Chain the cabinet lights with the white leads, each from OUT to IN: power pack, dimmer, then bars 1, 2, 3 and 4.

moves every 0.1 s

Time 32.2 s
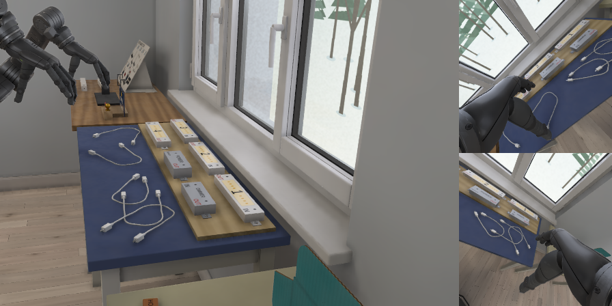C519 R398561508500600500598500517096t515488623i521606624m504606625r487607622l472604602e366553436 L390574615500600500402500482096t515512623i521394624m504394625r487393622l472396602e316573649

R499499499 L499499499
R498495499 L498495499
R496488498500500499500e505497503 L496487498500500499500e508499499
R494478498e506490504 L495477498e511494498
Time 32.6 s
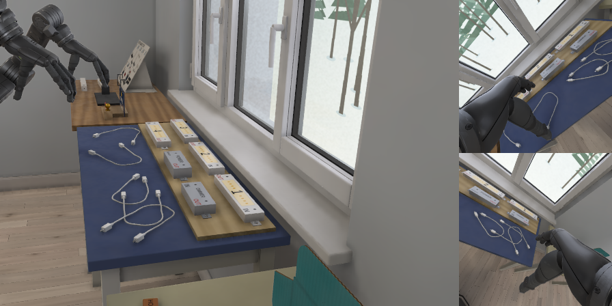C519 R397558508500600500598500517096t515488623i521606624m504606625r487607622l472604602e366552437 L389571615501600500402500482096t515512623i521394624m504394625r487393622l472396602e317573649

R494470498e504482505 L495469498e512487496
R496467499500500499500e500478506 L497467499501500499500e511482493
R499469499e499478506 L499468499e510482492
R501473499e498479504 L501472499e507481492
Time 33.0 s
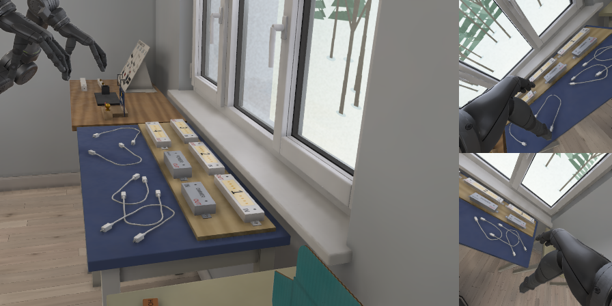C519 R396546508501600500598499517096t515488623i521606624m504606625r487607622l472604602e366544439 L388559615502600500402502482096t515512623i521394624m504394625r487393622l472396602e321567647

R501477499e497479502 L501477499e503481494
R501478499e496479502 L501478499500500501500e503482494
R501479500e496480502 L500478499e504484494
R502479500500500501500e497482502 L501479499e506486493
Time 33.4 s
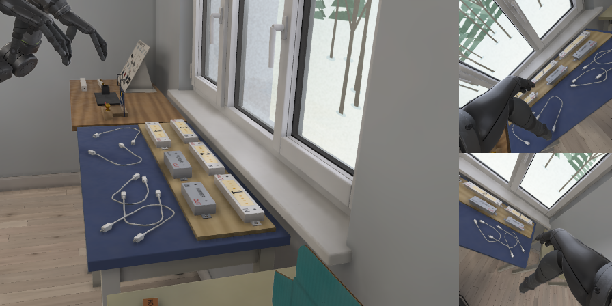C519 R396538508501600500598499517096t515488623i521606624m504606625r487607622l472604602e364536440 L388550615501600500402501482096t515512623i521394624m504394625r487393622l472396602e323560644

R502483500e498483502 L502483499e505489493
R502489499e500488500 L503490500500500501500e505493494
R502497499 L502497500e507500495
Le507504496
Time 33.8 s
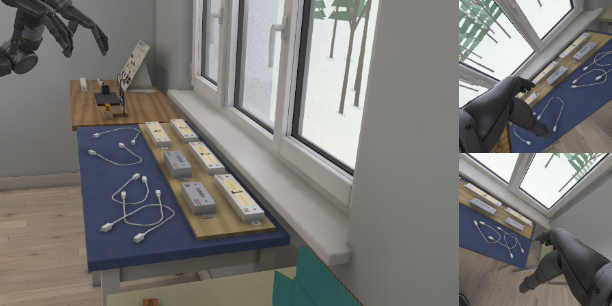C519 R397534508500600500598500517096t515488623i521606624m504606625r487607622l472604602e364531440 L390547615500600500402500482096t515512623i521394624m504394625r487393622l472396602e325557642

hold
R499497499
hold
hold
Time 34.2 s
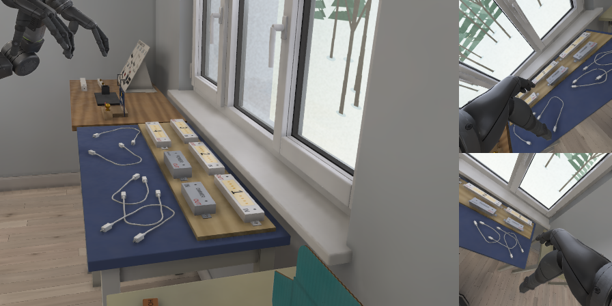C519 R398535508500600500598500517096t515488623i521606624m504606625r487607622l472604602e364531440 L390547615500600500402500482096t515512623i521394624m504394625r487393622l472396602e326558642

Lm500503500
Li498500500m500520498r500513502l500503502
Li496500500m500547483r500546492l502524507
Li495500500m502555459r502561468l506556494
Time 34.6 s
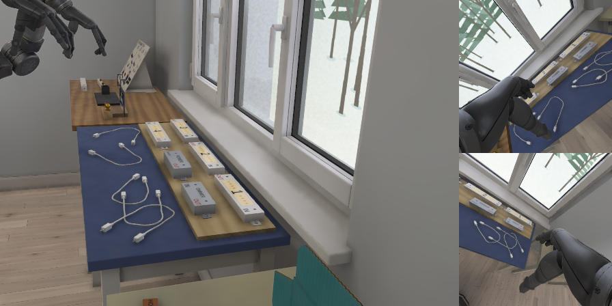C519 R398534508500600500598500517096t515488623i521606624m504606625r487607622l472604602e364531440 L390547615500600500402500482084t515512623i518395624m504431615r487427619l473413609e326558642

Lm502538455r503548450l507560465
Li498500500m502514469r502519456l504536454
Ll501507468
Lm500500496r500500492l500499486
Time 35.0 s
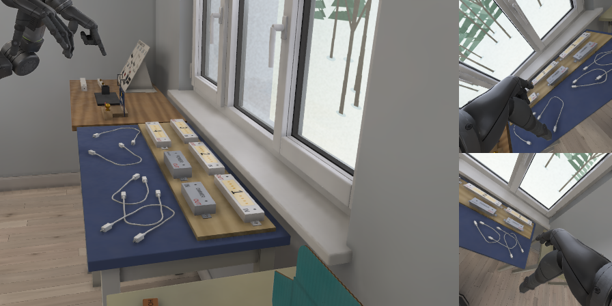C519 R397534508500600500598500517096t515488623i521606624m504606625r487607622l472604602e364531440 L390547615500600500402500482072t515512623i515395624m506456575r490460568l478461564e326558642

Lt500499500i500501500r500500497
L499498495499501500500t500494502i500507502m500500499l501500497
L499497490498501500500t500489501i500512501e500495499
L499501479497503500500t500486500i500515497e498494500
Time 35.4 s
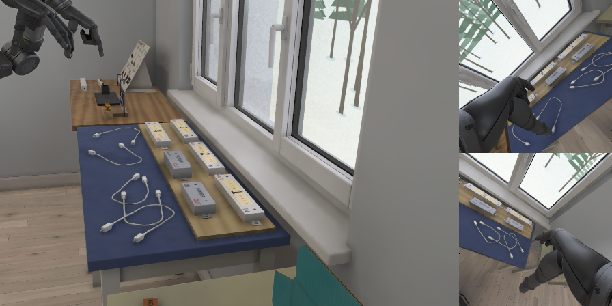C519 R398534509500600500598500517096t515488623i521606624m504606625r487607622l472604602e364531440 L390547613500600498401500483058t515503625i515405626m506456574r490460566l479461560e326558642

L499506469496504500500t500489498i500511494e496492501
L499513457495505500500t500491493i500511487e496492501
L499519450494505500500t500489486i501511486e500496499
L499523446494505500500t500490485i501511489e508503495
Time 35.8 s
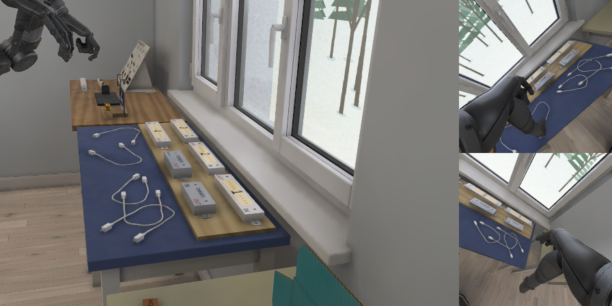C519 R397534508500600500598500517096t515488623i521606624m504606625r487607622l472604602e364531440 L390553596500600492401499490033t516488614i516422610m506456574r490460566l479461560e324555642

L499524446494505501500t501490489i501509495e514508492
L499524446494505501500t501490495i500502499
L499524447494505500500t500495499i500501500
L499526447494505500500t500497499i501507498m500500499r500500499l500500499
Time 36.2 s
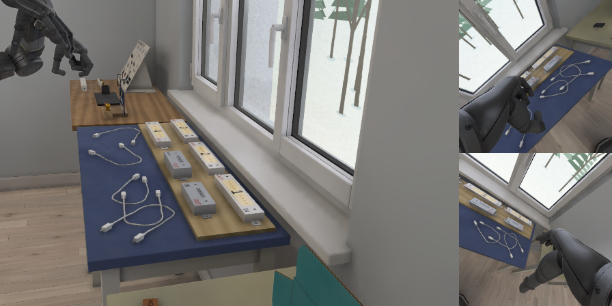C519 R398534508500600500598500517096t515488623i521606624m504606625r487607622l472604602e364531440 L390563575498599484400498497021t516478607i517427608m506456574r490460566l479461560e331558638

L499526447494505500500t500501500i500503500m500501500r501500500l500500499
L499526448494505500500t501498500m500500501r501500500l500501500
L499526447494505500500t500499499i500501500m500500501r500500501l501500500
L499526448494505500500t500493497i501508497m500500497r499500498l500499498
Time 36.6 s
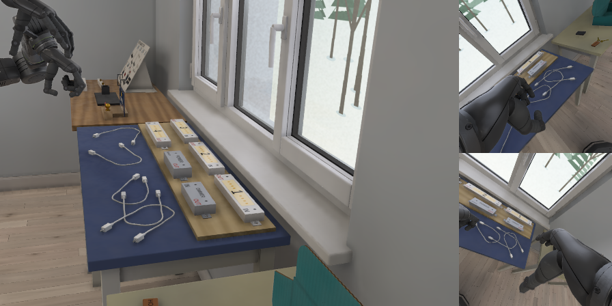C519 R398534508500600500598500517096t515488623i521606624m504606625r487607622l472604602e364531440 L391573555497597477400497503018t517477606i517432607m506457575r490460566l479461559e339563632

L499527448494505500500t500499500i500499500m500500499r499500500l500499500e520512478
L499527449494505500500m500500501l500500501
L499527449495504500500r500500501
L499527449494504500500m500500501
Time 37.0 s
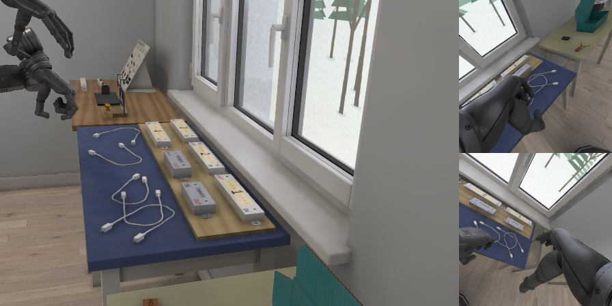C519 R398534508500600500598500517096t515488623i521606624m504606625r487607622l472604602e364531440 L391584535495595471400497510017t517476606i517430607m506457575r490460566l479461560e347568623

L499528449494505500500
L499529449494505500500
L499528450494505500500
L499529450494505500500e513519469
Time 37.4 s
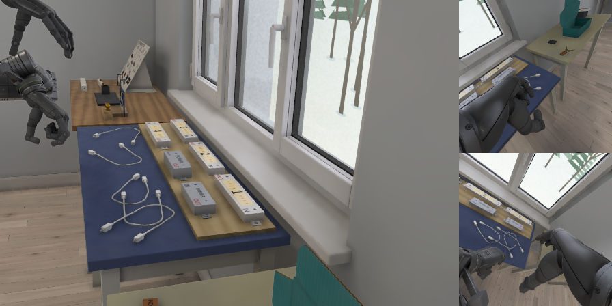C519 R398534508500600500598500517096t515488623i521606624m504606625r487607622l472604602e364531440 L391595515492593464401498517018t517476606i517430607m506457575r490460566l479461560e354576611

L499529450494505500500
L499528454494504500500
L499526460494504500500
L499521471495504500500
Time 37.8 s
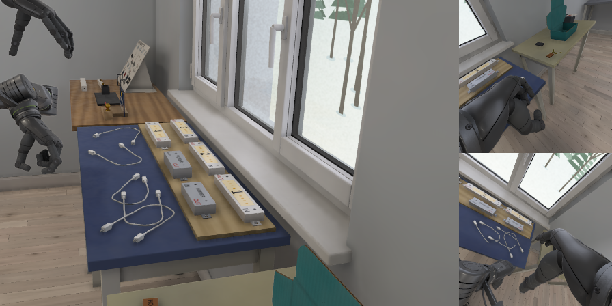C519 R398534508500600500598500517096t515488623i521606624m504606625r487607622l472604602e364531440 L392606497489590458403499523018t517476606i517430607m506457575r490460566l479461560e358584600

L499515481496503500500
L499507491
hold
hold
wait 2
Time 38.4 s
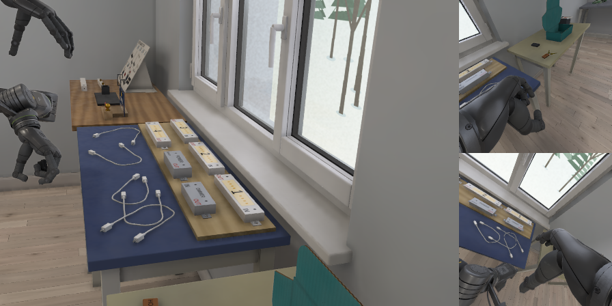C519 R398534508500600500598500517096t515488623i521606624m504606625r487607622l472604602e364531440 L392609494488589456403500525018t517476606i517430607m506457575r490460566l479461560e358588597

hold
L499498502
L498498502
hold
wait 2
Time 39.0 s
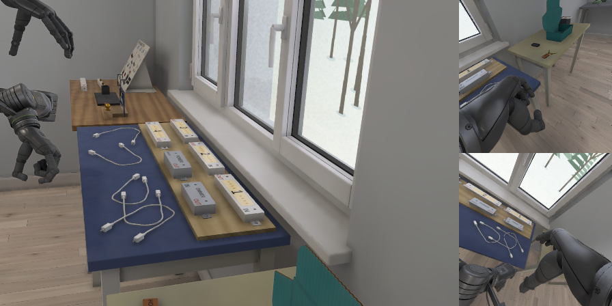C519 R398534508500600500598500517096t515488623i521606624m504606625r487607622l472604602e364531440 L391609494488589456403500525018t517476606i517430607m506457575r490460566l479461560e358588597

B501501499
B507505496
B517513490
R501500503500500501500 B529522483
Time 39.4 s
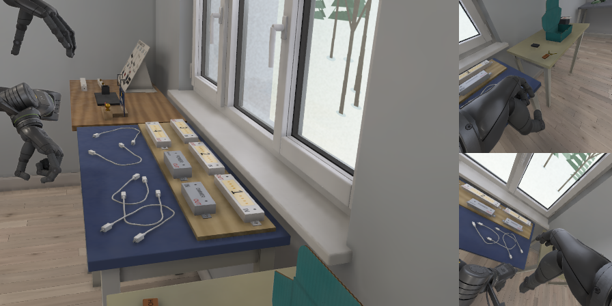C519 R400534508500600500599499516096t515488623i521606624m504606625r487607622l472604602e366531442 L394609495488589456404500526018t517476606i517430607m506457575r490460566l479461560e361588599

B539529476
B546534472
B551538470
L499499499500501500500 B553540468
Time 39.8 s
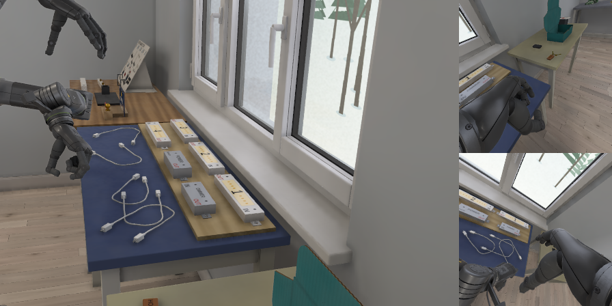C519 R417534517499600500600501508096t515488623i521606624m504606625r487607622l472604602e375531451 L409609504484589457406500534018t517476606i517430607m506457575r490460566l479461560e382588608

B553539468
B549536470
B544532474
B536527478
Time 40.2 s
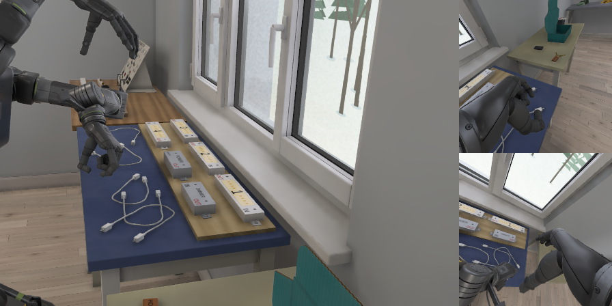C519 R433535523499600500600501499096t515488623i521606624m504606625r487607622l472604602e386531461 L425609511480589458409499542018t517476606i517430607m506457575r490460566l479461560e407588617

B526520484
B514511491
hold
hold
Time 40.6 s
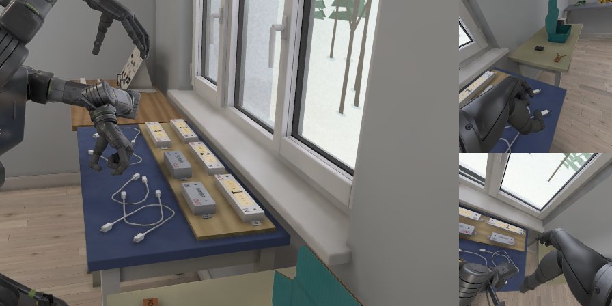C519 R437534525499600500600501497096t515488623i521606624m504606625r487607622l472604602e391531464 L429609512479589459410500544018t517476606i517430607m506457575r490460566l479461560e417588619

hold
hold
hold
hold
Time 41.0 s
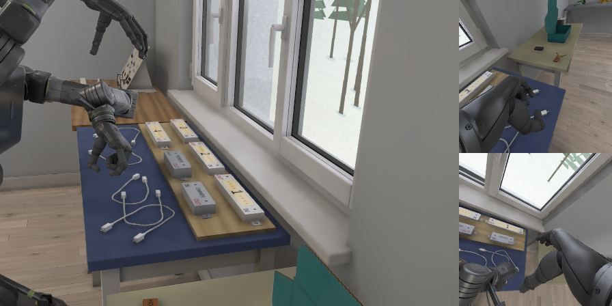C519 R437535524499600500600501497096t515488623i521606624m504606625r487607622l472604602e391531464 L429609512479589459410499544018t517476606i517430607m506457575r490460566l479461560e416588619

hold
L498498500
hold
hold
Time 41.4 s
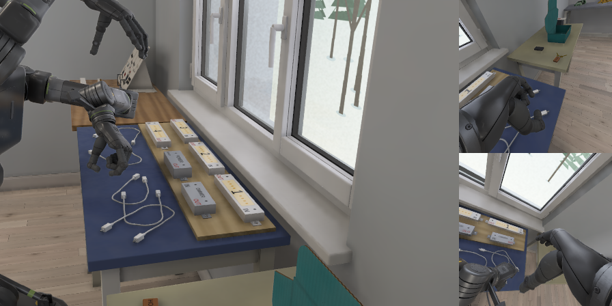C519 R437534524499600500600501497096t515488623i521606624m504606625r487607622l472604602e391531464 L428609512479589459410500544018t517476606i517430607m506457575r490460566l479461560e416588619

hold
L499506501
L499514501
L500530501
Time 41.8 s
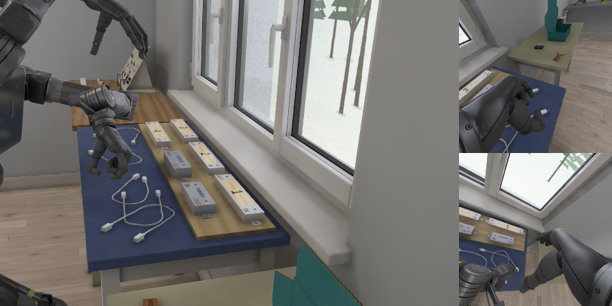C519 R437534524499600500600501497096t515488623i521606624m504606625r487607622l472604602e391531464 L428613511479589459410499544018t517476606i517430607m506457575r490460566l479461560e416590619

L501542501
L501552501
L500550501e491528505
L500539501e493520504
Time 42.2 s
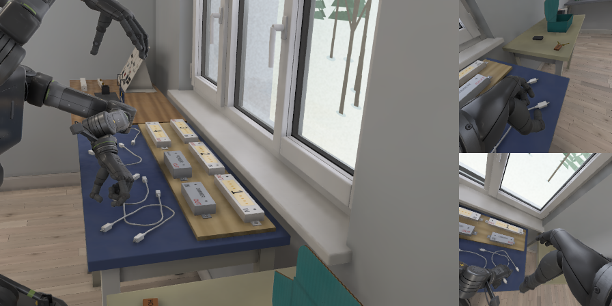C519 R437534524499600500600501497096t515488623i521606624m504606625r487607622l472604602e391531464 L429632512479589459410499544018t517476606i517430607m506457575r490460566l479461560e413600621

L500525501e495512503
L500511501
L499503501
hold
hold
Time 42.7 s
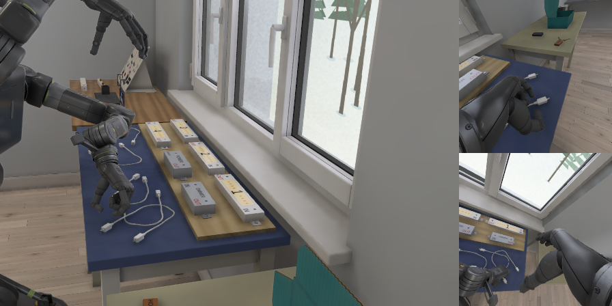C519 R437534524499600500600501497096t515488623i521606624m504606625r487607622l472604602e391531464 L429637512479589459410499544018t517476606i517430607m506457575r490460566l479461560e412603621

hold
L502501500t501495500i501505500
L505504499500500499500
L508509497500501499500t500499500i499500500
L509512497t500498499i500502499m500500499r500500499l500500499
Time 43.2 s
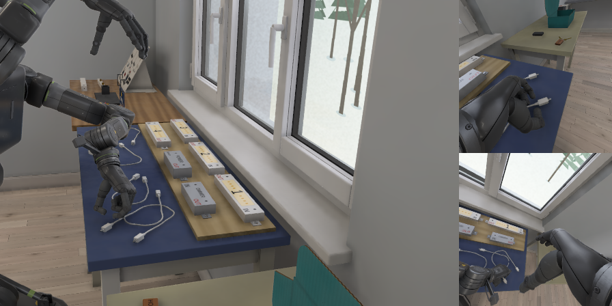C519 R437534524499600500600501497096t515488623i521606624m504606625r487607622l472604602e391531464 L431639511480589459410500545012t517472606i518434607m506457575r490460566l479461560e411604621

L507514498t500501500i500501500m500499500r500500501l501500500
L504513499499501500500t500501500i500501500r500500501
L501509500t500497499i500504499m500500499r500500499l500500499
L499505501t500496500i500504500m500501500r500500499l499500500
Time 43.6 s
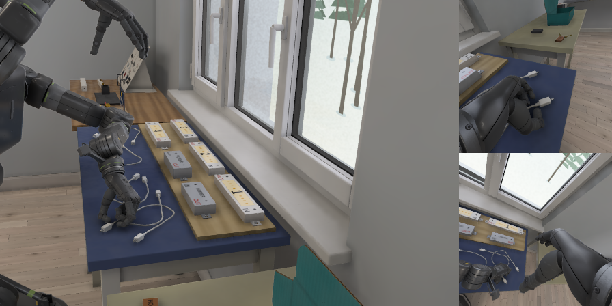C519 R437535524499600500600501497096t515488623i521606624m504606625r487607622l472604602e391531464 L433644510479589459411500546012t517472606i518435607m506456574r490460566l479461559e410607620

Li500504501l500500501
L499500501t500497501i500504501m500500501r500500501l500500501
Li500505500
Lt500498500i501505500
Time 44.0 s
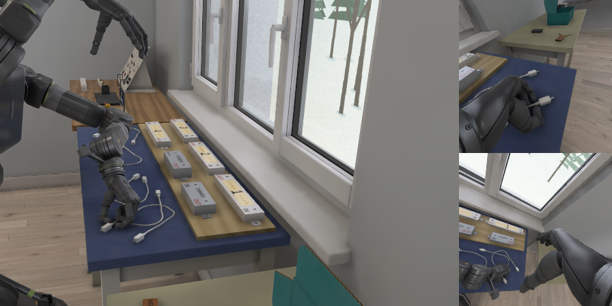C519 R437534524499600500600501497096t515488623i521606624m504606625r487607622l472604602e391531464 L433644510479589459411500546004t518468607i518440608m506457574r490460566l478461560e410607620

Lt500497500i501505500
Lt500497500i501505500
Lt500497500i500505500
Lt500497500i500504500
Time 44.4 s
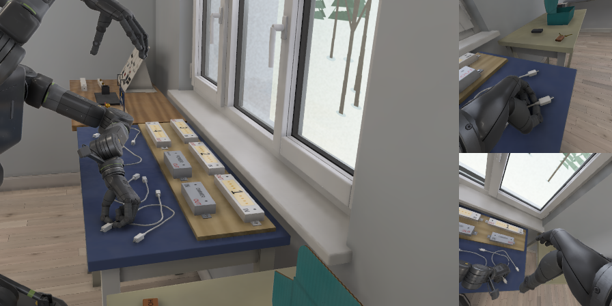C519 R437534524499600500600501497096t515488623i521606624m504606625r487607622l472604602e391531464 L433644510479589459411500546000t518465607i519446608m506457574r490460566l478461560e410607620

Lt500500499i500502499
Lt500495497i501506496m500500498r500499498l501500498
Lt501491495i502509494m500500497r500500497
Lt500495498i501506497m500500497r500500497l501500497
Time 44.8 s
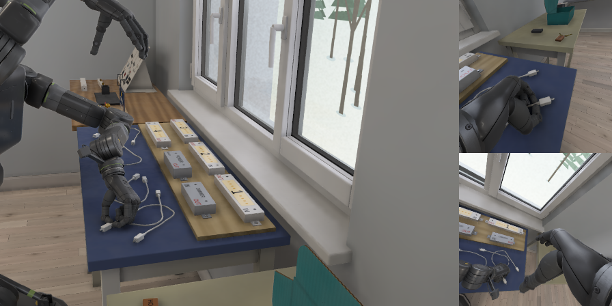C519 R437535524499600500600501497096t515488623i521606624m504606625r487607622l472604602e391531464 L433644510479589459411500546000t518464606i519448608m506457572r490460564l479461558e410607620

Li501505498m500500497r500500497
L499497501500501500500m500500497r500500497l501500497
L499492502500505500500m500500497r500500497
L499485507500510499500m500500497r500500497l500500498
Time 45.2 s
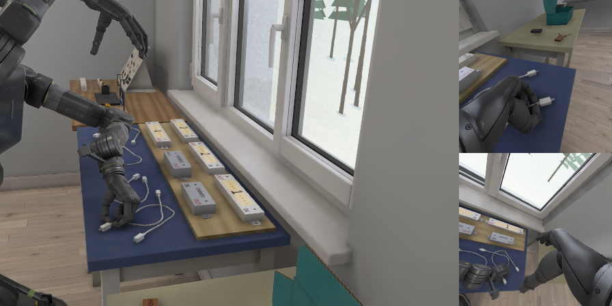C519 R437534524499600500600501497096t515488623i521606624m504606625r487607622l472604602e391531464 L433644510478589459412500548000t518464606i519448608m506457569r490460561l479461555e411606621

L497478518500515499500m500500497r500499497l500500498
L494475531500519500500e505476533
L491477544500521500500t501495498i501506497m500500497r500499498l500499498e501477543
L489482553500521500500t501493497i501507496e495482549
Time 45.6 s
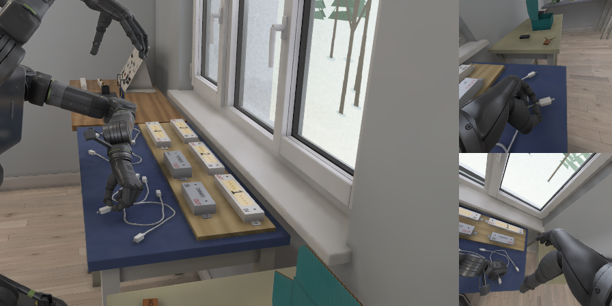C519 R437535524499600500600501497096t515488623i521606624m504606625r487607622l472604602e391531464 L431636521470589466425501566000t518464606i519448608m507457565r490459558l479460553e412598631

L487488557500521500500t501492496i502508495m500499498r500499498
L487493558500521501500t501491496i502509495l500499499
L487497557500521501500t501490495i501510494m500499499r499499499
L487500557500521501500t501489494i501510493m500499499r499498499l500499499
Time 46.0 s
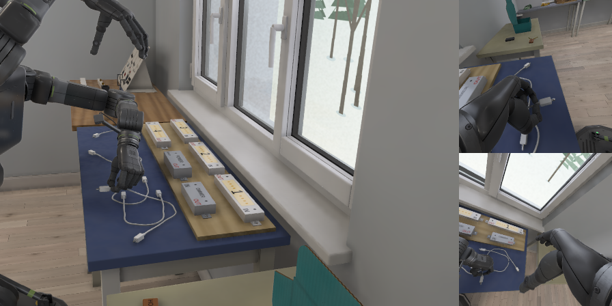C519 R437534524499600500600501497096t515488623i521606624m504606625r487607622l472604602e391531464 L426633542462589475446501584000t517464606i520449608m507456563r490458556l478459551e406596650

L487503557500521500500
L487507557501521500500
L487511557501521500500e480502528
L488514553501521501500e482502522
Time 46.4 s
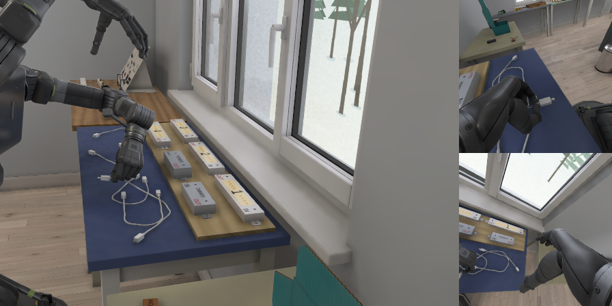C519 R437534524499600500600501497096t515488623i521606624m504606625r487607622l472604602e391531464 L421635564457589486470501595000t517464606i519449608m507455563r490457556l478458551e398597662

L489519546500522501500e486505514
L491520534500520501500
L494519520500516500500t501490495i502509494
L497513509501510500500t501491496i501507495
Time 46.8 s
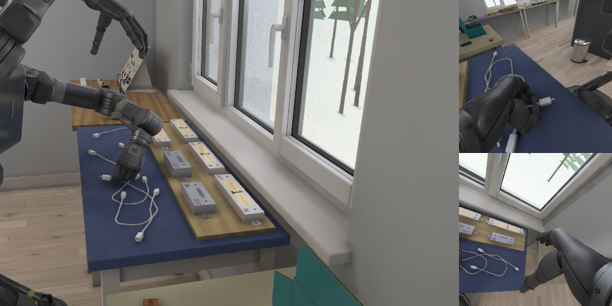C519 R437534524499600500600501497096t515488623i521606624m504606625r487607622l472604602e391531464 L417642579454589497495501600000t517464606i519449608m507455563r490457556l478458551e394599666

L499507502501505500500t501498498i500499498m500500502r500501502l501501502
L499501500t500506501i498488500m500501508r500502506l501502506
Lt500512500i497484500m500500508r500502509
L499499500t500512501i497484500m500500506r500502508
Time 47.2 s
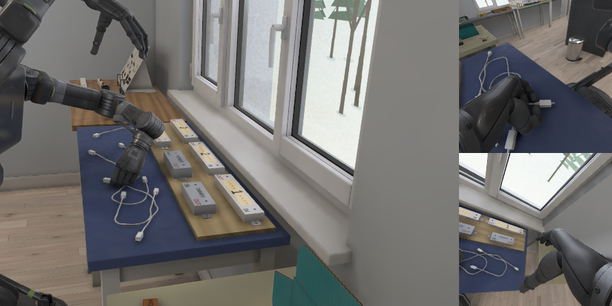C519 R437534524499600500600501497096t515488623i521606624m504606625r487607622l472604602e391531464 L417644580454589499499500600007t517469607i519438608m507456569r490459561l479460556e394600665

Lt500509501i498491500m500501505r500501506l500500502
Lt500503500i498497500r500500504l500500502
Lr500499503
hold
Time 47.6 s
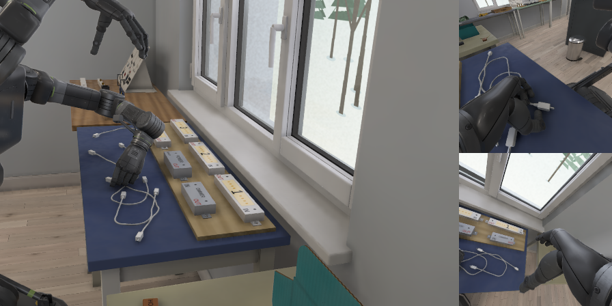C519 R437534524499600500600501497096t515488623i521606624m504606625r487607622l472604602e391531464 L417644580455589499499500600018t517477607i517430608m507457574r490460567l478460558e394600665

Ll501500501
L499498499
L499496499
L499490500
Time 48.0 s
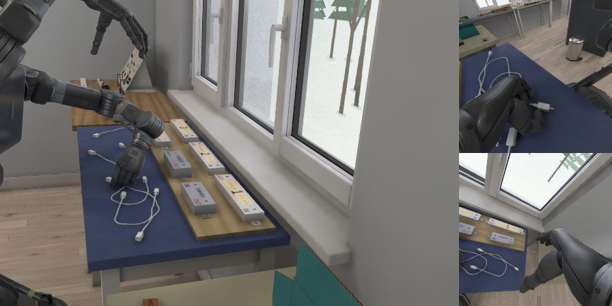C519 R437534524499600500600501497096t515488623i521606624m504606625r487607622l472604602e391531464 L417644580455589499499500600018t517477607i517430608m507457574r490460568l479460559e394600665

L499481500
L499474500r500500498
L499475499
L499480500
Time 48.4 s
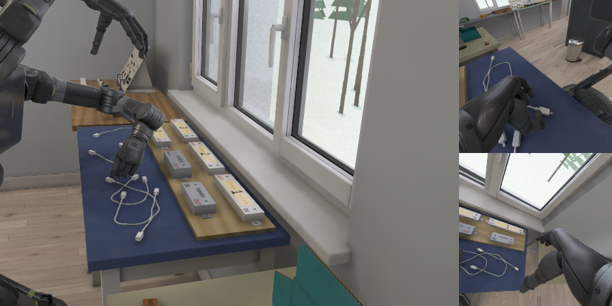C519 R437534524499600500600501497096t515488623i521606624m504606625r487607622l472604602e391531464 L417636580455589499499500600018t517477607i517430608m507457574r490460567l479460559e395597666

L499489500
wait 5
L499499499
hold
hold
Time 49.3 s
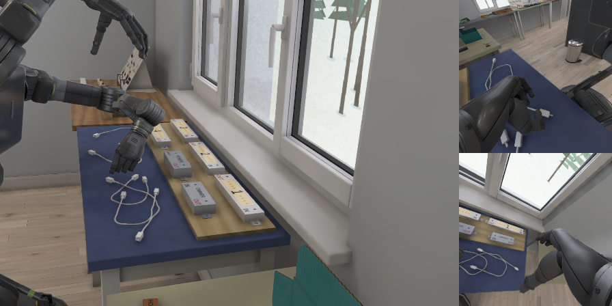C519 R437534524499600500600501497096t515488623i521606624m504606625r487607622l472604602e391531464 L417633580454589499499500600018t517477607i517430608m507457574r490460566l479460559e395596666

L499499499
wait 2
Ri499500500m500496500
Ri497500500m500476497r500484501l500495502
Ri496500500m501450480r500456492l502471507
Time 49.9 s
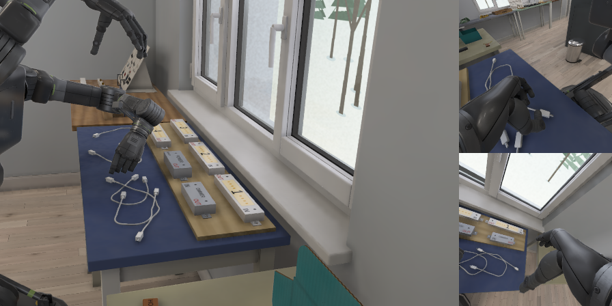C519 R437534524499600500600501497094t515488623i519606624m504589624r487596623l472600604e391531464 L417633579454589499499500600018t517477607i517430608m507457574r490460566l479460559e395596665

Ri495500500m502446456r502439465l506443491
Rm502467457r503454448l507443463
Rm501489475l504469455
Rm500498493l501493468
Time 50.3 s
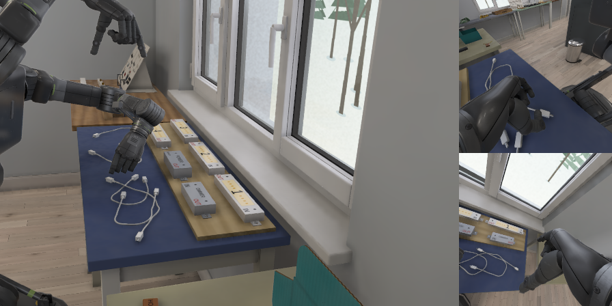C519 R437534524499600500600501497072t515488623i515605624m506544579r490540572l478538567e391531464 L417633579454589499499500600018t517477607i517430608m507457574r490460566l479460559e395596665

Rm500499495l500500490
Rr500501495l501500495
Rt500503501i500491502r500501496 L499499500500499500500
Rt500509502i500486502l500501498 L500495501500496500500
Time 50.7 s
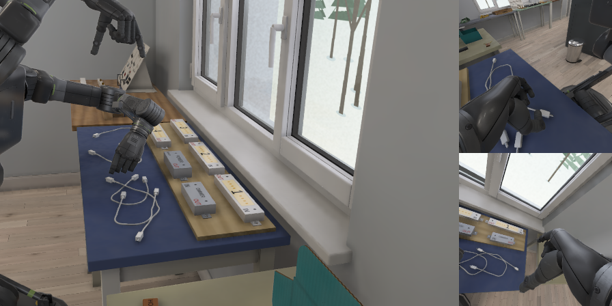C519 R437534524499600500600501497067t515489624i515600625m506544574r490540566l479539560e391531464 L417633579454589499499500600018t517477607i517430608m507457574r490460566l479460559e395596666

Rt500511501i500484497 L502490503499491500500
Rt500512500i500488492 L505482507498485501500
Rt500509497i500489485 L509476510498481501500e486487520
Rt500509492i501490486 L513469514498479502500e485483521
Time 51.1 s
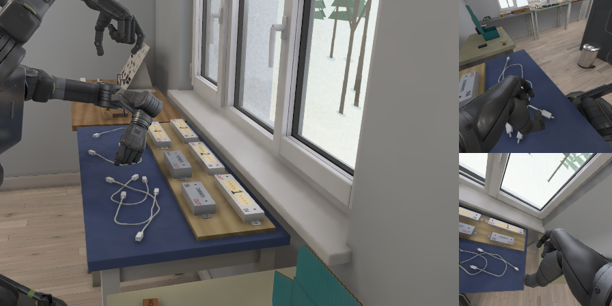C519 R437534524499600500600501497043t515504623i515580613m506544574r490540566l479539559e391531464 L419626582455588488479502598018t517477607i517430608m507457574r490460566l479460559e391594671

Rt500512484i501490491 L515466515498479502500
Rt500510485i501491497 L516465516497479502500
Rt501511490i501497499 L516466516497479501500
Rt500504499i500499500 L516466517497479501500
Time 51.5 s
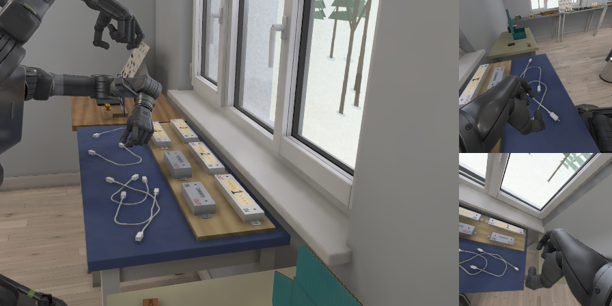C519 R437534524499600500600501497024t516518607i517572608m506544574r490540566l479539559e391531464 L426613588458587472452505588018t517477607i517430608m507457574r490460566l479460559e385587678

Rt500505499i501493498m500500498r500500498l500500499 L517466517498479501500
Rt500501499i500498500m501500500r499500500l501500500 L517466517498479502500
Rt501504498m500500501r500500501 L517465517498479502500
Rm500500501r500500501l500500501 L516466517498479502500
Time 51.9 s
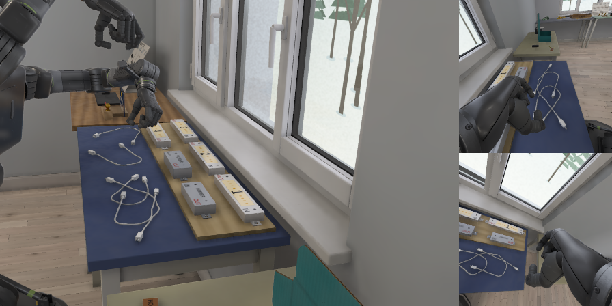C519 R437534524499600500600501497020t517522606i517569607m506544574r490540566l479539559e391531464 L433600594466585459429506571018t517477607i517430608m507457574r490460566l479460559e379582683

Rt500504499i500496499m500500499r500500499l500500499 L516467517498479501500e488484509
Rt500507498i501491497m500500497r500500497l500500497 L517466517497479501500e487484509
Rt500500501i500501500m500500501r500499500l501500500 L517466517497479501500
Rt500498501m500500501r500500501l500500501 L516466516498479502500
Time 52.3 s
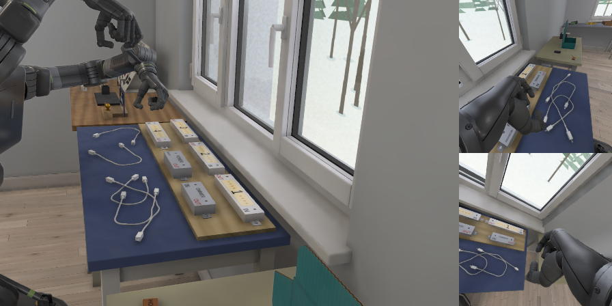C519 R437534525499600500600501497014t517526606i518566607m506543573r490540565l479539558e391531464 L440588601478582448412507548018t517477607i517430608m507457574r490460566l479460559e374576686

Rm500500502 L516467516498479502500
Rl500500501 L516467516498479502500
L517467516498479501500
L517466516498479501500
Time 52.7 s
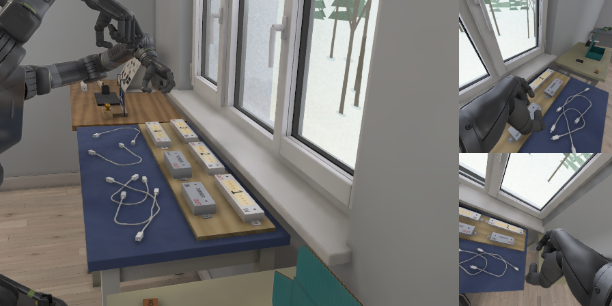C519 R437534525499600500600501497018t517524606i517570607m506543574r490540566l479539560e391531464 L447575607491580441402505522018t517477607i517430608m507457574r490460566l479460559e373572687

L517466516498478501500
L516466516498479501500
L516467515498479501500
L516467515498479502500
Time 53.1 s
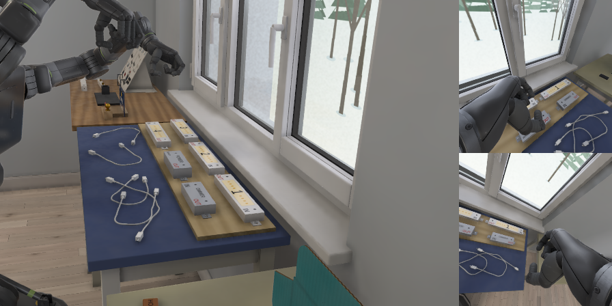C519 R437534525499600500600501497018t517524606i517570607m506543574r490540566l479539560e391531464 L454563614507579439400504493018t517477607i517430608m507457574r490460566l479460559e374568686

L516468515498479502500
L514470514498478501500e508483493
L512474511498479501500e507483493
L508481507498484501500
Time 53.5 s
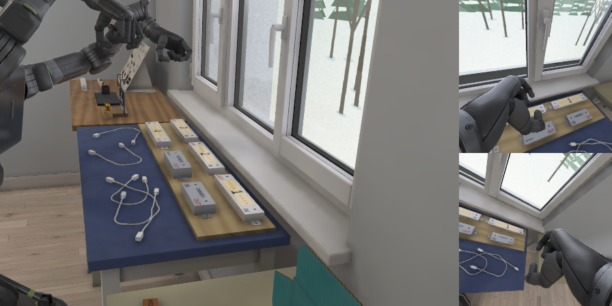C519 R437534525499600500600501497018t517524606i517570607m506543574r490540566l479539560e391531464 L461552619522577440406501466018t517477607i517430608m507457574r490460566l479460559e377562683

L505487504499489501500
L502494502
L500496500500498500500
L499499499
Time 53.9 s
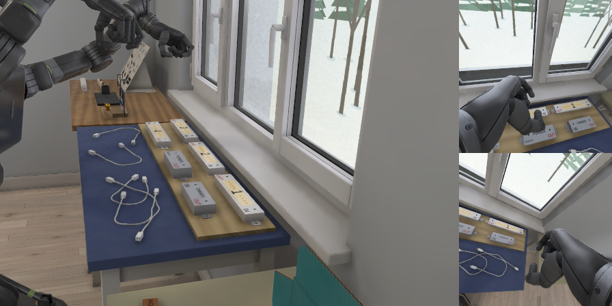C519 R437534525499600500600501497018t517524606i517570607m506543574r490540566l479539560e391531464 L462550620526577441409500459018t517477607i517430608m507457574r490460566l479460559e379560682

L498499499
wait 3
R498498498 L499499498
R497498498
hold
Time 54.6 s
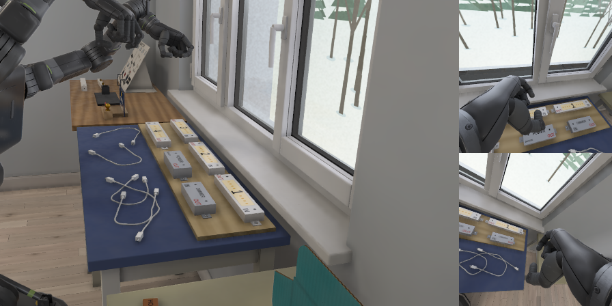C519 R437534524499600500600501497018t517524606i517570607m506543574r490540566l479539560e391531464 L462550620526577441409500459018t517477607i517430608m507457574r490460566l479460559e379560682

hold
R499499499
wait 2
R500501501502500500500
R501503505504500501500
R502506510507499501500
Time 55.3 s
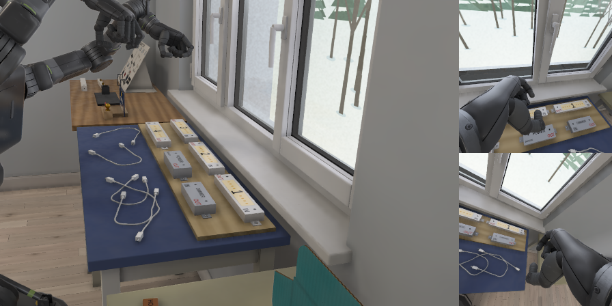C519 R437535525499600502600501497018t517524606i517570607m506543574r490540566l479539560e391531464 L462550620526577441409500459018t517477607i517430608m507457574r490460566l479460559e379560682

R503509514510499502500e502505498
R503511518513499502500e502507496
R503512522517500504500e503509496
R503513527520500505500e506513496 L498498499
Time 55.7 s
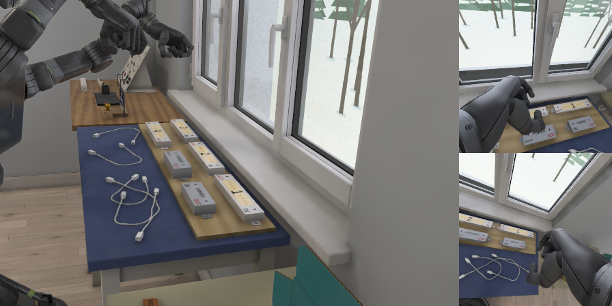C519 R438539533495598518600505499018t517524606i517570607m506543574r490540566l479539560e392534463 L462550620526577441409500459018t517477607i517430608m507457574r490460566l479460559e379560682

R502515530523501508500e505513495
R501514533526502510500e505515494
R499513535529503512500e506519493
R497511537532504515500e506521492
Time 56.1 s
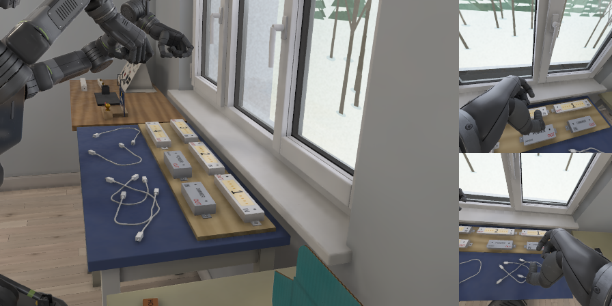C519 R439544547484586549598518500018t517524606i517570607m506543574r490540566l479539560e394540461 L462550620526577441409500459018t517477607i517430608m507457574r490460566l479460559e379560682

R495508537534505519500e505522491
R494504536537507523500e505522492
R494499536539509528500e505523493
R494492534541510534500e505525493
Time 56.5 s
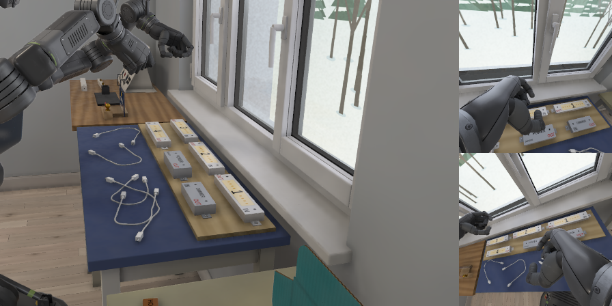C519 R436545563470547583589546507018t517524606i517570607m506543575r490540566l479539560e396548458 L462550620526577441409500459018t517477607i517430608m507457574r490460566l479460559e379560682

R494487531542510540500e506524496
R496481526543511546500e506527496
R500478520544511553500e506526498
R506477513544510559500e506527499
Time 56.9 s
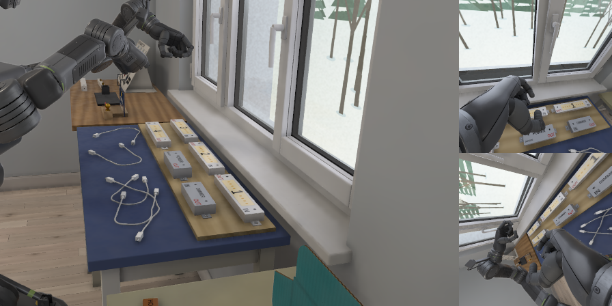C519 R435536575476478595552579531018t517524606i517570607m506543575r490540566l479539560e399557457 L462550620526577441409500459018t517477607i517430608m507457574r490460566l479460559e379560682

R514481506543509564500e506526501
R523488498542507567500e506527502
R530497492542506570500e505528502
R534509489541505572500e505528503
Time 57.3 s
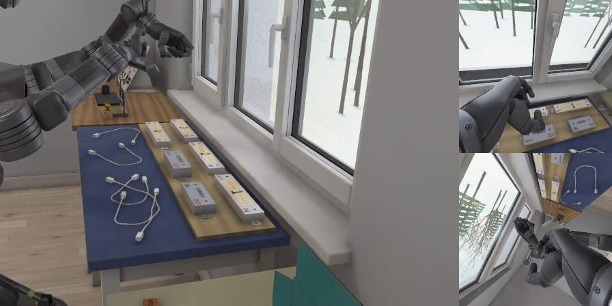C519 R446529574530433568487567573018t517524606i517570607m506543575r490540566l479539560e400566457 L462550620526577441409500459018t517477607i517430608m507457574r490460566l479460559e379560682

R534519488540504572500e504527503
R532529488539503571500
R526537490538502569500
R521545493537502568500e504524507
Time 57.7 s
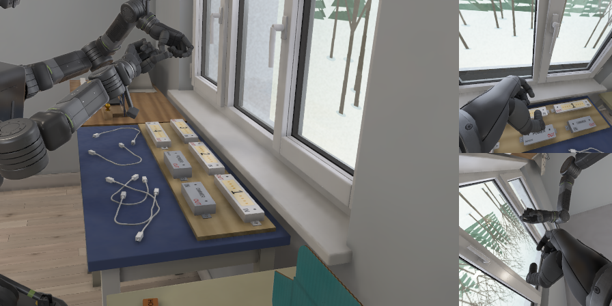C519 R461541569586466537459494591018t517524606i517570607m506543575r490540566l479539560e402576459 L462550620526577441409500459018t517477607i517430608m507457574r490460566l479460559e379560682

R515550496536503565500e504523509
R509553497534504562500e503521507
R503556497532506560500e502520507
R498558497530508558500e501519506
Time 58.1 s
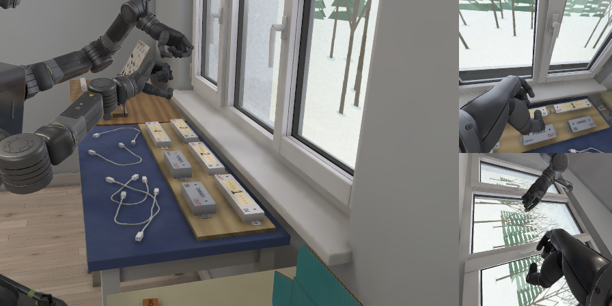C519 R465564568589531532497433574018t517524606i517570607m506543575r490540566l479539560e403584461 L462550620526577441409500459018t517477607i517430608m507457574r490460566l479460559e379560682

R495559497528511555500e500518507
R492558495525513552500e500517506
R489558493522515550500e499516505
R488555490518516548500e499515504
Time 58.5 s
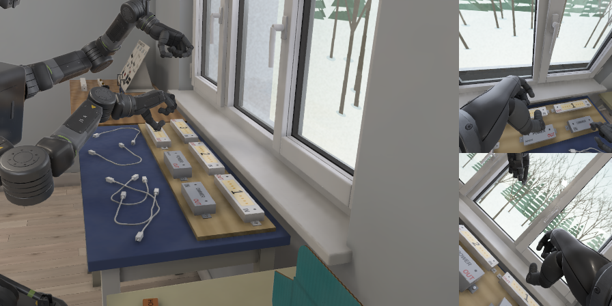C519 R462589567556574538558433546018t517524606i517570607m506543575r490540566l479539560e403591463 L462550620526577441409500459018t517477607i517430608m507457574r490460566l479460559e379560682

R487551489515517544500e498513504
R486546488511517539500e498512503
R485540489508515534500e498510502
R485533490506513529500e499508502
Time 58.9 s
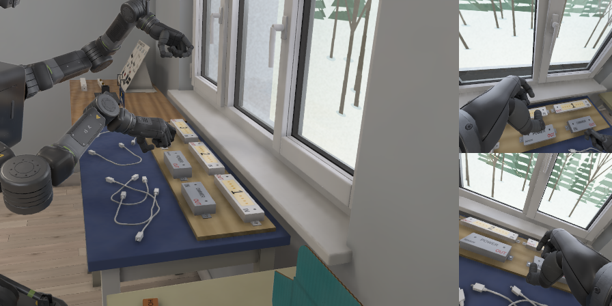C519 R455608563519588543593470521018t517524606i517570607m506543575r490540566l479539560e402596464 L462550620526577441409500459018t517477607i517430608m507457574r490460566l479460559e379560682

R487526491505511524500
R488520492503509519500
R491514494502507514500
R493509496501505509500
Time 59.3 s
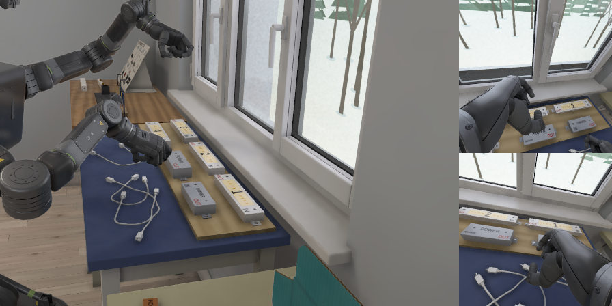C519 R450617561500589546600496507018t517524606i517570607m506543575r490540566l479539560e401599464 L462550620526577441409500459018t517477607i517430608m507457574r490460566l479460559e379560682

R496504498
hold
R499499499500500500500
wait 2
R499516499
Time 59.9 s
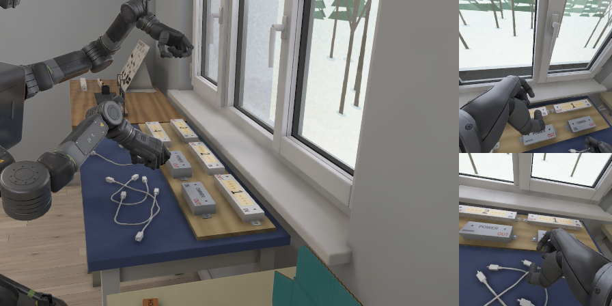C519 R449619560498589546600500505018t517524606i517570607m506543575r490540566l479539560e401600464 L462550620526577441409500459018t517477607i517430608m507457574r490460566l479460559e379560682

R499532499499500500500
R499545499
R499541499e490518499
R499528499
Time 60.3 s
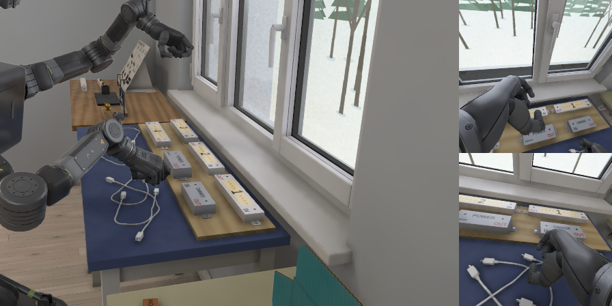C519 R449633560498589545600500505018t517524606i517570607m506543575r490540566l479539560e397607464 L462550620526577441409500459018t517477607i517430608m507457574r490460566l479460559e379560682

hold
hold
hold
hold
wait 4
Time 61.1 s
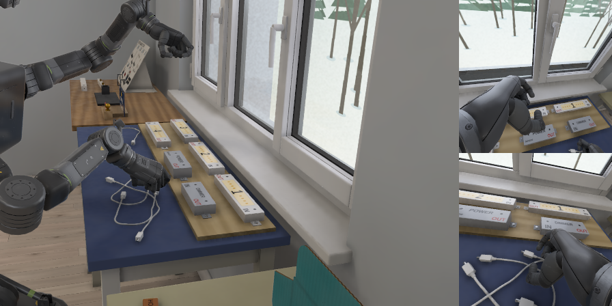C519 R449636560498589545600500505018t517524606i517570607m506543575r490540566l479539560e397608464 L462550620526577441409500459018t517477607i517430608m507457574r490460566l479460559e379560682

R503500502t500501500
R506503505t500503499i500497499m500500499r500500499l500500499
R509508508t500502500i500498500m500500499r500500501l501500500
R509513508501500500500t500502500i500498500r500500499
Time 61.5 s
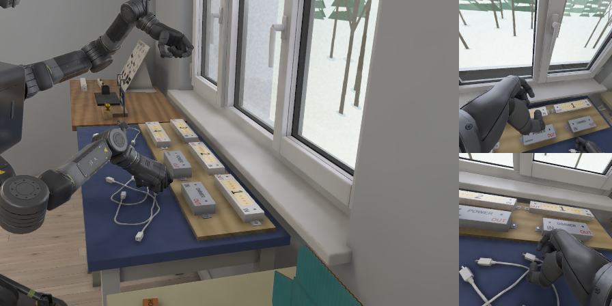C519 R452638562498589545600500505015t517526606i517568607m506543574r490540566l479539559e398608466 L462550620526577441409500459018t517477607i517430608m507457574r490460566l479460559e379560682

R507515506t501506499i501495499m500500498r500500498l500500498
R504513502t501503500i501497500m500500501r499500500l499500500
R501509500t500503501i500496501r500500501l500500501
R499505500t500501501i500497501
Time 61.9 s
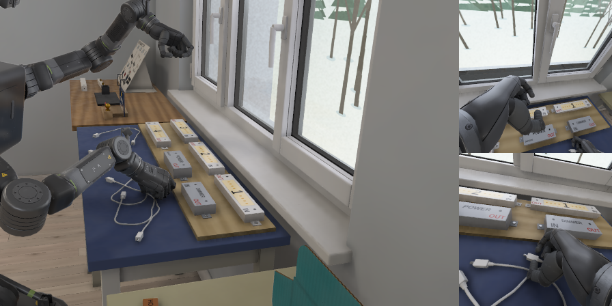C519 R454643564498589546600500505009t517530607i518564608m506543574r490540566l478539560e397611468 L462550620526577441409500459018t517477607i517430608m507457574r490460566l479460559e379560682

R499502500t500502500i500496500
Rt500503500i500495500
Rt500504500i500495500
Ri500495500
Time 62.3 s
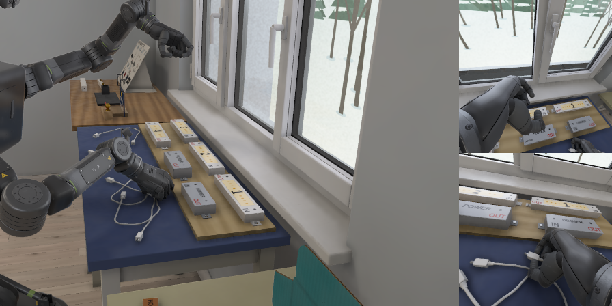C519 R454643564498589546600500505004t517532607i518558608m506543574r490540566l479539560e397611468 L462550620526577441409500459018t517477607i517430608m507457574r490460566l479460559e379560682

R500497501i500497500
R500495503t501503498i501496498m500500499r500500499l500500499
R500494507t501508496i502492496m500500497r500500497l500500497
R501496510t501511494i502489494l501500497
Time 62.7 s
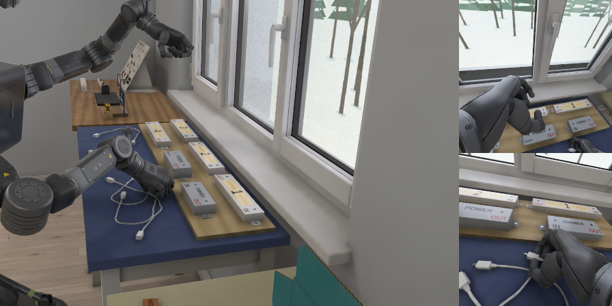C519 R454642566498589546600500505002t518534606i519557608m506543572r490540564l479539558e398611470 L462550620526577441409500459018t517477607i517430608m507457574r490460566l479460559e379560682

R501499510t501510495m500500497r500500497
R500503508m500500498l501500498
Rt500507497i501494496m500500499l500500499
R499501500t500500499i500502499m500500502r500500502l500500502
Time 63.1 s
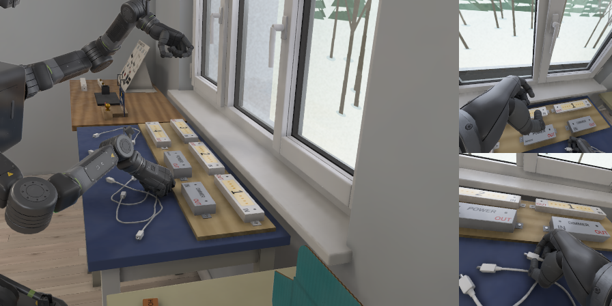C519 R454643569498589546600500505002t518534607i518557608m507543570r490540562l479539556e399612473 L462550620526577441409500459018t517477607i517430608m507457574r490460566l479460559e379560682

Rt500495500i499508499r500501503
Rt500493501i499509499m500500502r500501503l500500503
Ri499507500m500500502r500500502
Rt500498500i500502500
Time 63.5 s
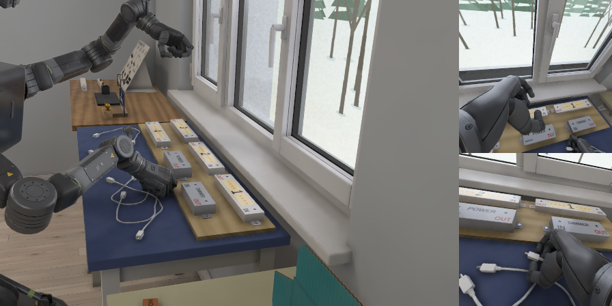C519 R454643568498589546600500505012t517527607i518565607m507543573r490540566l479539559e399612472 L462550620526577441409500459018t517477607i517430608m507457574r490460566l479460559e379560682

Ri500502501
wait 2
R499499499
R499498495
R500498491i499502501
R500499488i499501501
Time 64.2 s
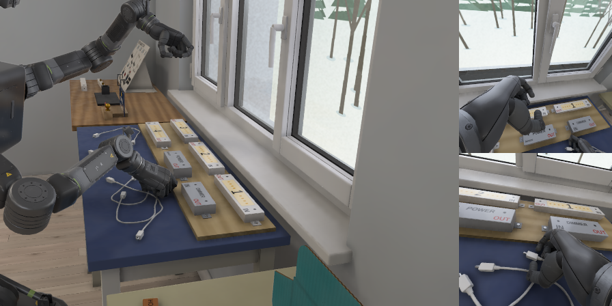C519 R454643567498589546600500505013t518527607i517567608m507543574r490540566l479539559e398612471 L462550620526577441409500459018t517477607i517430608m507457574r490460566l479460559e379560682

R499500488t500503500i500497500e497497490
R499502492t500505500i501494500e498498493
R499502496
R499502499i501494500
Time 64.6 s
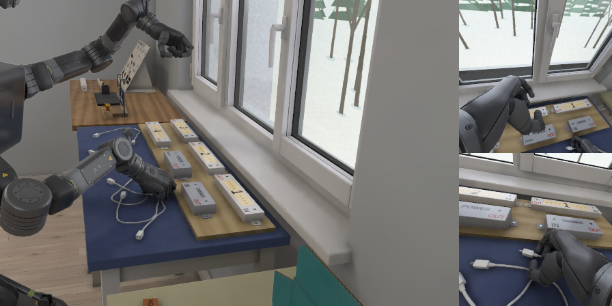C519 R454644564498589546600500505007t518531607i518562608m507543574r490540566l479539559e397611469 L462550620526577441409500459018t517477607i517430608m507457574r490460566l479460559e379560682

R499501499i501494500
Rt500502500i501494500
Rt499503499i500494499
R500500499t499504499i500494499
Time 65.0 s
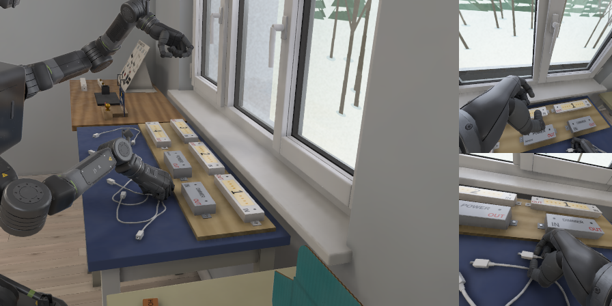C519 R454644564498589546600500505002t518532607i519555608m507543574r490540566l479539559e397611469 L462550620526577441409500459018t517477607i517430608m507457574r490460566l479460559e379560682

Rt499504499i500495499
Rt500503498i501497498
Rt500507496i501494496m500500498r500500498l500500498
Rt501511494i502490494m500500497r500500497
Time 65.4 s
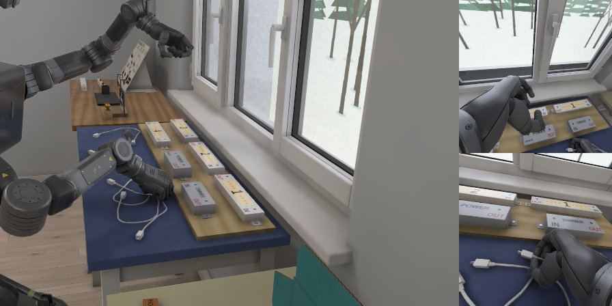C519 R454644564498589546600500505000t518534606i519553607m507543573r490540566l479539559e397611469 L462550620526577441409500459018t517477607i517430608m507457574r490460566l479460559e379560682

Rt501511495m500500497l501500497
Rm500500497r500500497
Ri501491495m500500497r500500497l501501498
Rt500511495m500500497r500500497l500500498
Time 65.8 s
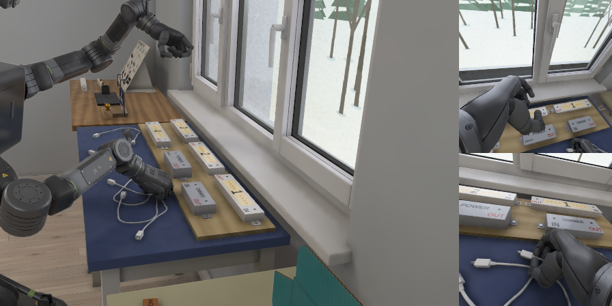C519 R454644564498589546600500505000t518535606i520551607m507543569r490540562l479539556e397611469 L462550620526577441409500459018t517477607i517430608m507457574r490460566l479460559e379560682

R499497500498499498500t501511495m500500497r500500497l500500498
R499494500495496496500
R499488502491493494500i501490494m500500497r500501497l500501498
R500483503488490492500
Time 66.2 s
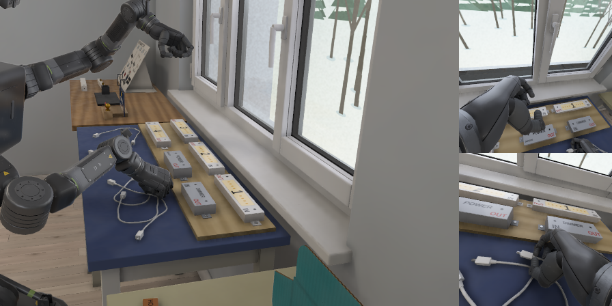C519 R454643564500591541600496509000t518536606i520551608m507543566r491540559l479540553e399610469 L462550620526577441409500459018t517477607i517430608m507457574r490460566l479460559e379560682

R502477506486489491500
R503475508485489491500t501511494m500501498r499501499l500501499
R504474511485489490500t501510495i502492495l500501499
R506475512485489490500m500501499r499501499l500501499
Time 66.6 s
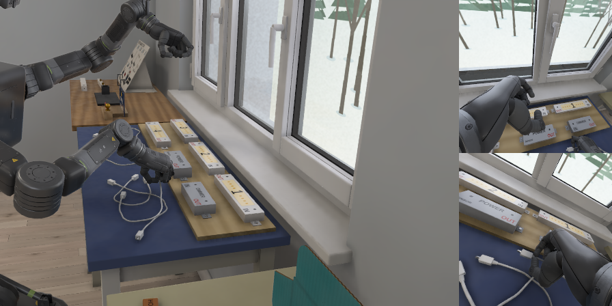C519 R456634567507597523596487525000t517536606i519551608m507544563r490541557l478541552e404601474 L462550620526577441409500459018t517477607i517430608m507457574r490460566l479460559e379560682

R507477513485488490500r500501499e516474519
R508478514485488491500e515473520
R508480515485489491500
R508481516486489491500
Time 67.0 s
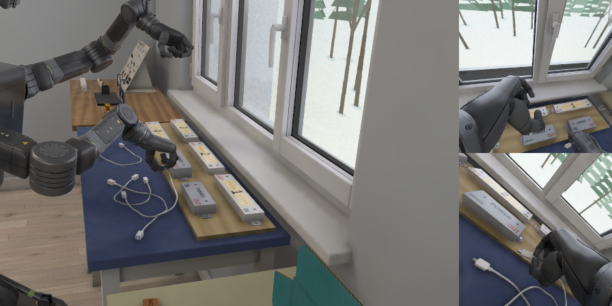C519 R460627571517598505589482542000t517536606i519551608m507545563r490542556l478542551e410592481 L462550620526577441409500459018t517477607i517430608m507457574r490460566l479460559e379560682

R508482517485489490500
R510483517485489490500
R510484518485489490500
R510485519486489490500
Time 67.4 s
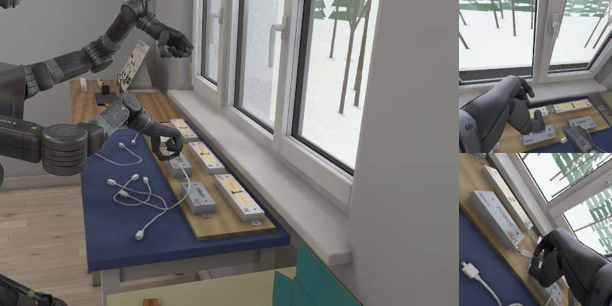C519 R464620578530595489579481559000t517536606i519551608m507545563r490542556l478542551e413584491 L462550620526577441409500459018t517477607i517430608m507457574r490460566l479460559e379560682

R510486520486488490500t501511495i502491494r500501500
R511488520486488490500t501511494i502490493
R512490520485489491500
R512492520485489490500t501511494e502484528
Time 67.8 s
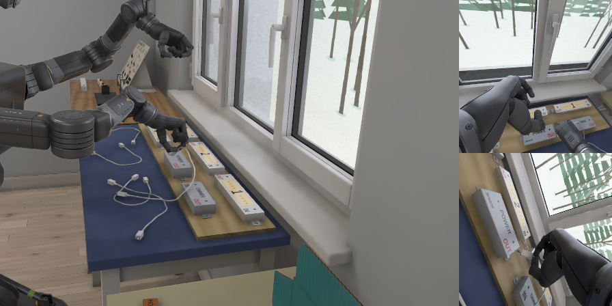C519 R469616585545586478566485573000t517536606i520551608m507545563r490543556l478542551e414578501 L462550620526577441409500459018t517477607i517430608m507457574r490460566l479460559e379560682

R512497520485489490500
R512501520486488490500
R509508516486488491500
R506512511486489491500e498511516
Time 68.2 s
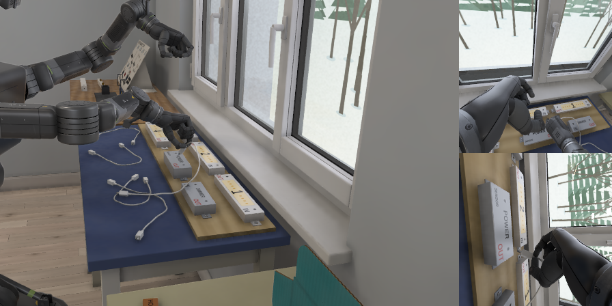C519 R474616593560574470552492585000t517536606i520551608m507545563r490543556l478542551e414575510 L462550620526577441409500459018t517477607i517430608m507457574r490460566l479460559e379560682

R502513505488491492500e498517510
R500510503491493494500e498517506
R499504500495496496500e499510502
hold
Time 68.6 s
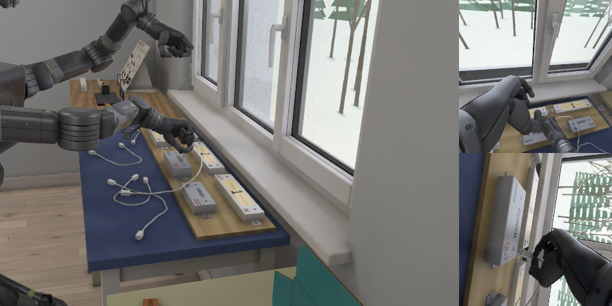C519 R476620595569565467544500590000t517536606i520551608m507545563r490543556l478542551e414580513 L462550620526577441409500459018t517477607i517430608m507457574r490460566l479460559e379559682

hold
hold
R499501500499499496500
R500503502496499492500e499509505
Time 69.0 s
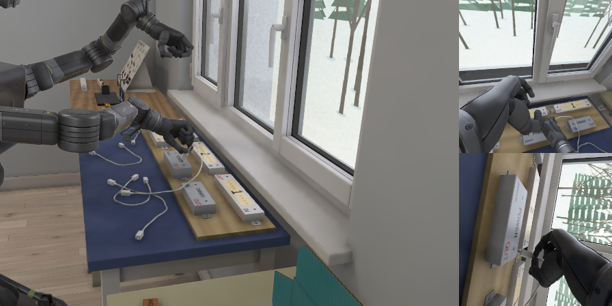C519 R476620595571562467543499590000t517536606i520551608m507545563r490543556l478542551e414580512 L462550620526577441409500459018t517477607i517430608m507457574r490460566l479460559e379559682

R500505503495499490500
R500504502495499491500e497515507
R499503501497499494500e497514504
R499503499
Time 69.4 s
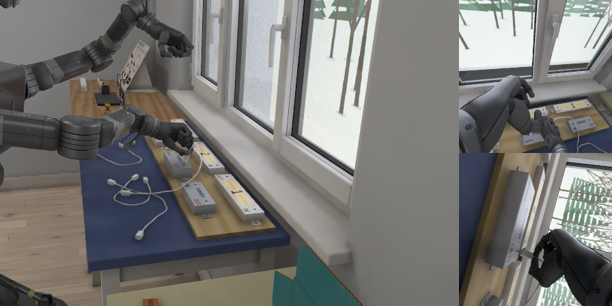C519 R476622596577552465541500591000t517536606i520551608m507545563r490543556l478542551e413585514 L462550620526577441409500459018t517477607i517430608m507457574r490460566l479460559e379559682

R498502499500500499500e498512502
R497500499e498511501
R494500500
R492499500
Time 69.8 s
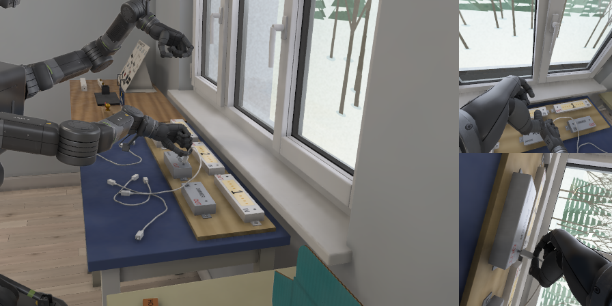C519 R475622596578552465542500591000t517536606i520551608m507545563r490543556l478542551e412589514 L462550620526577441409500459018t517477607i517430608m507457574r490460566l479460559e379560682

R491499500
R490500500
R492503500
R494507498
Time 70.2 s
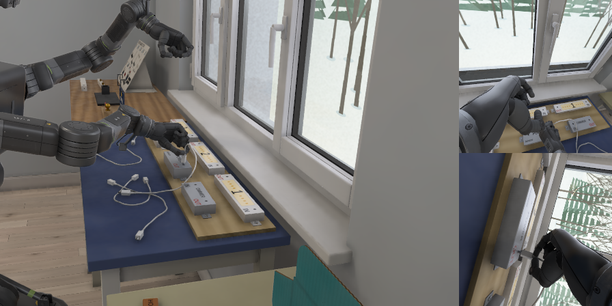C519 R473622596578551465542499591000t517536606i520552608m507545563r490543556l478542551e412589514 L462550620526577441409500459018t517477607i517430608m507457574r490460566l479460559e379559682

R496510497
R497513497
R498513497
R498512496
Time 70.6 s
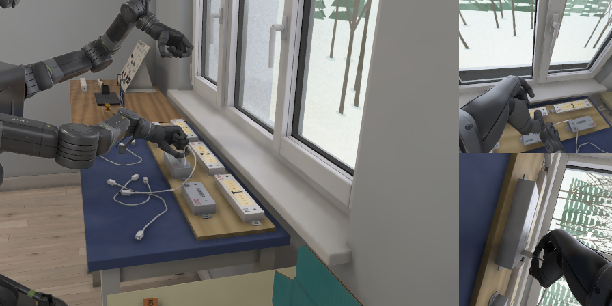C519 R473624596578551465541499591000t517537606i519553609m507545563r490543556l478542551e412591513 L462550620526577441409500459018t517477607i517430608m507457574r490460566l479460559e379560682

R497510496
hold
hold
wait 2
R498506499
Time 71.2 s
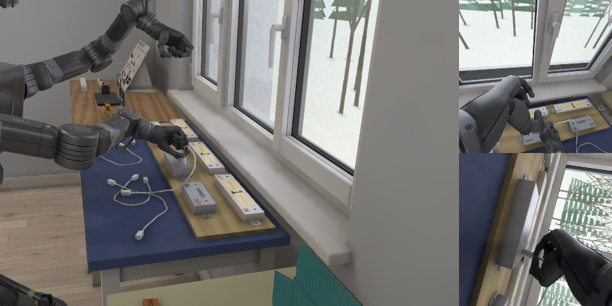C519 R472624596578551465541499591000t517537606i519553608m507545563r490543556l478542551e412591513 L462550620526577441409500459018t517477607i517430608m507457574r490460566l479460559e379560682

R499502500
R499499501
R498496501
hold
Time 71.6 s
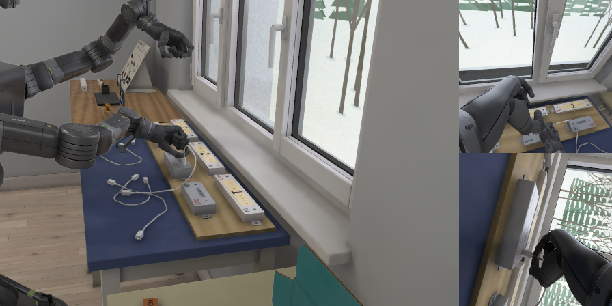C519 R473624596578552464542500591000t517537606i519553609m507545563r490543556l478542551e412591514 L462550620526577441409500459018t517477607i517430608m507457574r490460566l479460559e379560682

R498496500
hold
hold
hold
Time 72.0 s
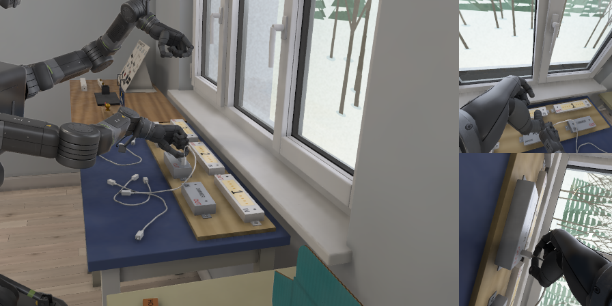C519 R472624596578552464542500591000t518537606i519553609m507545563r490543556l478542551e412591514 L462550620526577441409500459018t517477607i517430608m507457574r490460566l479460559e379559682

R499498499t501509495i502491493m500500501
R499500499t500500498i500501497m500499505r500498504l501499503
Rt500492501i499513499m500498508r500496506l501497505
R498499499t499489501i498516500m499499510r500499505l500498504
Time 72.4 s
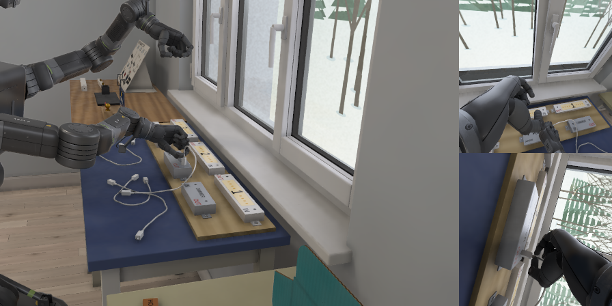C519 R472624596578552465541500591004t518532606i518560607m507543569r490540561l479539555e412591514 L462550620526577441409500459018t517477607i517430608m507457574r490460566l479460559e379559682

R497496499t499490501i498515501r500500503
R496492499t499493501i499507500r500500502l500500502 L499499498
R493484499503502501500t500497500r500500502 L498499496501504499500
R490475496507505502500r500500502 L496500492501508499500
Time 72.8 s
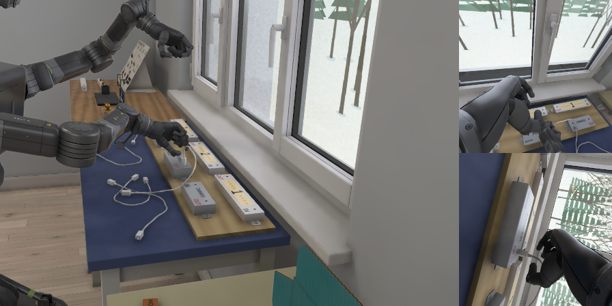C519 R471620596577553465543498590018t517524607i517570608m506543574r490540564l478539557e412590513 L462550620525577441407501462018t517477607i517430608m507457574r490460566l479460559e379560682

R488466488512508502500r500500502l500500502e503490491 L494507487501514499500
R488460480515511502500r500500502e505481484 L491515482502518499500
R489459472516512503500e505476477 L489524477503521498500
R490461467516512504500l501500501e503481473 L488528474502521498500
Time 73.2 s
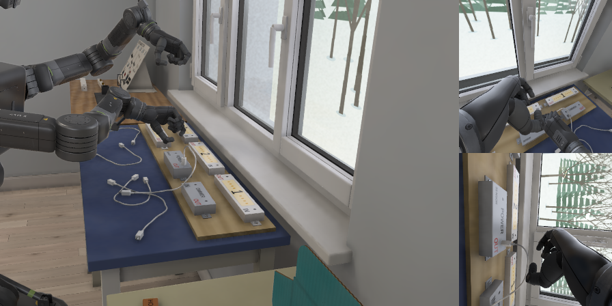C519 R466606588570563466555483582018t517524607i517570608m506543574r490540566l478539559e414584507 L458557613512578439401503485018t517477607i517430608m507457574r490460566l479460559e379563683

R492464462517512504500e501490470 L488531474502521499500
R494468459517512503500 L488532474502521499500
R496470457516512503500 L489532475503521498500
R497471456516512503500 L489532474502521498500
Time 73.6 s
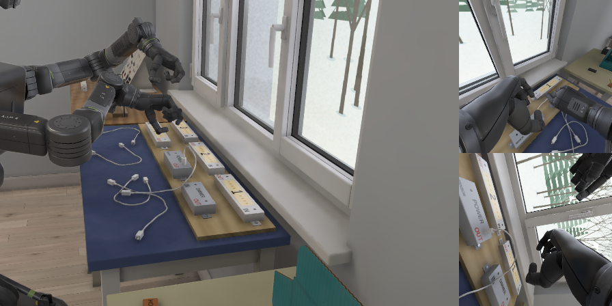C519 R465594573561573471568470567018t517524607i517570608m506543574r490540566l479539560e414581495 L454570603496580440401505513018t517477607i517430608m507457574r490460566l479460559e380569683

R497472455516513503500 L488532475502521498500
R497474455516512503500e493499469 L488532475502521499500e508512494
R497475454517512503500e492499468 L489532475503521499500e510511493
R498476453517512503500e491500468 L489533475503521499500
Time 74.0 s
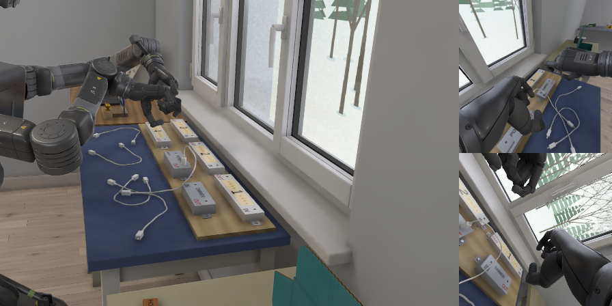C519 R464584556554582479579460547018t517524607i517570608m506543574r490540566l479539560e412581482 L449583594481582446409506540018t517477607i517430608m507457574r490460566l479460559e383573681

R499478453516512504500e490502470 L489534475502521498500
R500478453516512503500e489501471 L489533476502521498500
R499478452516512503500 L489533476502521498500
R499480452517512503500 L489534476503521499500
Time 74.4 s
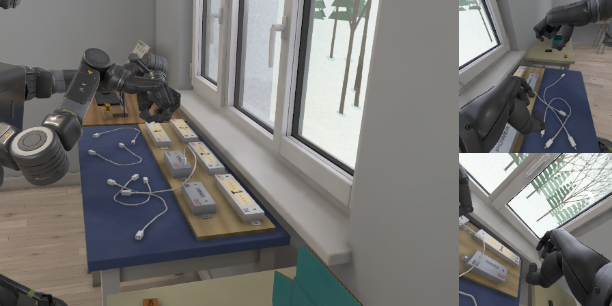C519 R464577538547588490586456525018t517524607i517570608m506543574r490540566l479539560e407582470 L445596585469584456424506564018t517477607i517430608m507457574r490460566l479460559e389580676

R500479451517512503500 L489533475502520498500
R500480451517512503500 L489535476503521498500
R500481450516512503500 L489535476503521498500
R500482451516512503500e483499475 L489535477503521499500
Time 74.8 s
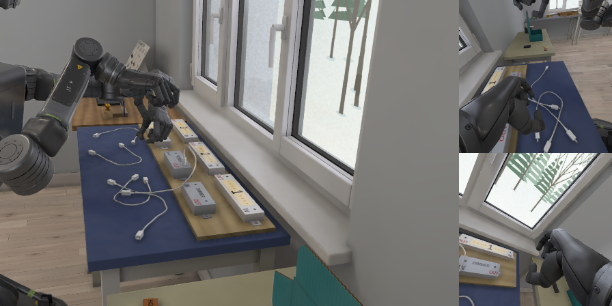C519 R464570520543590503590457501018t517524607i517570608m506543574r490540566l479539560e402583459 L441610576460586469445505583018t517477607i517430608m507457574r490460566l479460559e395587669

R500482450516512504500 L489535477502521499500
R500482451517512503500 L489536478502521499500
R500483451517512503500 L490536479502521498500
R501484451516512503500 L491536480503521498500e514513471
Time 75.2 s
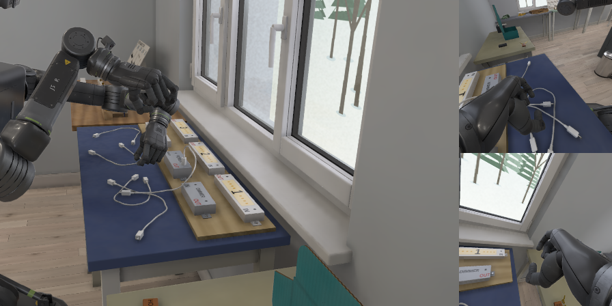C519 R465563502540590517591464477018t517524607i517570608m506543574r490540566l479539560e396583451 L437624568455587483470503595018t517477607i517430608m507457574r490460566l479460559e402593658

R501484451516512503500 L492534483503521498500e514510470
R501484451517512503500 L493530487502520498500
R500484451517512503500 L495522492501516498500
R500485451516512503500 L497514496501511499500
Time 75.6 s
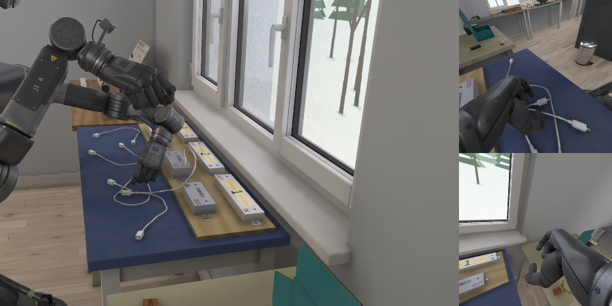C519 R466558483539587531587476456018t517524607i517570608m506543574r490540566l479539560e390583445 L435635564454589497494501600018t517477607i517430608m507457574r490460566l479460559e407597648

R501485452516512503500 L499506499501506499500
R501486452516512503500 L499502501
R501487456517512503500e492492492
R500489462516512503500
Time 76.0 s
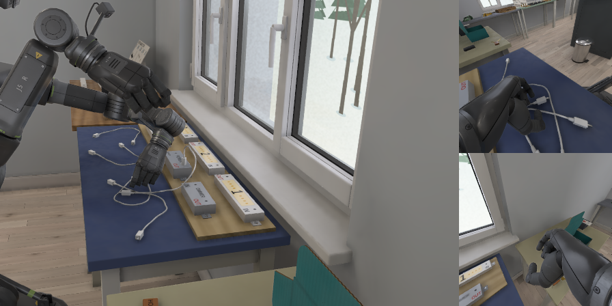C519 R467553465541580543579492439018t517524607i517570608m506543574r490540566l479539560e387581441 L435637564454589499498500600018t517477607i517430608m507457574r490460566l479460559e407598646

R500491473513509502500
R500494484508506502500
R500497493504503501500
hold
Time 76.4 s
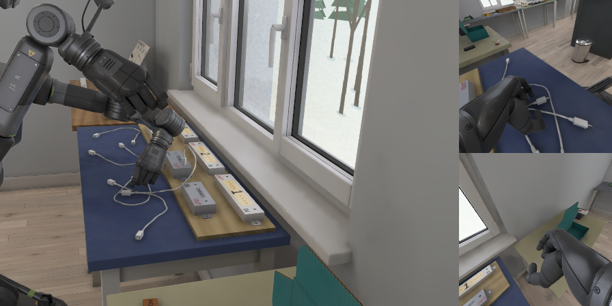C519 R468551459542577548575501433018t517524607i517570608m506543574r490540566l479539560e386579440 L435637564454589499498500600018t517477607i517430608m507457574r490460566l479460559e407598646

hold
R498498501
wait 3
R499498503 L500499502
hold
hold
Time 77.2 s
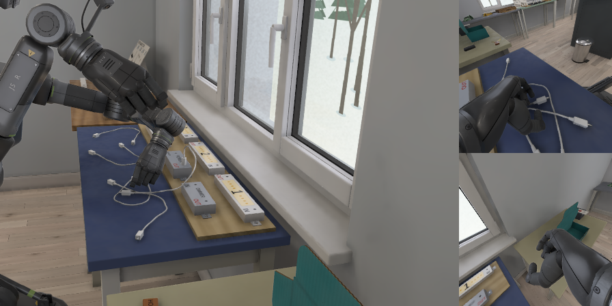C519 R468551459543577548575501433018t517524607i517570608m506543574r490540566l479539560e386579440 L435636564454589499498500600018t517477607i517430608m507457574r490460566l479460559e407598646

hold
L497501498t500497500i500503500
L494503495t500498499i500502499
L491508491t500495498i501505498m500500498r500500498l500500498
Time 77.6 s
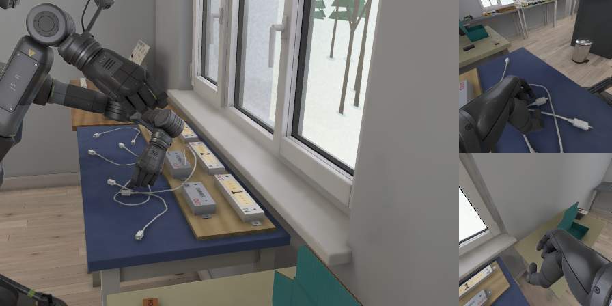C519 R468551459543577548575501433018t517524607i517570608m506543574r490540566l479539560e386579440 L434637563454589499498500600015t517474606i517432607m507457574r490460566l479460559e407598645

L491512490500499500500t500501500i500501500m499500500r500500499l500501500
L493514493t500498500i500503500m500500499r500500499l500501500
L496513497t500500501i500500501m500500501r500500501l500500501
L498510500t500496501i500504501
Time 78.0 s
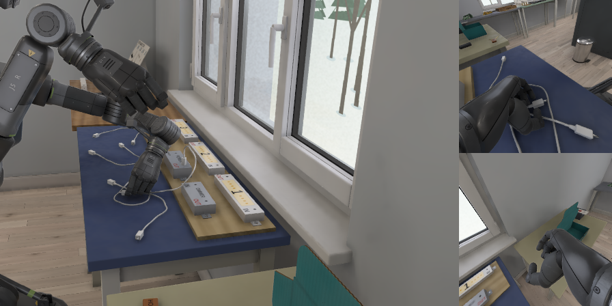C519 R468551459543577548575501433018t517524607i517570608m506543574r490540566l479539560e386579440 L432643560454589499497500600012t517473606i518435607m506457573r490460566l479461559e407601644

L499506500t500496500i500504501
Lt500496500i500505500
Lt500497500i500505500
Lt500497500i500505500
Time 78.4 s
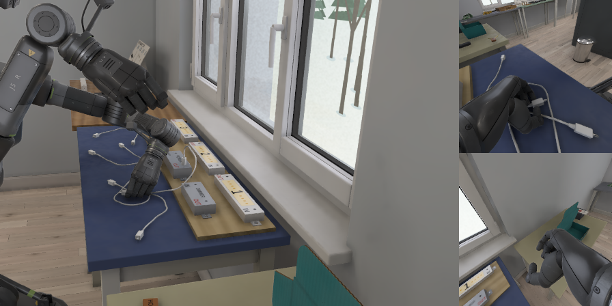C519 R468551460543577548575501433018t517524607i517570608m506543574r490540566l479539560e386579440 L432644560454589499497500600004t517468607i518440608m506457574r490460566l479461559e407602644

Li500505500
L497497501t500497500
L494495500t501497498i501504498r500500499
L488495499t501493496i502508495m500500497r500500497l500500498
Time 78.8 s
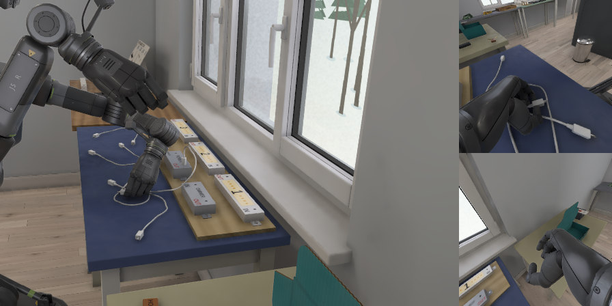C519 R468551459543577548575501433018t517524607i517570608m506543574r490540566l479539560e386579440 L431643560454589499497500600002t518467606i518443608m506457574r490460566l479461559e406602645

L484496499t501490494i502511493l501500497
L485500499i502511494m500500497r500500497e497500506
L489503499t501490495m500500498e498500503
Lt500494497i501506496m500500499
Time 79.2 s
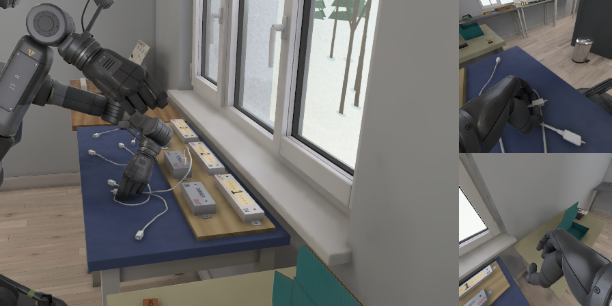C519 R468551460543577548575500433018t517524607i517570608m506543574r490540566l479539560e386579440 L426643559454589499497500600001t518466606i519443608m506457570r490460562l479461556e405602647

L498502501t500500499i499498498m500500502r500500502l500500502
Lt500505502i499492500m500500504l500500503
L500500501t500506500i499491500m500500502r500500502l500500502
L503497501t500506501i499493501m500500502r500500502l500500502
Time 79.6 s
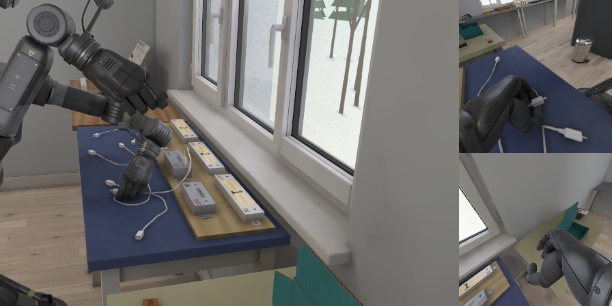C519 R468551459543577548575501433018t517524607i517570608m506543574r490540566l479539560e386579440 L426644559454589499497500600010t518471606i518435608m506457573r490460565l479461559e405602647

L508496501t499504500i499498500l500500501
L511498501
L510500501t500497500i500503500
L506502501t501495500i501505500
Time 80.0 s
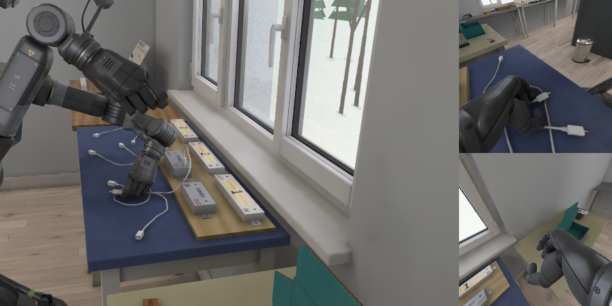C519 R468551459543577548575501433018t517524607i517570608m506543574r490540566l479539560e386579440 L430644559454589499497500600011t517472607i517435608m506457574r490460566l479461560e406602645

L502502501i501505500
L500502501t500497500i501505500
Li500505500
Lt499497499i500505500
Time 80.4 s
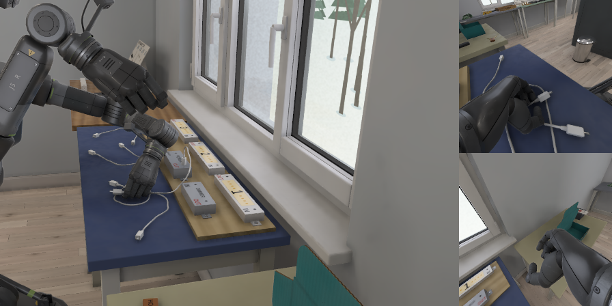C519 R468551460543577548575500433018t517524607i517570608m506543574r490540566l479539560e386579440 L431644559454589499497500600004t518469607i518442608m507457574r490460566l479461560e406602644

Lt499497499i500505500
Lt500496500i501505500
Lt500496500i501505500
Lt500496500i501505499
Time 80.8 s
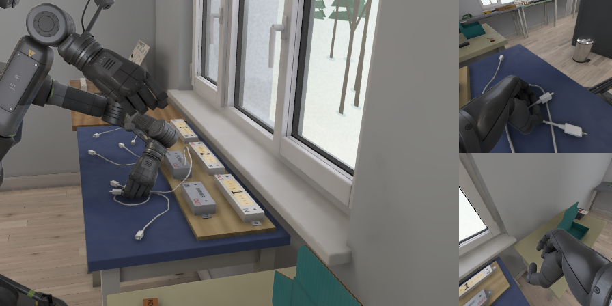C519 R468551459543577548575501433018t517524607i517570608m506543574r490540566l479539560e386579440 L431644559454589499497500600000t518465607i519447608m507457574r490460566l479461560e406602644

Lt499496500i500505499
Li499500500
Lt500498498i501503498
Lt500494496i501507495m500499498r500499498l500500498
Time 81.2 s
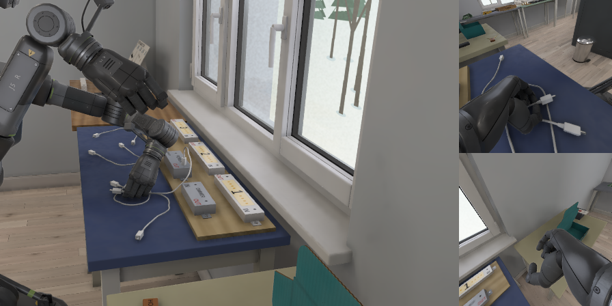C519 R468551460543577548575501433018t517524607i517570608m506543574r490540566l479539560e386579440 L431644559454589499497500600000t518464606i519448608m507457574r490460566l479461560e406602644

Lt501492495i502510494m500500498r500500498l501500498
Lt500494497i501505496m500500498r500500498
L499498501t500501500i500496499m500500501r500501500l501500500
L499497501t499506501i498489500m500500502r500500502l500500502
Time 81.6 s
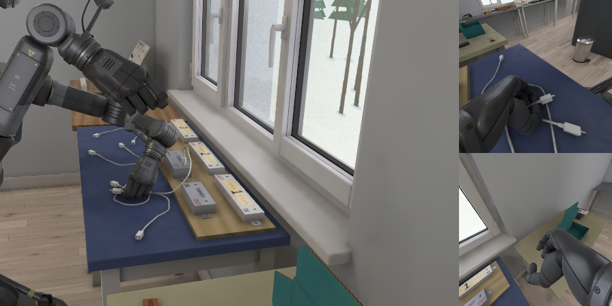C519 R468551459543577548575501433018t517524607i517570608m506543574r490540566l479539560e386579440 L431644559454589499497500600000t518464606i519446607m507457573r490460564l479461558e406602644

L499496501t499508503i498488501
Lt500506501i499491501
L499497501t500499499i500502500
Lt500494499
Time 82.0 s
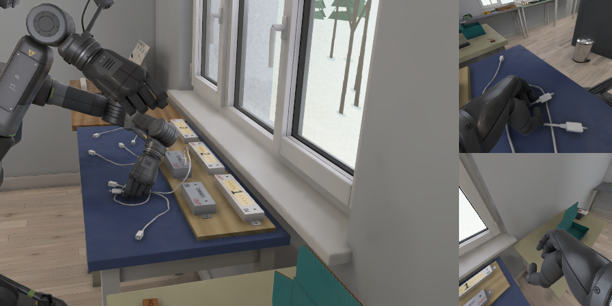C519 R468551459543577548575501433018t517524607i517570608m506543574r490540566l479539560e386579440 L430644559454589499497500600006t518469607i518438608m507457574r490460566l479461560e406602644

L499499500i501505500
Lt500496500i501505500
Li501505500
Li500505500
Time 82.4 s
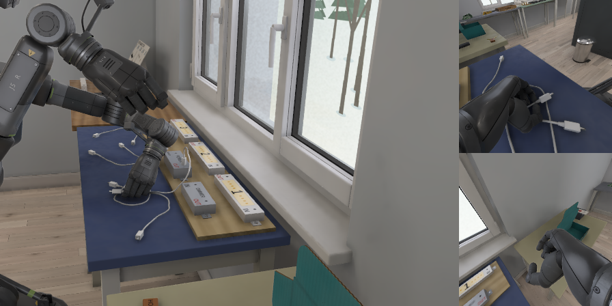C519 R468551459543577548575501433018t517524607i517570608m506543574r490540566l479539560e386579440 L430644559454589499497500600000t518464607i519445608m507457574r490460566l479461560e406602644

Lt500499500i500505500
Lt500497500i500502500
Li500499500
Lt500498499i500503499
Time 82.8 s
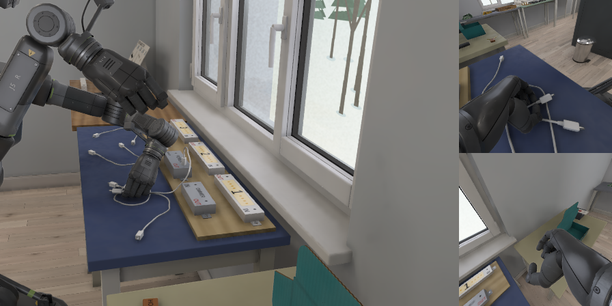C519 R468551459543577548575501433018t517524607i517570608m506543574r490540566l479539560e386579440 L430644559454589499497500600000t518463607i519445609m507457574r490460566l479461560e406602644

Lt500496497i501506497m500500498r500500498l500500498
Li501507497m500500497r500500497
L499498501500500499500m500500497l501500497
L499494501500500496500m500500497r500500497
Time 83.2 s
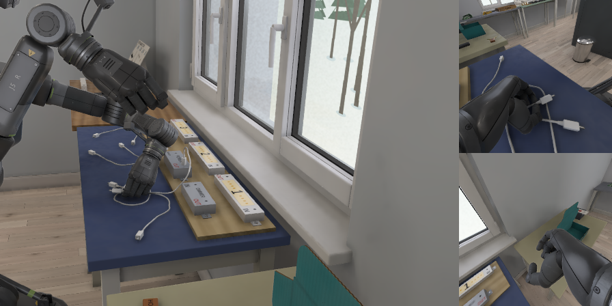C519 R468551459543577548575501433018t517524607i517570608m506543574r490540566l479539560e386579440 L430644559455589499497500600000t518463607i519448608m507457571r490460563l479461557e406602644

L500487501500500491500t500495497m500500497r500500497l501499497
L504478501500500485500m500500497r500500497
L509472501500500481500m500500497r500500497l500500498
L516469501500500479500m500500497r500500497l500500498e504476509
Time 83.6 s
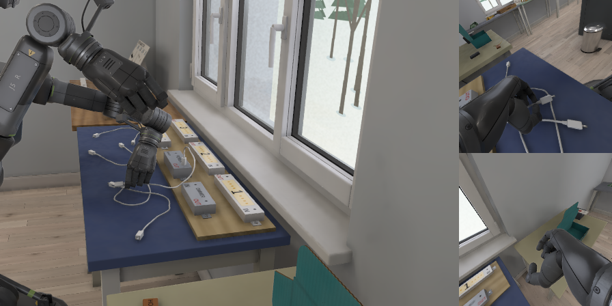C519 R468551460543577548575500433018t517524607i517570608m506543574r490540566l479539560e386579440 L434636559473596499497500600000t518463606i519448608m507457567r491460560l479460554e406597648

L522469501500500479500m500500497l500500498
L527471501501499480500m500500497r499499498l500499498
L530474501500499480500m500499498
L531476501500500480500l500499499
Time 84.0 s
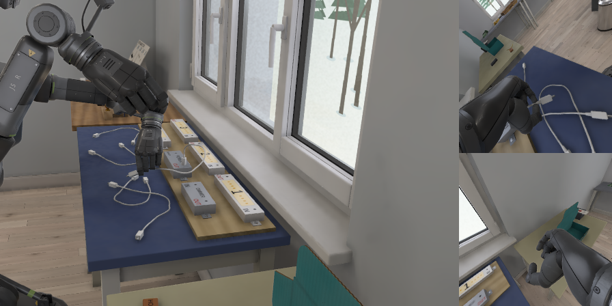C519 R468551459543577548575501433018t517524607i517570608m506543574r490540566l479539560e386579440 L445626559500600500496500600000t518463606i519448608m507456564r490459557l479459552e408589649

L532479502500500479500r500499499l500499499
L533482501501500479500
L534484501501500479500r500498499
L535486501500500479500
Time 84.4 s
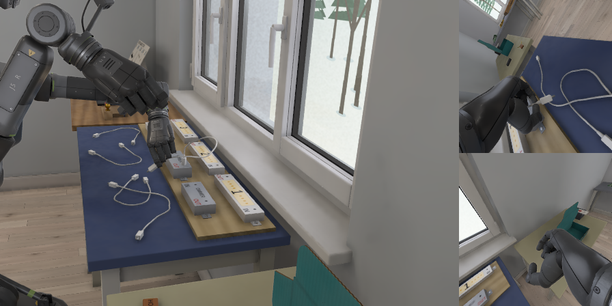C519 R468551459543577548575501433018t517524607i517570608m506543574r490540566l479539560e386579440 L460619560527596502496499600000t518463606i519448608m507456563r490458556l478458551e409585649

L536488502500499479500e502494498
L537490502500499479500e502495497
L537493501501500480500
L537497501500500480500
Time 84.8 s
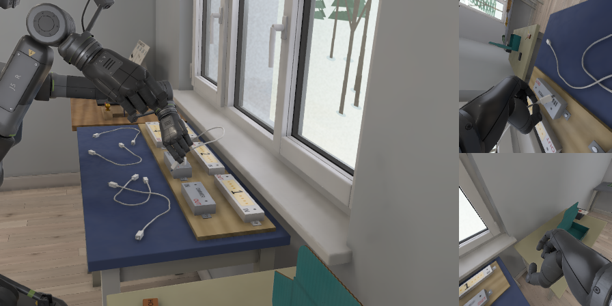C519 R468551460543577548575500433018t517524607i517570608m506543574r490540566l479539560e386579440 L475615560552586503495499600000t518463606i519448608m507456563r490457556l478458551e410584648

L535503501500500479500t500494497i501506497
L530510502500499479500t501493497i502507496
L522514501501500481500t501492496i502508495m500499499
L511514501500500485500t501491495i501509494
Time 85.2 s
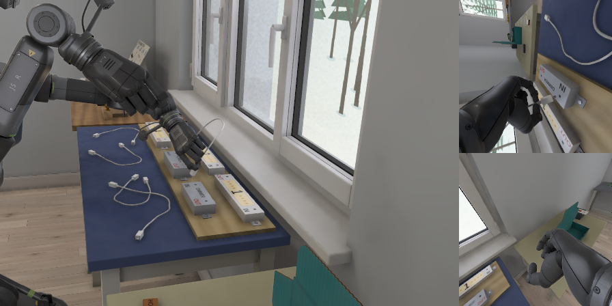C519 R468551460543577548575501433018t517524607i517570608m506543574r490540566l479539560e386579440 L487619561572570504495499600000t518463606i523449608m507455563r490457556l478458551e409588647

L503509501500500489500t501490495
L499505501t500490495
hold
hold
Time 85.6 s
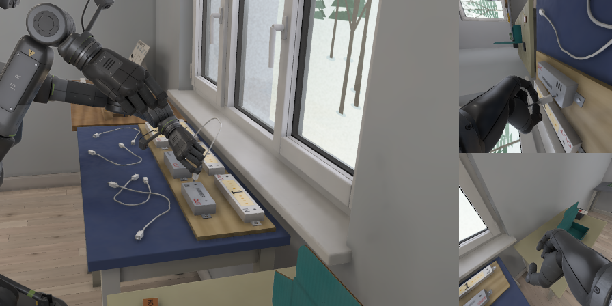C519 R468551460543577548575500433018t517524607i517570608m506543574r490540566l479539560e386579440 L488621561576564504494500600000t518463606i521448608m507455562r490457556l478458551e408592647

hold
Li500509494
L500499501i500510494
L502501499t501489495
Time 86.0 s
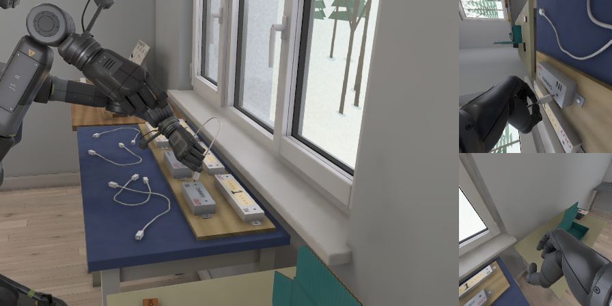C519 R468551459543577548575501433018t517524607i517570608m506543574r490540566l479539560e386579440 L488621561576565504494500600000t518463606i519448608m507455562r490457556l478458551e408592647

L504503497
L503505497t501493497i502507496
L500504500t500496498i501505497
hold
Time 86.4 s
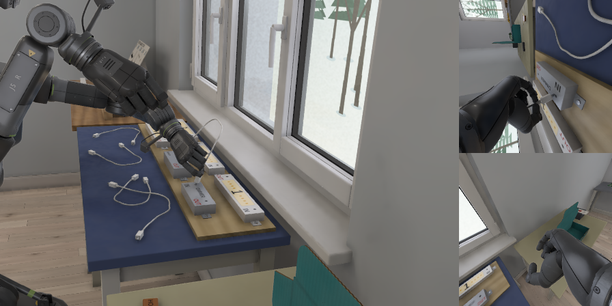C519 R468551459543577548575501433018t517524607i517570608m506543574r490540566l479539560e386579440 L489623560576564504495500600000t518463606i520448608m507455562r490457556l478458551e409593646

L496500502
L493500502
L491500502
L490500502t500494497
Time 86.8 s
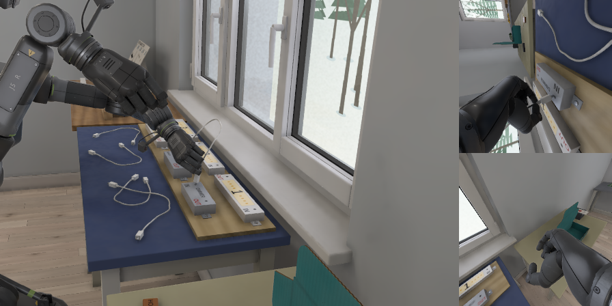C519 R468551460543577548575500433018t517524607i517570608m506543574r490540566l479539560e386579440 L487623560576564504494500600000t518463606i519448608m507455562r490457556l478458551e408593647

L491502502t501493497i502507496
L493507502t501492496
L496513503t501491496i501509495
R499499502 L498518504t501490495i499509494
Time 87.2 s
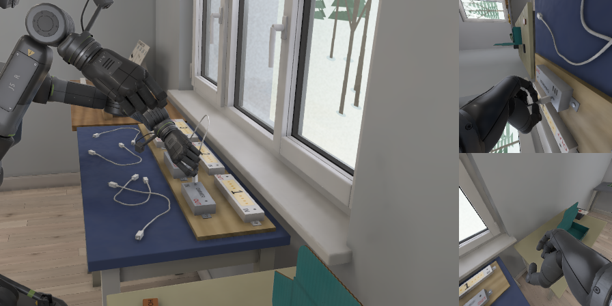C519 R467551459543577548575500433018t517524607i517570608m506543574r490540566l479539560e386579440 L485623560577564504495501600000t517462605i520448607m507455562r490457556l478458551e407594648

L499521506i500510494
L500523506t502490496
L501525506i502510495
hold
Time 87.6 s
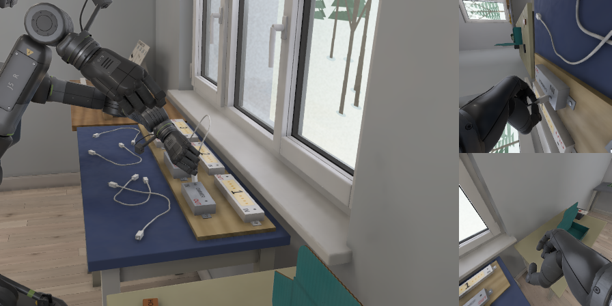C519 R467550460543576548575500433018t517524607i517570608m506543574r490540566l479539560e386579440 L485624562578563503495502600000t517462603i519449606m507455562r490457556l478458551e406595649

hold
L501524501
hold
hold
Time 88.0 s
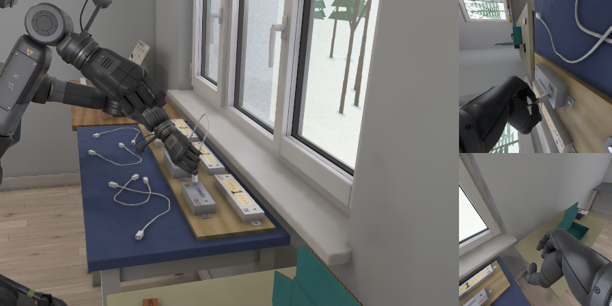C519 R467551460543577548575500433018t517524607i517570608m506543574r490540566l479539560e386579440 L485624562577563503495502600000t517462603i519449606m507455562r490457556l478458551e406595650

hold
hold
L500517498
L499510496
L499503494e503496495
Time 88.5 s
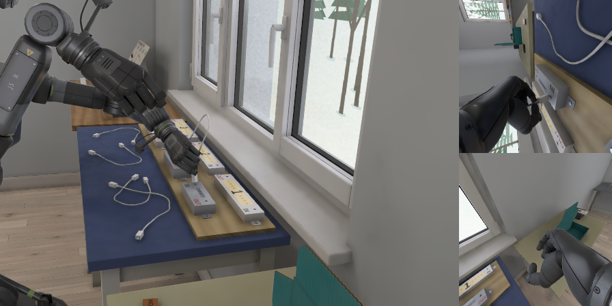C519 R467551460543577548575500433018t517524607i517570608m506543574r490540566l479539560e386579440 L485624561577564503495501600000t517462604i519449606m507455562r490457556l478458551e407595649

L500497495
L500495497
L500495500
L499494501
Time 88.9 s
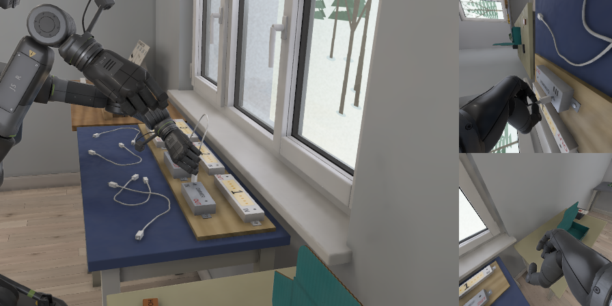C519 R468551459542577548575501433018t517524607i517570608m506543574r490540566l479539560e386579440 L485622560576565504495500600000t517462605i519448608m507455562r490457556l478458551e408593648

Lt502491497i502509495
L498496501t502493498i502508496
Lt502493497
hold
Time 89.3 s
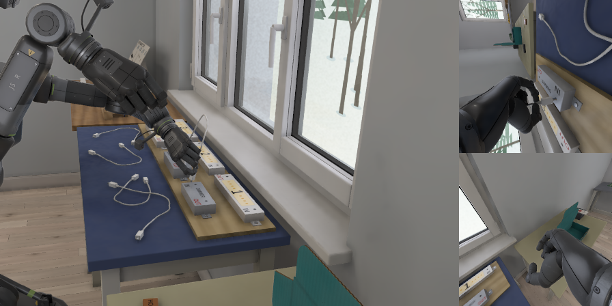C519 R468551460543577548575500433018t517524607i517570608m506543574r490540566l479539560e386579440 L485621560576565504495500600000t518462606i524449609m507455562r490457556l478458551e408592648

hold
hold
Lt501492496
hold
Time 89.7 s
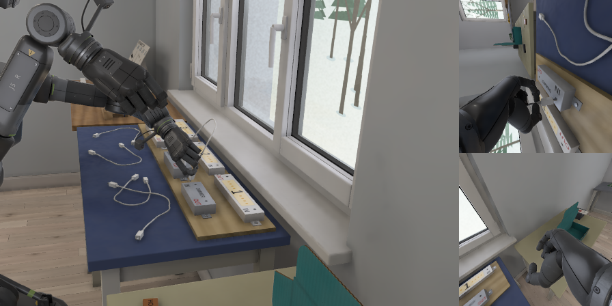C519 R468551460543577548575500433018t517524607i517570608m506543574r490540566l479539560e386579440 L485621560576564504494500600000t518462606i524449608m507455562r490457556l478458551e408592648

L500500501
L502500500497499500500
R499499501 L505500499495499499500i497508495
L507500499493498499500t501491496
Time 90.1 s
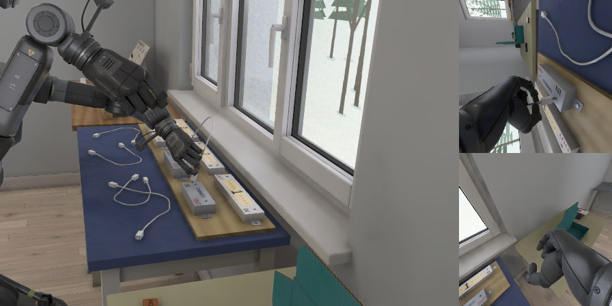C519 R468551460543577548575500433018t517524607i517570608m506543574r490540566l479539560e386579440 L486621560577564502494504600000t517462606i520448609m507455562r490457556l478458551e408593648

L507500499494498498500i499509494
L504499500496499499500t502492496i502508494
L501499500498500499500t501495498i501506496
L500499501
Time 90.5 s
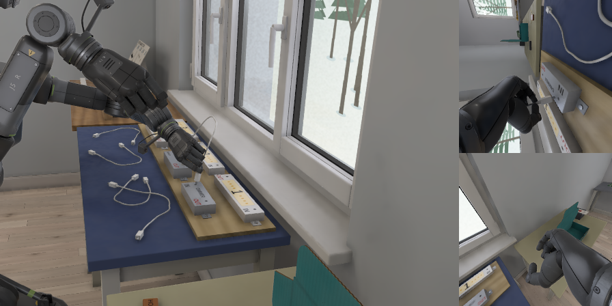C519 R468551460543577548575501433018t517524607i517570608m506543574r490540566l479539560e386579440 L488621559577563500492509599000t517462606i519448609m507455562r490457556l478458551e407595648

hold
hold
L498499502
L498500504
L497500506
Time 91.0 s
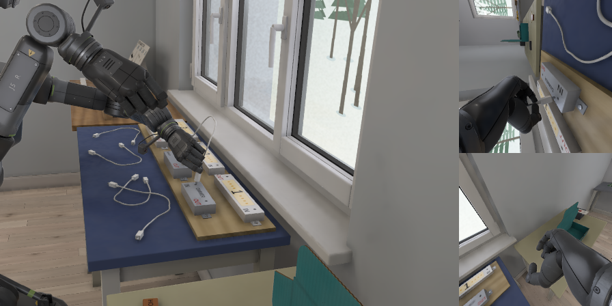C519 R468551460543577548575501433018t517524607i517570608m506543574r490540566l479539560e386579440 L488622560578563500492509599000t517462606i519448609m507455562r490457556l478458551e407595648

L497500506
hold
hold
hold
hold
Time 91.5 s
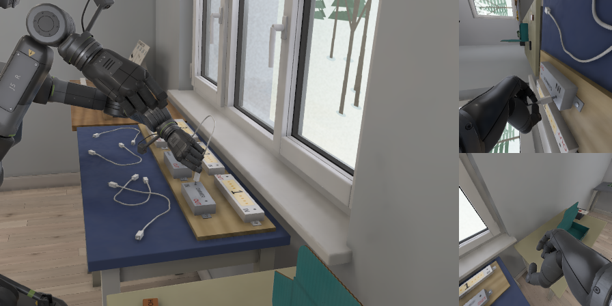C519 R468551460543577548575501433018t517524607i517570608m506543574r490540566l479539560e386579440 L487622561578563500492509599000t517462606i519448609m507455562r490457556l478458551e406596649

hold
L499500501
L498502501
L497503500
L496502500
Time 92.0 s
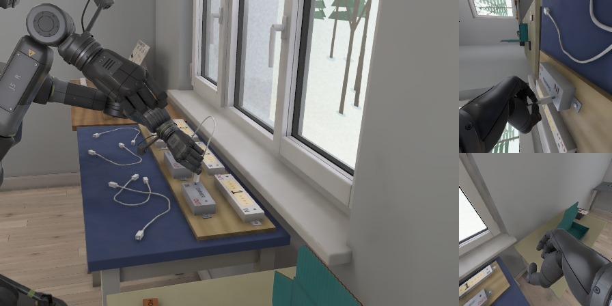C519 R468551460543577548575501433018t517524607i517570608m506543574r490540566l479539560e386579440 L487623561578563500492509599000t517462606i519448609m507455562r490457556l478458551e406596649

L495501499
L494502499
L495506501
L496511503t502494497i502507495
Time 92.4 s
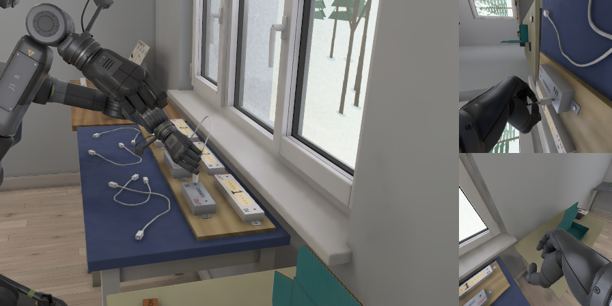C519 R468551460543577548575500433018t517524607i517570608m506543574r490540566l479539560e386579440 L486623560578563500492509599000t516462606i519447608m507455562r490457556l478458551e406597650

L498515504t502493497i502508495
L499517504t502492497i502509495
L500518506t502492497i500510494
L500518506t502491496i500511493
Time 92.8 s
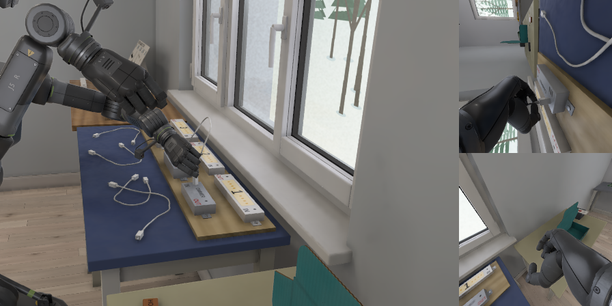C519 R468551460543577548575500433018t517524607i517570608m506543574r490540566l479539560e386579440 L485626561578562499493510599000t515461604i519447608m507455562r490457556l478458551e405599650

hold
Li502512494
hold
hold
L499510503
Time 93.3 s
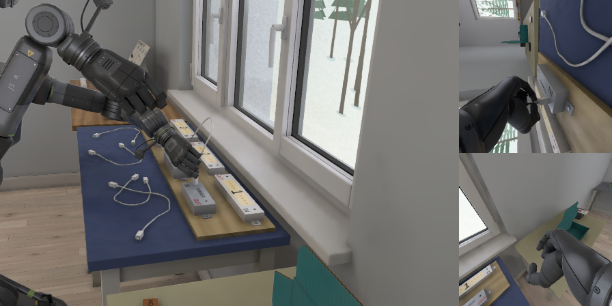C519 R467551460543577548575501433018t517524607i517570608m506543574r490540566l479539560e386579440 L485626561578562499493511599000t515460603i520447607m507455562r490457556l478458551e405599650

L499505501
L499500499
L498497499
L498497499
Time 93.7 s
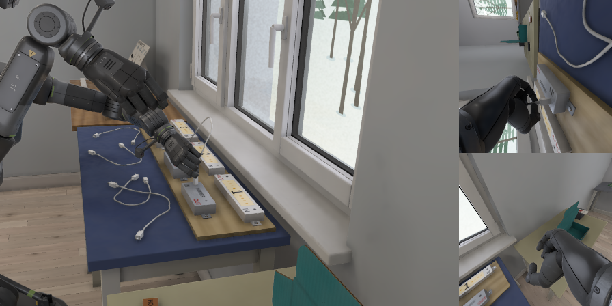C519 R468551460542577548575501433018t517524607i517570608m506543574r490540566l479539560e386579440 L485625560577563500492509599000t515461604i520447608m507455562r490457556l478458551e405598650

hold
hold
hold
hold
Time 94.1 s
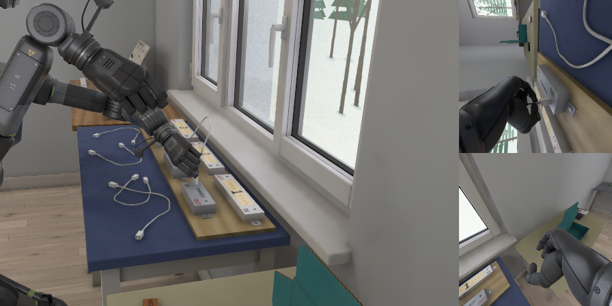C519 R468551460543577548575500433018t517524607i517570608m506543574r490540566l479539560e386579440 L485625560577563500492509599000t515461605i520448609m507455562r490457556l478458551e405598649

L499499501t503493497i501509494m500500501
L499500501t503501501i500498497m499501505r500502503l501501503
Lt502510502i499487499m499502510r500501505l501502507
Lt501514502i498484499m500500508r500502506l500501505
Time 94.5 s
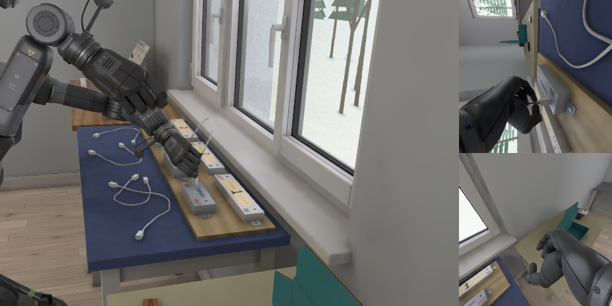C519 R468551460543577548575500433018t517524607i517570608m506543574r490540566l479539560e386579440 L485625560578563500492509599003t517466606i519440607m506457570r490459560l479460556e405598649

L498497501t500513502i497485501m500500506l500501502
L498491501i498493500m500500504r500500502l500500502
L496482501498498502500t500503499m500501504r500500502
L494474500496495505500m500500502r500500502
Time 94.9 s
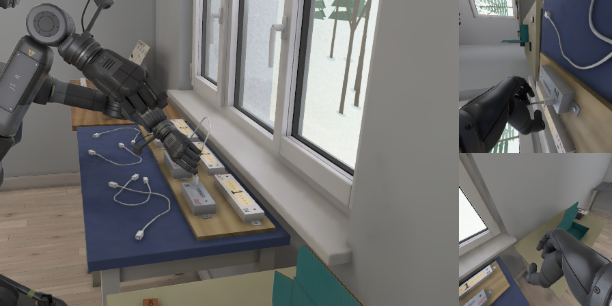C519 R468551460543577548575501433018t517524607i517570608m506543574r490540566l479539560e386579440 L484621560577564501491510599018t517476607i517430608m506457575r490459564l478460558e405597650

L491465498493491509500t500500499m499500500r500500502l500500501
L488458496491489512500m500500499r500500502
L486454493490488513500e509481492
L484455491489488513500l501501501e510480489
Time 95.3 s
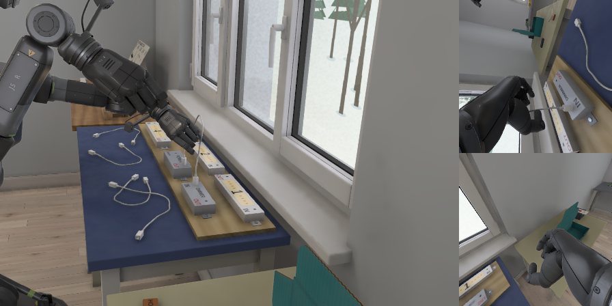C519 R468551460543577548575501433018t517524607i517570608m506543574r490540566l479539560e386579440 L480606558566575502475519595018t517476606i517430607m506457575r490460566l478460559e408592648

L483458486489488513500
L480461481489488513500
L478468476490488513500
L477475471490488513500
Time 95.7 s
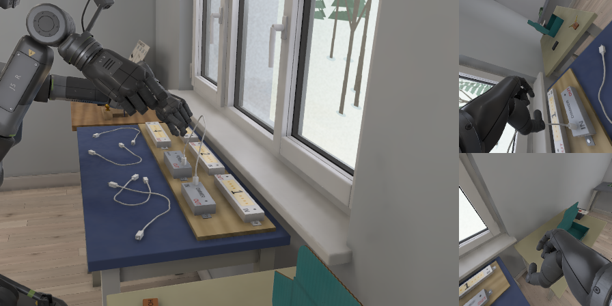C519 R468551460543577548575501433018t517524607i517570608m506543574r490540566l479539560e386579440 L472593550552586500456527586018t517476606i517430607m506457575r490460566l479461560e412586641

L477486466490488513500
L477495464490488513500
L477505463490488513500
L479512464489487513500
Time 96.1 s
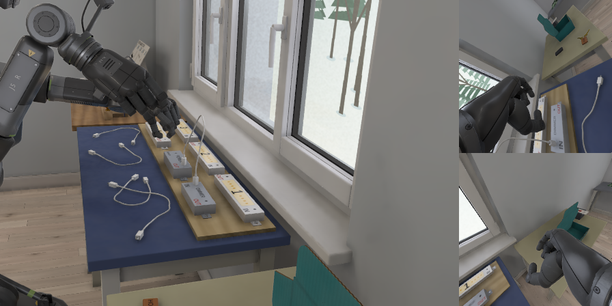C519 R468551460543577548575501433018t517524607i517570608m506543574r490540566l479539560e386579440 L463592535536593495438528573018t517476606i517430607m506457575r490460566l479461560e416585628

L481519465489487513500
L483523466489488513500e499515469
L485527468490488513500e497517471
L486529470490488513500e496519473
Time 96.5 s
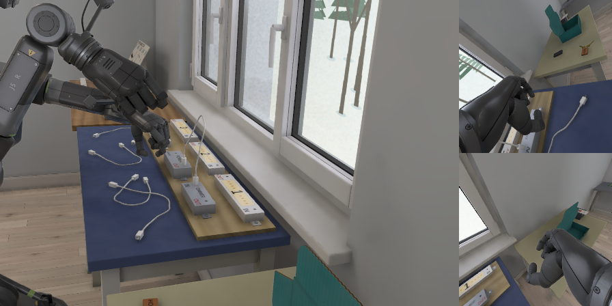C519 R468551460543577548575500433018t517524607i517570608m506543574r490540566l479539560e386579440 L457602522521597486422525558018t517476606i517430607m506457575r490460566l479461560e416591616

L487532472490488513500
L488533474489488512500
L489535476489488512500
L489538477489488513500e490522483
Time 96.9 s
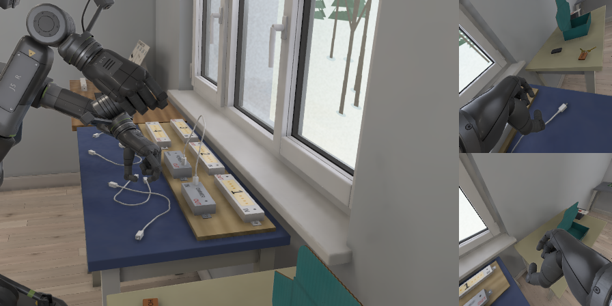C519 R468551460543577548575501433018t517524607i517570608m506543574r490540566l479539560e386579440 L452615511508596475411518541018t517476606i517430607m506457575r490460566l479461560e413601607

L491540480490488513500e494512490
L493540484490488513500e497506495
L495539489489488513500e498505499
L497534493489488512500e496509500
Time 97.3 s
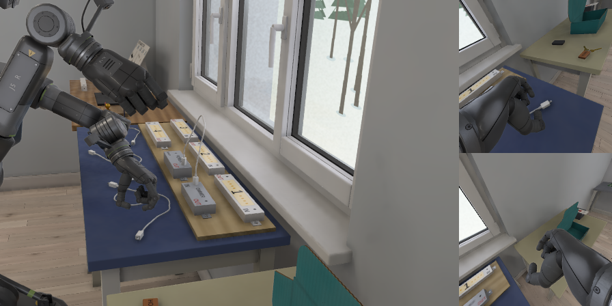C519 R468551460543577548575501433018t517524607i517570608m506543574r490540566l479539560e386579440 L450631504497592462403507524018t517476606i517430607m506457575r490460566l479461560e411605605

L498526497492490510500e495511500
L498516500494493507500
L499506501
hold
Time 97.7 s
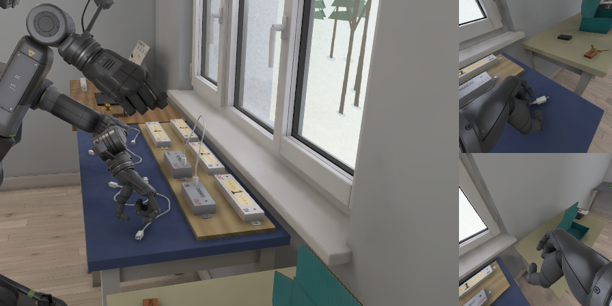C519 R468551460543577548575501433018t517524607i517570608m506543574r490540566l479539560e386579440 L449637503493589455401500516018t517476606i517430607m506457575r490460566l479461560e409609605

L500499501500500500500
hold
hold
L502500501t500495500i500505500
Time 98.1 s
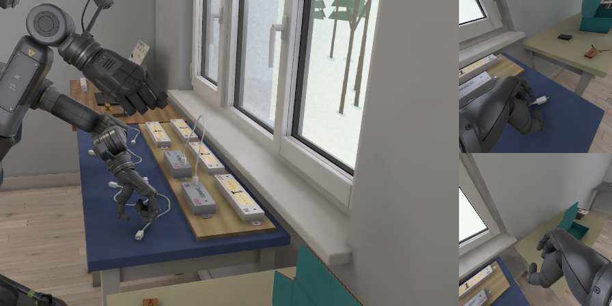C519 R468551460543577548575501433018t517524607i517570608m506543574r490540566l479539560e386579440 L449637503493589455401500516018t517476606i517430607m506457575r490460566l479461560e409609605

L505503501
L508509501t500498500i500501500e502496499
L509513501500499500500t500499499i500502499m500500499r500500499l500500499e503493500
L508514502t500501500i500501500r500501500l500499500e502495500
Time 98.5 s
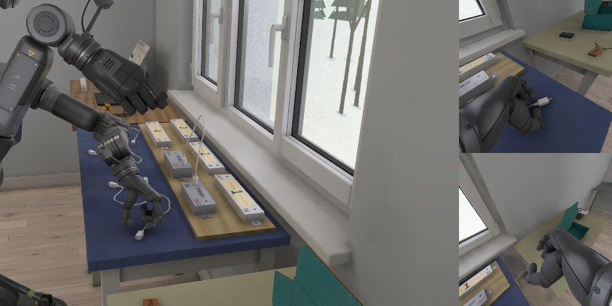C519 R468551460543577548575501433018t517524607i517570608m506543574r490540566l479539560e386579440 L453641503493589455401500515012t517472606i517434607m506457574r490460566l479461559e410608605

L504512502t500501500r500501500e500500499
L500509501499500500500t501497499i501504499m500500499r500500499l500500499
L499505501t501496500i501504500m500500501r500499500l500501500
Li500504501
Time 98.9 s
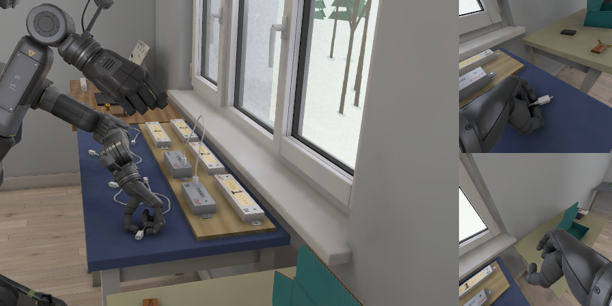C519 R468551460543577548575501433018t517524607i517570608m506543574r490540566l479539560e386579440 L453644503493589454401500515007t518470606i518438607m506457574r490460566l479461559e410608605

L500499501t500497501i500504501r500500501l500500501
Li500505500
L499500501t500497500i501505500
Lt500497500i501505500
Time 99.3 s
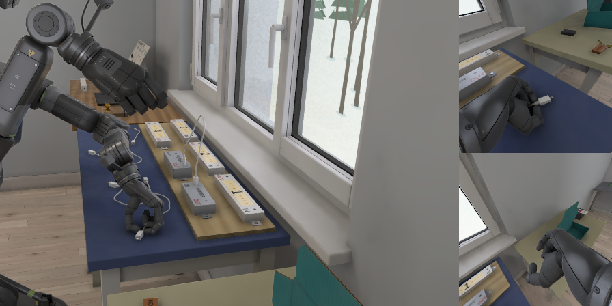C519 R468551460543577548575500433018t517524607i517570608m506543574r490540566l479539560e386579440 L453644503493589454401500515001t518466606i519443608m506457574r490460566l478461560e410608605

Lt500497500i501505500
Lt499497500i500505500
Lt499497500i500504500
Lt500499499i500502499
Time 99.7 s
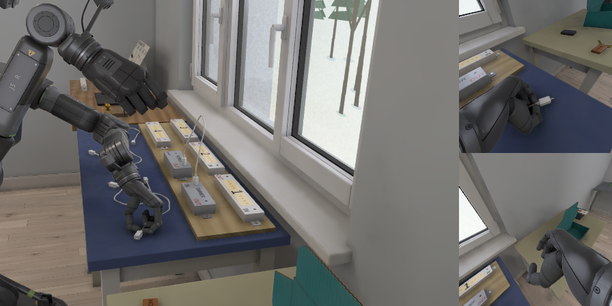C519 R468551460543577548575501433018t517524607i517570608m506543574r490540566l479539560e386579440 L453644503493589454401500515000t518464607i519447609m506457574r490460566l478461560e410608605

Lt500495497i501506496m500500497r500500497l501500498
Lt501491495i502510494l501500497
L499497500502501499500t501490495i502510494m500500497r500500497
L499494500505502498500m500500497r500500497l501500497e505487495
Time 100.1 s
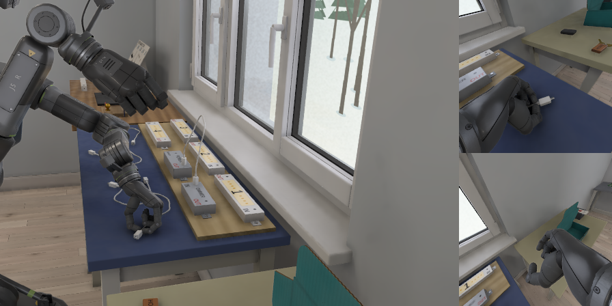C519 R468551460543577548575501433018t517524607i517570608m506543574r490540566l479539560e386579440 L453644503493589456401500515000t518464606i520448607m506457571r490460563l479461557e410608605

L501487500509504495500t501492496i501508495m500500497r500500497e509475493
L503479502512506493500t500495498i500505497m500500497r500500497l501500498e512462491
L506473505515507491500t500496498i500504498m500500497r500500497l500500498e512454491
L511470509516508491500m500500497l500500498e510454491
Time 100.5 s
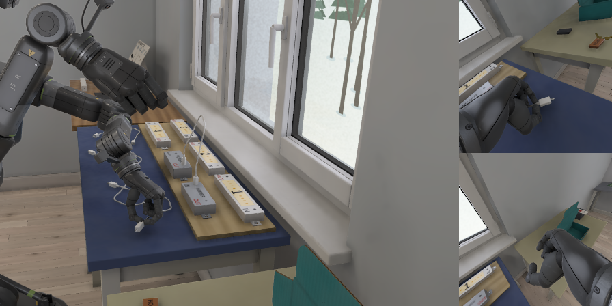C519 R468551460543577548575500433018t517524607i517570608m506543574r490540566l479539560e386579440 L455637505499596472403506523000t517464606i519448608m507457567r491460559l479461554e414595603

L515471512517508491500m500500497r500499497l500500498e507462492
L518472514516508491500m500500497l500499498e505469491
L519475514516508491500
L521477516516508491500m500499498r499499499l500499499
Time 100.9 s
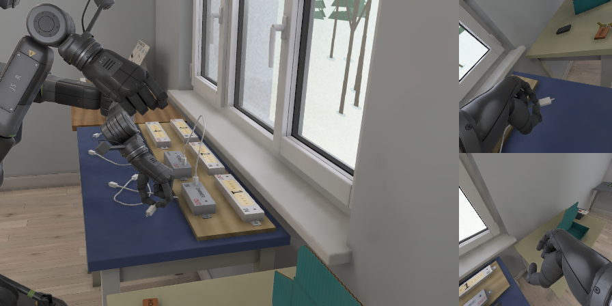C519 R468551460543577548575501433018t517524607i517570608m506543574r490540566l479539560e386579440 L463628510508599493407510536000t517464606i520448608m507457564r491459557l479460552e416582601

L522480517517508491500
L523482518517507491500e499486494
L523483518516507491500m500499500r500498499l500499499
L523485518516508491500
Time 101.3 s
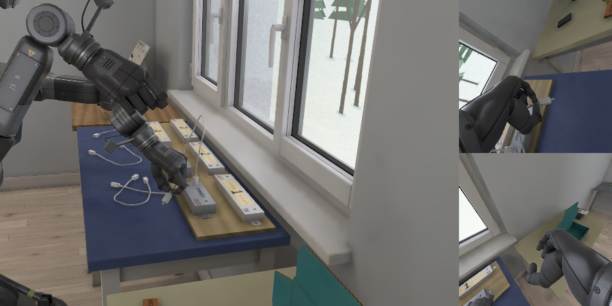C519 R468551460543577548575501433018t517524607i517570608m506543574r490540566l479539560e386579440 L472621518520597514413511547000t517464606i520448608m507455563r490458556l478459551e416576599

L524487519516508490500
L524489520516508490500
L525490520516508490500
L526492521517508491500e499498497
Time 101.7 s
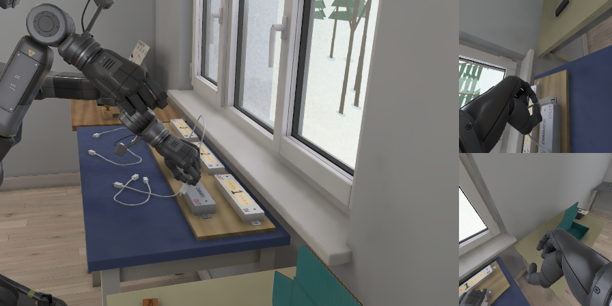C519 R468551460543577548575501433018t517524607i517570608m506543574r490540566l479539560e386579440 L483617526534589532420510559000t517464606i520448608m507455563r490457556l478459551e416572599

L525495521517507491500e499504498
L525500521516507491500t501494498i501506497e500508499
L523506519516508490500t501493497i501507496e500512500
L519511516516508490500t500495498i500505497e500517499
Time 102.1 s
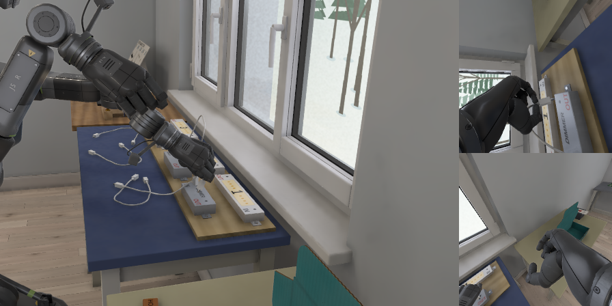C519 R468551460543577548575501433018t517524607i517570608m506543574r490540566l479539560e386579440 L493617534548575546427505568000t518464606i520448608m507455563r490457556l478459551e416574599

L511514511515507492500t500494497e498519499
L505512506511505494500t501495498e498516497
L501507502507503496500t501495498e498511497
L499503501e499506497
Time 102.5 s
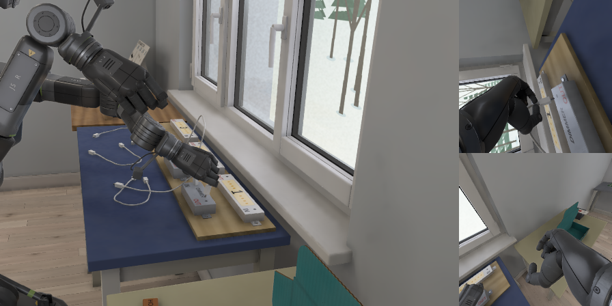C519 R468551460543577548575501433018t517524607i517570608m506543574r490540566l479539560e386579440 L496621536555565552431500573000t517464606i519448608m507455563r490457556l478459551e416579598

hold
hold
hold
L500501500
L501503498
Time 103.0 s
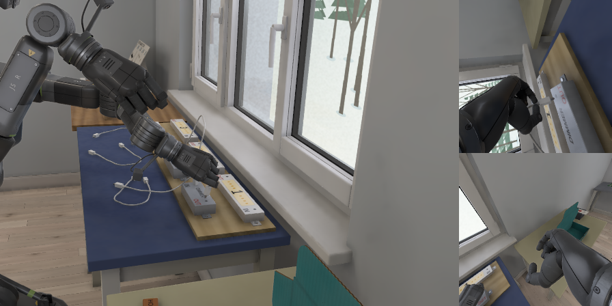C519 R468551460543577548575500433018t517524607i517570608m506543574r490540566l479539560e386579440 L496622536555564553431500573000t517464606i519448608m507455563r490457556l478459551e416580598

L501505498
L500504499
hold
L497500500
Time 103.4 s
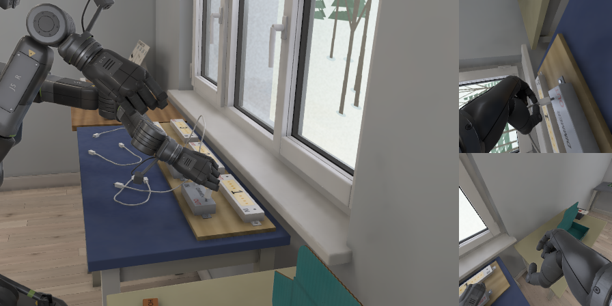C519 R468551460543577548575501433018t517524607i517570608m506543574r490540566l479539560e386579440 L496624535555564553431500573000t517464606i519448608m507455563r490457556l478459551e415581597

L495500499
L493500498
L493500498
L493501498t501494497i501506496
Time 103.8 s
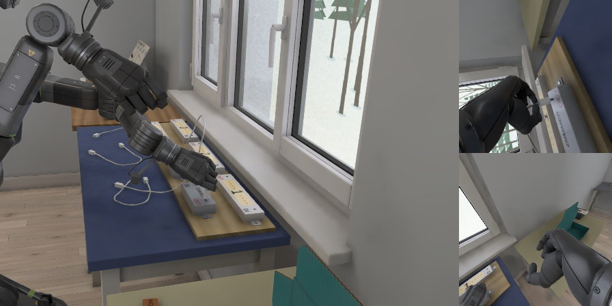C519 R468551460543577548575500433018t517524607i517570608m506543574r490540566l479539560e386579440 L494624534556564553431500573000t517464606i519448608m507455563r490457556l478459551e415581597

L494503499t501493497i501507496
L495507500t501492496i502508495
L497509502t502491495i502510494
L497512503t502490495
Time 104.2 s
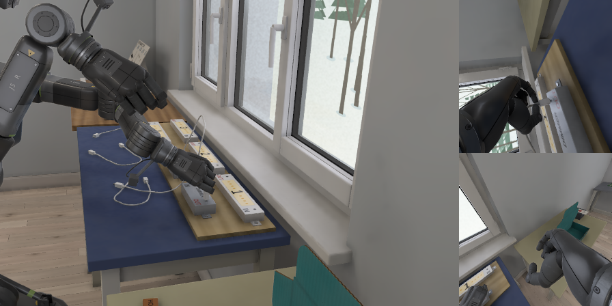C519 R468551460543577548575500433018t517524607i517570608m506543574r490540566l479539560e386579440 L494624534556564552432500573000t517464606i520447609m507455563r490457556l478459551e415582597

L498512504t501489495i501512493e498513501
L498513504t502489495e498515501
hold
hold
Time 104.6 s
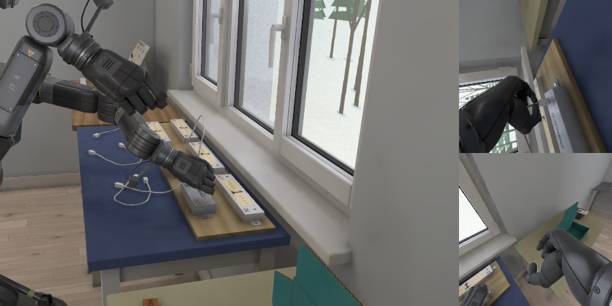C519 R468551460543577548575501433018t517524607i517570608m506543574r490540566l479539560e386579440 L493626534556564552432501573000t517463606i519447609m507455563r490457556l478459551e415585597

hold
L498505503
L499502502
L499499501
L499496501
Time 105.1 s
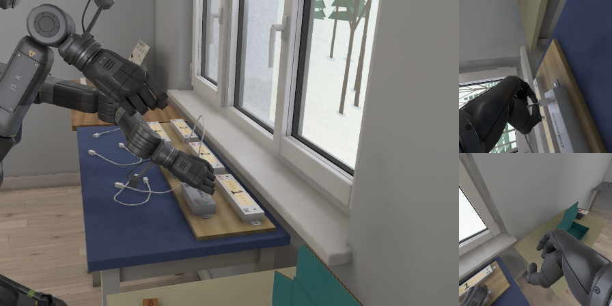C519 R468551460542577548575501433018t517524607i517570608m506543574r490540566l479539560e386579440 L493626534555565552431500573000t517463606i519447609m507455563r490457556l478459551e415585597

hold
hold
hold
R496497504499497500500 L499499501t501491495i502509493m500500501r500500501l500500501
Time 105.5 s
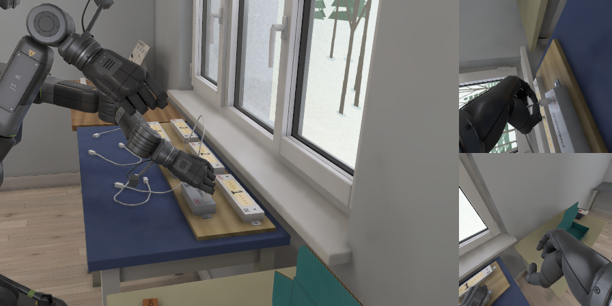C519 R468551460542577548575501433018t517524607i517570608m506543574r490540566l479539560e386579440 L494625534555565553431500573000t517463607i519447609m507455563r490457556l478459551e415584597

R493498507499493500500 L499500501t500499498i500499497m500501505r500502503
R488504513498487500500 Lt500508500i499487499m500501506r500501505l501502505
R484513519497483500500 Lt499511500i498484499m500500506r500501505l501502507
R480520524496480500500 L497496499t500512502i498485501m500500503r500501504
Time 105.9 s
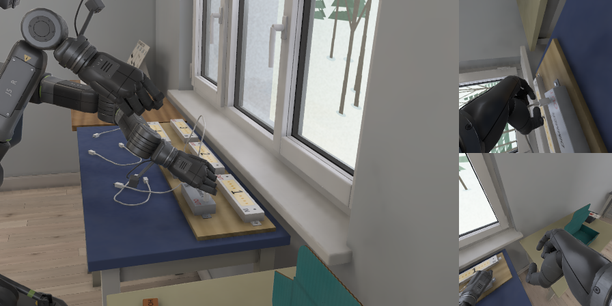C519 R463554465534578552585498448018t517524607i517570608m506543574r490540566l479539560e384581439 L494626534556564553431500573012t517472606i517434607m507456570r490459562l479461557e415585597

R477524527497479500500 L496492499499500500500i499493500m500500505r500500502l500500504
R475527528497479500500 L493483498497500502500t500503500r500500502l500500502
R476528528497480500500 L491476499493498504500r500500502
R476529528497480500500 L486465499489497507500r500500502
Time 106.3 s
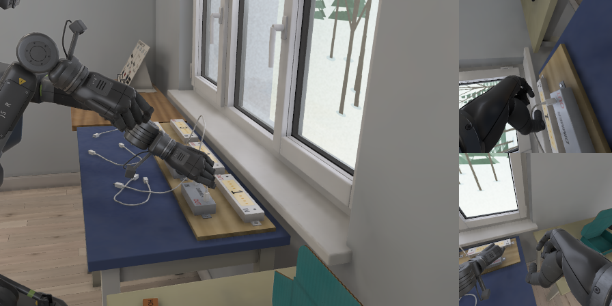C519 R453565475519581556596496472018t517524607i517570608m506543574r490540566l479539560e379590436 L491619533553569549430502572018t517476607i517430608m507456574r490459564l479461559e416582598

R477528527497480500500 L483458502485495509500e504477513
R477529527496480500500 L479455505483495511500r500501501e505470517
R477529527496480500500 L477456508483495511500r500501501e504473520
R477530528497480501500 L475458511483495511500
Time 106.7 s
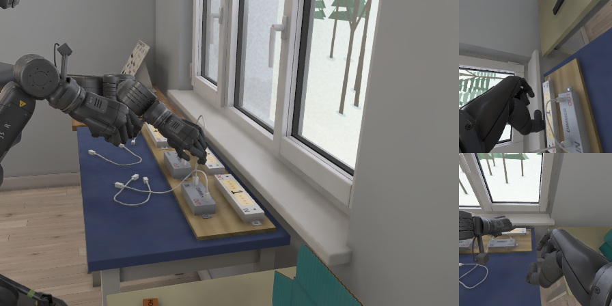C519 R444576485505583555600495499018t517524607i517570608m506543574r490540566l479539560e374597435 L483603534540585535426507566018t517476607i517430607m507456574r490460566l479461560e417573605

R477530527497480501500 L475459514483494511500
R478530527497480500500 L474461516484494511500
R478530527497480500500 L474462518484495511500
R478530527497480500500 L473463520484495511500
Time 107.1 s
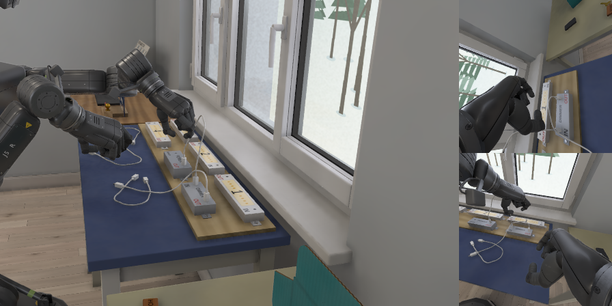C519 R435589495490585551597496525018t517524607i517570608m506543574r490540566l479539560e370605436 L472589539526595517420511559018t517476607i517430607m507456574r490460566l479461560e417569615

R478531527496480500500 L473465522483495511500
R478531527496480500500 L472466523483494511500e497496530
R478532526496480500500 L471467525483494512500
R481529523497480500500 L471468525484495512500
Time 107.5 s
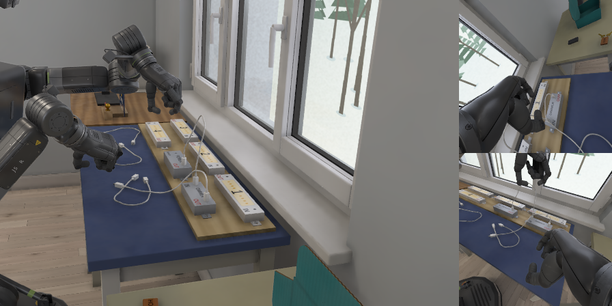C519 R426601504478588543587498550018t517524607i517570608m506543574r490540566l479539560e368611438 L461576546511599496414512550018t517476607i517430607m507456574r490460566l479461560e416568627

R484526520497480500500 L471470526484495511500
R489519515497484501500 L472471526483495511500
R493513509498489501500 L471472528483494511500
R496505504499494500500 L471472529483495511500
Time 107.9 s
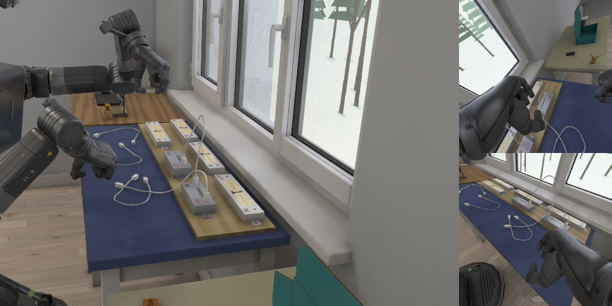C519 R422608509470589535575500566018t517524607i517570608m506543574r490540566l479539560e369615441 L449565555499597474409510541018t517476607i517430607m507456574r490460566l479461560e414569637

R498501502 L470473529483495511500
L470474530483495512500
L470476530484495512500
L473478528484495511500
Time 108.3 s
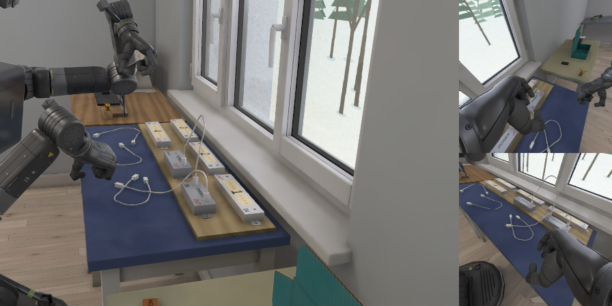C519 R422609509470589534574500567018t517524607i517570608m506543574r490540566l479539560e369615441 L437555565488587453406505533018t517476607i517430607m507456574r490460566l479461560e410572648

L477482525484495510500
L483487519487496509500
L488491512491498507500
L494495505495499503500
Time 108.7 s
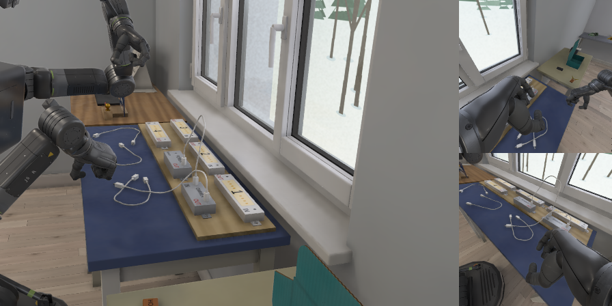C519 R422609509470589534574500567018t517524607i517570608m506543574r490540566l479539560e369615441 L431550571482577439404500528018t517476607i517430607m507456574r490460566l479461560e406576655

L497498502498500501500
hold
hold
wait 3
R499500500
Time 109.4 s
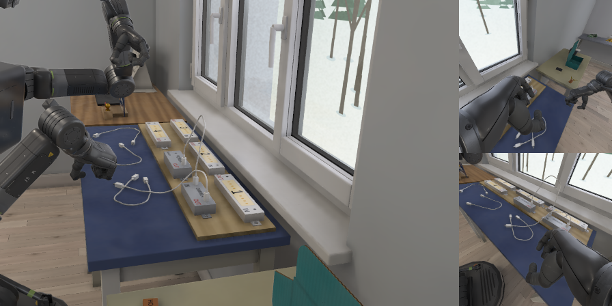C519 R422609509470589534574500567018t517524607i517570608m506543574r490540566l479539560e369615441 L431550571482577438404500528018t517476607i517430607m507456574r490460566l479461560e406576655

hold
hold
hold
R499499500 B500500501
B499504509
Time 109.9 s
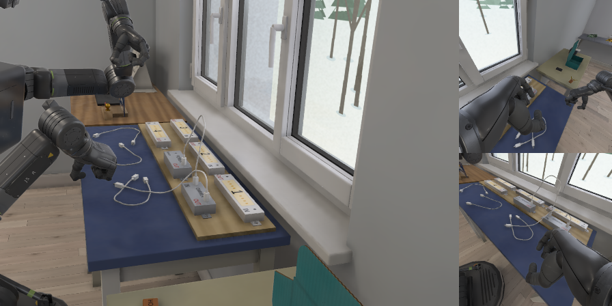C519 R422609509470589534574500567018t517524607i517570608m506543574r490540566l479539560e369615441 L431550571482577438404500528018t517476607i517430607m507456574r490460566l479461560e406576656

B498511525
B495519543
B494525557
B492530566
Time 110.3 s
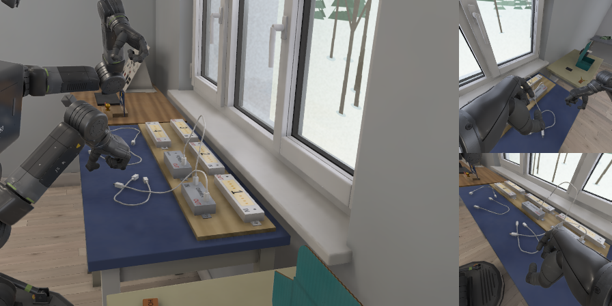C519 R425609530465589530565500576018t517524607i517570608m506543574r490540566l479539560e380615454 L427550594490577436401500515018t517476607i517430607m507456574r490460566l479461560e393576671

B492531570
B492530568
L499498498 B493526561
B494521548
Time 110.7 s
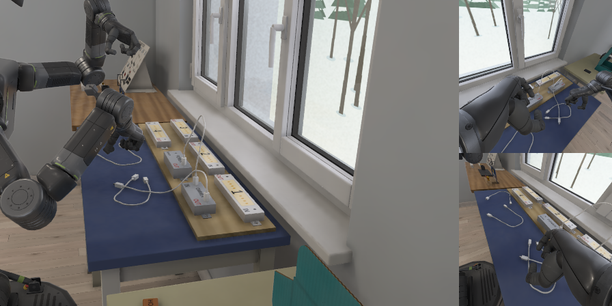C519 R425609562460589523550500587018t517524607i517570608m506543574r490540566l479539560e395615479 L415550625502576435400500497018t517476607i517430607m507456574r490460566l479461560e368576695

B496514532
B499506514
hold
hold
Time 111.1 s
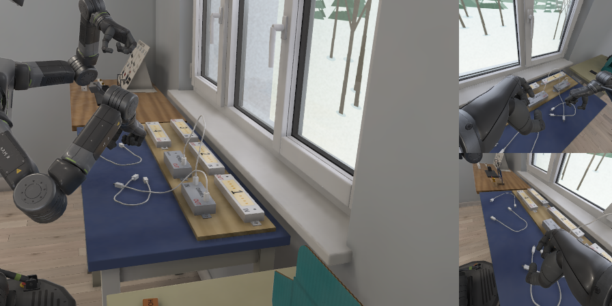C519 R425609569459589521547500588018t517524607i517570608m506543574r490540566l479539560e399615487 L412550630505576436400500493018t517476607i517430607m507456574r490460566l479461560e359576701

hold
hold
hold
L498499501
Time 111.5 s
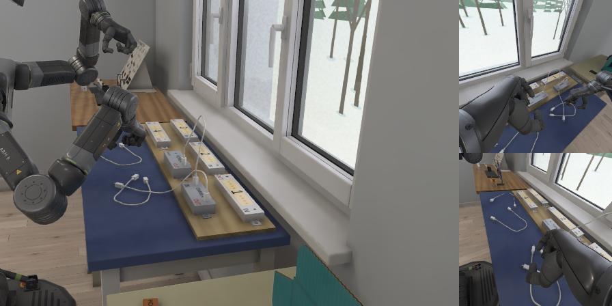C519 R425609568460589522547500588018t517524607i517570608m506543574r490540566l479539560e399615487 L412550630505577436400500493018t517476607i517430607m507456574r490460566l479461560e359576701

hold
hold
R499506500
R499514500
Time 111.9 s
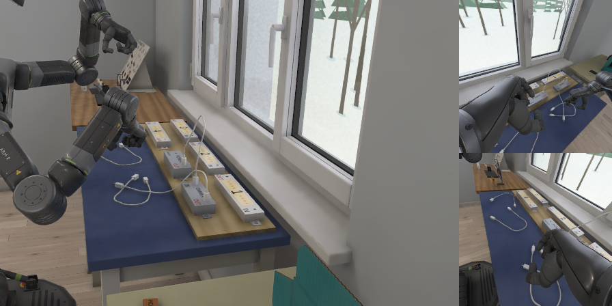C519 R425610568459589522547500588018t517524607i517570608m506543574r490540566l479539560e398615487 L412550630505577436400500493018t517476607i517430607m507456574r490460566l479461560e359576701

R498530499
R498543499
R498552499
R499550499
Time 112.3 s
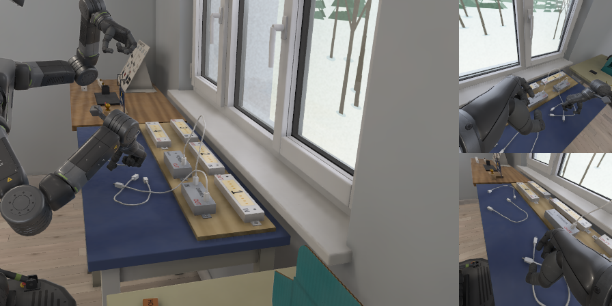C519 R425627568459589522547500588018t517524607i517570608m506543574r490540566l479539560e391621484 L412550630505577436400500493018t517476607i517430607m507456574r490460566l479461560e359576701

R499539499
R499525500
R499511500
hold
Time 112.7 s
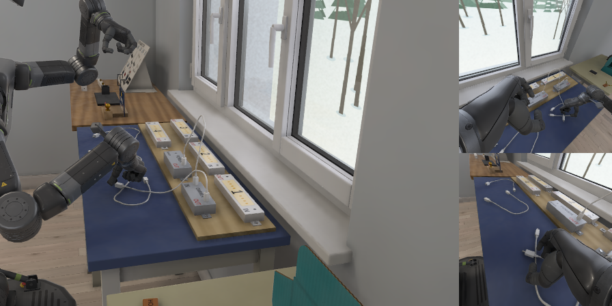C519 R424636568459589522547500588018t517524607i517570608m506543574r490540566l479539560e386625483 L412550630505577436400500493018t517476607i517430607m507456574r490460566l479461560e359576701

hold
hold
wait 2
R499501504t500501500i500499500
R499503509t500504499i500497499m500500499r500500499l500500499
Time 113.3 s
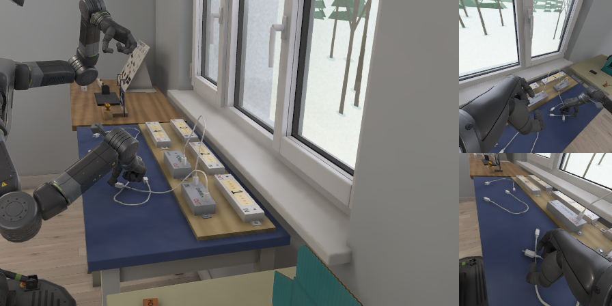C519 R424637569460589522547500588017t517524607i517570607m506543574r490540566l479539560e386625483 L412550630505577436400500493018t517476607i517430607m507456574r490460566l479461560e359576701

R498508513t500502499i500498500m500501500r499500500l499500500
R498512514t500502499i500498499l500500499
R497514511t500505498i501495498m500500498r500500498l500500498
R498513506t500503501i500496501m501500500r501500500l501500500
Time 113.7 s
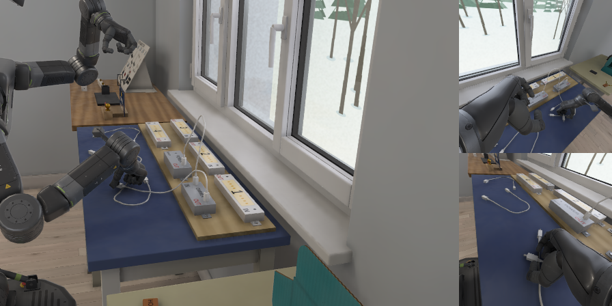C519 R424642573459589522547500588011t517529605i518566606m506544573r490540565l478539558e386627486 L412550630505577436400500493018t517476607i517430607m507456574r490460566l479461560e359576701

R498509502t500502501i500497501m500500501r500500501
R499506501500500500500t500501501i500497501
Rt500502500i500495500l500500501
Rt500503500
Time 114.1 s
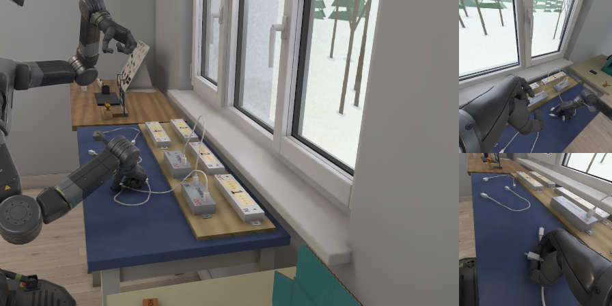C519 R424644574459589522547500588007t517531606i518562608m506544574r490540566l479539560e385629487 L412550630505577436400500493018t517476607i517430607m507456574r490460566l479461560e359576701

Rt500503500i500495500
Rt500503500i500495500
R497497500t500503500i501495500
R495495500t500499499i500499499
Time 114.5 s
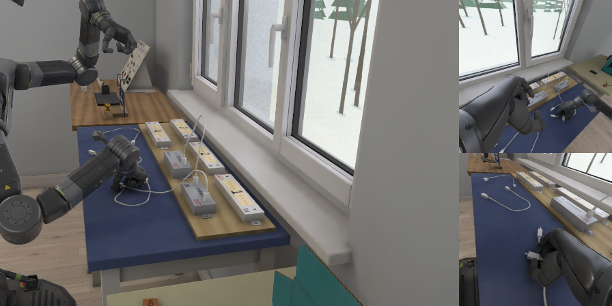C519 R423644574459589522547500588003t517533607i518558609m506544574r490540566l479539560e385629487 L412550630505577436400500493018t517476607i517430607m507456574r490460566l479461560e359576701

R490495502t501504498i501495497m500500499r500500499l500500499
R486496503t501508496i501491495m500500497r500500497l501500497
R486500503t501511495i502489494
R490502502t501510495m500500498
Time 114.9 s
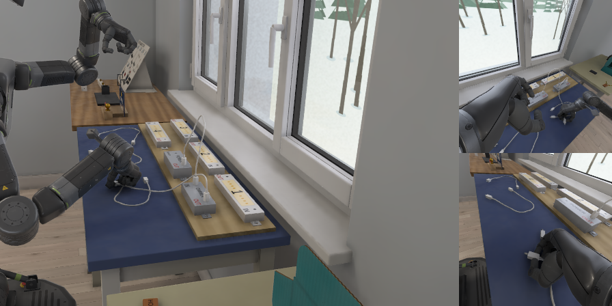C519 R419643574459589521547500588002t518534606i518558608m506544572r490540564l479539557e384629486 L412550630505577436400500493018t517476607i517430607m507456574r490460566l479461560e359576701

R495503501t501506497i501494496
Rt500499500i500502498m500500502r500500502l500500501
Rt500495501i499508500l500500502
R500498500t500493501i499508500m500500502r500500502
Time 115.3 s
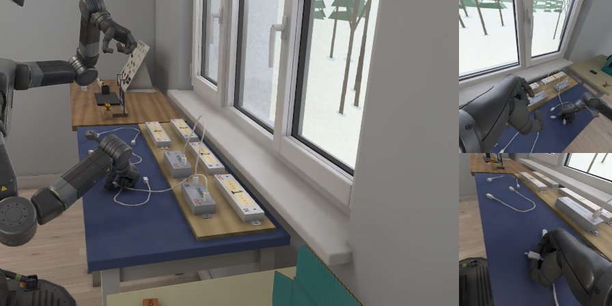C519 R418644575459589522547500588007t518531607i518563607m506544573r490540565l479539558e383629485 L412550630505577436400500493018t517476607i517430607m507456574r490460566l479461560e359576701

R503497498i499507501m500500502l500500502
R507497496t500498500i500502500m500500501r500500501l500500501
R510498495
R509500495t500503500i500497500
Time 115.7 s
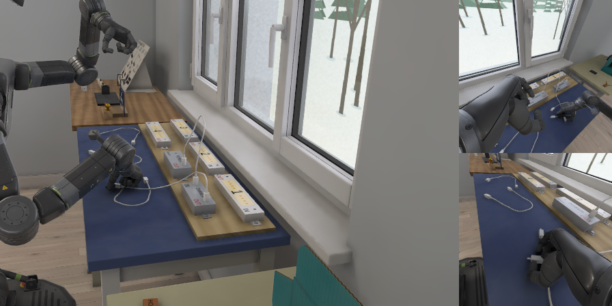C519 R421643573459589522547500588013t518527607i518566608m506543574r490540566l479539560e384628485 L412550630505577436400500493018t517476607i517430607m507456574r490460566l479461560e359576701

R506502496t500505500i500495500
R502503498i500495500
Ri501495500
R498501500i501495500
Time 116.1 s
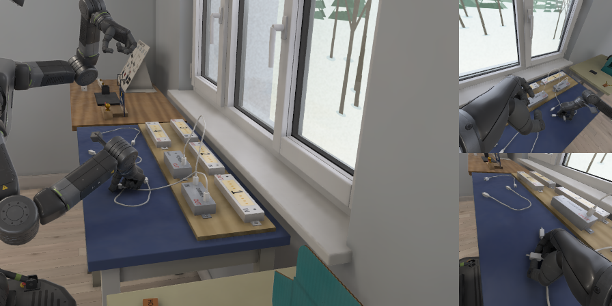C519 R423644572459589522547500588005t518532607i518561608m506543574r490540566l479539560e384628485 L412550630505577436400500493018t517476607i517430607m507456574r490460566l479461560e359576701

Rt500502500i501495500
Rt500503500i501495500
Rt500501499i500497499
Rt500506497i501493496m500500498r500500498l500501498
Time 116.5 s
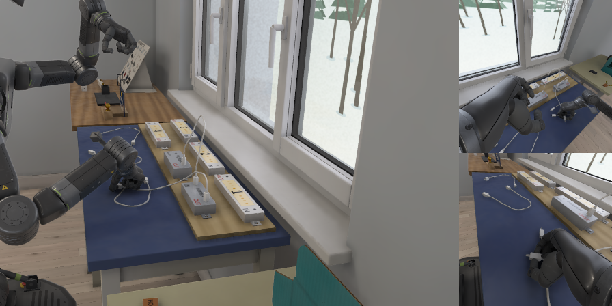C519 R423644572459589522547500588003t518533607i519558608m506543574r490540566l479539560e384628485 L412550630505577436400500493018t517476607i517430607m507456574r490460566l479461560e359576701

Rt501510495i502490494m500500497r500500497l501500497
Rt501511495i502489494m500500497r500500497l501501497
R499500500m500500497r500500497l501501497
Rm500500497r500500497
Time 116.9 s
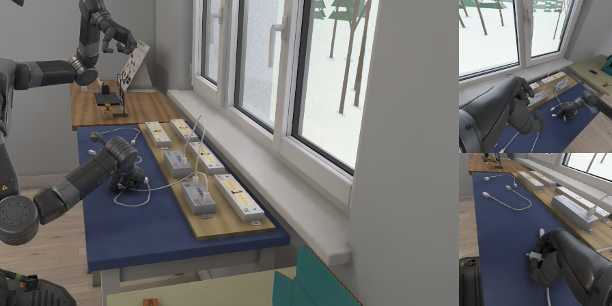C519 R422644572459589522547500588002t518534606i519557608m506544570r490540562l479540556e384628485 L412550630505577436400500493018t517476607i517430607m507456574r490460566l479461560e359576701

Rm500500497r500500497l500500498
Rm500500497r500500497l500500498
hold
Rm500500497r500501497l500501498
hold
Rm500500497l500501498
hold
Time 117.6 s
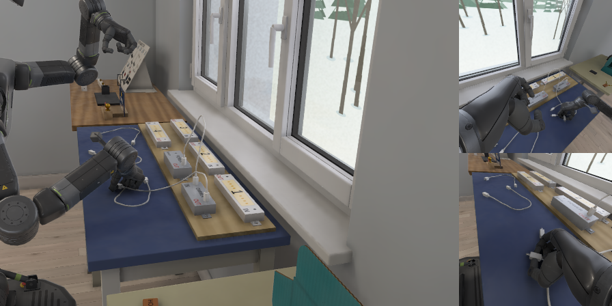C519 R422644572459589522547500588002t518534606i519557608m506544564r490541557l478541551e384628485 L412550630505577436400500493018t517476607i517430607m507456574r490460566l479461560e359576701

Rm500501498r500501499
hold
hold
Rr499502499
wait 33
R499495499
R499490496
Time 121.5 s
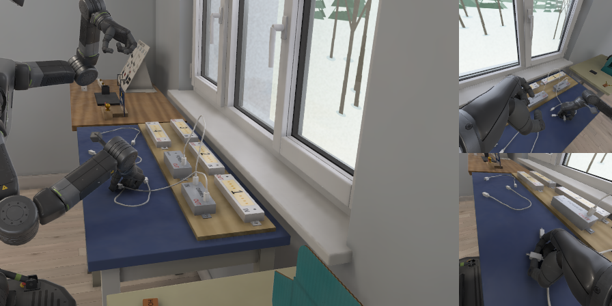C519 R422644572459589521547500588002t518534606i519557608m506545562r490543556l478542551e384628485 L412550630505577436400500493018t517476607i517430607m507456574r490460566l479461560e359576701

R499483487500499500500t500509496i501490495
R499480475t500506497i500493496
R499482462t500505498i500494497e489485477
R498487455500499500500e483484474
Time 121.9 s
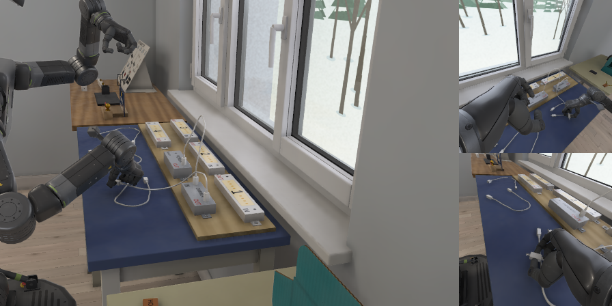C519 R423638564459589521546500589002t518534607i518557608m506545562r490543556l478542551e383624480 L412550630505577436400500493018t517476607i517430607m507456574r490460566l479461560e359576701

R498493450e479484473
R499497450500498500500t500507497i501493496
R499503449t501508496i502492495
R498507451t501509496i502491495
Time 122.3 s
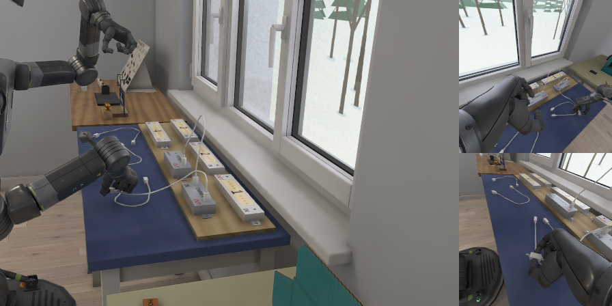C519 R423637545459589521545499590002t518534607i518557609m506545562r490543556l478542551e374618469 L412550630505577436400500493018t517476607i517430607m507456574r490460566l479461560e359576701

R498512457499499500500t501510495i502490494
R498514466t501511495i502489494
R499514478
R499512489500499500500t500507497i501493496
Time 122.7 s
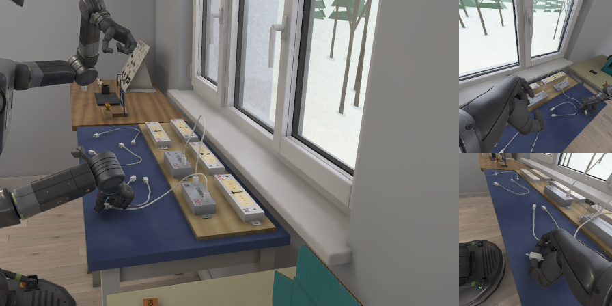C519 R423642530459589520544500590002t518534607i520557609m506545562r490543556l478542551e367616465 L412550630505577436400500493018t517476607i517430607m507456574r490460566l479461560e359576701

R499507497t500502499i499497499
Rt500499500i499501500
Rt500498500i499502500
Rt500497500i499502499
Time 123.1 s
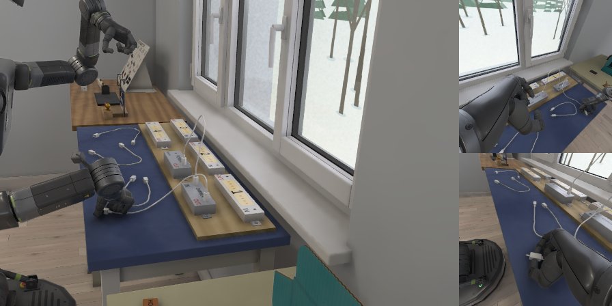C519 R423644530459589520543500590004t518532607i519559609m506545562r490543556l478542551e366617465 L412550630505577436400500493018t517476607i517430607m507456574r490460566l479461560e359576701

Rt500497500i499502499
Rt500495501i499507499m500500502r500499501l500499501
Rt499492500i499511500m500499506r500499502
Rt499494500m500498507r500498506l501498505
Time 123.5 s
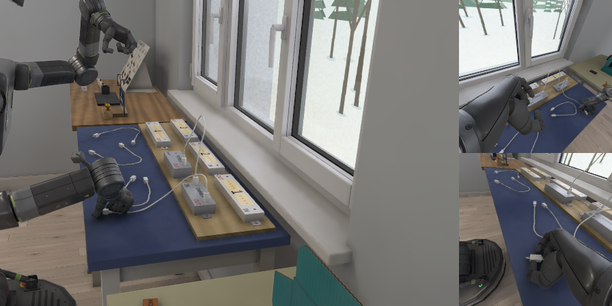C519 R423644530459589520543500590014t518526607i517566608m506544565r490542557l478541552e366617465 L412550630505577436400500493018t517476607i517430607m507456574r490460566l479461560e360576701

Rt499497499m500499507r500499504l501499504
Ri500501499m500500506r500499507l501498504
Rl501500504
R499498500r500499503
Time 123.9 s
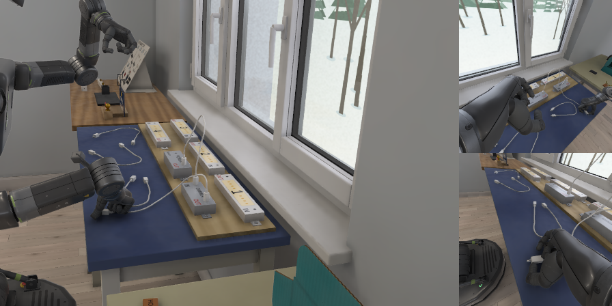C519 R423644530459589520543500590018t517523606i517570607m506543573r490541564l479539557e366617465 L412550630505577436400500493018t517476607i517430607m507456574r490460566l479461560e360576701

R499495500500499500500r500500502l500500502
R500490499499497500500m500500501l500500501
R503483494499495500500
R505478488500493500500
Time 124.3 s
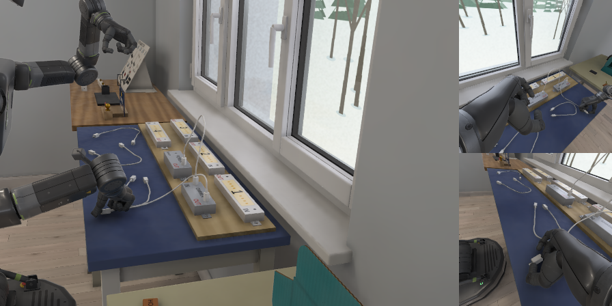C519 R423641529458589518540500592018t517523606i517570607m506543574r490540566l479539559e368615465 L412550630505577436400500493018t517476607i517430607m507456574r490460566l479461560e359576701

R506482487500494500500
R504488489500495500500
R502495495
hold
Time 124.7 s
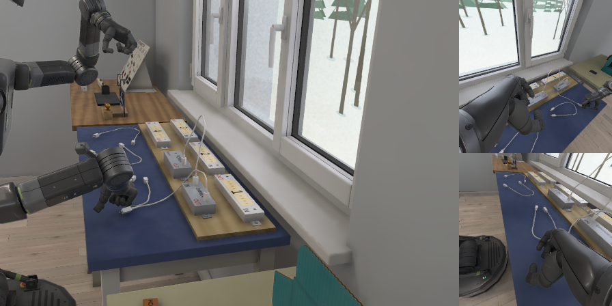C519 R425636524457589515534500594018t517523606i517570607m506543574r490541566l479539559e372612464 L412550630505577436400500493018t517476607i517430607m507456574r490460566l479461560e359576701

hold
hold
hold
hold
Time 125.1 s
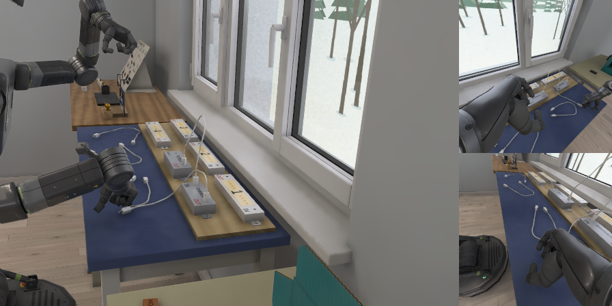C519 R426636524457589515534500594018t517523606i517570607m506543574r490541566l479539559e372612464 L412550630505577436400500493018t517476607i517430607m507456574r490460566l479461560e359576701

R499498501500496500500
R500496501500492500500
R503494502500487500500
R506493504500483500500
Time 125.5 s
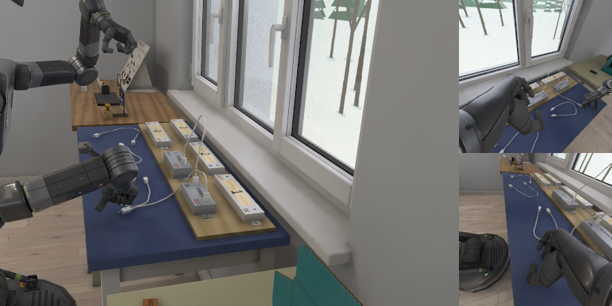C519 R426635524455589511525500597018t517523606i517570607m506543574r490541566l479539559e375611466 L412550630505577436400500493018t517476607i517430607m507456574r490460566l479461560e359576701

R510493506500480500500e533496516
R512494507500479500500e534494518
R513496507500480500500e534493519
R513497507500480500500e532494520
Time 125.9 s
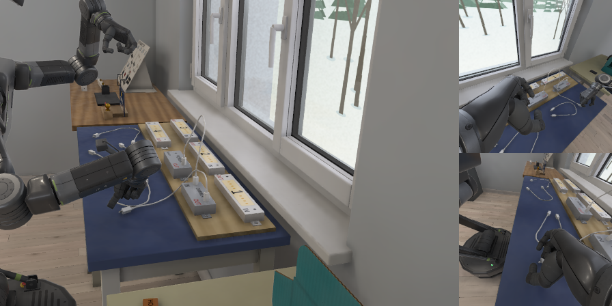C519 R430634526454589499499500600018t517523606i517570607m506543574r490541566l479539559e388609473 L412550630505577436400500493018t517476607i517430607m507456574r490460566l479461560e359576701

R513498506500480500500e531493521
R513498506500480500500e529492522
R513498507500480500500e528489521
R512499508500480500500e527482519
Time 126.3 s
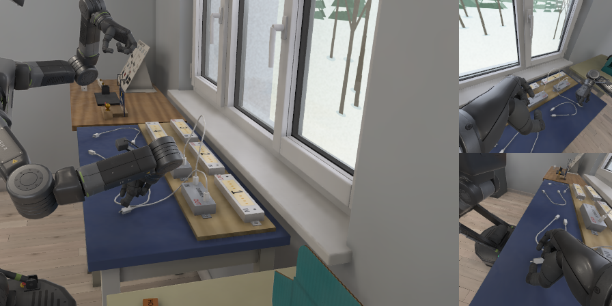C519 R436634528455588487472500596018t517523606i517570607m506543574r490541566l479539559e399606481 L412550630505577436400500493018t517476607i517430607m507456574r490460566l479461560e359576701

R512500507500480499500e526475516
R512501506500480499500e525470515
R510503505500480500500e523471516
R508504505500481500500e521474517
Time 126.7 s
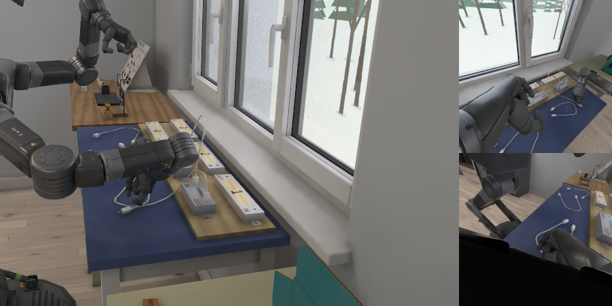C519 R441634530460589476448500585018t517523606i517570607m506543574r490541566l479539559e409596487 L412551630505577436400500493018t517476607i517430607m507456574r490460566l479461560e359576701

R504504503500484500500e515481514
R501503502500489500500e509488509
hold
R499500500500498499500
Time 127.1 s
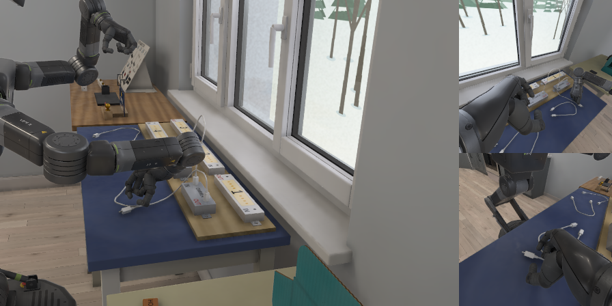C519 R443636531465588470434499575018t517523606i517570607m506543574r490541566l479539559e413590491 L412550630505577436400500493018t517476607i517430607m507456574r490460566l479461560e359576701

R499499500
hold
hold
R497501503500501500500t500505500i500495500
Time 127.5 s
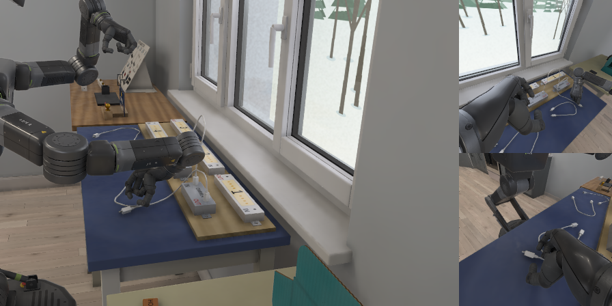C519 R443636531465589470434500575018t517523606i517570607m506543574r490541566l479539559e413590491 L412550630505577436400500493018t517476607i517430607m507456574r490460566l479461560e359576701

R496505506500503500500e500499500
R495510509500505500500t501504500e500498499
R495514509500506500500t500498500i500499500e499500499
R495515507500505500500t500501499i500497499m500500499r500500499l500500499
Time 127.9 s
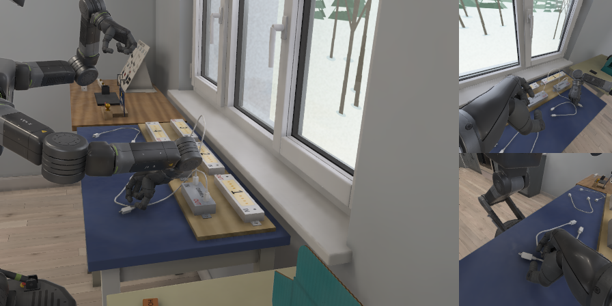C519 R441641534463589472439500579013t517527606i517566607m506543574r490541566l479539559e412590490 L412550630505577436400500493018t517476607i517430607m507456574r490460566l479461560e359576701

R497514503500504500500t500502500i500497500m500501500r500499500l501500500
R498509501t501504500i501496500
R499506501t500504501i500496501m500500501l500500501
Ri500496500
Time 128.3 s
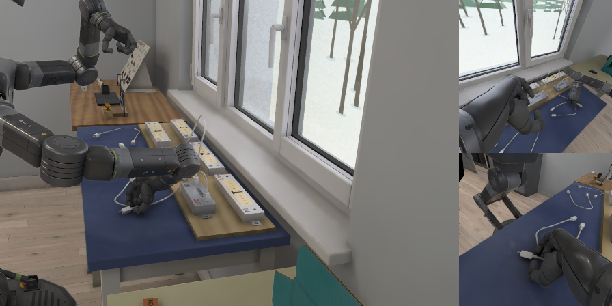C519 R441644534463589473441500581006t518531607i518561608m506544574r490540566l479539560e412592490 L412550630505577436400500493018t517476607i517430607m507456574r490460566l479461560e359576701

Rt500503500i500495500r500501500
Rt500503500i501495500
Rt500503500i501495500
Rt500503500i501495500
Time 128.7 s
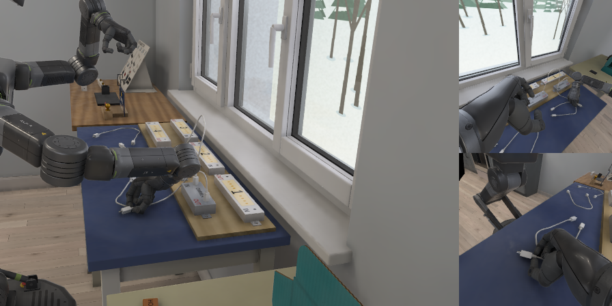C519 R441644534463589473441500581000t518534607i519556608m506543575r490540566l478539560e412592490 L412550630505577436400500493018t517476607i517430607m507456574r490460566l479461560e359576701

Rt500503500i500495500
Rt500503500i500495500
Rt500501499i500498499
R499500499t500505497i501494496m500500498r500500498l501500498
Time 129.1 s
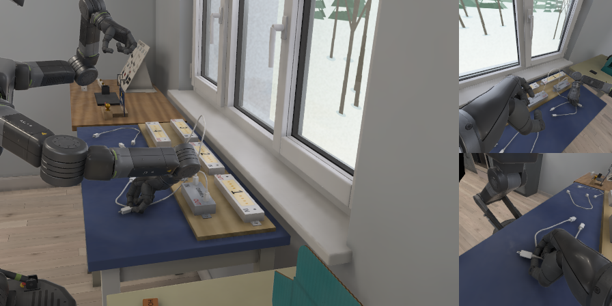C519 R441644534463589473441500581000t518536607i519554608m506543574r490540566l478539560e412592490 L412550630505577436400500493018t517476607i517430607m507456574r490460566l479461560e359576701

Rt501510494i502490493m500500497r500500497
Rt501511494i502489493m500500497r500500497l501500497
Rt501510495i501490494m500500497r500500497
Rt501506497i500493496m500500497r500500497l501500497
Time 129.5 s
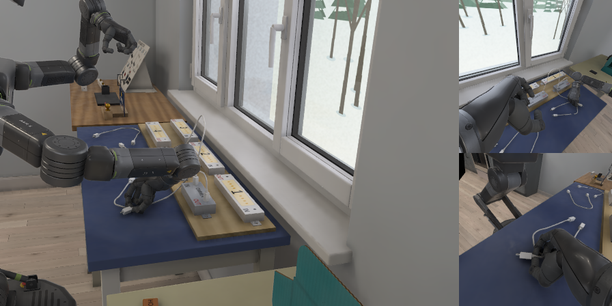C519 R441645534463589473441500581000t517537606i521552607m506543570r490540562l479539557e412592490 L412550630505577436400500493018t517476607i517430607m507456574r490460566l479461560e359576701

Rt501505498i499495497m500500497r500500497
Rt501504498i499496498m500500497r500500497l500500498
R499496500500501498500m500500497r500501497l500500498
R499490500501502495500i500495497m500500497l500500498
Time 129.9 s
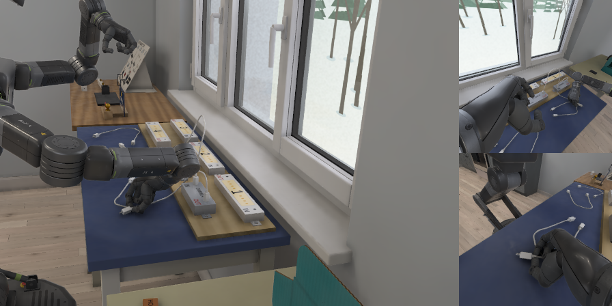C519 R441644534464589473441501581000t517536606i520553608m506543566r490541559l479539554e412592490 L412550630505577436400500493018t517476607i517430607m507456574r490460566l479461560e359576701

R502479499502504491500t501504498m500500497r500501498l500501498
R506468499503506486500i500495498r500501498
R514459498504508484500m500501498l500501499
R522455497505508483500r499501499l500501499
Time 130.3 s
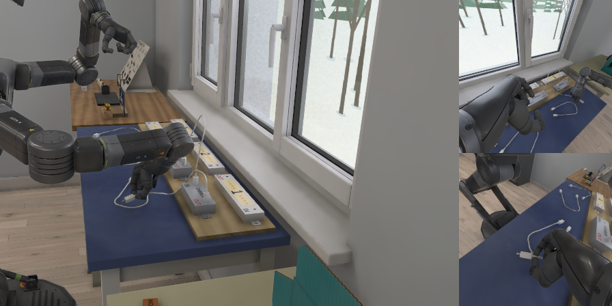C519 R445632534478595480449506586000t517536606i519552608m506544563r490542557l478541552e408587483 L412550630505577436400500493018t517476607i517430607m507456574r490460566l479461560e359576701

R531455495505508483500
R536459495504508483500e502482499
R540463495504508483500e505483503 L499499501
R543466495504508483500e506486506
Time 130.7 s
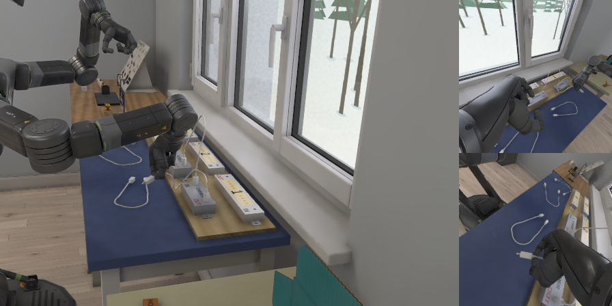C519 R460617532498599487460511591000t517536606i519552608m506544563r490542556l478541551e408580481 L412550630505577436400500493018t517476607i517430607m507456574r490460566l479461560e359576701

R545470495504507483500e509488510
R546473494504507483500t501506498i501494497m500501500r500501499l500501500
R547476494504507483500t501507497i501493496
R548478494504508483500t502509496i502492495
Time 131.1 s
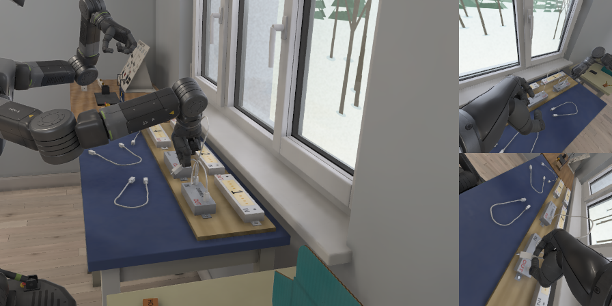C519 R480607530519598493472512595000t517536606i519552608m506545563r490543556l478542551e411576485 L412550630505577436400500493018t517476607i517430607m507456574r490460566l479461560e359576701

R550482494504508483500t502510496i502491495
R551486494504508482500t502511495i502491494
R552491495504508482500i502490494
R551495495503508482500
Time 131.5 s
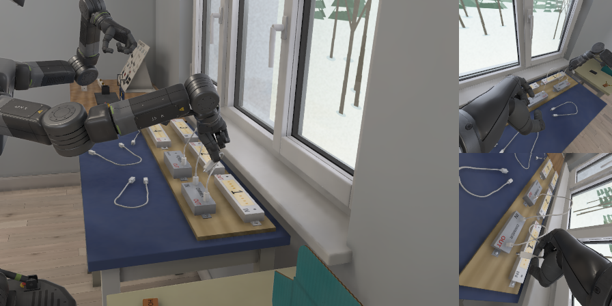C519 R501603528539592495485511598000t517537606i519552608m506545563r490543556l478542551e416574493 L412550630505577436400500493018t517476607i517430607m507456574r490460566l479461560e359576701

R552501494503508482500
R552507494504508482500
R549518495504507482500
R543529496504507482500
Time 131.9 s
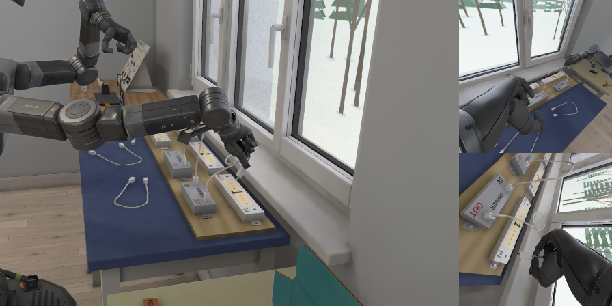C519 R521606526558581495497508600000t517537606i520552608m506545563r490543556l478542551e420574503 L412550630505577436400500493018t517476607i517430607m507456574r490460566l479461560e359576701

R533538497503508482500
R521541498504508483500e491536485
R510536499503507485500e486536476
R502527499503505488500
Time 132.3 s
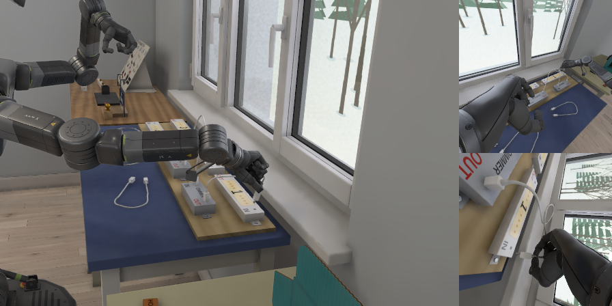C519 R530620525573568492508502600000t517537606i520552608m506545563r490543556l478542551e419585501 L412550630505577436400500493018t517476607i517430607m507456574r490460566l479461560e359576701

R498513501502503492500t501509495i501491494
R497506501t501506497i501494496m500500499
Rt501505498i500495497
hold
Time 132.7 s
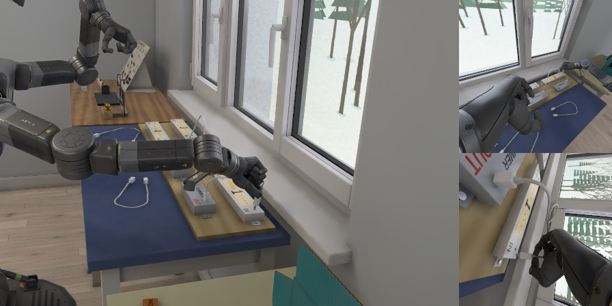C519 R530623525576565492510500599000t517536606i520552608m506545562r490543556l478542551e416590497 L412550630505577436400500493018t517476607i517430607m507456574r490460566l479461560e359576701

hold
Rm500500501
R498499501502501499500
R496499502509503499500
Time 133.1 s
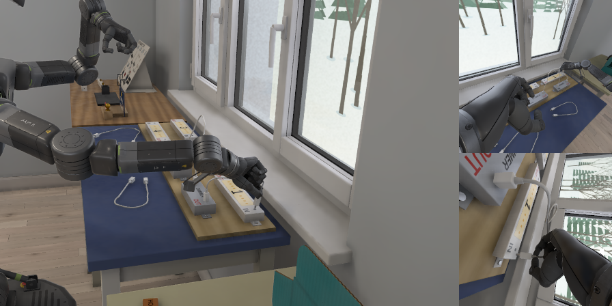C519 R530623526576564492511499599000t517536606i519552608m506545563r490543556l478542551e416590497 L412550630505577436400500493018t517476607i517430607m507456574r490460566l479461560e359576701

R495500503513504498500
R496501502511503499500
R497502502
R498501500
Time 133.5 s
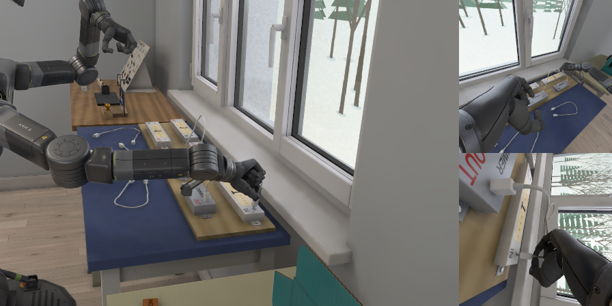C519 R529624526576564498514487598000t517536606i519552608m506545563r490543556l478542551e414594495 L412550630505577436400500493018t517476607i517430607m507456574r490460566l479461560e359576701

R496500501
R494499499
R492499499
R492500498
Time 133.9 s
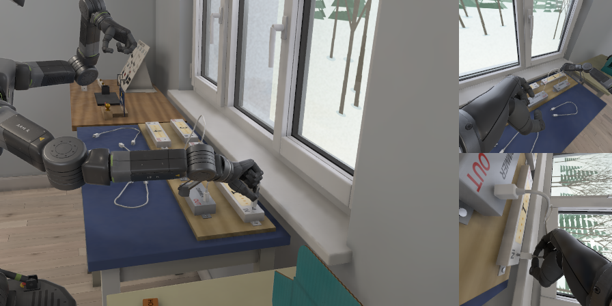C519 R527624526577564498514487598000t517536606i519552608m506545563r490543556l478542551e413594492 L412550630505577436400500493018t517476607i517430607m507456574r490460566l479461560e359576701

R493501498
R495505497t502507497i501493496
R497509496t502508496i501492495
R498512495t502509496i502491495
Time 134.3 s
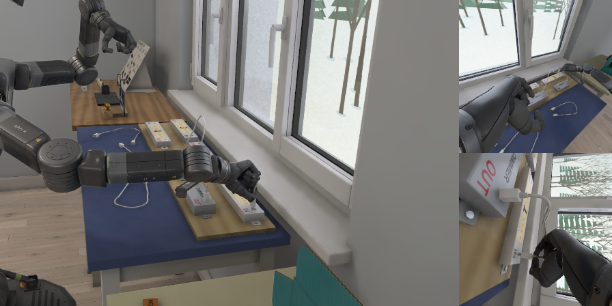C519 R526624525577564498514486598000t516537606i519553608m507545563r490543556l478542551e411595490 L412550630505577436400500493018t517476607i517430607m507456574r490460566l479461560e359576701

R499516495t502510495
R499519495t502510495i502489494
R499521495
R499521496t502510495
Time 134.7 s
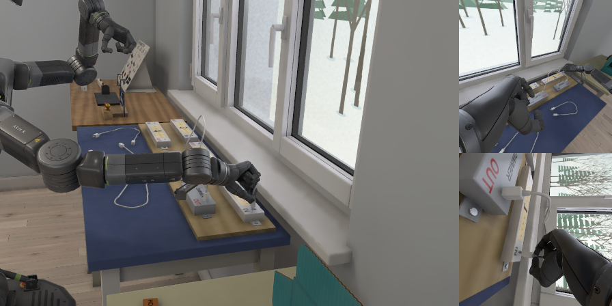C519 R526624523578563498514485598000t517537605i519553607m507545563r490543556l478542551e411596491 L411550631505576436400500493018t517476607i517430607m507456574r490460566l479461560e359576701

hold
hold
R499515500
R499509503
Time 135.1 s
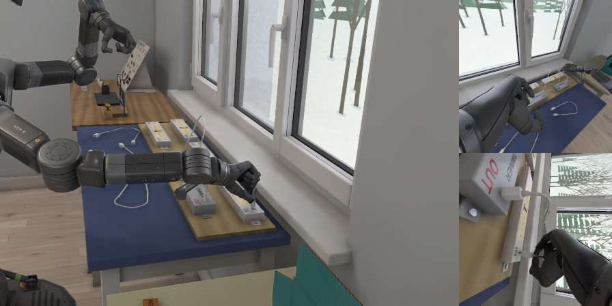C519 R525624524577564498514485598000t517538605i520553607m507545563r490543556l478542551e411596491 L411550631505576436400500493018t517476607i517430607m507456574r490460566l479461560e359576701

R499503505
R500497505
R499494504
R498492502
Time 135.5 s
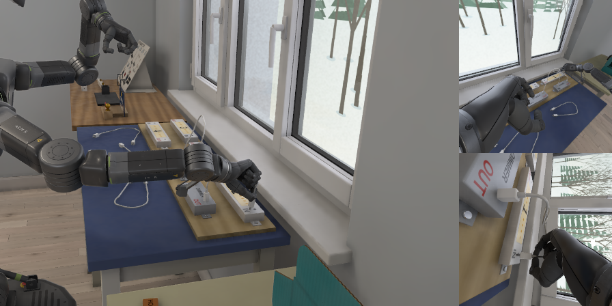C519 R526624525576565498514487598000t517537606i520552608m506545563r490543556l478542551e412595491 L413550630504577436400500493018t517476607i517430607m507456574r490460566l479461560e360576701

R498491501t502509496i501491495m500500499
R498493500t501506498i500494497
R499496500t501505498i500495497
hold
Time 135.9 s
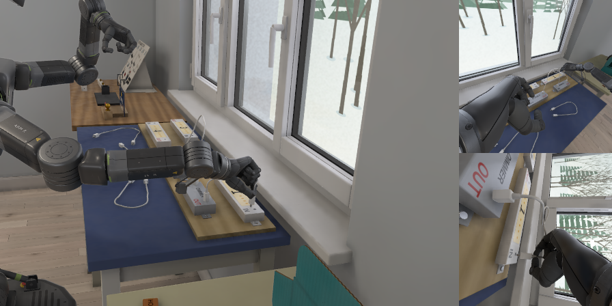C519 R526622525576564498514487598000t516537606i519552608m507545562r490543556l478542551e411594490 L412550630505577436400500493018t517476607i517430607m507456574r490460566l479461560e359576701

R499498501
Rm500500501
hold
hold
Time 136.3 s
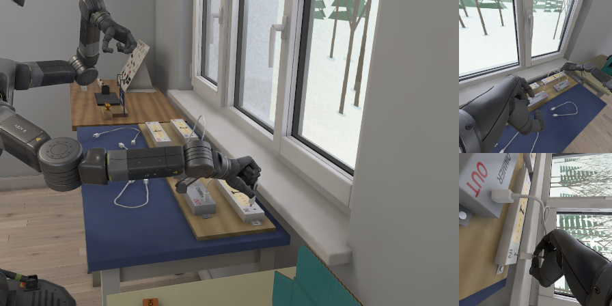C519 R526622525576564498514487598000t516537606i519553608m507545563r490543556l478542551e411594490 L412550630505577436400500493018t517476607i517430607m507456574r490460566l479461560e359576701

R502500501
R506502503501500499500
R509502504
R508503505
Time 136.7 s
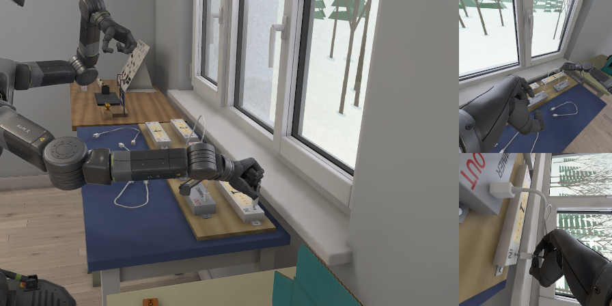C519 R528623526577564498514486598000t516537606i519553608m507545563r490543556l478542551e413594493 L412550630505577436400500493018t517476607i517430607m507456574r490460566l479461560e359576701

R505502503
R500503502
R498502500
R496501500
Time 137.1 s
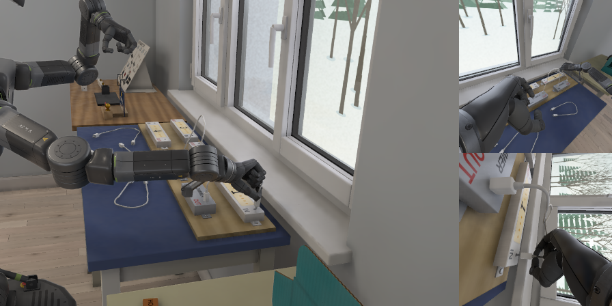C519 R529624527577564498514486598000t516537606i519553608m507545563r490543556l478542551e414595495 L412550630505577436400500493018t517476607i517430607m507456574r490460566l479461560e359576701

R495501499e498499495
R494501499i501494497
R493501498t502507497i501493496
R493501498t502508496i502492495
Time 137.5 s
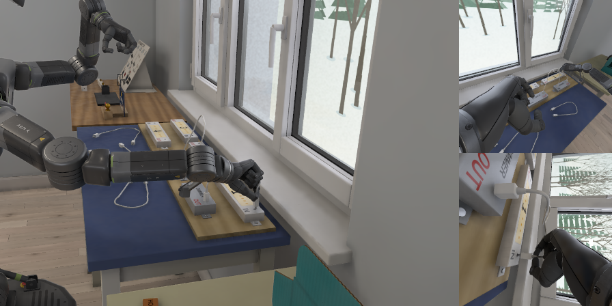C519 R527624526577564498514486598000t516537606i519553608m507545563r490543556l478542551e413594493 L412550630505577436400500493018t517476607i517430607m507456574r490460566l479461560e359576701

R494505497t502509496i502491495
R496507496t503510495i502490494
R497508497t502511494i500489493
R498507498500500501500
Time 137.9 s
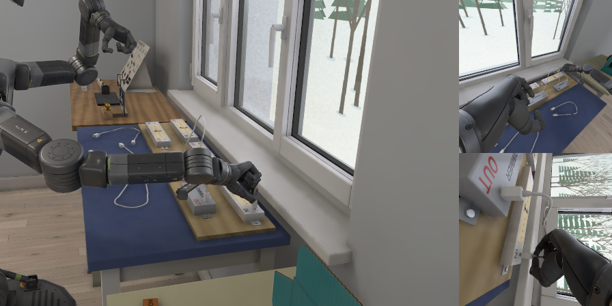C519 R526625525577563498514485598000t516537606i519553608m507545563r490543556l478542551e412595491 L412550630505577436400500493018t517476607i517430607m507456574r490460566l479461560e359576701

R499505499
hold
hold
R499509497
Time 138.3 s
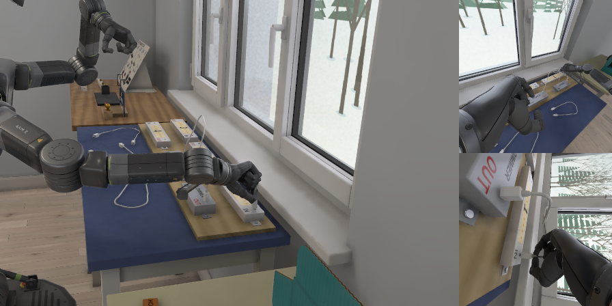C519 R526625525577564499514485598000t517537606i520553608m507545563r490543556l478542551e412595492 L412550630505577436400500493018t517476607i517430607m507456574r490460566l479461560e359576701

R499512496
R499516495
R499518494
hold
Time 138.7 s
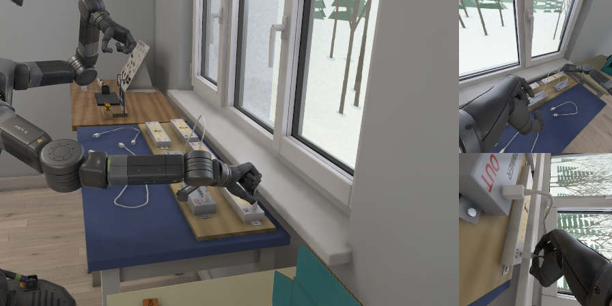C519 R526626525578563499514484598000t517538605i520554607m507545563r490543556l478542551e412596492 L411550631505576436400500493018t517476607i517430607m507456574r490460566l479461560e359576701

R499518495
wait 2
R499520495
R499521495
R499522495
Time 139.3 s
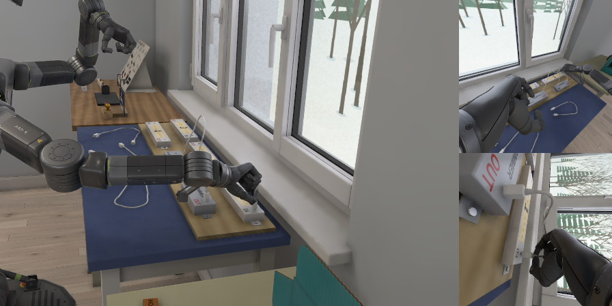C519 R526626525578563500514483598000t517538605i520554607m507545563r490543556l478542551e412596493 L411550631505576436400500493018t517476607i517430607m507456574r490460566l479461560e359576701

hold
hold
R499524496
R499526496
hold
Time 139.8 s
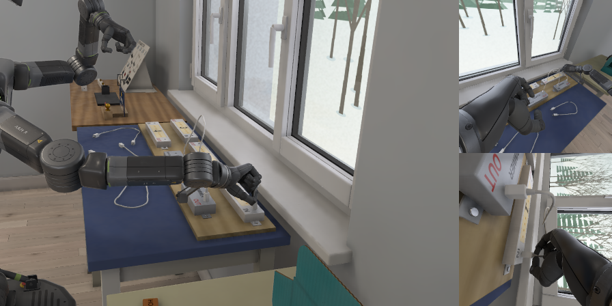C519 R527626525578563500514483597000t516539605i520555607m507545563r490543556l478542551e412597493 L411550631505576436400500493018t517476607i517430607m507456574r490460566l479461560e359576701

R499525495
hold
hold
R495523496
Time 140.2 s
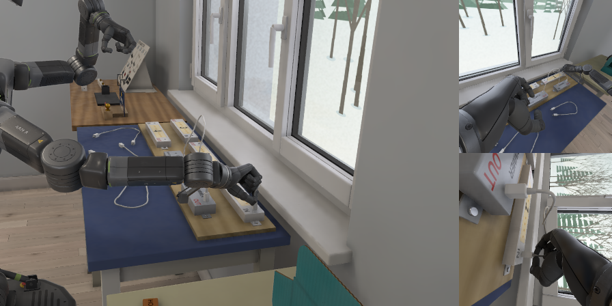C519 R527627525578563500514483597000t516539605i520555607m507545563r490543556l478542551e412597493 L411550631505576436400500493018t517476607i517430607m507456574r490460566l479461560e359576701

R493522498
R494520499
R495518499
R496512499
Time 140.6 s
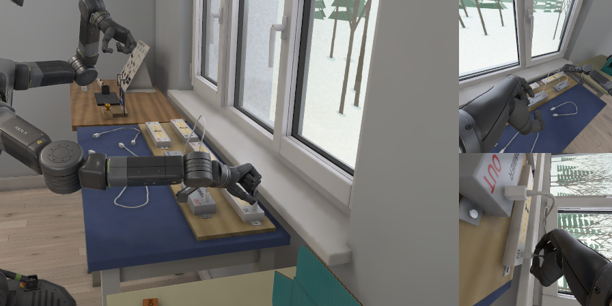C519 R526626525578563499515484598000t516539605i519555607m507545563r490543556l478542551e412597492 L412550631505576436400500493018t517476607i517430607m507456574r490460566l479461560e360576701

R497507500
R498501501
R498496501
R498496501
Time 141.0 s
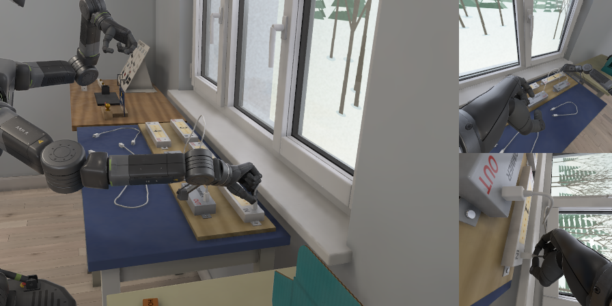C519 R526626526576564499514485598000t516538606i520553608m507545563r490543556l478542551e412596492 L412550630505577436400500493018t517476607i517430607m507456574r490460566l479461560e360576701

R498496500
hold
hold
hold
R498501499
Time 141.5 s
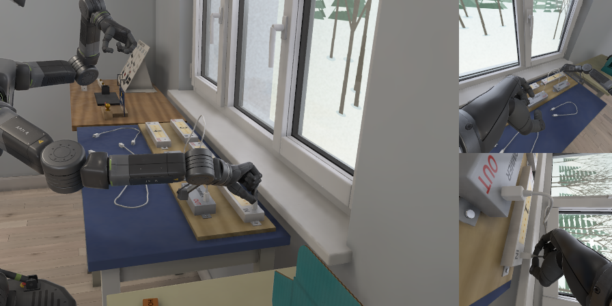C519 R527626526577564498514485598000t517538606i520553608m507545563r490543556l478542551e412596492 L412550630505577436400500493018t517476607i517430607m507456574r490460566l479461560e359576701

R499504497
R499508496
R499511495
R499513494
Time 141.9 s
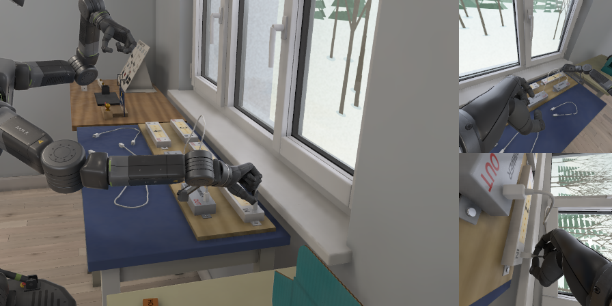C519 R527626525577563499514484598000t516538606i520553608m507545563r490543556l478542551e412596493 L412550631505577436400500493018t517476607i517430607m507456574r490460566l479461560e359576701

R499515494
R498515494
R498515495
hold
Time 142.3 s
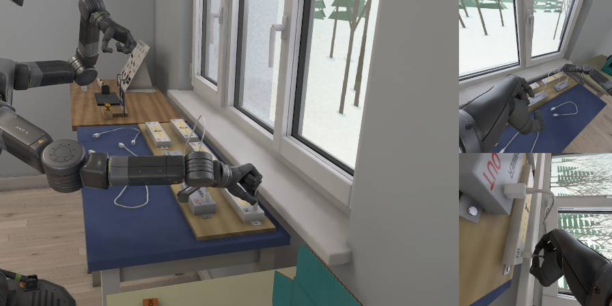C519 R527626525578563499514484598000t516538606i520554608m507545563r490543556l478542551e412597493 L412550631505576436400500493018t517476607i517430607m507456574r490460566l479461560e359576701

hold
R497517495
R496519494
hold
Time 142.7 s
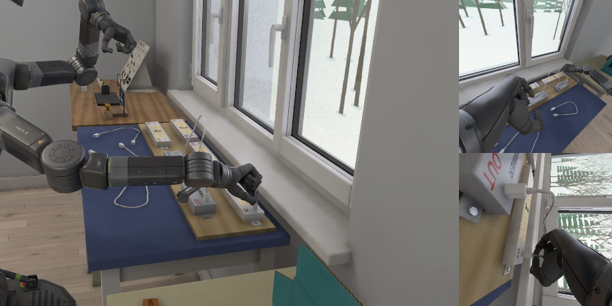C519 R527626525578563499514483598000t516539605i520555608m507545563r490543556l478542551e412597493 L412550631505576436400500493018t517476607i517430607m507456574r490460566l479461560e359576701

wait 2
R496521494
R496522494
R495523494
R496523494498500502500
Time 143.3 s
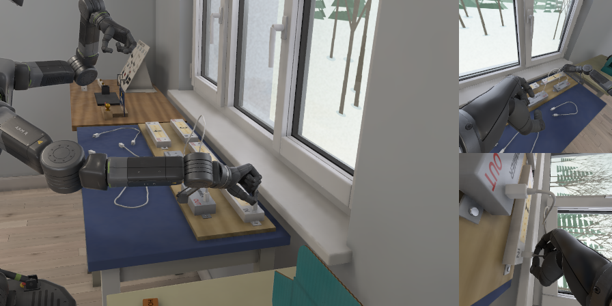C519 R527627525578563499514483598000t516539605i519555608m507545563r490543556l478542551e412597493 L411550631505576436400500493018t517476607i517430607m507456574r490460566l479461560e359576701

hold
hold
R497515497e499499498
R498508500
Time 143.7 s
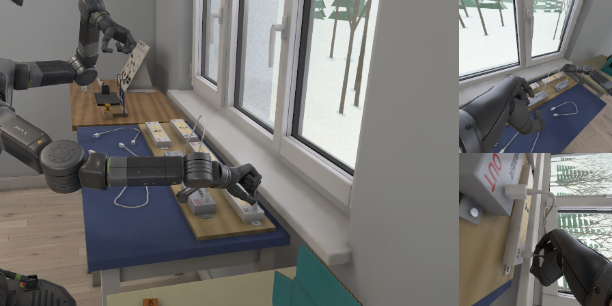C519 R527627525578563499515483598000t516539605i519555608m507545563r490543556l478542551e412597493 L412550631505576436400500493018t517476607i517430607m507456574r490460566l479461560e359576701

R499503502
R499499503
R498498502
hold
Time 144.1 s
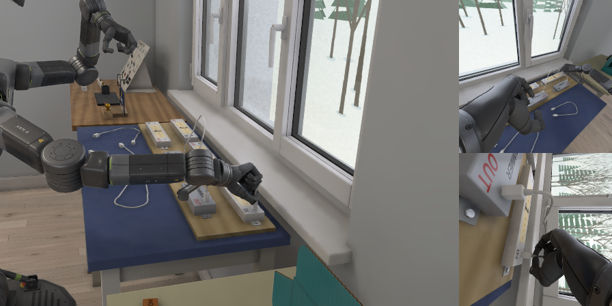C519 R527626525577564498515485598000t516538606i520553608m507545563r490543556l478542551e412595492 L412550630504577436400500493018t517476607i517430607m507456574r490460566l479461560e360576701

hold
hold
hold
Rt502508495i501491494r500500501l500499500
R499499500t501500499i500501498m500499504r500498503l501498502
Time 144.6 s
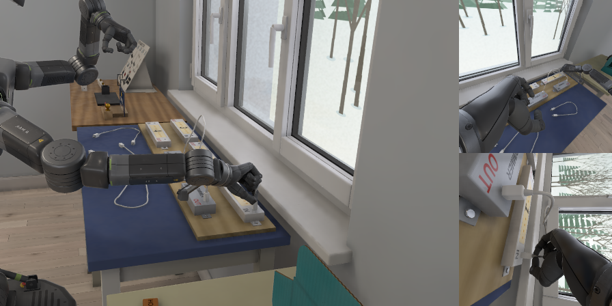C519 R527626526577564498514485598000t516538606i519553608m507545563r490543556l478541551e412595492 L412550630505577436400500493018t517476607i517430607m507456574r490460566l479461560e359576701

Rt500490500i498513499m500499508r500499505l501498506
Rt500487501i497516500m500501508r500499505l501498507
Rt500488501i497515500m500500508r500499504
Ri499506500m499499506r500500502
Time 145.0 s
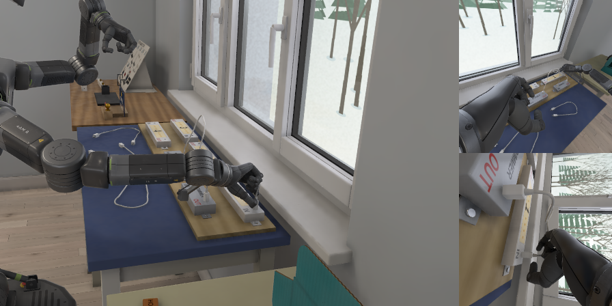C519 R527626525577564498514485598017t517525607i517570607m507544573r490541563l478539558e412595492 L412550630505577436400500493018t517476607i517430607m507456574r490460566l479461560e359576701

Rm499499505r500500502l501500502
Rr500500502
Rr500500502
hold
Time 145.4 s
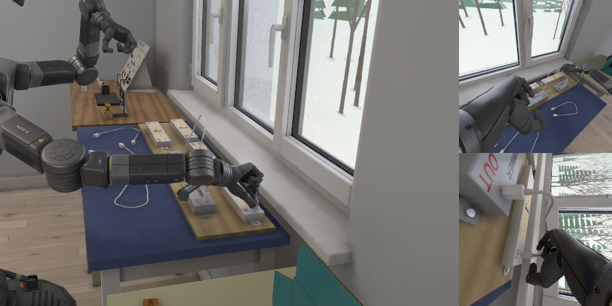C519 R527626525577564498514485598018t517524607i517570607m506543576r490541565l479539560e412595492 L412550630505577436400500493018t517476607i517430607m507456574r490460566l479461560e359576701

R498498500r500499501
R497497500m501500500
R494494498498500503500
R492491497495500507500
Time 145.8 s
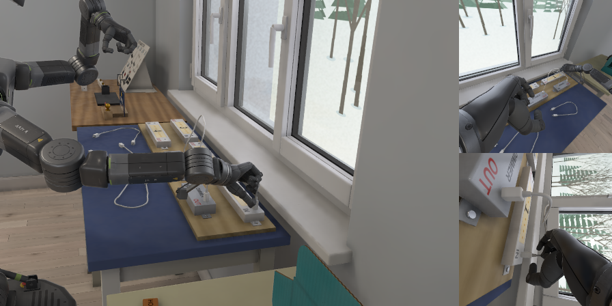C519 R526625525575566498515487598018t517524607i517570607m507543576r490540566l479539560e412595491 L412550630505577436400500493018t517476607i517430607m507456574r490460566l479461560e359576701

R490486495492500512500m500500498
R488485494491500515500
R485484491490500517500
R482484490489500518500
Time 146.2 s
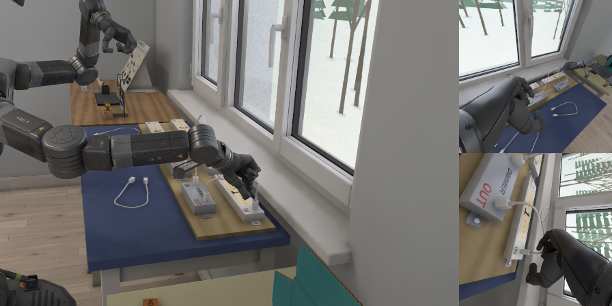C519 R521621522561578489515502599018t517524607i517570607m506543575r490540566l479539560e414587491 L412550630505577436400500493018t517476607i517430607m507456574r490460566l479461560e359576701

R479482488489500518500
R475481486489500517500
R470481487493502513500
R466482492499505508500
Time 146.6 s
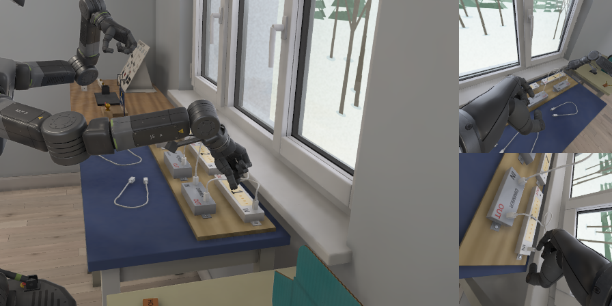C519 R511614516545587478515517597018t517524607i517570607m506543575r490540566l479539560e415579491 L412550630505577436400500493018t517476607i517430607m507456574r490460566l479461560e359576701

R461486500505510505500e477496464
R458489510509514505500
R457491519511516506500
R458493525512517506500
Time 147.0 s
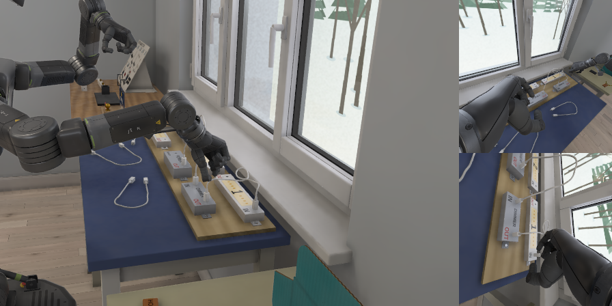C519 R495611520535592481532508595018t517524607i517570607m506543575r490540566l479539560e404578477 L412550630505577436400500493018t517476607i517430607m507456574r490460566l479461560e359576701

R460495528512517506500
R461497529512518506500
R461499530512518506500
R462500531512518506500
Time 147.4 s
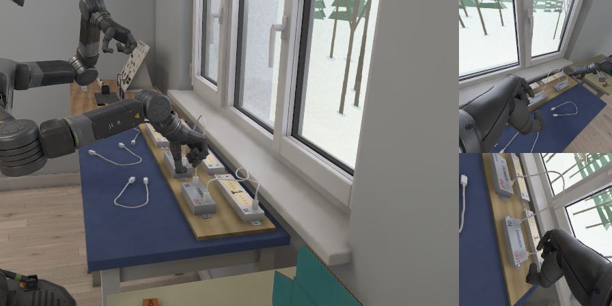C519 R479610531524596488553497585018t517524607i517570607m506543575r490540566l479539560e397578469 L412550630505577436400500493018t517476607i517430607m507456574r490460566l479461560e359576701

R463501532512518506500
R463501533512518506500
R463502533512518506500
R464504533512518506500
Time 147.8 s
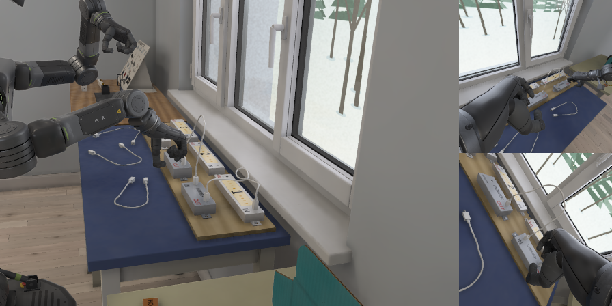C519 R465612543515599499571490569018t517524607i517570607m506543575r490540566l479539560e393578466 L412550630505577436400500493018t517476607i517430607m507456574r490460566l479461560e359576701

R465505533512518506500e499499499
R465506533512518506500
R465507533512518506500
R466508533511518506500
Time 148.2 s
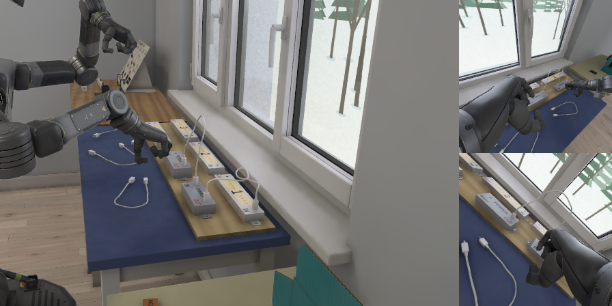C519 R451615556508599511586487549018t517524607i517570607m506543575r490540566l479539560e393578466 L412550630505577436400500493018t517476607i517430607m507456574r490460566l479461560e360576701

R466510534512518505500
R467511534512518505500
R467514533512518506500
R468516533512518506500
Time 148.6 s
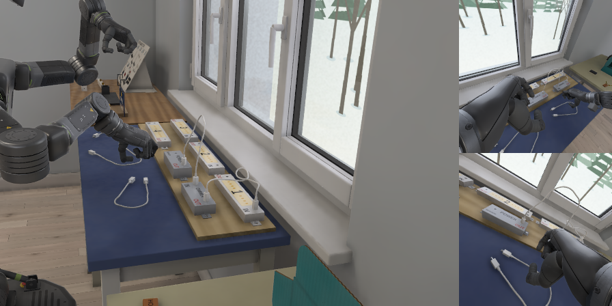C519 R438620569505597525596489525018t517524607i517570607m506543575r490540566l479539560e398583471 L412550630505577436400500493018t517476607i517430607m507456574r490460566l479461560e360576701

R469520532512518506500
R470524530512518506500e521524528
R474528525511518506500
R480530519511518506500
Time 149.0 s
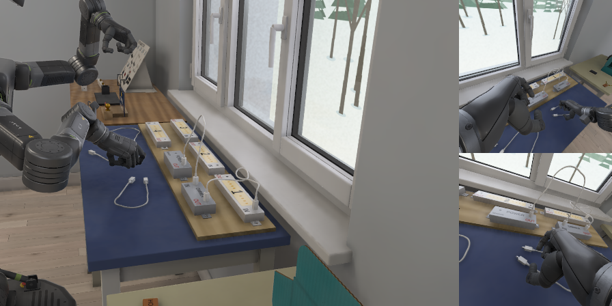C519 R428629580505592538600494500018t517524607i517570607m506543575r490540566l479539560e406592481 L412550630505577436400500493018t517476607i517430607m507456574r490460566l479461560e359576701

R487527512510515505500
R493520506508512503500
R497512502505507502500
R499505500
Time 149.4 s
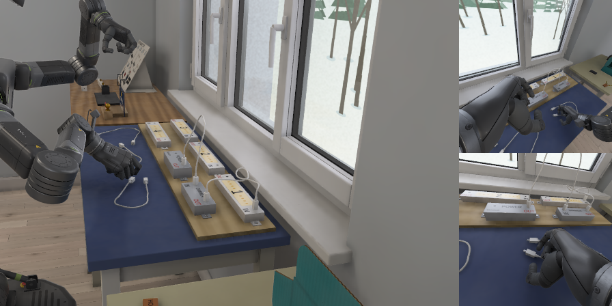C519 R425637582507589546599500486018t517524607i517570607m506543575r490540566l479539560e406600486 L412550630505577436400500493018t517476607i517430607m507456574r490460566l479461560e359576701

hold
hold
R502501498500501500500t500503500i500498501
R506504496t501505500i501495501
R509509495500502500500t500502500i500499500
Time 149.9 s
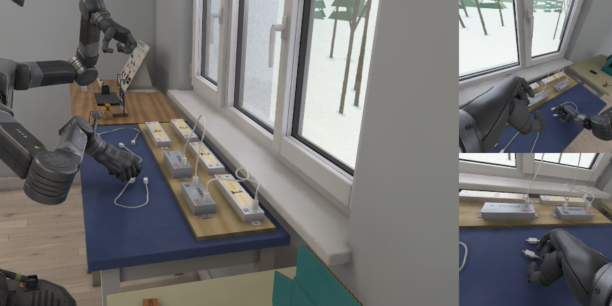C519 R427638582507589546599500485013t517527607i517567608m506543575r490540566l479539560e406600485 L412550630505577436400500493018t517476607i517430607m507456574r490460566l479461560e359576701

R509513495500502500500t500503499i500497499m500500499l500500499
R506514496t500499500m500501500
R504512498500501500500t501503500i501495500
R501509499t500503500i500495500
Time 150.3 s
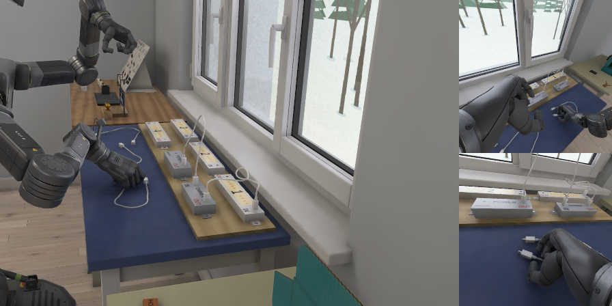C519 R430643580508589545598500483011t518528607i518564608m506544574r490540566l479539559e404602484 L412550630505577436400500493018t517476607i517430607m507456574r490460566l479461560e359576701

R500505500t500504500i500495500
R499502500t500503500i501495500m500499500
Rt500503500i500495500
Ri501495500
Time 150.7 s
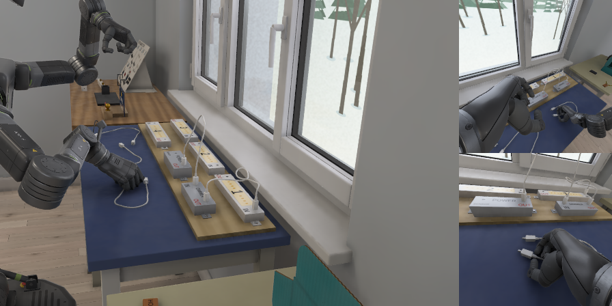C519 R430644580508589545598500483003t518533606i518558608m507543574r490540566l479539559e404603484 L412550630505577436400500493018t517476607i517430607m507456574r490460566l479461560e359576701

Rt500503500i501495500
Rt500503500i501495500
Rt500504500i500495500
Ri499500500
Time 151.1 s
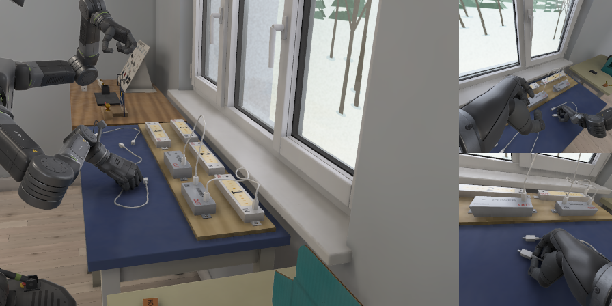C519 R430644580508589545598500483000t518535607i519553609m507543574r490540566l479539559e404603484 L412550630505577436400500493018t517476607i517430607m507456574r490460566l479461560e359576701

Rt500503498i501496498m500500499
Rt501507496i502492495m500500497r500500498l500501498
Rt501508495i502490494r500500497l501500497
Rt500505498i500494497m500500497r500500497l501501497
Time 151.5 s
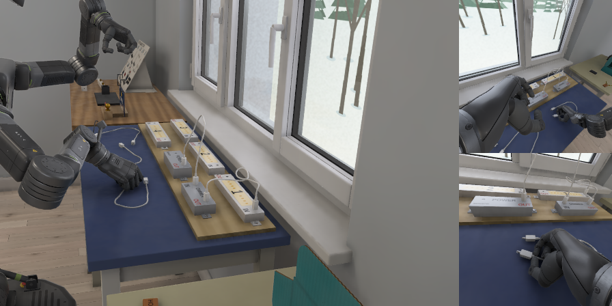C519 R430645580508589545598500483000t518536606i520552608m507543572r490540563l479539557e404603484 L412550630505577436400500493018t517476607i517430607m507456574r490460566l479461560e359576701

Rt500504498i500495497m500500497r500500497l501501498
R499496503497500500500m500500497r500500497l500500498
R499492507494499500500t500505498m500500497l500500498e513497515
R502483516489498499500m500500497r500501497l500500498e524494530
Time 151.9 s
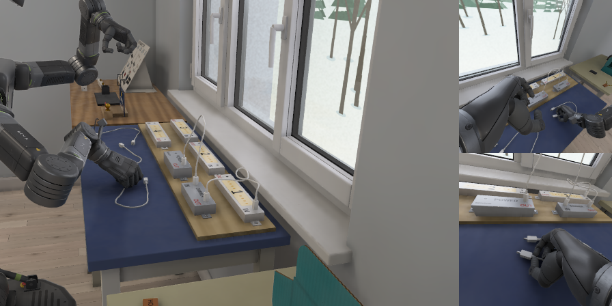C519 R430643582507591541599500483000t518536606i520552608m507543568r490540560l479540554e406603486 L412550630505577436400500493018t517476607i517430607m507456574r490460566l479461560e359576701

R507474524485496499500
R516467532482495500500m500500497r500501498l500501498
R525464535481495500500
R533464535481496500500m500501498r500501498l500501498
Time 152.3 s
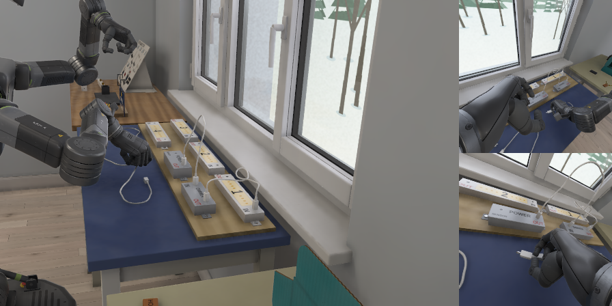C519 R437632593506598519599495490000t517536606i520552608m507543564r490541558l478541552e418597505 L412550631505577436400500493018t517476607i517430607m507456574r490460566l479461560e359576701

R538467532481496500500e523470554
R543470528482496500500e517468549
R547473524482496500500m500501499r499502499e512468546
R549476519482496499500t501506497i501494497e507471542
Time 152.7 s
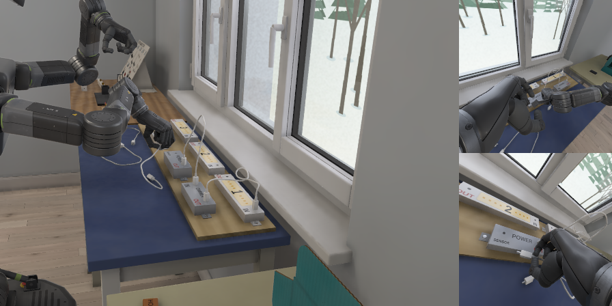C519 R453621603505600495600494497000t517536606i520552608m507545563r490543556l478541551e424586525 L412550631505577436400500493018t517476607i517430607m507456574r490460566l479461560e359576701

R552479515482495499500t501508496i501493496e504473541
R555483509482495499500t501509496i501492495e501476538
R556487503482495499500t501510495i500491494
R556491494482495499500t502511495i501490494
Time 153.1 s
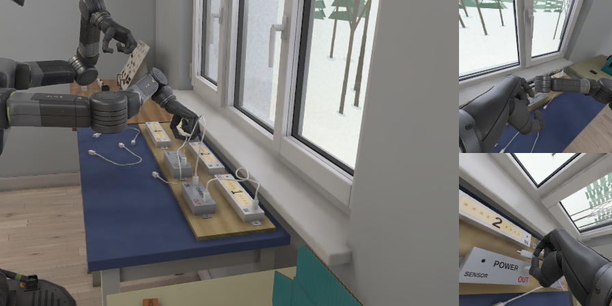C519 R474614606507595471600494505000t517536606i519551608m507545563r489543556l478541551e425576541 L412550631505577436400500493018t517476607i517430607m507456574r490460566l479461560e359576701

R555495486482495499500
R552502476482495499500
R549506468481495499500t502511494
R542512461481495499500
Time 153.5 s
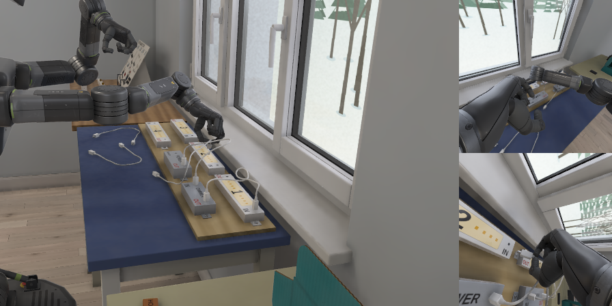C519 R494615597509585449599496512000t517536606i519551608m507545563r489543556l478541551e423573550 L412550631505576436400500493018t517476607i517430607m507456574r490460566l479461560e359576701

R536515456481495498500
R528518455482495498500
R522517457482495499500e502509494
R514514467484496500500e501507496
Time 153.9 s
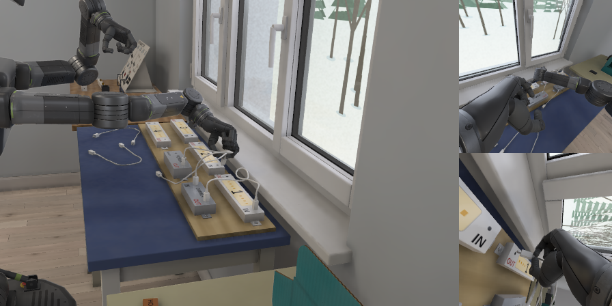C519 R505620581514570430598499519000t517536606i519551608m507545563r489543556l478541551e423576550 L412550631505577436400500493018t517476607i517430607m507456574r490460566l479461560e359576701

R508510477488497500500t501507497i501493496e500505498
R503505488493498499500t501505498i501495497
hold
hold
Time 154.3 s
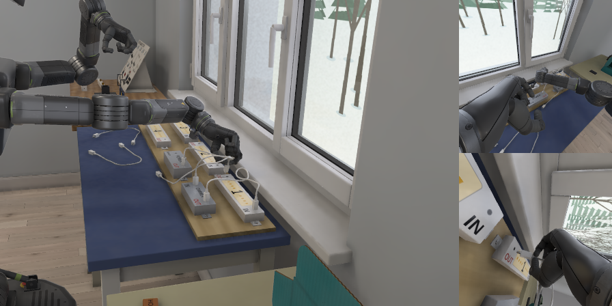C519 R507622576516564425598500521000t517536607i519552608m507545563r489543556l478541551e424577548 L412550631505576436400500493018t517476607i517430607m507456574r490460566l479461560e359576701

hold
hold
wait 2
R499498498
hold
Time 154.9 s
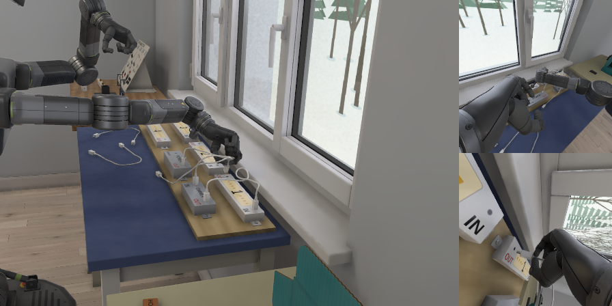C519 R507622576516564425598500521000t517536607i519552608m507545563r489543556l478541551e424578548 L412550631505576436400500493018t517476607i517430607m507456574r490460566l479461560e359576701

hold
R499499499
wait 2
R501502500
R505506500
R505507500499500500500
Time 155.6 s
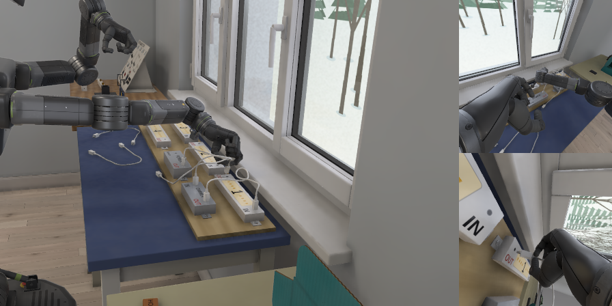C519 R508623576516564425598500521000t517536607i519552608m507545563r489543556l478541551e423578550 L412550631505577436400500493018t517476607i517430607m507456574r490460566l479461560e359576701

R503505499
R499503500
R498501500
R496500502
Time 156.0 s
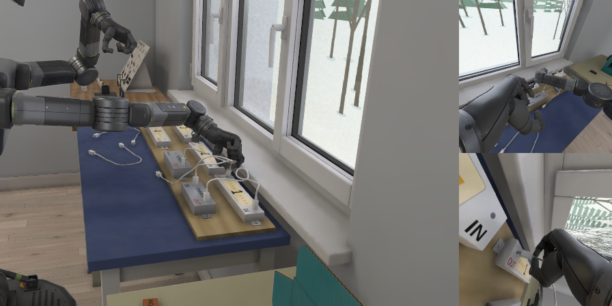C519 R509625577516563424598500521000t517536607i519552608m507545563r489543556l478541551e423580552 L412550631505576436400500493018t517476607i517430607m507456574r490460566l479461560e359576701

R496500505
R495500506t501506497
R495500507t501507497i501493496
R495503506t502508496i502492495
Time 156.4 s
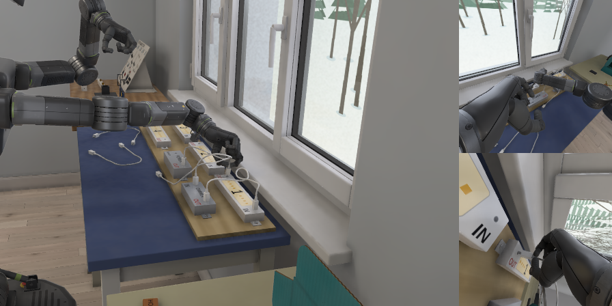C519 R508625578516563424598500521000t516536607i519552608m507545563r489543556l478541551e422580553 L412550631505576436400500493018t517476607i517430607m507456574r490460566l479461560e359576701

R496506505t502509495i502491494
R496509503t502510495i502490494
R497511503t502511494i502489493
R497511502
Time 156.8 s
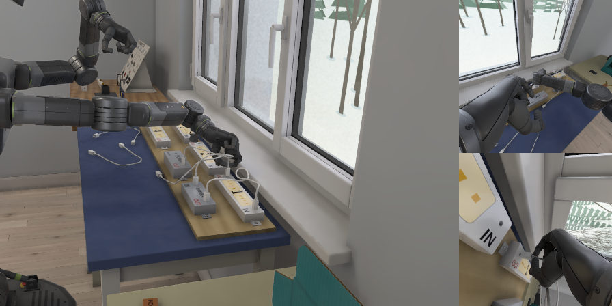C519 R507626580517563424598499521000t517536606i519553609m507545563r489543556l478541551e422580554 L412550631505576436400500493018t517476607i517430607m507456574r490460566l479461560e359576701

R497513502t502511494
R497511501
hold
hold
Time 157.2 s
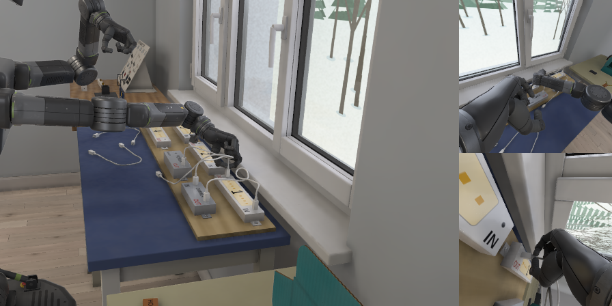C519 R507626580517563424598499521000t516536606i520553609m507545563r489543556l478541551e422581555 L412550631505576436400500493018t517476607i517430607m507456574r490460566l479461560e359576701

R497510499
R496509497
R496508497
R496507498
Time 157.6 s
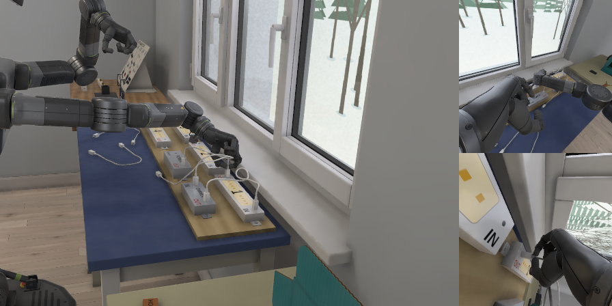C519 R507627580517563424598499521000t517536606i520553608m507545563r489543556l478541551e422581554 L412550631505576436400500493018t517476607i517430607m507456574r490460566l479461560e359576701

R497504499
R498501499
R499498499
R499496499
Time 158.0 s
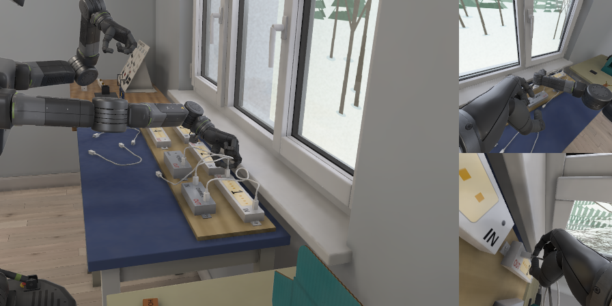C519 R507627580517563424598500521000t517536607i520553609m507545563r489543556l478541551e422581554 L412550631505576436400500493018t517476607i517430607m507456574r490460566l479461560e359576701

hold
R498496499
hold
R498496499
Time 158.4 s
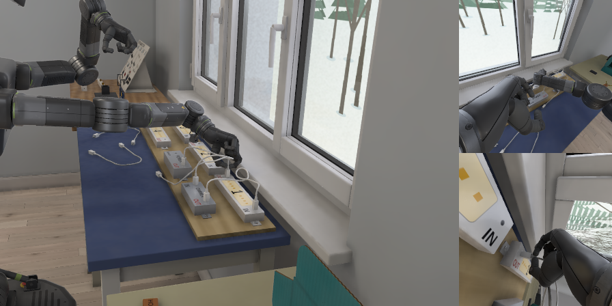C519 R507626580516563424598500521000t517536607i520553609m507545563r489543556l478541551e422580553 L412550631505577436400500493018t517476607i517430607m507456574r490460566l479461560e359576701

hold
R498498500t501509495i501490493m500500501r500500501
R499500500t500501499i500500497m500499505l500499501
Rt500492500i499513499m500498508r500499505l501498505
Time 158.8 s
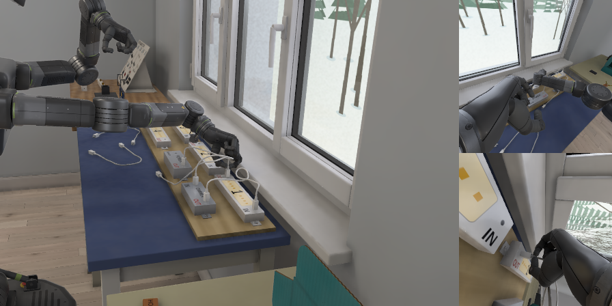C519 R507626580517563424598500521000t518536607i520554608m507544566r490543557l478541552e422580553 L412550631505577436400500493018t517476607i517430607m507456574r490460566l479461560e359576701

Rt499490500i498516499m500500506r500498505l501498508
R498499501t499488500i497515500m500500506
R497498503i498507500r500500502
R495494509t500497500r500500502
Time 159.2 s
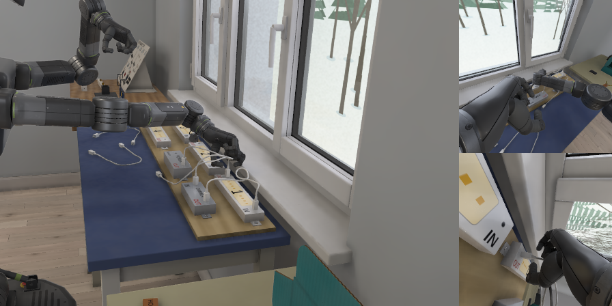C519 R506626581516563424598500521018t517524607i517570608m507544573r490542562l479539559e422581554 L412550631505576436400500493018t517476607i517430607m507456574r490460566l479461560e359576701

R492489516r500500502
R488484524502500500500r500500502
R483479530505499502500r500500502
R477474533509497503500
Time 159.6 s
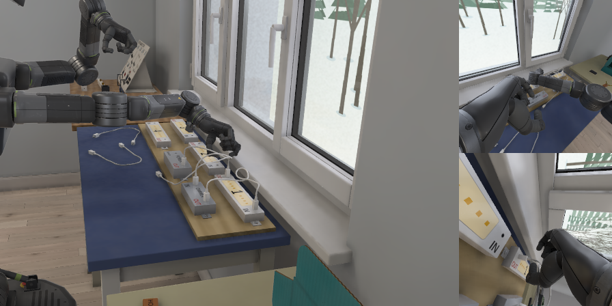C519 R502620591516567427598501522018t517524607i517570608m507544574r490541565l479539559e421578559 L412550631505576436400500493018t517476607i517430607m507456574r490460566l479461560e359576701

R470471535514495505500r500499501e504479492
R465471531517495506500e505479482
R459471527518495507500r500499501e506482478
R453474521518495507500e506488472
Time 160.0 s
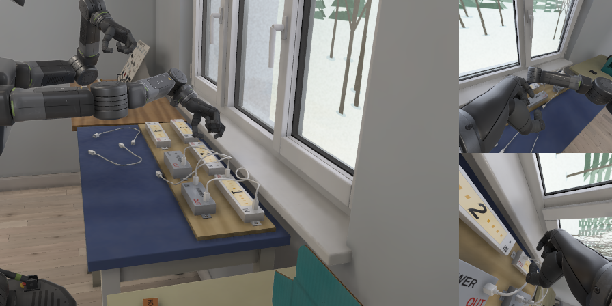C519 R488610603515581444596502529018t517524607i517570608m507544574r490540566l479539559e423570553 L412550631505576436400500493018t517476607i517430607m507456574r490460566l479461560e359576701

R448478514518495507500e506494466
R445483506518495507500e506499463
R443490499518495507500e505505460
R443498492518495507500
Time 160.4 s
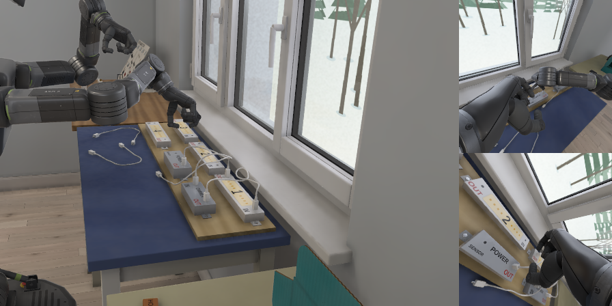C519 R467605607511593465593503537018t517524607i517570608m507544574r490540566l479539559e425569539 L412550631505576436400500493018t517476607i517430607m507456574r490460566l479461560e359576701

R443504487518495508500
R446514483518495508500
R450524481517494508500
R460533482517494507500e489532450
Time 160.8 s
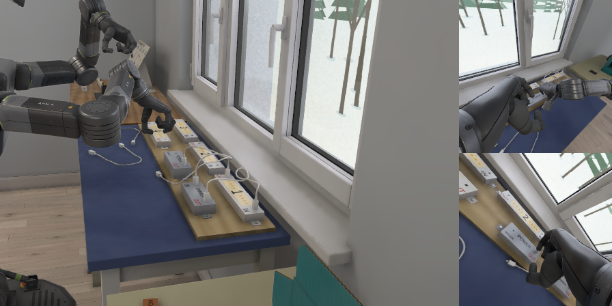C519 R447611601504599488589502545018t517524607i517570608m507544574r490540566l479539559e425578521 L412550631505576436400500493018t517476607i517430607m507456574r490460566l479461560e359576701

R471538485518495508500e485532452
R483535489516496507500
R492526493512496506500
R497515497507497503500
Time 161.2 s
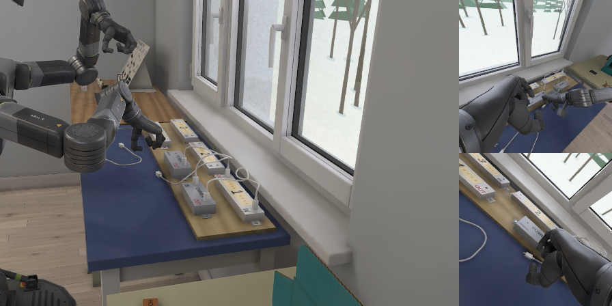C519 R441623598496600507587500550018t517524607i517570608m507544574r490540566l479539559e420588505 L412550630505577436400500493018t517476607i517430607m507456574r490460566l479461560e359576701

hold
R499501500501500500500
hold
hold
R498500498501501500500t500497500i500503500
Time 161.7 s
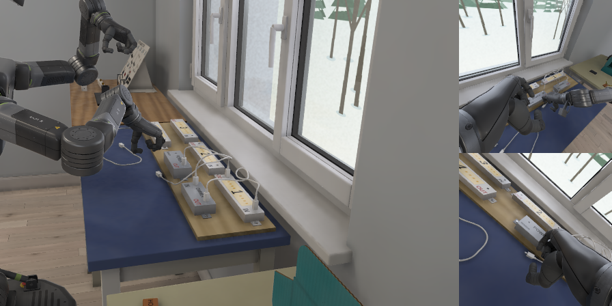C519 R441624598495600509586500550018t517524607i517570608m507544574r490540566l479539559e419590503 L412550630505577436400500493018t517476607i517430607m507456574r490460566l479461560e359576701

R497503496503502499500t498492501i499508500
R499508493505503498500t497487507i498511506
R502512491506505498500t498490507
R504515490507505498500i499506505
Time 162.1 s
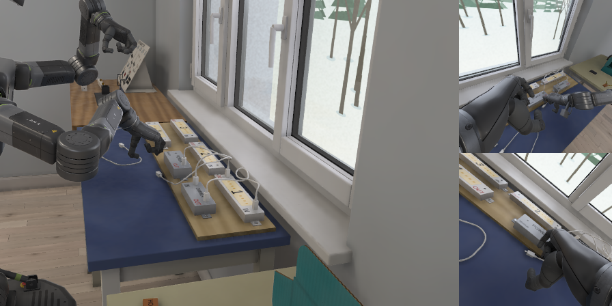C519 R441627596497599514588496547035t515512612i515581613m507544574r490540566l479539559e416593499 L412550630505577436400500493018t517476607i517430607m507456574r490460566l479461560e359576701

R504515491507505498500t499498502i500502502
R503512493505504498500
R502507497504503499500t501500500
hold
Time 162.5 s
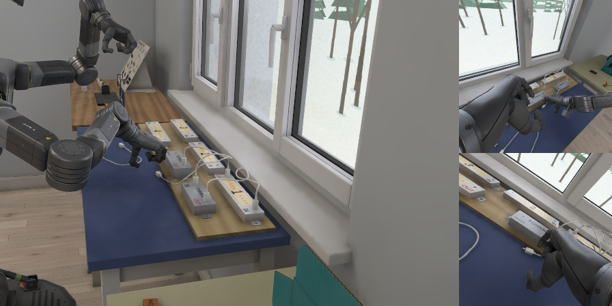C519 R442632594500598521591491541038t514510614i515583615m507544574r490540566l479539559e413596494 L412550630505577436400500493018t517476607i517430607m507456574r490460566l479461560e359576701

hold
R499499500
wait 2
R501503502
R503508505
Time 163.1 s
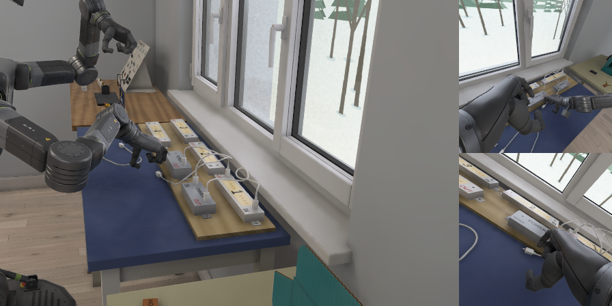C519 R443633594500597522591491541038t515511614i515583615m507544574r490540566l479539559e413597494 L412550630505577436400500493018t517476607i517430607m507456574r490460566l479461560e359576701

R503516507
R502520507
R500519504499500500500
R500513502
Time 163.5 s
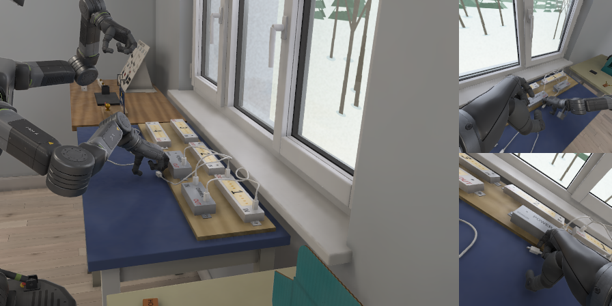C519 R444640597500598521591491541038t515511614i515583615m507544574r490540566l479539559e413601497 L412550630505577436400500493018t517476607i517430607m507456574r490460566l479461560e359576701

R499506500499500501500
R497502499499500502500
R495501498498500504500
R493502496498500505500e502494499
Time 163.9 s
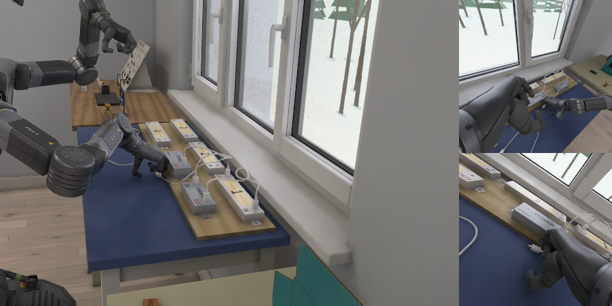C519 R443641596497598520591494541039t515511614i515585614m507544574r490540566l479539559e413601497 L412550630505577436400500493018t517476607i517430607m507456574r490460566l479461560e359576701

R490502493497500506500e501494497
R485502489497500506500e499495493
R481502485497500505500i500497501
R478503483498500504500i500496501
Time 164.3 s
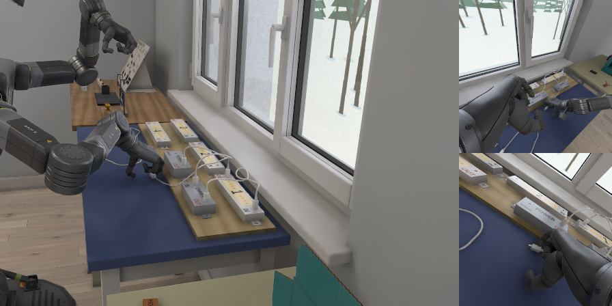C519 R438641592492598517591500541039t516511614i515586614m507544574r490540566l479539559e413599495 L412550631505577436400500493018t517476607i517430607m507456574r490460566l479461560e359576701

R478503483
R481503485500499502500i500495501
R487501490502497503500i500495501
R494498494504494504500t500502496i500496500
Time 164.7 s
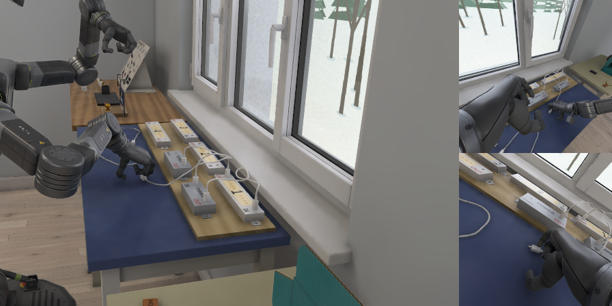C519 R432640588489598519590501544038t516511614i515583615m507544574r490540566l479539559e409598489 L412550630505577436400500493018t517476607i517430607m507456574r490460566l479461560e359576701

R501493497507490506500t501508492i500499500
R506488497510486507500t501512494
R511488497513484507500t500504500i500499500
R515491496513485506500t500501500i501493495m500500499r500500499l500500499
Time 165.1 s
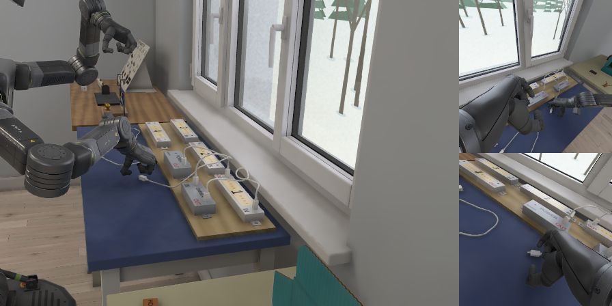C519 R435637587476593528580502559028t516520609i515582615m507544574r490540566l479539559e406595483 L412550630505577436400500493018t517476607i517430607m507456574r490460566l479461560e359576701

R514496497511488505500t500499499i500499497m500500501r501500500l500500501
R510498498508492503500i500496494r500500501l500500501
R504500500504496502500t500502499i501492497r500500501
R501499500t500503499
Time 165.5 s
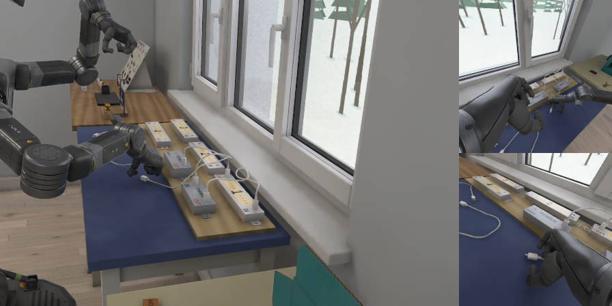C519 R438637587469589534574500567023t516520607i516573608m507544574r490540566l478539560e405595481 L412550630505577436400500493018t517476607i517430607m507456574r490460566l479461560e359576701

Ri501498499
Ri500499499
Rt501501500
Rt501501500i500498500
R499500500500499500500i500496499m500500499r500500499l501500499
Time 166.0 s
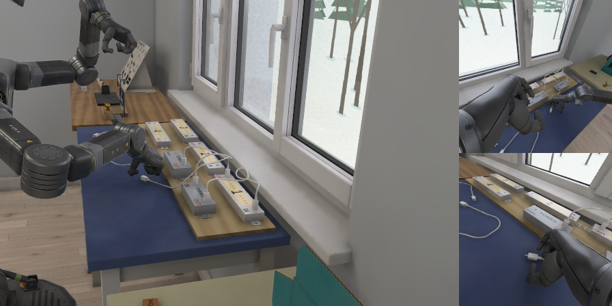C519 R438636587469589534574500567019t517523606i517570607m507544574r490540566l478539560e405595481 L412550630505577436400500493018t517476607i517430607m507456574r490460566l479461560e359576701

R502501500500498500500t500502500i500497500m499500500l501500500
R505503499500496500500t500504500i500495500
R508505499500494500500t500504500i500496501
R509508499500493500500t500504500i500495500
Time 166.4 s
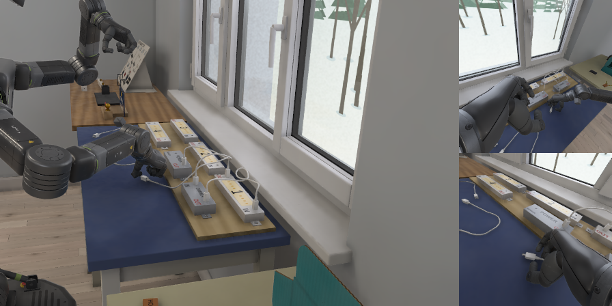C519 R441638586467589532570500571012t517527606i517565608m506543574r490540566l479539560e405595482 L412550630505577436400500493018t517476607i517430607m507456574r490460566l479461560e359576701

R508511499500492500500
R505513499500492500500t500503500e504504507
R502512500500494500500e503503505
R500509501500496500500t501503500i501495500
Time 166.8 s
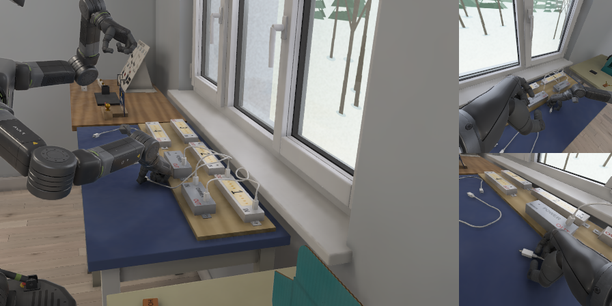C519 R443643586464589529563500578008t517530606i518563608m506543574r490540566l479539560e407597485 L412550630505577436400500493018t517476607i517430607m507456574r490460566l479461560e359576701

R499506500t501503500
Rt500503500i500495500
R499500500500500499500t499503500i500495500
R499500500t499503500i500495500
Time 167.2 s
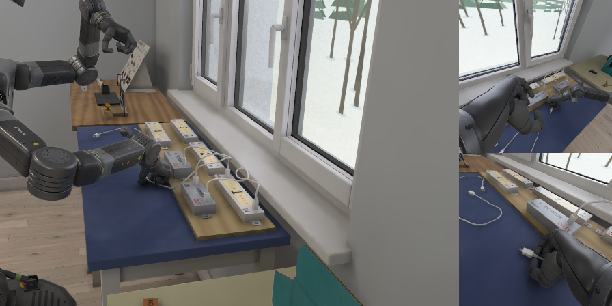C519 R443644586464589529562500578001t518534606i518557608m506543574r490540566l479539560e407598485 L412550630505577436400500493018t517476607i517430607m507456574r490460566l479461560e359576701

Rt500503500i501495500
Rt500503500i501495500
Rt500503500i500499500
Rt500502499i500497498l500500499
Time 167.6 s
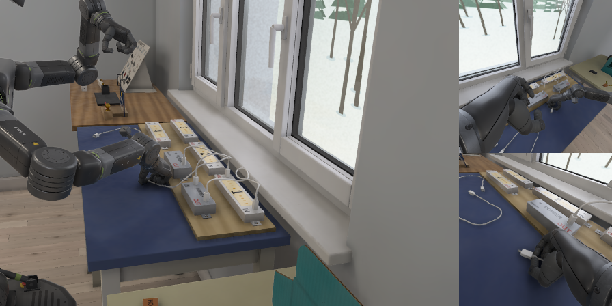C519 R443644586464589529562500578000t518536607i519554609m506543574r490540566l479539560e407598485 L412550630505577436400500493018t517476607i517430607m507456574r490460566l479461560e359576701

R499501500t500506496i501493495m501500497r500500498l500500498
Rt501510494i502489493r500500497l500500497
Ri502490494m500500497r500500497
Rm500500497r500500497l501500497
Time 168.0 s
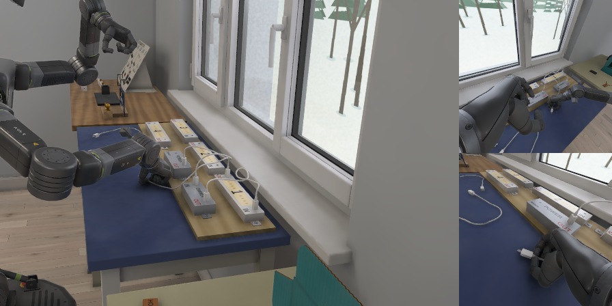C519 R443645586464589529562500578000t518537605i520553607m506543571r490540563l479539557e407598485 L412550630505577436400500493018t517476607i517430607m507456574r490460566l479461560e359576701

Rm500500497r500500497
Rm500500497r500500497l501501498
R499498501m500500497r500500497l500500498
R498494503497500497500
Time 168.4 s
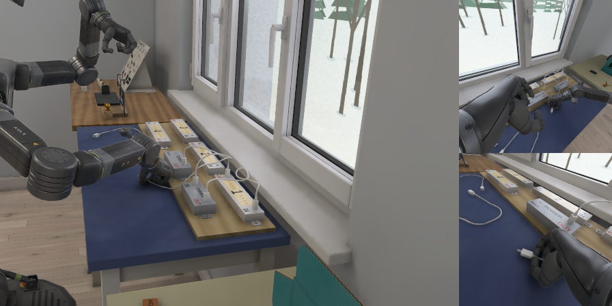C519 R443645586464589528562500578000t518537606i520553607m506544567r490540559l479540554e407598485 L412550630505577436400500493018t517476607i517430607m507456574r490460566l479461560e359576701

R497487507494501494500t501509496i501491495m500500497r500501498l500500498
R498476513490502489500t500506497i500493497m500500497r500501498l500501498
R501468517487503487500t500504498i500495498
R507461522485503485500m500501498r499501499l500501499
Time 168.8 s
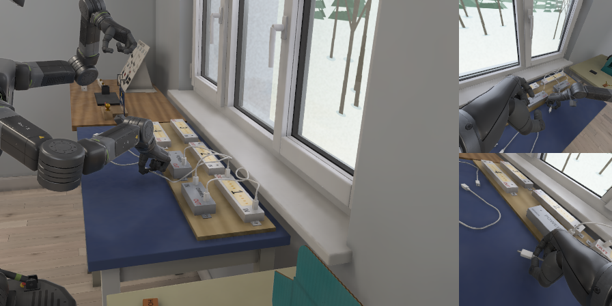C519 R443636591478596516564502576000t517536606i519552608m506544564r490541557l479540552e411594489 L412550630505577436400500493018t517476607i517430607m507456574r490460566l479461560e359576701

R514460523485503486500t500505498i501494497l500501499
R522461524485503485500m500501499r500502499
R527464523485503485500i501495497e523473543
R532468521485503485500t501505498r500502499l500501500
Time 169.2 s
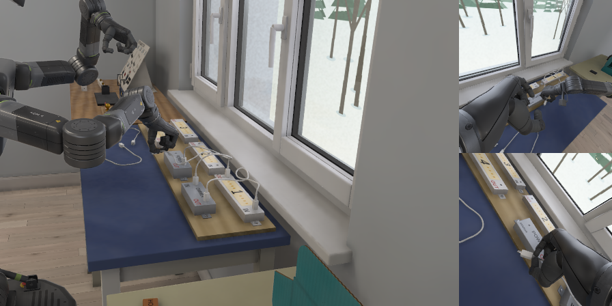C519 R453622599498600497568503573000t517536606i519552608m506545562r490543556l478541551e420585504 L412550630505577436400500493018t517476607i517430607m507456574r490460566l479461560e359576701

R535472519486502486500i501495497
R538477517486502486500
R540481516485503485500t501507497i501494496
R542485513485503485500t501508496i502493496
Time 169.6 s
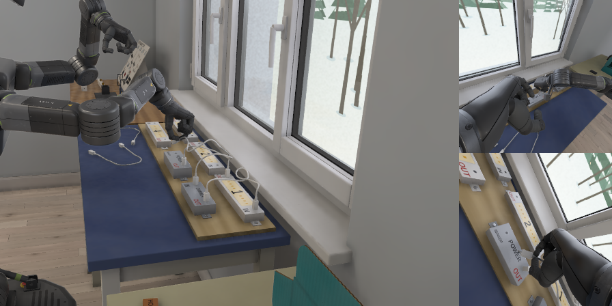C519 R469614605516596478571504570000t517536606i519552608m506545562r490543556l478542551e425577520 L412550630505577436400500493018t517476607i517430607m507456574r490460566l479461560e359576701

R545489511485503485500t501509496i502492495e504484541
R546495508486502485500t501510495i501491494e502488539
R546501505486502485500t502511495i499490494
R545509500486502485500t502510494i498491494
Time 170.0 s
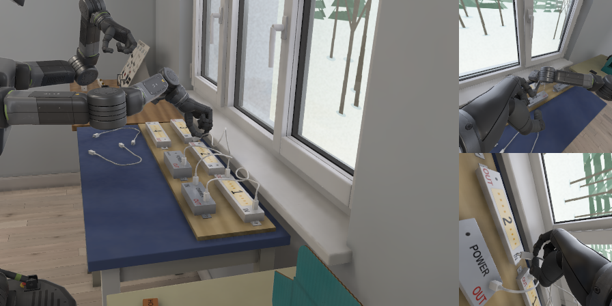C519 R487612608533586460574503567000t516537606i520552608m506545562r490543556l478542551e425572535 L412550631505577436400500493018t517476607i517430607m507456574r490460566l479461560e359576701

R542516494486502485500i500490494
R532524489485502485500t503511494
R522526487486502486500
R511522489490502489500
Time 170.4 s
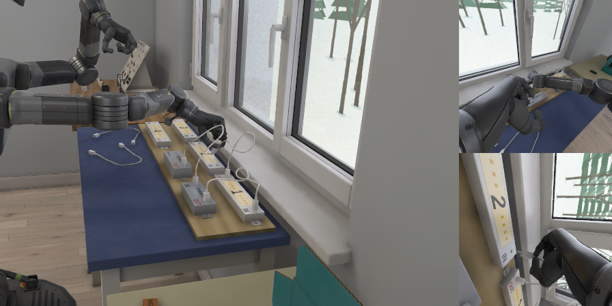C519 R500620604546569444577501564000t516537606i519552608m506545562r490543556l478542551e424576545 L412550631505576436400500493018t517476607i517430607m507456574r490460566l479461560e359576701

R505514492493501492500t503509496i502492495
Rt502505498i501494497
R499502498i501495497
hold
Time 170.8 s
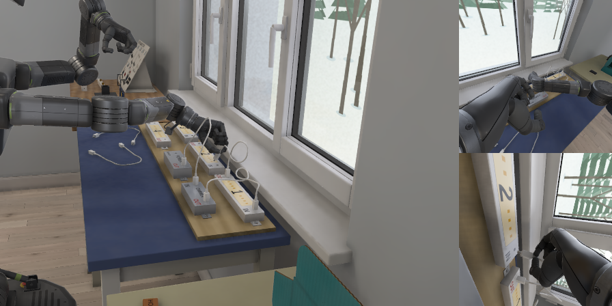C519 R500622603549564441577500564000t516537607i519552608m506545562r490543556l478542551e424578545 L412550631505576436400500493018t517476607i517430607m507456574r490460566l479461560e359576701

hold
hold
hold
hold
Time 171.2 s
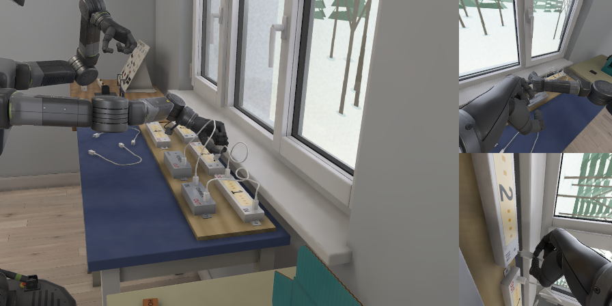C519 R500622603549564441577500564000t516537607i519552608m506545562r490543556l478542551e424578545 L412550631505576436400500493018t517476607i517430607m507456574r490460566l479461560e359576701

hold
hold
R501501500498500496500
R502503500495500492500
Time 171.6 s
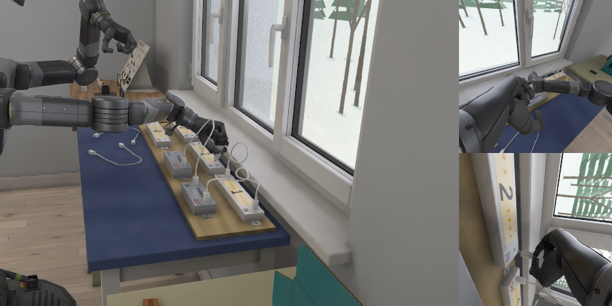C519 R501623603551562440577499564000t516537607i519552608m506545562r490543556l478542551e424578546 L412550631505576436400500493018t517476607i517430607m507456574r490460566l479461560e359576701

R503505500493500491500
R504504499494500492500
R503504499496500495500
R500504500
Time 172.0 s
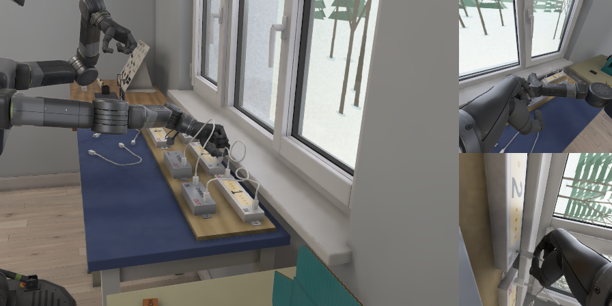C519 R503625603556553436577496564000t516537607i519552608m506545562r490543556l478542551e423581549 L412550631505576436400500493018t517476607i517430607m507456574r490460566l479461560e359576701

R498501500500500499500e500499503
R497500500
R495499502
R493500503
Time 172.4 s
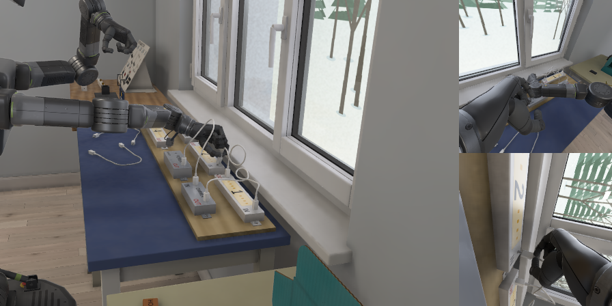C519 R502625604556553436577496564000t516537607i519552609m506545562r490543556l478542551e423580549 L412550631505576436400500493018t517476607i517430607m507456574r490460566l479461560e359576701

R492499504t502506497i501494496
R492500504t502507497i502493496
R494504503t502508496i502492495
R496507501t502509495i501491494
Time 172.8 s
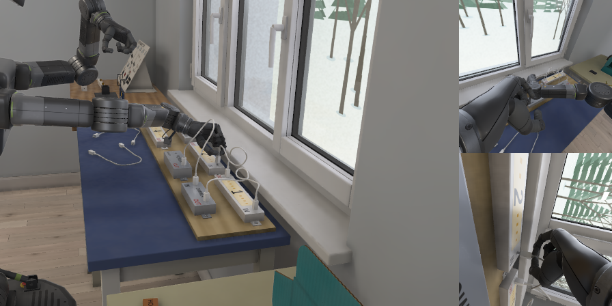C519 R500624605557552436577495564000t518537607i523553609m506545562r490543556l478542551e423580550 L412550631505576436400500493018t517476607i517430607m507456574r490460566l479461560e359576701

R496512499t501510495i499489493
R495516498t501511494
R495517498i499488493
R497513497
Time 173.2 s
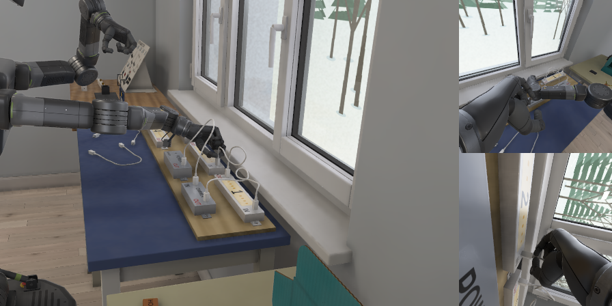C519 R499627605556552436577495564000t515537606i519553608m506545562r490543556l478542551e423581550 L412550631505576436400500493018t517476607i517430607m507456574r490460566l479461560e359576701

hold
R498511499
hold
hold
hold
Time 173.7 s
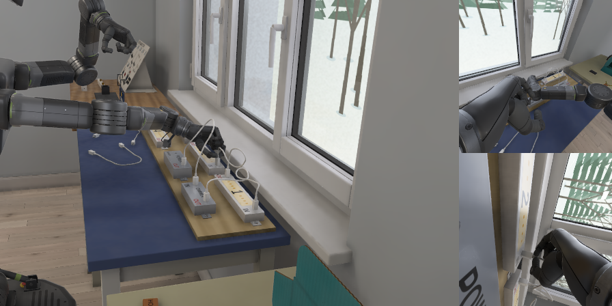C519 R499627605557552436577494564000t516537606i519553608m506545562r490543556l478542551e423582550 L412550631505576436400500493018t517476607i517430607m507456574r490460566l479461560e359576701

hold
R498507499
R499503499
R499500500
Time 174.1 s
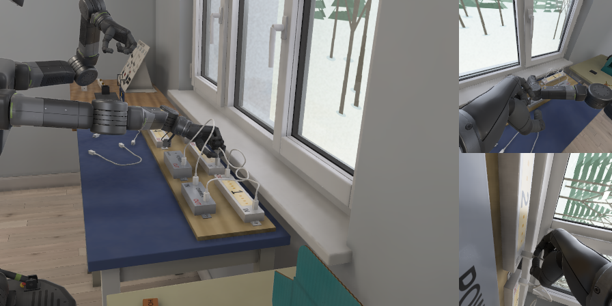C519 R499627605556553436577495564000t516537606i519552608m506545562r490543556l478542551e423582550 L412550631505576436400500493018t517476607i517430607m507456574r490460566l479461560e359576701

R499497500
hold
hold
hold
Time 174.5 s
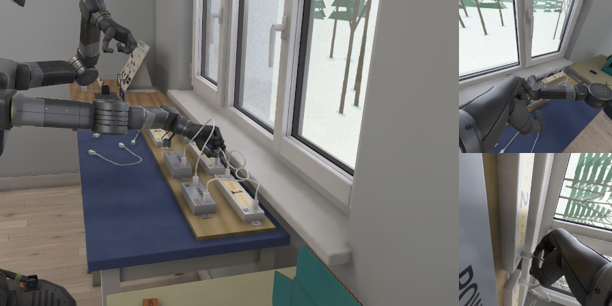C519 R499626605556553436577496564000t516537607i519552609m506545562r490543556l478542551e423581549 L412550631505576436400500493018t517476607i517430607m507456574r490460566l479461560e359576701

R499499499t502509495i502491494 L497479498
R499501499t502505497i501496496m500500502r500499501l501499501 L497463498
Rt501497499i499507498m500499507r500498504l501497503 L497465497
R499501500t500489500i498516500m500497508r500499506l501498507
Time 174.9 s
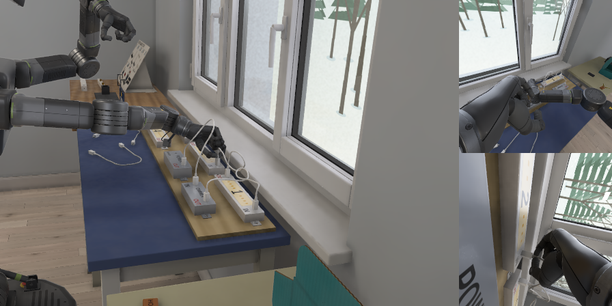C519 R499627605556553436577496564000t517535606i519556607m507544567r490542558l479540553e423581549 L411540630505577436400500493018t517476607i517430607m507456574r490460566l479461560e362568698

R497498503t500488501i498517500m500499508r500498508l500499504
R494495506l500500502
R486491511503500502500t500496500i499504499m500501504l500500502
R478488517506500505500r500500502e499491503
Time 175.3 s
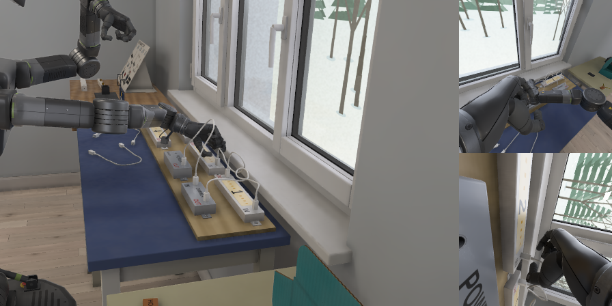C519 R496625608555555437577496564017t517524607i517570607m507543574r490540565l478539558e423581550 L411540630505576436400500493018t517476607i517430607m507456574r490460566l479461560e362568698

R468487523511500509500e500490504
R460487528514500511500l500500501e500491504
R455490530516501513500 L499499499
R454491530516501513500
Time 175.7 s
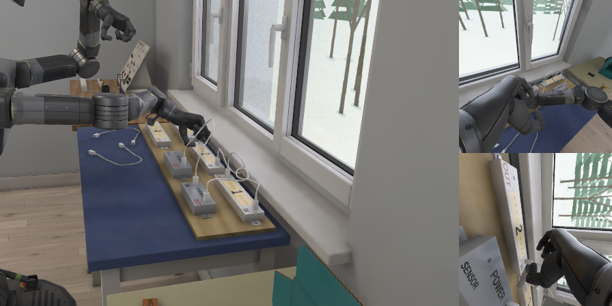C519 R480621619545573449578496563018t517524606i517570607m507543575r490540566l478539559e423578551 L411540630505576436400500493018t517476607i517430607m507456574r490460566l479461560e362568698

R454494529516500513500l501500501
R454496528516500513500
R453497527516500513500e499505504
R453499527516500513500e498506505
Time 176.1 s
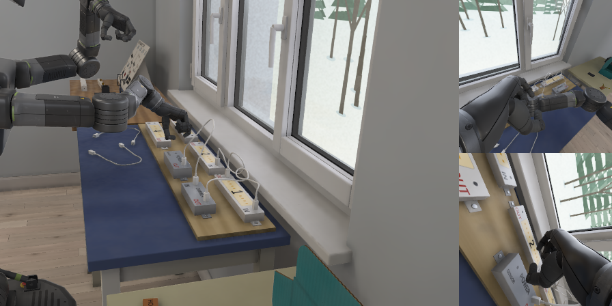C519 R462621631531589466578496562018t517524606i517570607m507543575r490540566l479539560e423579552 L411540630505576436400500493018t517476607i517430607m507456574r490460566l479461560e362568698

R453500526516500513500e498509505
R453501526516501513500e497513506
R452502526516501513500e497516506
R452504526516500513500e496517507
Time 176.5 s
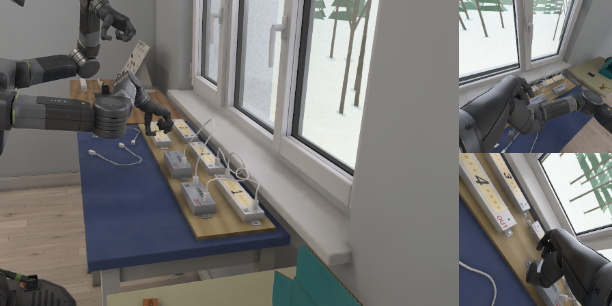C519 R443622642515598485579497561018t517524606i517570607m507543575r490540566l479539560e422583555 L411540630505576436400500493018t517476607i517430607m507456574r490460566l479461560e362568698

R453505526516500513500e495519506
R453506526517500513500e494521506
R453508525517500513500
R453510524516500513500
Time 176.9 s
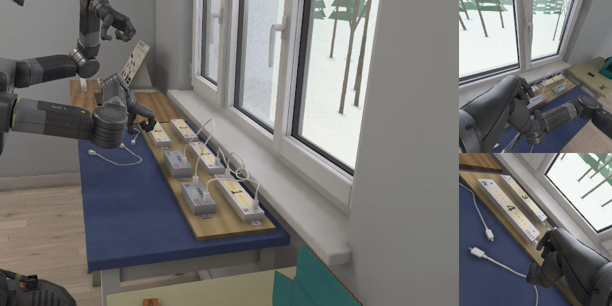C519 R424625653497600507580498560018t517524606i517570607m507543575r490540566l479539560e420591557 L411540630505576436400500493018t517476607i517430607m507456574r490460566l479461560e362568698

R454512524516500513500
R455515524516500512500
R460519520517501512500
R468521516516500512500
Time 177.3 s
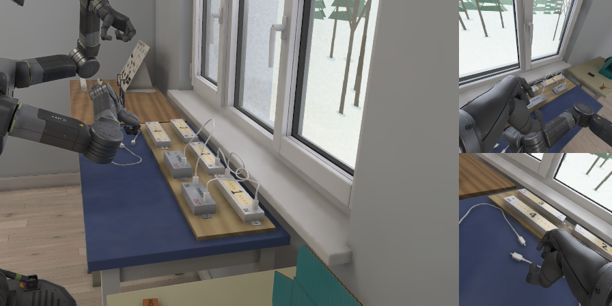C519 R407631662481594527580499559018t517524606i517570607m507543575r490540566l479539560e415603559 L411540630505576436400500493018t517476607i517430607m507456574r490460566l479461560e362568698

R479519509513500510500
R490515504509500507500e494519491
R496508500505500504500
hold
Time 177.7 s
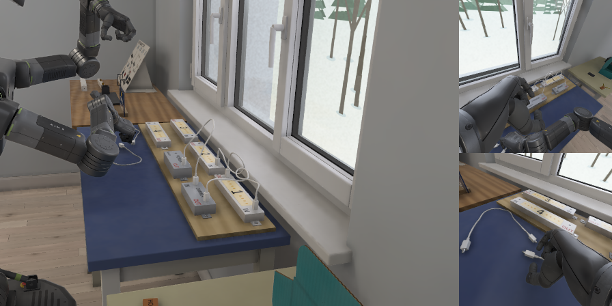C519 R402636664473589537580500560018t517524606i517570607m507543575r490540566l479539560e412612556 L411540630505576436400500493018t517476607i517430607m507456574r490460566l479461560e362568698

hold
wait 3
R501499499 L500499497
hold
hold
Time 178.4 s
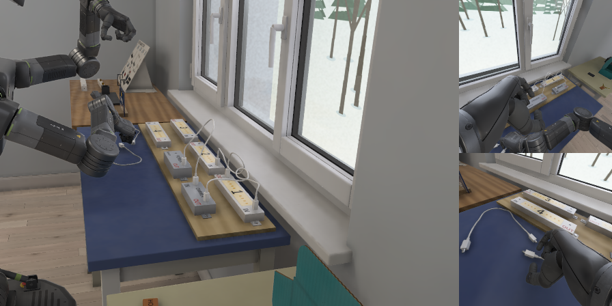C519 R403637664472589537580500560018t517524606i517570607m507543575r490540566l479539560e412612555 L411540630505576436400500493018t517476607i517430607m507456574r490460566l479461560e362568698

L499499498
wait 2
R502501500t501505500i501495500
R505504501
R508510503500501500500t500502500i500500501
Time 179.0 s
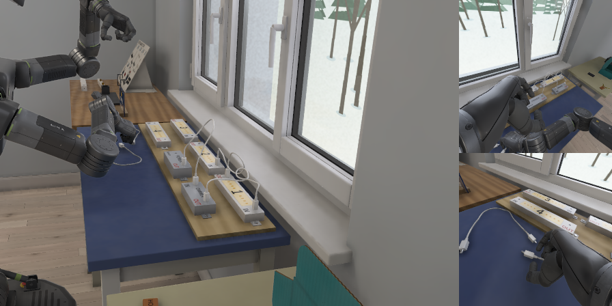C519 R404637665473589537580500560013t517527606i518566607m507543575r490540566l479539560e412612555 L411540630505576436400500493018t517476607i517430607m507456574r490460566l479461560e362568698

R508514503t500502499i500499499m500500499r500500499l500500499
R506515502t500499500i500499500l500499500
R503512500
R501509499t500502499i500495499m500500499r500500499l500500499
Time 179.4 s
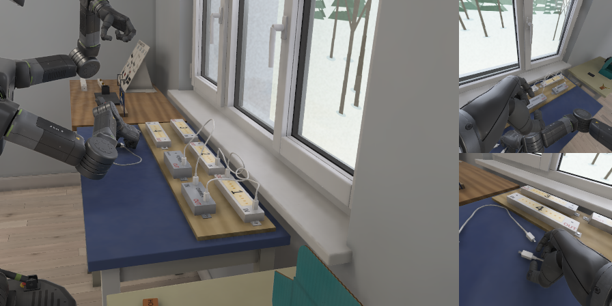C519 R406643666473589537581500559012t517528606i518566607m507543574r490540566l479539559e411614556 L411540630505576436400500493018t517476607i517430607m507456574r490460566l479461560e362568698

R500506499t500504500i500496500m500500501r500500501l500501500
Rt500504500i500496500r500500501
Rt500503501i500496501l500500501
Ri501496500
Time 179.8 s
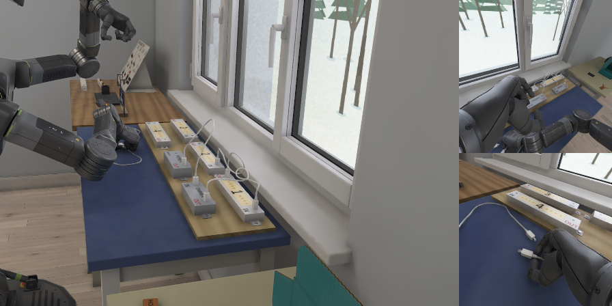C519 R406644666473589537581500559006t518531606i518561608m507543575r490540566l479540559e410615555 L411540630505576436400500493018t517476607i517430607m507456574r490460566l479461560e362568698

Rt500503500i501495500
Rt500503500i501495500
Rt500503500i500495500
Rt499503500i500495500
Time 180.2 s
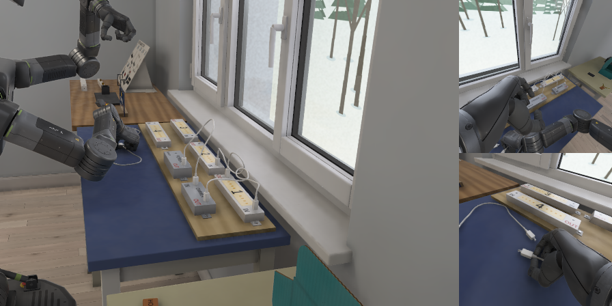C519 R406644666473589537581500559000t518535606i519555608m507543575r490540566l478539560e410615555 L411540630505576436400500493018t517476607i517430607m507456574r490460566l479461560e362568698

Rt499503500
Rt500501499m500500499
Rt500505497i501494496m500500497r500500498l500500498
Rt501509495i502490494r500500497l501500497
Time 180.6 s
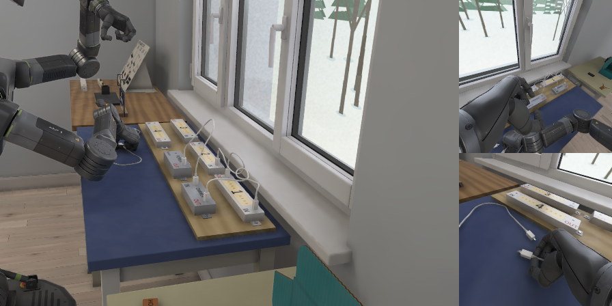C519 R406644666473589537581500559000t518536606i519553608m507543573r490540566l478539559e410615555 L411540630505576436400500493018t517476607i517430607m507456574r490460566l479461560e362568698

R499497499499499498500t500506498i501494497m500500497
R499492499498497495500t500504498i501496498m500500497r500500497l501501497
R501483499495495491500t500505498m500500497r500500497
R505473498493493488500i501495498m500500497r500500497l500500498e512472509
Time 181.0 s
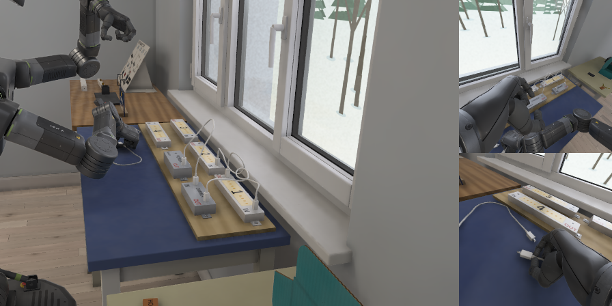C519 R406642666477591534579497562000t518536606i519552608m507543569r490540562l479540555e411613557 L411540630505576436400500493018t517476607i517430607m507456574r490460566l479461560e362568698

R513466496491491485500i501495497m500500497r500500497l500500498
R520464493490490484500
R527465491490490484500m500500497r500501497l500501498
R532468490490490484500
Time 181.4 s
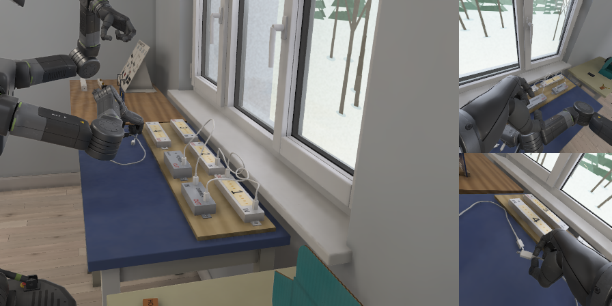C519 R414630664493598520569490572000t518536606i520552608m507543566r491540559l479540553e417599559 L411540630505576436400500493018t517476607i517430607m507456574r490460566l479461560e362568698

R536472489490490483500
R539476489490490483500m500501498r499501499l500501499
R541480490491491483500e507472496
R542484491491491484500
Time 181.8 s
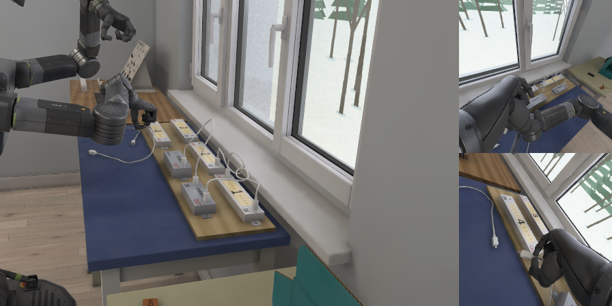C519 R430621660514599508556486581000t517536606i520552608m507544563r490541557l478542552e420588558 L411540630505576436400500493018t517476607i517430607m507456574r490460566l479461560e362568698

R542487493491491484500t500507497i500494497m500501499r500501499l500500499
R543490494490490484500t501508496i501493496
R544492495490490483500t501509496i501492495r500501499
R544495496490490483500t501510495i501491494
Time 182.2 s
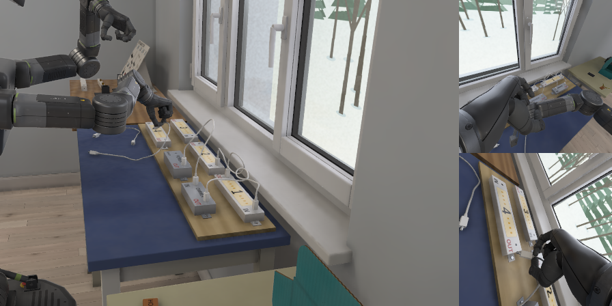C519 R447617658534594499542486590000t517536606i523551608m507545562r490542556l478542551e421581557 L411540630505576436400500493018t517476607i517430607m507456574r490460566l479461560e362568698

R544499498491490483500i499491494
R544502500491491484500t502511494e497493509
R544505503491491484500i501490494
R544507504491490483500
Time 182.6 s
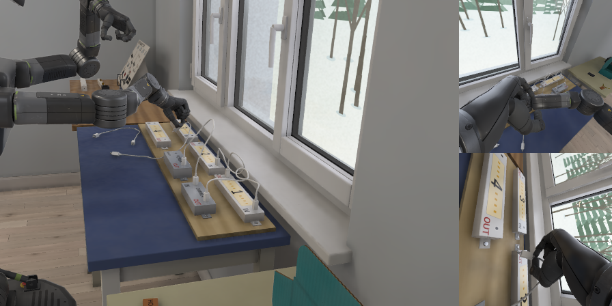C519 R466617658554584493528490595000t516537606i519551608m507545562r490543556l478542551e420578561 L411540630505576436400500493018t517476607i517430607m507456574r490460566l479461560e362568698

R540510506491490483500
R536511506490490483500
R527510506491491485500
R518508504494493489500
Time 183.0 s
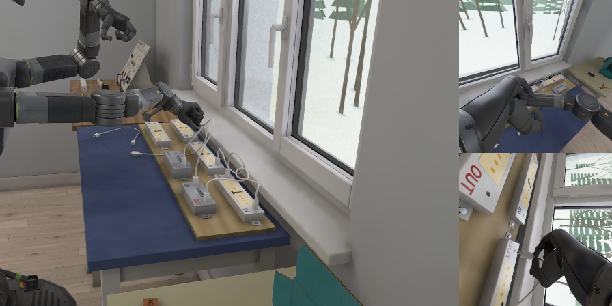C519 R481621661572569491514498599000t516537606i519551608m507545562r490543556l478542551e417580568 L411540630505576436400500493018t517476607i517430607m507456574r490460566l479461560e362568698

R509504502497496493500
R503501500t502508496i501493495
Rt502505498i501495497
hold
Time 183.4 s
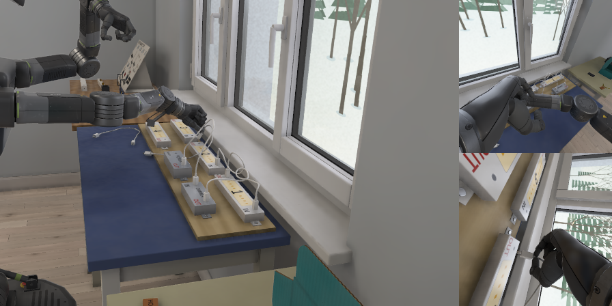C519 R484622662576564492510500599000t516537606i519552608m507545562r490543556l478542551e416581570 L411540630505576436400500493018t517476607i517430607m507456574r490460566l479461560e362568698

hold
hold
hold
R498499499
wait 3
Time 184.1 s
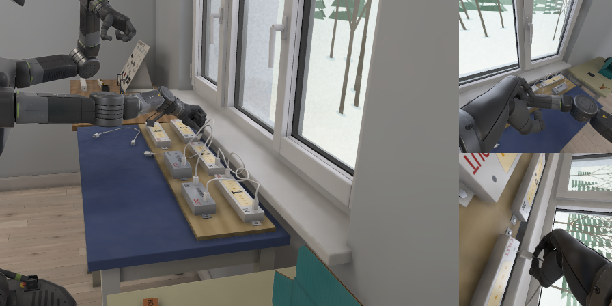C519 R483622662576564492510500599000t516537606i519552608m507545562r490543556l478542551e416581570 L411540630505576436400500493018t517476607i517430607m507456574r490460566l479461560e362568698

R500502501502500493500
R501506503504500487500
R500508503504500488500t502506497
R500505501e498514501
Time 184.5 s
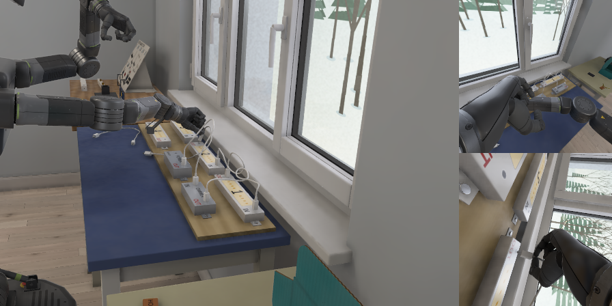C519 R484624663583555494510495599000t516537606i519552608m507545562r490543556l478542551e416585569 L411540630505576436400500493018t517476607i517430607m507456574r490460566l479461560e362568698

R498501499t502505498e499509501
R496500498
R494499497
R493499497
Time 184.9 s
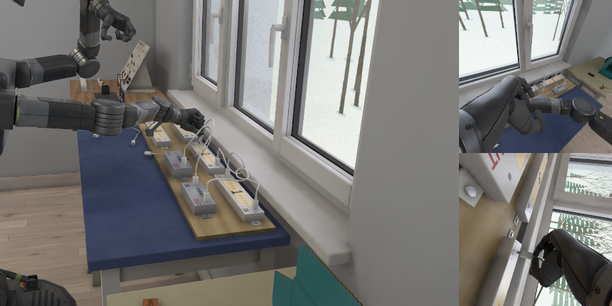C519 R483625663584554495510494599000t516536607i519552608m507545562r490543556l478542551e416587568 L411540630505576436400500493018t517476607i517430607m507456574r490460566l479461560e362568698

R492499497
R491500497t502507497i502493496
R494503497t502508496
R497507497t502509495i501491494
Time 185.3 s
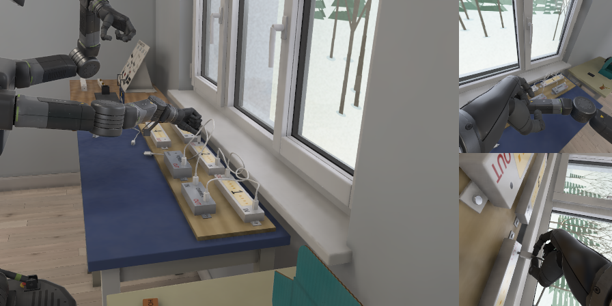C519 R480624663584554495510494599000t518536607i522553609m507545562r490543556l478542551e417587566 L411540630505576436400500493018t517476607i517430607m507456574r490460566l479461560e362568698

R500511496t501510495i499490493
R501511495t501511494i499488492
R502511494i502488493
R502511495
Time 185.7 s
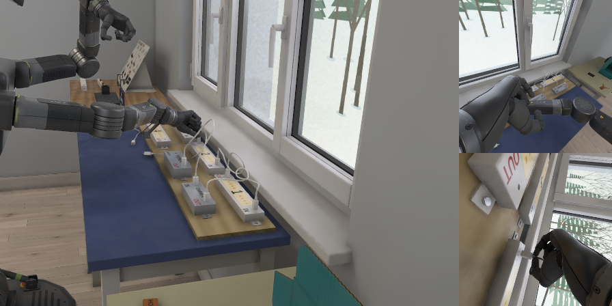C519 R481626662584554495510494599000t517537606i520553609m507545562r490543556l478542551e416589566 L411540630505576436400500493018t517476607i517430607m507456574r490460566l479461560e362568698

hold
R501510495
hold
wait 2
R500506497
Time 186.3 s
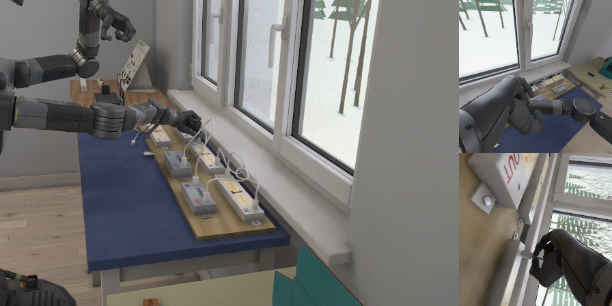C519 R481626662584554496509493599000t516537606i519553609m507545562r490543556l478542551e416589566 L411540630505576436400500493018t517476607i517430607m507456574r490460566l479461560e362568698

R499502498
R498499499
R498496499
R498496499
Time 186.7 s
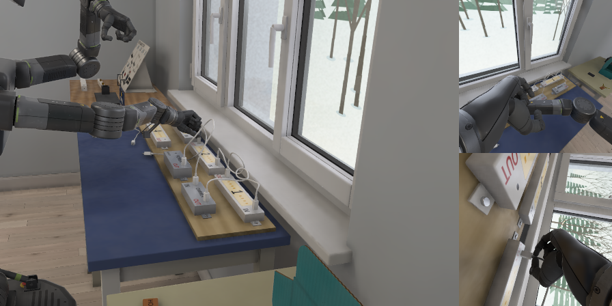C519 R480626662584555495510494599000t516537606i520553609m507545562r490543556l478542551e416588566 L412540630505576436400500493018t517476607i517430607m507456574r490460566l479461560e362568698

hold
hold
hold
R499497499
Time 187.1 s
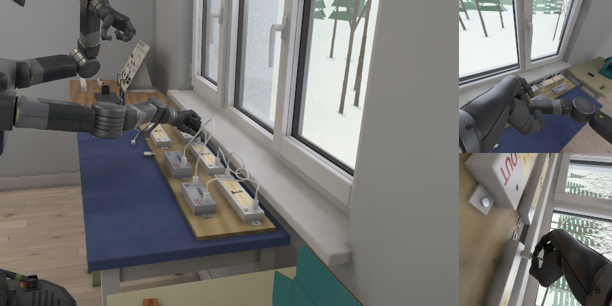C519 R480626662584554495510494599000t517537607i520552609m507545562r490543556l478542551e417588566 L411540630505576436400500493018t517476607i517430607m507456574r490460566l479461560e362568698

R499498499t501509495i501491493m500500501l500500501
R499499499t501501498i500501497m500499505r500499502l501498502
R499500498t500491500i498513499m499498510r500498505l501497505
Rt499489500i497516499m499500508r500498509l501498507
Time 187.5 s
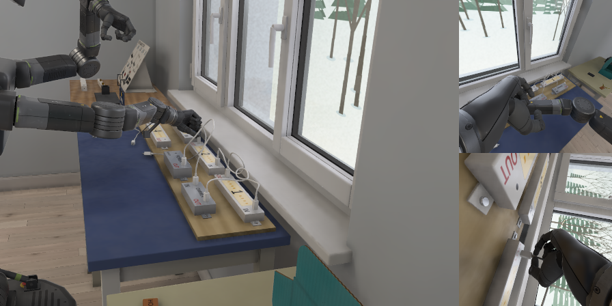C519 R480626662584554495510494599000t518535606i520556607m507544568r490541558l479540553e416588566 L411540630505576436400500493018t517476607i517430607m507456574r490460566l479461560e362568698

R498498498t499489501i497515500m500500506
R496496499i498507500m500500503
R492490498501501502500t500497500r500500502l500500502
R488483497503502505500
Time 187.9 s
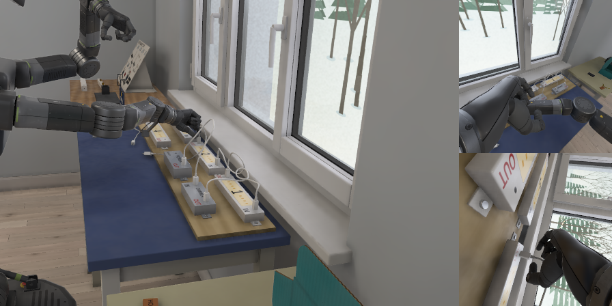C519 R479625662583555495510494599018t517524607i517570608m506544574r490540566l479539559e417588566 L411540630505576436400500493018t517476607i517430607m507456574r490460566l479461560e362568698

R483474493505504509500e507485490
R478467490508506513500
R475462485510507516500
R474462482510507518500
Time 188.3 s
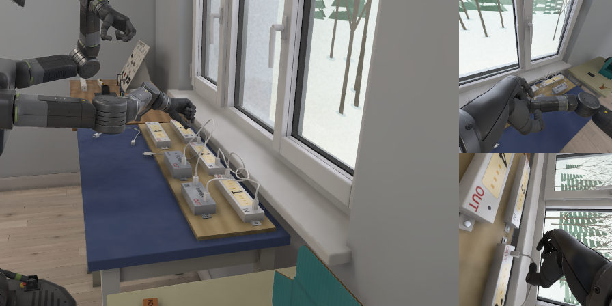C519 R471614659574567495518487597018t517524606i517570608m506544574r490540566l478539560e420582560 L411540630505576436400500493018t517476607i517430607m507456574r490460566l479461560e362568698

R475463479510507518500
R476465478510507517500
R476465476510507517500e506488478
R477465475510507517500e505488477
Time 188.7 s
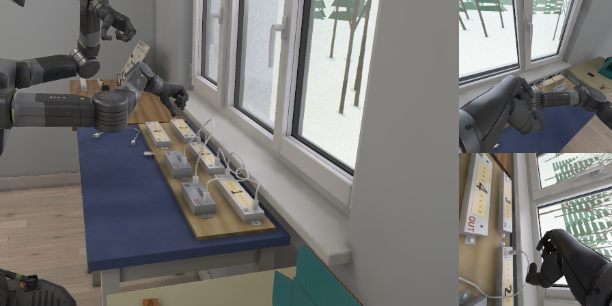C519 R461601651556583499531480593018t517524606i517570608m506544574r490540566l478539560e423578551 L411540630505576436400500493018t517476607i517430607m507456574r490460566l479461560e362568698

R477466474510508518500e504489477
R477467473510508518500
R477467472510507518500
R478468471511507518500
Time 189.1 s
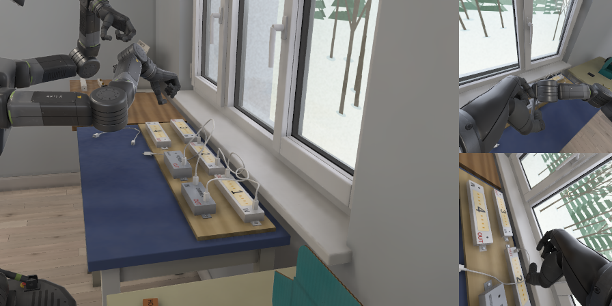C519 R452589641535593506544477587018t517524606i517570608m506544574r490540566l478539560e425574542 L411540630505576436400500493018t517476607i517430607m507456574r490460566l479461560e362568698

R478469471510507518500
R479470470510507517500
R478469470510507517500
R479470469510507518500
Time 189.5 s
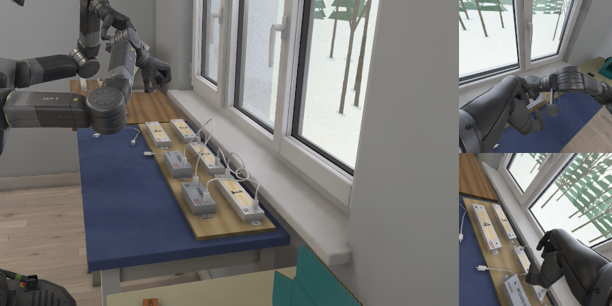C519 R443578631514597517557478579018t517524606i517570608m506544574r490540566l478539560e425573533 L411540630505576436400500493018t517476607i517430607m507456574r490460566l479461560e362568698

R479470469510507518500
R479471469510507518500e499496476
R478471469510507517500e498496476
R478471468510507517500e497497476
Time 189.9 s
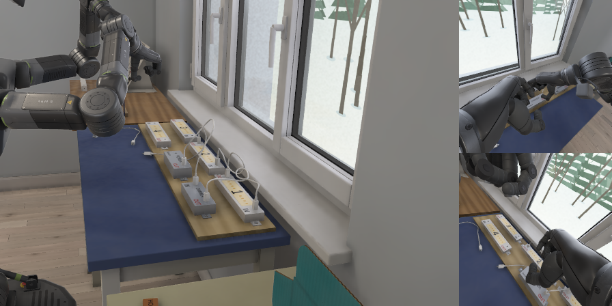C519 R435567619493595530569483570018t517524606i517570608m506544574r490540566l478539560e425572524 L412540630505576436400500493018t517476607i517430607m507456574r490460566l479461560e362568698

R478471468510507517500e496498477
R479473468510507518500
R480475469510507518500
R482477472510507518500
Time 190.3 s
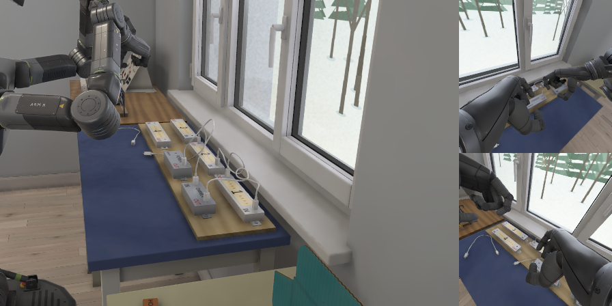C519 R426556607476587544579491561018t517524606i517570608m506544574r490540566l478539560e424571515 L411540630505576436400500493018t517476607i517430607m507456574r490460566l479461560e362568698

R486482477509506515500
R490487484507504512500
R494493491504503507500
hold
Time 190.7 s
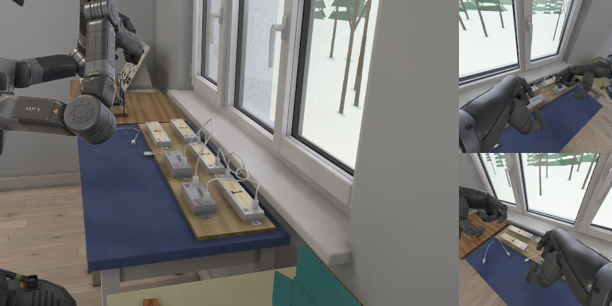C519 R422550601465577553583500555018t517524606i517570608m506544574r490540566l478539560e422573509 L412540629505577436400500493018t517476607i517430607m507456574r490460566l479461560e362568698

hold
R499499500
hold
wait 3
L498499501
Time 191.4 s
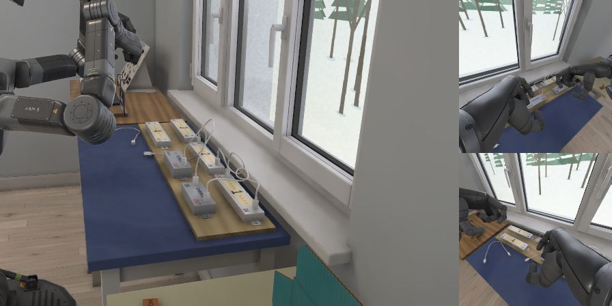C519 R422550601465577554584500555018t517524606i517570608m506544574r490540566l478539560e422573509 L412540630505577436400500493018t517476607i517430607m507456574r490460566l479461560e362568698

hold
R498499501
hold
hold
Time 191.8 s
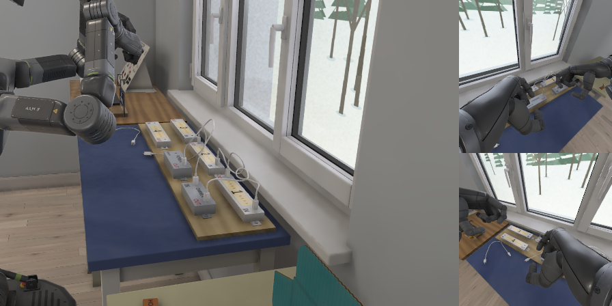C519 R422550601465577554584500555018t517524606i517570608m506544574r490540566l478539560e422573509 L411540630505577436400500493018t517476607i517430607m507456574r490460566l479461560e362568698

R501499494499498498500
R504499488497497494500
R509501477494495490500
R514504468492493487500
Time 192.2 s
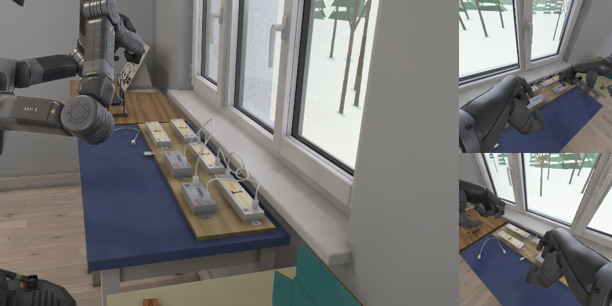C519 R424551595470582548581495559018t517524606i517570608m506544574r490540566l478539560e422572507 L411540630505576436400500493018t517476607i517430607m507456574r490460566l479461560e362568698

R522509460491492486500 L499499499
R528513456491492485500
R532517456491492485500
R532519458491492485500
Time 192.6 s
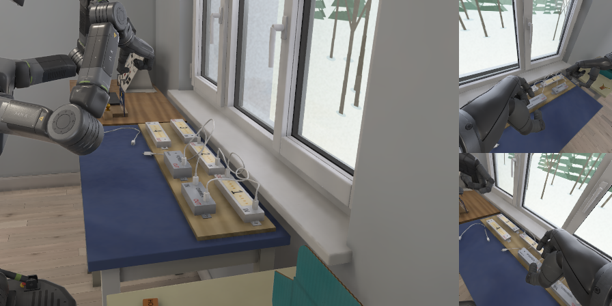C519 R436557579482592536572487568018t517524606i517570608m506544574r490540566l478539560e418575497 L411540630505577436400500493018t517476607i517430607m507456574r490460566l479461560e362568698

R534521460490492485500
R534523461490492485500
R535524463491493485500
R535525464491493484500
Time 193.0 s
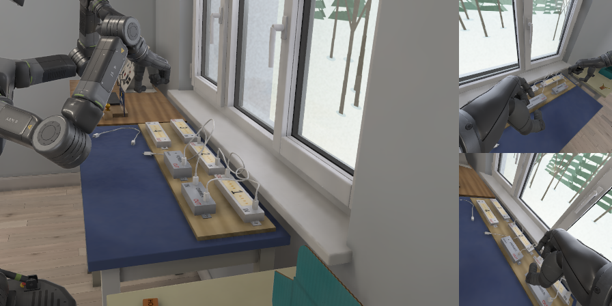C519 R451566564498597524562482576018t517524606i517570608m506544574r490540566l478539560e413580488 L411540630505577436400500493018t517476607i517430607m507456574r490460566l479461560e362568698

R536526466491492484500
R537527467490492485500
R537529468490492485500
R537529469491492485500
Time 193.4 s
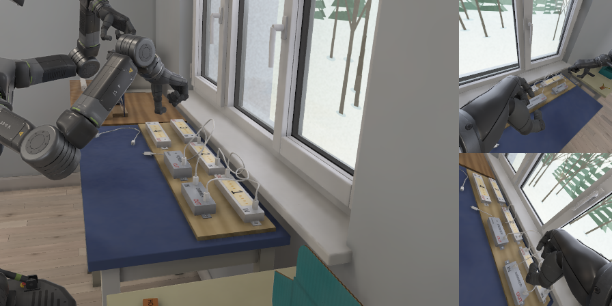C519 R466577550516598512550481585018t517524606i517570608m506544574r490540566l478539560e408584482 L411540630505577436400500493018t517476607i517430607m507456574r490460566l479461560e362568698

R537530471491492484500e489509489
R537531472491492484500
R537532473490492484500
R538533474491492485500
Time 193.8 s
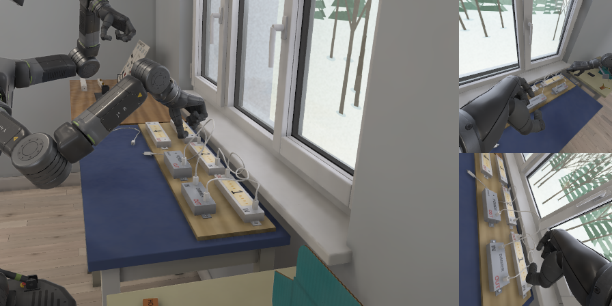C519 R482590539535594504536482591018t517524606i517570608m506544574r490540566l478539560e405588479 L411540629505577436400500493018t517476607i517430607m507456574r490460566l479461560e362568698

R539534476491492485500
R539535478491492485500
R538536480491492484500
R538537482491493484500
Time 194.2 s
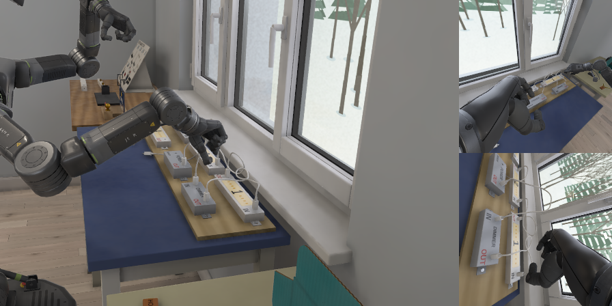C519 R499604531553585499523487596018t517524606i517570608m506544574r490540566l478539560e404593480 L412540629505577436400500493018t517476607i517430607m507456574r490460566l479461560e362568698

R538538485490493484500
R538539488490492484500
R535538493490492485500
R529534497491493485500
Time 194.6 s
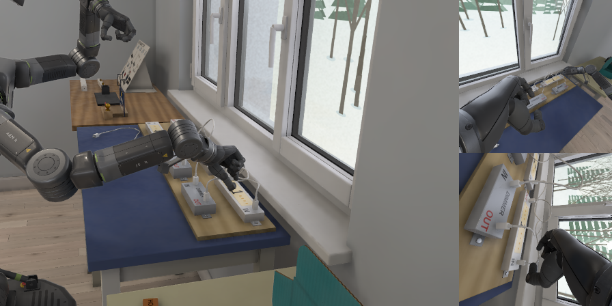C519 R514619526569573496512495599018t517524606i517570608m506544574r490540566l478539560e407599487 L412540629505577436400500493018t517476607i517430607m507456574r490460566l479461560e362568698

R520525500493494488500
R512516501495496491500
R505505501497498495500
hold
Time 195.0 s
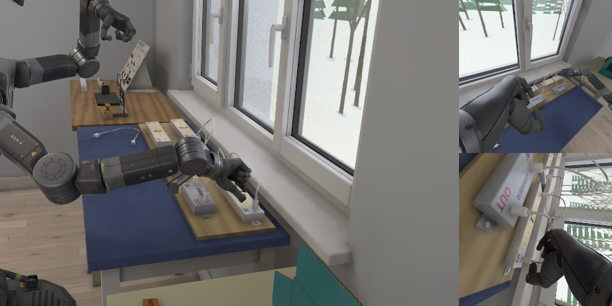C519 R519625526576565495507500600018t517524606i517570608m506544574r490540566l479539560e408603491 L411540629505577436400500493018t517476607i517430607m507456574r490460566l479461560e362568698

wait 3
R499498501
R499497502
hold
hold
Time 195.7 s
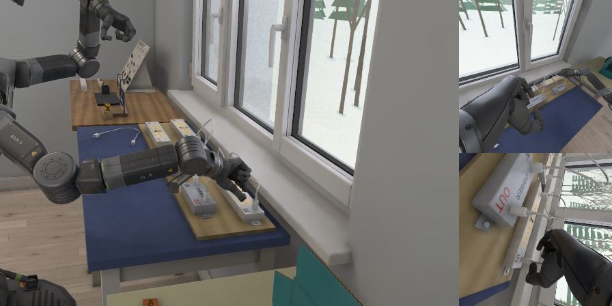C519 R519624527576565495507500600018t517524606i517570608m506544574r490540566l479539560e408603491 L411540629505577436400500493018t517476607i517430607m507456574r490460566l479461560e362568698

hold
R501500501t500503500i500497500
R505501500500499499500t500501500i500498500
R514502499t500505499i501495498m500500499r500500498l500500498
R520501498t500503500i500497500m500500501r500500499l501500500
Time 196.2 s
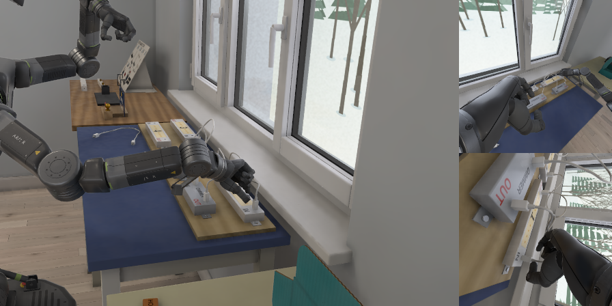C519 R523625527577564496506500600013t517527606i517567607m506543574r490540565l478539559e410602494 L411540629505577436400500493018t517476607i517430607m507456574r490460566l479461560e362568698

R518500499t500502499i501497499m500500499l501500499
R511499500t500499501i500500501m500500501r500500501l500500501
R504498500t500499500i500498500
Rt500504499i500495499m500500498r500500498l500501499
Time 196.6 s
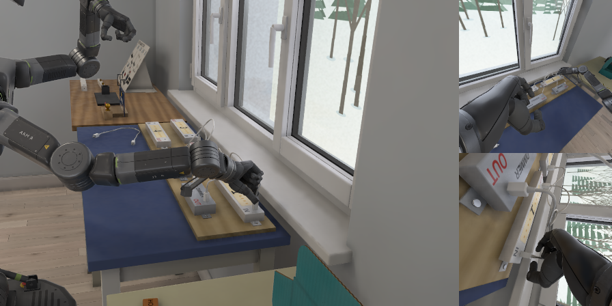C519 R527626526577564496506500600012t517527606i518565608m506543574r490540566l478539560e415599500 L411540630505577436400500493018t517476607i517430607m507456574r490460566l479461560e362568698

R499498500t500501500i499500500m500501500r500500501l501500500
Rt500502500i500498500m500500501r500500501
Rt500503501i500496501l500500501
Rt500504500
Rt500504500i500495500
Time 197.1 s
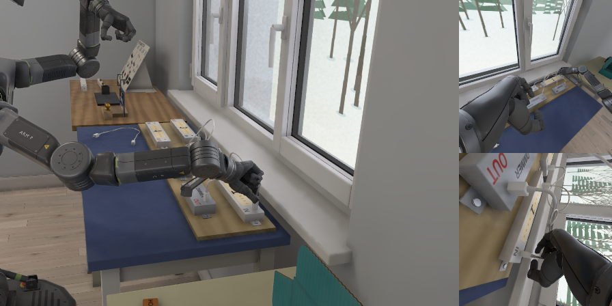C519 R527626526577564496506500600005t517532606i518560608m506543574r490540566l479539560e415599500 L411540629505577436400500493018t517476607i517430607m507456574r490460566l479461560e362568698

Ri501495500
Rt500502500i501495500
Rt501502500i501495500
Rt500503500i500495499
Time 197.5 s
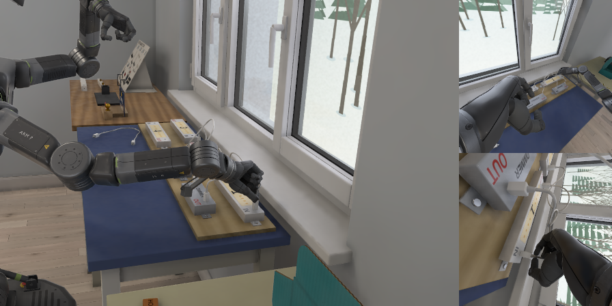C519 R527626526577564496506500600000t517535606i519555608m506543574r490540566l479539560e415599500 L411540629505577436400500493018t517476607i517430607m507456574r490460566l479461560e362568698

Rt500503500i500495499
Rt500499500i500499499
Rt501503498i501495497m500500499r500500499l500500499
Rt501508495i502491494m500500497r500500497l501500497
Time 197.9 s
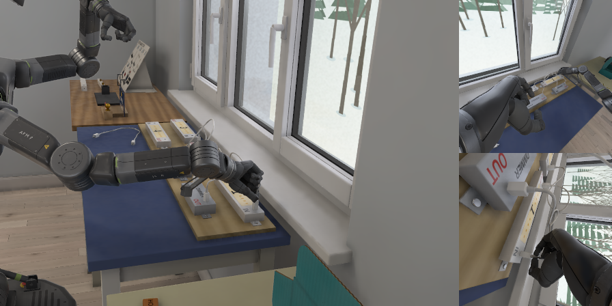C519 R527626526577564496506500600000t518536606i519553608m506543574r490540566l478539560e415599500 L411540629505577436400500493018t517476607i517430607m507456574r490460566l479461560e362568698

Rt501511494i502489493m500500497
Rt501510495i502490494m500500497r500500497l501501497
Rm500500497r500500497l501500497
Rt501507497i501493496m500500497r500500497l500500498
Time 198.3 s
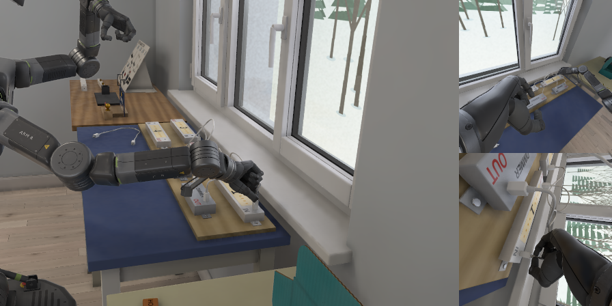C519 R527626526577564496506500600000t518536606i519552608m506543570r490540562l479540556e415599501 L411540629505577436400500493018t517476607i517430607m507456574r490460566l479461560e362568698

Rt500504498i500495497m500500497r500500497l500500498
Ri500495497m500500497r500500497l500500498
Rm500500497l500501498
Rm500500497r500501498l500501498
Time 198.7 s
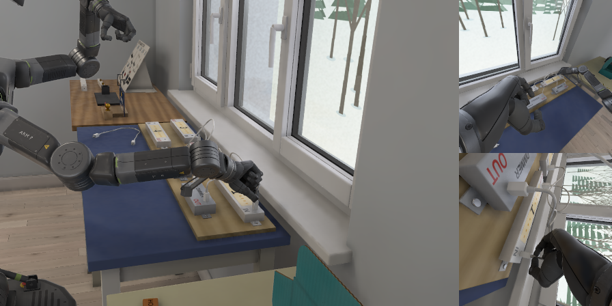C519 R527626526577564496506500600000t518536606i519552608m506543566r490540559l479540553e415599500 L411540629505577436400500493018t517476607i517430607m507456574r490460566l479461560e362568698

Rt500505498m500501498
Rm500501498r500501499l500501499
hold
Ri501494497m500501499r499501499l500501499
R499499500t500506498
R499502499r499501499
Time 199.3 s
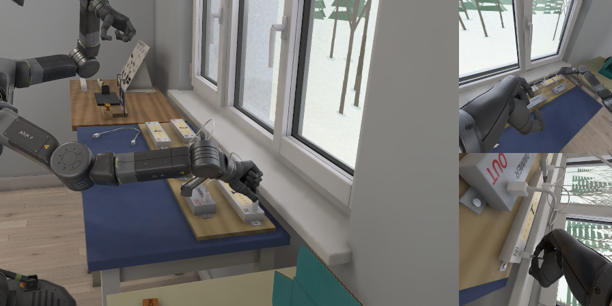C519 R527626526577564495506500600000t517536606i519552608m506545563r490542557l478542551e415599500 L411540629505577436400500493018t517476607i517430607m507456574r490460566l479461560e362568698

R498503498500499500500t501507497r500502499
Ri502493496
Rt501508496i502492495
R499503500500500500500t501509496i501490494
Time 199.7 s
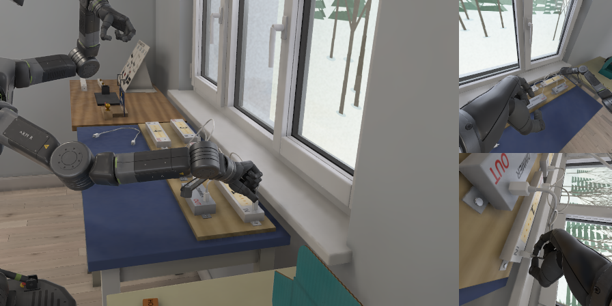C519 R527626526577564497505499600000t518537606i523553609m506545563r490543556l478542551e415599501 L411540630505577436400500493018t517476607i517430607m507456574r490460566l479461560e362568698

Rt501510495i499489492
hold
Ri500489492
Ri502489493
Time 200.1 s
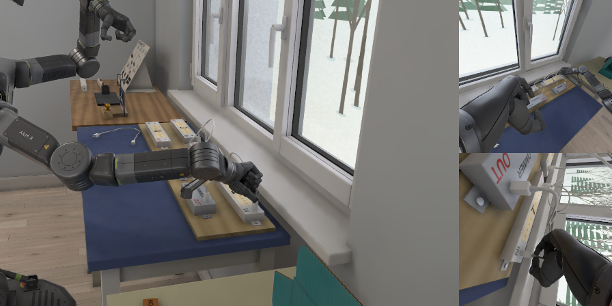C519 R527626526577564496505499600000t517537605i519552608m506545563r490543556l478542551e415599501 L411540630505577436400500493018t517476607i517430607m507456574r490460566l479461560e362568698

hold
hold
R499500501
R499498501
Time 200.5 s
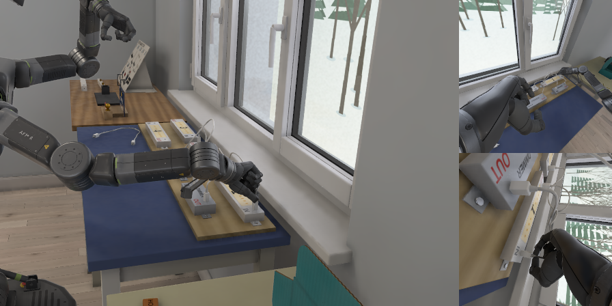C519 R527626526577564496505499600000t517537605i520553608m506545563r490543556l478542551e415599501 L411540630505577436400500493018t517476607i517430607m507456574r490460566l479461560e362568698

R498496502
R498494502
Rt501506497i500492495
Rt501506498i500493496
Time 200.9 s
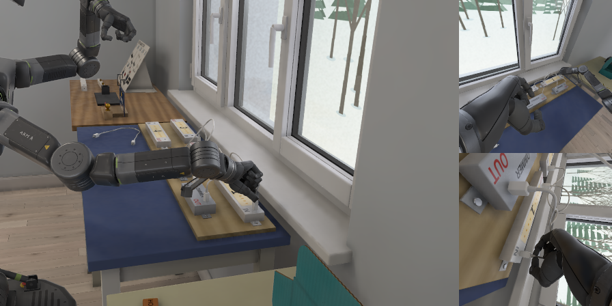C519 R527626526577564496505500600000t517537606i519552608m506545563r490543556l478542551e415599500 L412540629505577436400500493018t517476607i517430607m507456574r490460566l479461560e362568698

Rt501507497i501492495
Rt501508496i502491494
Rt501509495i502490493
Rt501510495i502489493
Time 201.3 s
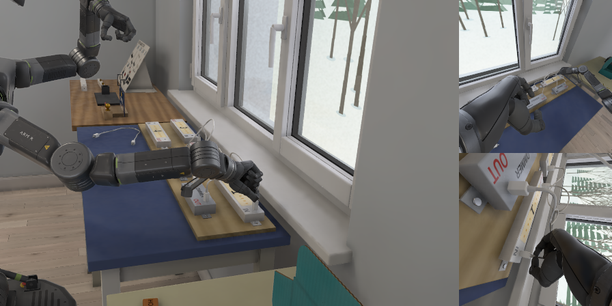C519 R527626526577564496505500600000t517537606i519552609m506545563r490543556l478542551e415599500 L412540629505577436400500493018t517476607i517430607m507456574r490460566l479461560e362568698

R498498500i502490493
R498502499t501506497i501493495
R498505498t501505498i501494496
R498506498
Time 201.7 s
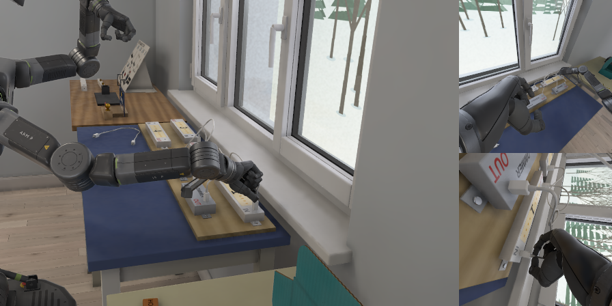C519 R528626526577563497505499600000t518537606i521553609m506545563r490543556l478542551e415599501 L411540630505577436400500493018t517476607i517430607m507456574r490460566l479461560e362568698

R498507498i499493495
Rt501507497i500492495
R499504500t501508496i501491494
R498501501t501509496i501490494
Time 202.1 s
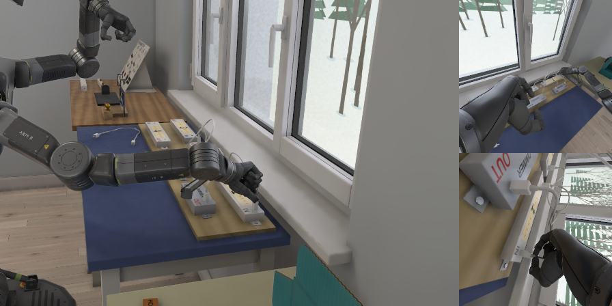C519 R528626526577563497505499600000t517537606i520553608m506545563r490543556l478542551e415599501 L411540630505577436400500493018t517476607i517430607m507456574r490460566l479461560e362568698

R498499502t502510495i502489493
R498497502
hold
Rt502508497i502491495
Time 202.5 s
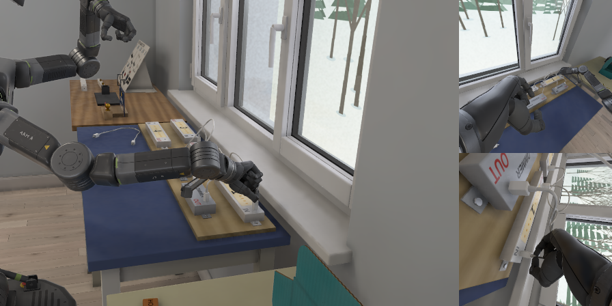C519 R527626526577564496505500600000t517537606i519552608m506545563r490543556l478542551e415599501 L412540629505577436400500493018t517476607i517430607m507456574r490460566l479461560e362568698

Rt501505499i501494497
hold
Rt501505498
R499498501
hold
Rt501502499i501498497m500500502r500499501l500499501 L497496504
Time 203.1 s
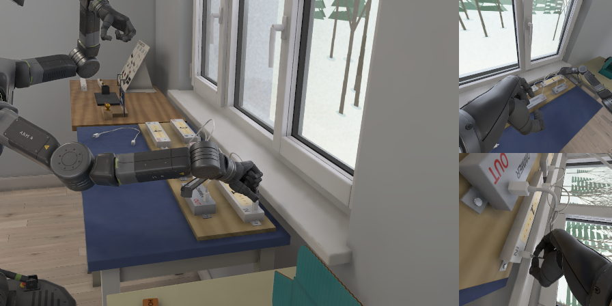C519 R527626526577564496505500600000t517537606i519552609m506545563r490543556l478542551e415599501 L411540629505577436400500493018t517476607i517430607m507456574r490460566l479461560e362568698

Rt500495501i499508499m500499505r500498504l501499504 L494494508500499500500
Rt500490501i498516499m500500507r500499506l501498507 L487493520
Rt500489501i498516500m500499509r500498508l500499504 L480496531500498500500
R497497501t500491501m500500507 L474501544
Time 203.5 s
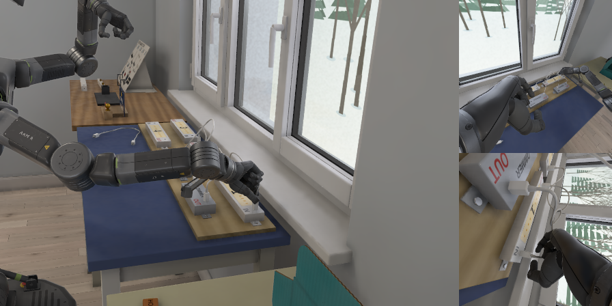C519 R527626526577564496505500600012t517528607i517567608m506544570r490541562l478540557e415599501 L408538636506577436400500491018t517476607i517430607m507456574r490460566l479461560e358568702

R496495500t500495500m500500507l500500502 L470505550500498500500
R494492497497500504500t500498499r500500502 L469509553500498500500e451513531
R492489496494500509500r500500501 L468510553500498500500e446511529
R489486494491500513500 L468511553500498500500e445513525
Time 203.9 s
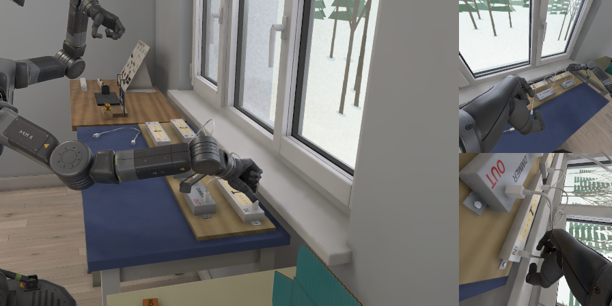C519 R526624525574567494505503600018t517524606i517570608m506544577r490540566l478540558e415597500 L396542655508577436401500488018t517476607i517430607m507456574r490460566l479461560e341573712

R487484493490500516500l501499501 L468511553500498500500
R484484490489501517500m500500498 L469512552
R482483489489501518500 L469512552500498500500
R478483486489500518500m500500498 L471512548
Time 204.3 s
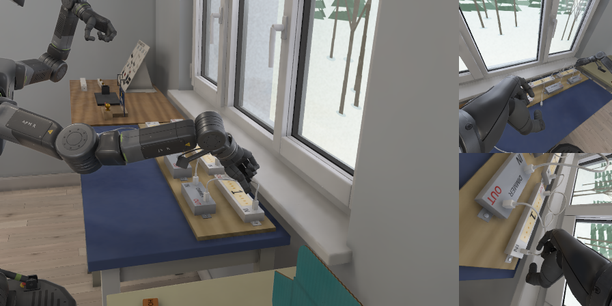C519 R520619522558580483503518598018t517524606i517570608m506544575r490540566l479539559e419587502 L384546675509576436401500486018t517476607i517430607m507456574r490460566l479461560e320579718

R474481484490500517500 L473511543500498500500
R469481485495502513500e495489485 L480508532
R464482489500505509500e486502469 L487505520501499501500
R459484497505508509500e481509464 L494502508
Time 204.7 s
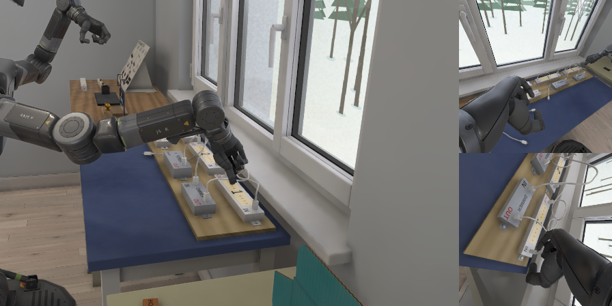C519 R508612516543587475501527596018t517524606i517570608m506544575r490540566l479539559e418582498 L376550688511576436401500484018t517476607i517430607m507456574r490460566l479461560e306580719

R455485505509511511500 L497500502
R454487514510514513500
R454488520511514513500
R456491525511514513500
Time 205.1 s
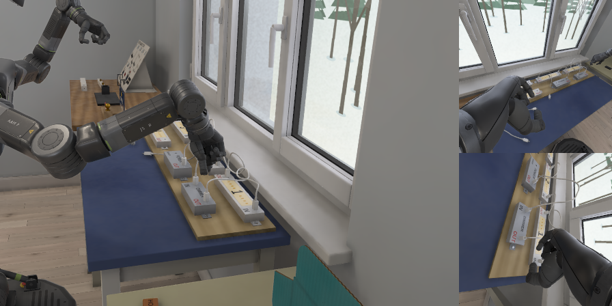C519 R491608520525595480514517598018t517524606i517570608m506544575r490540566l479539559e411586486 L375550689510577437401500484018t517476607i517430607m507456574r490460566l479461560e305580719

R457492525511514512500
R458494527511514513500
R458494528511514513500
R459496530511514513500
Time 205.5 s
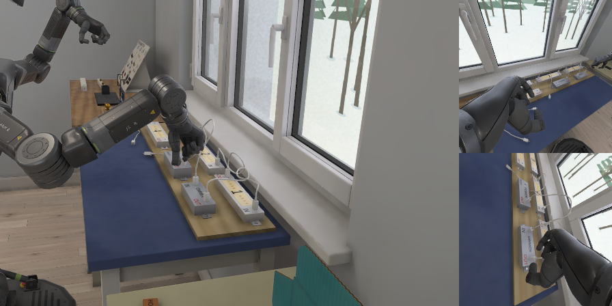C519 R474606530506599490529508595018t517524606i517570608m506544575r490540566l479539559e405589480 L375550689510577437401500484018t517476607i517430607m507456574r490460566l479461560e305580719

R459496531511514513500e486503486
R460498531511514513500
R461499530510514513500
R464502529510514513500
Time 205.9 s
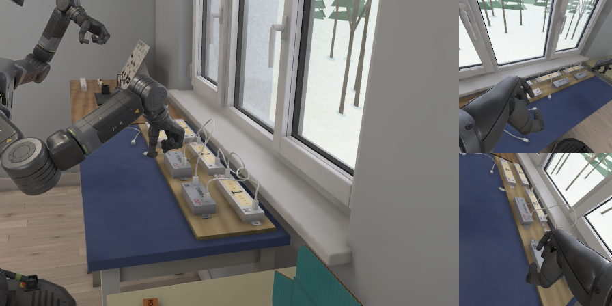C519 R457605542489599504546502589018t517524606i517570608m506544575r490540566l479539559e400590475 L375550689510577437401500484018t517476607i517430607m507456574r490460566l479461560e305580719

R469503526510514513500
R478504519509511511500
R485505512507508508500
R493504505504505504500
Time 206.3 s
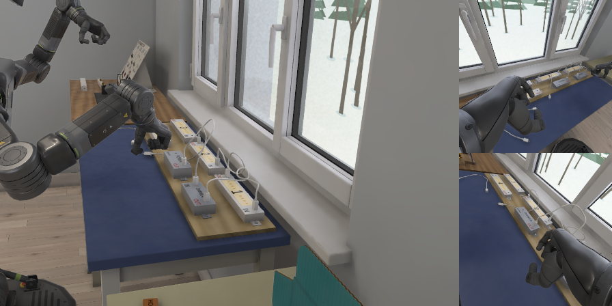C519 R447607551476596517559500581018t517524606i517570608m506544575r490540566l479539559e396592471 L375550689510577437401500484018t517476607i517430607m507456574r490460566l479461560e305580719

R497501501502502502500
hold
hold
hold
hold
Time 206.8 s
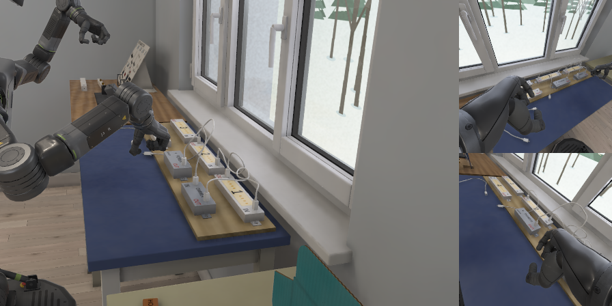C519 R447607551474595519560500580018t517524606i517570608m506544575r490540566l479539559e396592471 L375550689510577437401500484018t517476607i517430607m507456574r490460566l479461560e305580719

hold
R500500499
R500501498
hold
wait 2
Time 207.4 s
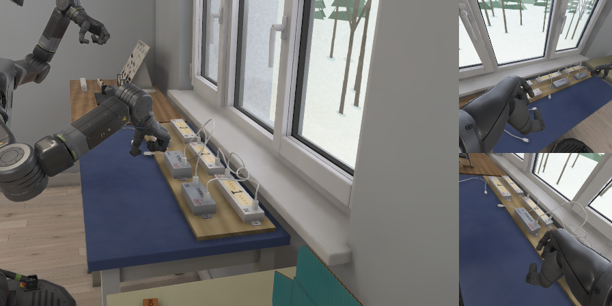C519 R447607551474595519560500580018t517524606i517570608m506544575r490540566l479539559e395592471 L375550689510577437401500484018t517476607i517430607m507456574r490460566l479461560e305580719

B500502503
B502511512
B504525528
B506540544
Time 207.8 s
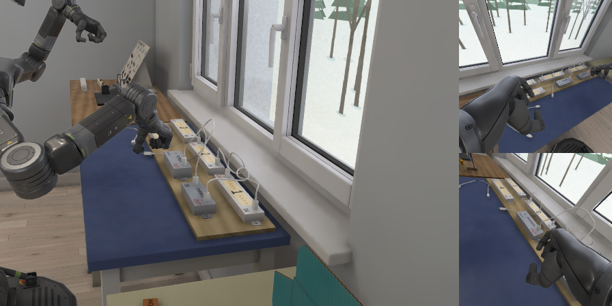C519 R448608562473595519556499583018t517524606i517570608m506544575r490540566l479539559e398592478 L369550696513577438402500479018t517476607i517430607m507456574r490460566l479461560e300580723

B507551557
B507558565
B507561567
B507558564
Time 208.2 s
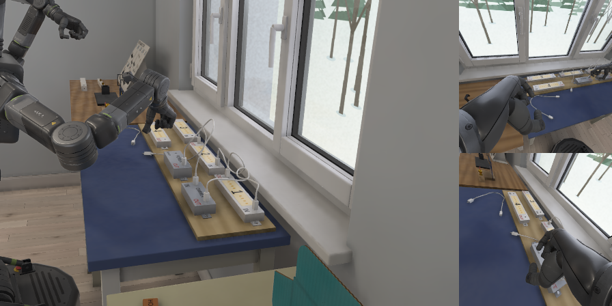C519 R442607612471595513540500592018t517524606i517570608m506544575r490540566l479539559e410592517 L341550730525577440408500462018t517476607i517430607m507456574r490460566l479461560e270580740

B506550556
B505539545
B503525529
hold
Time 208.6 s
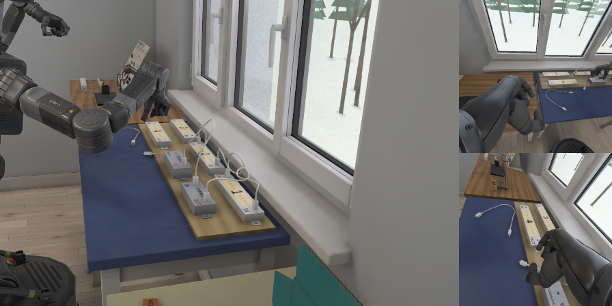C519 R434607641470595509529500596018t517524606i517570608m506544575r490540566l479539559e413592546 L320551747531576444413500451018t517476607i517430607m507456574r490460566l479461560e245580750

hold
hold
hold
hold
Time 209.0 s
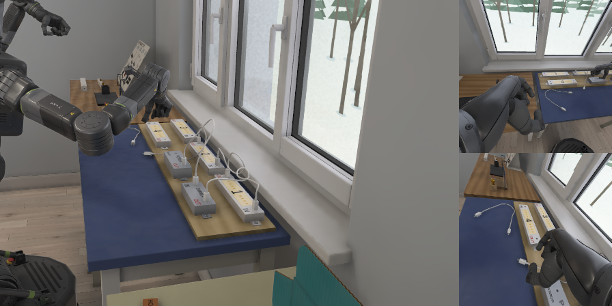C519 R435608639469595510530500595018t517524606i517570608m506544575r490540566l479539559e413592546 L322550745531577444412500452018t517476607i517430607m507456574r490460566l479461560e245580750

hold
hold
hold
R500499499
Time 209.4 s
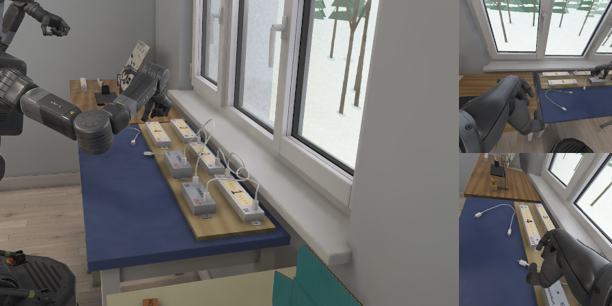C519 R435607640470595510530500595018t517524606i517570608m506544575r490540566l479539559e413592547 L321550746531577444413500452018t517476607i517430607m507456574r490460566l479461560e245580750

hold
hold
R499506500
R499514501
R499531501
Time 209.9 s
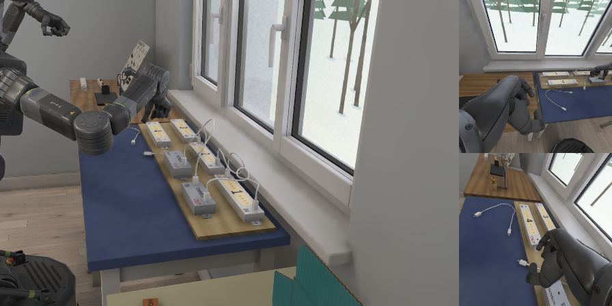C519 R435610640470595510530500595018t517524606i517570608m506544575r490540566l479539559e413593547 L321550746531577444413500452018t517476607i517430607m507456574r490460566l479461560e245580750

R499543502
R498552502
R498550503
R498539502
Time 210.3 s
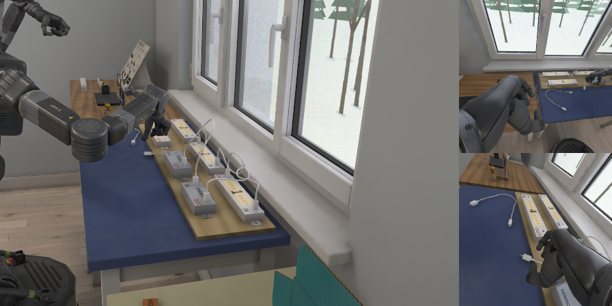C519 R434628641469595510530500596018t517524606i517570608m506544575r490540566l479539559e410598545 L321550746531577444413500452018t517476607i517430607m507456574r490460566l479461560e245580750

R499526501
R500512500
hold
hold
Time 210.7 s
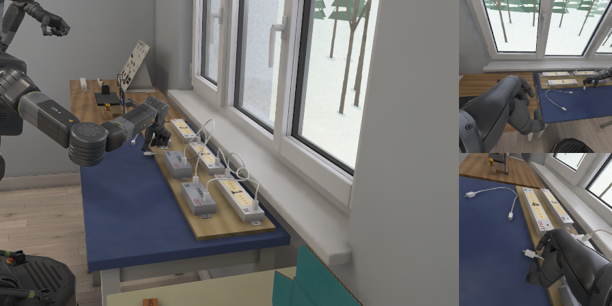C519 R434635642469595510530500595018t517524606i517570608m506544575r490540566l479539559e409600544 L321550746531577444413500452018t517476607i517430607m507456574r490460566l479461560e245580750

hold
Rt500500501i500501502
Rt500495509i498508510
Rt502482516i498521516
Rt499471515i499528513
Rt500472507i500521505
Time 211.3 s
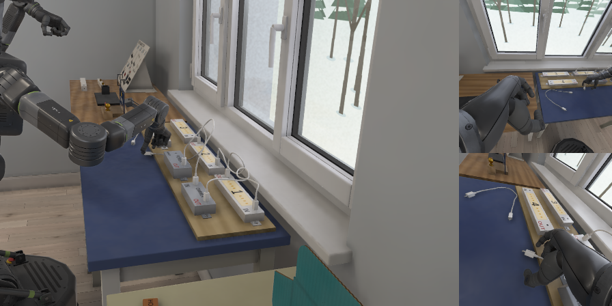C519 R434635642470595510530500595047t518506623i514593625m506544575r490540566l479539559e409600544 L321550746531577444413500452018t517476607i517430607m507456574r490460566l479461560e245580750

Rt499482501i501510500
Rt498492499i500505499
hold
hold
Rt499506501i500494501
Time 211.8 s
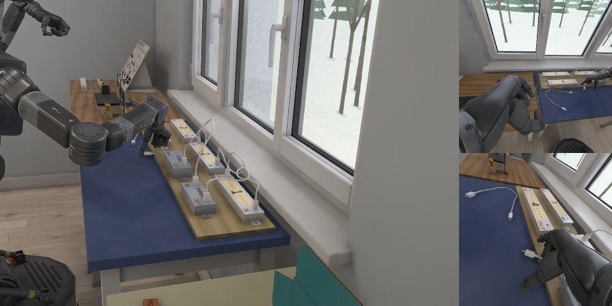C519 R434635642470595510530500595071t515488623i515604624m506544575r490540566l479539559e409600544 L321550746531577444413500452018t517476607i517430607m507456574r490460566l479461560e245580750

Rt500511501i500488501
Rt500512501i500489501
Rt500512500i500493499
Rt500512500i500492499
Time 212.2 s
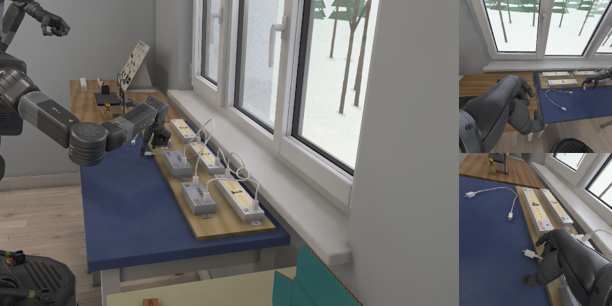C519 R434635642470595510530500595050t515502624i515590626m506544575r490540566l479539559e409600544 L321550746531577444413500452018t517476607i517430607m507456574r490460566l479461560e245580750

Rt500512500i500491500
Rt500512500i500489500
Rt500511500i500488500
Rt500509500i500489500
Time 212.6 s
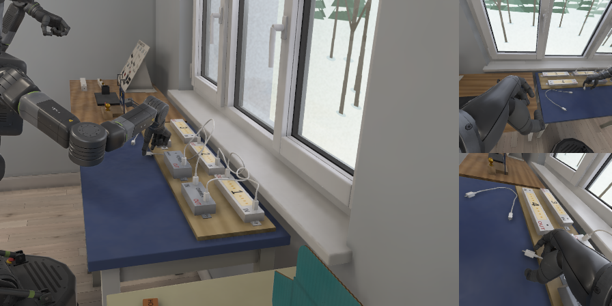C519 R434635642470595510530500595029t515516625i515577626m506544575r490540566l479539559e409600544 L321550746531577444413500452018t517476607i517430607m507456574r490460566l479461560e245580750

Rt500507500i500494500
Rt500502500i500496500
Rt500499500
Rt500503499i500494499m500500499r500500499
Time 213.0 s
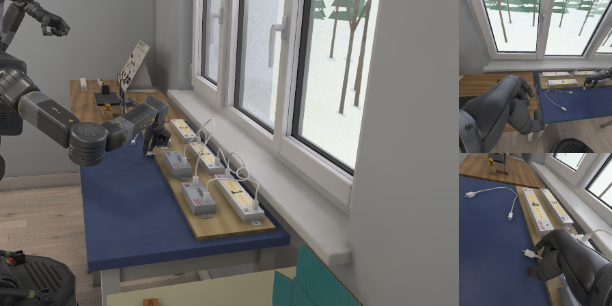C519 R434635642470595510530500595021t515521625i515570626m506544575r490540566l479539559e409600544 L321550746531577444413500452018t517476607i517430607m507456574r490460566l479461560e245580750

Rt500502500i500499500r500501500
Ri500501500
Rm500500501
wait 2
R499499501503500501500t500502500i500498500r500499500
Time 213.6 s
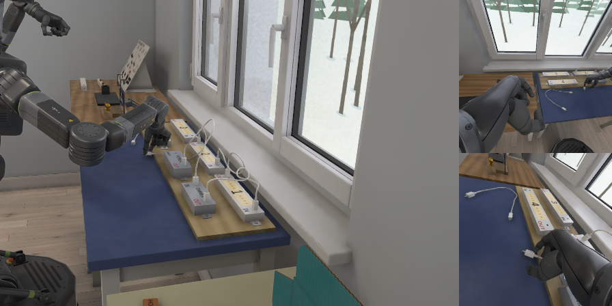C519 R434635642469595510530500595018t515523625i515570626m506544575r490541566l479539559e409600544 L321550746531577444413500452018t517476607i517430607m507456574r490460566l479461560e245580750

R500500504508500501500t500507499i500493499m500500499r500500499l500500499
R501503506513500502500t500503500i500498500r500499500l500500501
R501506507517500503500t500505499i500495499l500501500
R500508505519500504500t500499500i500501500l500500501
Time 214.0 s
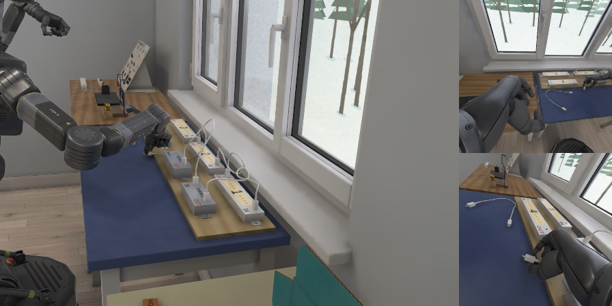C519 R434636645466590526530484594010t515529624i515565625m507544574r490540566l479539560e407602543 L321550746531577444413500452018t517476607i517430607m507456574r490460566l479461560e245580750

R500508503518500503500m500500501
R500507500515500502500r500501500
R500505499511500502500t500501500i500499500e493507496
R500503499t500504500i500497500e496503497
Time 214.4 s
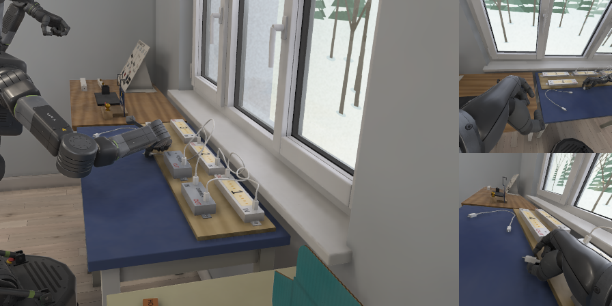C519 R435638646463583542531468590011t516528624i516566625m507544575r490540566l479539560e403607540 L321550746531577444413500452018t517476607i517430607m507456574r490460566l479461560e245580750

R500502499
Rt499503500i500496500
R500502500t499503500i500496500
Ri500496500
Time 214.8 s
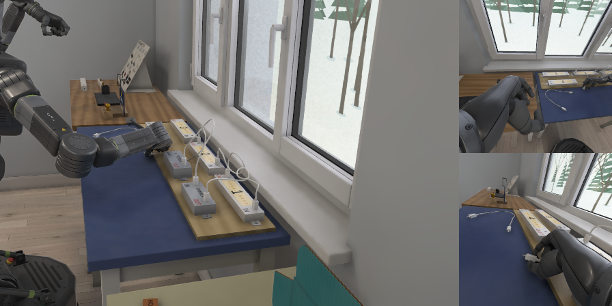C519 R435639646463583543531468589005t516532624i516562625m507544575r490540566l479539560e403607540 L321550746531577444413500452018t517476607i517430607m507456574r490460566l479461560e245580750

R499501500t499498500i499500500
R498501500495500501500t499505499i501494498m500500499r500500499l500500499
R497501500491500503500m500500497r500500497l500500498
R496500501487500504500i501493498l501500497
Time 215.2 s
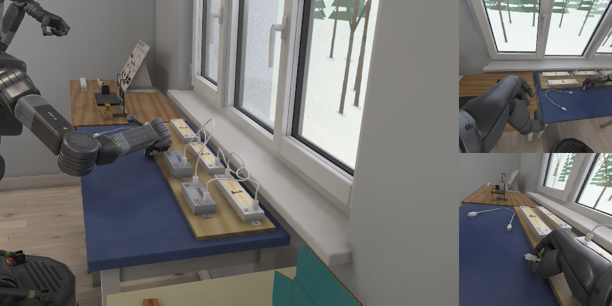C519 R434639645461585537532475591004t516534624i516561625m507544573r490540564l479539559e404606541 L321550746531577444413500452018t517476607i517430607m507456574r490460566l479461560e245580750

R495500500488500505500m500500497r500500497
R496500500491500503500m500500497l500501498
hold
hold
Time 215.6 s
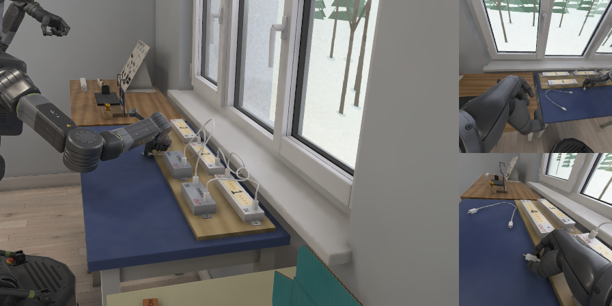C519 R433639645458586528532485593004t516533624i516561625m507544570r490540562l479540556e406604543 L321550746531577444413500452018t517476607i517430607m507456574r490460566l479461560e245580750

hold
R498497499498501497500
R498492500496501493500
R499484503493502487500t501506498r500501499
R502477507492502484500
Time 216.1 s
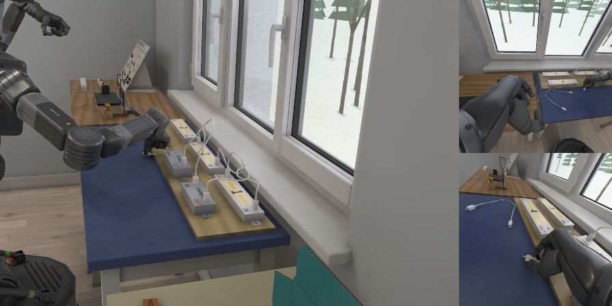C519 R433637646466591525533487594000t516537623i516556624m507544569r490541562l479540556e407601542 L321550746531577444413500452018t517476607i517430607m507456574r490460566l479461560e245580750

R507473512491503482500t500503499i501497499l500500499
R511473516490503482500t499503499i500497499m500500499
R514475520490503481500t498498502i499502502m499500505r500499505l500499504
R516477523490503481500t499498502
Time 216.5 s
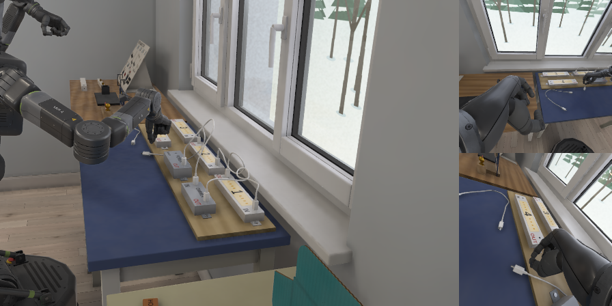C519 R438627651490599514533490594000t515539623i517554624m506544570r491541562l478539556e412599549 L321550746531577444413500452018t517476607i517430607m507456574r490460566l479461560e245580750

R517481524490503481500t500499502i500501502m500500504
R518483525491503482500t500503501i500497501
R518486524491503482500t500504500i500496500
R512491515494502488500t500504500i500495500
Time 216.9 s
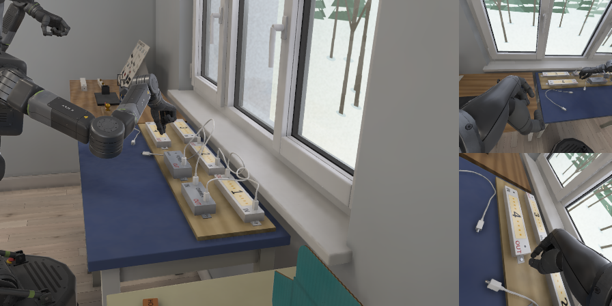C519 R445621660514599501535494594000t515540625i516554626m506544574r491540566l478539560e418600564 L321550746531577444413500452018t517476607i517430607m507456574r490460566l479461560e245580750

Rt501508497i502490497m500500499r500500499l501500499
R500499499t502515494i503484493m500500497r500500497l501500497
Rt502518493i503482492
Rt500505499i500499500m500500497r500500497l501500497
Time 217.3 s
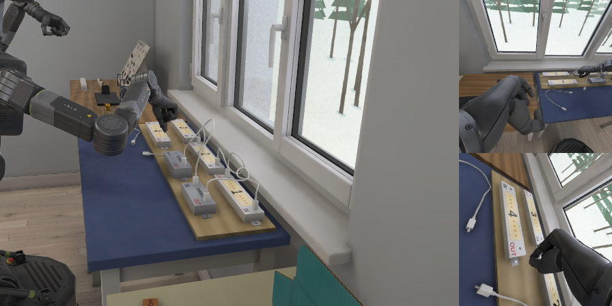C519 R447620662519598499535494593000t515540624i518549625m506544571r491540564l479539557e419600567 L321550746531577444413500452018t517476607i517430607m507456574r490460566l479461560e245580750

Rt500503499i499501500m500500497r499500497l500501498
Rt500505498i499497498m500500498r499501498
Ri501497499
Rt500496501i499511503
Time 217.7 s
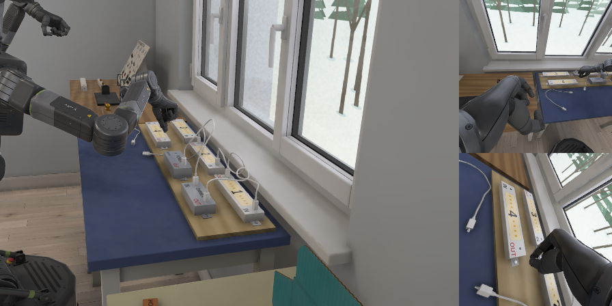C519 R447620662519598499535494593000t514540624i517550625m506544569r490541561l479540555e419600567 L321550746531577444413500452018t517476607i517430607m507456574r490460566l479461560e245580750

Rt500476503i498528504m500500502r500500501l500500501
Rt499463502i498548500m500500504r500500502l500500502
Rt501457498i499545496m500500505l501499503
Rt501470496m500500502r500500502l501499503
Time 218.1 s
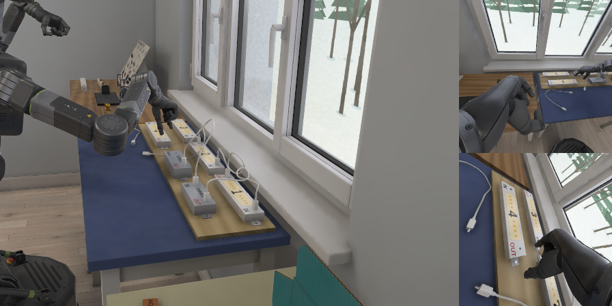C519 R447620662519598499535494593049t514505627i515595627m506544573r490541563l479540557e419600567 L321550746531577444413500452018t517476607i517430607m507456574r490460566l479461560e245580750

Rt501482496m500500502r500500502l500500502
Rr500500502l500500501
hold
R500498499t500506501i500496501
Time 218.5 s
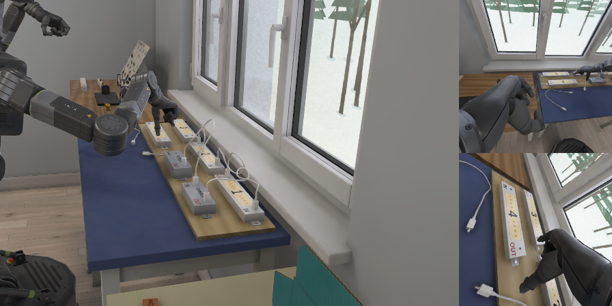C519 R447620662519598499535494593072t515487623i515605624m506544575r490541565l479539559e419600567 L321550746531577444413500452018t517476607i517430607m507456574r490460566l479461560e245580750

R500496498500498501500t500512502i500490502
R499494495501496503500t500513501i500488501
R497494489502495505500t500511498i500492499
R495496484502494507500t500510493
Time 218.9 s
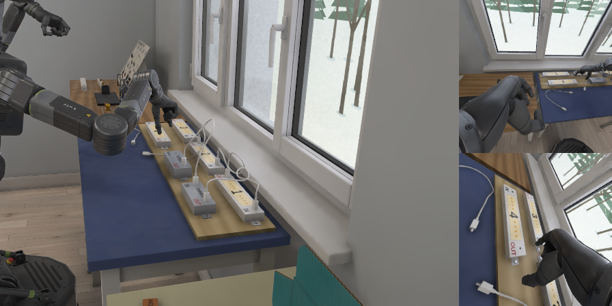C519 R446619661516599501532494595050t515502624i515591626m506544575r490541565l479539559e419599565 L321550746531577444413500452018t517476607i517430607m507456574r490460566l479461560e245580750

R494499480502493507500t501511485i500493490
R493502478502492507500t501510485i501489483
R492506477502492507500t501510489i501490484
R492508478502492507500t501512495i501491491
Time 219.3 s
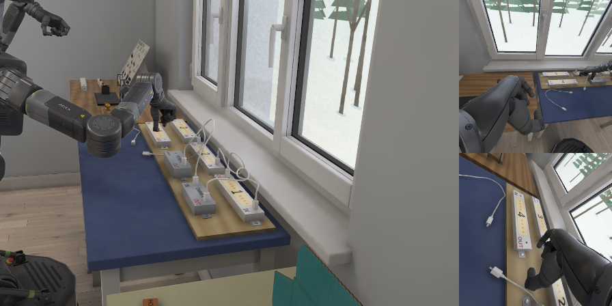C519 R443620653506600504523495597030t516516608i516578610m506544575r490541565l479539559e416598557 L321550746531577444413500452018t517476607i517430607m507456574r490460566l479461560e245580750

R493510479502493508500t501508498i501490498
R494512480501493508500i500495500
R494514482501493507500t499500500i501495500
R494517484502492507500t500499500i501496500
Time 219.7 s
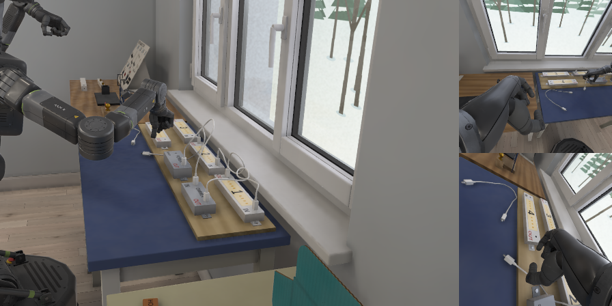C519 R441624646496600506514495599018t517524606i517570608m506544575r490541565l479539559e413597549 L321550746531577444413500452018t517476607i517430607m507456574r490460566l479461560e245580750

R495519486502492507500t500499500i500497500
R497519488502492507500t501503500
R498518492502493507500t500501500i500499500
R499516495501493507500t500504499i501496498m500500498r500500499l500500499
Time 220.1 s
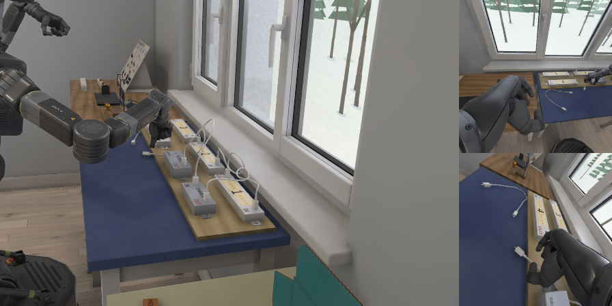C519 R439632641486599508504493600015t517525606i517567608m506544575r490541565l479539559e411599547 L321550746531577444413500452018t517476607i517430607m507456574r490460566l479461560e245580750

R499512498501495505500t500502500i500499500m499500500r500499501l501500500
R500507499501496503500t500502499i500498499m500500499r500499500
Rt500501501i499502501m500500501r500500501l500500501
hold
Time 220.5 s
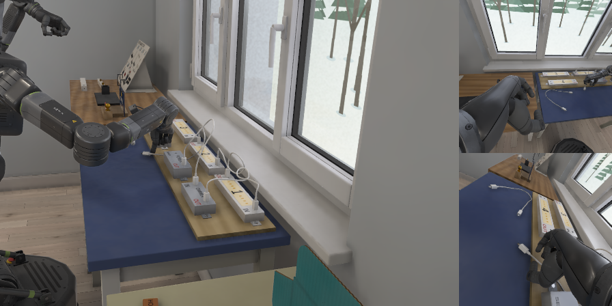C519 R439635641480598508499492600012t517527606i518565607m506543574r490540566l479539559e411601548 L321550746531577444413500452018t517476607i517430607m507456574r490460566l479461560e245580750

hold
R498500503500502500500t500502500i500498500
R496501507500503500500t500502499i500498499
R494506510500505500500t501505498i501495498m500500498r500500498l501500498
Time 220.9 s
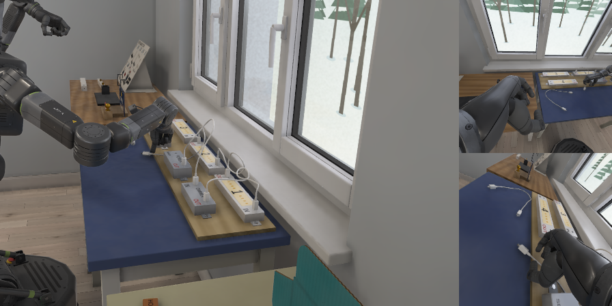C519 R439636642480598508501492600010t517529607i517565608m506543574r490540566l478539560e411601548 L321550746531577444413500452018t517476607i517430607m507456574r490460566l479461560e245580750

R494511510499506500500t500500499i500499500m499500500r500500499l501500500
R496514507500506500500t501503499i501496499m500500499r500500499l500500499
R498512504500504500500t500499501i500500501m500500501r500500501l500500501
R499509501t500501500i500498500
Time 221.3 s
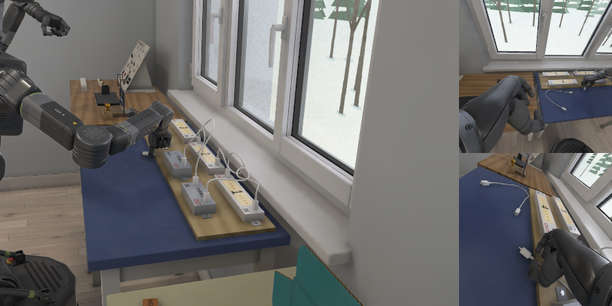C519 R437641645481598509508492599006t518532606i518562607m506543573r490540565l479539559e411603549 L321550746531577444413500452018t517476607i517430607m507456574r490460566l479461560e245580750

R499505500500501500500t500504499i500496499m500500497r500500498l500501498
R498504498t500501500i499500500m500500501r500500501l501500500
R496503498t500502499i500498499m500501500r500500499l501500500
R496502498t500500501i500499501m500500502r500500501l500499501
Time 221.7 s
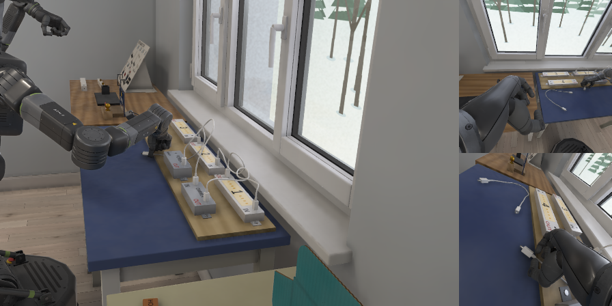C519 R436642645481598509509492599004t518533605i518561606m506543573r490540565l479539559e410604548 L321550746531577444413500452018t517476607i517430607m507456574r490460566l479461560e245580750

Rt500503501i500497501l500500501
R499502499t500503501i500497501m500500501r500500501
R500501499t500504501i500496501
Rt500498500i501496501
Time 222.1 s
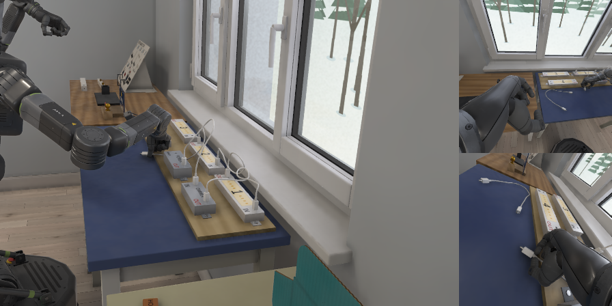C519 R436643645481598509508492599000t518536606i518557607m506543574r490540566l479539560e410604548 L321550746531577444413500452018t517476607i517430607m507456574r490460566l479461560e245580750

Ri501496501
Ri501495500
Rt500502499i500498498
Rt501507497i501495496m500500498r500500498l500500498
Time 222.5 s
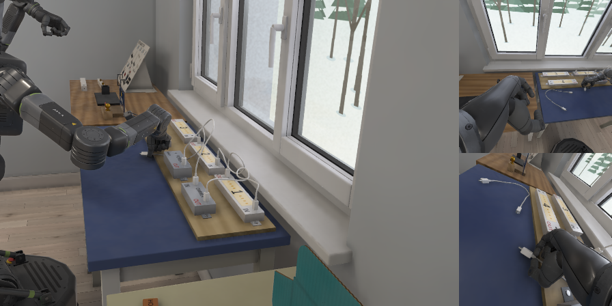C519 R436643645481598510509492599000t518534606i519554608m506543574r490540566l479539560e410604548 L321550746531577444413500452018t517476607i517430607m507456574r490460566l479461560e245580750

Rt501511495i501492495m500500497r500500497
Rt501510495m500500497r500500497l501500497
Rt501509496i501492496m500500497r500500497
R501500499499500499500m500500497r500500497l501501497
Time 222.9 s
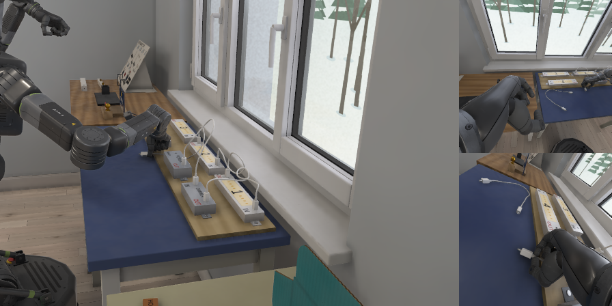C519 R436643645481598509508492599000t518537605i519553607m506544571r490540563l479539557e410604548 L321550746531577444413500452018t517476607i517430607m507456574r490460566l479461560e245580750

R500495499499500496500t501509495m500500497r500500497
R501487501498501491500t501510495i502491495m500500497r500500497l500500498
R504475506498501486500t501508496i501493496m500500497r500500497l500500498
R509465513497501481500t501505498i501495498m500500497l500500498
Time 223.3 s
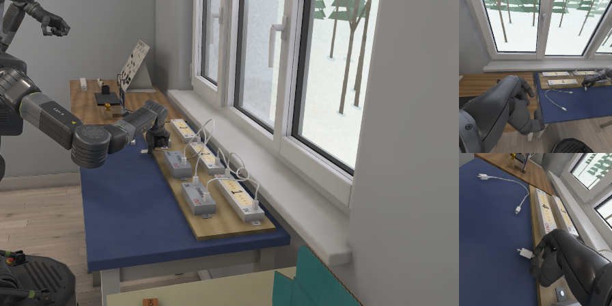C519 R437639646491599508508493599000t517537606i519553607m506544567r490540559l479540554e410602548 L321550746531577444413500452018t517476607i517430607m507456574r490460566l479461560e245580750

R517459520496501479500t501504498i501496498m500500497r500501498l500501498
R523458527496501479500
R528461531496501479500m500501498l500501499
R530466533496501479500r499501499l500501499e518493541
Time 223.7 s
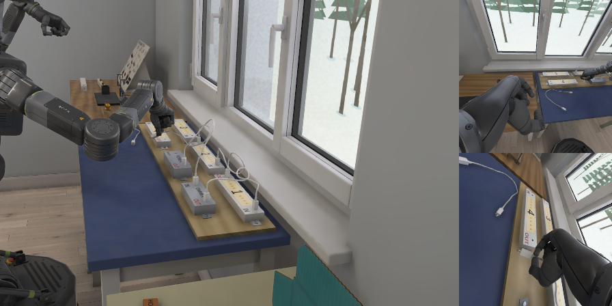C519 R446624655519598503508496600000t518537606i519553608m507544564r490541557l479541552e416600559 L321550746531577444413500452018t517476607i517430607m507456574r490460566l479461560e245580750

R533470535497501478500
R535474537497501478500t501506497i501495497r500501499
R535480537497501479500t501507497i501494497r500502499
R536486538496501479500t501508496i501493496
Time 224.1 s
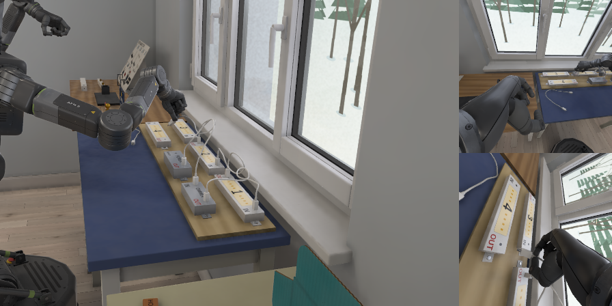C519 R460613669545589498508498600000t518537606i520553608m506545563r490542556l478542551e422597576 L321550746531577444413500452018t517476607i517430607m507456574r490460566l479461560e245580750

R537495539496501478500t501509495i501492495
R536507538497501478500t501510495i501491495
R529521529497501478500
R519530519497501479500i501490494
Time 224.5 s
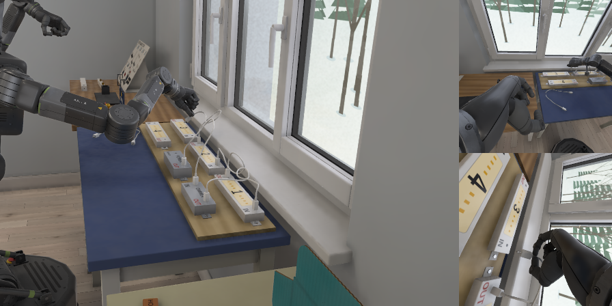C519 R474614684568573493510500600000t517538606i523552608m507545563r490543556l478542551e422598590 L321550746531577444413500452018t517476607i517430607m507456574r490460566l479461560e245580750

R509529509497501483500t502511495
R503521503499500488500t502509495i498492495
R500510499500500494500
R499505499t502506497i500494497
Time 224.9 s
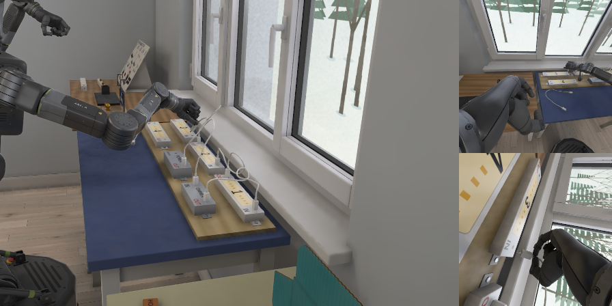C519 R477622687580560491511500599000t517538606i522552608m507545563r490543556l478542551e420604592 L321550746531577444413500452018t517476607i517430607m507456574r490460566l479461560e245580750

Rt501505498i498496498
Rm500500501r500500501
Ri501495497
Rt502506497
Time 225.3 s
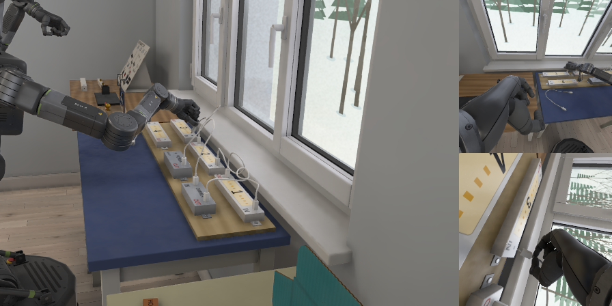C519 R477623687580560491511500599000t516537607i519552608m506545564r490543557l478542551e420604592 L321550746531577444413500451018t517476607i517430607m507456574r490460566l479461560e245580750

hold
R500499498
hold
hold
R499499498500500499500
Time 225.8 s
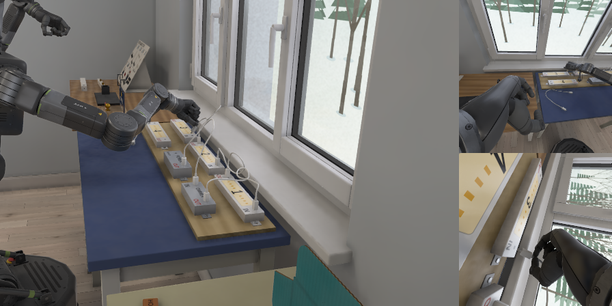C519 R477623687580560491511500599000t517537607i520552608m506545564r490543557l478542551e420604592 L321550746531577444413500452018t517476607i517430607m507456574r490460566l479461560e245580750

R498500499499499493500
R497501501498498486500
R496502503498498483500
R496501503499498484500
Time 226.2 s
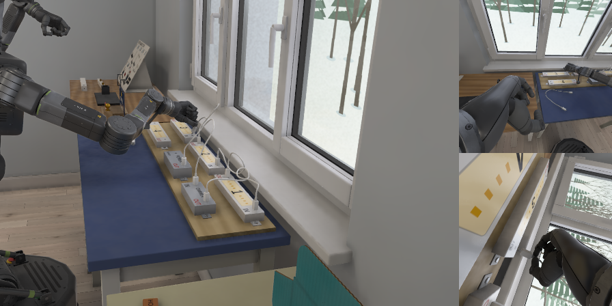C519 R476623687589545492509500600000t517537607i520552608m506545564r490543557l478542551e419607591 L321550746531577444413500452018t517476607i517430607m507456574r490460566l479461560e245580750

R497502501500499490500
R499503500e500502499
R499503499500500499500
R498501498
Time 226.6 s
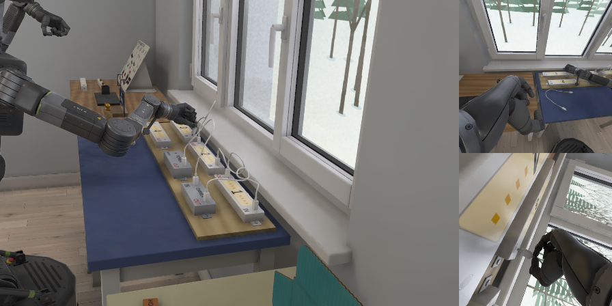C519 R475624688592539493508500600000t517537607i520552608m506545564r490543557l478542551e418609590 L321550746531577444413500452018t517476607i517430607m507456574r490460566l479461560e245580750

R494499497
R492499497
R491499497
R492501498t501507496i500494496m500500499r500500499
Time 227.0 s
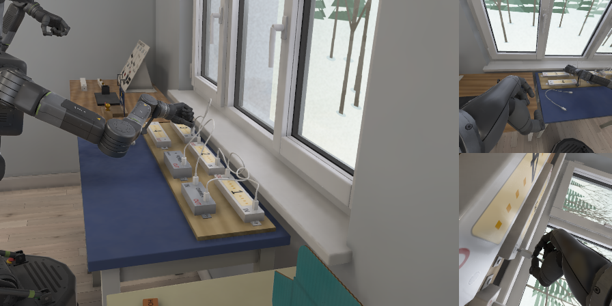C519 R473623687592539493508500600000t517537607i519553609m506545564r490543557l478542551e418609590 L321550746531577444413500452018t517476607i517430607m507456574r490460566l479461560e245580750

R494505497t502508496i501493495
R497510497t502509496i502492495
R499513496t502510495i502490494
R500516496t502511494i501488492
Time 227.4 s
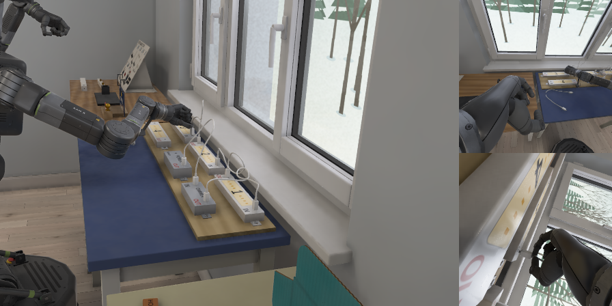C519 R471625687592539493508499600000t516538606i521554610m507545563r490543556l478542551e417610589 L321550746531577444413500451018t517476607i517430607m507456574r490460566l479461560e245580750

R501517495t502511494
R502517495
R501514495
hold
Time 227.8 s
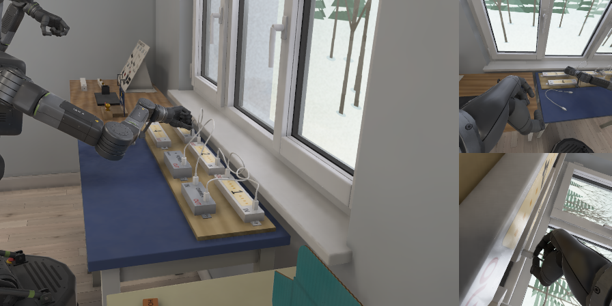C519 R471626687592538494507498600000t516539606i518555609m507545563r490543556l478542551e417612588 L320550746531577444413500451018t517476607i517430607m507456574r490460566l479461560e245580750

hold
hold
hold
hold
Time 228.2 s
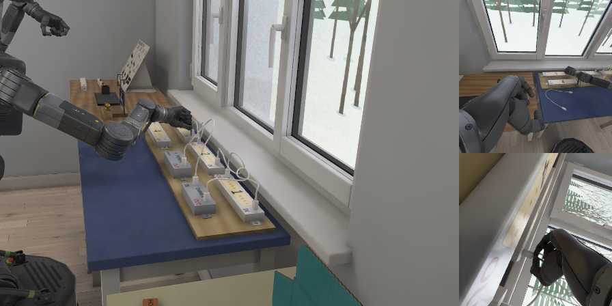C519 R471626687592538494507498600000t516539606i518555609m507545563r490543556l478542551e417612588 L320550746531577444413500451018t517476607i517430607m507456574r490460566l479461560e245580750

hold
hold
R501508497
R500504499
R500500500
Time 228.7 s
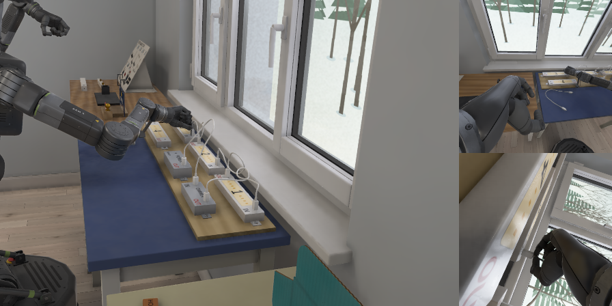C519 R471626687592539493508499600000t516539606i518555609m507545563r490543556l478542551e417611589 L321550746531577444413500452018t517476607i517430607m507456574r490460566l479461560e245580750

R500496500
hold
Rt502509495i502488493
Rt502506497i502492495
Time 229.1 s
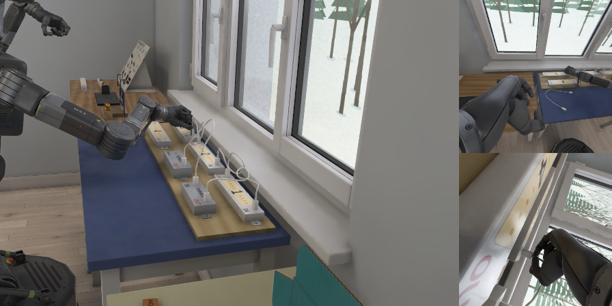C519 R472626687592540493508500600000t517539606i519554610m507545563r490543556l478542551e417611589 L321550746531577444412500452018t517476607i517430607m507456574r490460566l479461560e245580750

Rt501505498
Rt501506497
Rt500505497i500492495
hold
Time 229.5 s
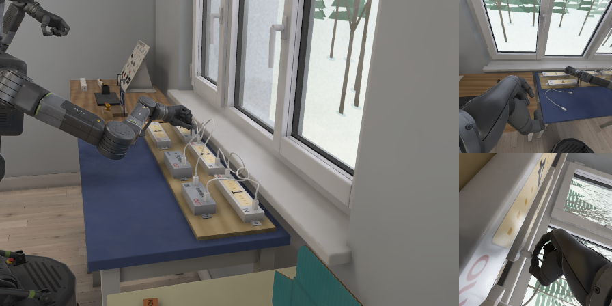C519 R472625687592539493508500600000t518538607i519554610m507545563r490543556l478542551e417611589 L321550746531577444413500452018t517476607i517430607m507456574r490460566l479461560e245580750

hold
hold
hold
hold
hold
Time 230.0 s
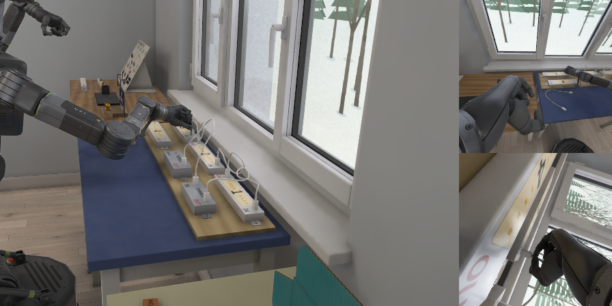C519 R472625687592539493508500600000t517538607i519553609m507545563r490543556l478542551e417611589 L321550746531577444413500452018t517476607i517430607m507456574r490460566l479461560e245580750

hold
hold
hold
hold
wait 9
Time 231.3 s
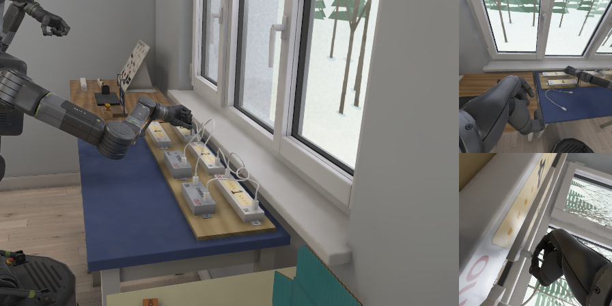C519 R472625687592539493508500600000t517538607i519553609m507545563r490543556l478542551e417611589 L321550746531577444413500452018t517476607i517430607m507456574r490460566l479461560e245580750

hold
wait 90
Rt500504497i501495496m500500501
R500499498t500498499i500502498m500499504r500498502l501499502
Rt500491500i499512499r500499504l501498505
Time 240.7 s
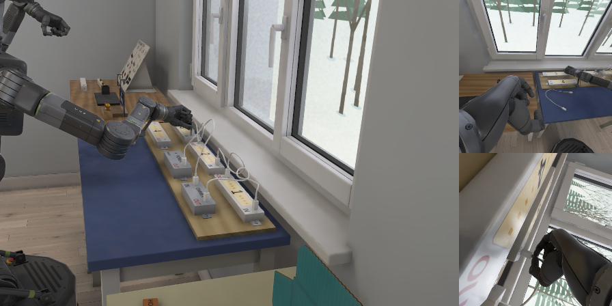C519 R472626687592539493508500600000t517537606i519555608m507544565r490542557l479541552e417611589 L321550746531577444413500452018t517476607i517430607m507456574r490460566l479461560e245580750

Rt499489501i498516500m500499508r500498506l501498507
R498498498t499489501i498513500l500499506
R495497499m500500506r500500502
R492493498503502502500t500497500r500500502l500500502
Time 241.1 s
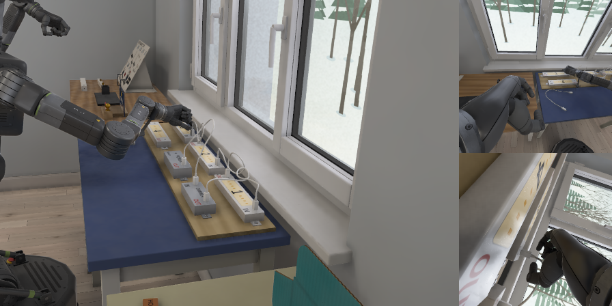C519 R471625687592539493508500600017t516525607i517570608m507543573r490541563l479539559e417611589 L321550746531577444413500452018t517476607i517430607m507456574r490460566l479461560e245580750

R489488497506504505500r500500502
R487481494510507509500r500500502
R487476491512508511500r500500502
R490472488514509512500
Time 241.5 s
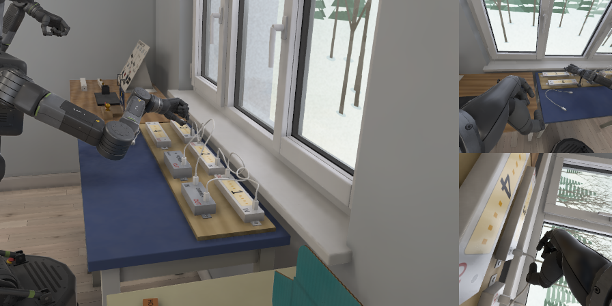C519 R466618684585551491517488598017t517524607i517570608m507543574r490541565l479539560e417611589 L321550746531577444413500452018t517476607i517430607m507456574r490460566l479461560e245580750

R493471486514510512500e503494498
R496471485514510512500e503493498
R498471485514510512500e503493498
R500471484514510512500
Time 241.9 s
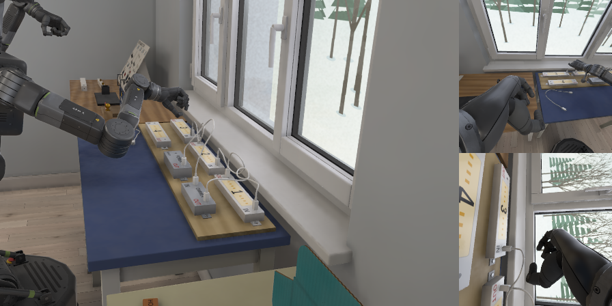C519 R464608679574566491533475591018t517524607i517570608m507543574r490541566l479539560e418609588 L321550746531577444413500452018t517476607i517430607m507456574r490460566l479461560e245580750

R500471483514510512500
R501471482514510512500
R502472482515510512500
R504472482515510512500
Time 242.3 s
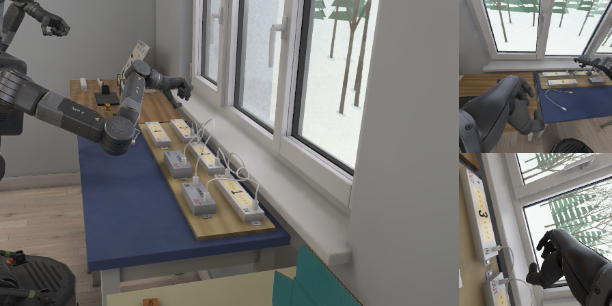C519 R464598673561579496549465580018t517524607i517570608m507543574r490541566l479539560e419607587 L321550746531577444413500452018t517476607i517430607m507456574r490460566l479461560e245580750

R504473482514510512500
R504472481514510512500
R504473481514510512500
R505473481514510512500
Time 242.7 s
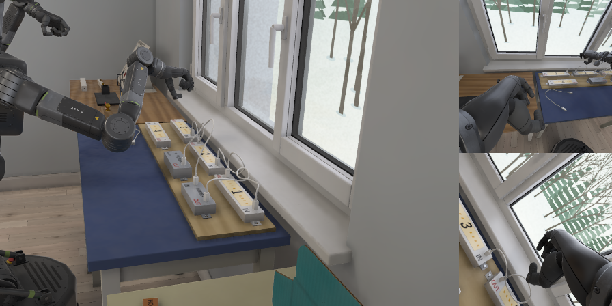C519 R465588667547588505565461565018t517524607i517570608m507543574r490541566l479539560e420604587 L321550746531577444413500452018t517476607i517430607m507456574r490460566l479461560e245580750

R505473481514510512500
R505474481514509512500
R506473481514509512500
R506474481514510512500e504488500
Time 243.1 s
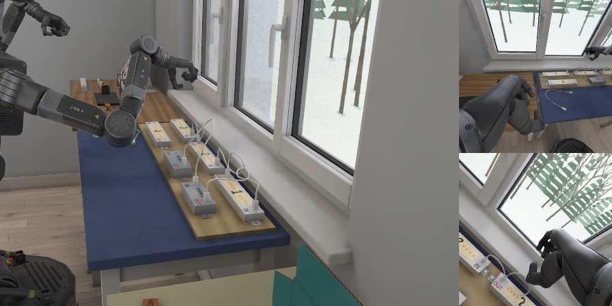C519 R467579660534593516578463549018t517524607i517570608m507543574r490541566l479539560e421601588 L321550746531577444413500452018t517476607i517430607m507456574r490460566l479461560e245580750

R506474481514510512500
R506474480515510512500
R507474480515510512500
R507475480514510512500
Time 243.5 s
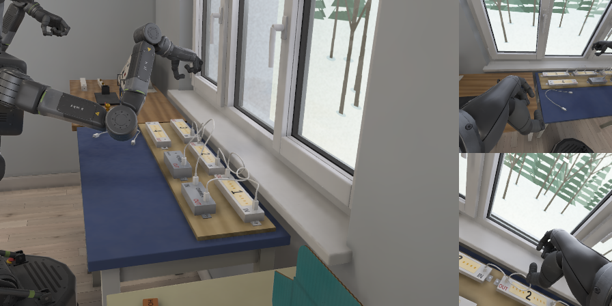C519 R469569654521593531590469531018t517524607i517570608m507543574r490541566l479539560e423597588 L321550746531577444413500452018t517476607i517430607m507456574r490460566l479461560e245580750

R507475480514510512500
R507475480514509512500
R507475480514510512500
R507476481514510512500
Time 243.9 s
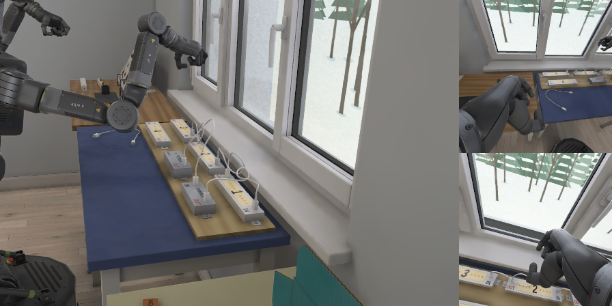C519 R472560647511588545597480515018t517524607i517570608m507543574r490541566l479539560e424592590 L321550746531577444413500452018t517476607i517430607m507456574r490460566l479461560e245580750

R507476481514510512500
R506478482514509512500
R505481483514509512500e502487497
R504487488511508509500e502490492
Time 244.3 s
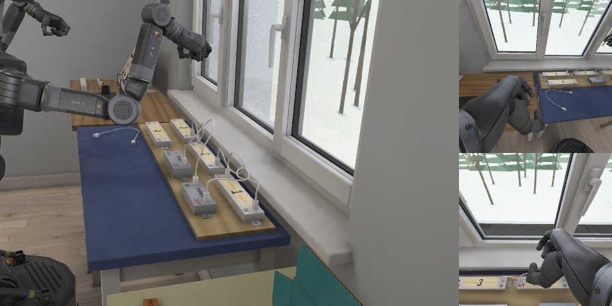C519 R474552642503580560600496500018t517524607i517570608m507543574r490541566l479539560e425587590 L321550746531577444413500452018t517476607i517430607m507456574r490460566l479461560e245580750

R503491491508506506500e501493491
R501495496504503503500e501497495
R500497498
hold
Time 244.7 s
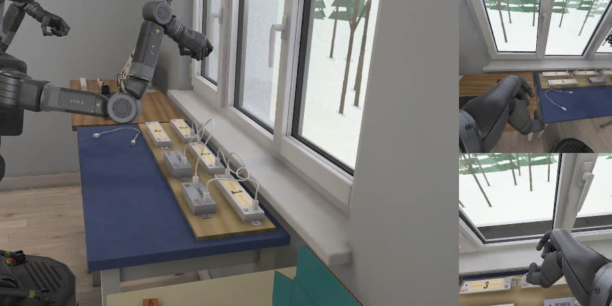C519 R475550641502577564600500496018t517524607i517570608m507543574r490541566l479539560e425585588 L321550746531577444413500452018t517476607i517430607m507456574r490460566l479461560e245580750

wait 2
R499499498
L502499498
L507500497499501499500e503500501
L513502496499503499500e506500502
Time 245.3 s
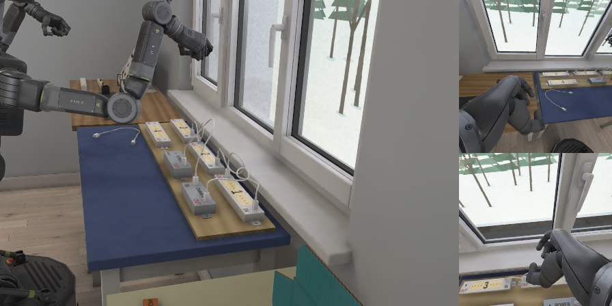C519 R475550640503577564600500496018t517524607i517570608m507543574r490541566l479539560e425585588 L322550745531576443412500452018t517476607i517430607m507456574r490460566l479461560e246580751

L519504495498504499500e509501503
L524505494498505498500e513501504
L530506491497506498500e516501505
L534507489497507498500e518500505
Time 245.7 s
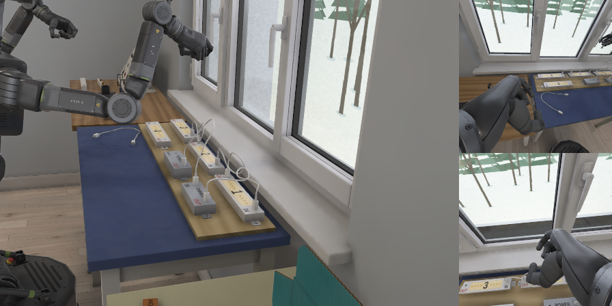C519 R475550641503577564600500496018t517524607i517570608m507543574r490541566l479539560e425585588 L331552744529574439409500458018t517476607i517430607m507456574r490460566l479461560e250581752

L539509485497507498500e520500505
L543510482497507497500e522498505
L547512478498508497500e525497505
L548514476498508498500e527495505
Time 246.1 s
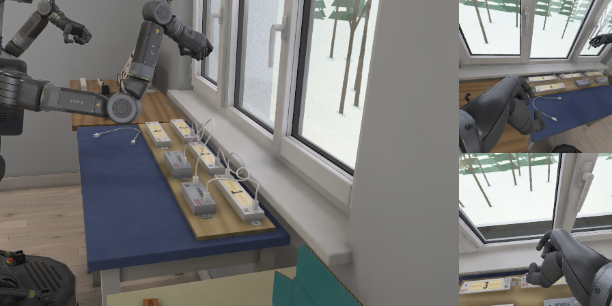C519 R475550640503577564600500496018t517524607i517570608m507543574r490541566l479539560e425585588 L347557737524571434406501467018t517476607i517430607m507456574r490460566l479461560e259580754

L549515472498508499500e529493504
L550518469499508499500e530491503
L549520466500508499500e531489502
L548524464500507499500e531488501
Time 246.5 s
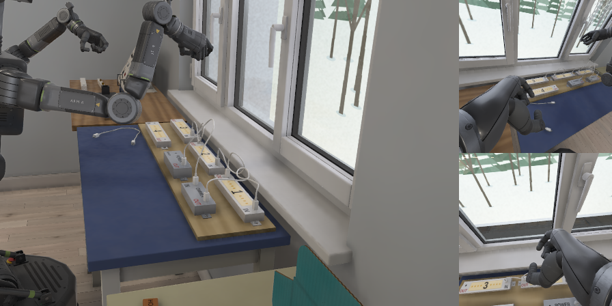C519 R475550640503577564600500496018t517524607i517570608m507543574r490541566l479539560e425585588 L367564727517570430402502478018t517476607i517430607m507456574r490460566l479461560e270577756

L546527463501507500500e531486500
L542529464503506501500e531482498
L538531466504505501500e529481497
L534532469505504501500e526481496
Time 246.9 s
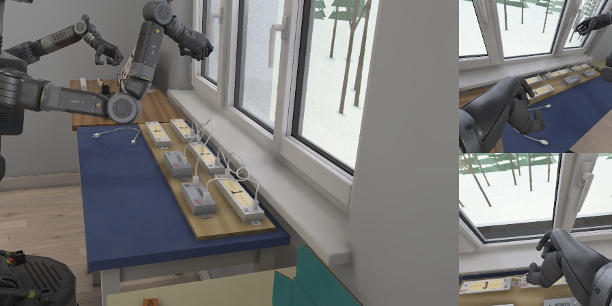C519 R475550640503577564600500496018t517524607i517570608m507543574r490541566l479539560e425585588 L384575713509572431401501487018t517476607i517430607m507456574r490460566l479461560e282570755

L530535472506503501500e525481495
L526535476507503501500e525479493
L521535481508502501500e523478492
L517533486508501501500e519479492
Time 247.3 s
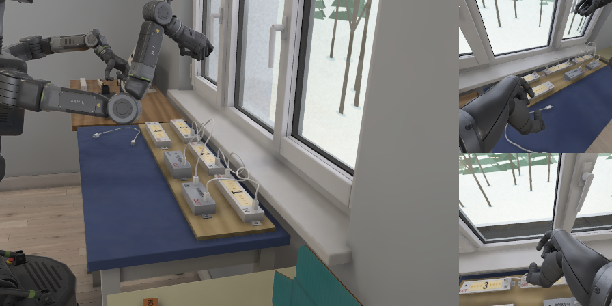C519 R475550640503577564600500496018t517524607i517570608m507543574r490541566l479539560e425585588 L395589704505578437400500492018t517476607i517430607m507456574r490460566l479461560e292562753

L514531491509501500500e517481492
L511529495509501500500e517481491
L508526499508500500500e514484492
L506522501507499500500e512484492
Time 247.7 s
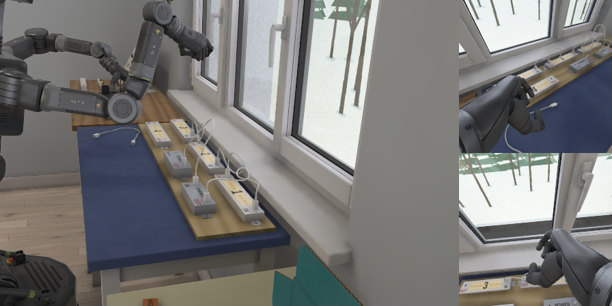C519 R475550640503577564600500496018t517524607i517570608m507543574r490541566l479539560e425585588 L400601702503584446400500493018t517476607i517430607m507456574r490460566l479461560e298555750

L504518503507499500500e509486493
L503514503506500500500e507488494
L501510504505500500500e506491495
L500507503e504495497
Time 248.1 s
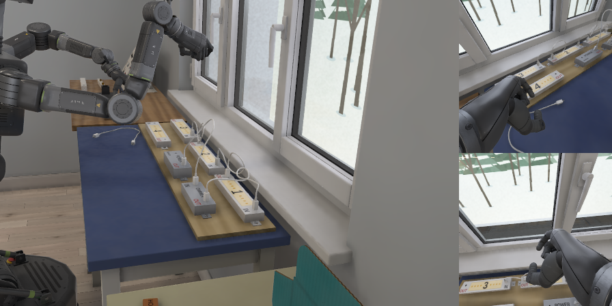C519 R475550640503577564600500496018t517524607i517570608m507543574r490541566l479539560e425585588 L401608703503588453400500493018t517476607i517430607m507456574r490460566l479461560e301550748

L500503502
hold
hold
hold
B499497500
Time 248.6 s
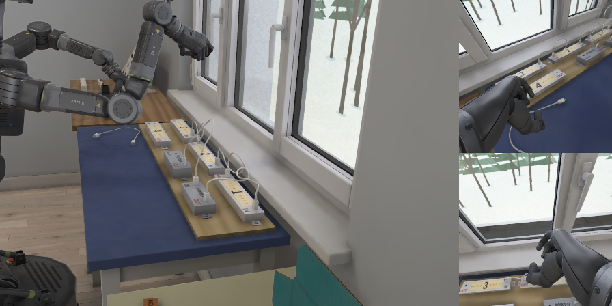C519 R475550640503577564600500496018t517524607i517570608m507543574r490541566l479539560e425585588 L402609704503589454400500492018t517476607i517430607m507456574r490460566l479461560e302550747

B495487500
B489473501
L500498496501500500500 B485460502
B483456501
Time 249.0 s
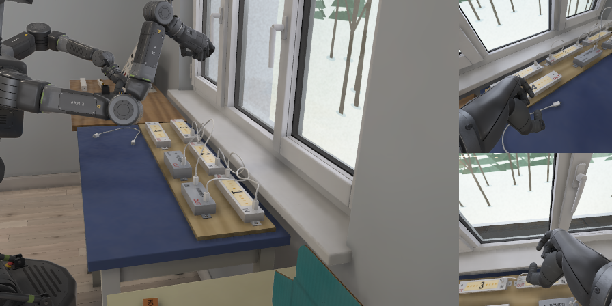C519 R477550632503577564600500496018t517524607i517570608m507543574r490541566l479539560e428585578 L404609696504588453400500492018t517476607i517430607m507456574r490460566l479461560e304549738

B485460501
B490474500
hold
hold
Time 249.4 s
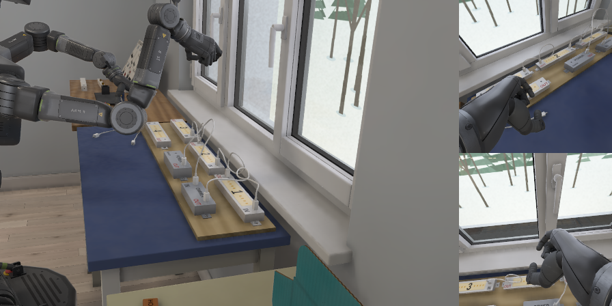C519 R483550617502576565600500496018t517524607i517570608m507543574r490541566l479539560e432585567 L409609681503589455400500492018t517476607i517430607m507456574r490460566l479461560e308550726

hold
hold
hold
hold
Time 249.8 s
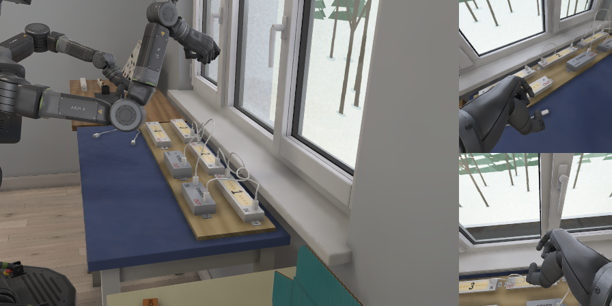C519 R481550621502577564600500496018t517524607i517570608m507543574r490541566l479539560e432585568 L408609684504589454400500492018t517476607i517430607m507456574r490460566l479461560e308550727

L499499499
hold
hold
hold
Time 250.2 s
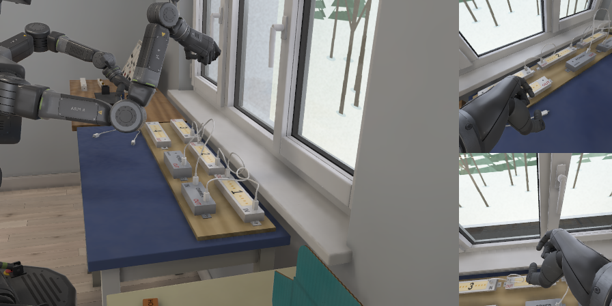C519 R482550620502577564600500497018t517524607i517570608m507543574r490541566l479539560e432585567 L408609684503589454400500492018t517476607i517430607m507456574r490460566l479461560e308550727

hold
L499505499
L499514500
L499531500
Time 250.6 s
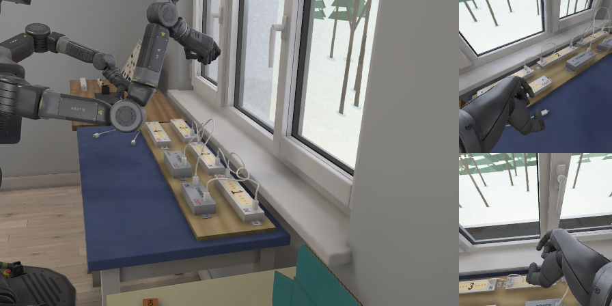C519 R482550620502577564600500497018t517524607i517570608m507543574r490541566l479539560e432585567 L408611683503589454400500492018t517476607i517430607m507456574r490460566l479461560e309551727

L499543500
L499552500e512523501
L499551500e512523500
L499540500e510518499
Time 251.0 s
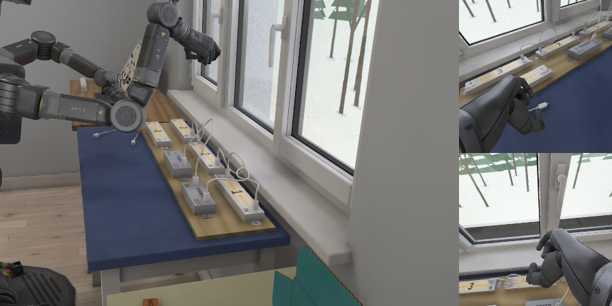C519 R482550620502577564600500496018t517524607i517570608m507543574r490541566l479539560e432585567 L408629684503589454400500492018t517476607i517430607m507456574r490460566l479461560e312559727

L498525499
L499510500
hold
hold
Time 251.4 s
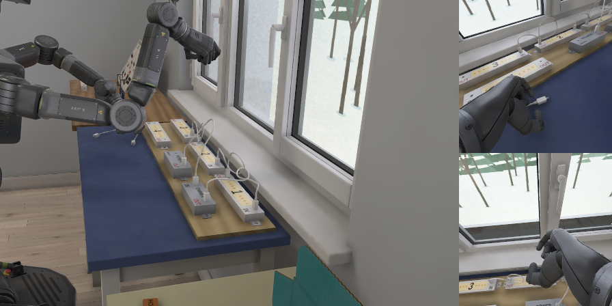C519 R482550620502577564600500497018t517524607i517570608m507543574r490541566l479539560e432585567 L408636683503589454400500492018t517476607i517430607m507456574r490460566l479461560e314562727

hold
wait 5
L502501501t501495500i501505500
L505505502
L508511502t500498500i499500500
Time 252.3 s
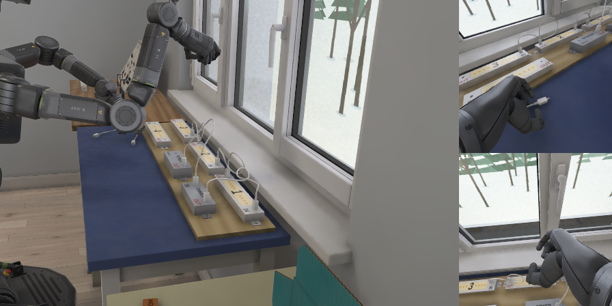C519 R482550620502577564600500497018t517524607i517570608m507543574r490541566l479539560e432585567 L409637684503589454400500492013t518473607i518433608m507456574r490460566l479461560e315563727

L508515502500499500500t500498499i500501499m500501500l500500499
L506515501t499501500i500502500l501500500
L503513501i500501500
L500509501t500498499i501504499m500500499r500500499l500500499
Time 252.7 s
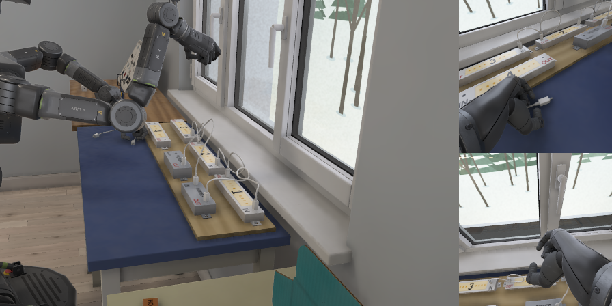C519 R482550620502577564600500497018t517524607i517570608m507543574r490541566l479539560e432585567 L412643684503589454400499492012t517473606i517434607m507457574r490460566l479461559e318568726

L499505501t500496500i500504500m500500501r499500500l500500501
Lt500496500i500504501
L499500500t500497501i500504501r500500501l500500501
Lt500498500i500505500
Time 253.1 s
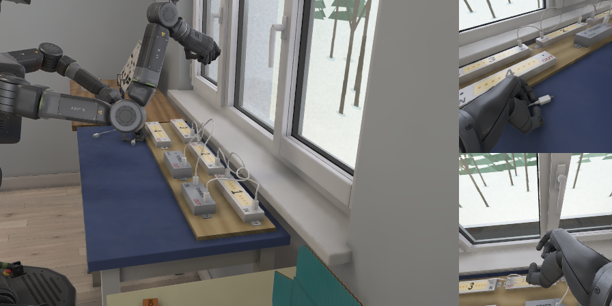C519 R482550620502577564600500497018t517524607i517570608m507543574r490541566l479539560e432585567 L412644685504589454400500491006t517469606i518439608m507457575r490460566l479461560e318569726

Lt500498500i500505500
Lt500497500i501505500
Lt500497500i501505500
Lt500497500i501505500
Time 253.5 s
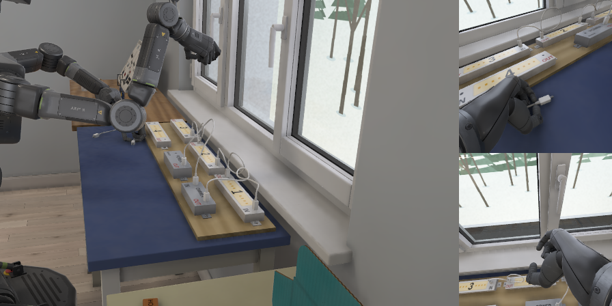C519 R482550620502577564600500497018t517524607i517570608m507543574r490541566l479539560e432585567 L412644685504589454400500491000t518466606i519445608m507457575r490460566l479461560e318569726

Lt500497500i500504500
Lt500501500i500501500
Lt501496498i501505497m500500498r500500498l500500499
Lt501492496i502509495m500500497r500500497l500500497
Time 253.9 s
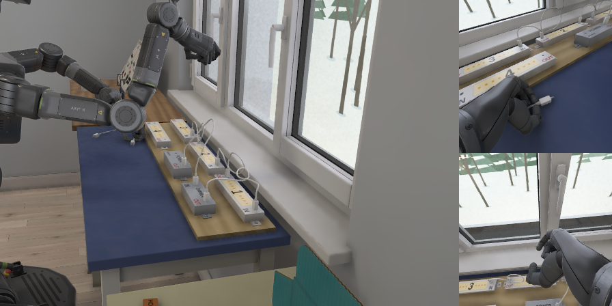C519 R482550620502577564600500497018t517524607i517570608m507543574r490541566l479539560e432585567 L412644685504589454400500491000t518465606i519447608m507457574r490460566l479461560e318569726

Lt501491496i502509495m500500497r500500497l501500497
Lt500494498i500505497m500500497r500500497
Lt500495498m500500497r500500497l501499497
L499496499502501499500m500500497r500500497
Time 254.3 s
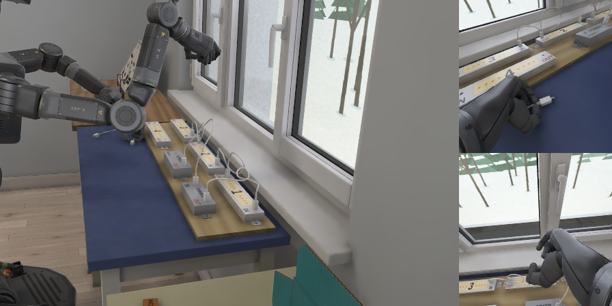C519 R482550620502577564600500497018t517524607i517570608m507543574r490541566l479539560e432585567 L412644685504589454400500491000t518464606i519448608m507457570r490460562l479460556e318569726

L499491500506503498500m500500497r500500497l500500498
L500482503511505496500m500500497r500499497l500500498e504474495
L502473507515507495500e504467493
L505468514517508494500m500500497r500499498l500499498e501470494
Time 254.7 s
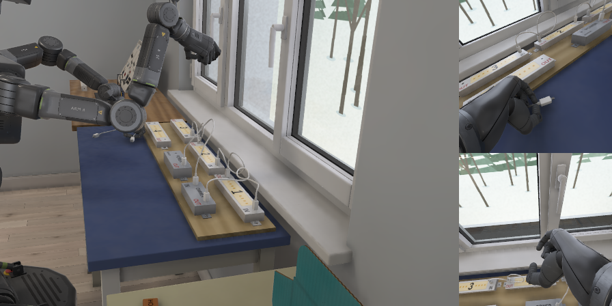C519 R482550620502577564600500497018t517524607i517570608m507543574r490541566l479539560e432585567 L413639686505594465400504497000t518464606i519448608m507457566r490459558l479460553e319561725

L509466522518508494500e498477496
L511468529518508495500
L513471533518508495500m500499498r499499499l500499499
L514475534518509495500
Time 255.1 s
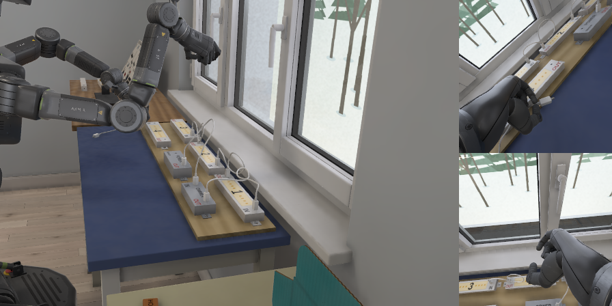C519 R482550620502577564600500497018t517524607i517570608m507543574r490541566l479539560e432585567 L417628697509599488401510510000t518464606i519448608m507456564r490459557l478459552e318554724

L516478535518509494500
L517481536518508494500r500498499
L518484536518508494500t500494498i501506497m500499500e505502497
L519486536518508494500t501493497i502507496e509504496
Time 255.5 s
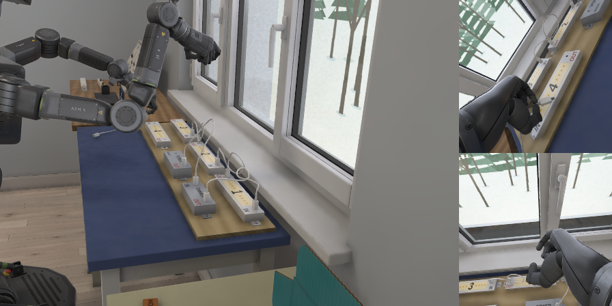C519 R482550620502577564600500497018t517524607i517570608m507543574r490541566l479539560e432585567 L424621712516598510404513524000t517464606i519448608m507455563r490457556l478458551e319555723

L520488536518508494500t501492496i502508495e511508496
L521492536519508494500t501491495i501509494e513513496
L523493536519509494500t501489495i499509494e513516495
L525496535518509494500t502489494i502510493e518518492
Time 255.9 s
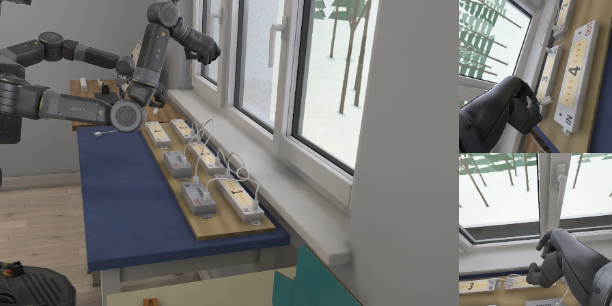C519 R482550620502577564600500496018t517524607i517570608m507543574r490541566l479539560e432585567 L433617727525592532408512538000t517464606i519449608m507455563r490457556l478458551e323559722

L527499534518508494500e521523490
L529503532519508494500e524527486
L530507529519509494500e528533482
L530509525519509494500
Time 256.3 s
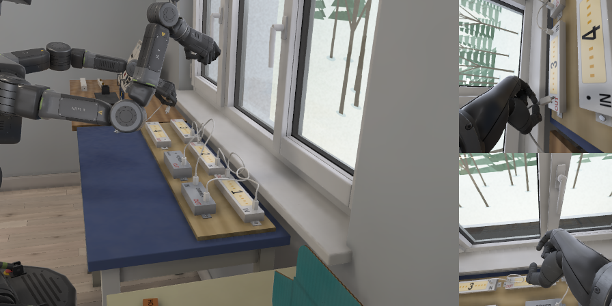C519 R482550620502577564600500496018t517524607i517570608m507543574r490541566l479539560e432585567 L444617740535580549414507550000t517463606i519449608m507455563r490457556l478458551e332568717

L527512519518508494500
L521511512516507495500
L513509506512505496500
L506504503507503497500t502490495i502510494
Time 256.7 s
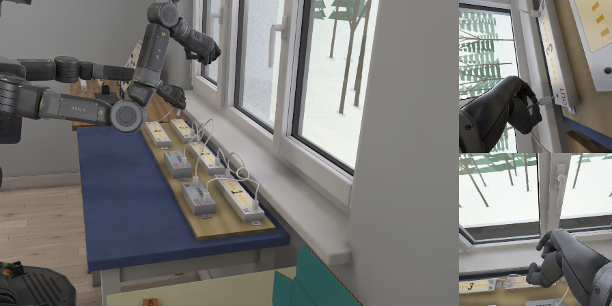C519 R482550620502577564600500496018t517524607i517570608m507543574r490541566l479539560e432585567 L454622746544567560419501559000t517463606i519449608m507455563r490457556l478458551e341578709

Lt501493497i501507496
Lt501495498i501505497
hold
hold
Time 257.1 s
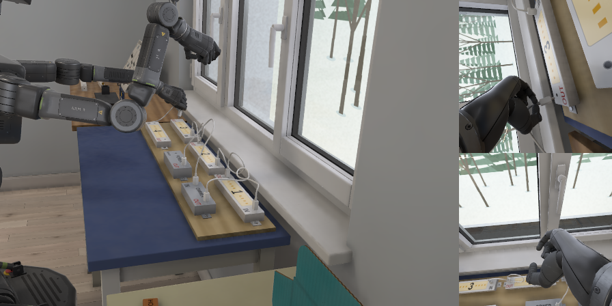C519 R482550620502577564600500497018t517524607i517570608m507543574r490541566l479539560e432585567 L455622747546564561420500560000t517464607i519449608m507455563r490457556l478458551e341580708

hold
hold
L497498499
hold
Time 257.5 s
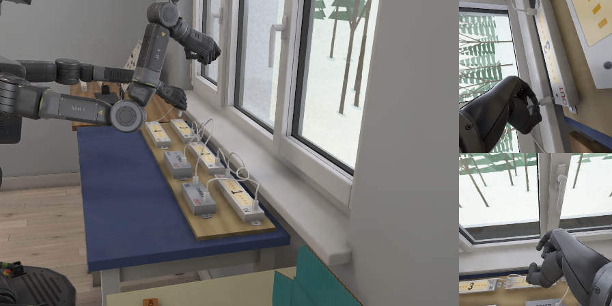C519 R482550620502577564600500497018t517524607i517570608m507543574r490541566l479539560e432585567 L455622747546564561420500560000t517464607i519449608m507455563r490457556l478458551e341580708

L497498499
hold
hold
L499501497
L500503496
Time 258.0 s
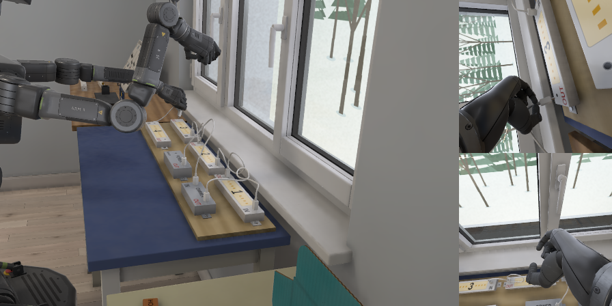C519 R482550620502577564600500497018t517524607i517570608m507543574r490541566l479539560e432585567 L455622747546564561420500560000t517464607i519449608m507455563r490457556l478458551e341579708

L500505496
L498503498
L497502498
L496500498
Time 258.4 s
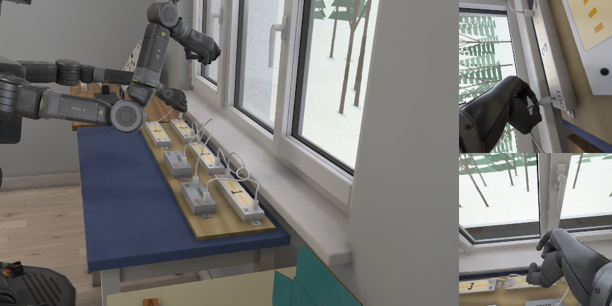C519 R482550620502577564600500497018t517524607i517570608m507543574r490541566l479539560e432585567 L455624746546564561420500560000t517464607i519449608m507455563r490457556l478458551e341581708

L495499497
L493499496
L492499494
L492501495t501494497i501506496
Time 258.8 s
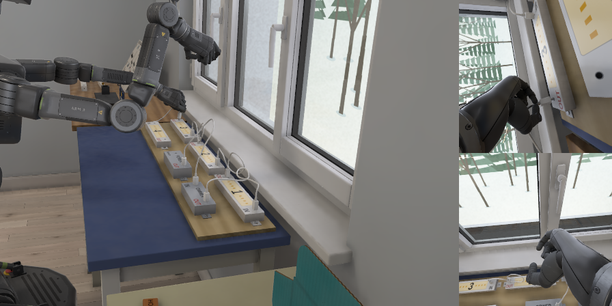C519 R482550620502577564600500497018t517524607i517570608m507543574r490541566l479539560e432585567 L454624744546564561420500560000t517464607i519448608m507455563r490457556l478458551e339579711

L493505497t501493496i501507495
L494509501t502492496i502509495
L495512502t502491496i502510494
L495515503t502490495i502511493
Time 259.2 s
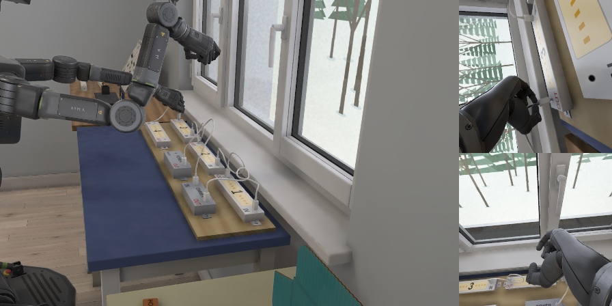C519 R481550620502577564600500497018t517524607i517570608m507543574r490541566l479539560e432585567 L452624744547564561420501560000t516463606i519447609m507455563r490457556l478458551e337579712

L495517504t503489495i503512492
L495519504
L495514504
hold
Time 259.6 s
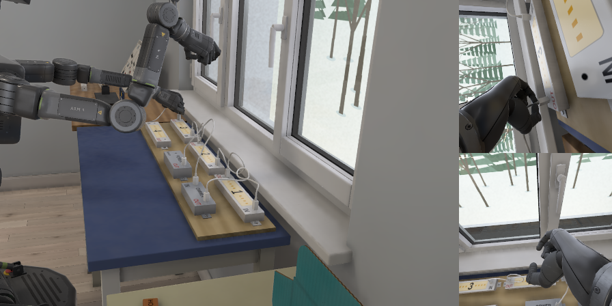C519 R482550620502577564600500496018t517524607i517570608m507543574r490541566l479539560e432585567 L452627745547564561420502560000t516462605i519446609m507455563r490457556l478458551e337581712

hold
hold
L497511501
L498511499
L499510498
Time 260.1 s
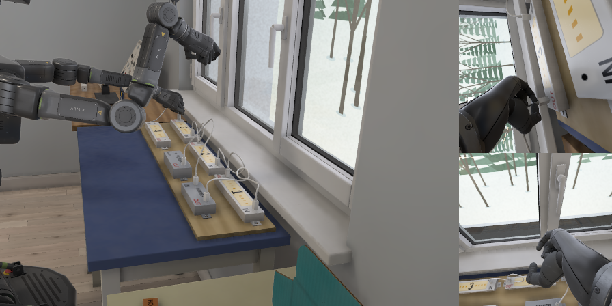C519 R482550620502577564600500497018t517524607i517570608m507543574r490541566l479539560e432585568 L452627744547564561420502560000t516462605i519446609m507455563r490457556l478458551e338581712

L498508499
L497505499
L497502498
L497498498
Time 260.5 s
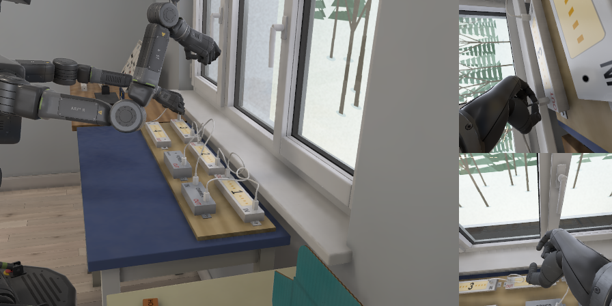C519 R482550620502577564600500497018t517524607i517570608m507543574r490541566l479539560e432585568 L452627744546564561420501560000t516462605i519446609m507455563r490457556l478458551e338580712

L497496497e500493501
L497495497
hold
L498496499
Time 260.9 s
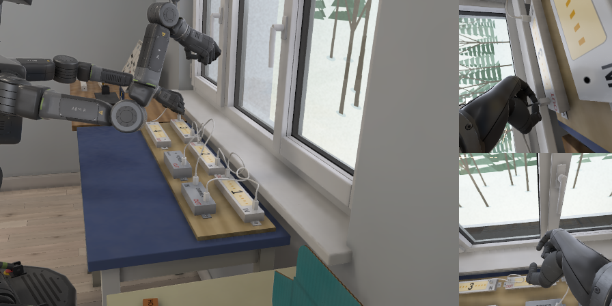C519 R482550620502577564600500497018t517524607i517570608m507543574r490541566l479539560e432585567 L452626744546565561420500560000t517462606i519447609m507455563r490457556l478458551e337578713

hold
hold
hold
L498499499t501492496i502510493m500500501r500500501
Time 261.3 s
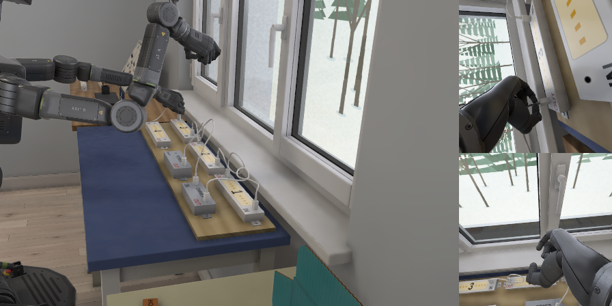C519 R482550620502577564600500497018t517524607i517570608m507543574r490541566l479539560e432585567 L452626744546564561420500560000t517462606i519447609m507455563r490457556l478458551e338578712

L497500499t501501498i501499496m499500503r500500503l501501503
Lt500509501i498487499m499501506r500504506l501503505
Lt499511501i497484499m500503509r500503508l500502504
L496496498t499511502i497486500m500501508
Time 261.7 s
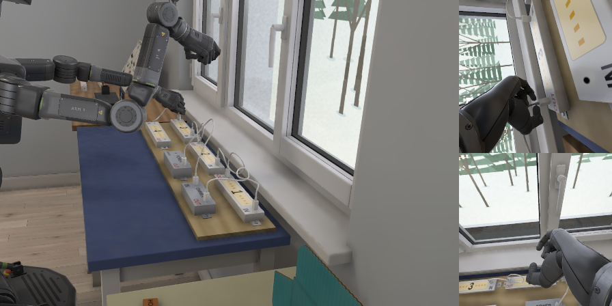C519 R482550620502577564600500496018t517524607i517570608m507543574r490541566l479539560e432585567 L452626744546564561420500560008t517470606i518436608m506456569r490460562l479461556e337578712

L495492496t500507502r500499503l500500502
L492484493497499500500t500503500i500498500r500500502
L488478489493496501500
L482469484487493502500l500500502
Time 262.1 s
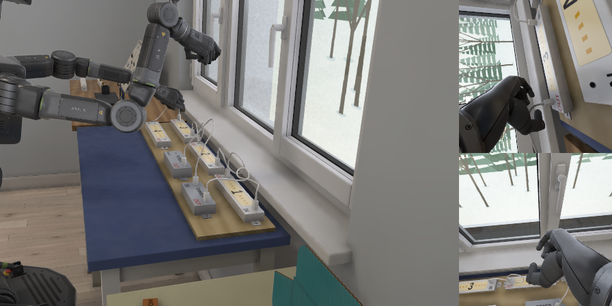C519 R482550620502577564600500497018t517524607i517570608m507543574r490541566l479539560e432585567 L450622741545567559419502558018t517476607i517430608m506456574r490460566l478461558e335573715

L477465480484492502500e484458510
L474462478481491502500e479457509
L473463477481490503500l501500501e479462507
L472465477480490503500e478469507
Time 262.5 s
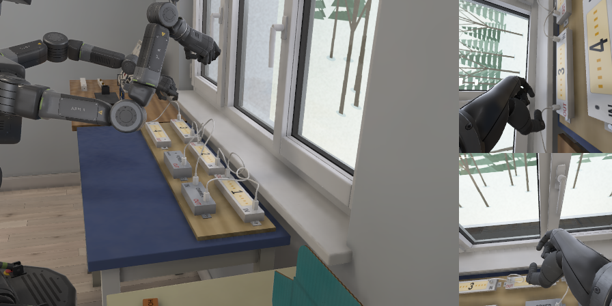C519 R482550620502577564600500497018t517524607i517570608m507543574r490541566l479539560e432585567 L441608732537580547413512547018t517476607i517430608m506456574r490460566l478461559e327556719

L472466477481490503500
L471465477481490503500
L470466477481491503500
L470467477481491502500
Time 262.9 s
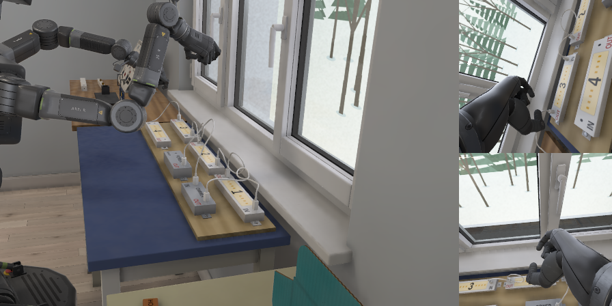C519 R482550620502577564600500497018t517524607i517570608m507543574r490541566l479539560e432585567 L431596723529591530407519531018t517476607i517430608m506456574r490460566l479461560e317545721

L470468478481490502500e475479503
L470468477481490503500e475479501
L469469477481491503500e475481501
L468471477481491503500
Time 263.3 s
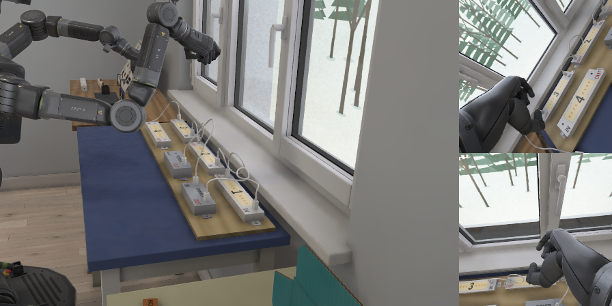C519 R482550620502577564600500497018t517524607i517570608m507543574r490541566l479539560e432585567 L419585713524597510403522514018t517476607i517430608m506456574r490460566l479461560e307537721

L468469478481490502500
L467470477480490503500
L468470477481491503500
L468471477481491503500e473489499
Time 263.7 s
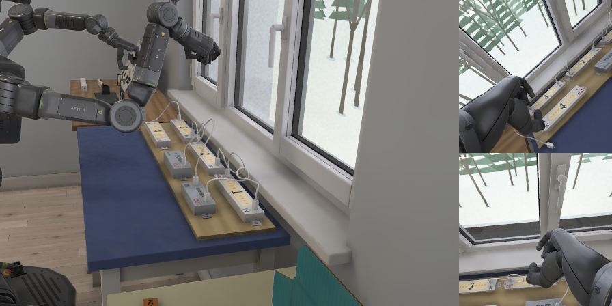C519 R482550620502577564600500497018t517524607i517570608m507543574r490541566l479539560e432585567 L407573703521597488402521495018t517476607i517430608m506456574r490460566l479461560e296532722

L468472477481491503500e472489498
L467472477481491502500e471491498
L467472477481491502500e471494499
L466472477481490503500
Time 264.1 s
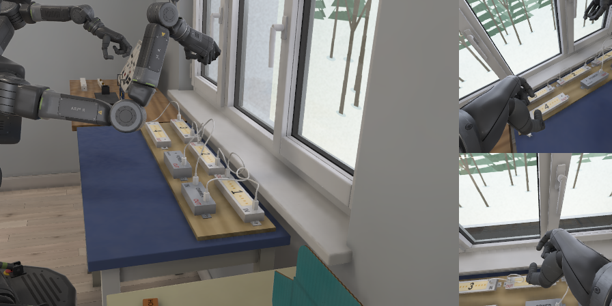C519 R482550620502577564600500497018t517524607i517570608m507543574r490541566l479539560e432585567 L396563693522592467404515478018t517476607i517430608m506456574r490460566l479461560e284528721

L467473477481490503500
L469476479481491503500e476504502
L473479481482492502500e479508504
L480485487485493502500
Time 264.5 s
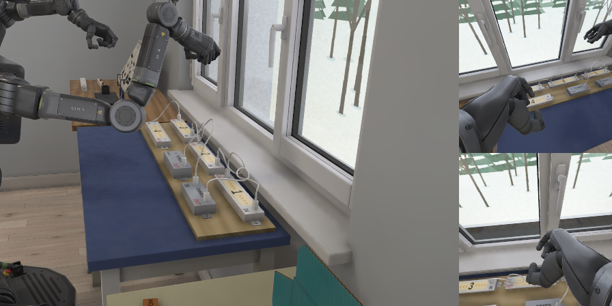C519 R482550620502577564600500497018t517524607i517570608m507543574r490541566l479539560e432585567 L384553684525582448407505464018t517476607i517430608m506456574r490460566l479461560e274529721

L487490492490495502500
L493495496
L497497498498499500500
L499499499499500500500
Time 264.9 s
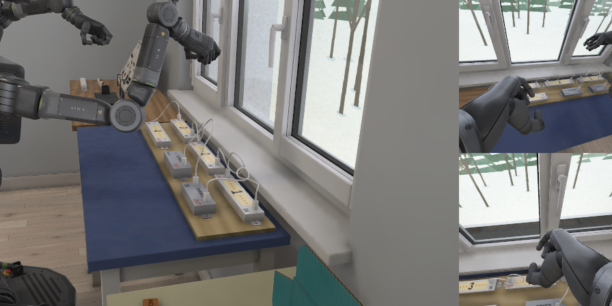C519 R482550620502577564600500497018t517524607i517570608m507543574r490541566l479539560e432585567 L381550681526577442409500459018t517476607i517430608m506456574r490460566l479461560e271529721

hold
hold
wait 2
R498498500 L499500500
R498498501
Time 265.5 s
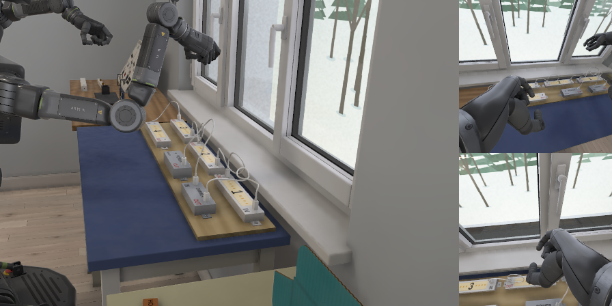C519 R481550620502577564600500496018t517524607i517570608m507543574r490541566l479539560e432585567 L381550682526577441409500459018t517476607i517430608m506456574r490460566l479461560e271529721

hold
L499499500
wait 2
B501503500
B504511500
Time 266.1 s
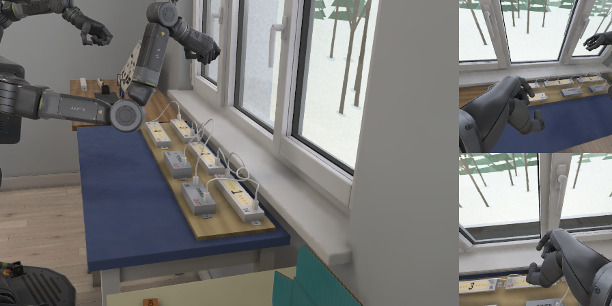C519 R481550621502577564600500497018t517524607i517570608m507543574r490541566l479539560e432585568 L381550682526577441409500459018t517476607i517430608m506456574r490460566l479461560e271530722

B509524500
B514537500
R496498506 B518548500
B520556501
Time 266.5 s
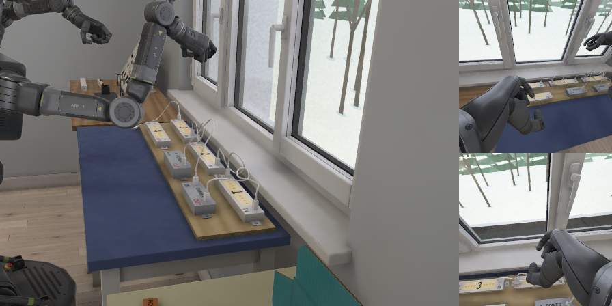C519 R477550634502577564600500497018t517524607i517570608m507543574r490541566l479539560e428584582 L377551695526577441409500459018t517476607i517430608m506456574r490460566l479461560e266530735

B522562501
B523564500
B522561500
B521558500
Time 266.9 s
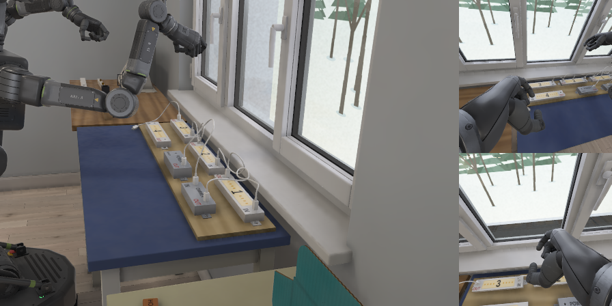C519 R468550660502577564600500497018t517524607i517570608m507543574r490541566l479539560e419585607 L368551721526577441409500459018t517476607i517430608m506456574r490460566l479461560e258530760

B519551501
B515541500
B511530500
B506518500
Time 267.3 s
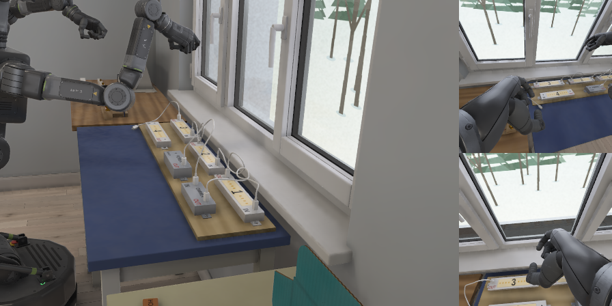C519 R461550679502577564600500497018t517524607i517570608m507543574r490541566l479539560e413585625 L361551740526576441409500459018t517476607i517430608m506456574r490460566l479461560e252529778

hold
hold
hold
hold
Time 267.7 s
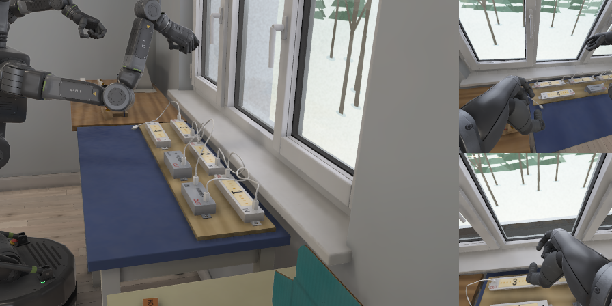C519 R461550679502577564600500497018t517524607i517570608m507543574r490541566l479539560e412585626 L361550740526577442409500459018t517476607i517430608m506456574r490460566l479461560e251529780

hold
hold
hold
hold
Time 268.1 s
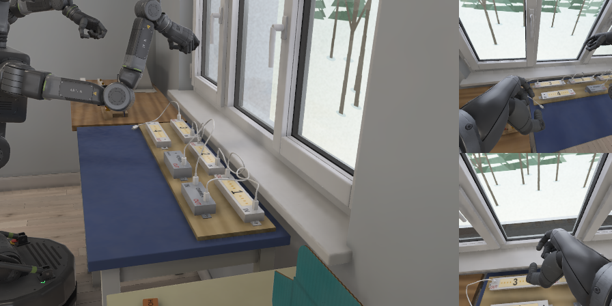C519 R461550680502577564600500497018t517524607i517570608m507543574r490541566l479539560e412585627 L361551741526577441409500459018t517476607i517430608m506456574r490460566l479461560e251530780

hold
R496499501499496499500t500501500
R492500503499492498500t500504499i500497499l500500499e500500493
R486502507498486497500t500502500i500498500l501500500e500501488
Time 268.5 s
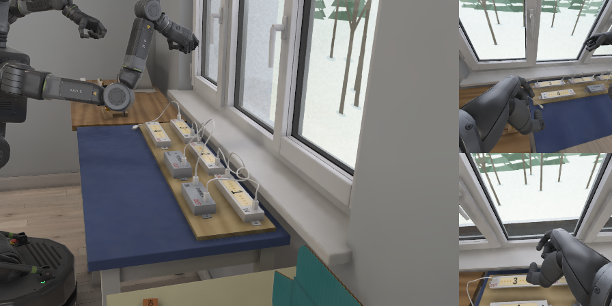C519 R460550680500577563600499502016t517525607i517569607m507543574r490541566l479539559e412585626 L361551741526577441409500459018t517476607i517430608m506456574r490460566l479461560e251530780

R480505511497483497500t500502499i500498499e499502485
R476510516496480497500t501505498i501495498m500500498r500500498l500500498e499503484
R474513520496480496500t500499500i500499500m500500501r500499500l499500500e498504484
R475517522496480496500t500502500i500496500m500500499r500500499l500500499e498508490
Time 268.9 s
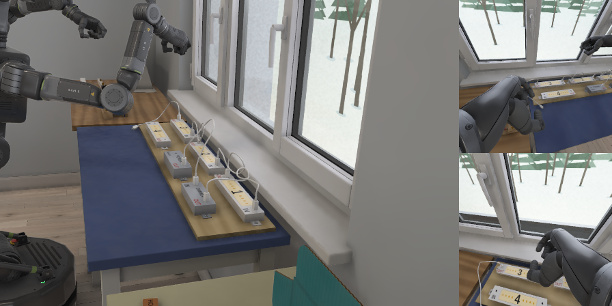C519 R451554685489580558597495525010t517529605i518565606m507543573r490540565l479539558e412586620 L361551741526577441409500459018t517476607i517430608m506456574r490460566l479461560e251530780

R475518523497480496500t500498501i500501501m500500501r500500501l500500501 L499499500
R477521523497480497500i500501501
R478521523497479497500
R479521523496479497500
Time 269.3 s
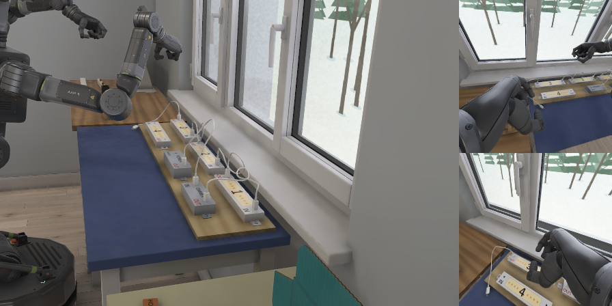C519 R442562694478584550586492551012t517528606i518566608m507543574r490540566l478539559e411590621 L361551741526577441409500459018t517476607i517430608m506456574r490460566l479461560e251530780

R480522523496480496500
R480522523496480496500
R481523523497480496500
R481524523497480497500
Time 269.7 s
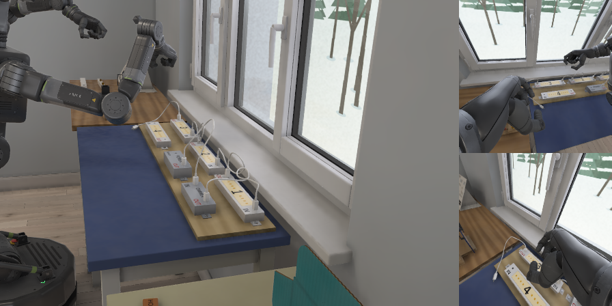C519 R434571702471587539569491572012t517527606i518566608m507543574r490540566l478539559e410595625 L361551741526577441409500459018t517476607i517430608m506456574r490460566l479461560e251530780

R482525523497480497500
R483525522496480496500
R483526522496480496500
R483526522496480496500
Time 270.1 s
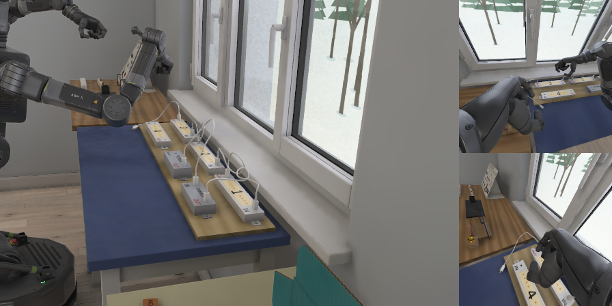C519 R428582711466591526547492588012t517527606i518566608m507543574r490540566l478539559e409598631 L361551741526577441409500459018t517476607i517430608m506456574r490460566l479461560e251529780

R483527522497480497500
R484527521497480496500
R484529520497480496500
R485529520496480496500
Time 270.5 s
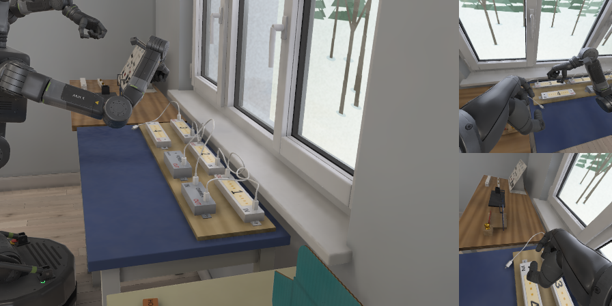C519 R421593718466593512521495598012t517527606i518566608m507543574r490540566l478539559e407601638 L361551741526577441409500459018t517476607i517430608m506456574r490460566l479461560e251529780

R486529519496481497500
R486529519496480496500
R486530518497480496500
R487531517497480496500
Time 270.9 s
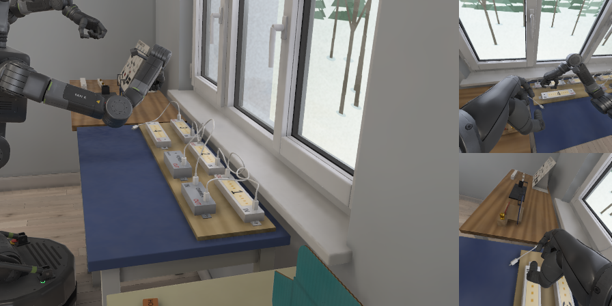C519 R416605725469595499494500600012t517527606i518566608m507543574r490540566l478539559e405602646 L361551741526577441409500459018t517476607i517430608m506456574r490460566l479461560e251529780

R488532516497480496500
R489533515496480496500
R489533514496480496500
R490534512497481496500
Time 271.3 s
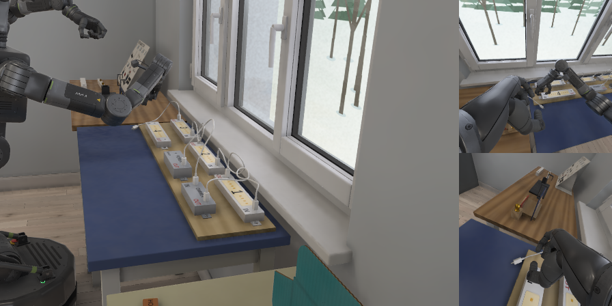C519 R412618731476596486468505595012t517527606i518566608m507543574r490540566l478539559e402603654 L361551741526577441409500459018t517476607i517430608m506456574r490460566l479461560e251529780

R492534510497481496500
R494533507497480496500
R495528504497480497500e495492518
R497520502497484497500e497490513
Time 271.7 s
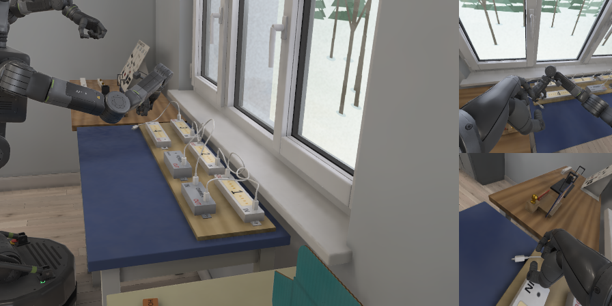C519 R410631734485596477445511583012t517527606i518566608m507543574r490540566l478539559e399602661 L361551741526577441409500459018t517476607i517430608m506456574r490460566l479461560e251530780

R498512500498489498500e499491509
hold
R499501499
R500499499
hold
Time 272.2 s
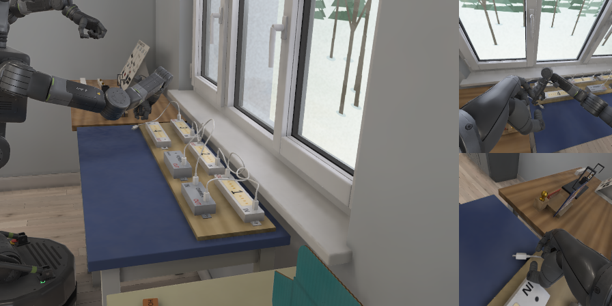C519 R410634734489596474437514577012t517527606i518566608m507543574r490540566l478539559e398600664 L361551741526577441409500459018t517476607i517430608m506456574r490460566l479461560e251530780

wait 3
R501499498
hold
hold
R499499499
hold
hold
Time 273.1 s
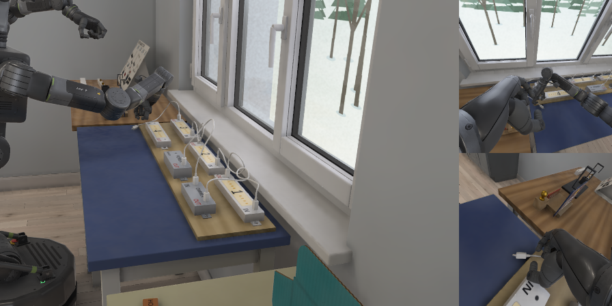C519 R410634734489596474437514577012t517527606i518566608m507543574r490540566l478539559e399600663 L361551741526577441409500459018t517476607i517430608m506456574r490460566l479461560e251530780

R497501500t500501500i500499500
R494504500500501499500t500503499i500497499e501502496
R492510500500502499500t500502500i500498500e502504493
R494514499500503500500i500498500e502506492
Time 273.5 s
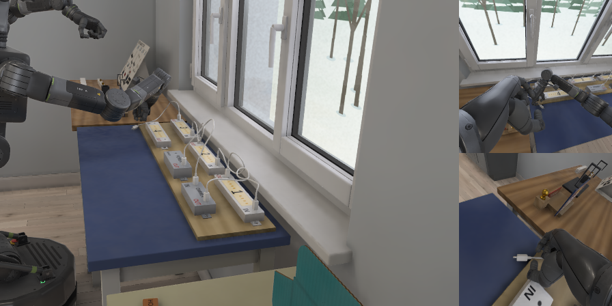C519 R408637735490596474439514578009t517529606i518564608m507543574r490540566l478539559e399601662 L361551741526577441409500459018t517476607i517430608m506456574r490460566l479461560e251530780

R496515499t501505499i501495498m500500498r500500498l501500498
R498512499500502500500t500499500i500499500m500500501r500500501l501500500
R499507499t500503499i500497499m500500499r500500499l501500500
R499505499t500499501i500502501m500500501r500500501l500500501
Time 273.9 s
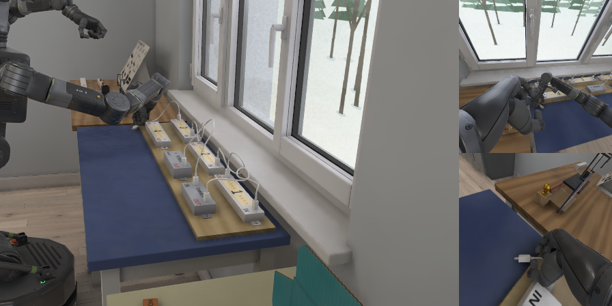C519 R407642735489596474441515579005t518532605i518561607m507543573r490540565l479539559e399603660 L361551741526577441409500459018t517476607i517430608m506456574r490460566l479461560e251530780

R498503498i500501501
R496502498t500500501i500499501
R496502497t500501500i500498500
R496503497t500504499i501495498m500500498r500500498l500500498
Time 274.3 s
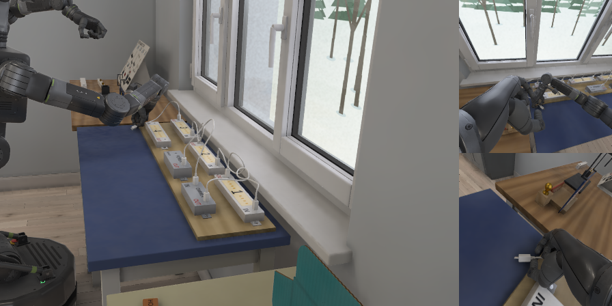C519 R406643734489596474441515579004t518533606i518561608m507543574r490540566l479539559e399604660 L361551741526577441409500459018t517476607i517430608m506456574r490460566l479461560e251530780

Rm500500497r500500497
R498501499t500504499i501496499m500500497l500500497
Rt500504499i500497499m500500497r500500497
Rt500504499i500497499m500500497l501501498
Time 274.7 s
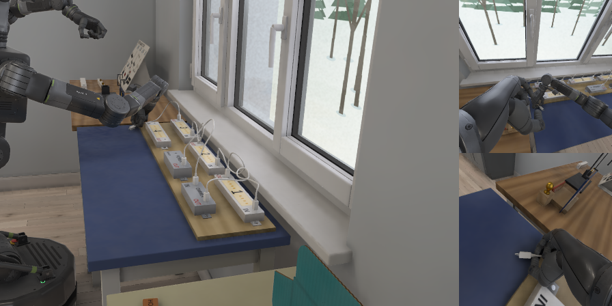C519 R405643734489596474441515579000t518537605i519556606m507543570r491540562l479539556e399605659 L361551741526577441409500459018t517476607i517430608m506456574r490460566l479461560e251530780

Rt500504499i500497499m500500497r500501498l501501498
Rt500504499i501496499m500500497r499501498l500501498
Rt500504498m500500497r499500497l500500498
Rt500505498i501495498r500501497l500500498
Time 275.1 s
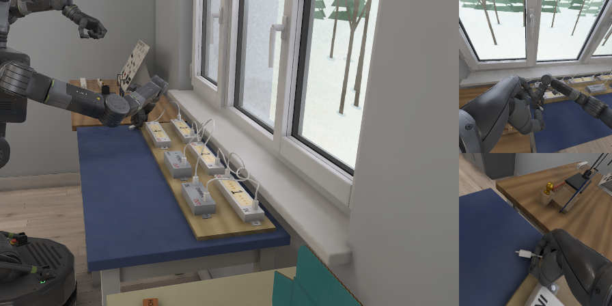C519 R405644734489596474440514579000t518539605i519555606m507543566r490541559l479540553e399605659 L361551741526577441409500459018t517476607i517430608m506456574r490460566l479461560e251530780

Rm500501498l500501498
Rt500503499i500498499m500501498r500501498l500501498
Rr499501498
R500497499502501498500i500497499m500501499
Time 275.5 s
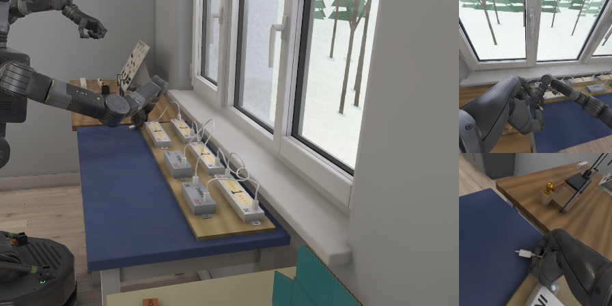C519 R405643734489596474440514579000t518539605i519555606m507544564r490542556l478541551e399605659 L361551741526577441409500459018t517476607i517430608m506456574r490460566l479461560e251530780

R499494498504502495500m500501499r500501499
R500488497506503490500
R500481497509504486500
R503474496510504483500
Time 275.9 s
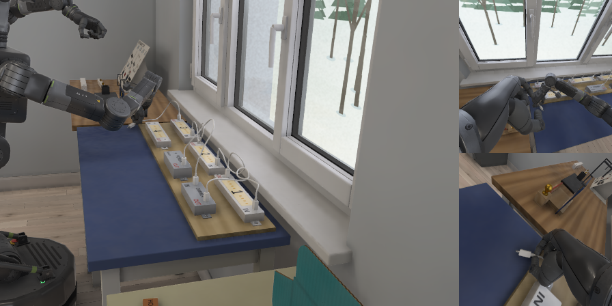C519 R406639734502599483446515583000t518539605i519555607m507545563r490543556l478541551e401607653 L361551741526577441409500459018t517476607i517430608m506456574r490460566l479461560e251530780

R507470495511505482500
R511469494511505482500
R515471494511505482500
R517473493511505482500
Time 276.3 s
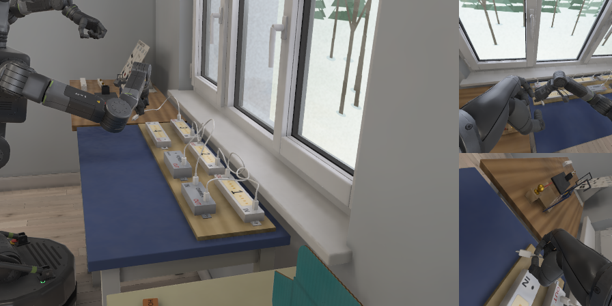C519 R412628733525597497455514588000t518539605i519555607m507545563r490543556l478541551e404606644 L361551741526577441409500459018t517476607i517430608m506456574r490460566l479461560e251530780

R520475493511505482500
R522477492511505482500
R524480492511505482500
R526485492511505481500
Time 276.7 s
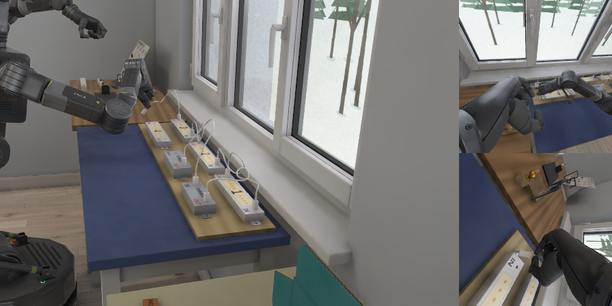C519 R421619731547588509464510593000t518539605i519555607m507545563r490543556l478541551e406605636 L361551741526577441409500459018t517476607i517430608m506456574r490460566l479461560e251530780

R528490492511505481500
R526499492511505481500
R521509493511505482500
R512514495510504484500t500504499
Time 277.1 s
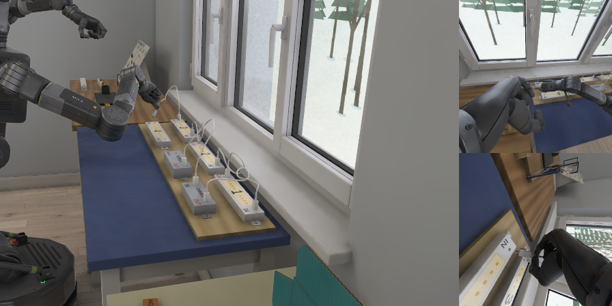C519 R431620729567572517472503596000t518539605i519555607m507545563r490543556l478541551e405608627 L361551741526577441409500459018t517476607i517430608m506456574r490460566l479461560e251530780

R505513497508503487500t500503499
R500508499505502492500
hold
R499500500
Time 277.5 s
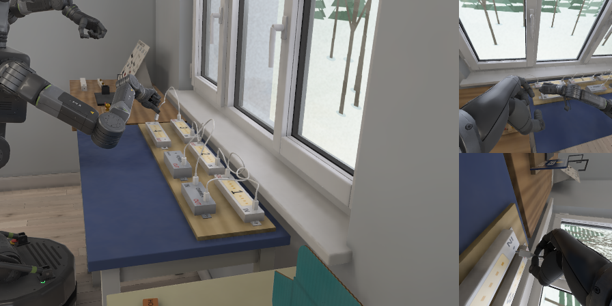C519 R432622728574564519475500597000t518539606i519555607m507545563r490543556l478541551e403613623 L361551741526577441409500459018t517476607i517430608m506456574r490460566l479461560e251530780

hold
hold
R498499500505502500500
R497500501508503501500
R497501500507502502500
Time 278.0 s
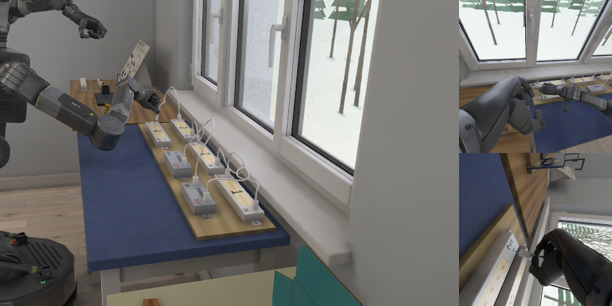C519 R432623729574564522477494597000t518539606i519555607m507545563r490543556l478541551e402615622 L361551741526577441409500459018t517476607i517430608m506456574r490460566l479461560e251530780

hold
R500499499501500500500
hold
R499499500
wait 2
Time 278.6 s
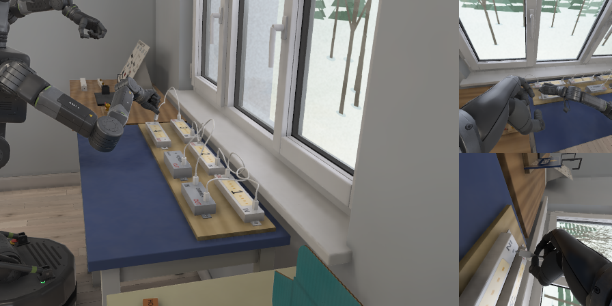C519 R432623729574564523477492597000t518539606i519555607m507545563r490543556l478541551e401616621 L361551741526577441409500459018t517476607i517430608m506456574r490460566l479461560e251530780

R499500499
R498501500
R498502500
R498503500
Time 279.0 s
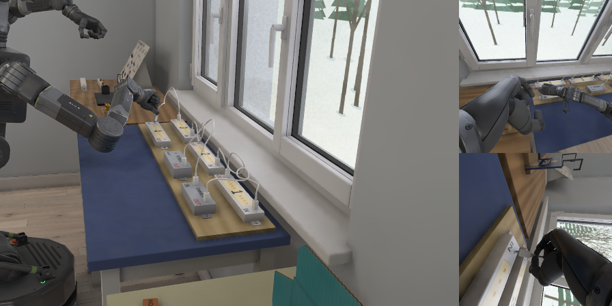C519 R431624729574564523477492597000t518539606i519555607m507545563r490543556l478541551e401617621 L361551741526577441409500459018t517476607i517430608m506456574r490460566l479461560e251530780

R499502499
R498501498
R496500497
R494500496
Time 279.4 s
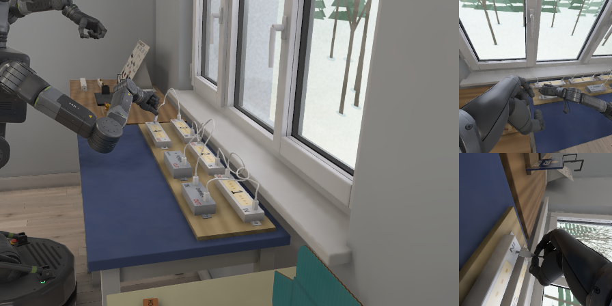C519 R431624729574564523477492597000t518539606i519555607m507545563r490543556l478541551e401617621 L361551741526577441409500459018t517476607i517430608m506456574r490460566l479461560e251530780

R493500495t500504498i501496498
R493501495t500505498i501495498
R495504495t501506497i501494497
R497509496t501507496i501493497
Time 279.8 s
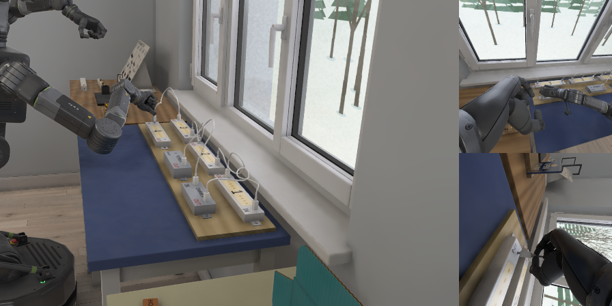C519 R429624727574563523477492597000t517539606i519555607m507545563r490543556l478541551e400617620 L361551741526577441409500459018t517476607i517430608m506456574r490460566l479461560e251530780

R499513496t502508496i502492496
R500516497t502509495
R501516497i502491495
R501517497
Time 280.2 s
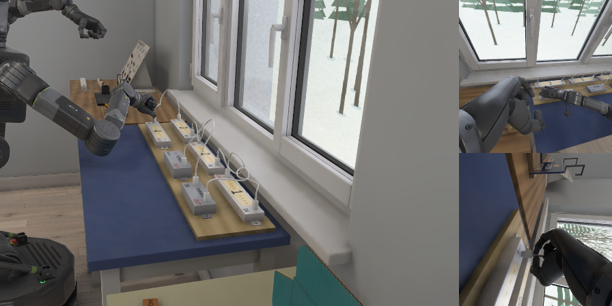C519 R429627727574563524477490597000t516540605i521556607m507545563r490543556l478541551e399619618 L361551741526577441409500459018t517476607i517430608m506456574r490460566l479461560e251530780

R500515496i500490495l500501500
R500516496
hold
hold
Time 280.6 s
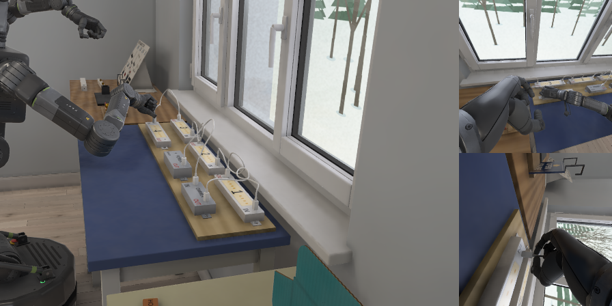C519 R429627727574563524477490597000t515540605i520556607m507545563r490543556l478542551e399619618 L361551741526577441409500459018t517476607i517430608m506456574r490460566l479461560e251530780

hold
hold
R499509498
R499504499
R498500499
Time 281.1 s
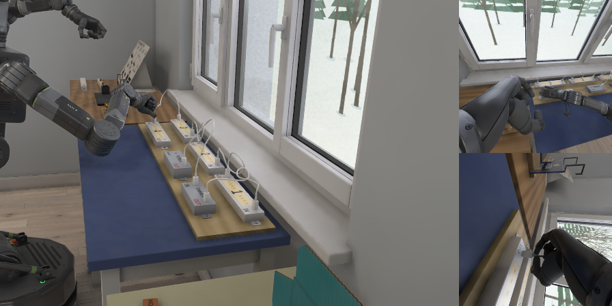C519 R429627727574563523477491597000t515540605i520556607m507545563r490543556l478542551e399619618 L361551741526577441409500459018t517476607i517430608m506456574r490460566l479461560e251530780

R498497499
R498497499
hold
hold
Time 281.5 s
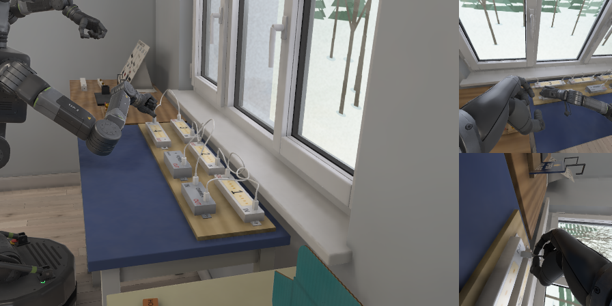C519 R428626727573564523477492597000t516539606i520556608m507545563r490543556l478542551e400618619 L361551741526577441409500459018t517476607i517430608m506456574r490460566l479461560e251530780

R499498499
hold
R499499499
R500501499
R500502499
hold
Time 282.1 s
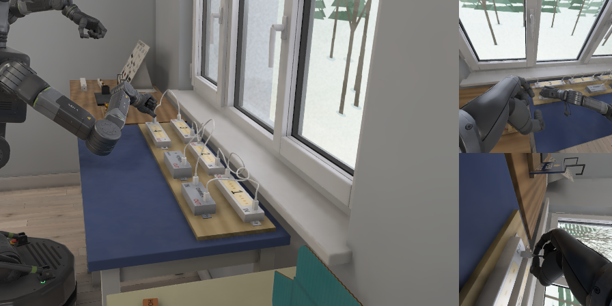C519 R429626727574564523477492597000t516539605i520555608m507545563r490543556l478542551e400619619 L361550741526577441409500459018t517476607i517430608m506456574r490460566l479461560e251530780

hold
hold
R498501496
R497501494
R496500495
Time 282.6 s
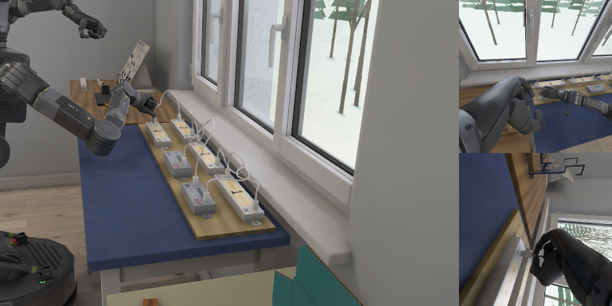C519 R428626726574564523477491597000t516539605i520556608m507545563r490543556l478542551e400619618 L361551741526577441409500459018t517476607i517430608m506456574r490460566l479461560e251530780

hold
R499500499
R500500501
R501499502
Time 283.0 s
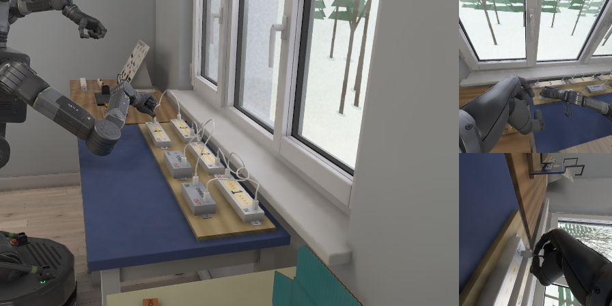C519 R428626726574564523477492597000t516540605i520556609m507545563r490543556l478542551e400619618 L361551741526577441409500459018t517476607i517430608m506456574r490460566l479461560e251530780

R501499502
R501498501
hold
hold
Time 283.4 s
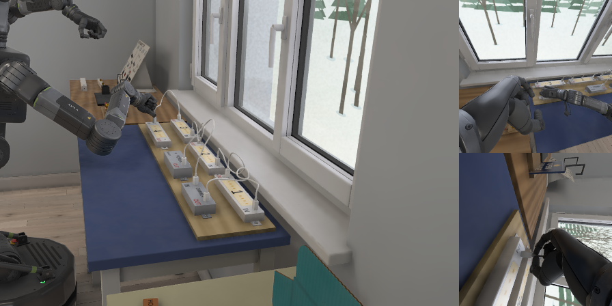C519 R428626727573564522477492597000t517540605i520556608m507545563r490543556l478542551e400618619 L361551741526577441409500459018t517476607i517430608m506456574r490460566l479461560e251530780

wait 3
R499498500
hold
hold
R499502499
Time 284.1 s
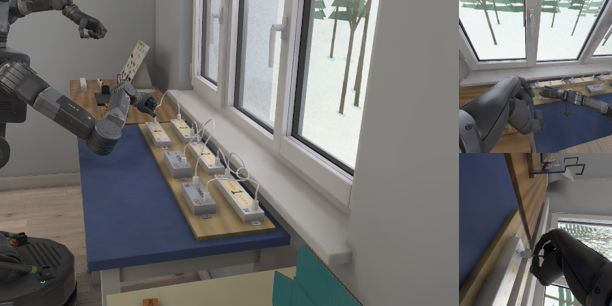C519 R428626727574564523477492597000t517540605i520556608m507545563r490543556l478542551e400618619 L361551741526577441409500459018t517476607i517430608m506456574r490460566l479461560e251530780

R499505499
R499508498
R500511497
R501513497
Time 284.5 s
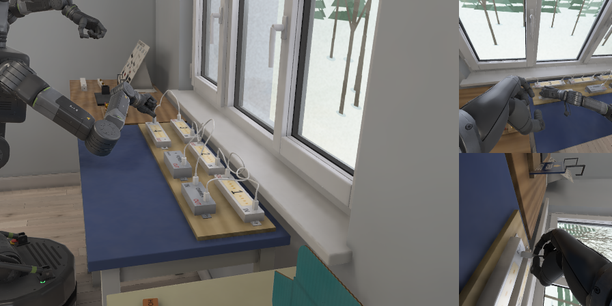C519 R428627727574563524477491597000t516539605i520556608m507545563r490543556l478542551e399619618 L361550741526577441409500459018t517476607i517430608m506456574r490460566l479461560e251530780

R501515497
R500515497
R500514497
R500510498
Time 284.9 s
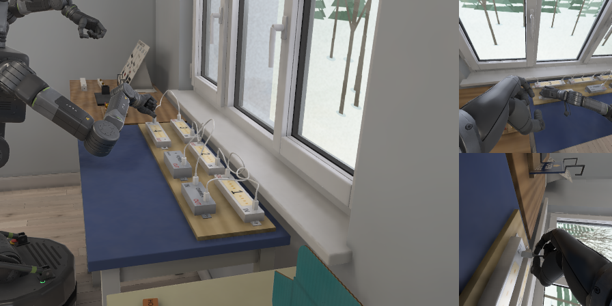C519 R429627727574563524477490597000t515540605i520556607m507545563r490543556l478542551e399619618 L361551741527577441409500459018t517476607i517430608m506456574r490460566l479461560e251530780

R499505499
R499501500
R499498501
hold
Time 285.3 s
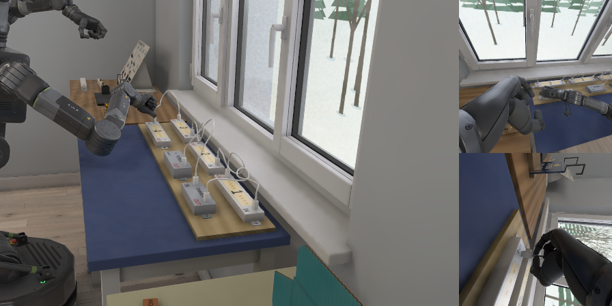C519 R429627727573564523477492597000t516539605i520556608m507545563r490543556l478542551e400619619 L361551741526577441409500459018t517476607i517430608m506456574r490460566l479461560e251530780

R498498500
hold
hold
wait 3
R499500499
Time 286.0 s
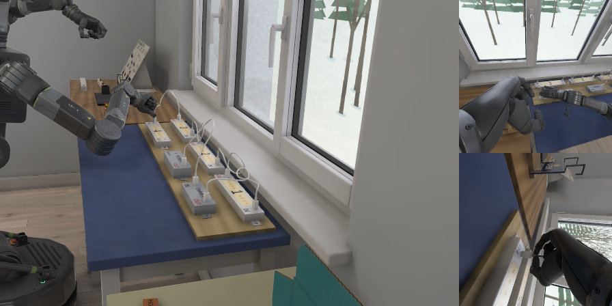C519 R428626727574564523477492597000t516539605i520555608m507545563r490543556l478542551e400619619 L361551741526577441409500459018t517476607i517430608m506456574r490460566l479461560e251530780

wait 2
Rt502508496i500492495m500500501r500500501l501499500
Rt502499500i500500498m500499505r500498503l501498503
Rt501489501i498511499m500498508r500498505l501498506
R499499500t500485501i498515500m500499506r500498508l501498507
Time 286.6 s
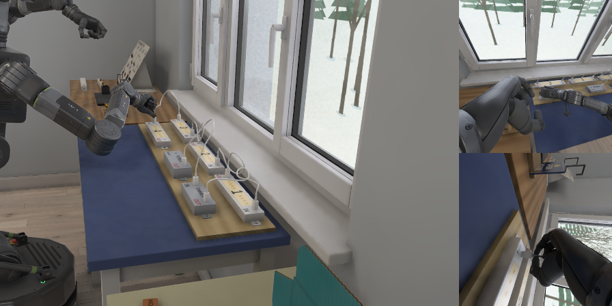C519 R428627727573564523477492597000t517536606i519558607m507544568r490541559l479540554e400619619 L361551741526577441409500459018t517476607i517430608m506456574r490460566l479461560e251530780

Rt500488501m499500506l500499505
Rt500493500r500500504
Rm500500503r500500502l500500501
R499499499t500499500m500500502
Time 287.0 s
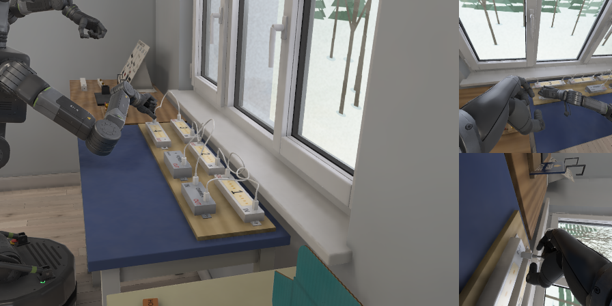C519 R428627727574564523477492597018t517524606i517570608m506543573r490540565l478539559e400619619 L361551741526577441409500459018t517476607i517430608m506456574r490460566l479461560e251530780

hold
hold
R499497499
R497494498
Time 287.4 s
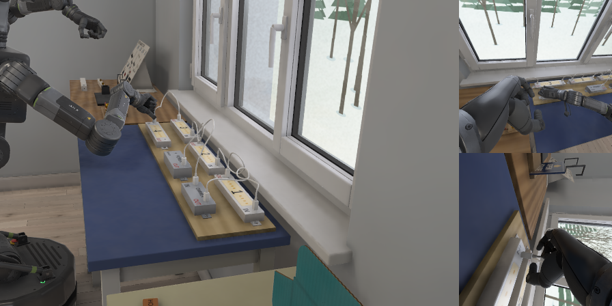C519 R428626727574564523477492597018t517524606i517570608m506543574r490540566l479539559e399619619 L361551741526577441409500459018t517476607i517430608m506456574r490460566l479461560e251530780

R493488497
R488481496
R482473495
R476465493e507487505
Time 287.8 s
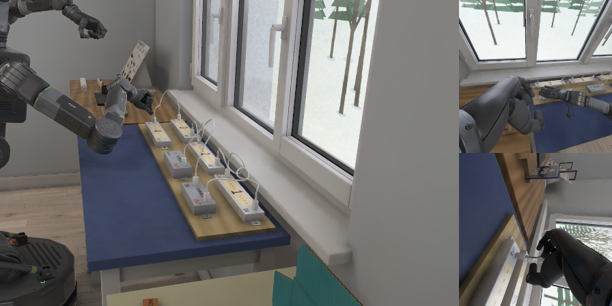C519 R424620726574564523477492597018t517524606i517570608m506543575r490540566l479539559e401617620 L361551741526577441409500459018t517476607i517430608m506456574r490460566l479461560e251530780

R471462491e508486507
R468460490
R466463489
R465465489
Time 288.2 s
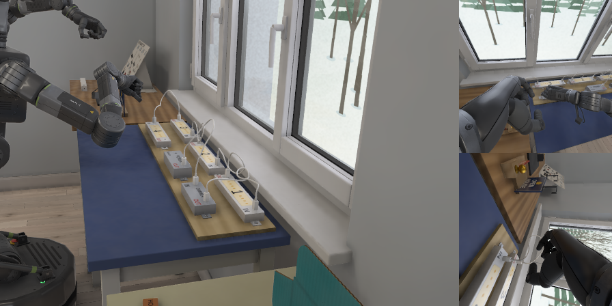C519 R413606722574564523477492597018t517524606i517570608m506543575r490540566l479539559e403612623 L361551741526577441409500459018t517476607i517430608m506456574r490460566l479461560e251530780

R465469489
R467473490
R472479491
R480486493
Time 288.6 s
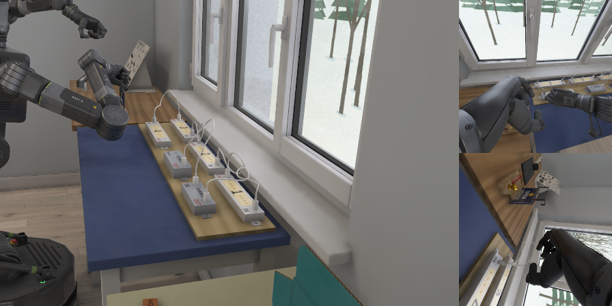C519 R400596718574564523477492597018t517524606i517570608m506543575r490540566l479539559e405608630 L361551741526577441409500459018t517476607i517430608m506456574r490460566l479461560e251530780

R489493496
R495497498
hold
hold
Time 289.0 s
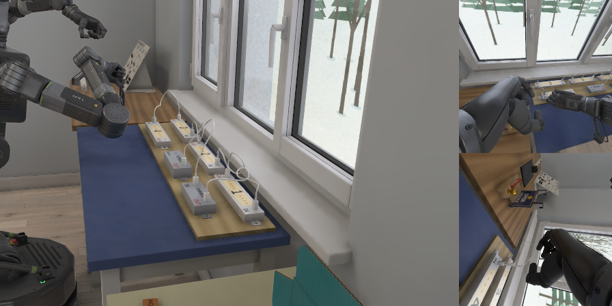C519 R397594717574564523477492597018t517524606i517570608m506543575r490540566l479539559e406607632 L361551741526577441409500459018t517476607i517430608m506456574r490460566l479461560e251530780

R500499499
hold
hold
R500499499
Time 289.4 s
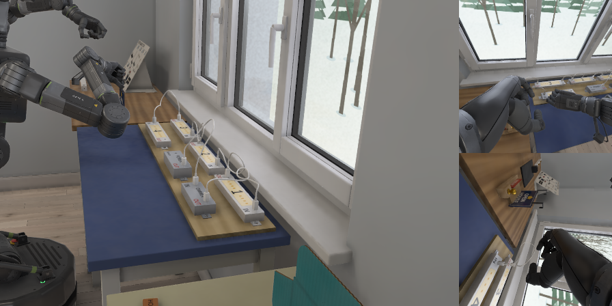C519 R397594717574564523477492597018t517524606i517570608m506543575r490540566l479539559e406607632 L361551741526577441409500459018t517476607i517430608m506456574r490460566l479461560e251530780

hold
R500499499
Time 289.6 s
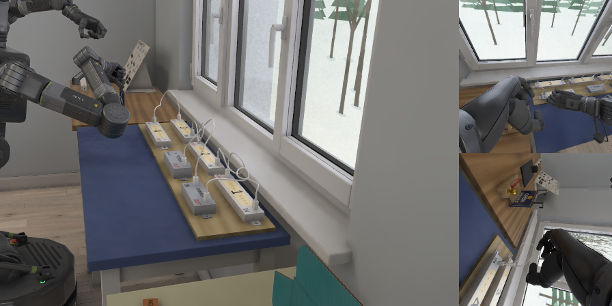C519 R397594717574564523477492597018t517524606i517570608m506543575r490540566l479539559e406607632 L361551741526577441409500459018t517476607i517430608m506456574r490460566l479461560e251530780

hold
hold
hold
hold
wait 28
done
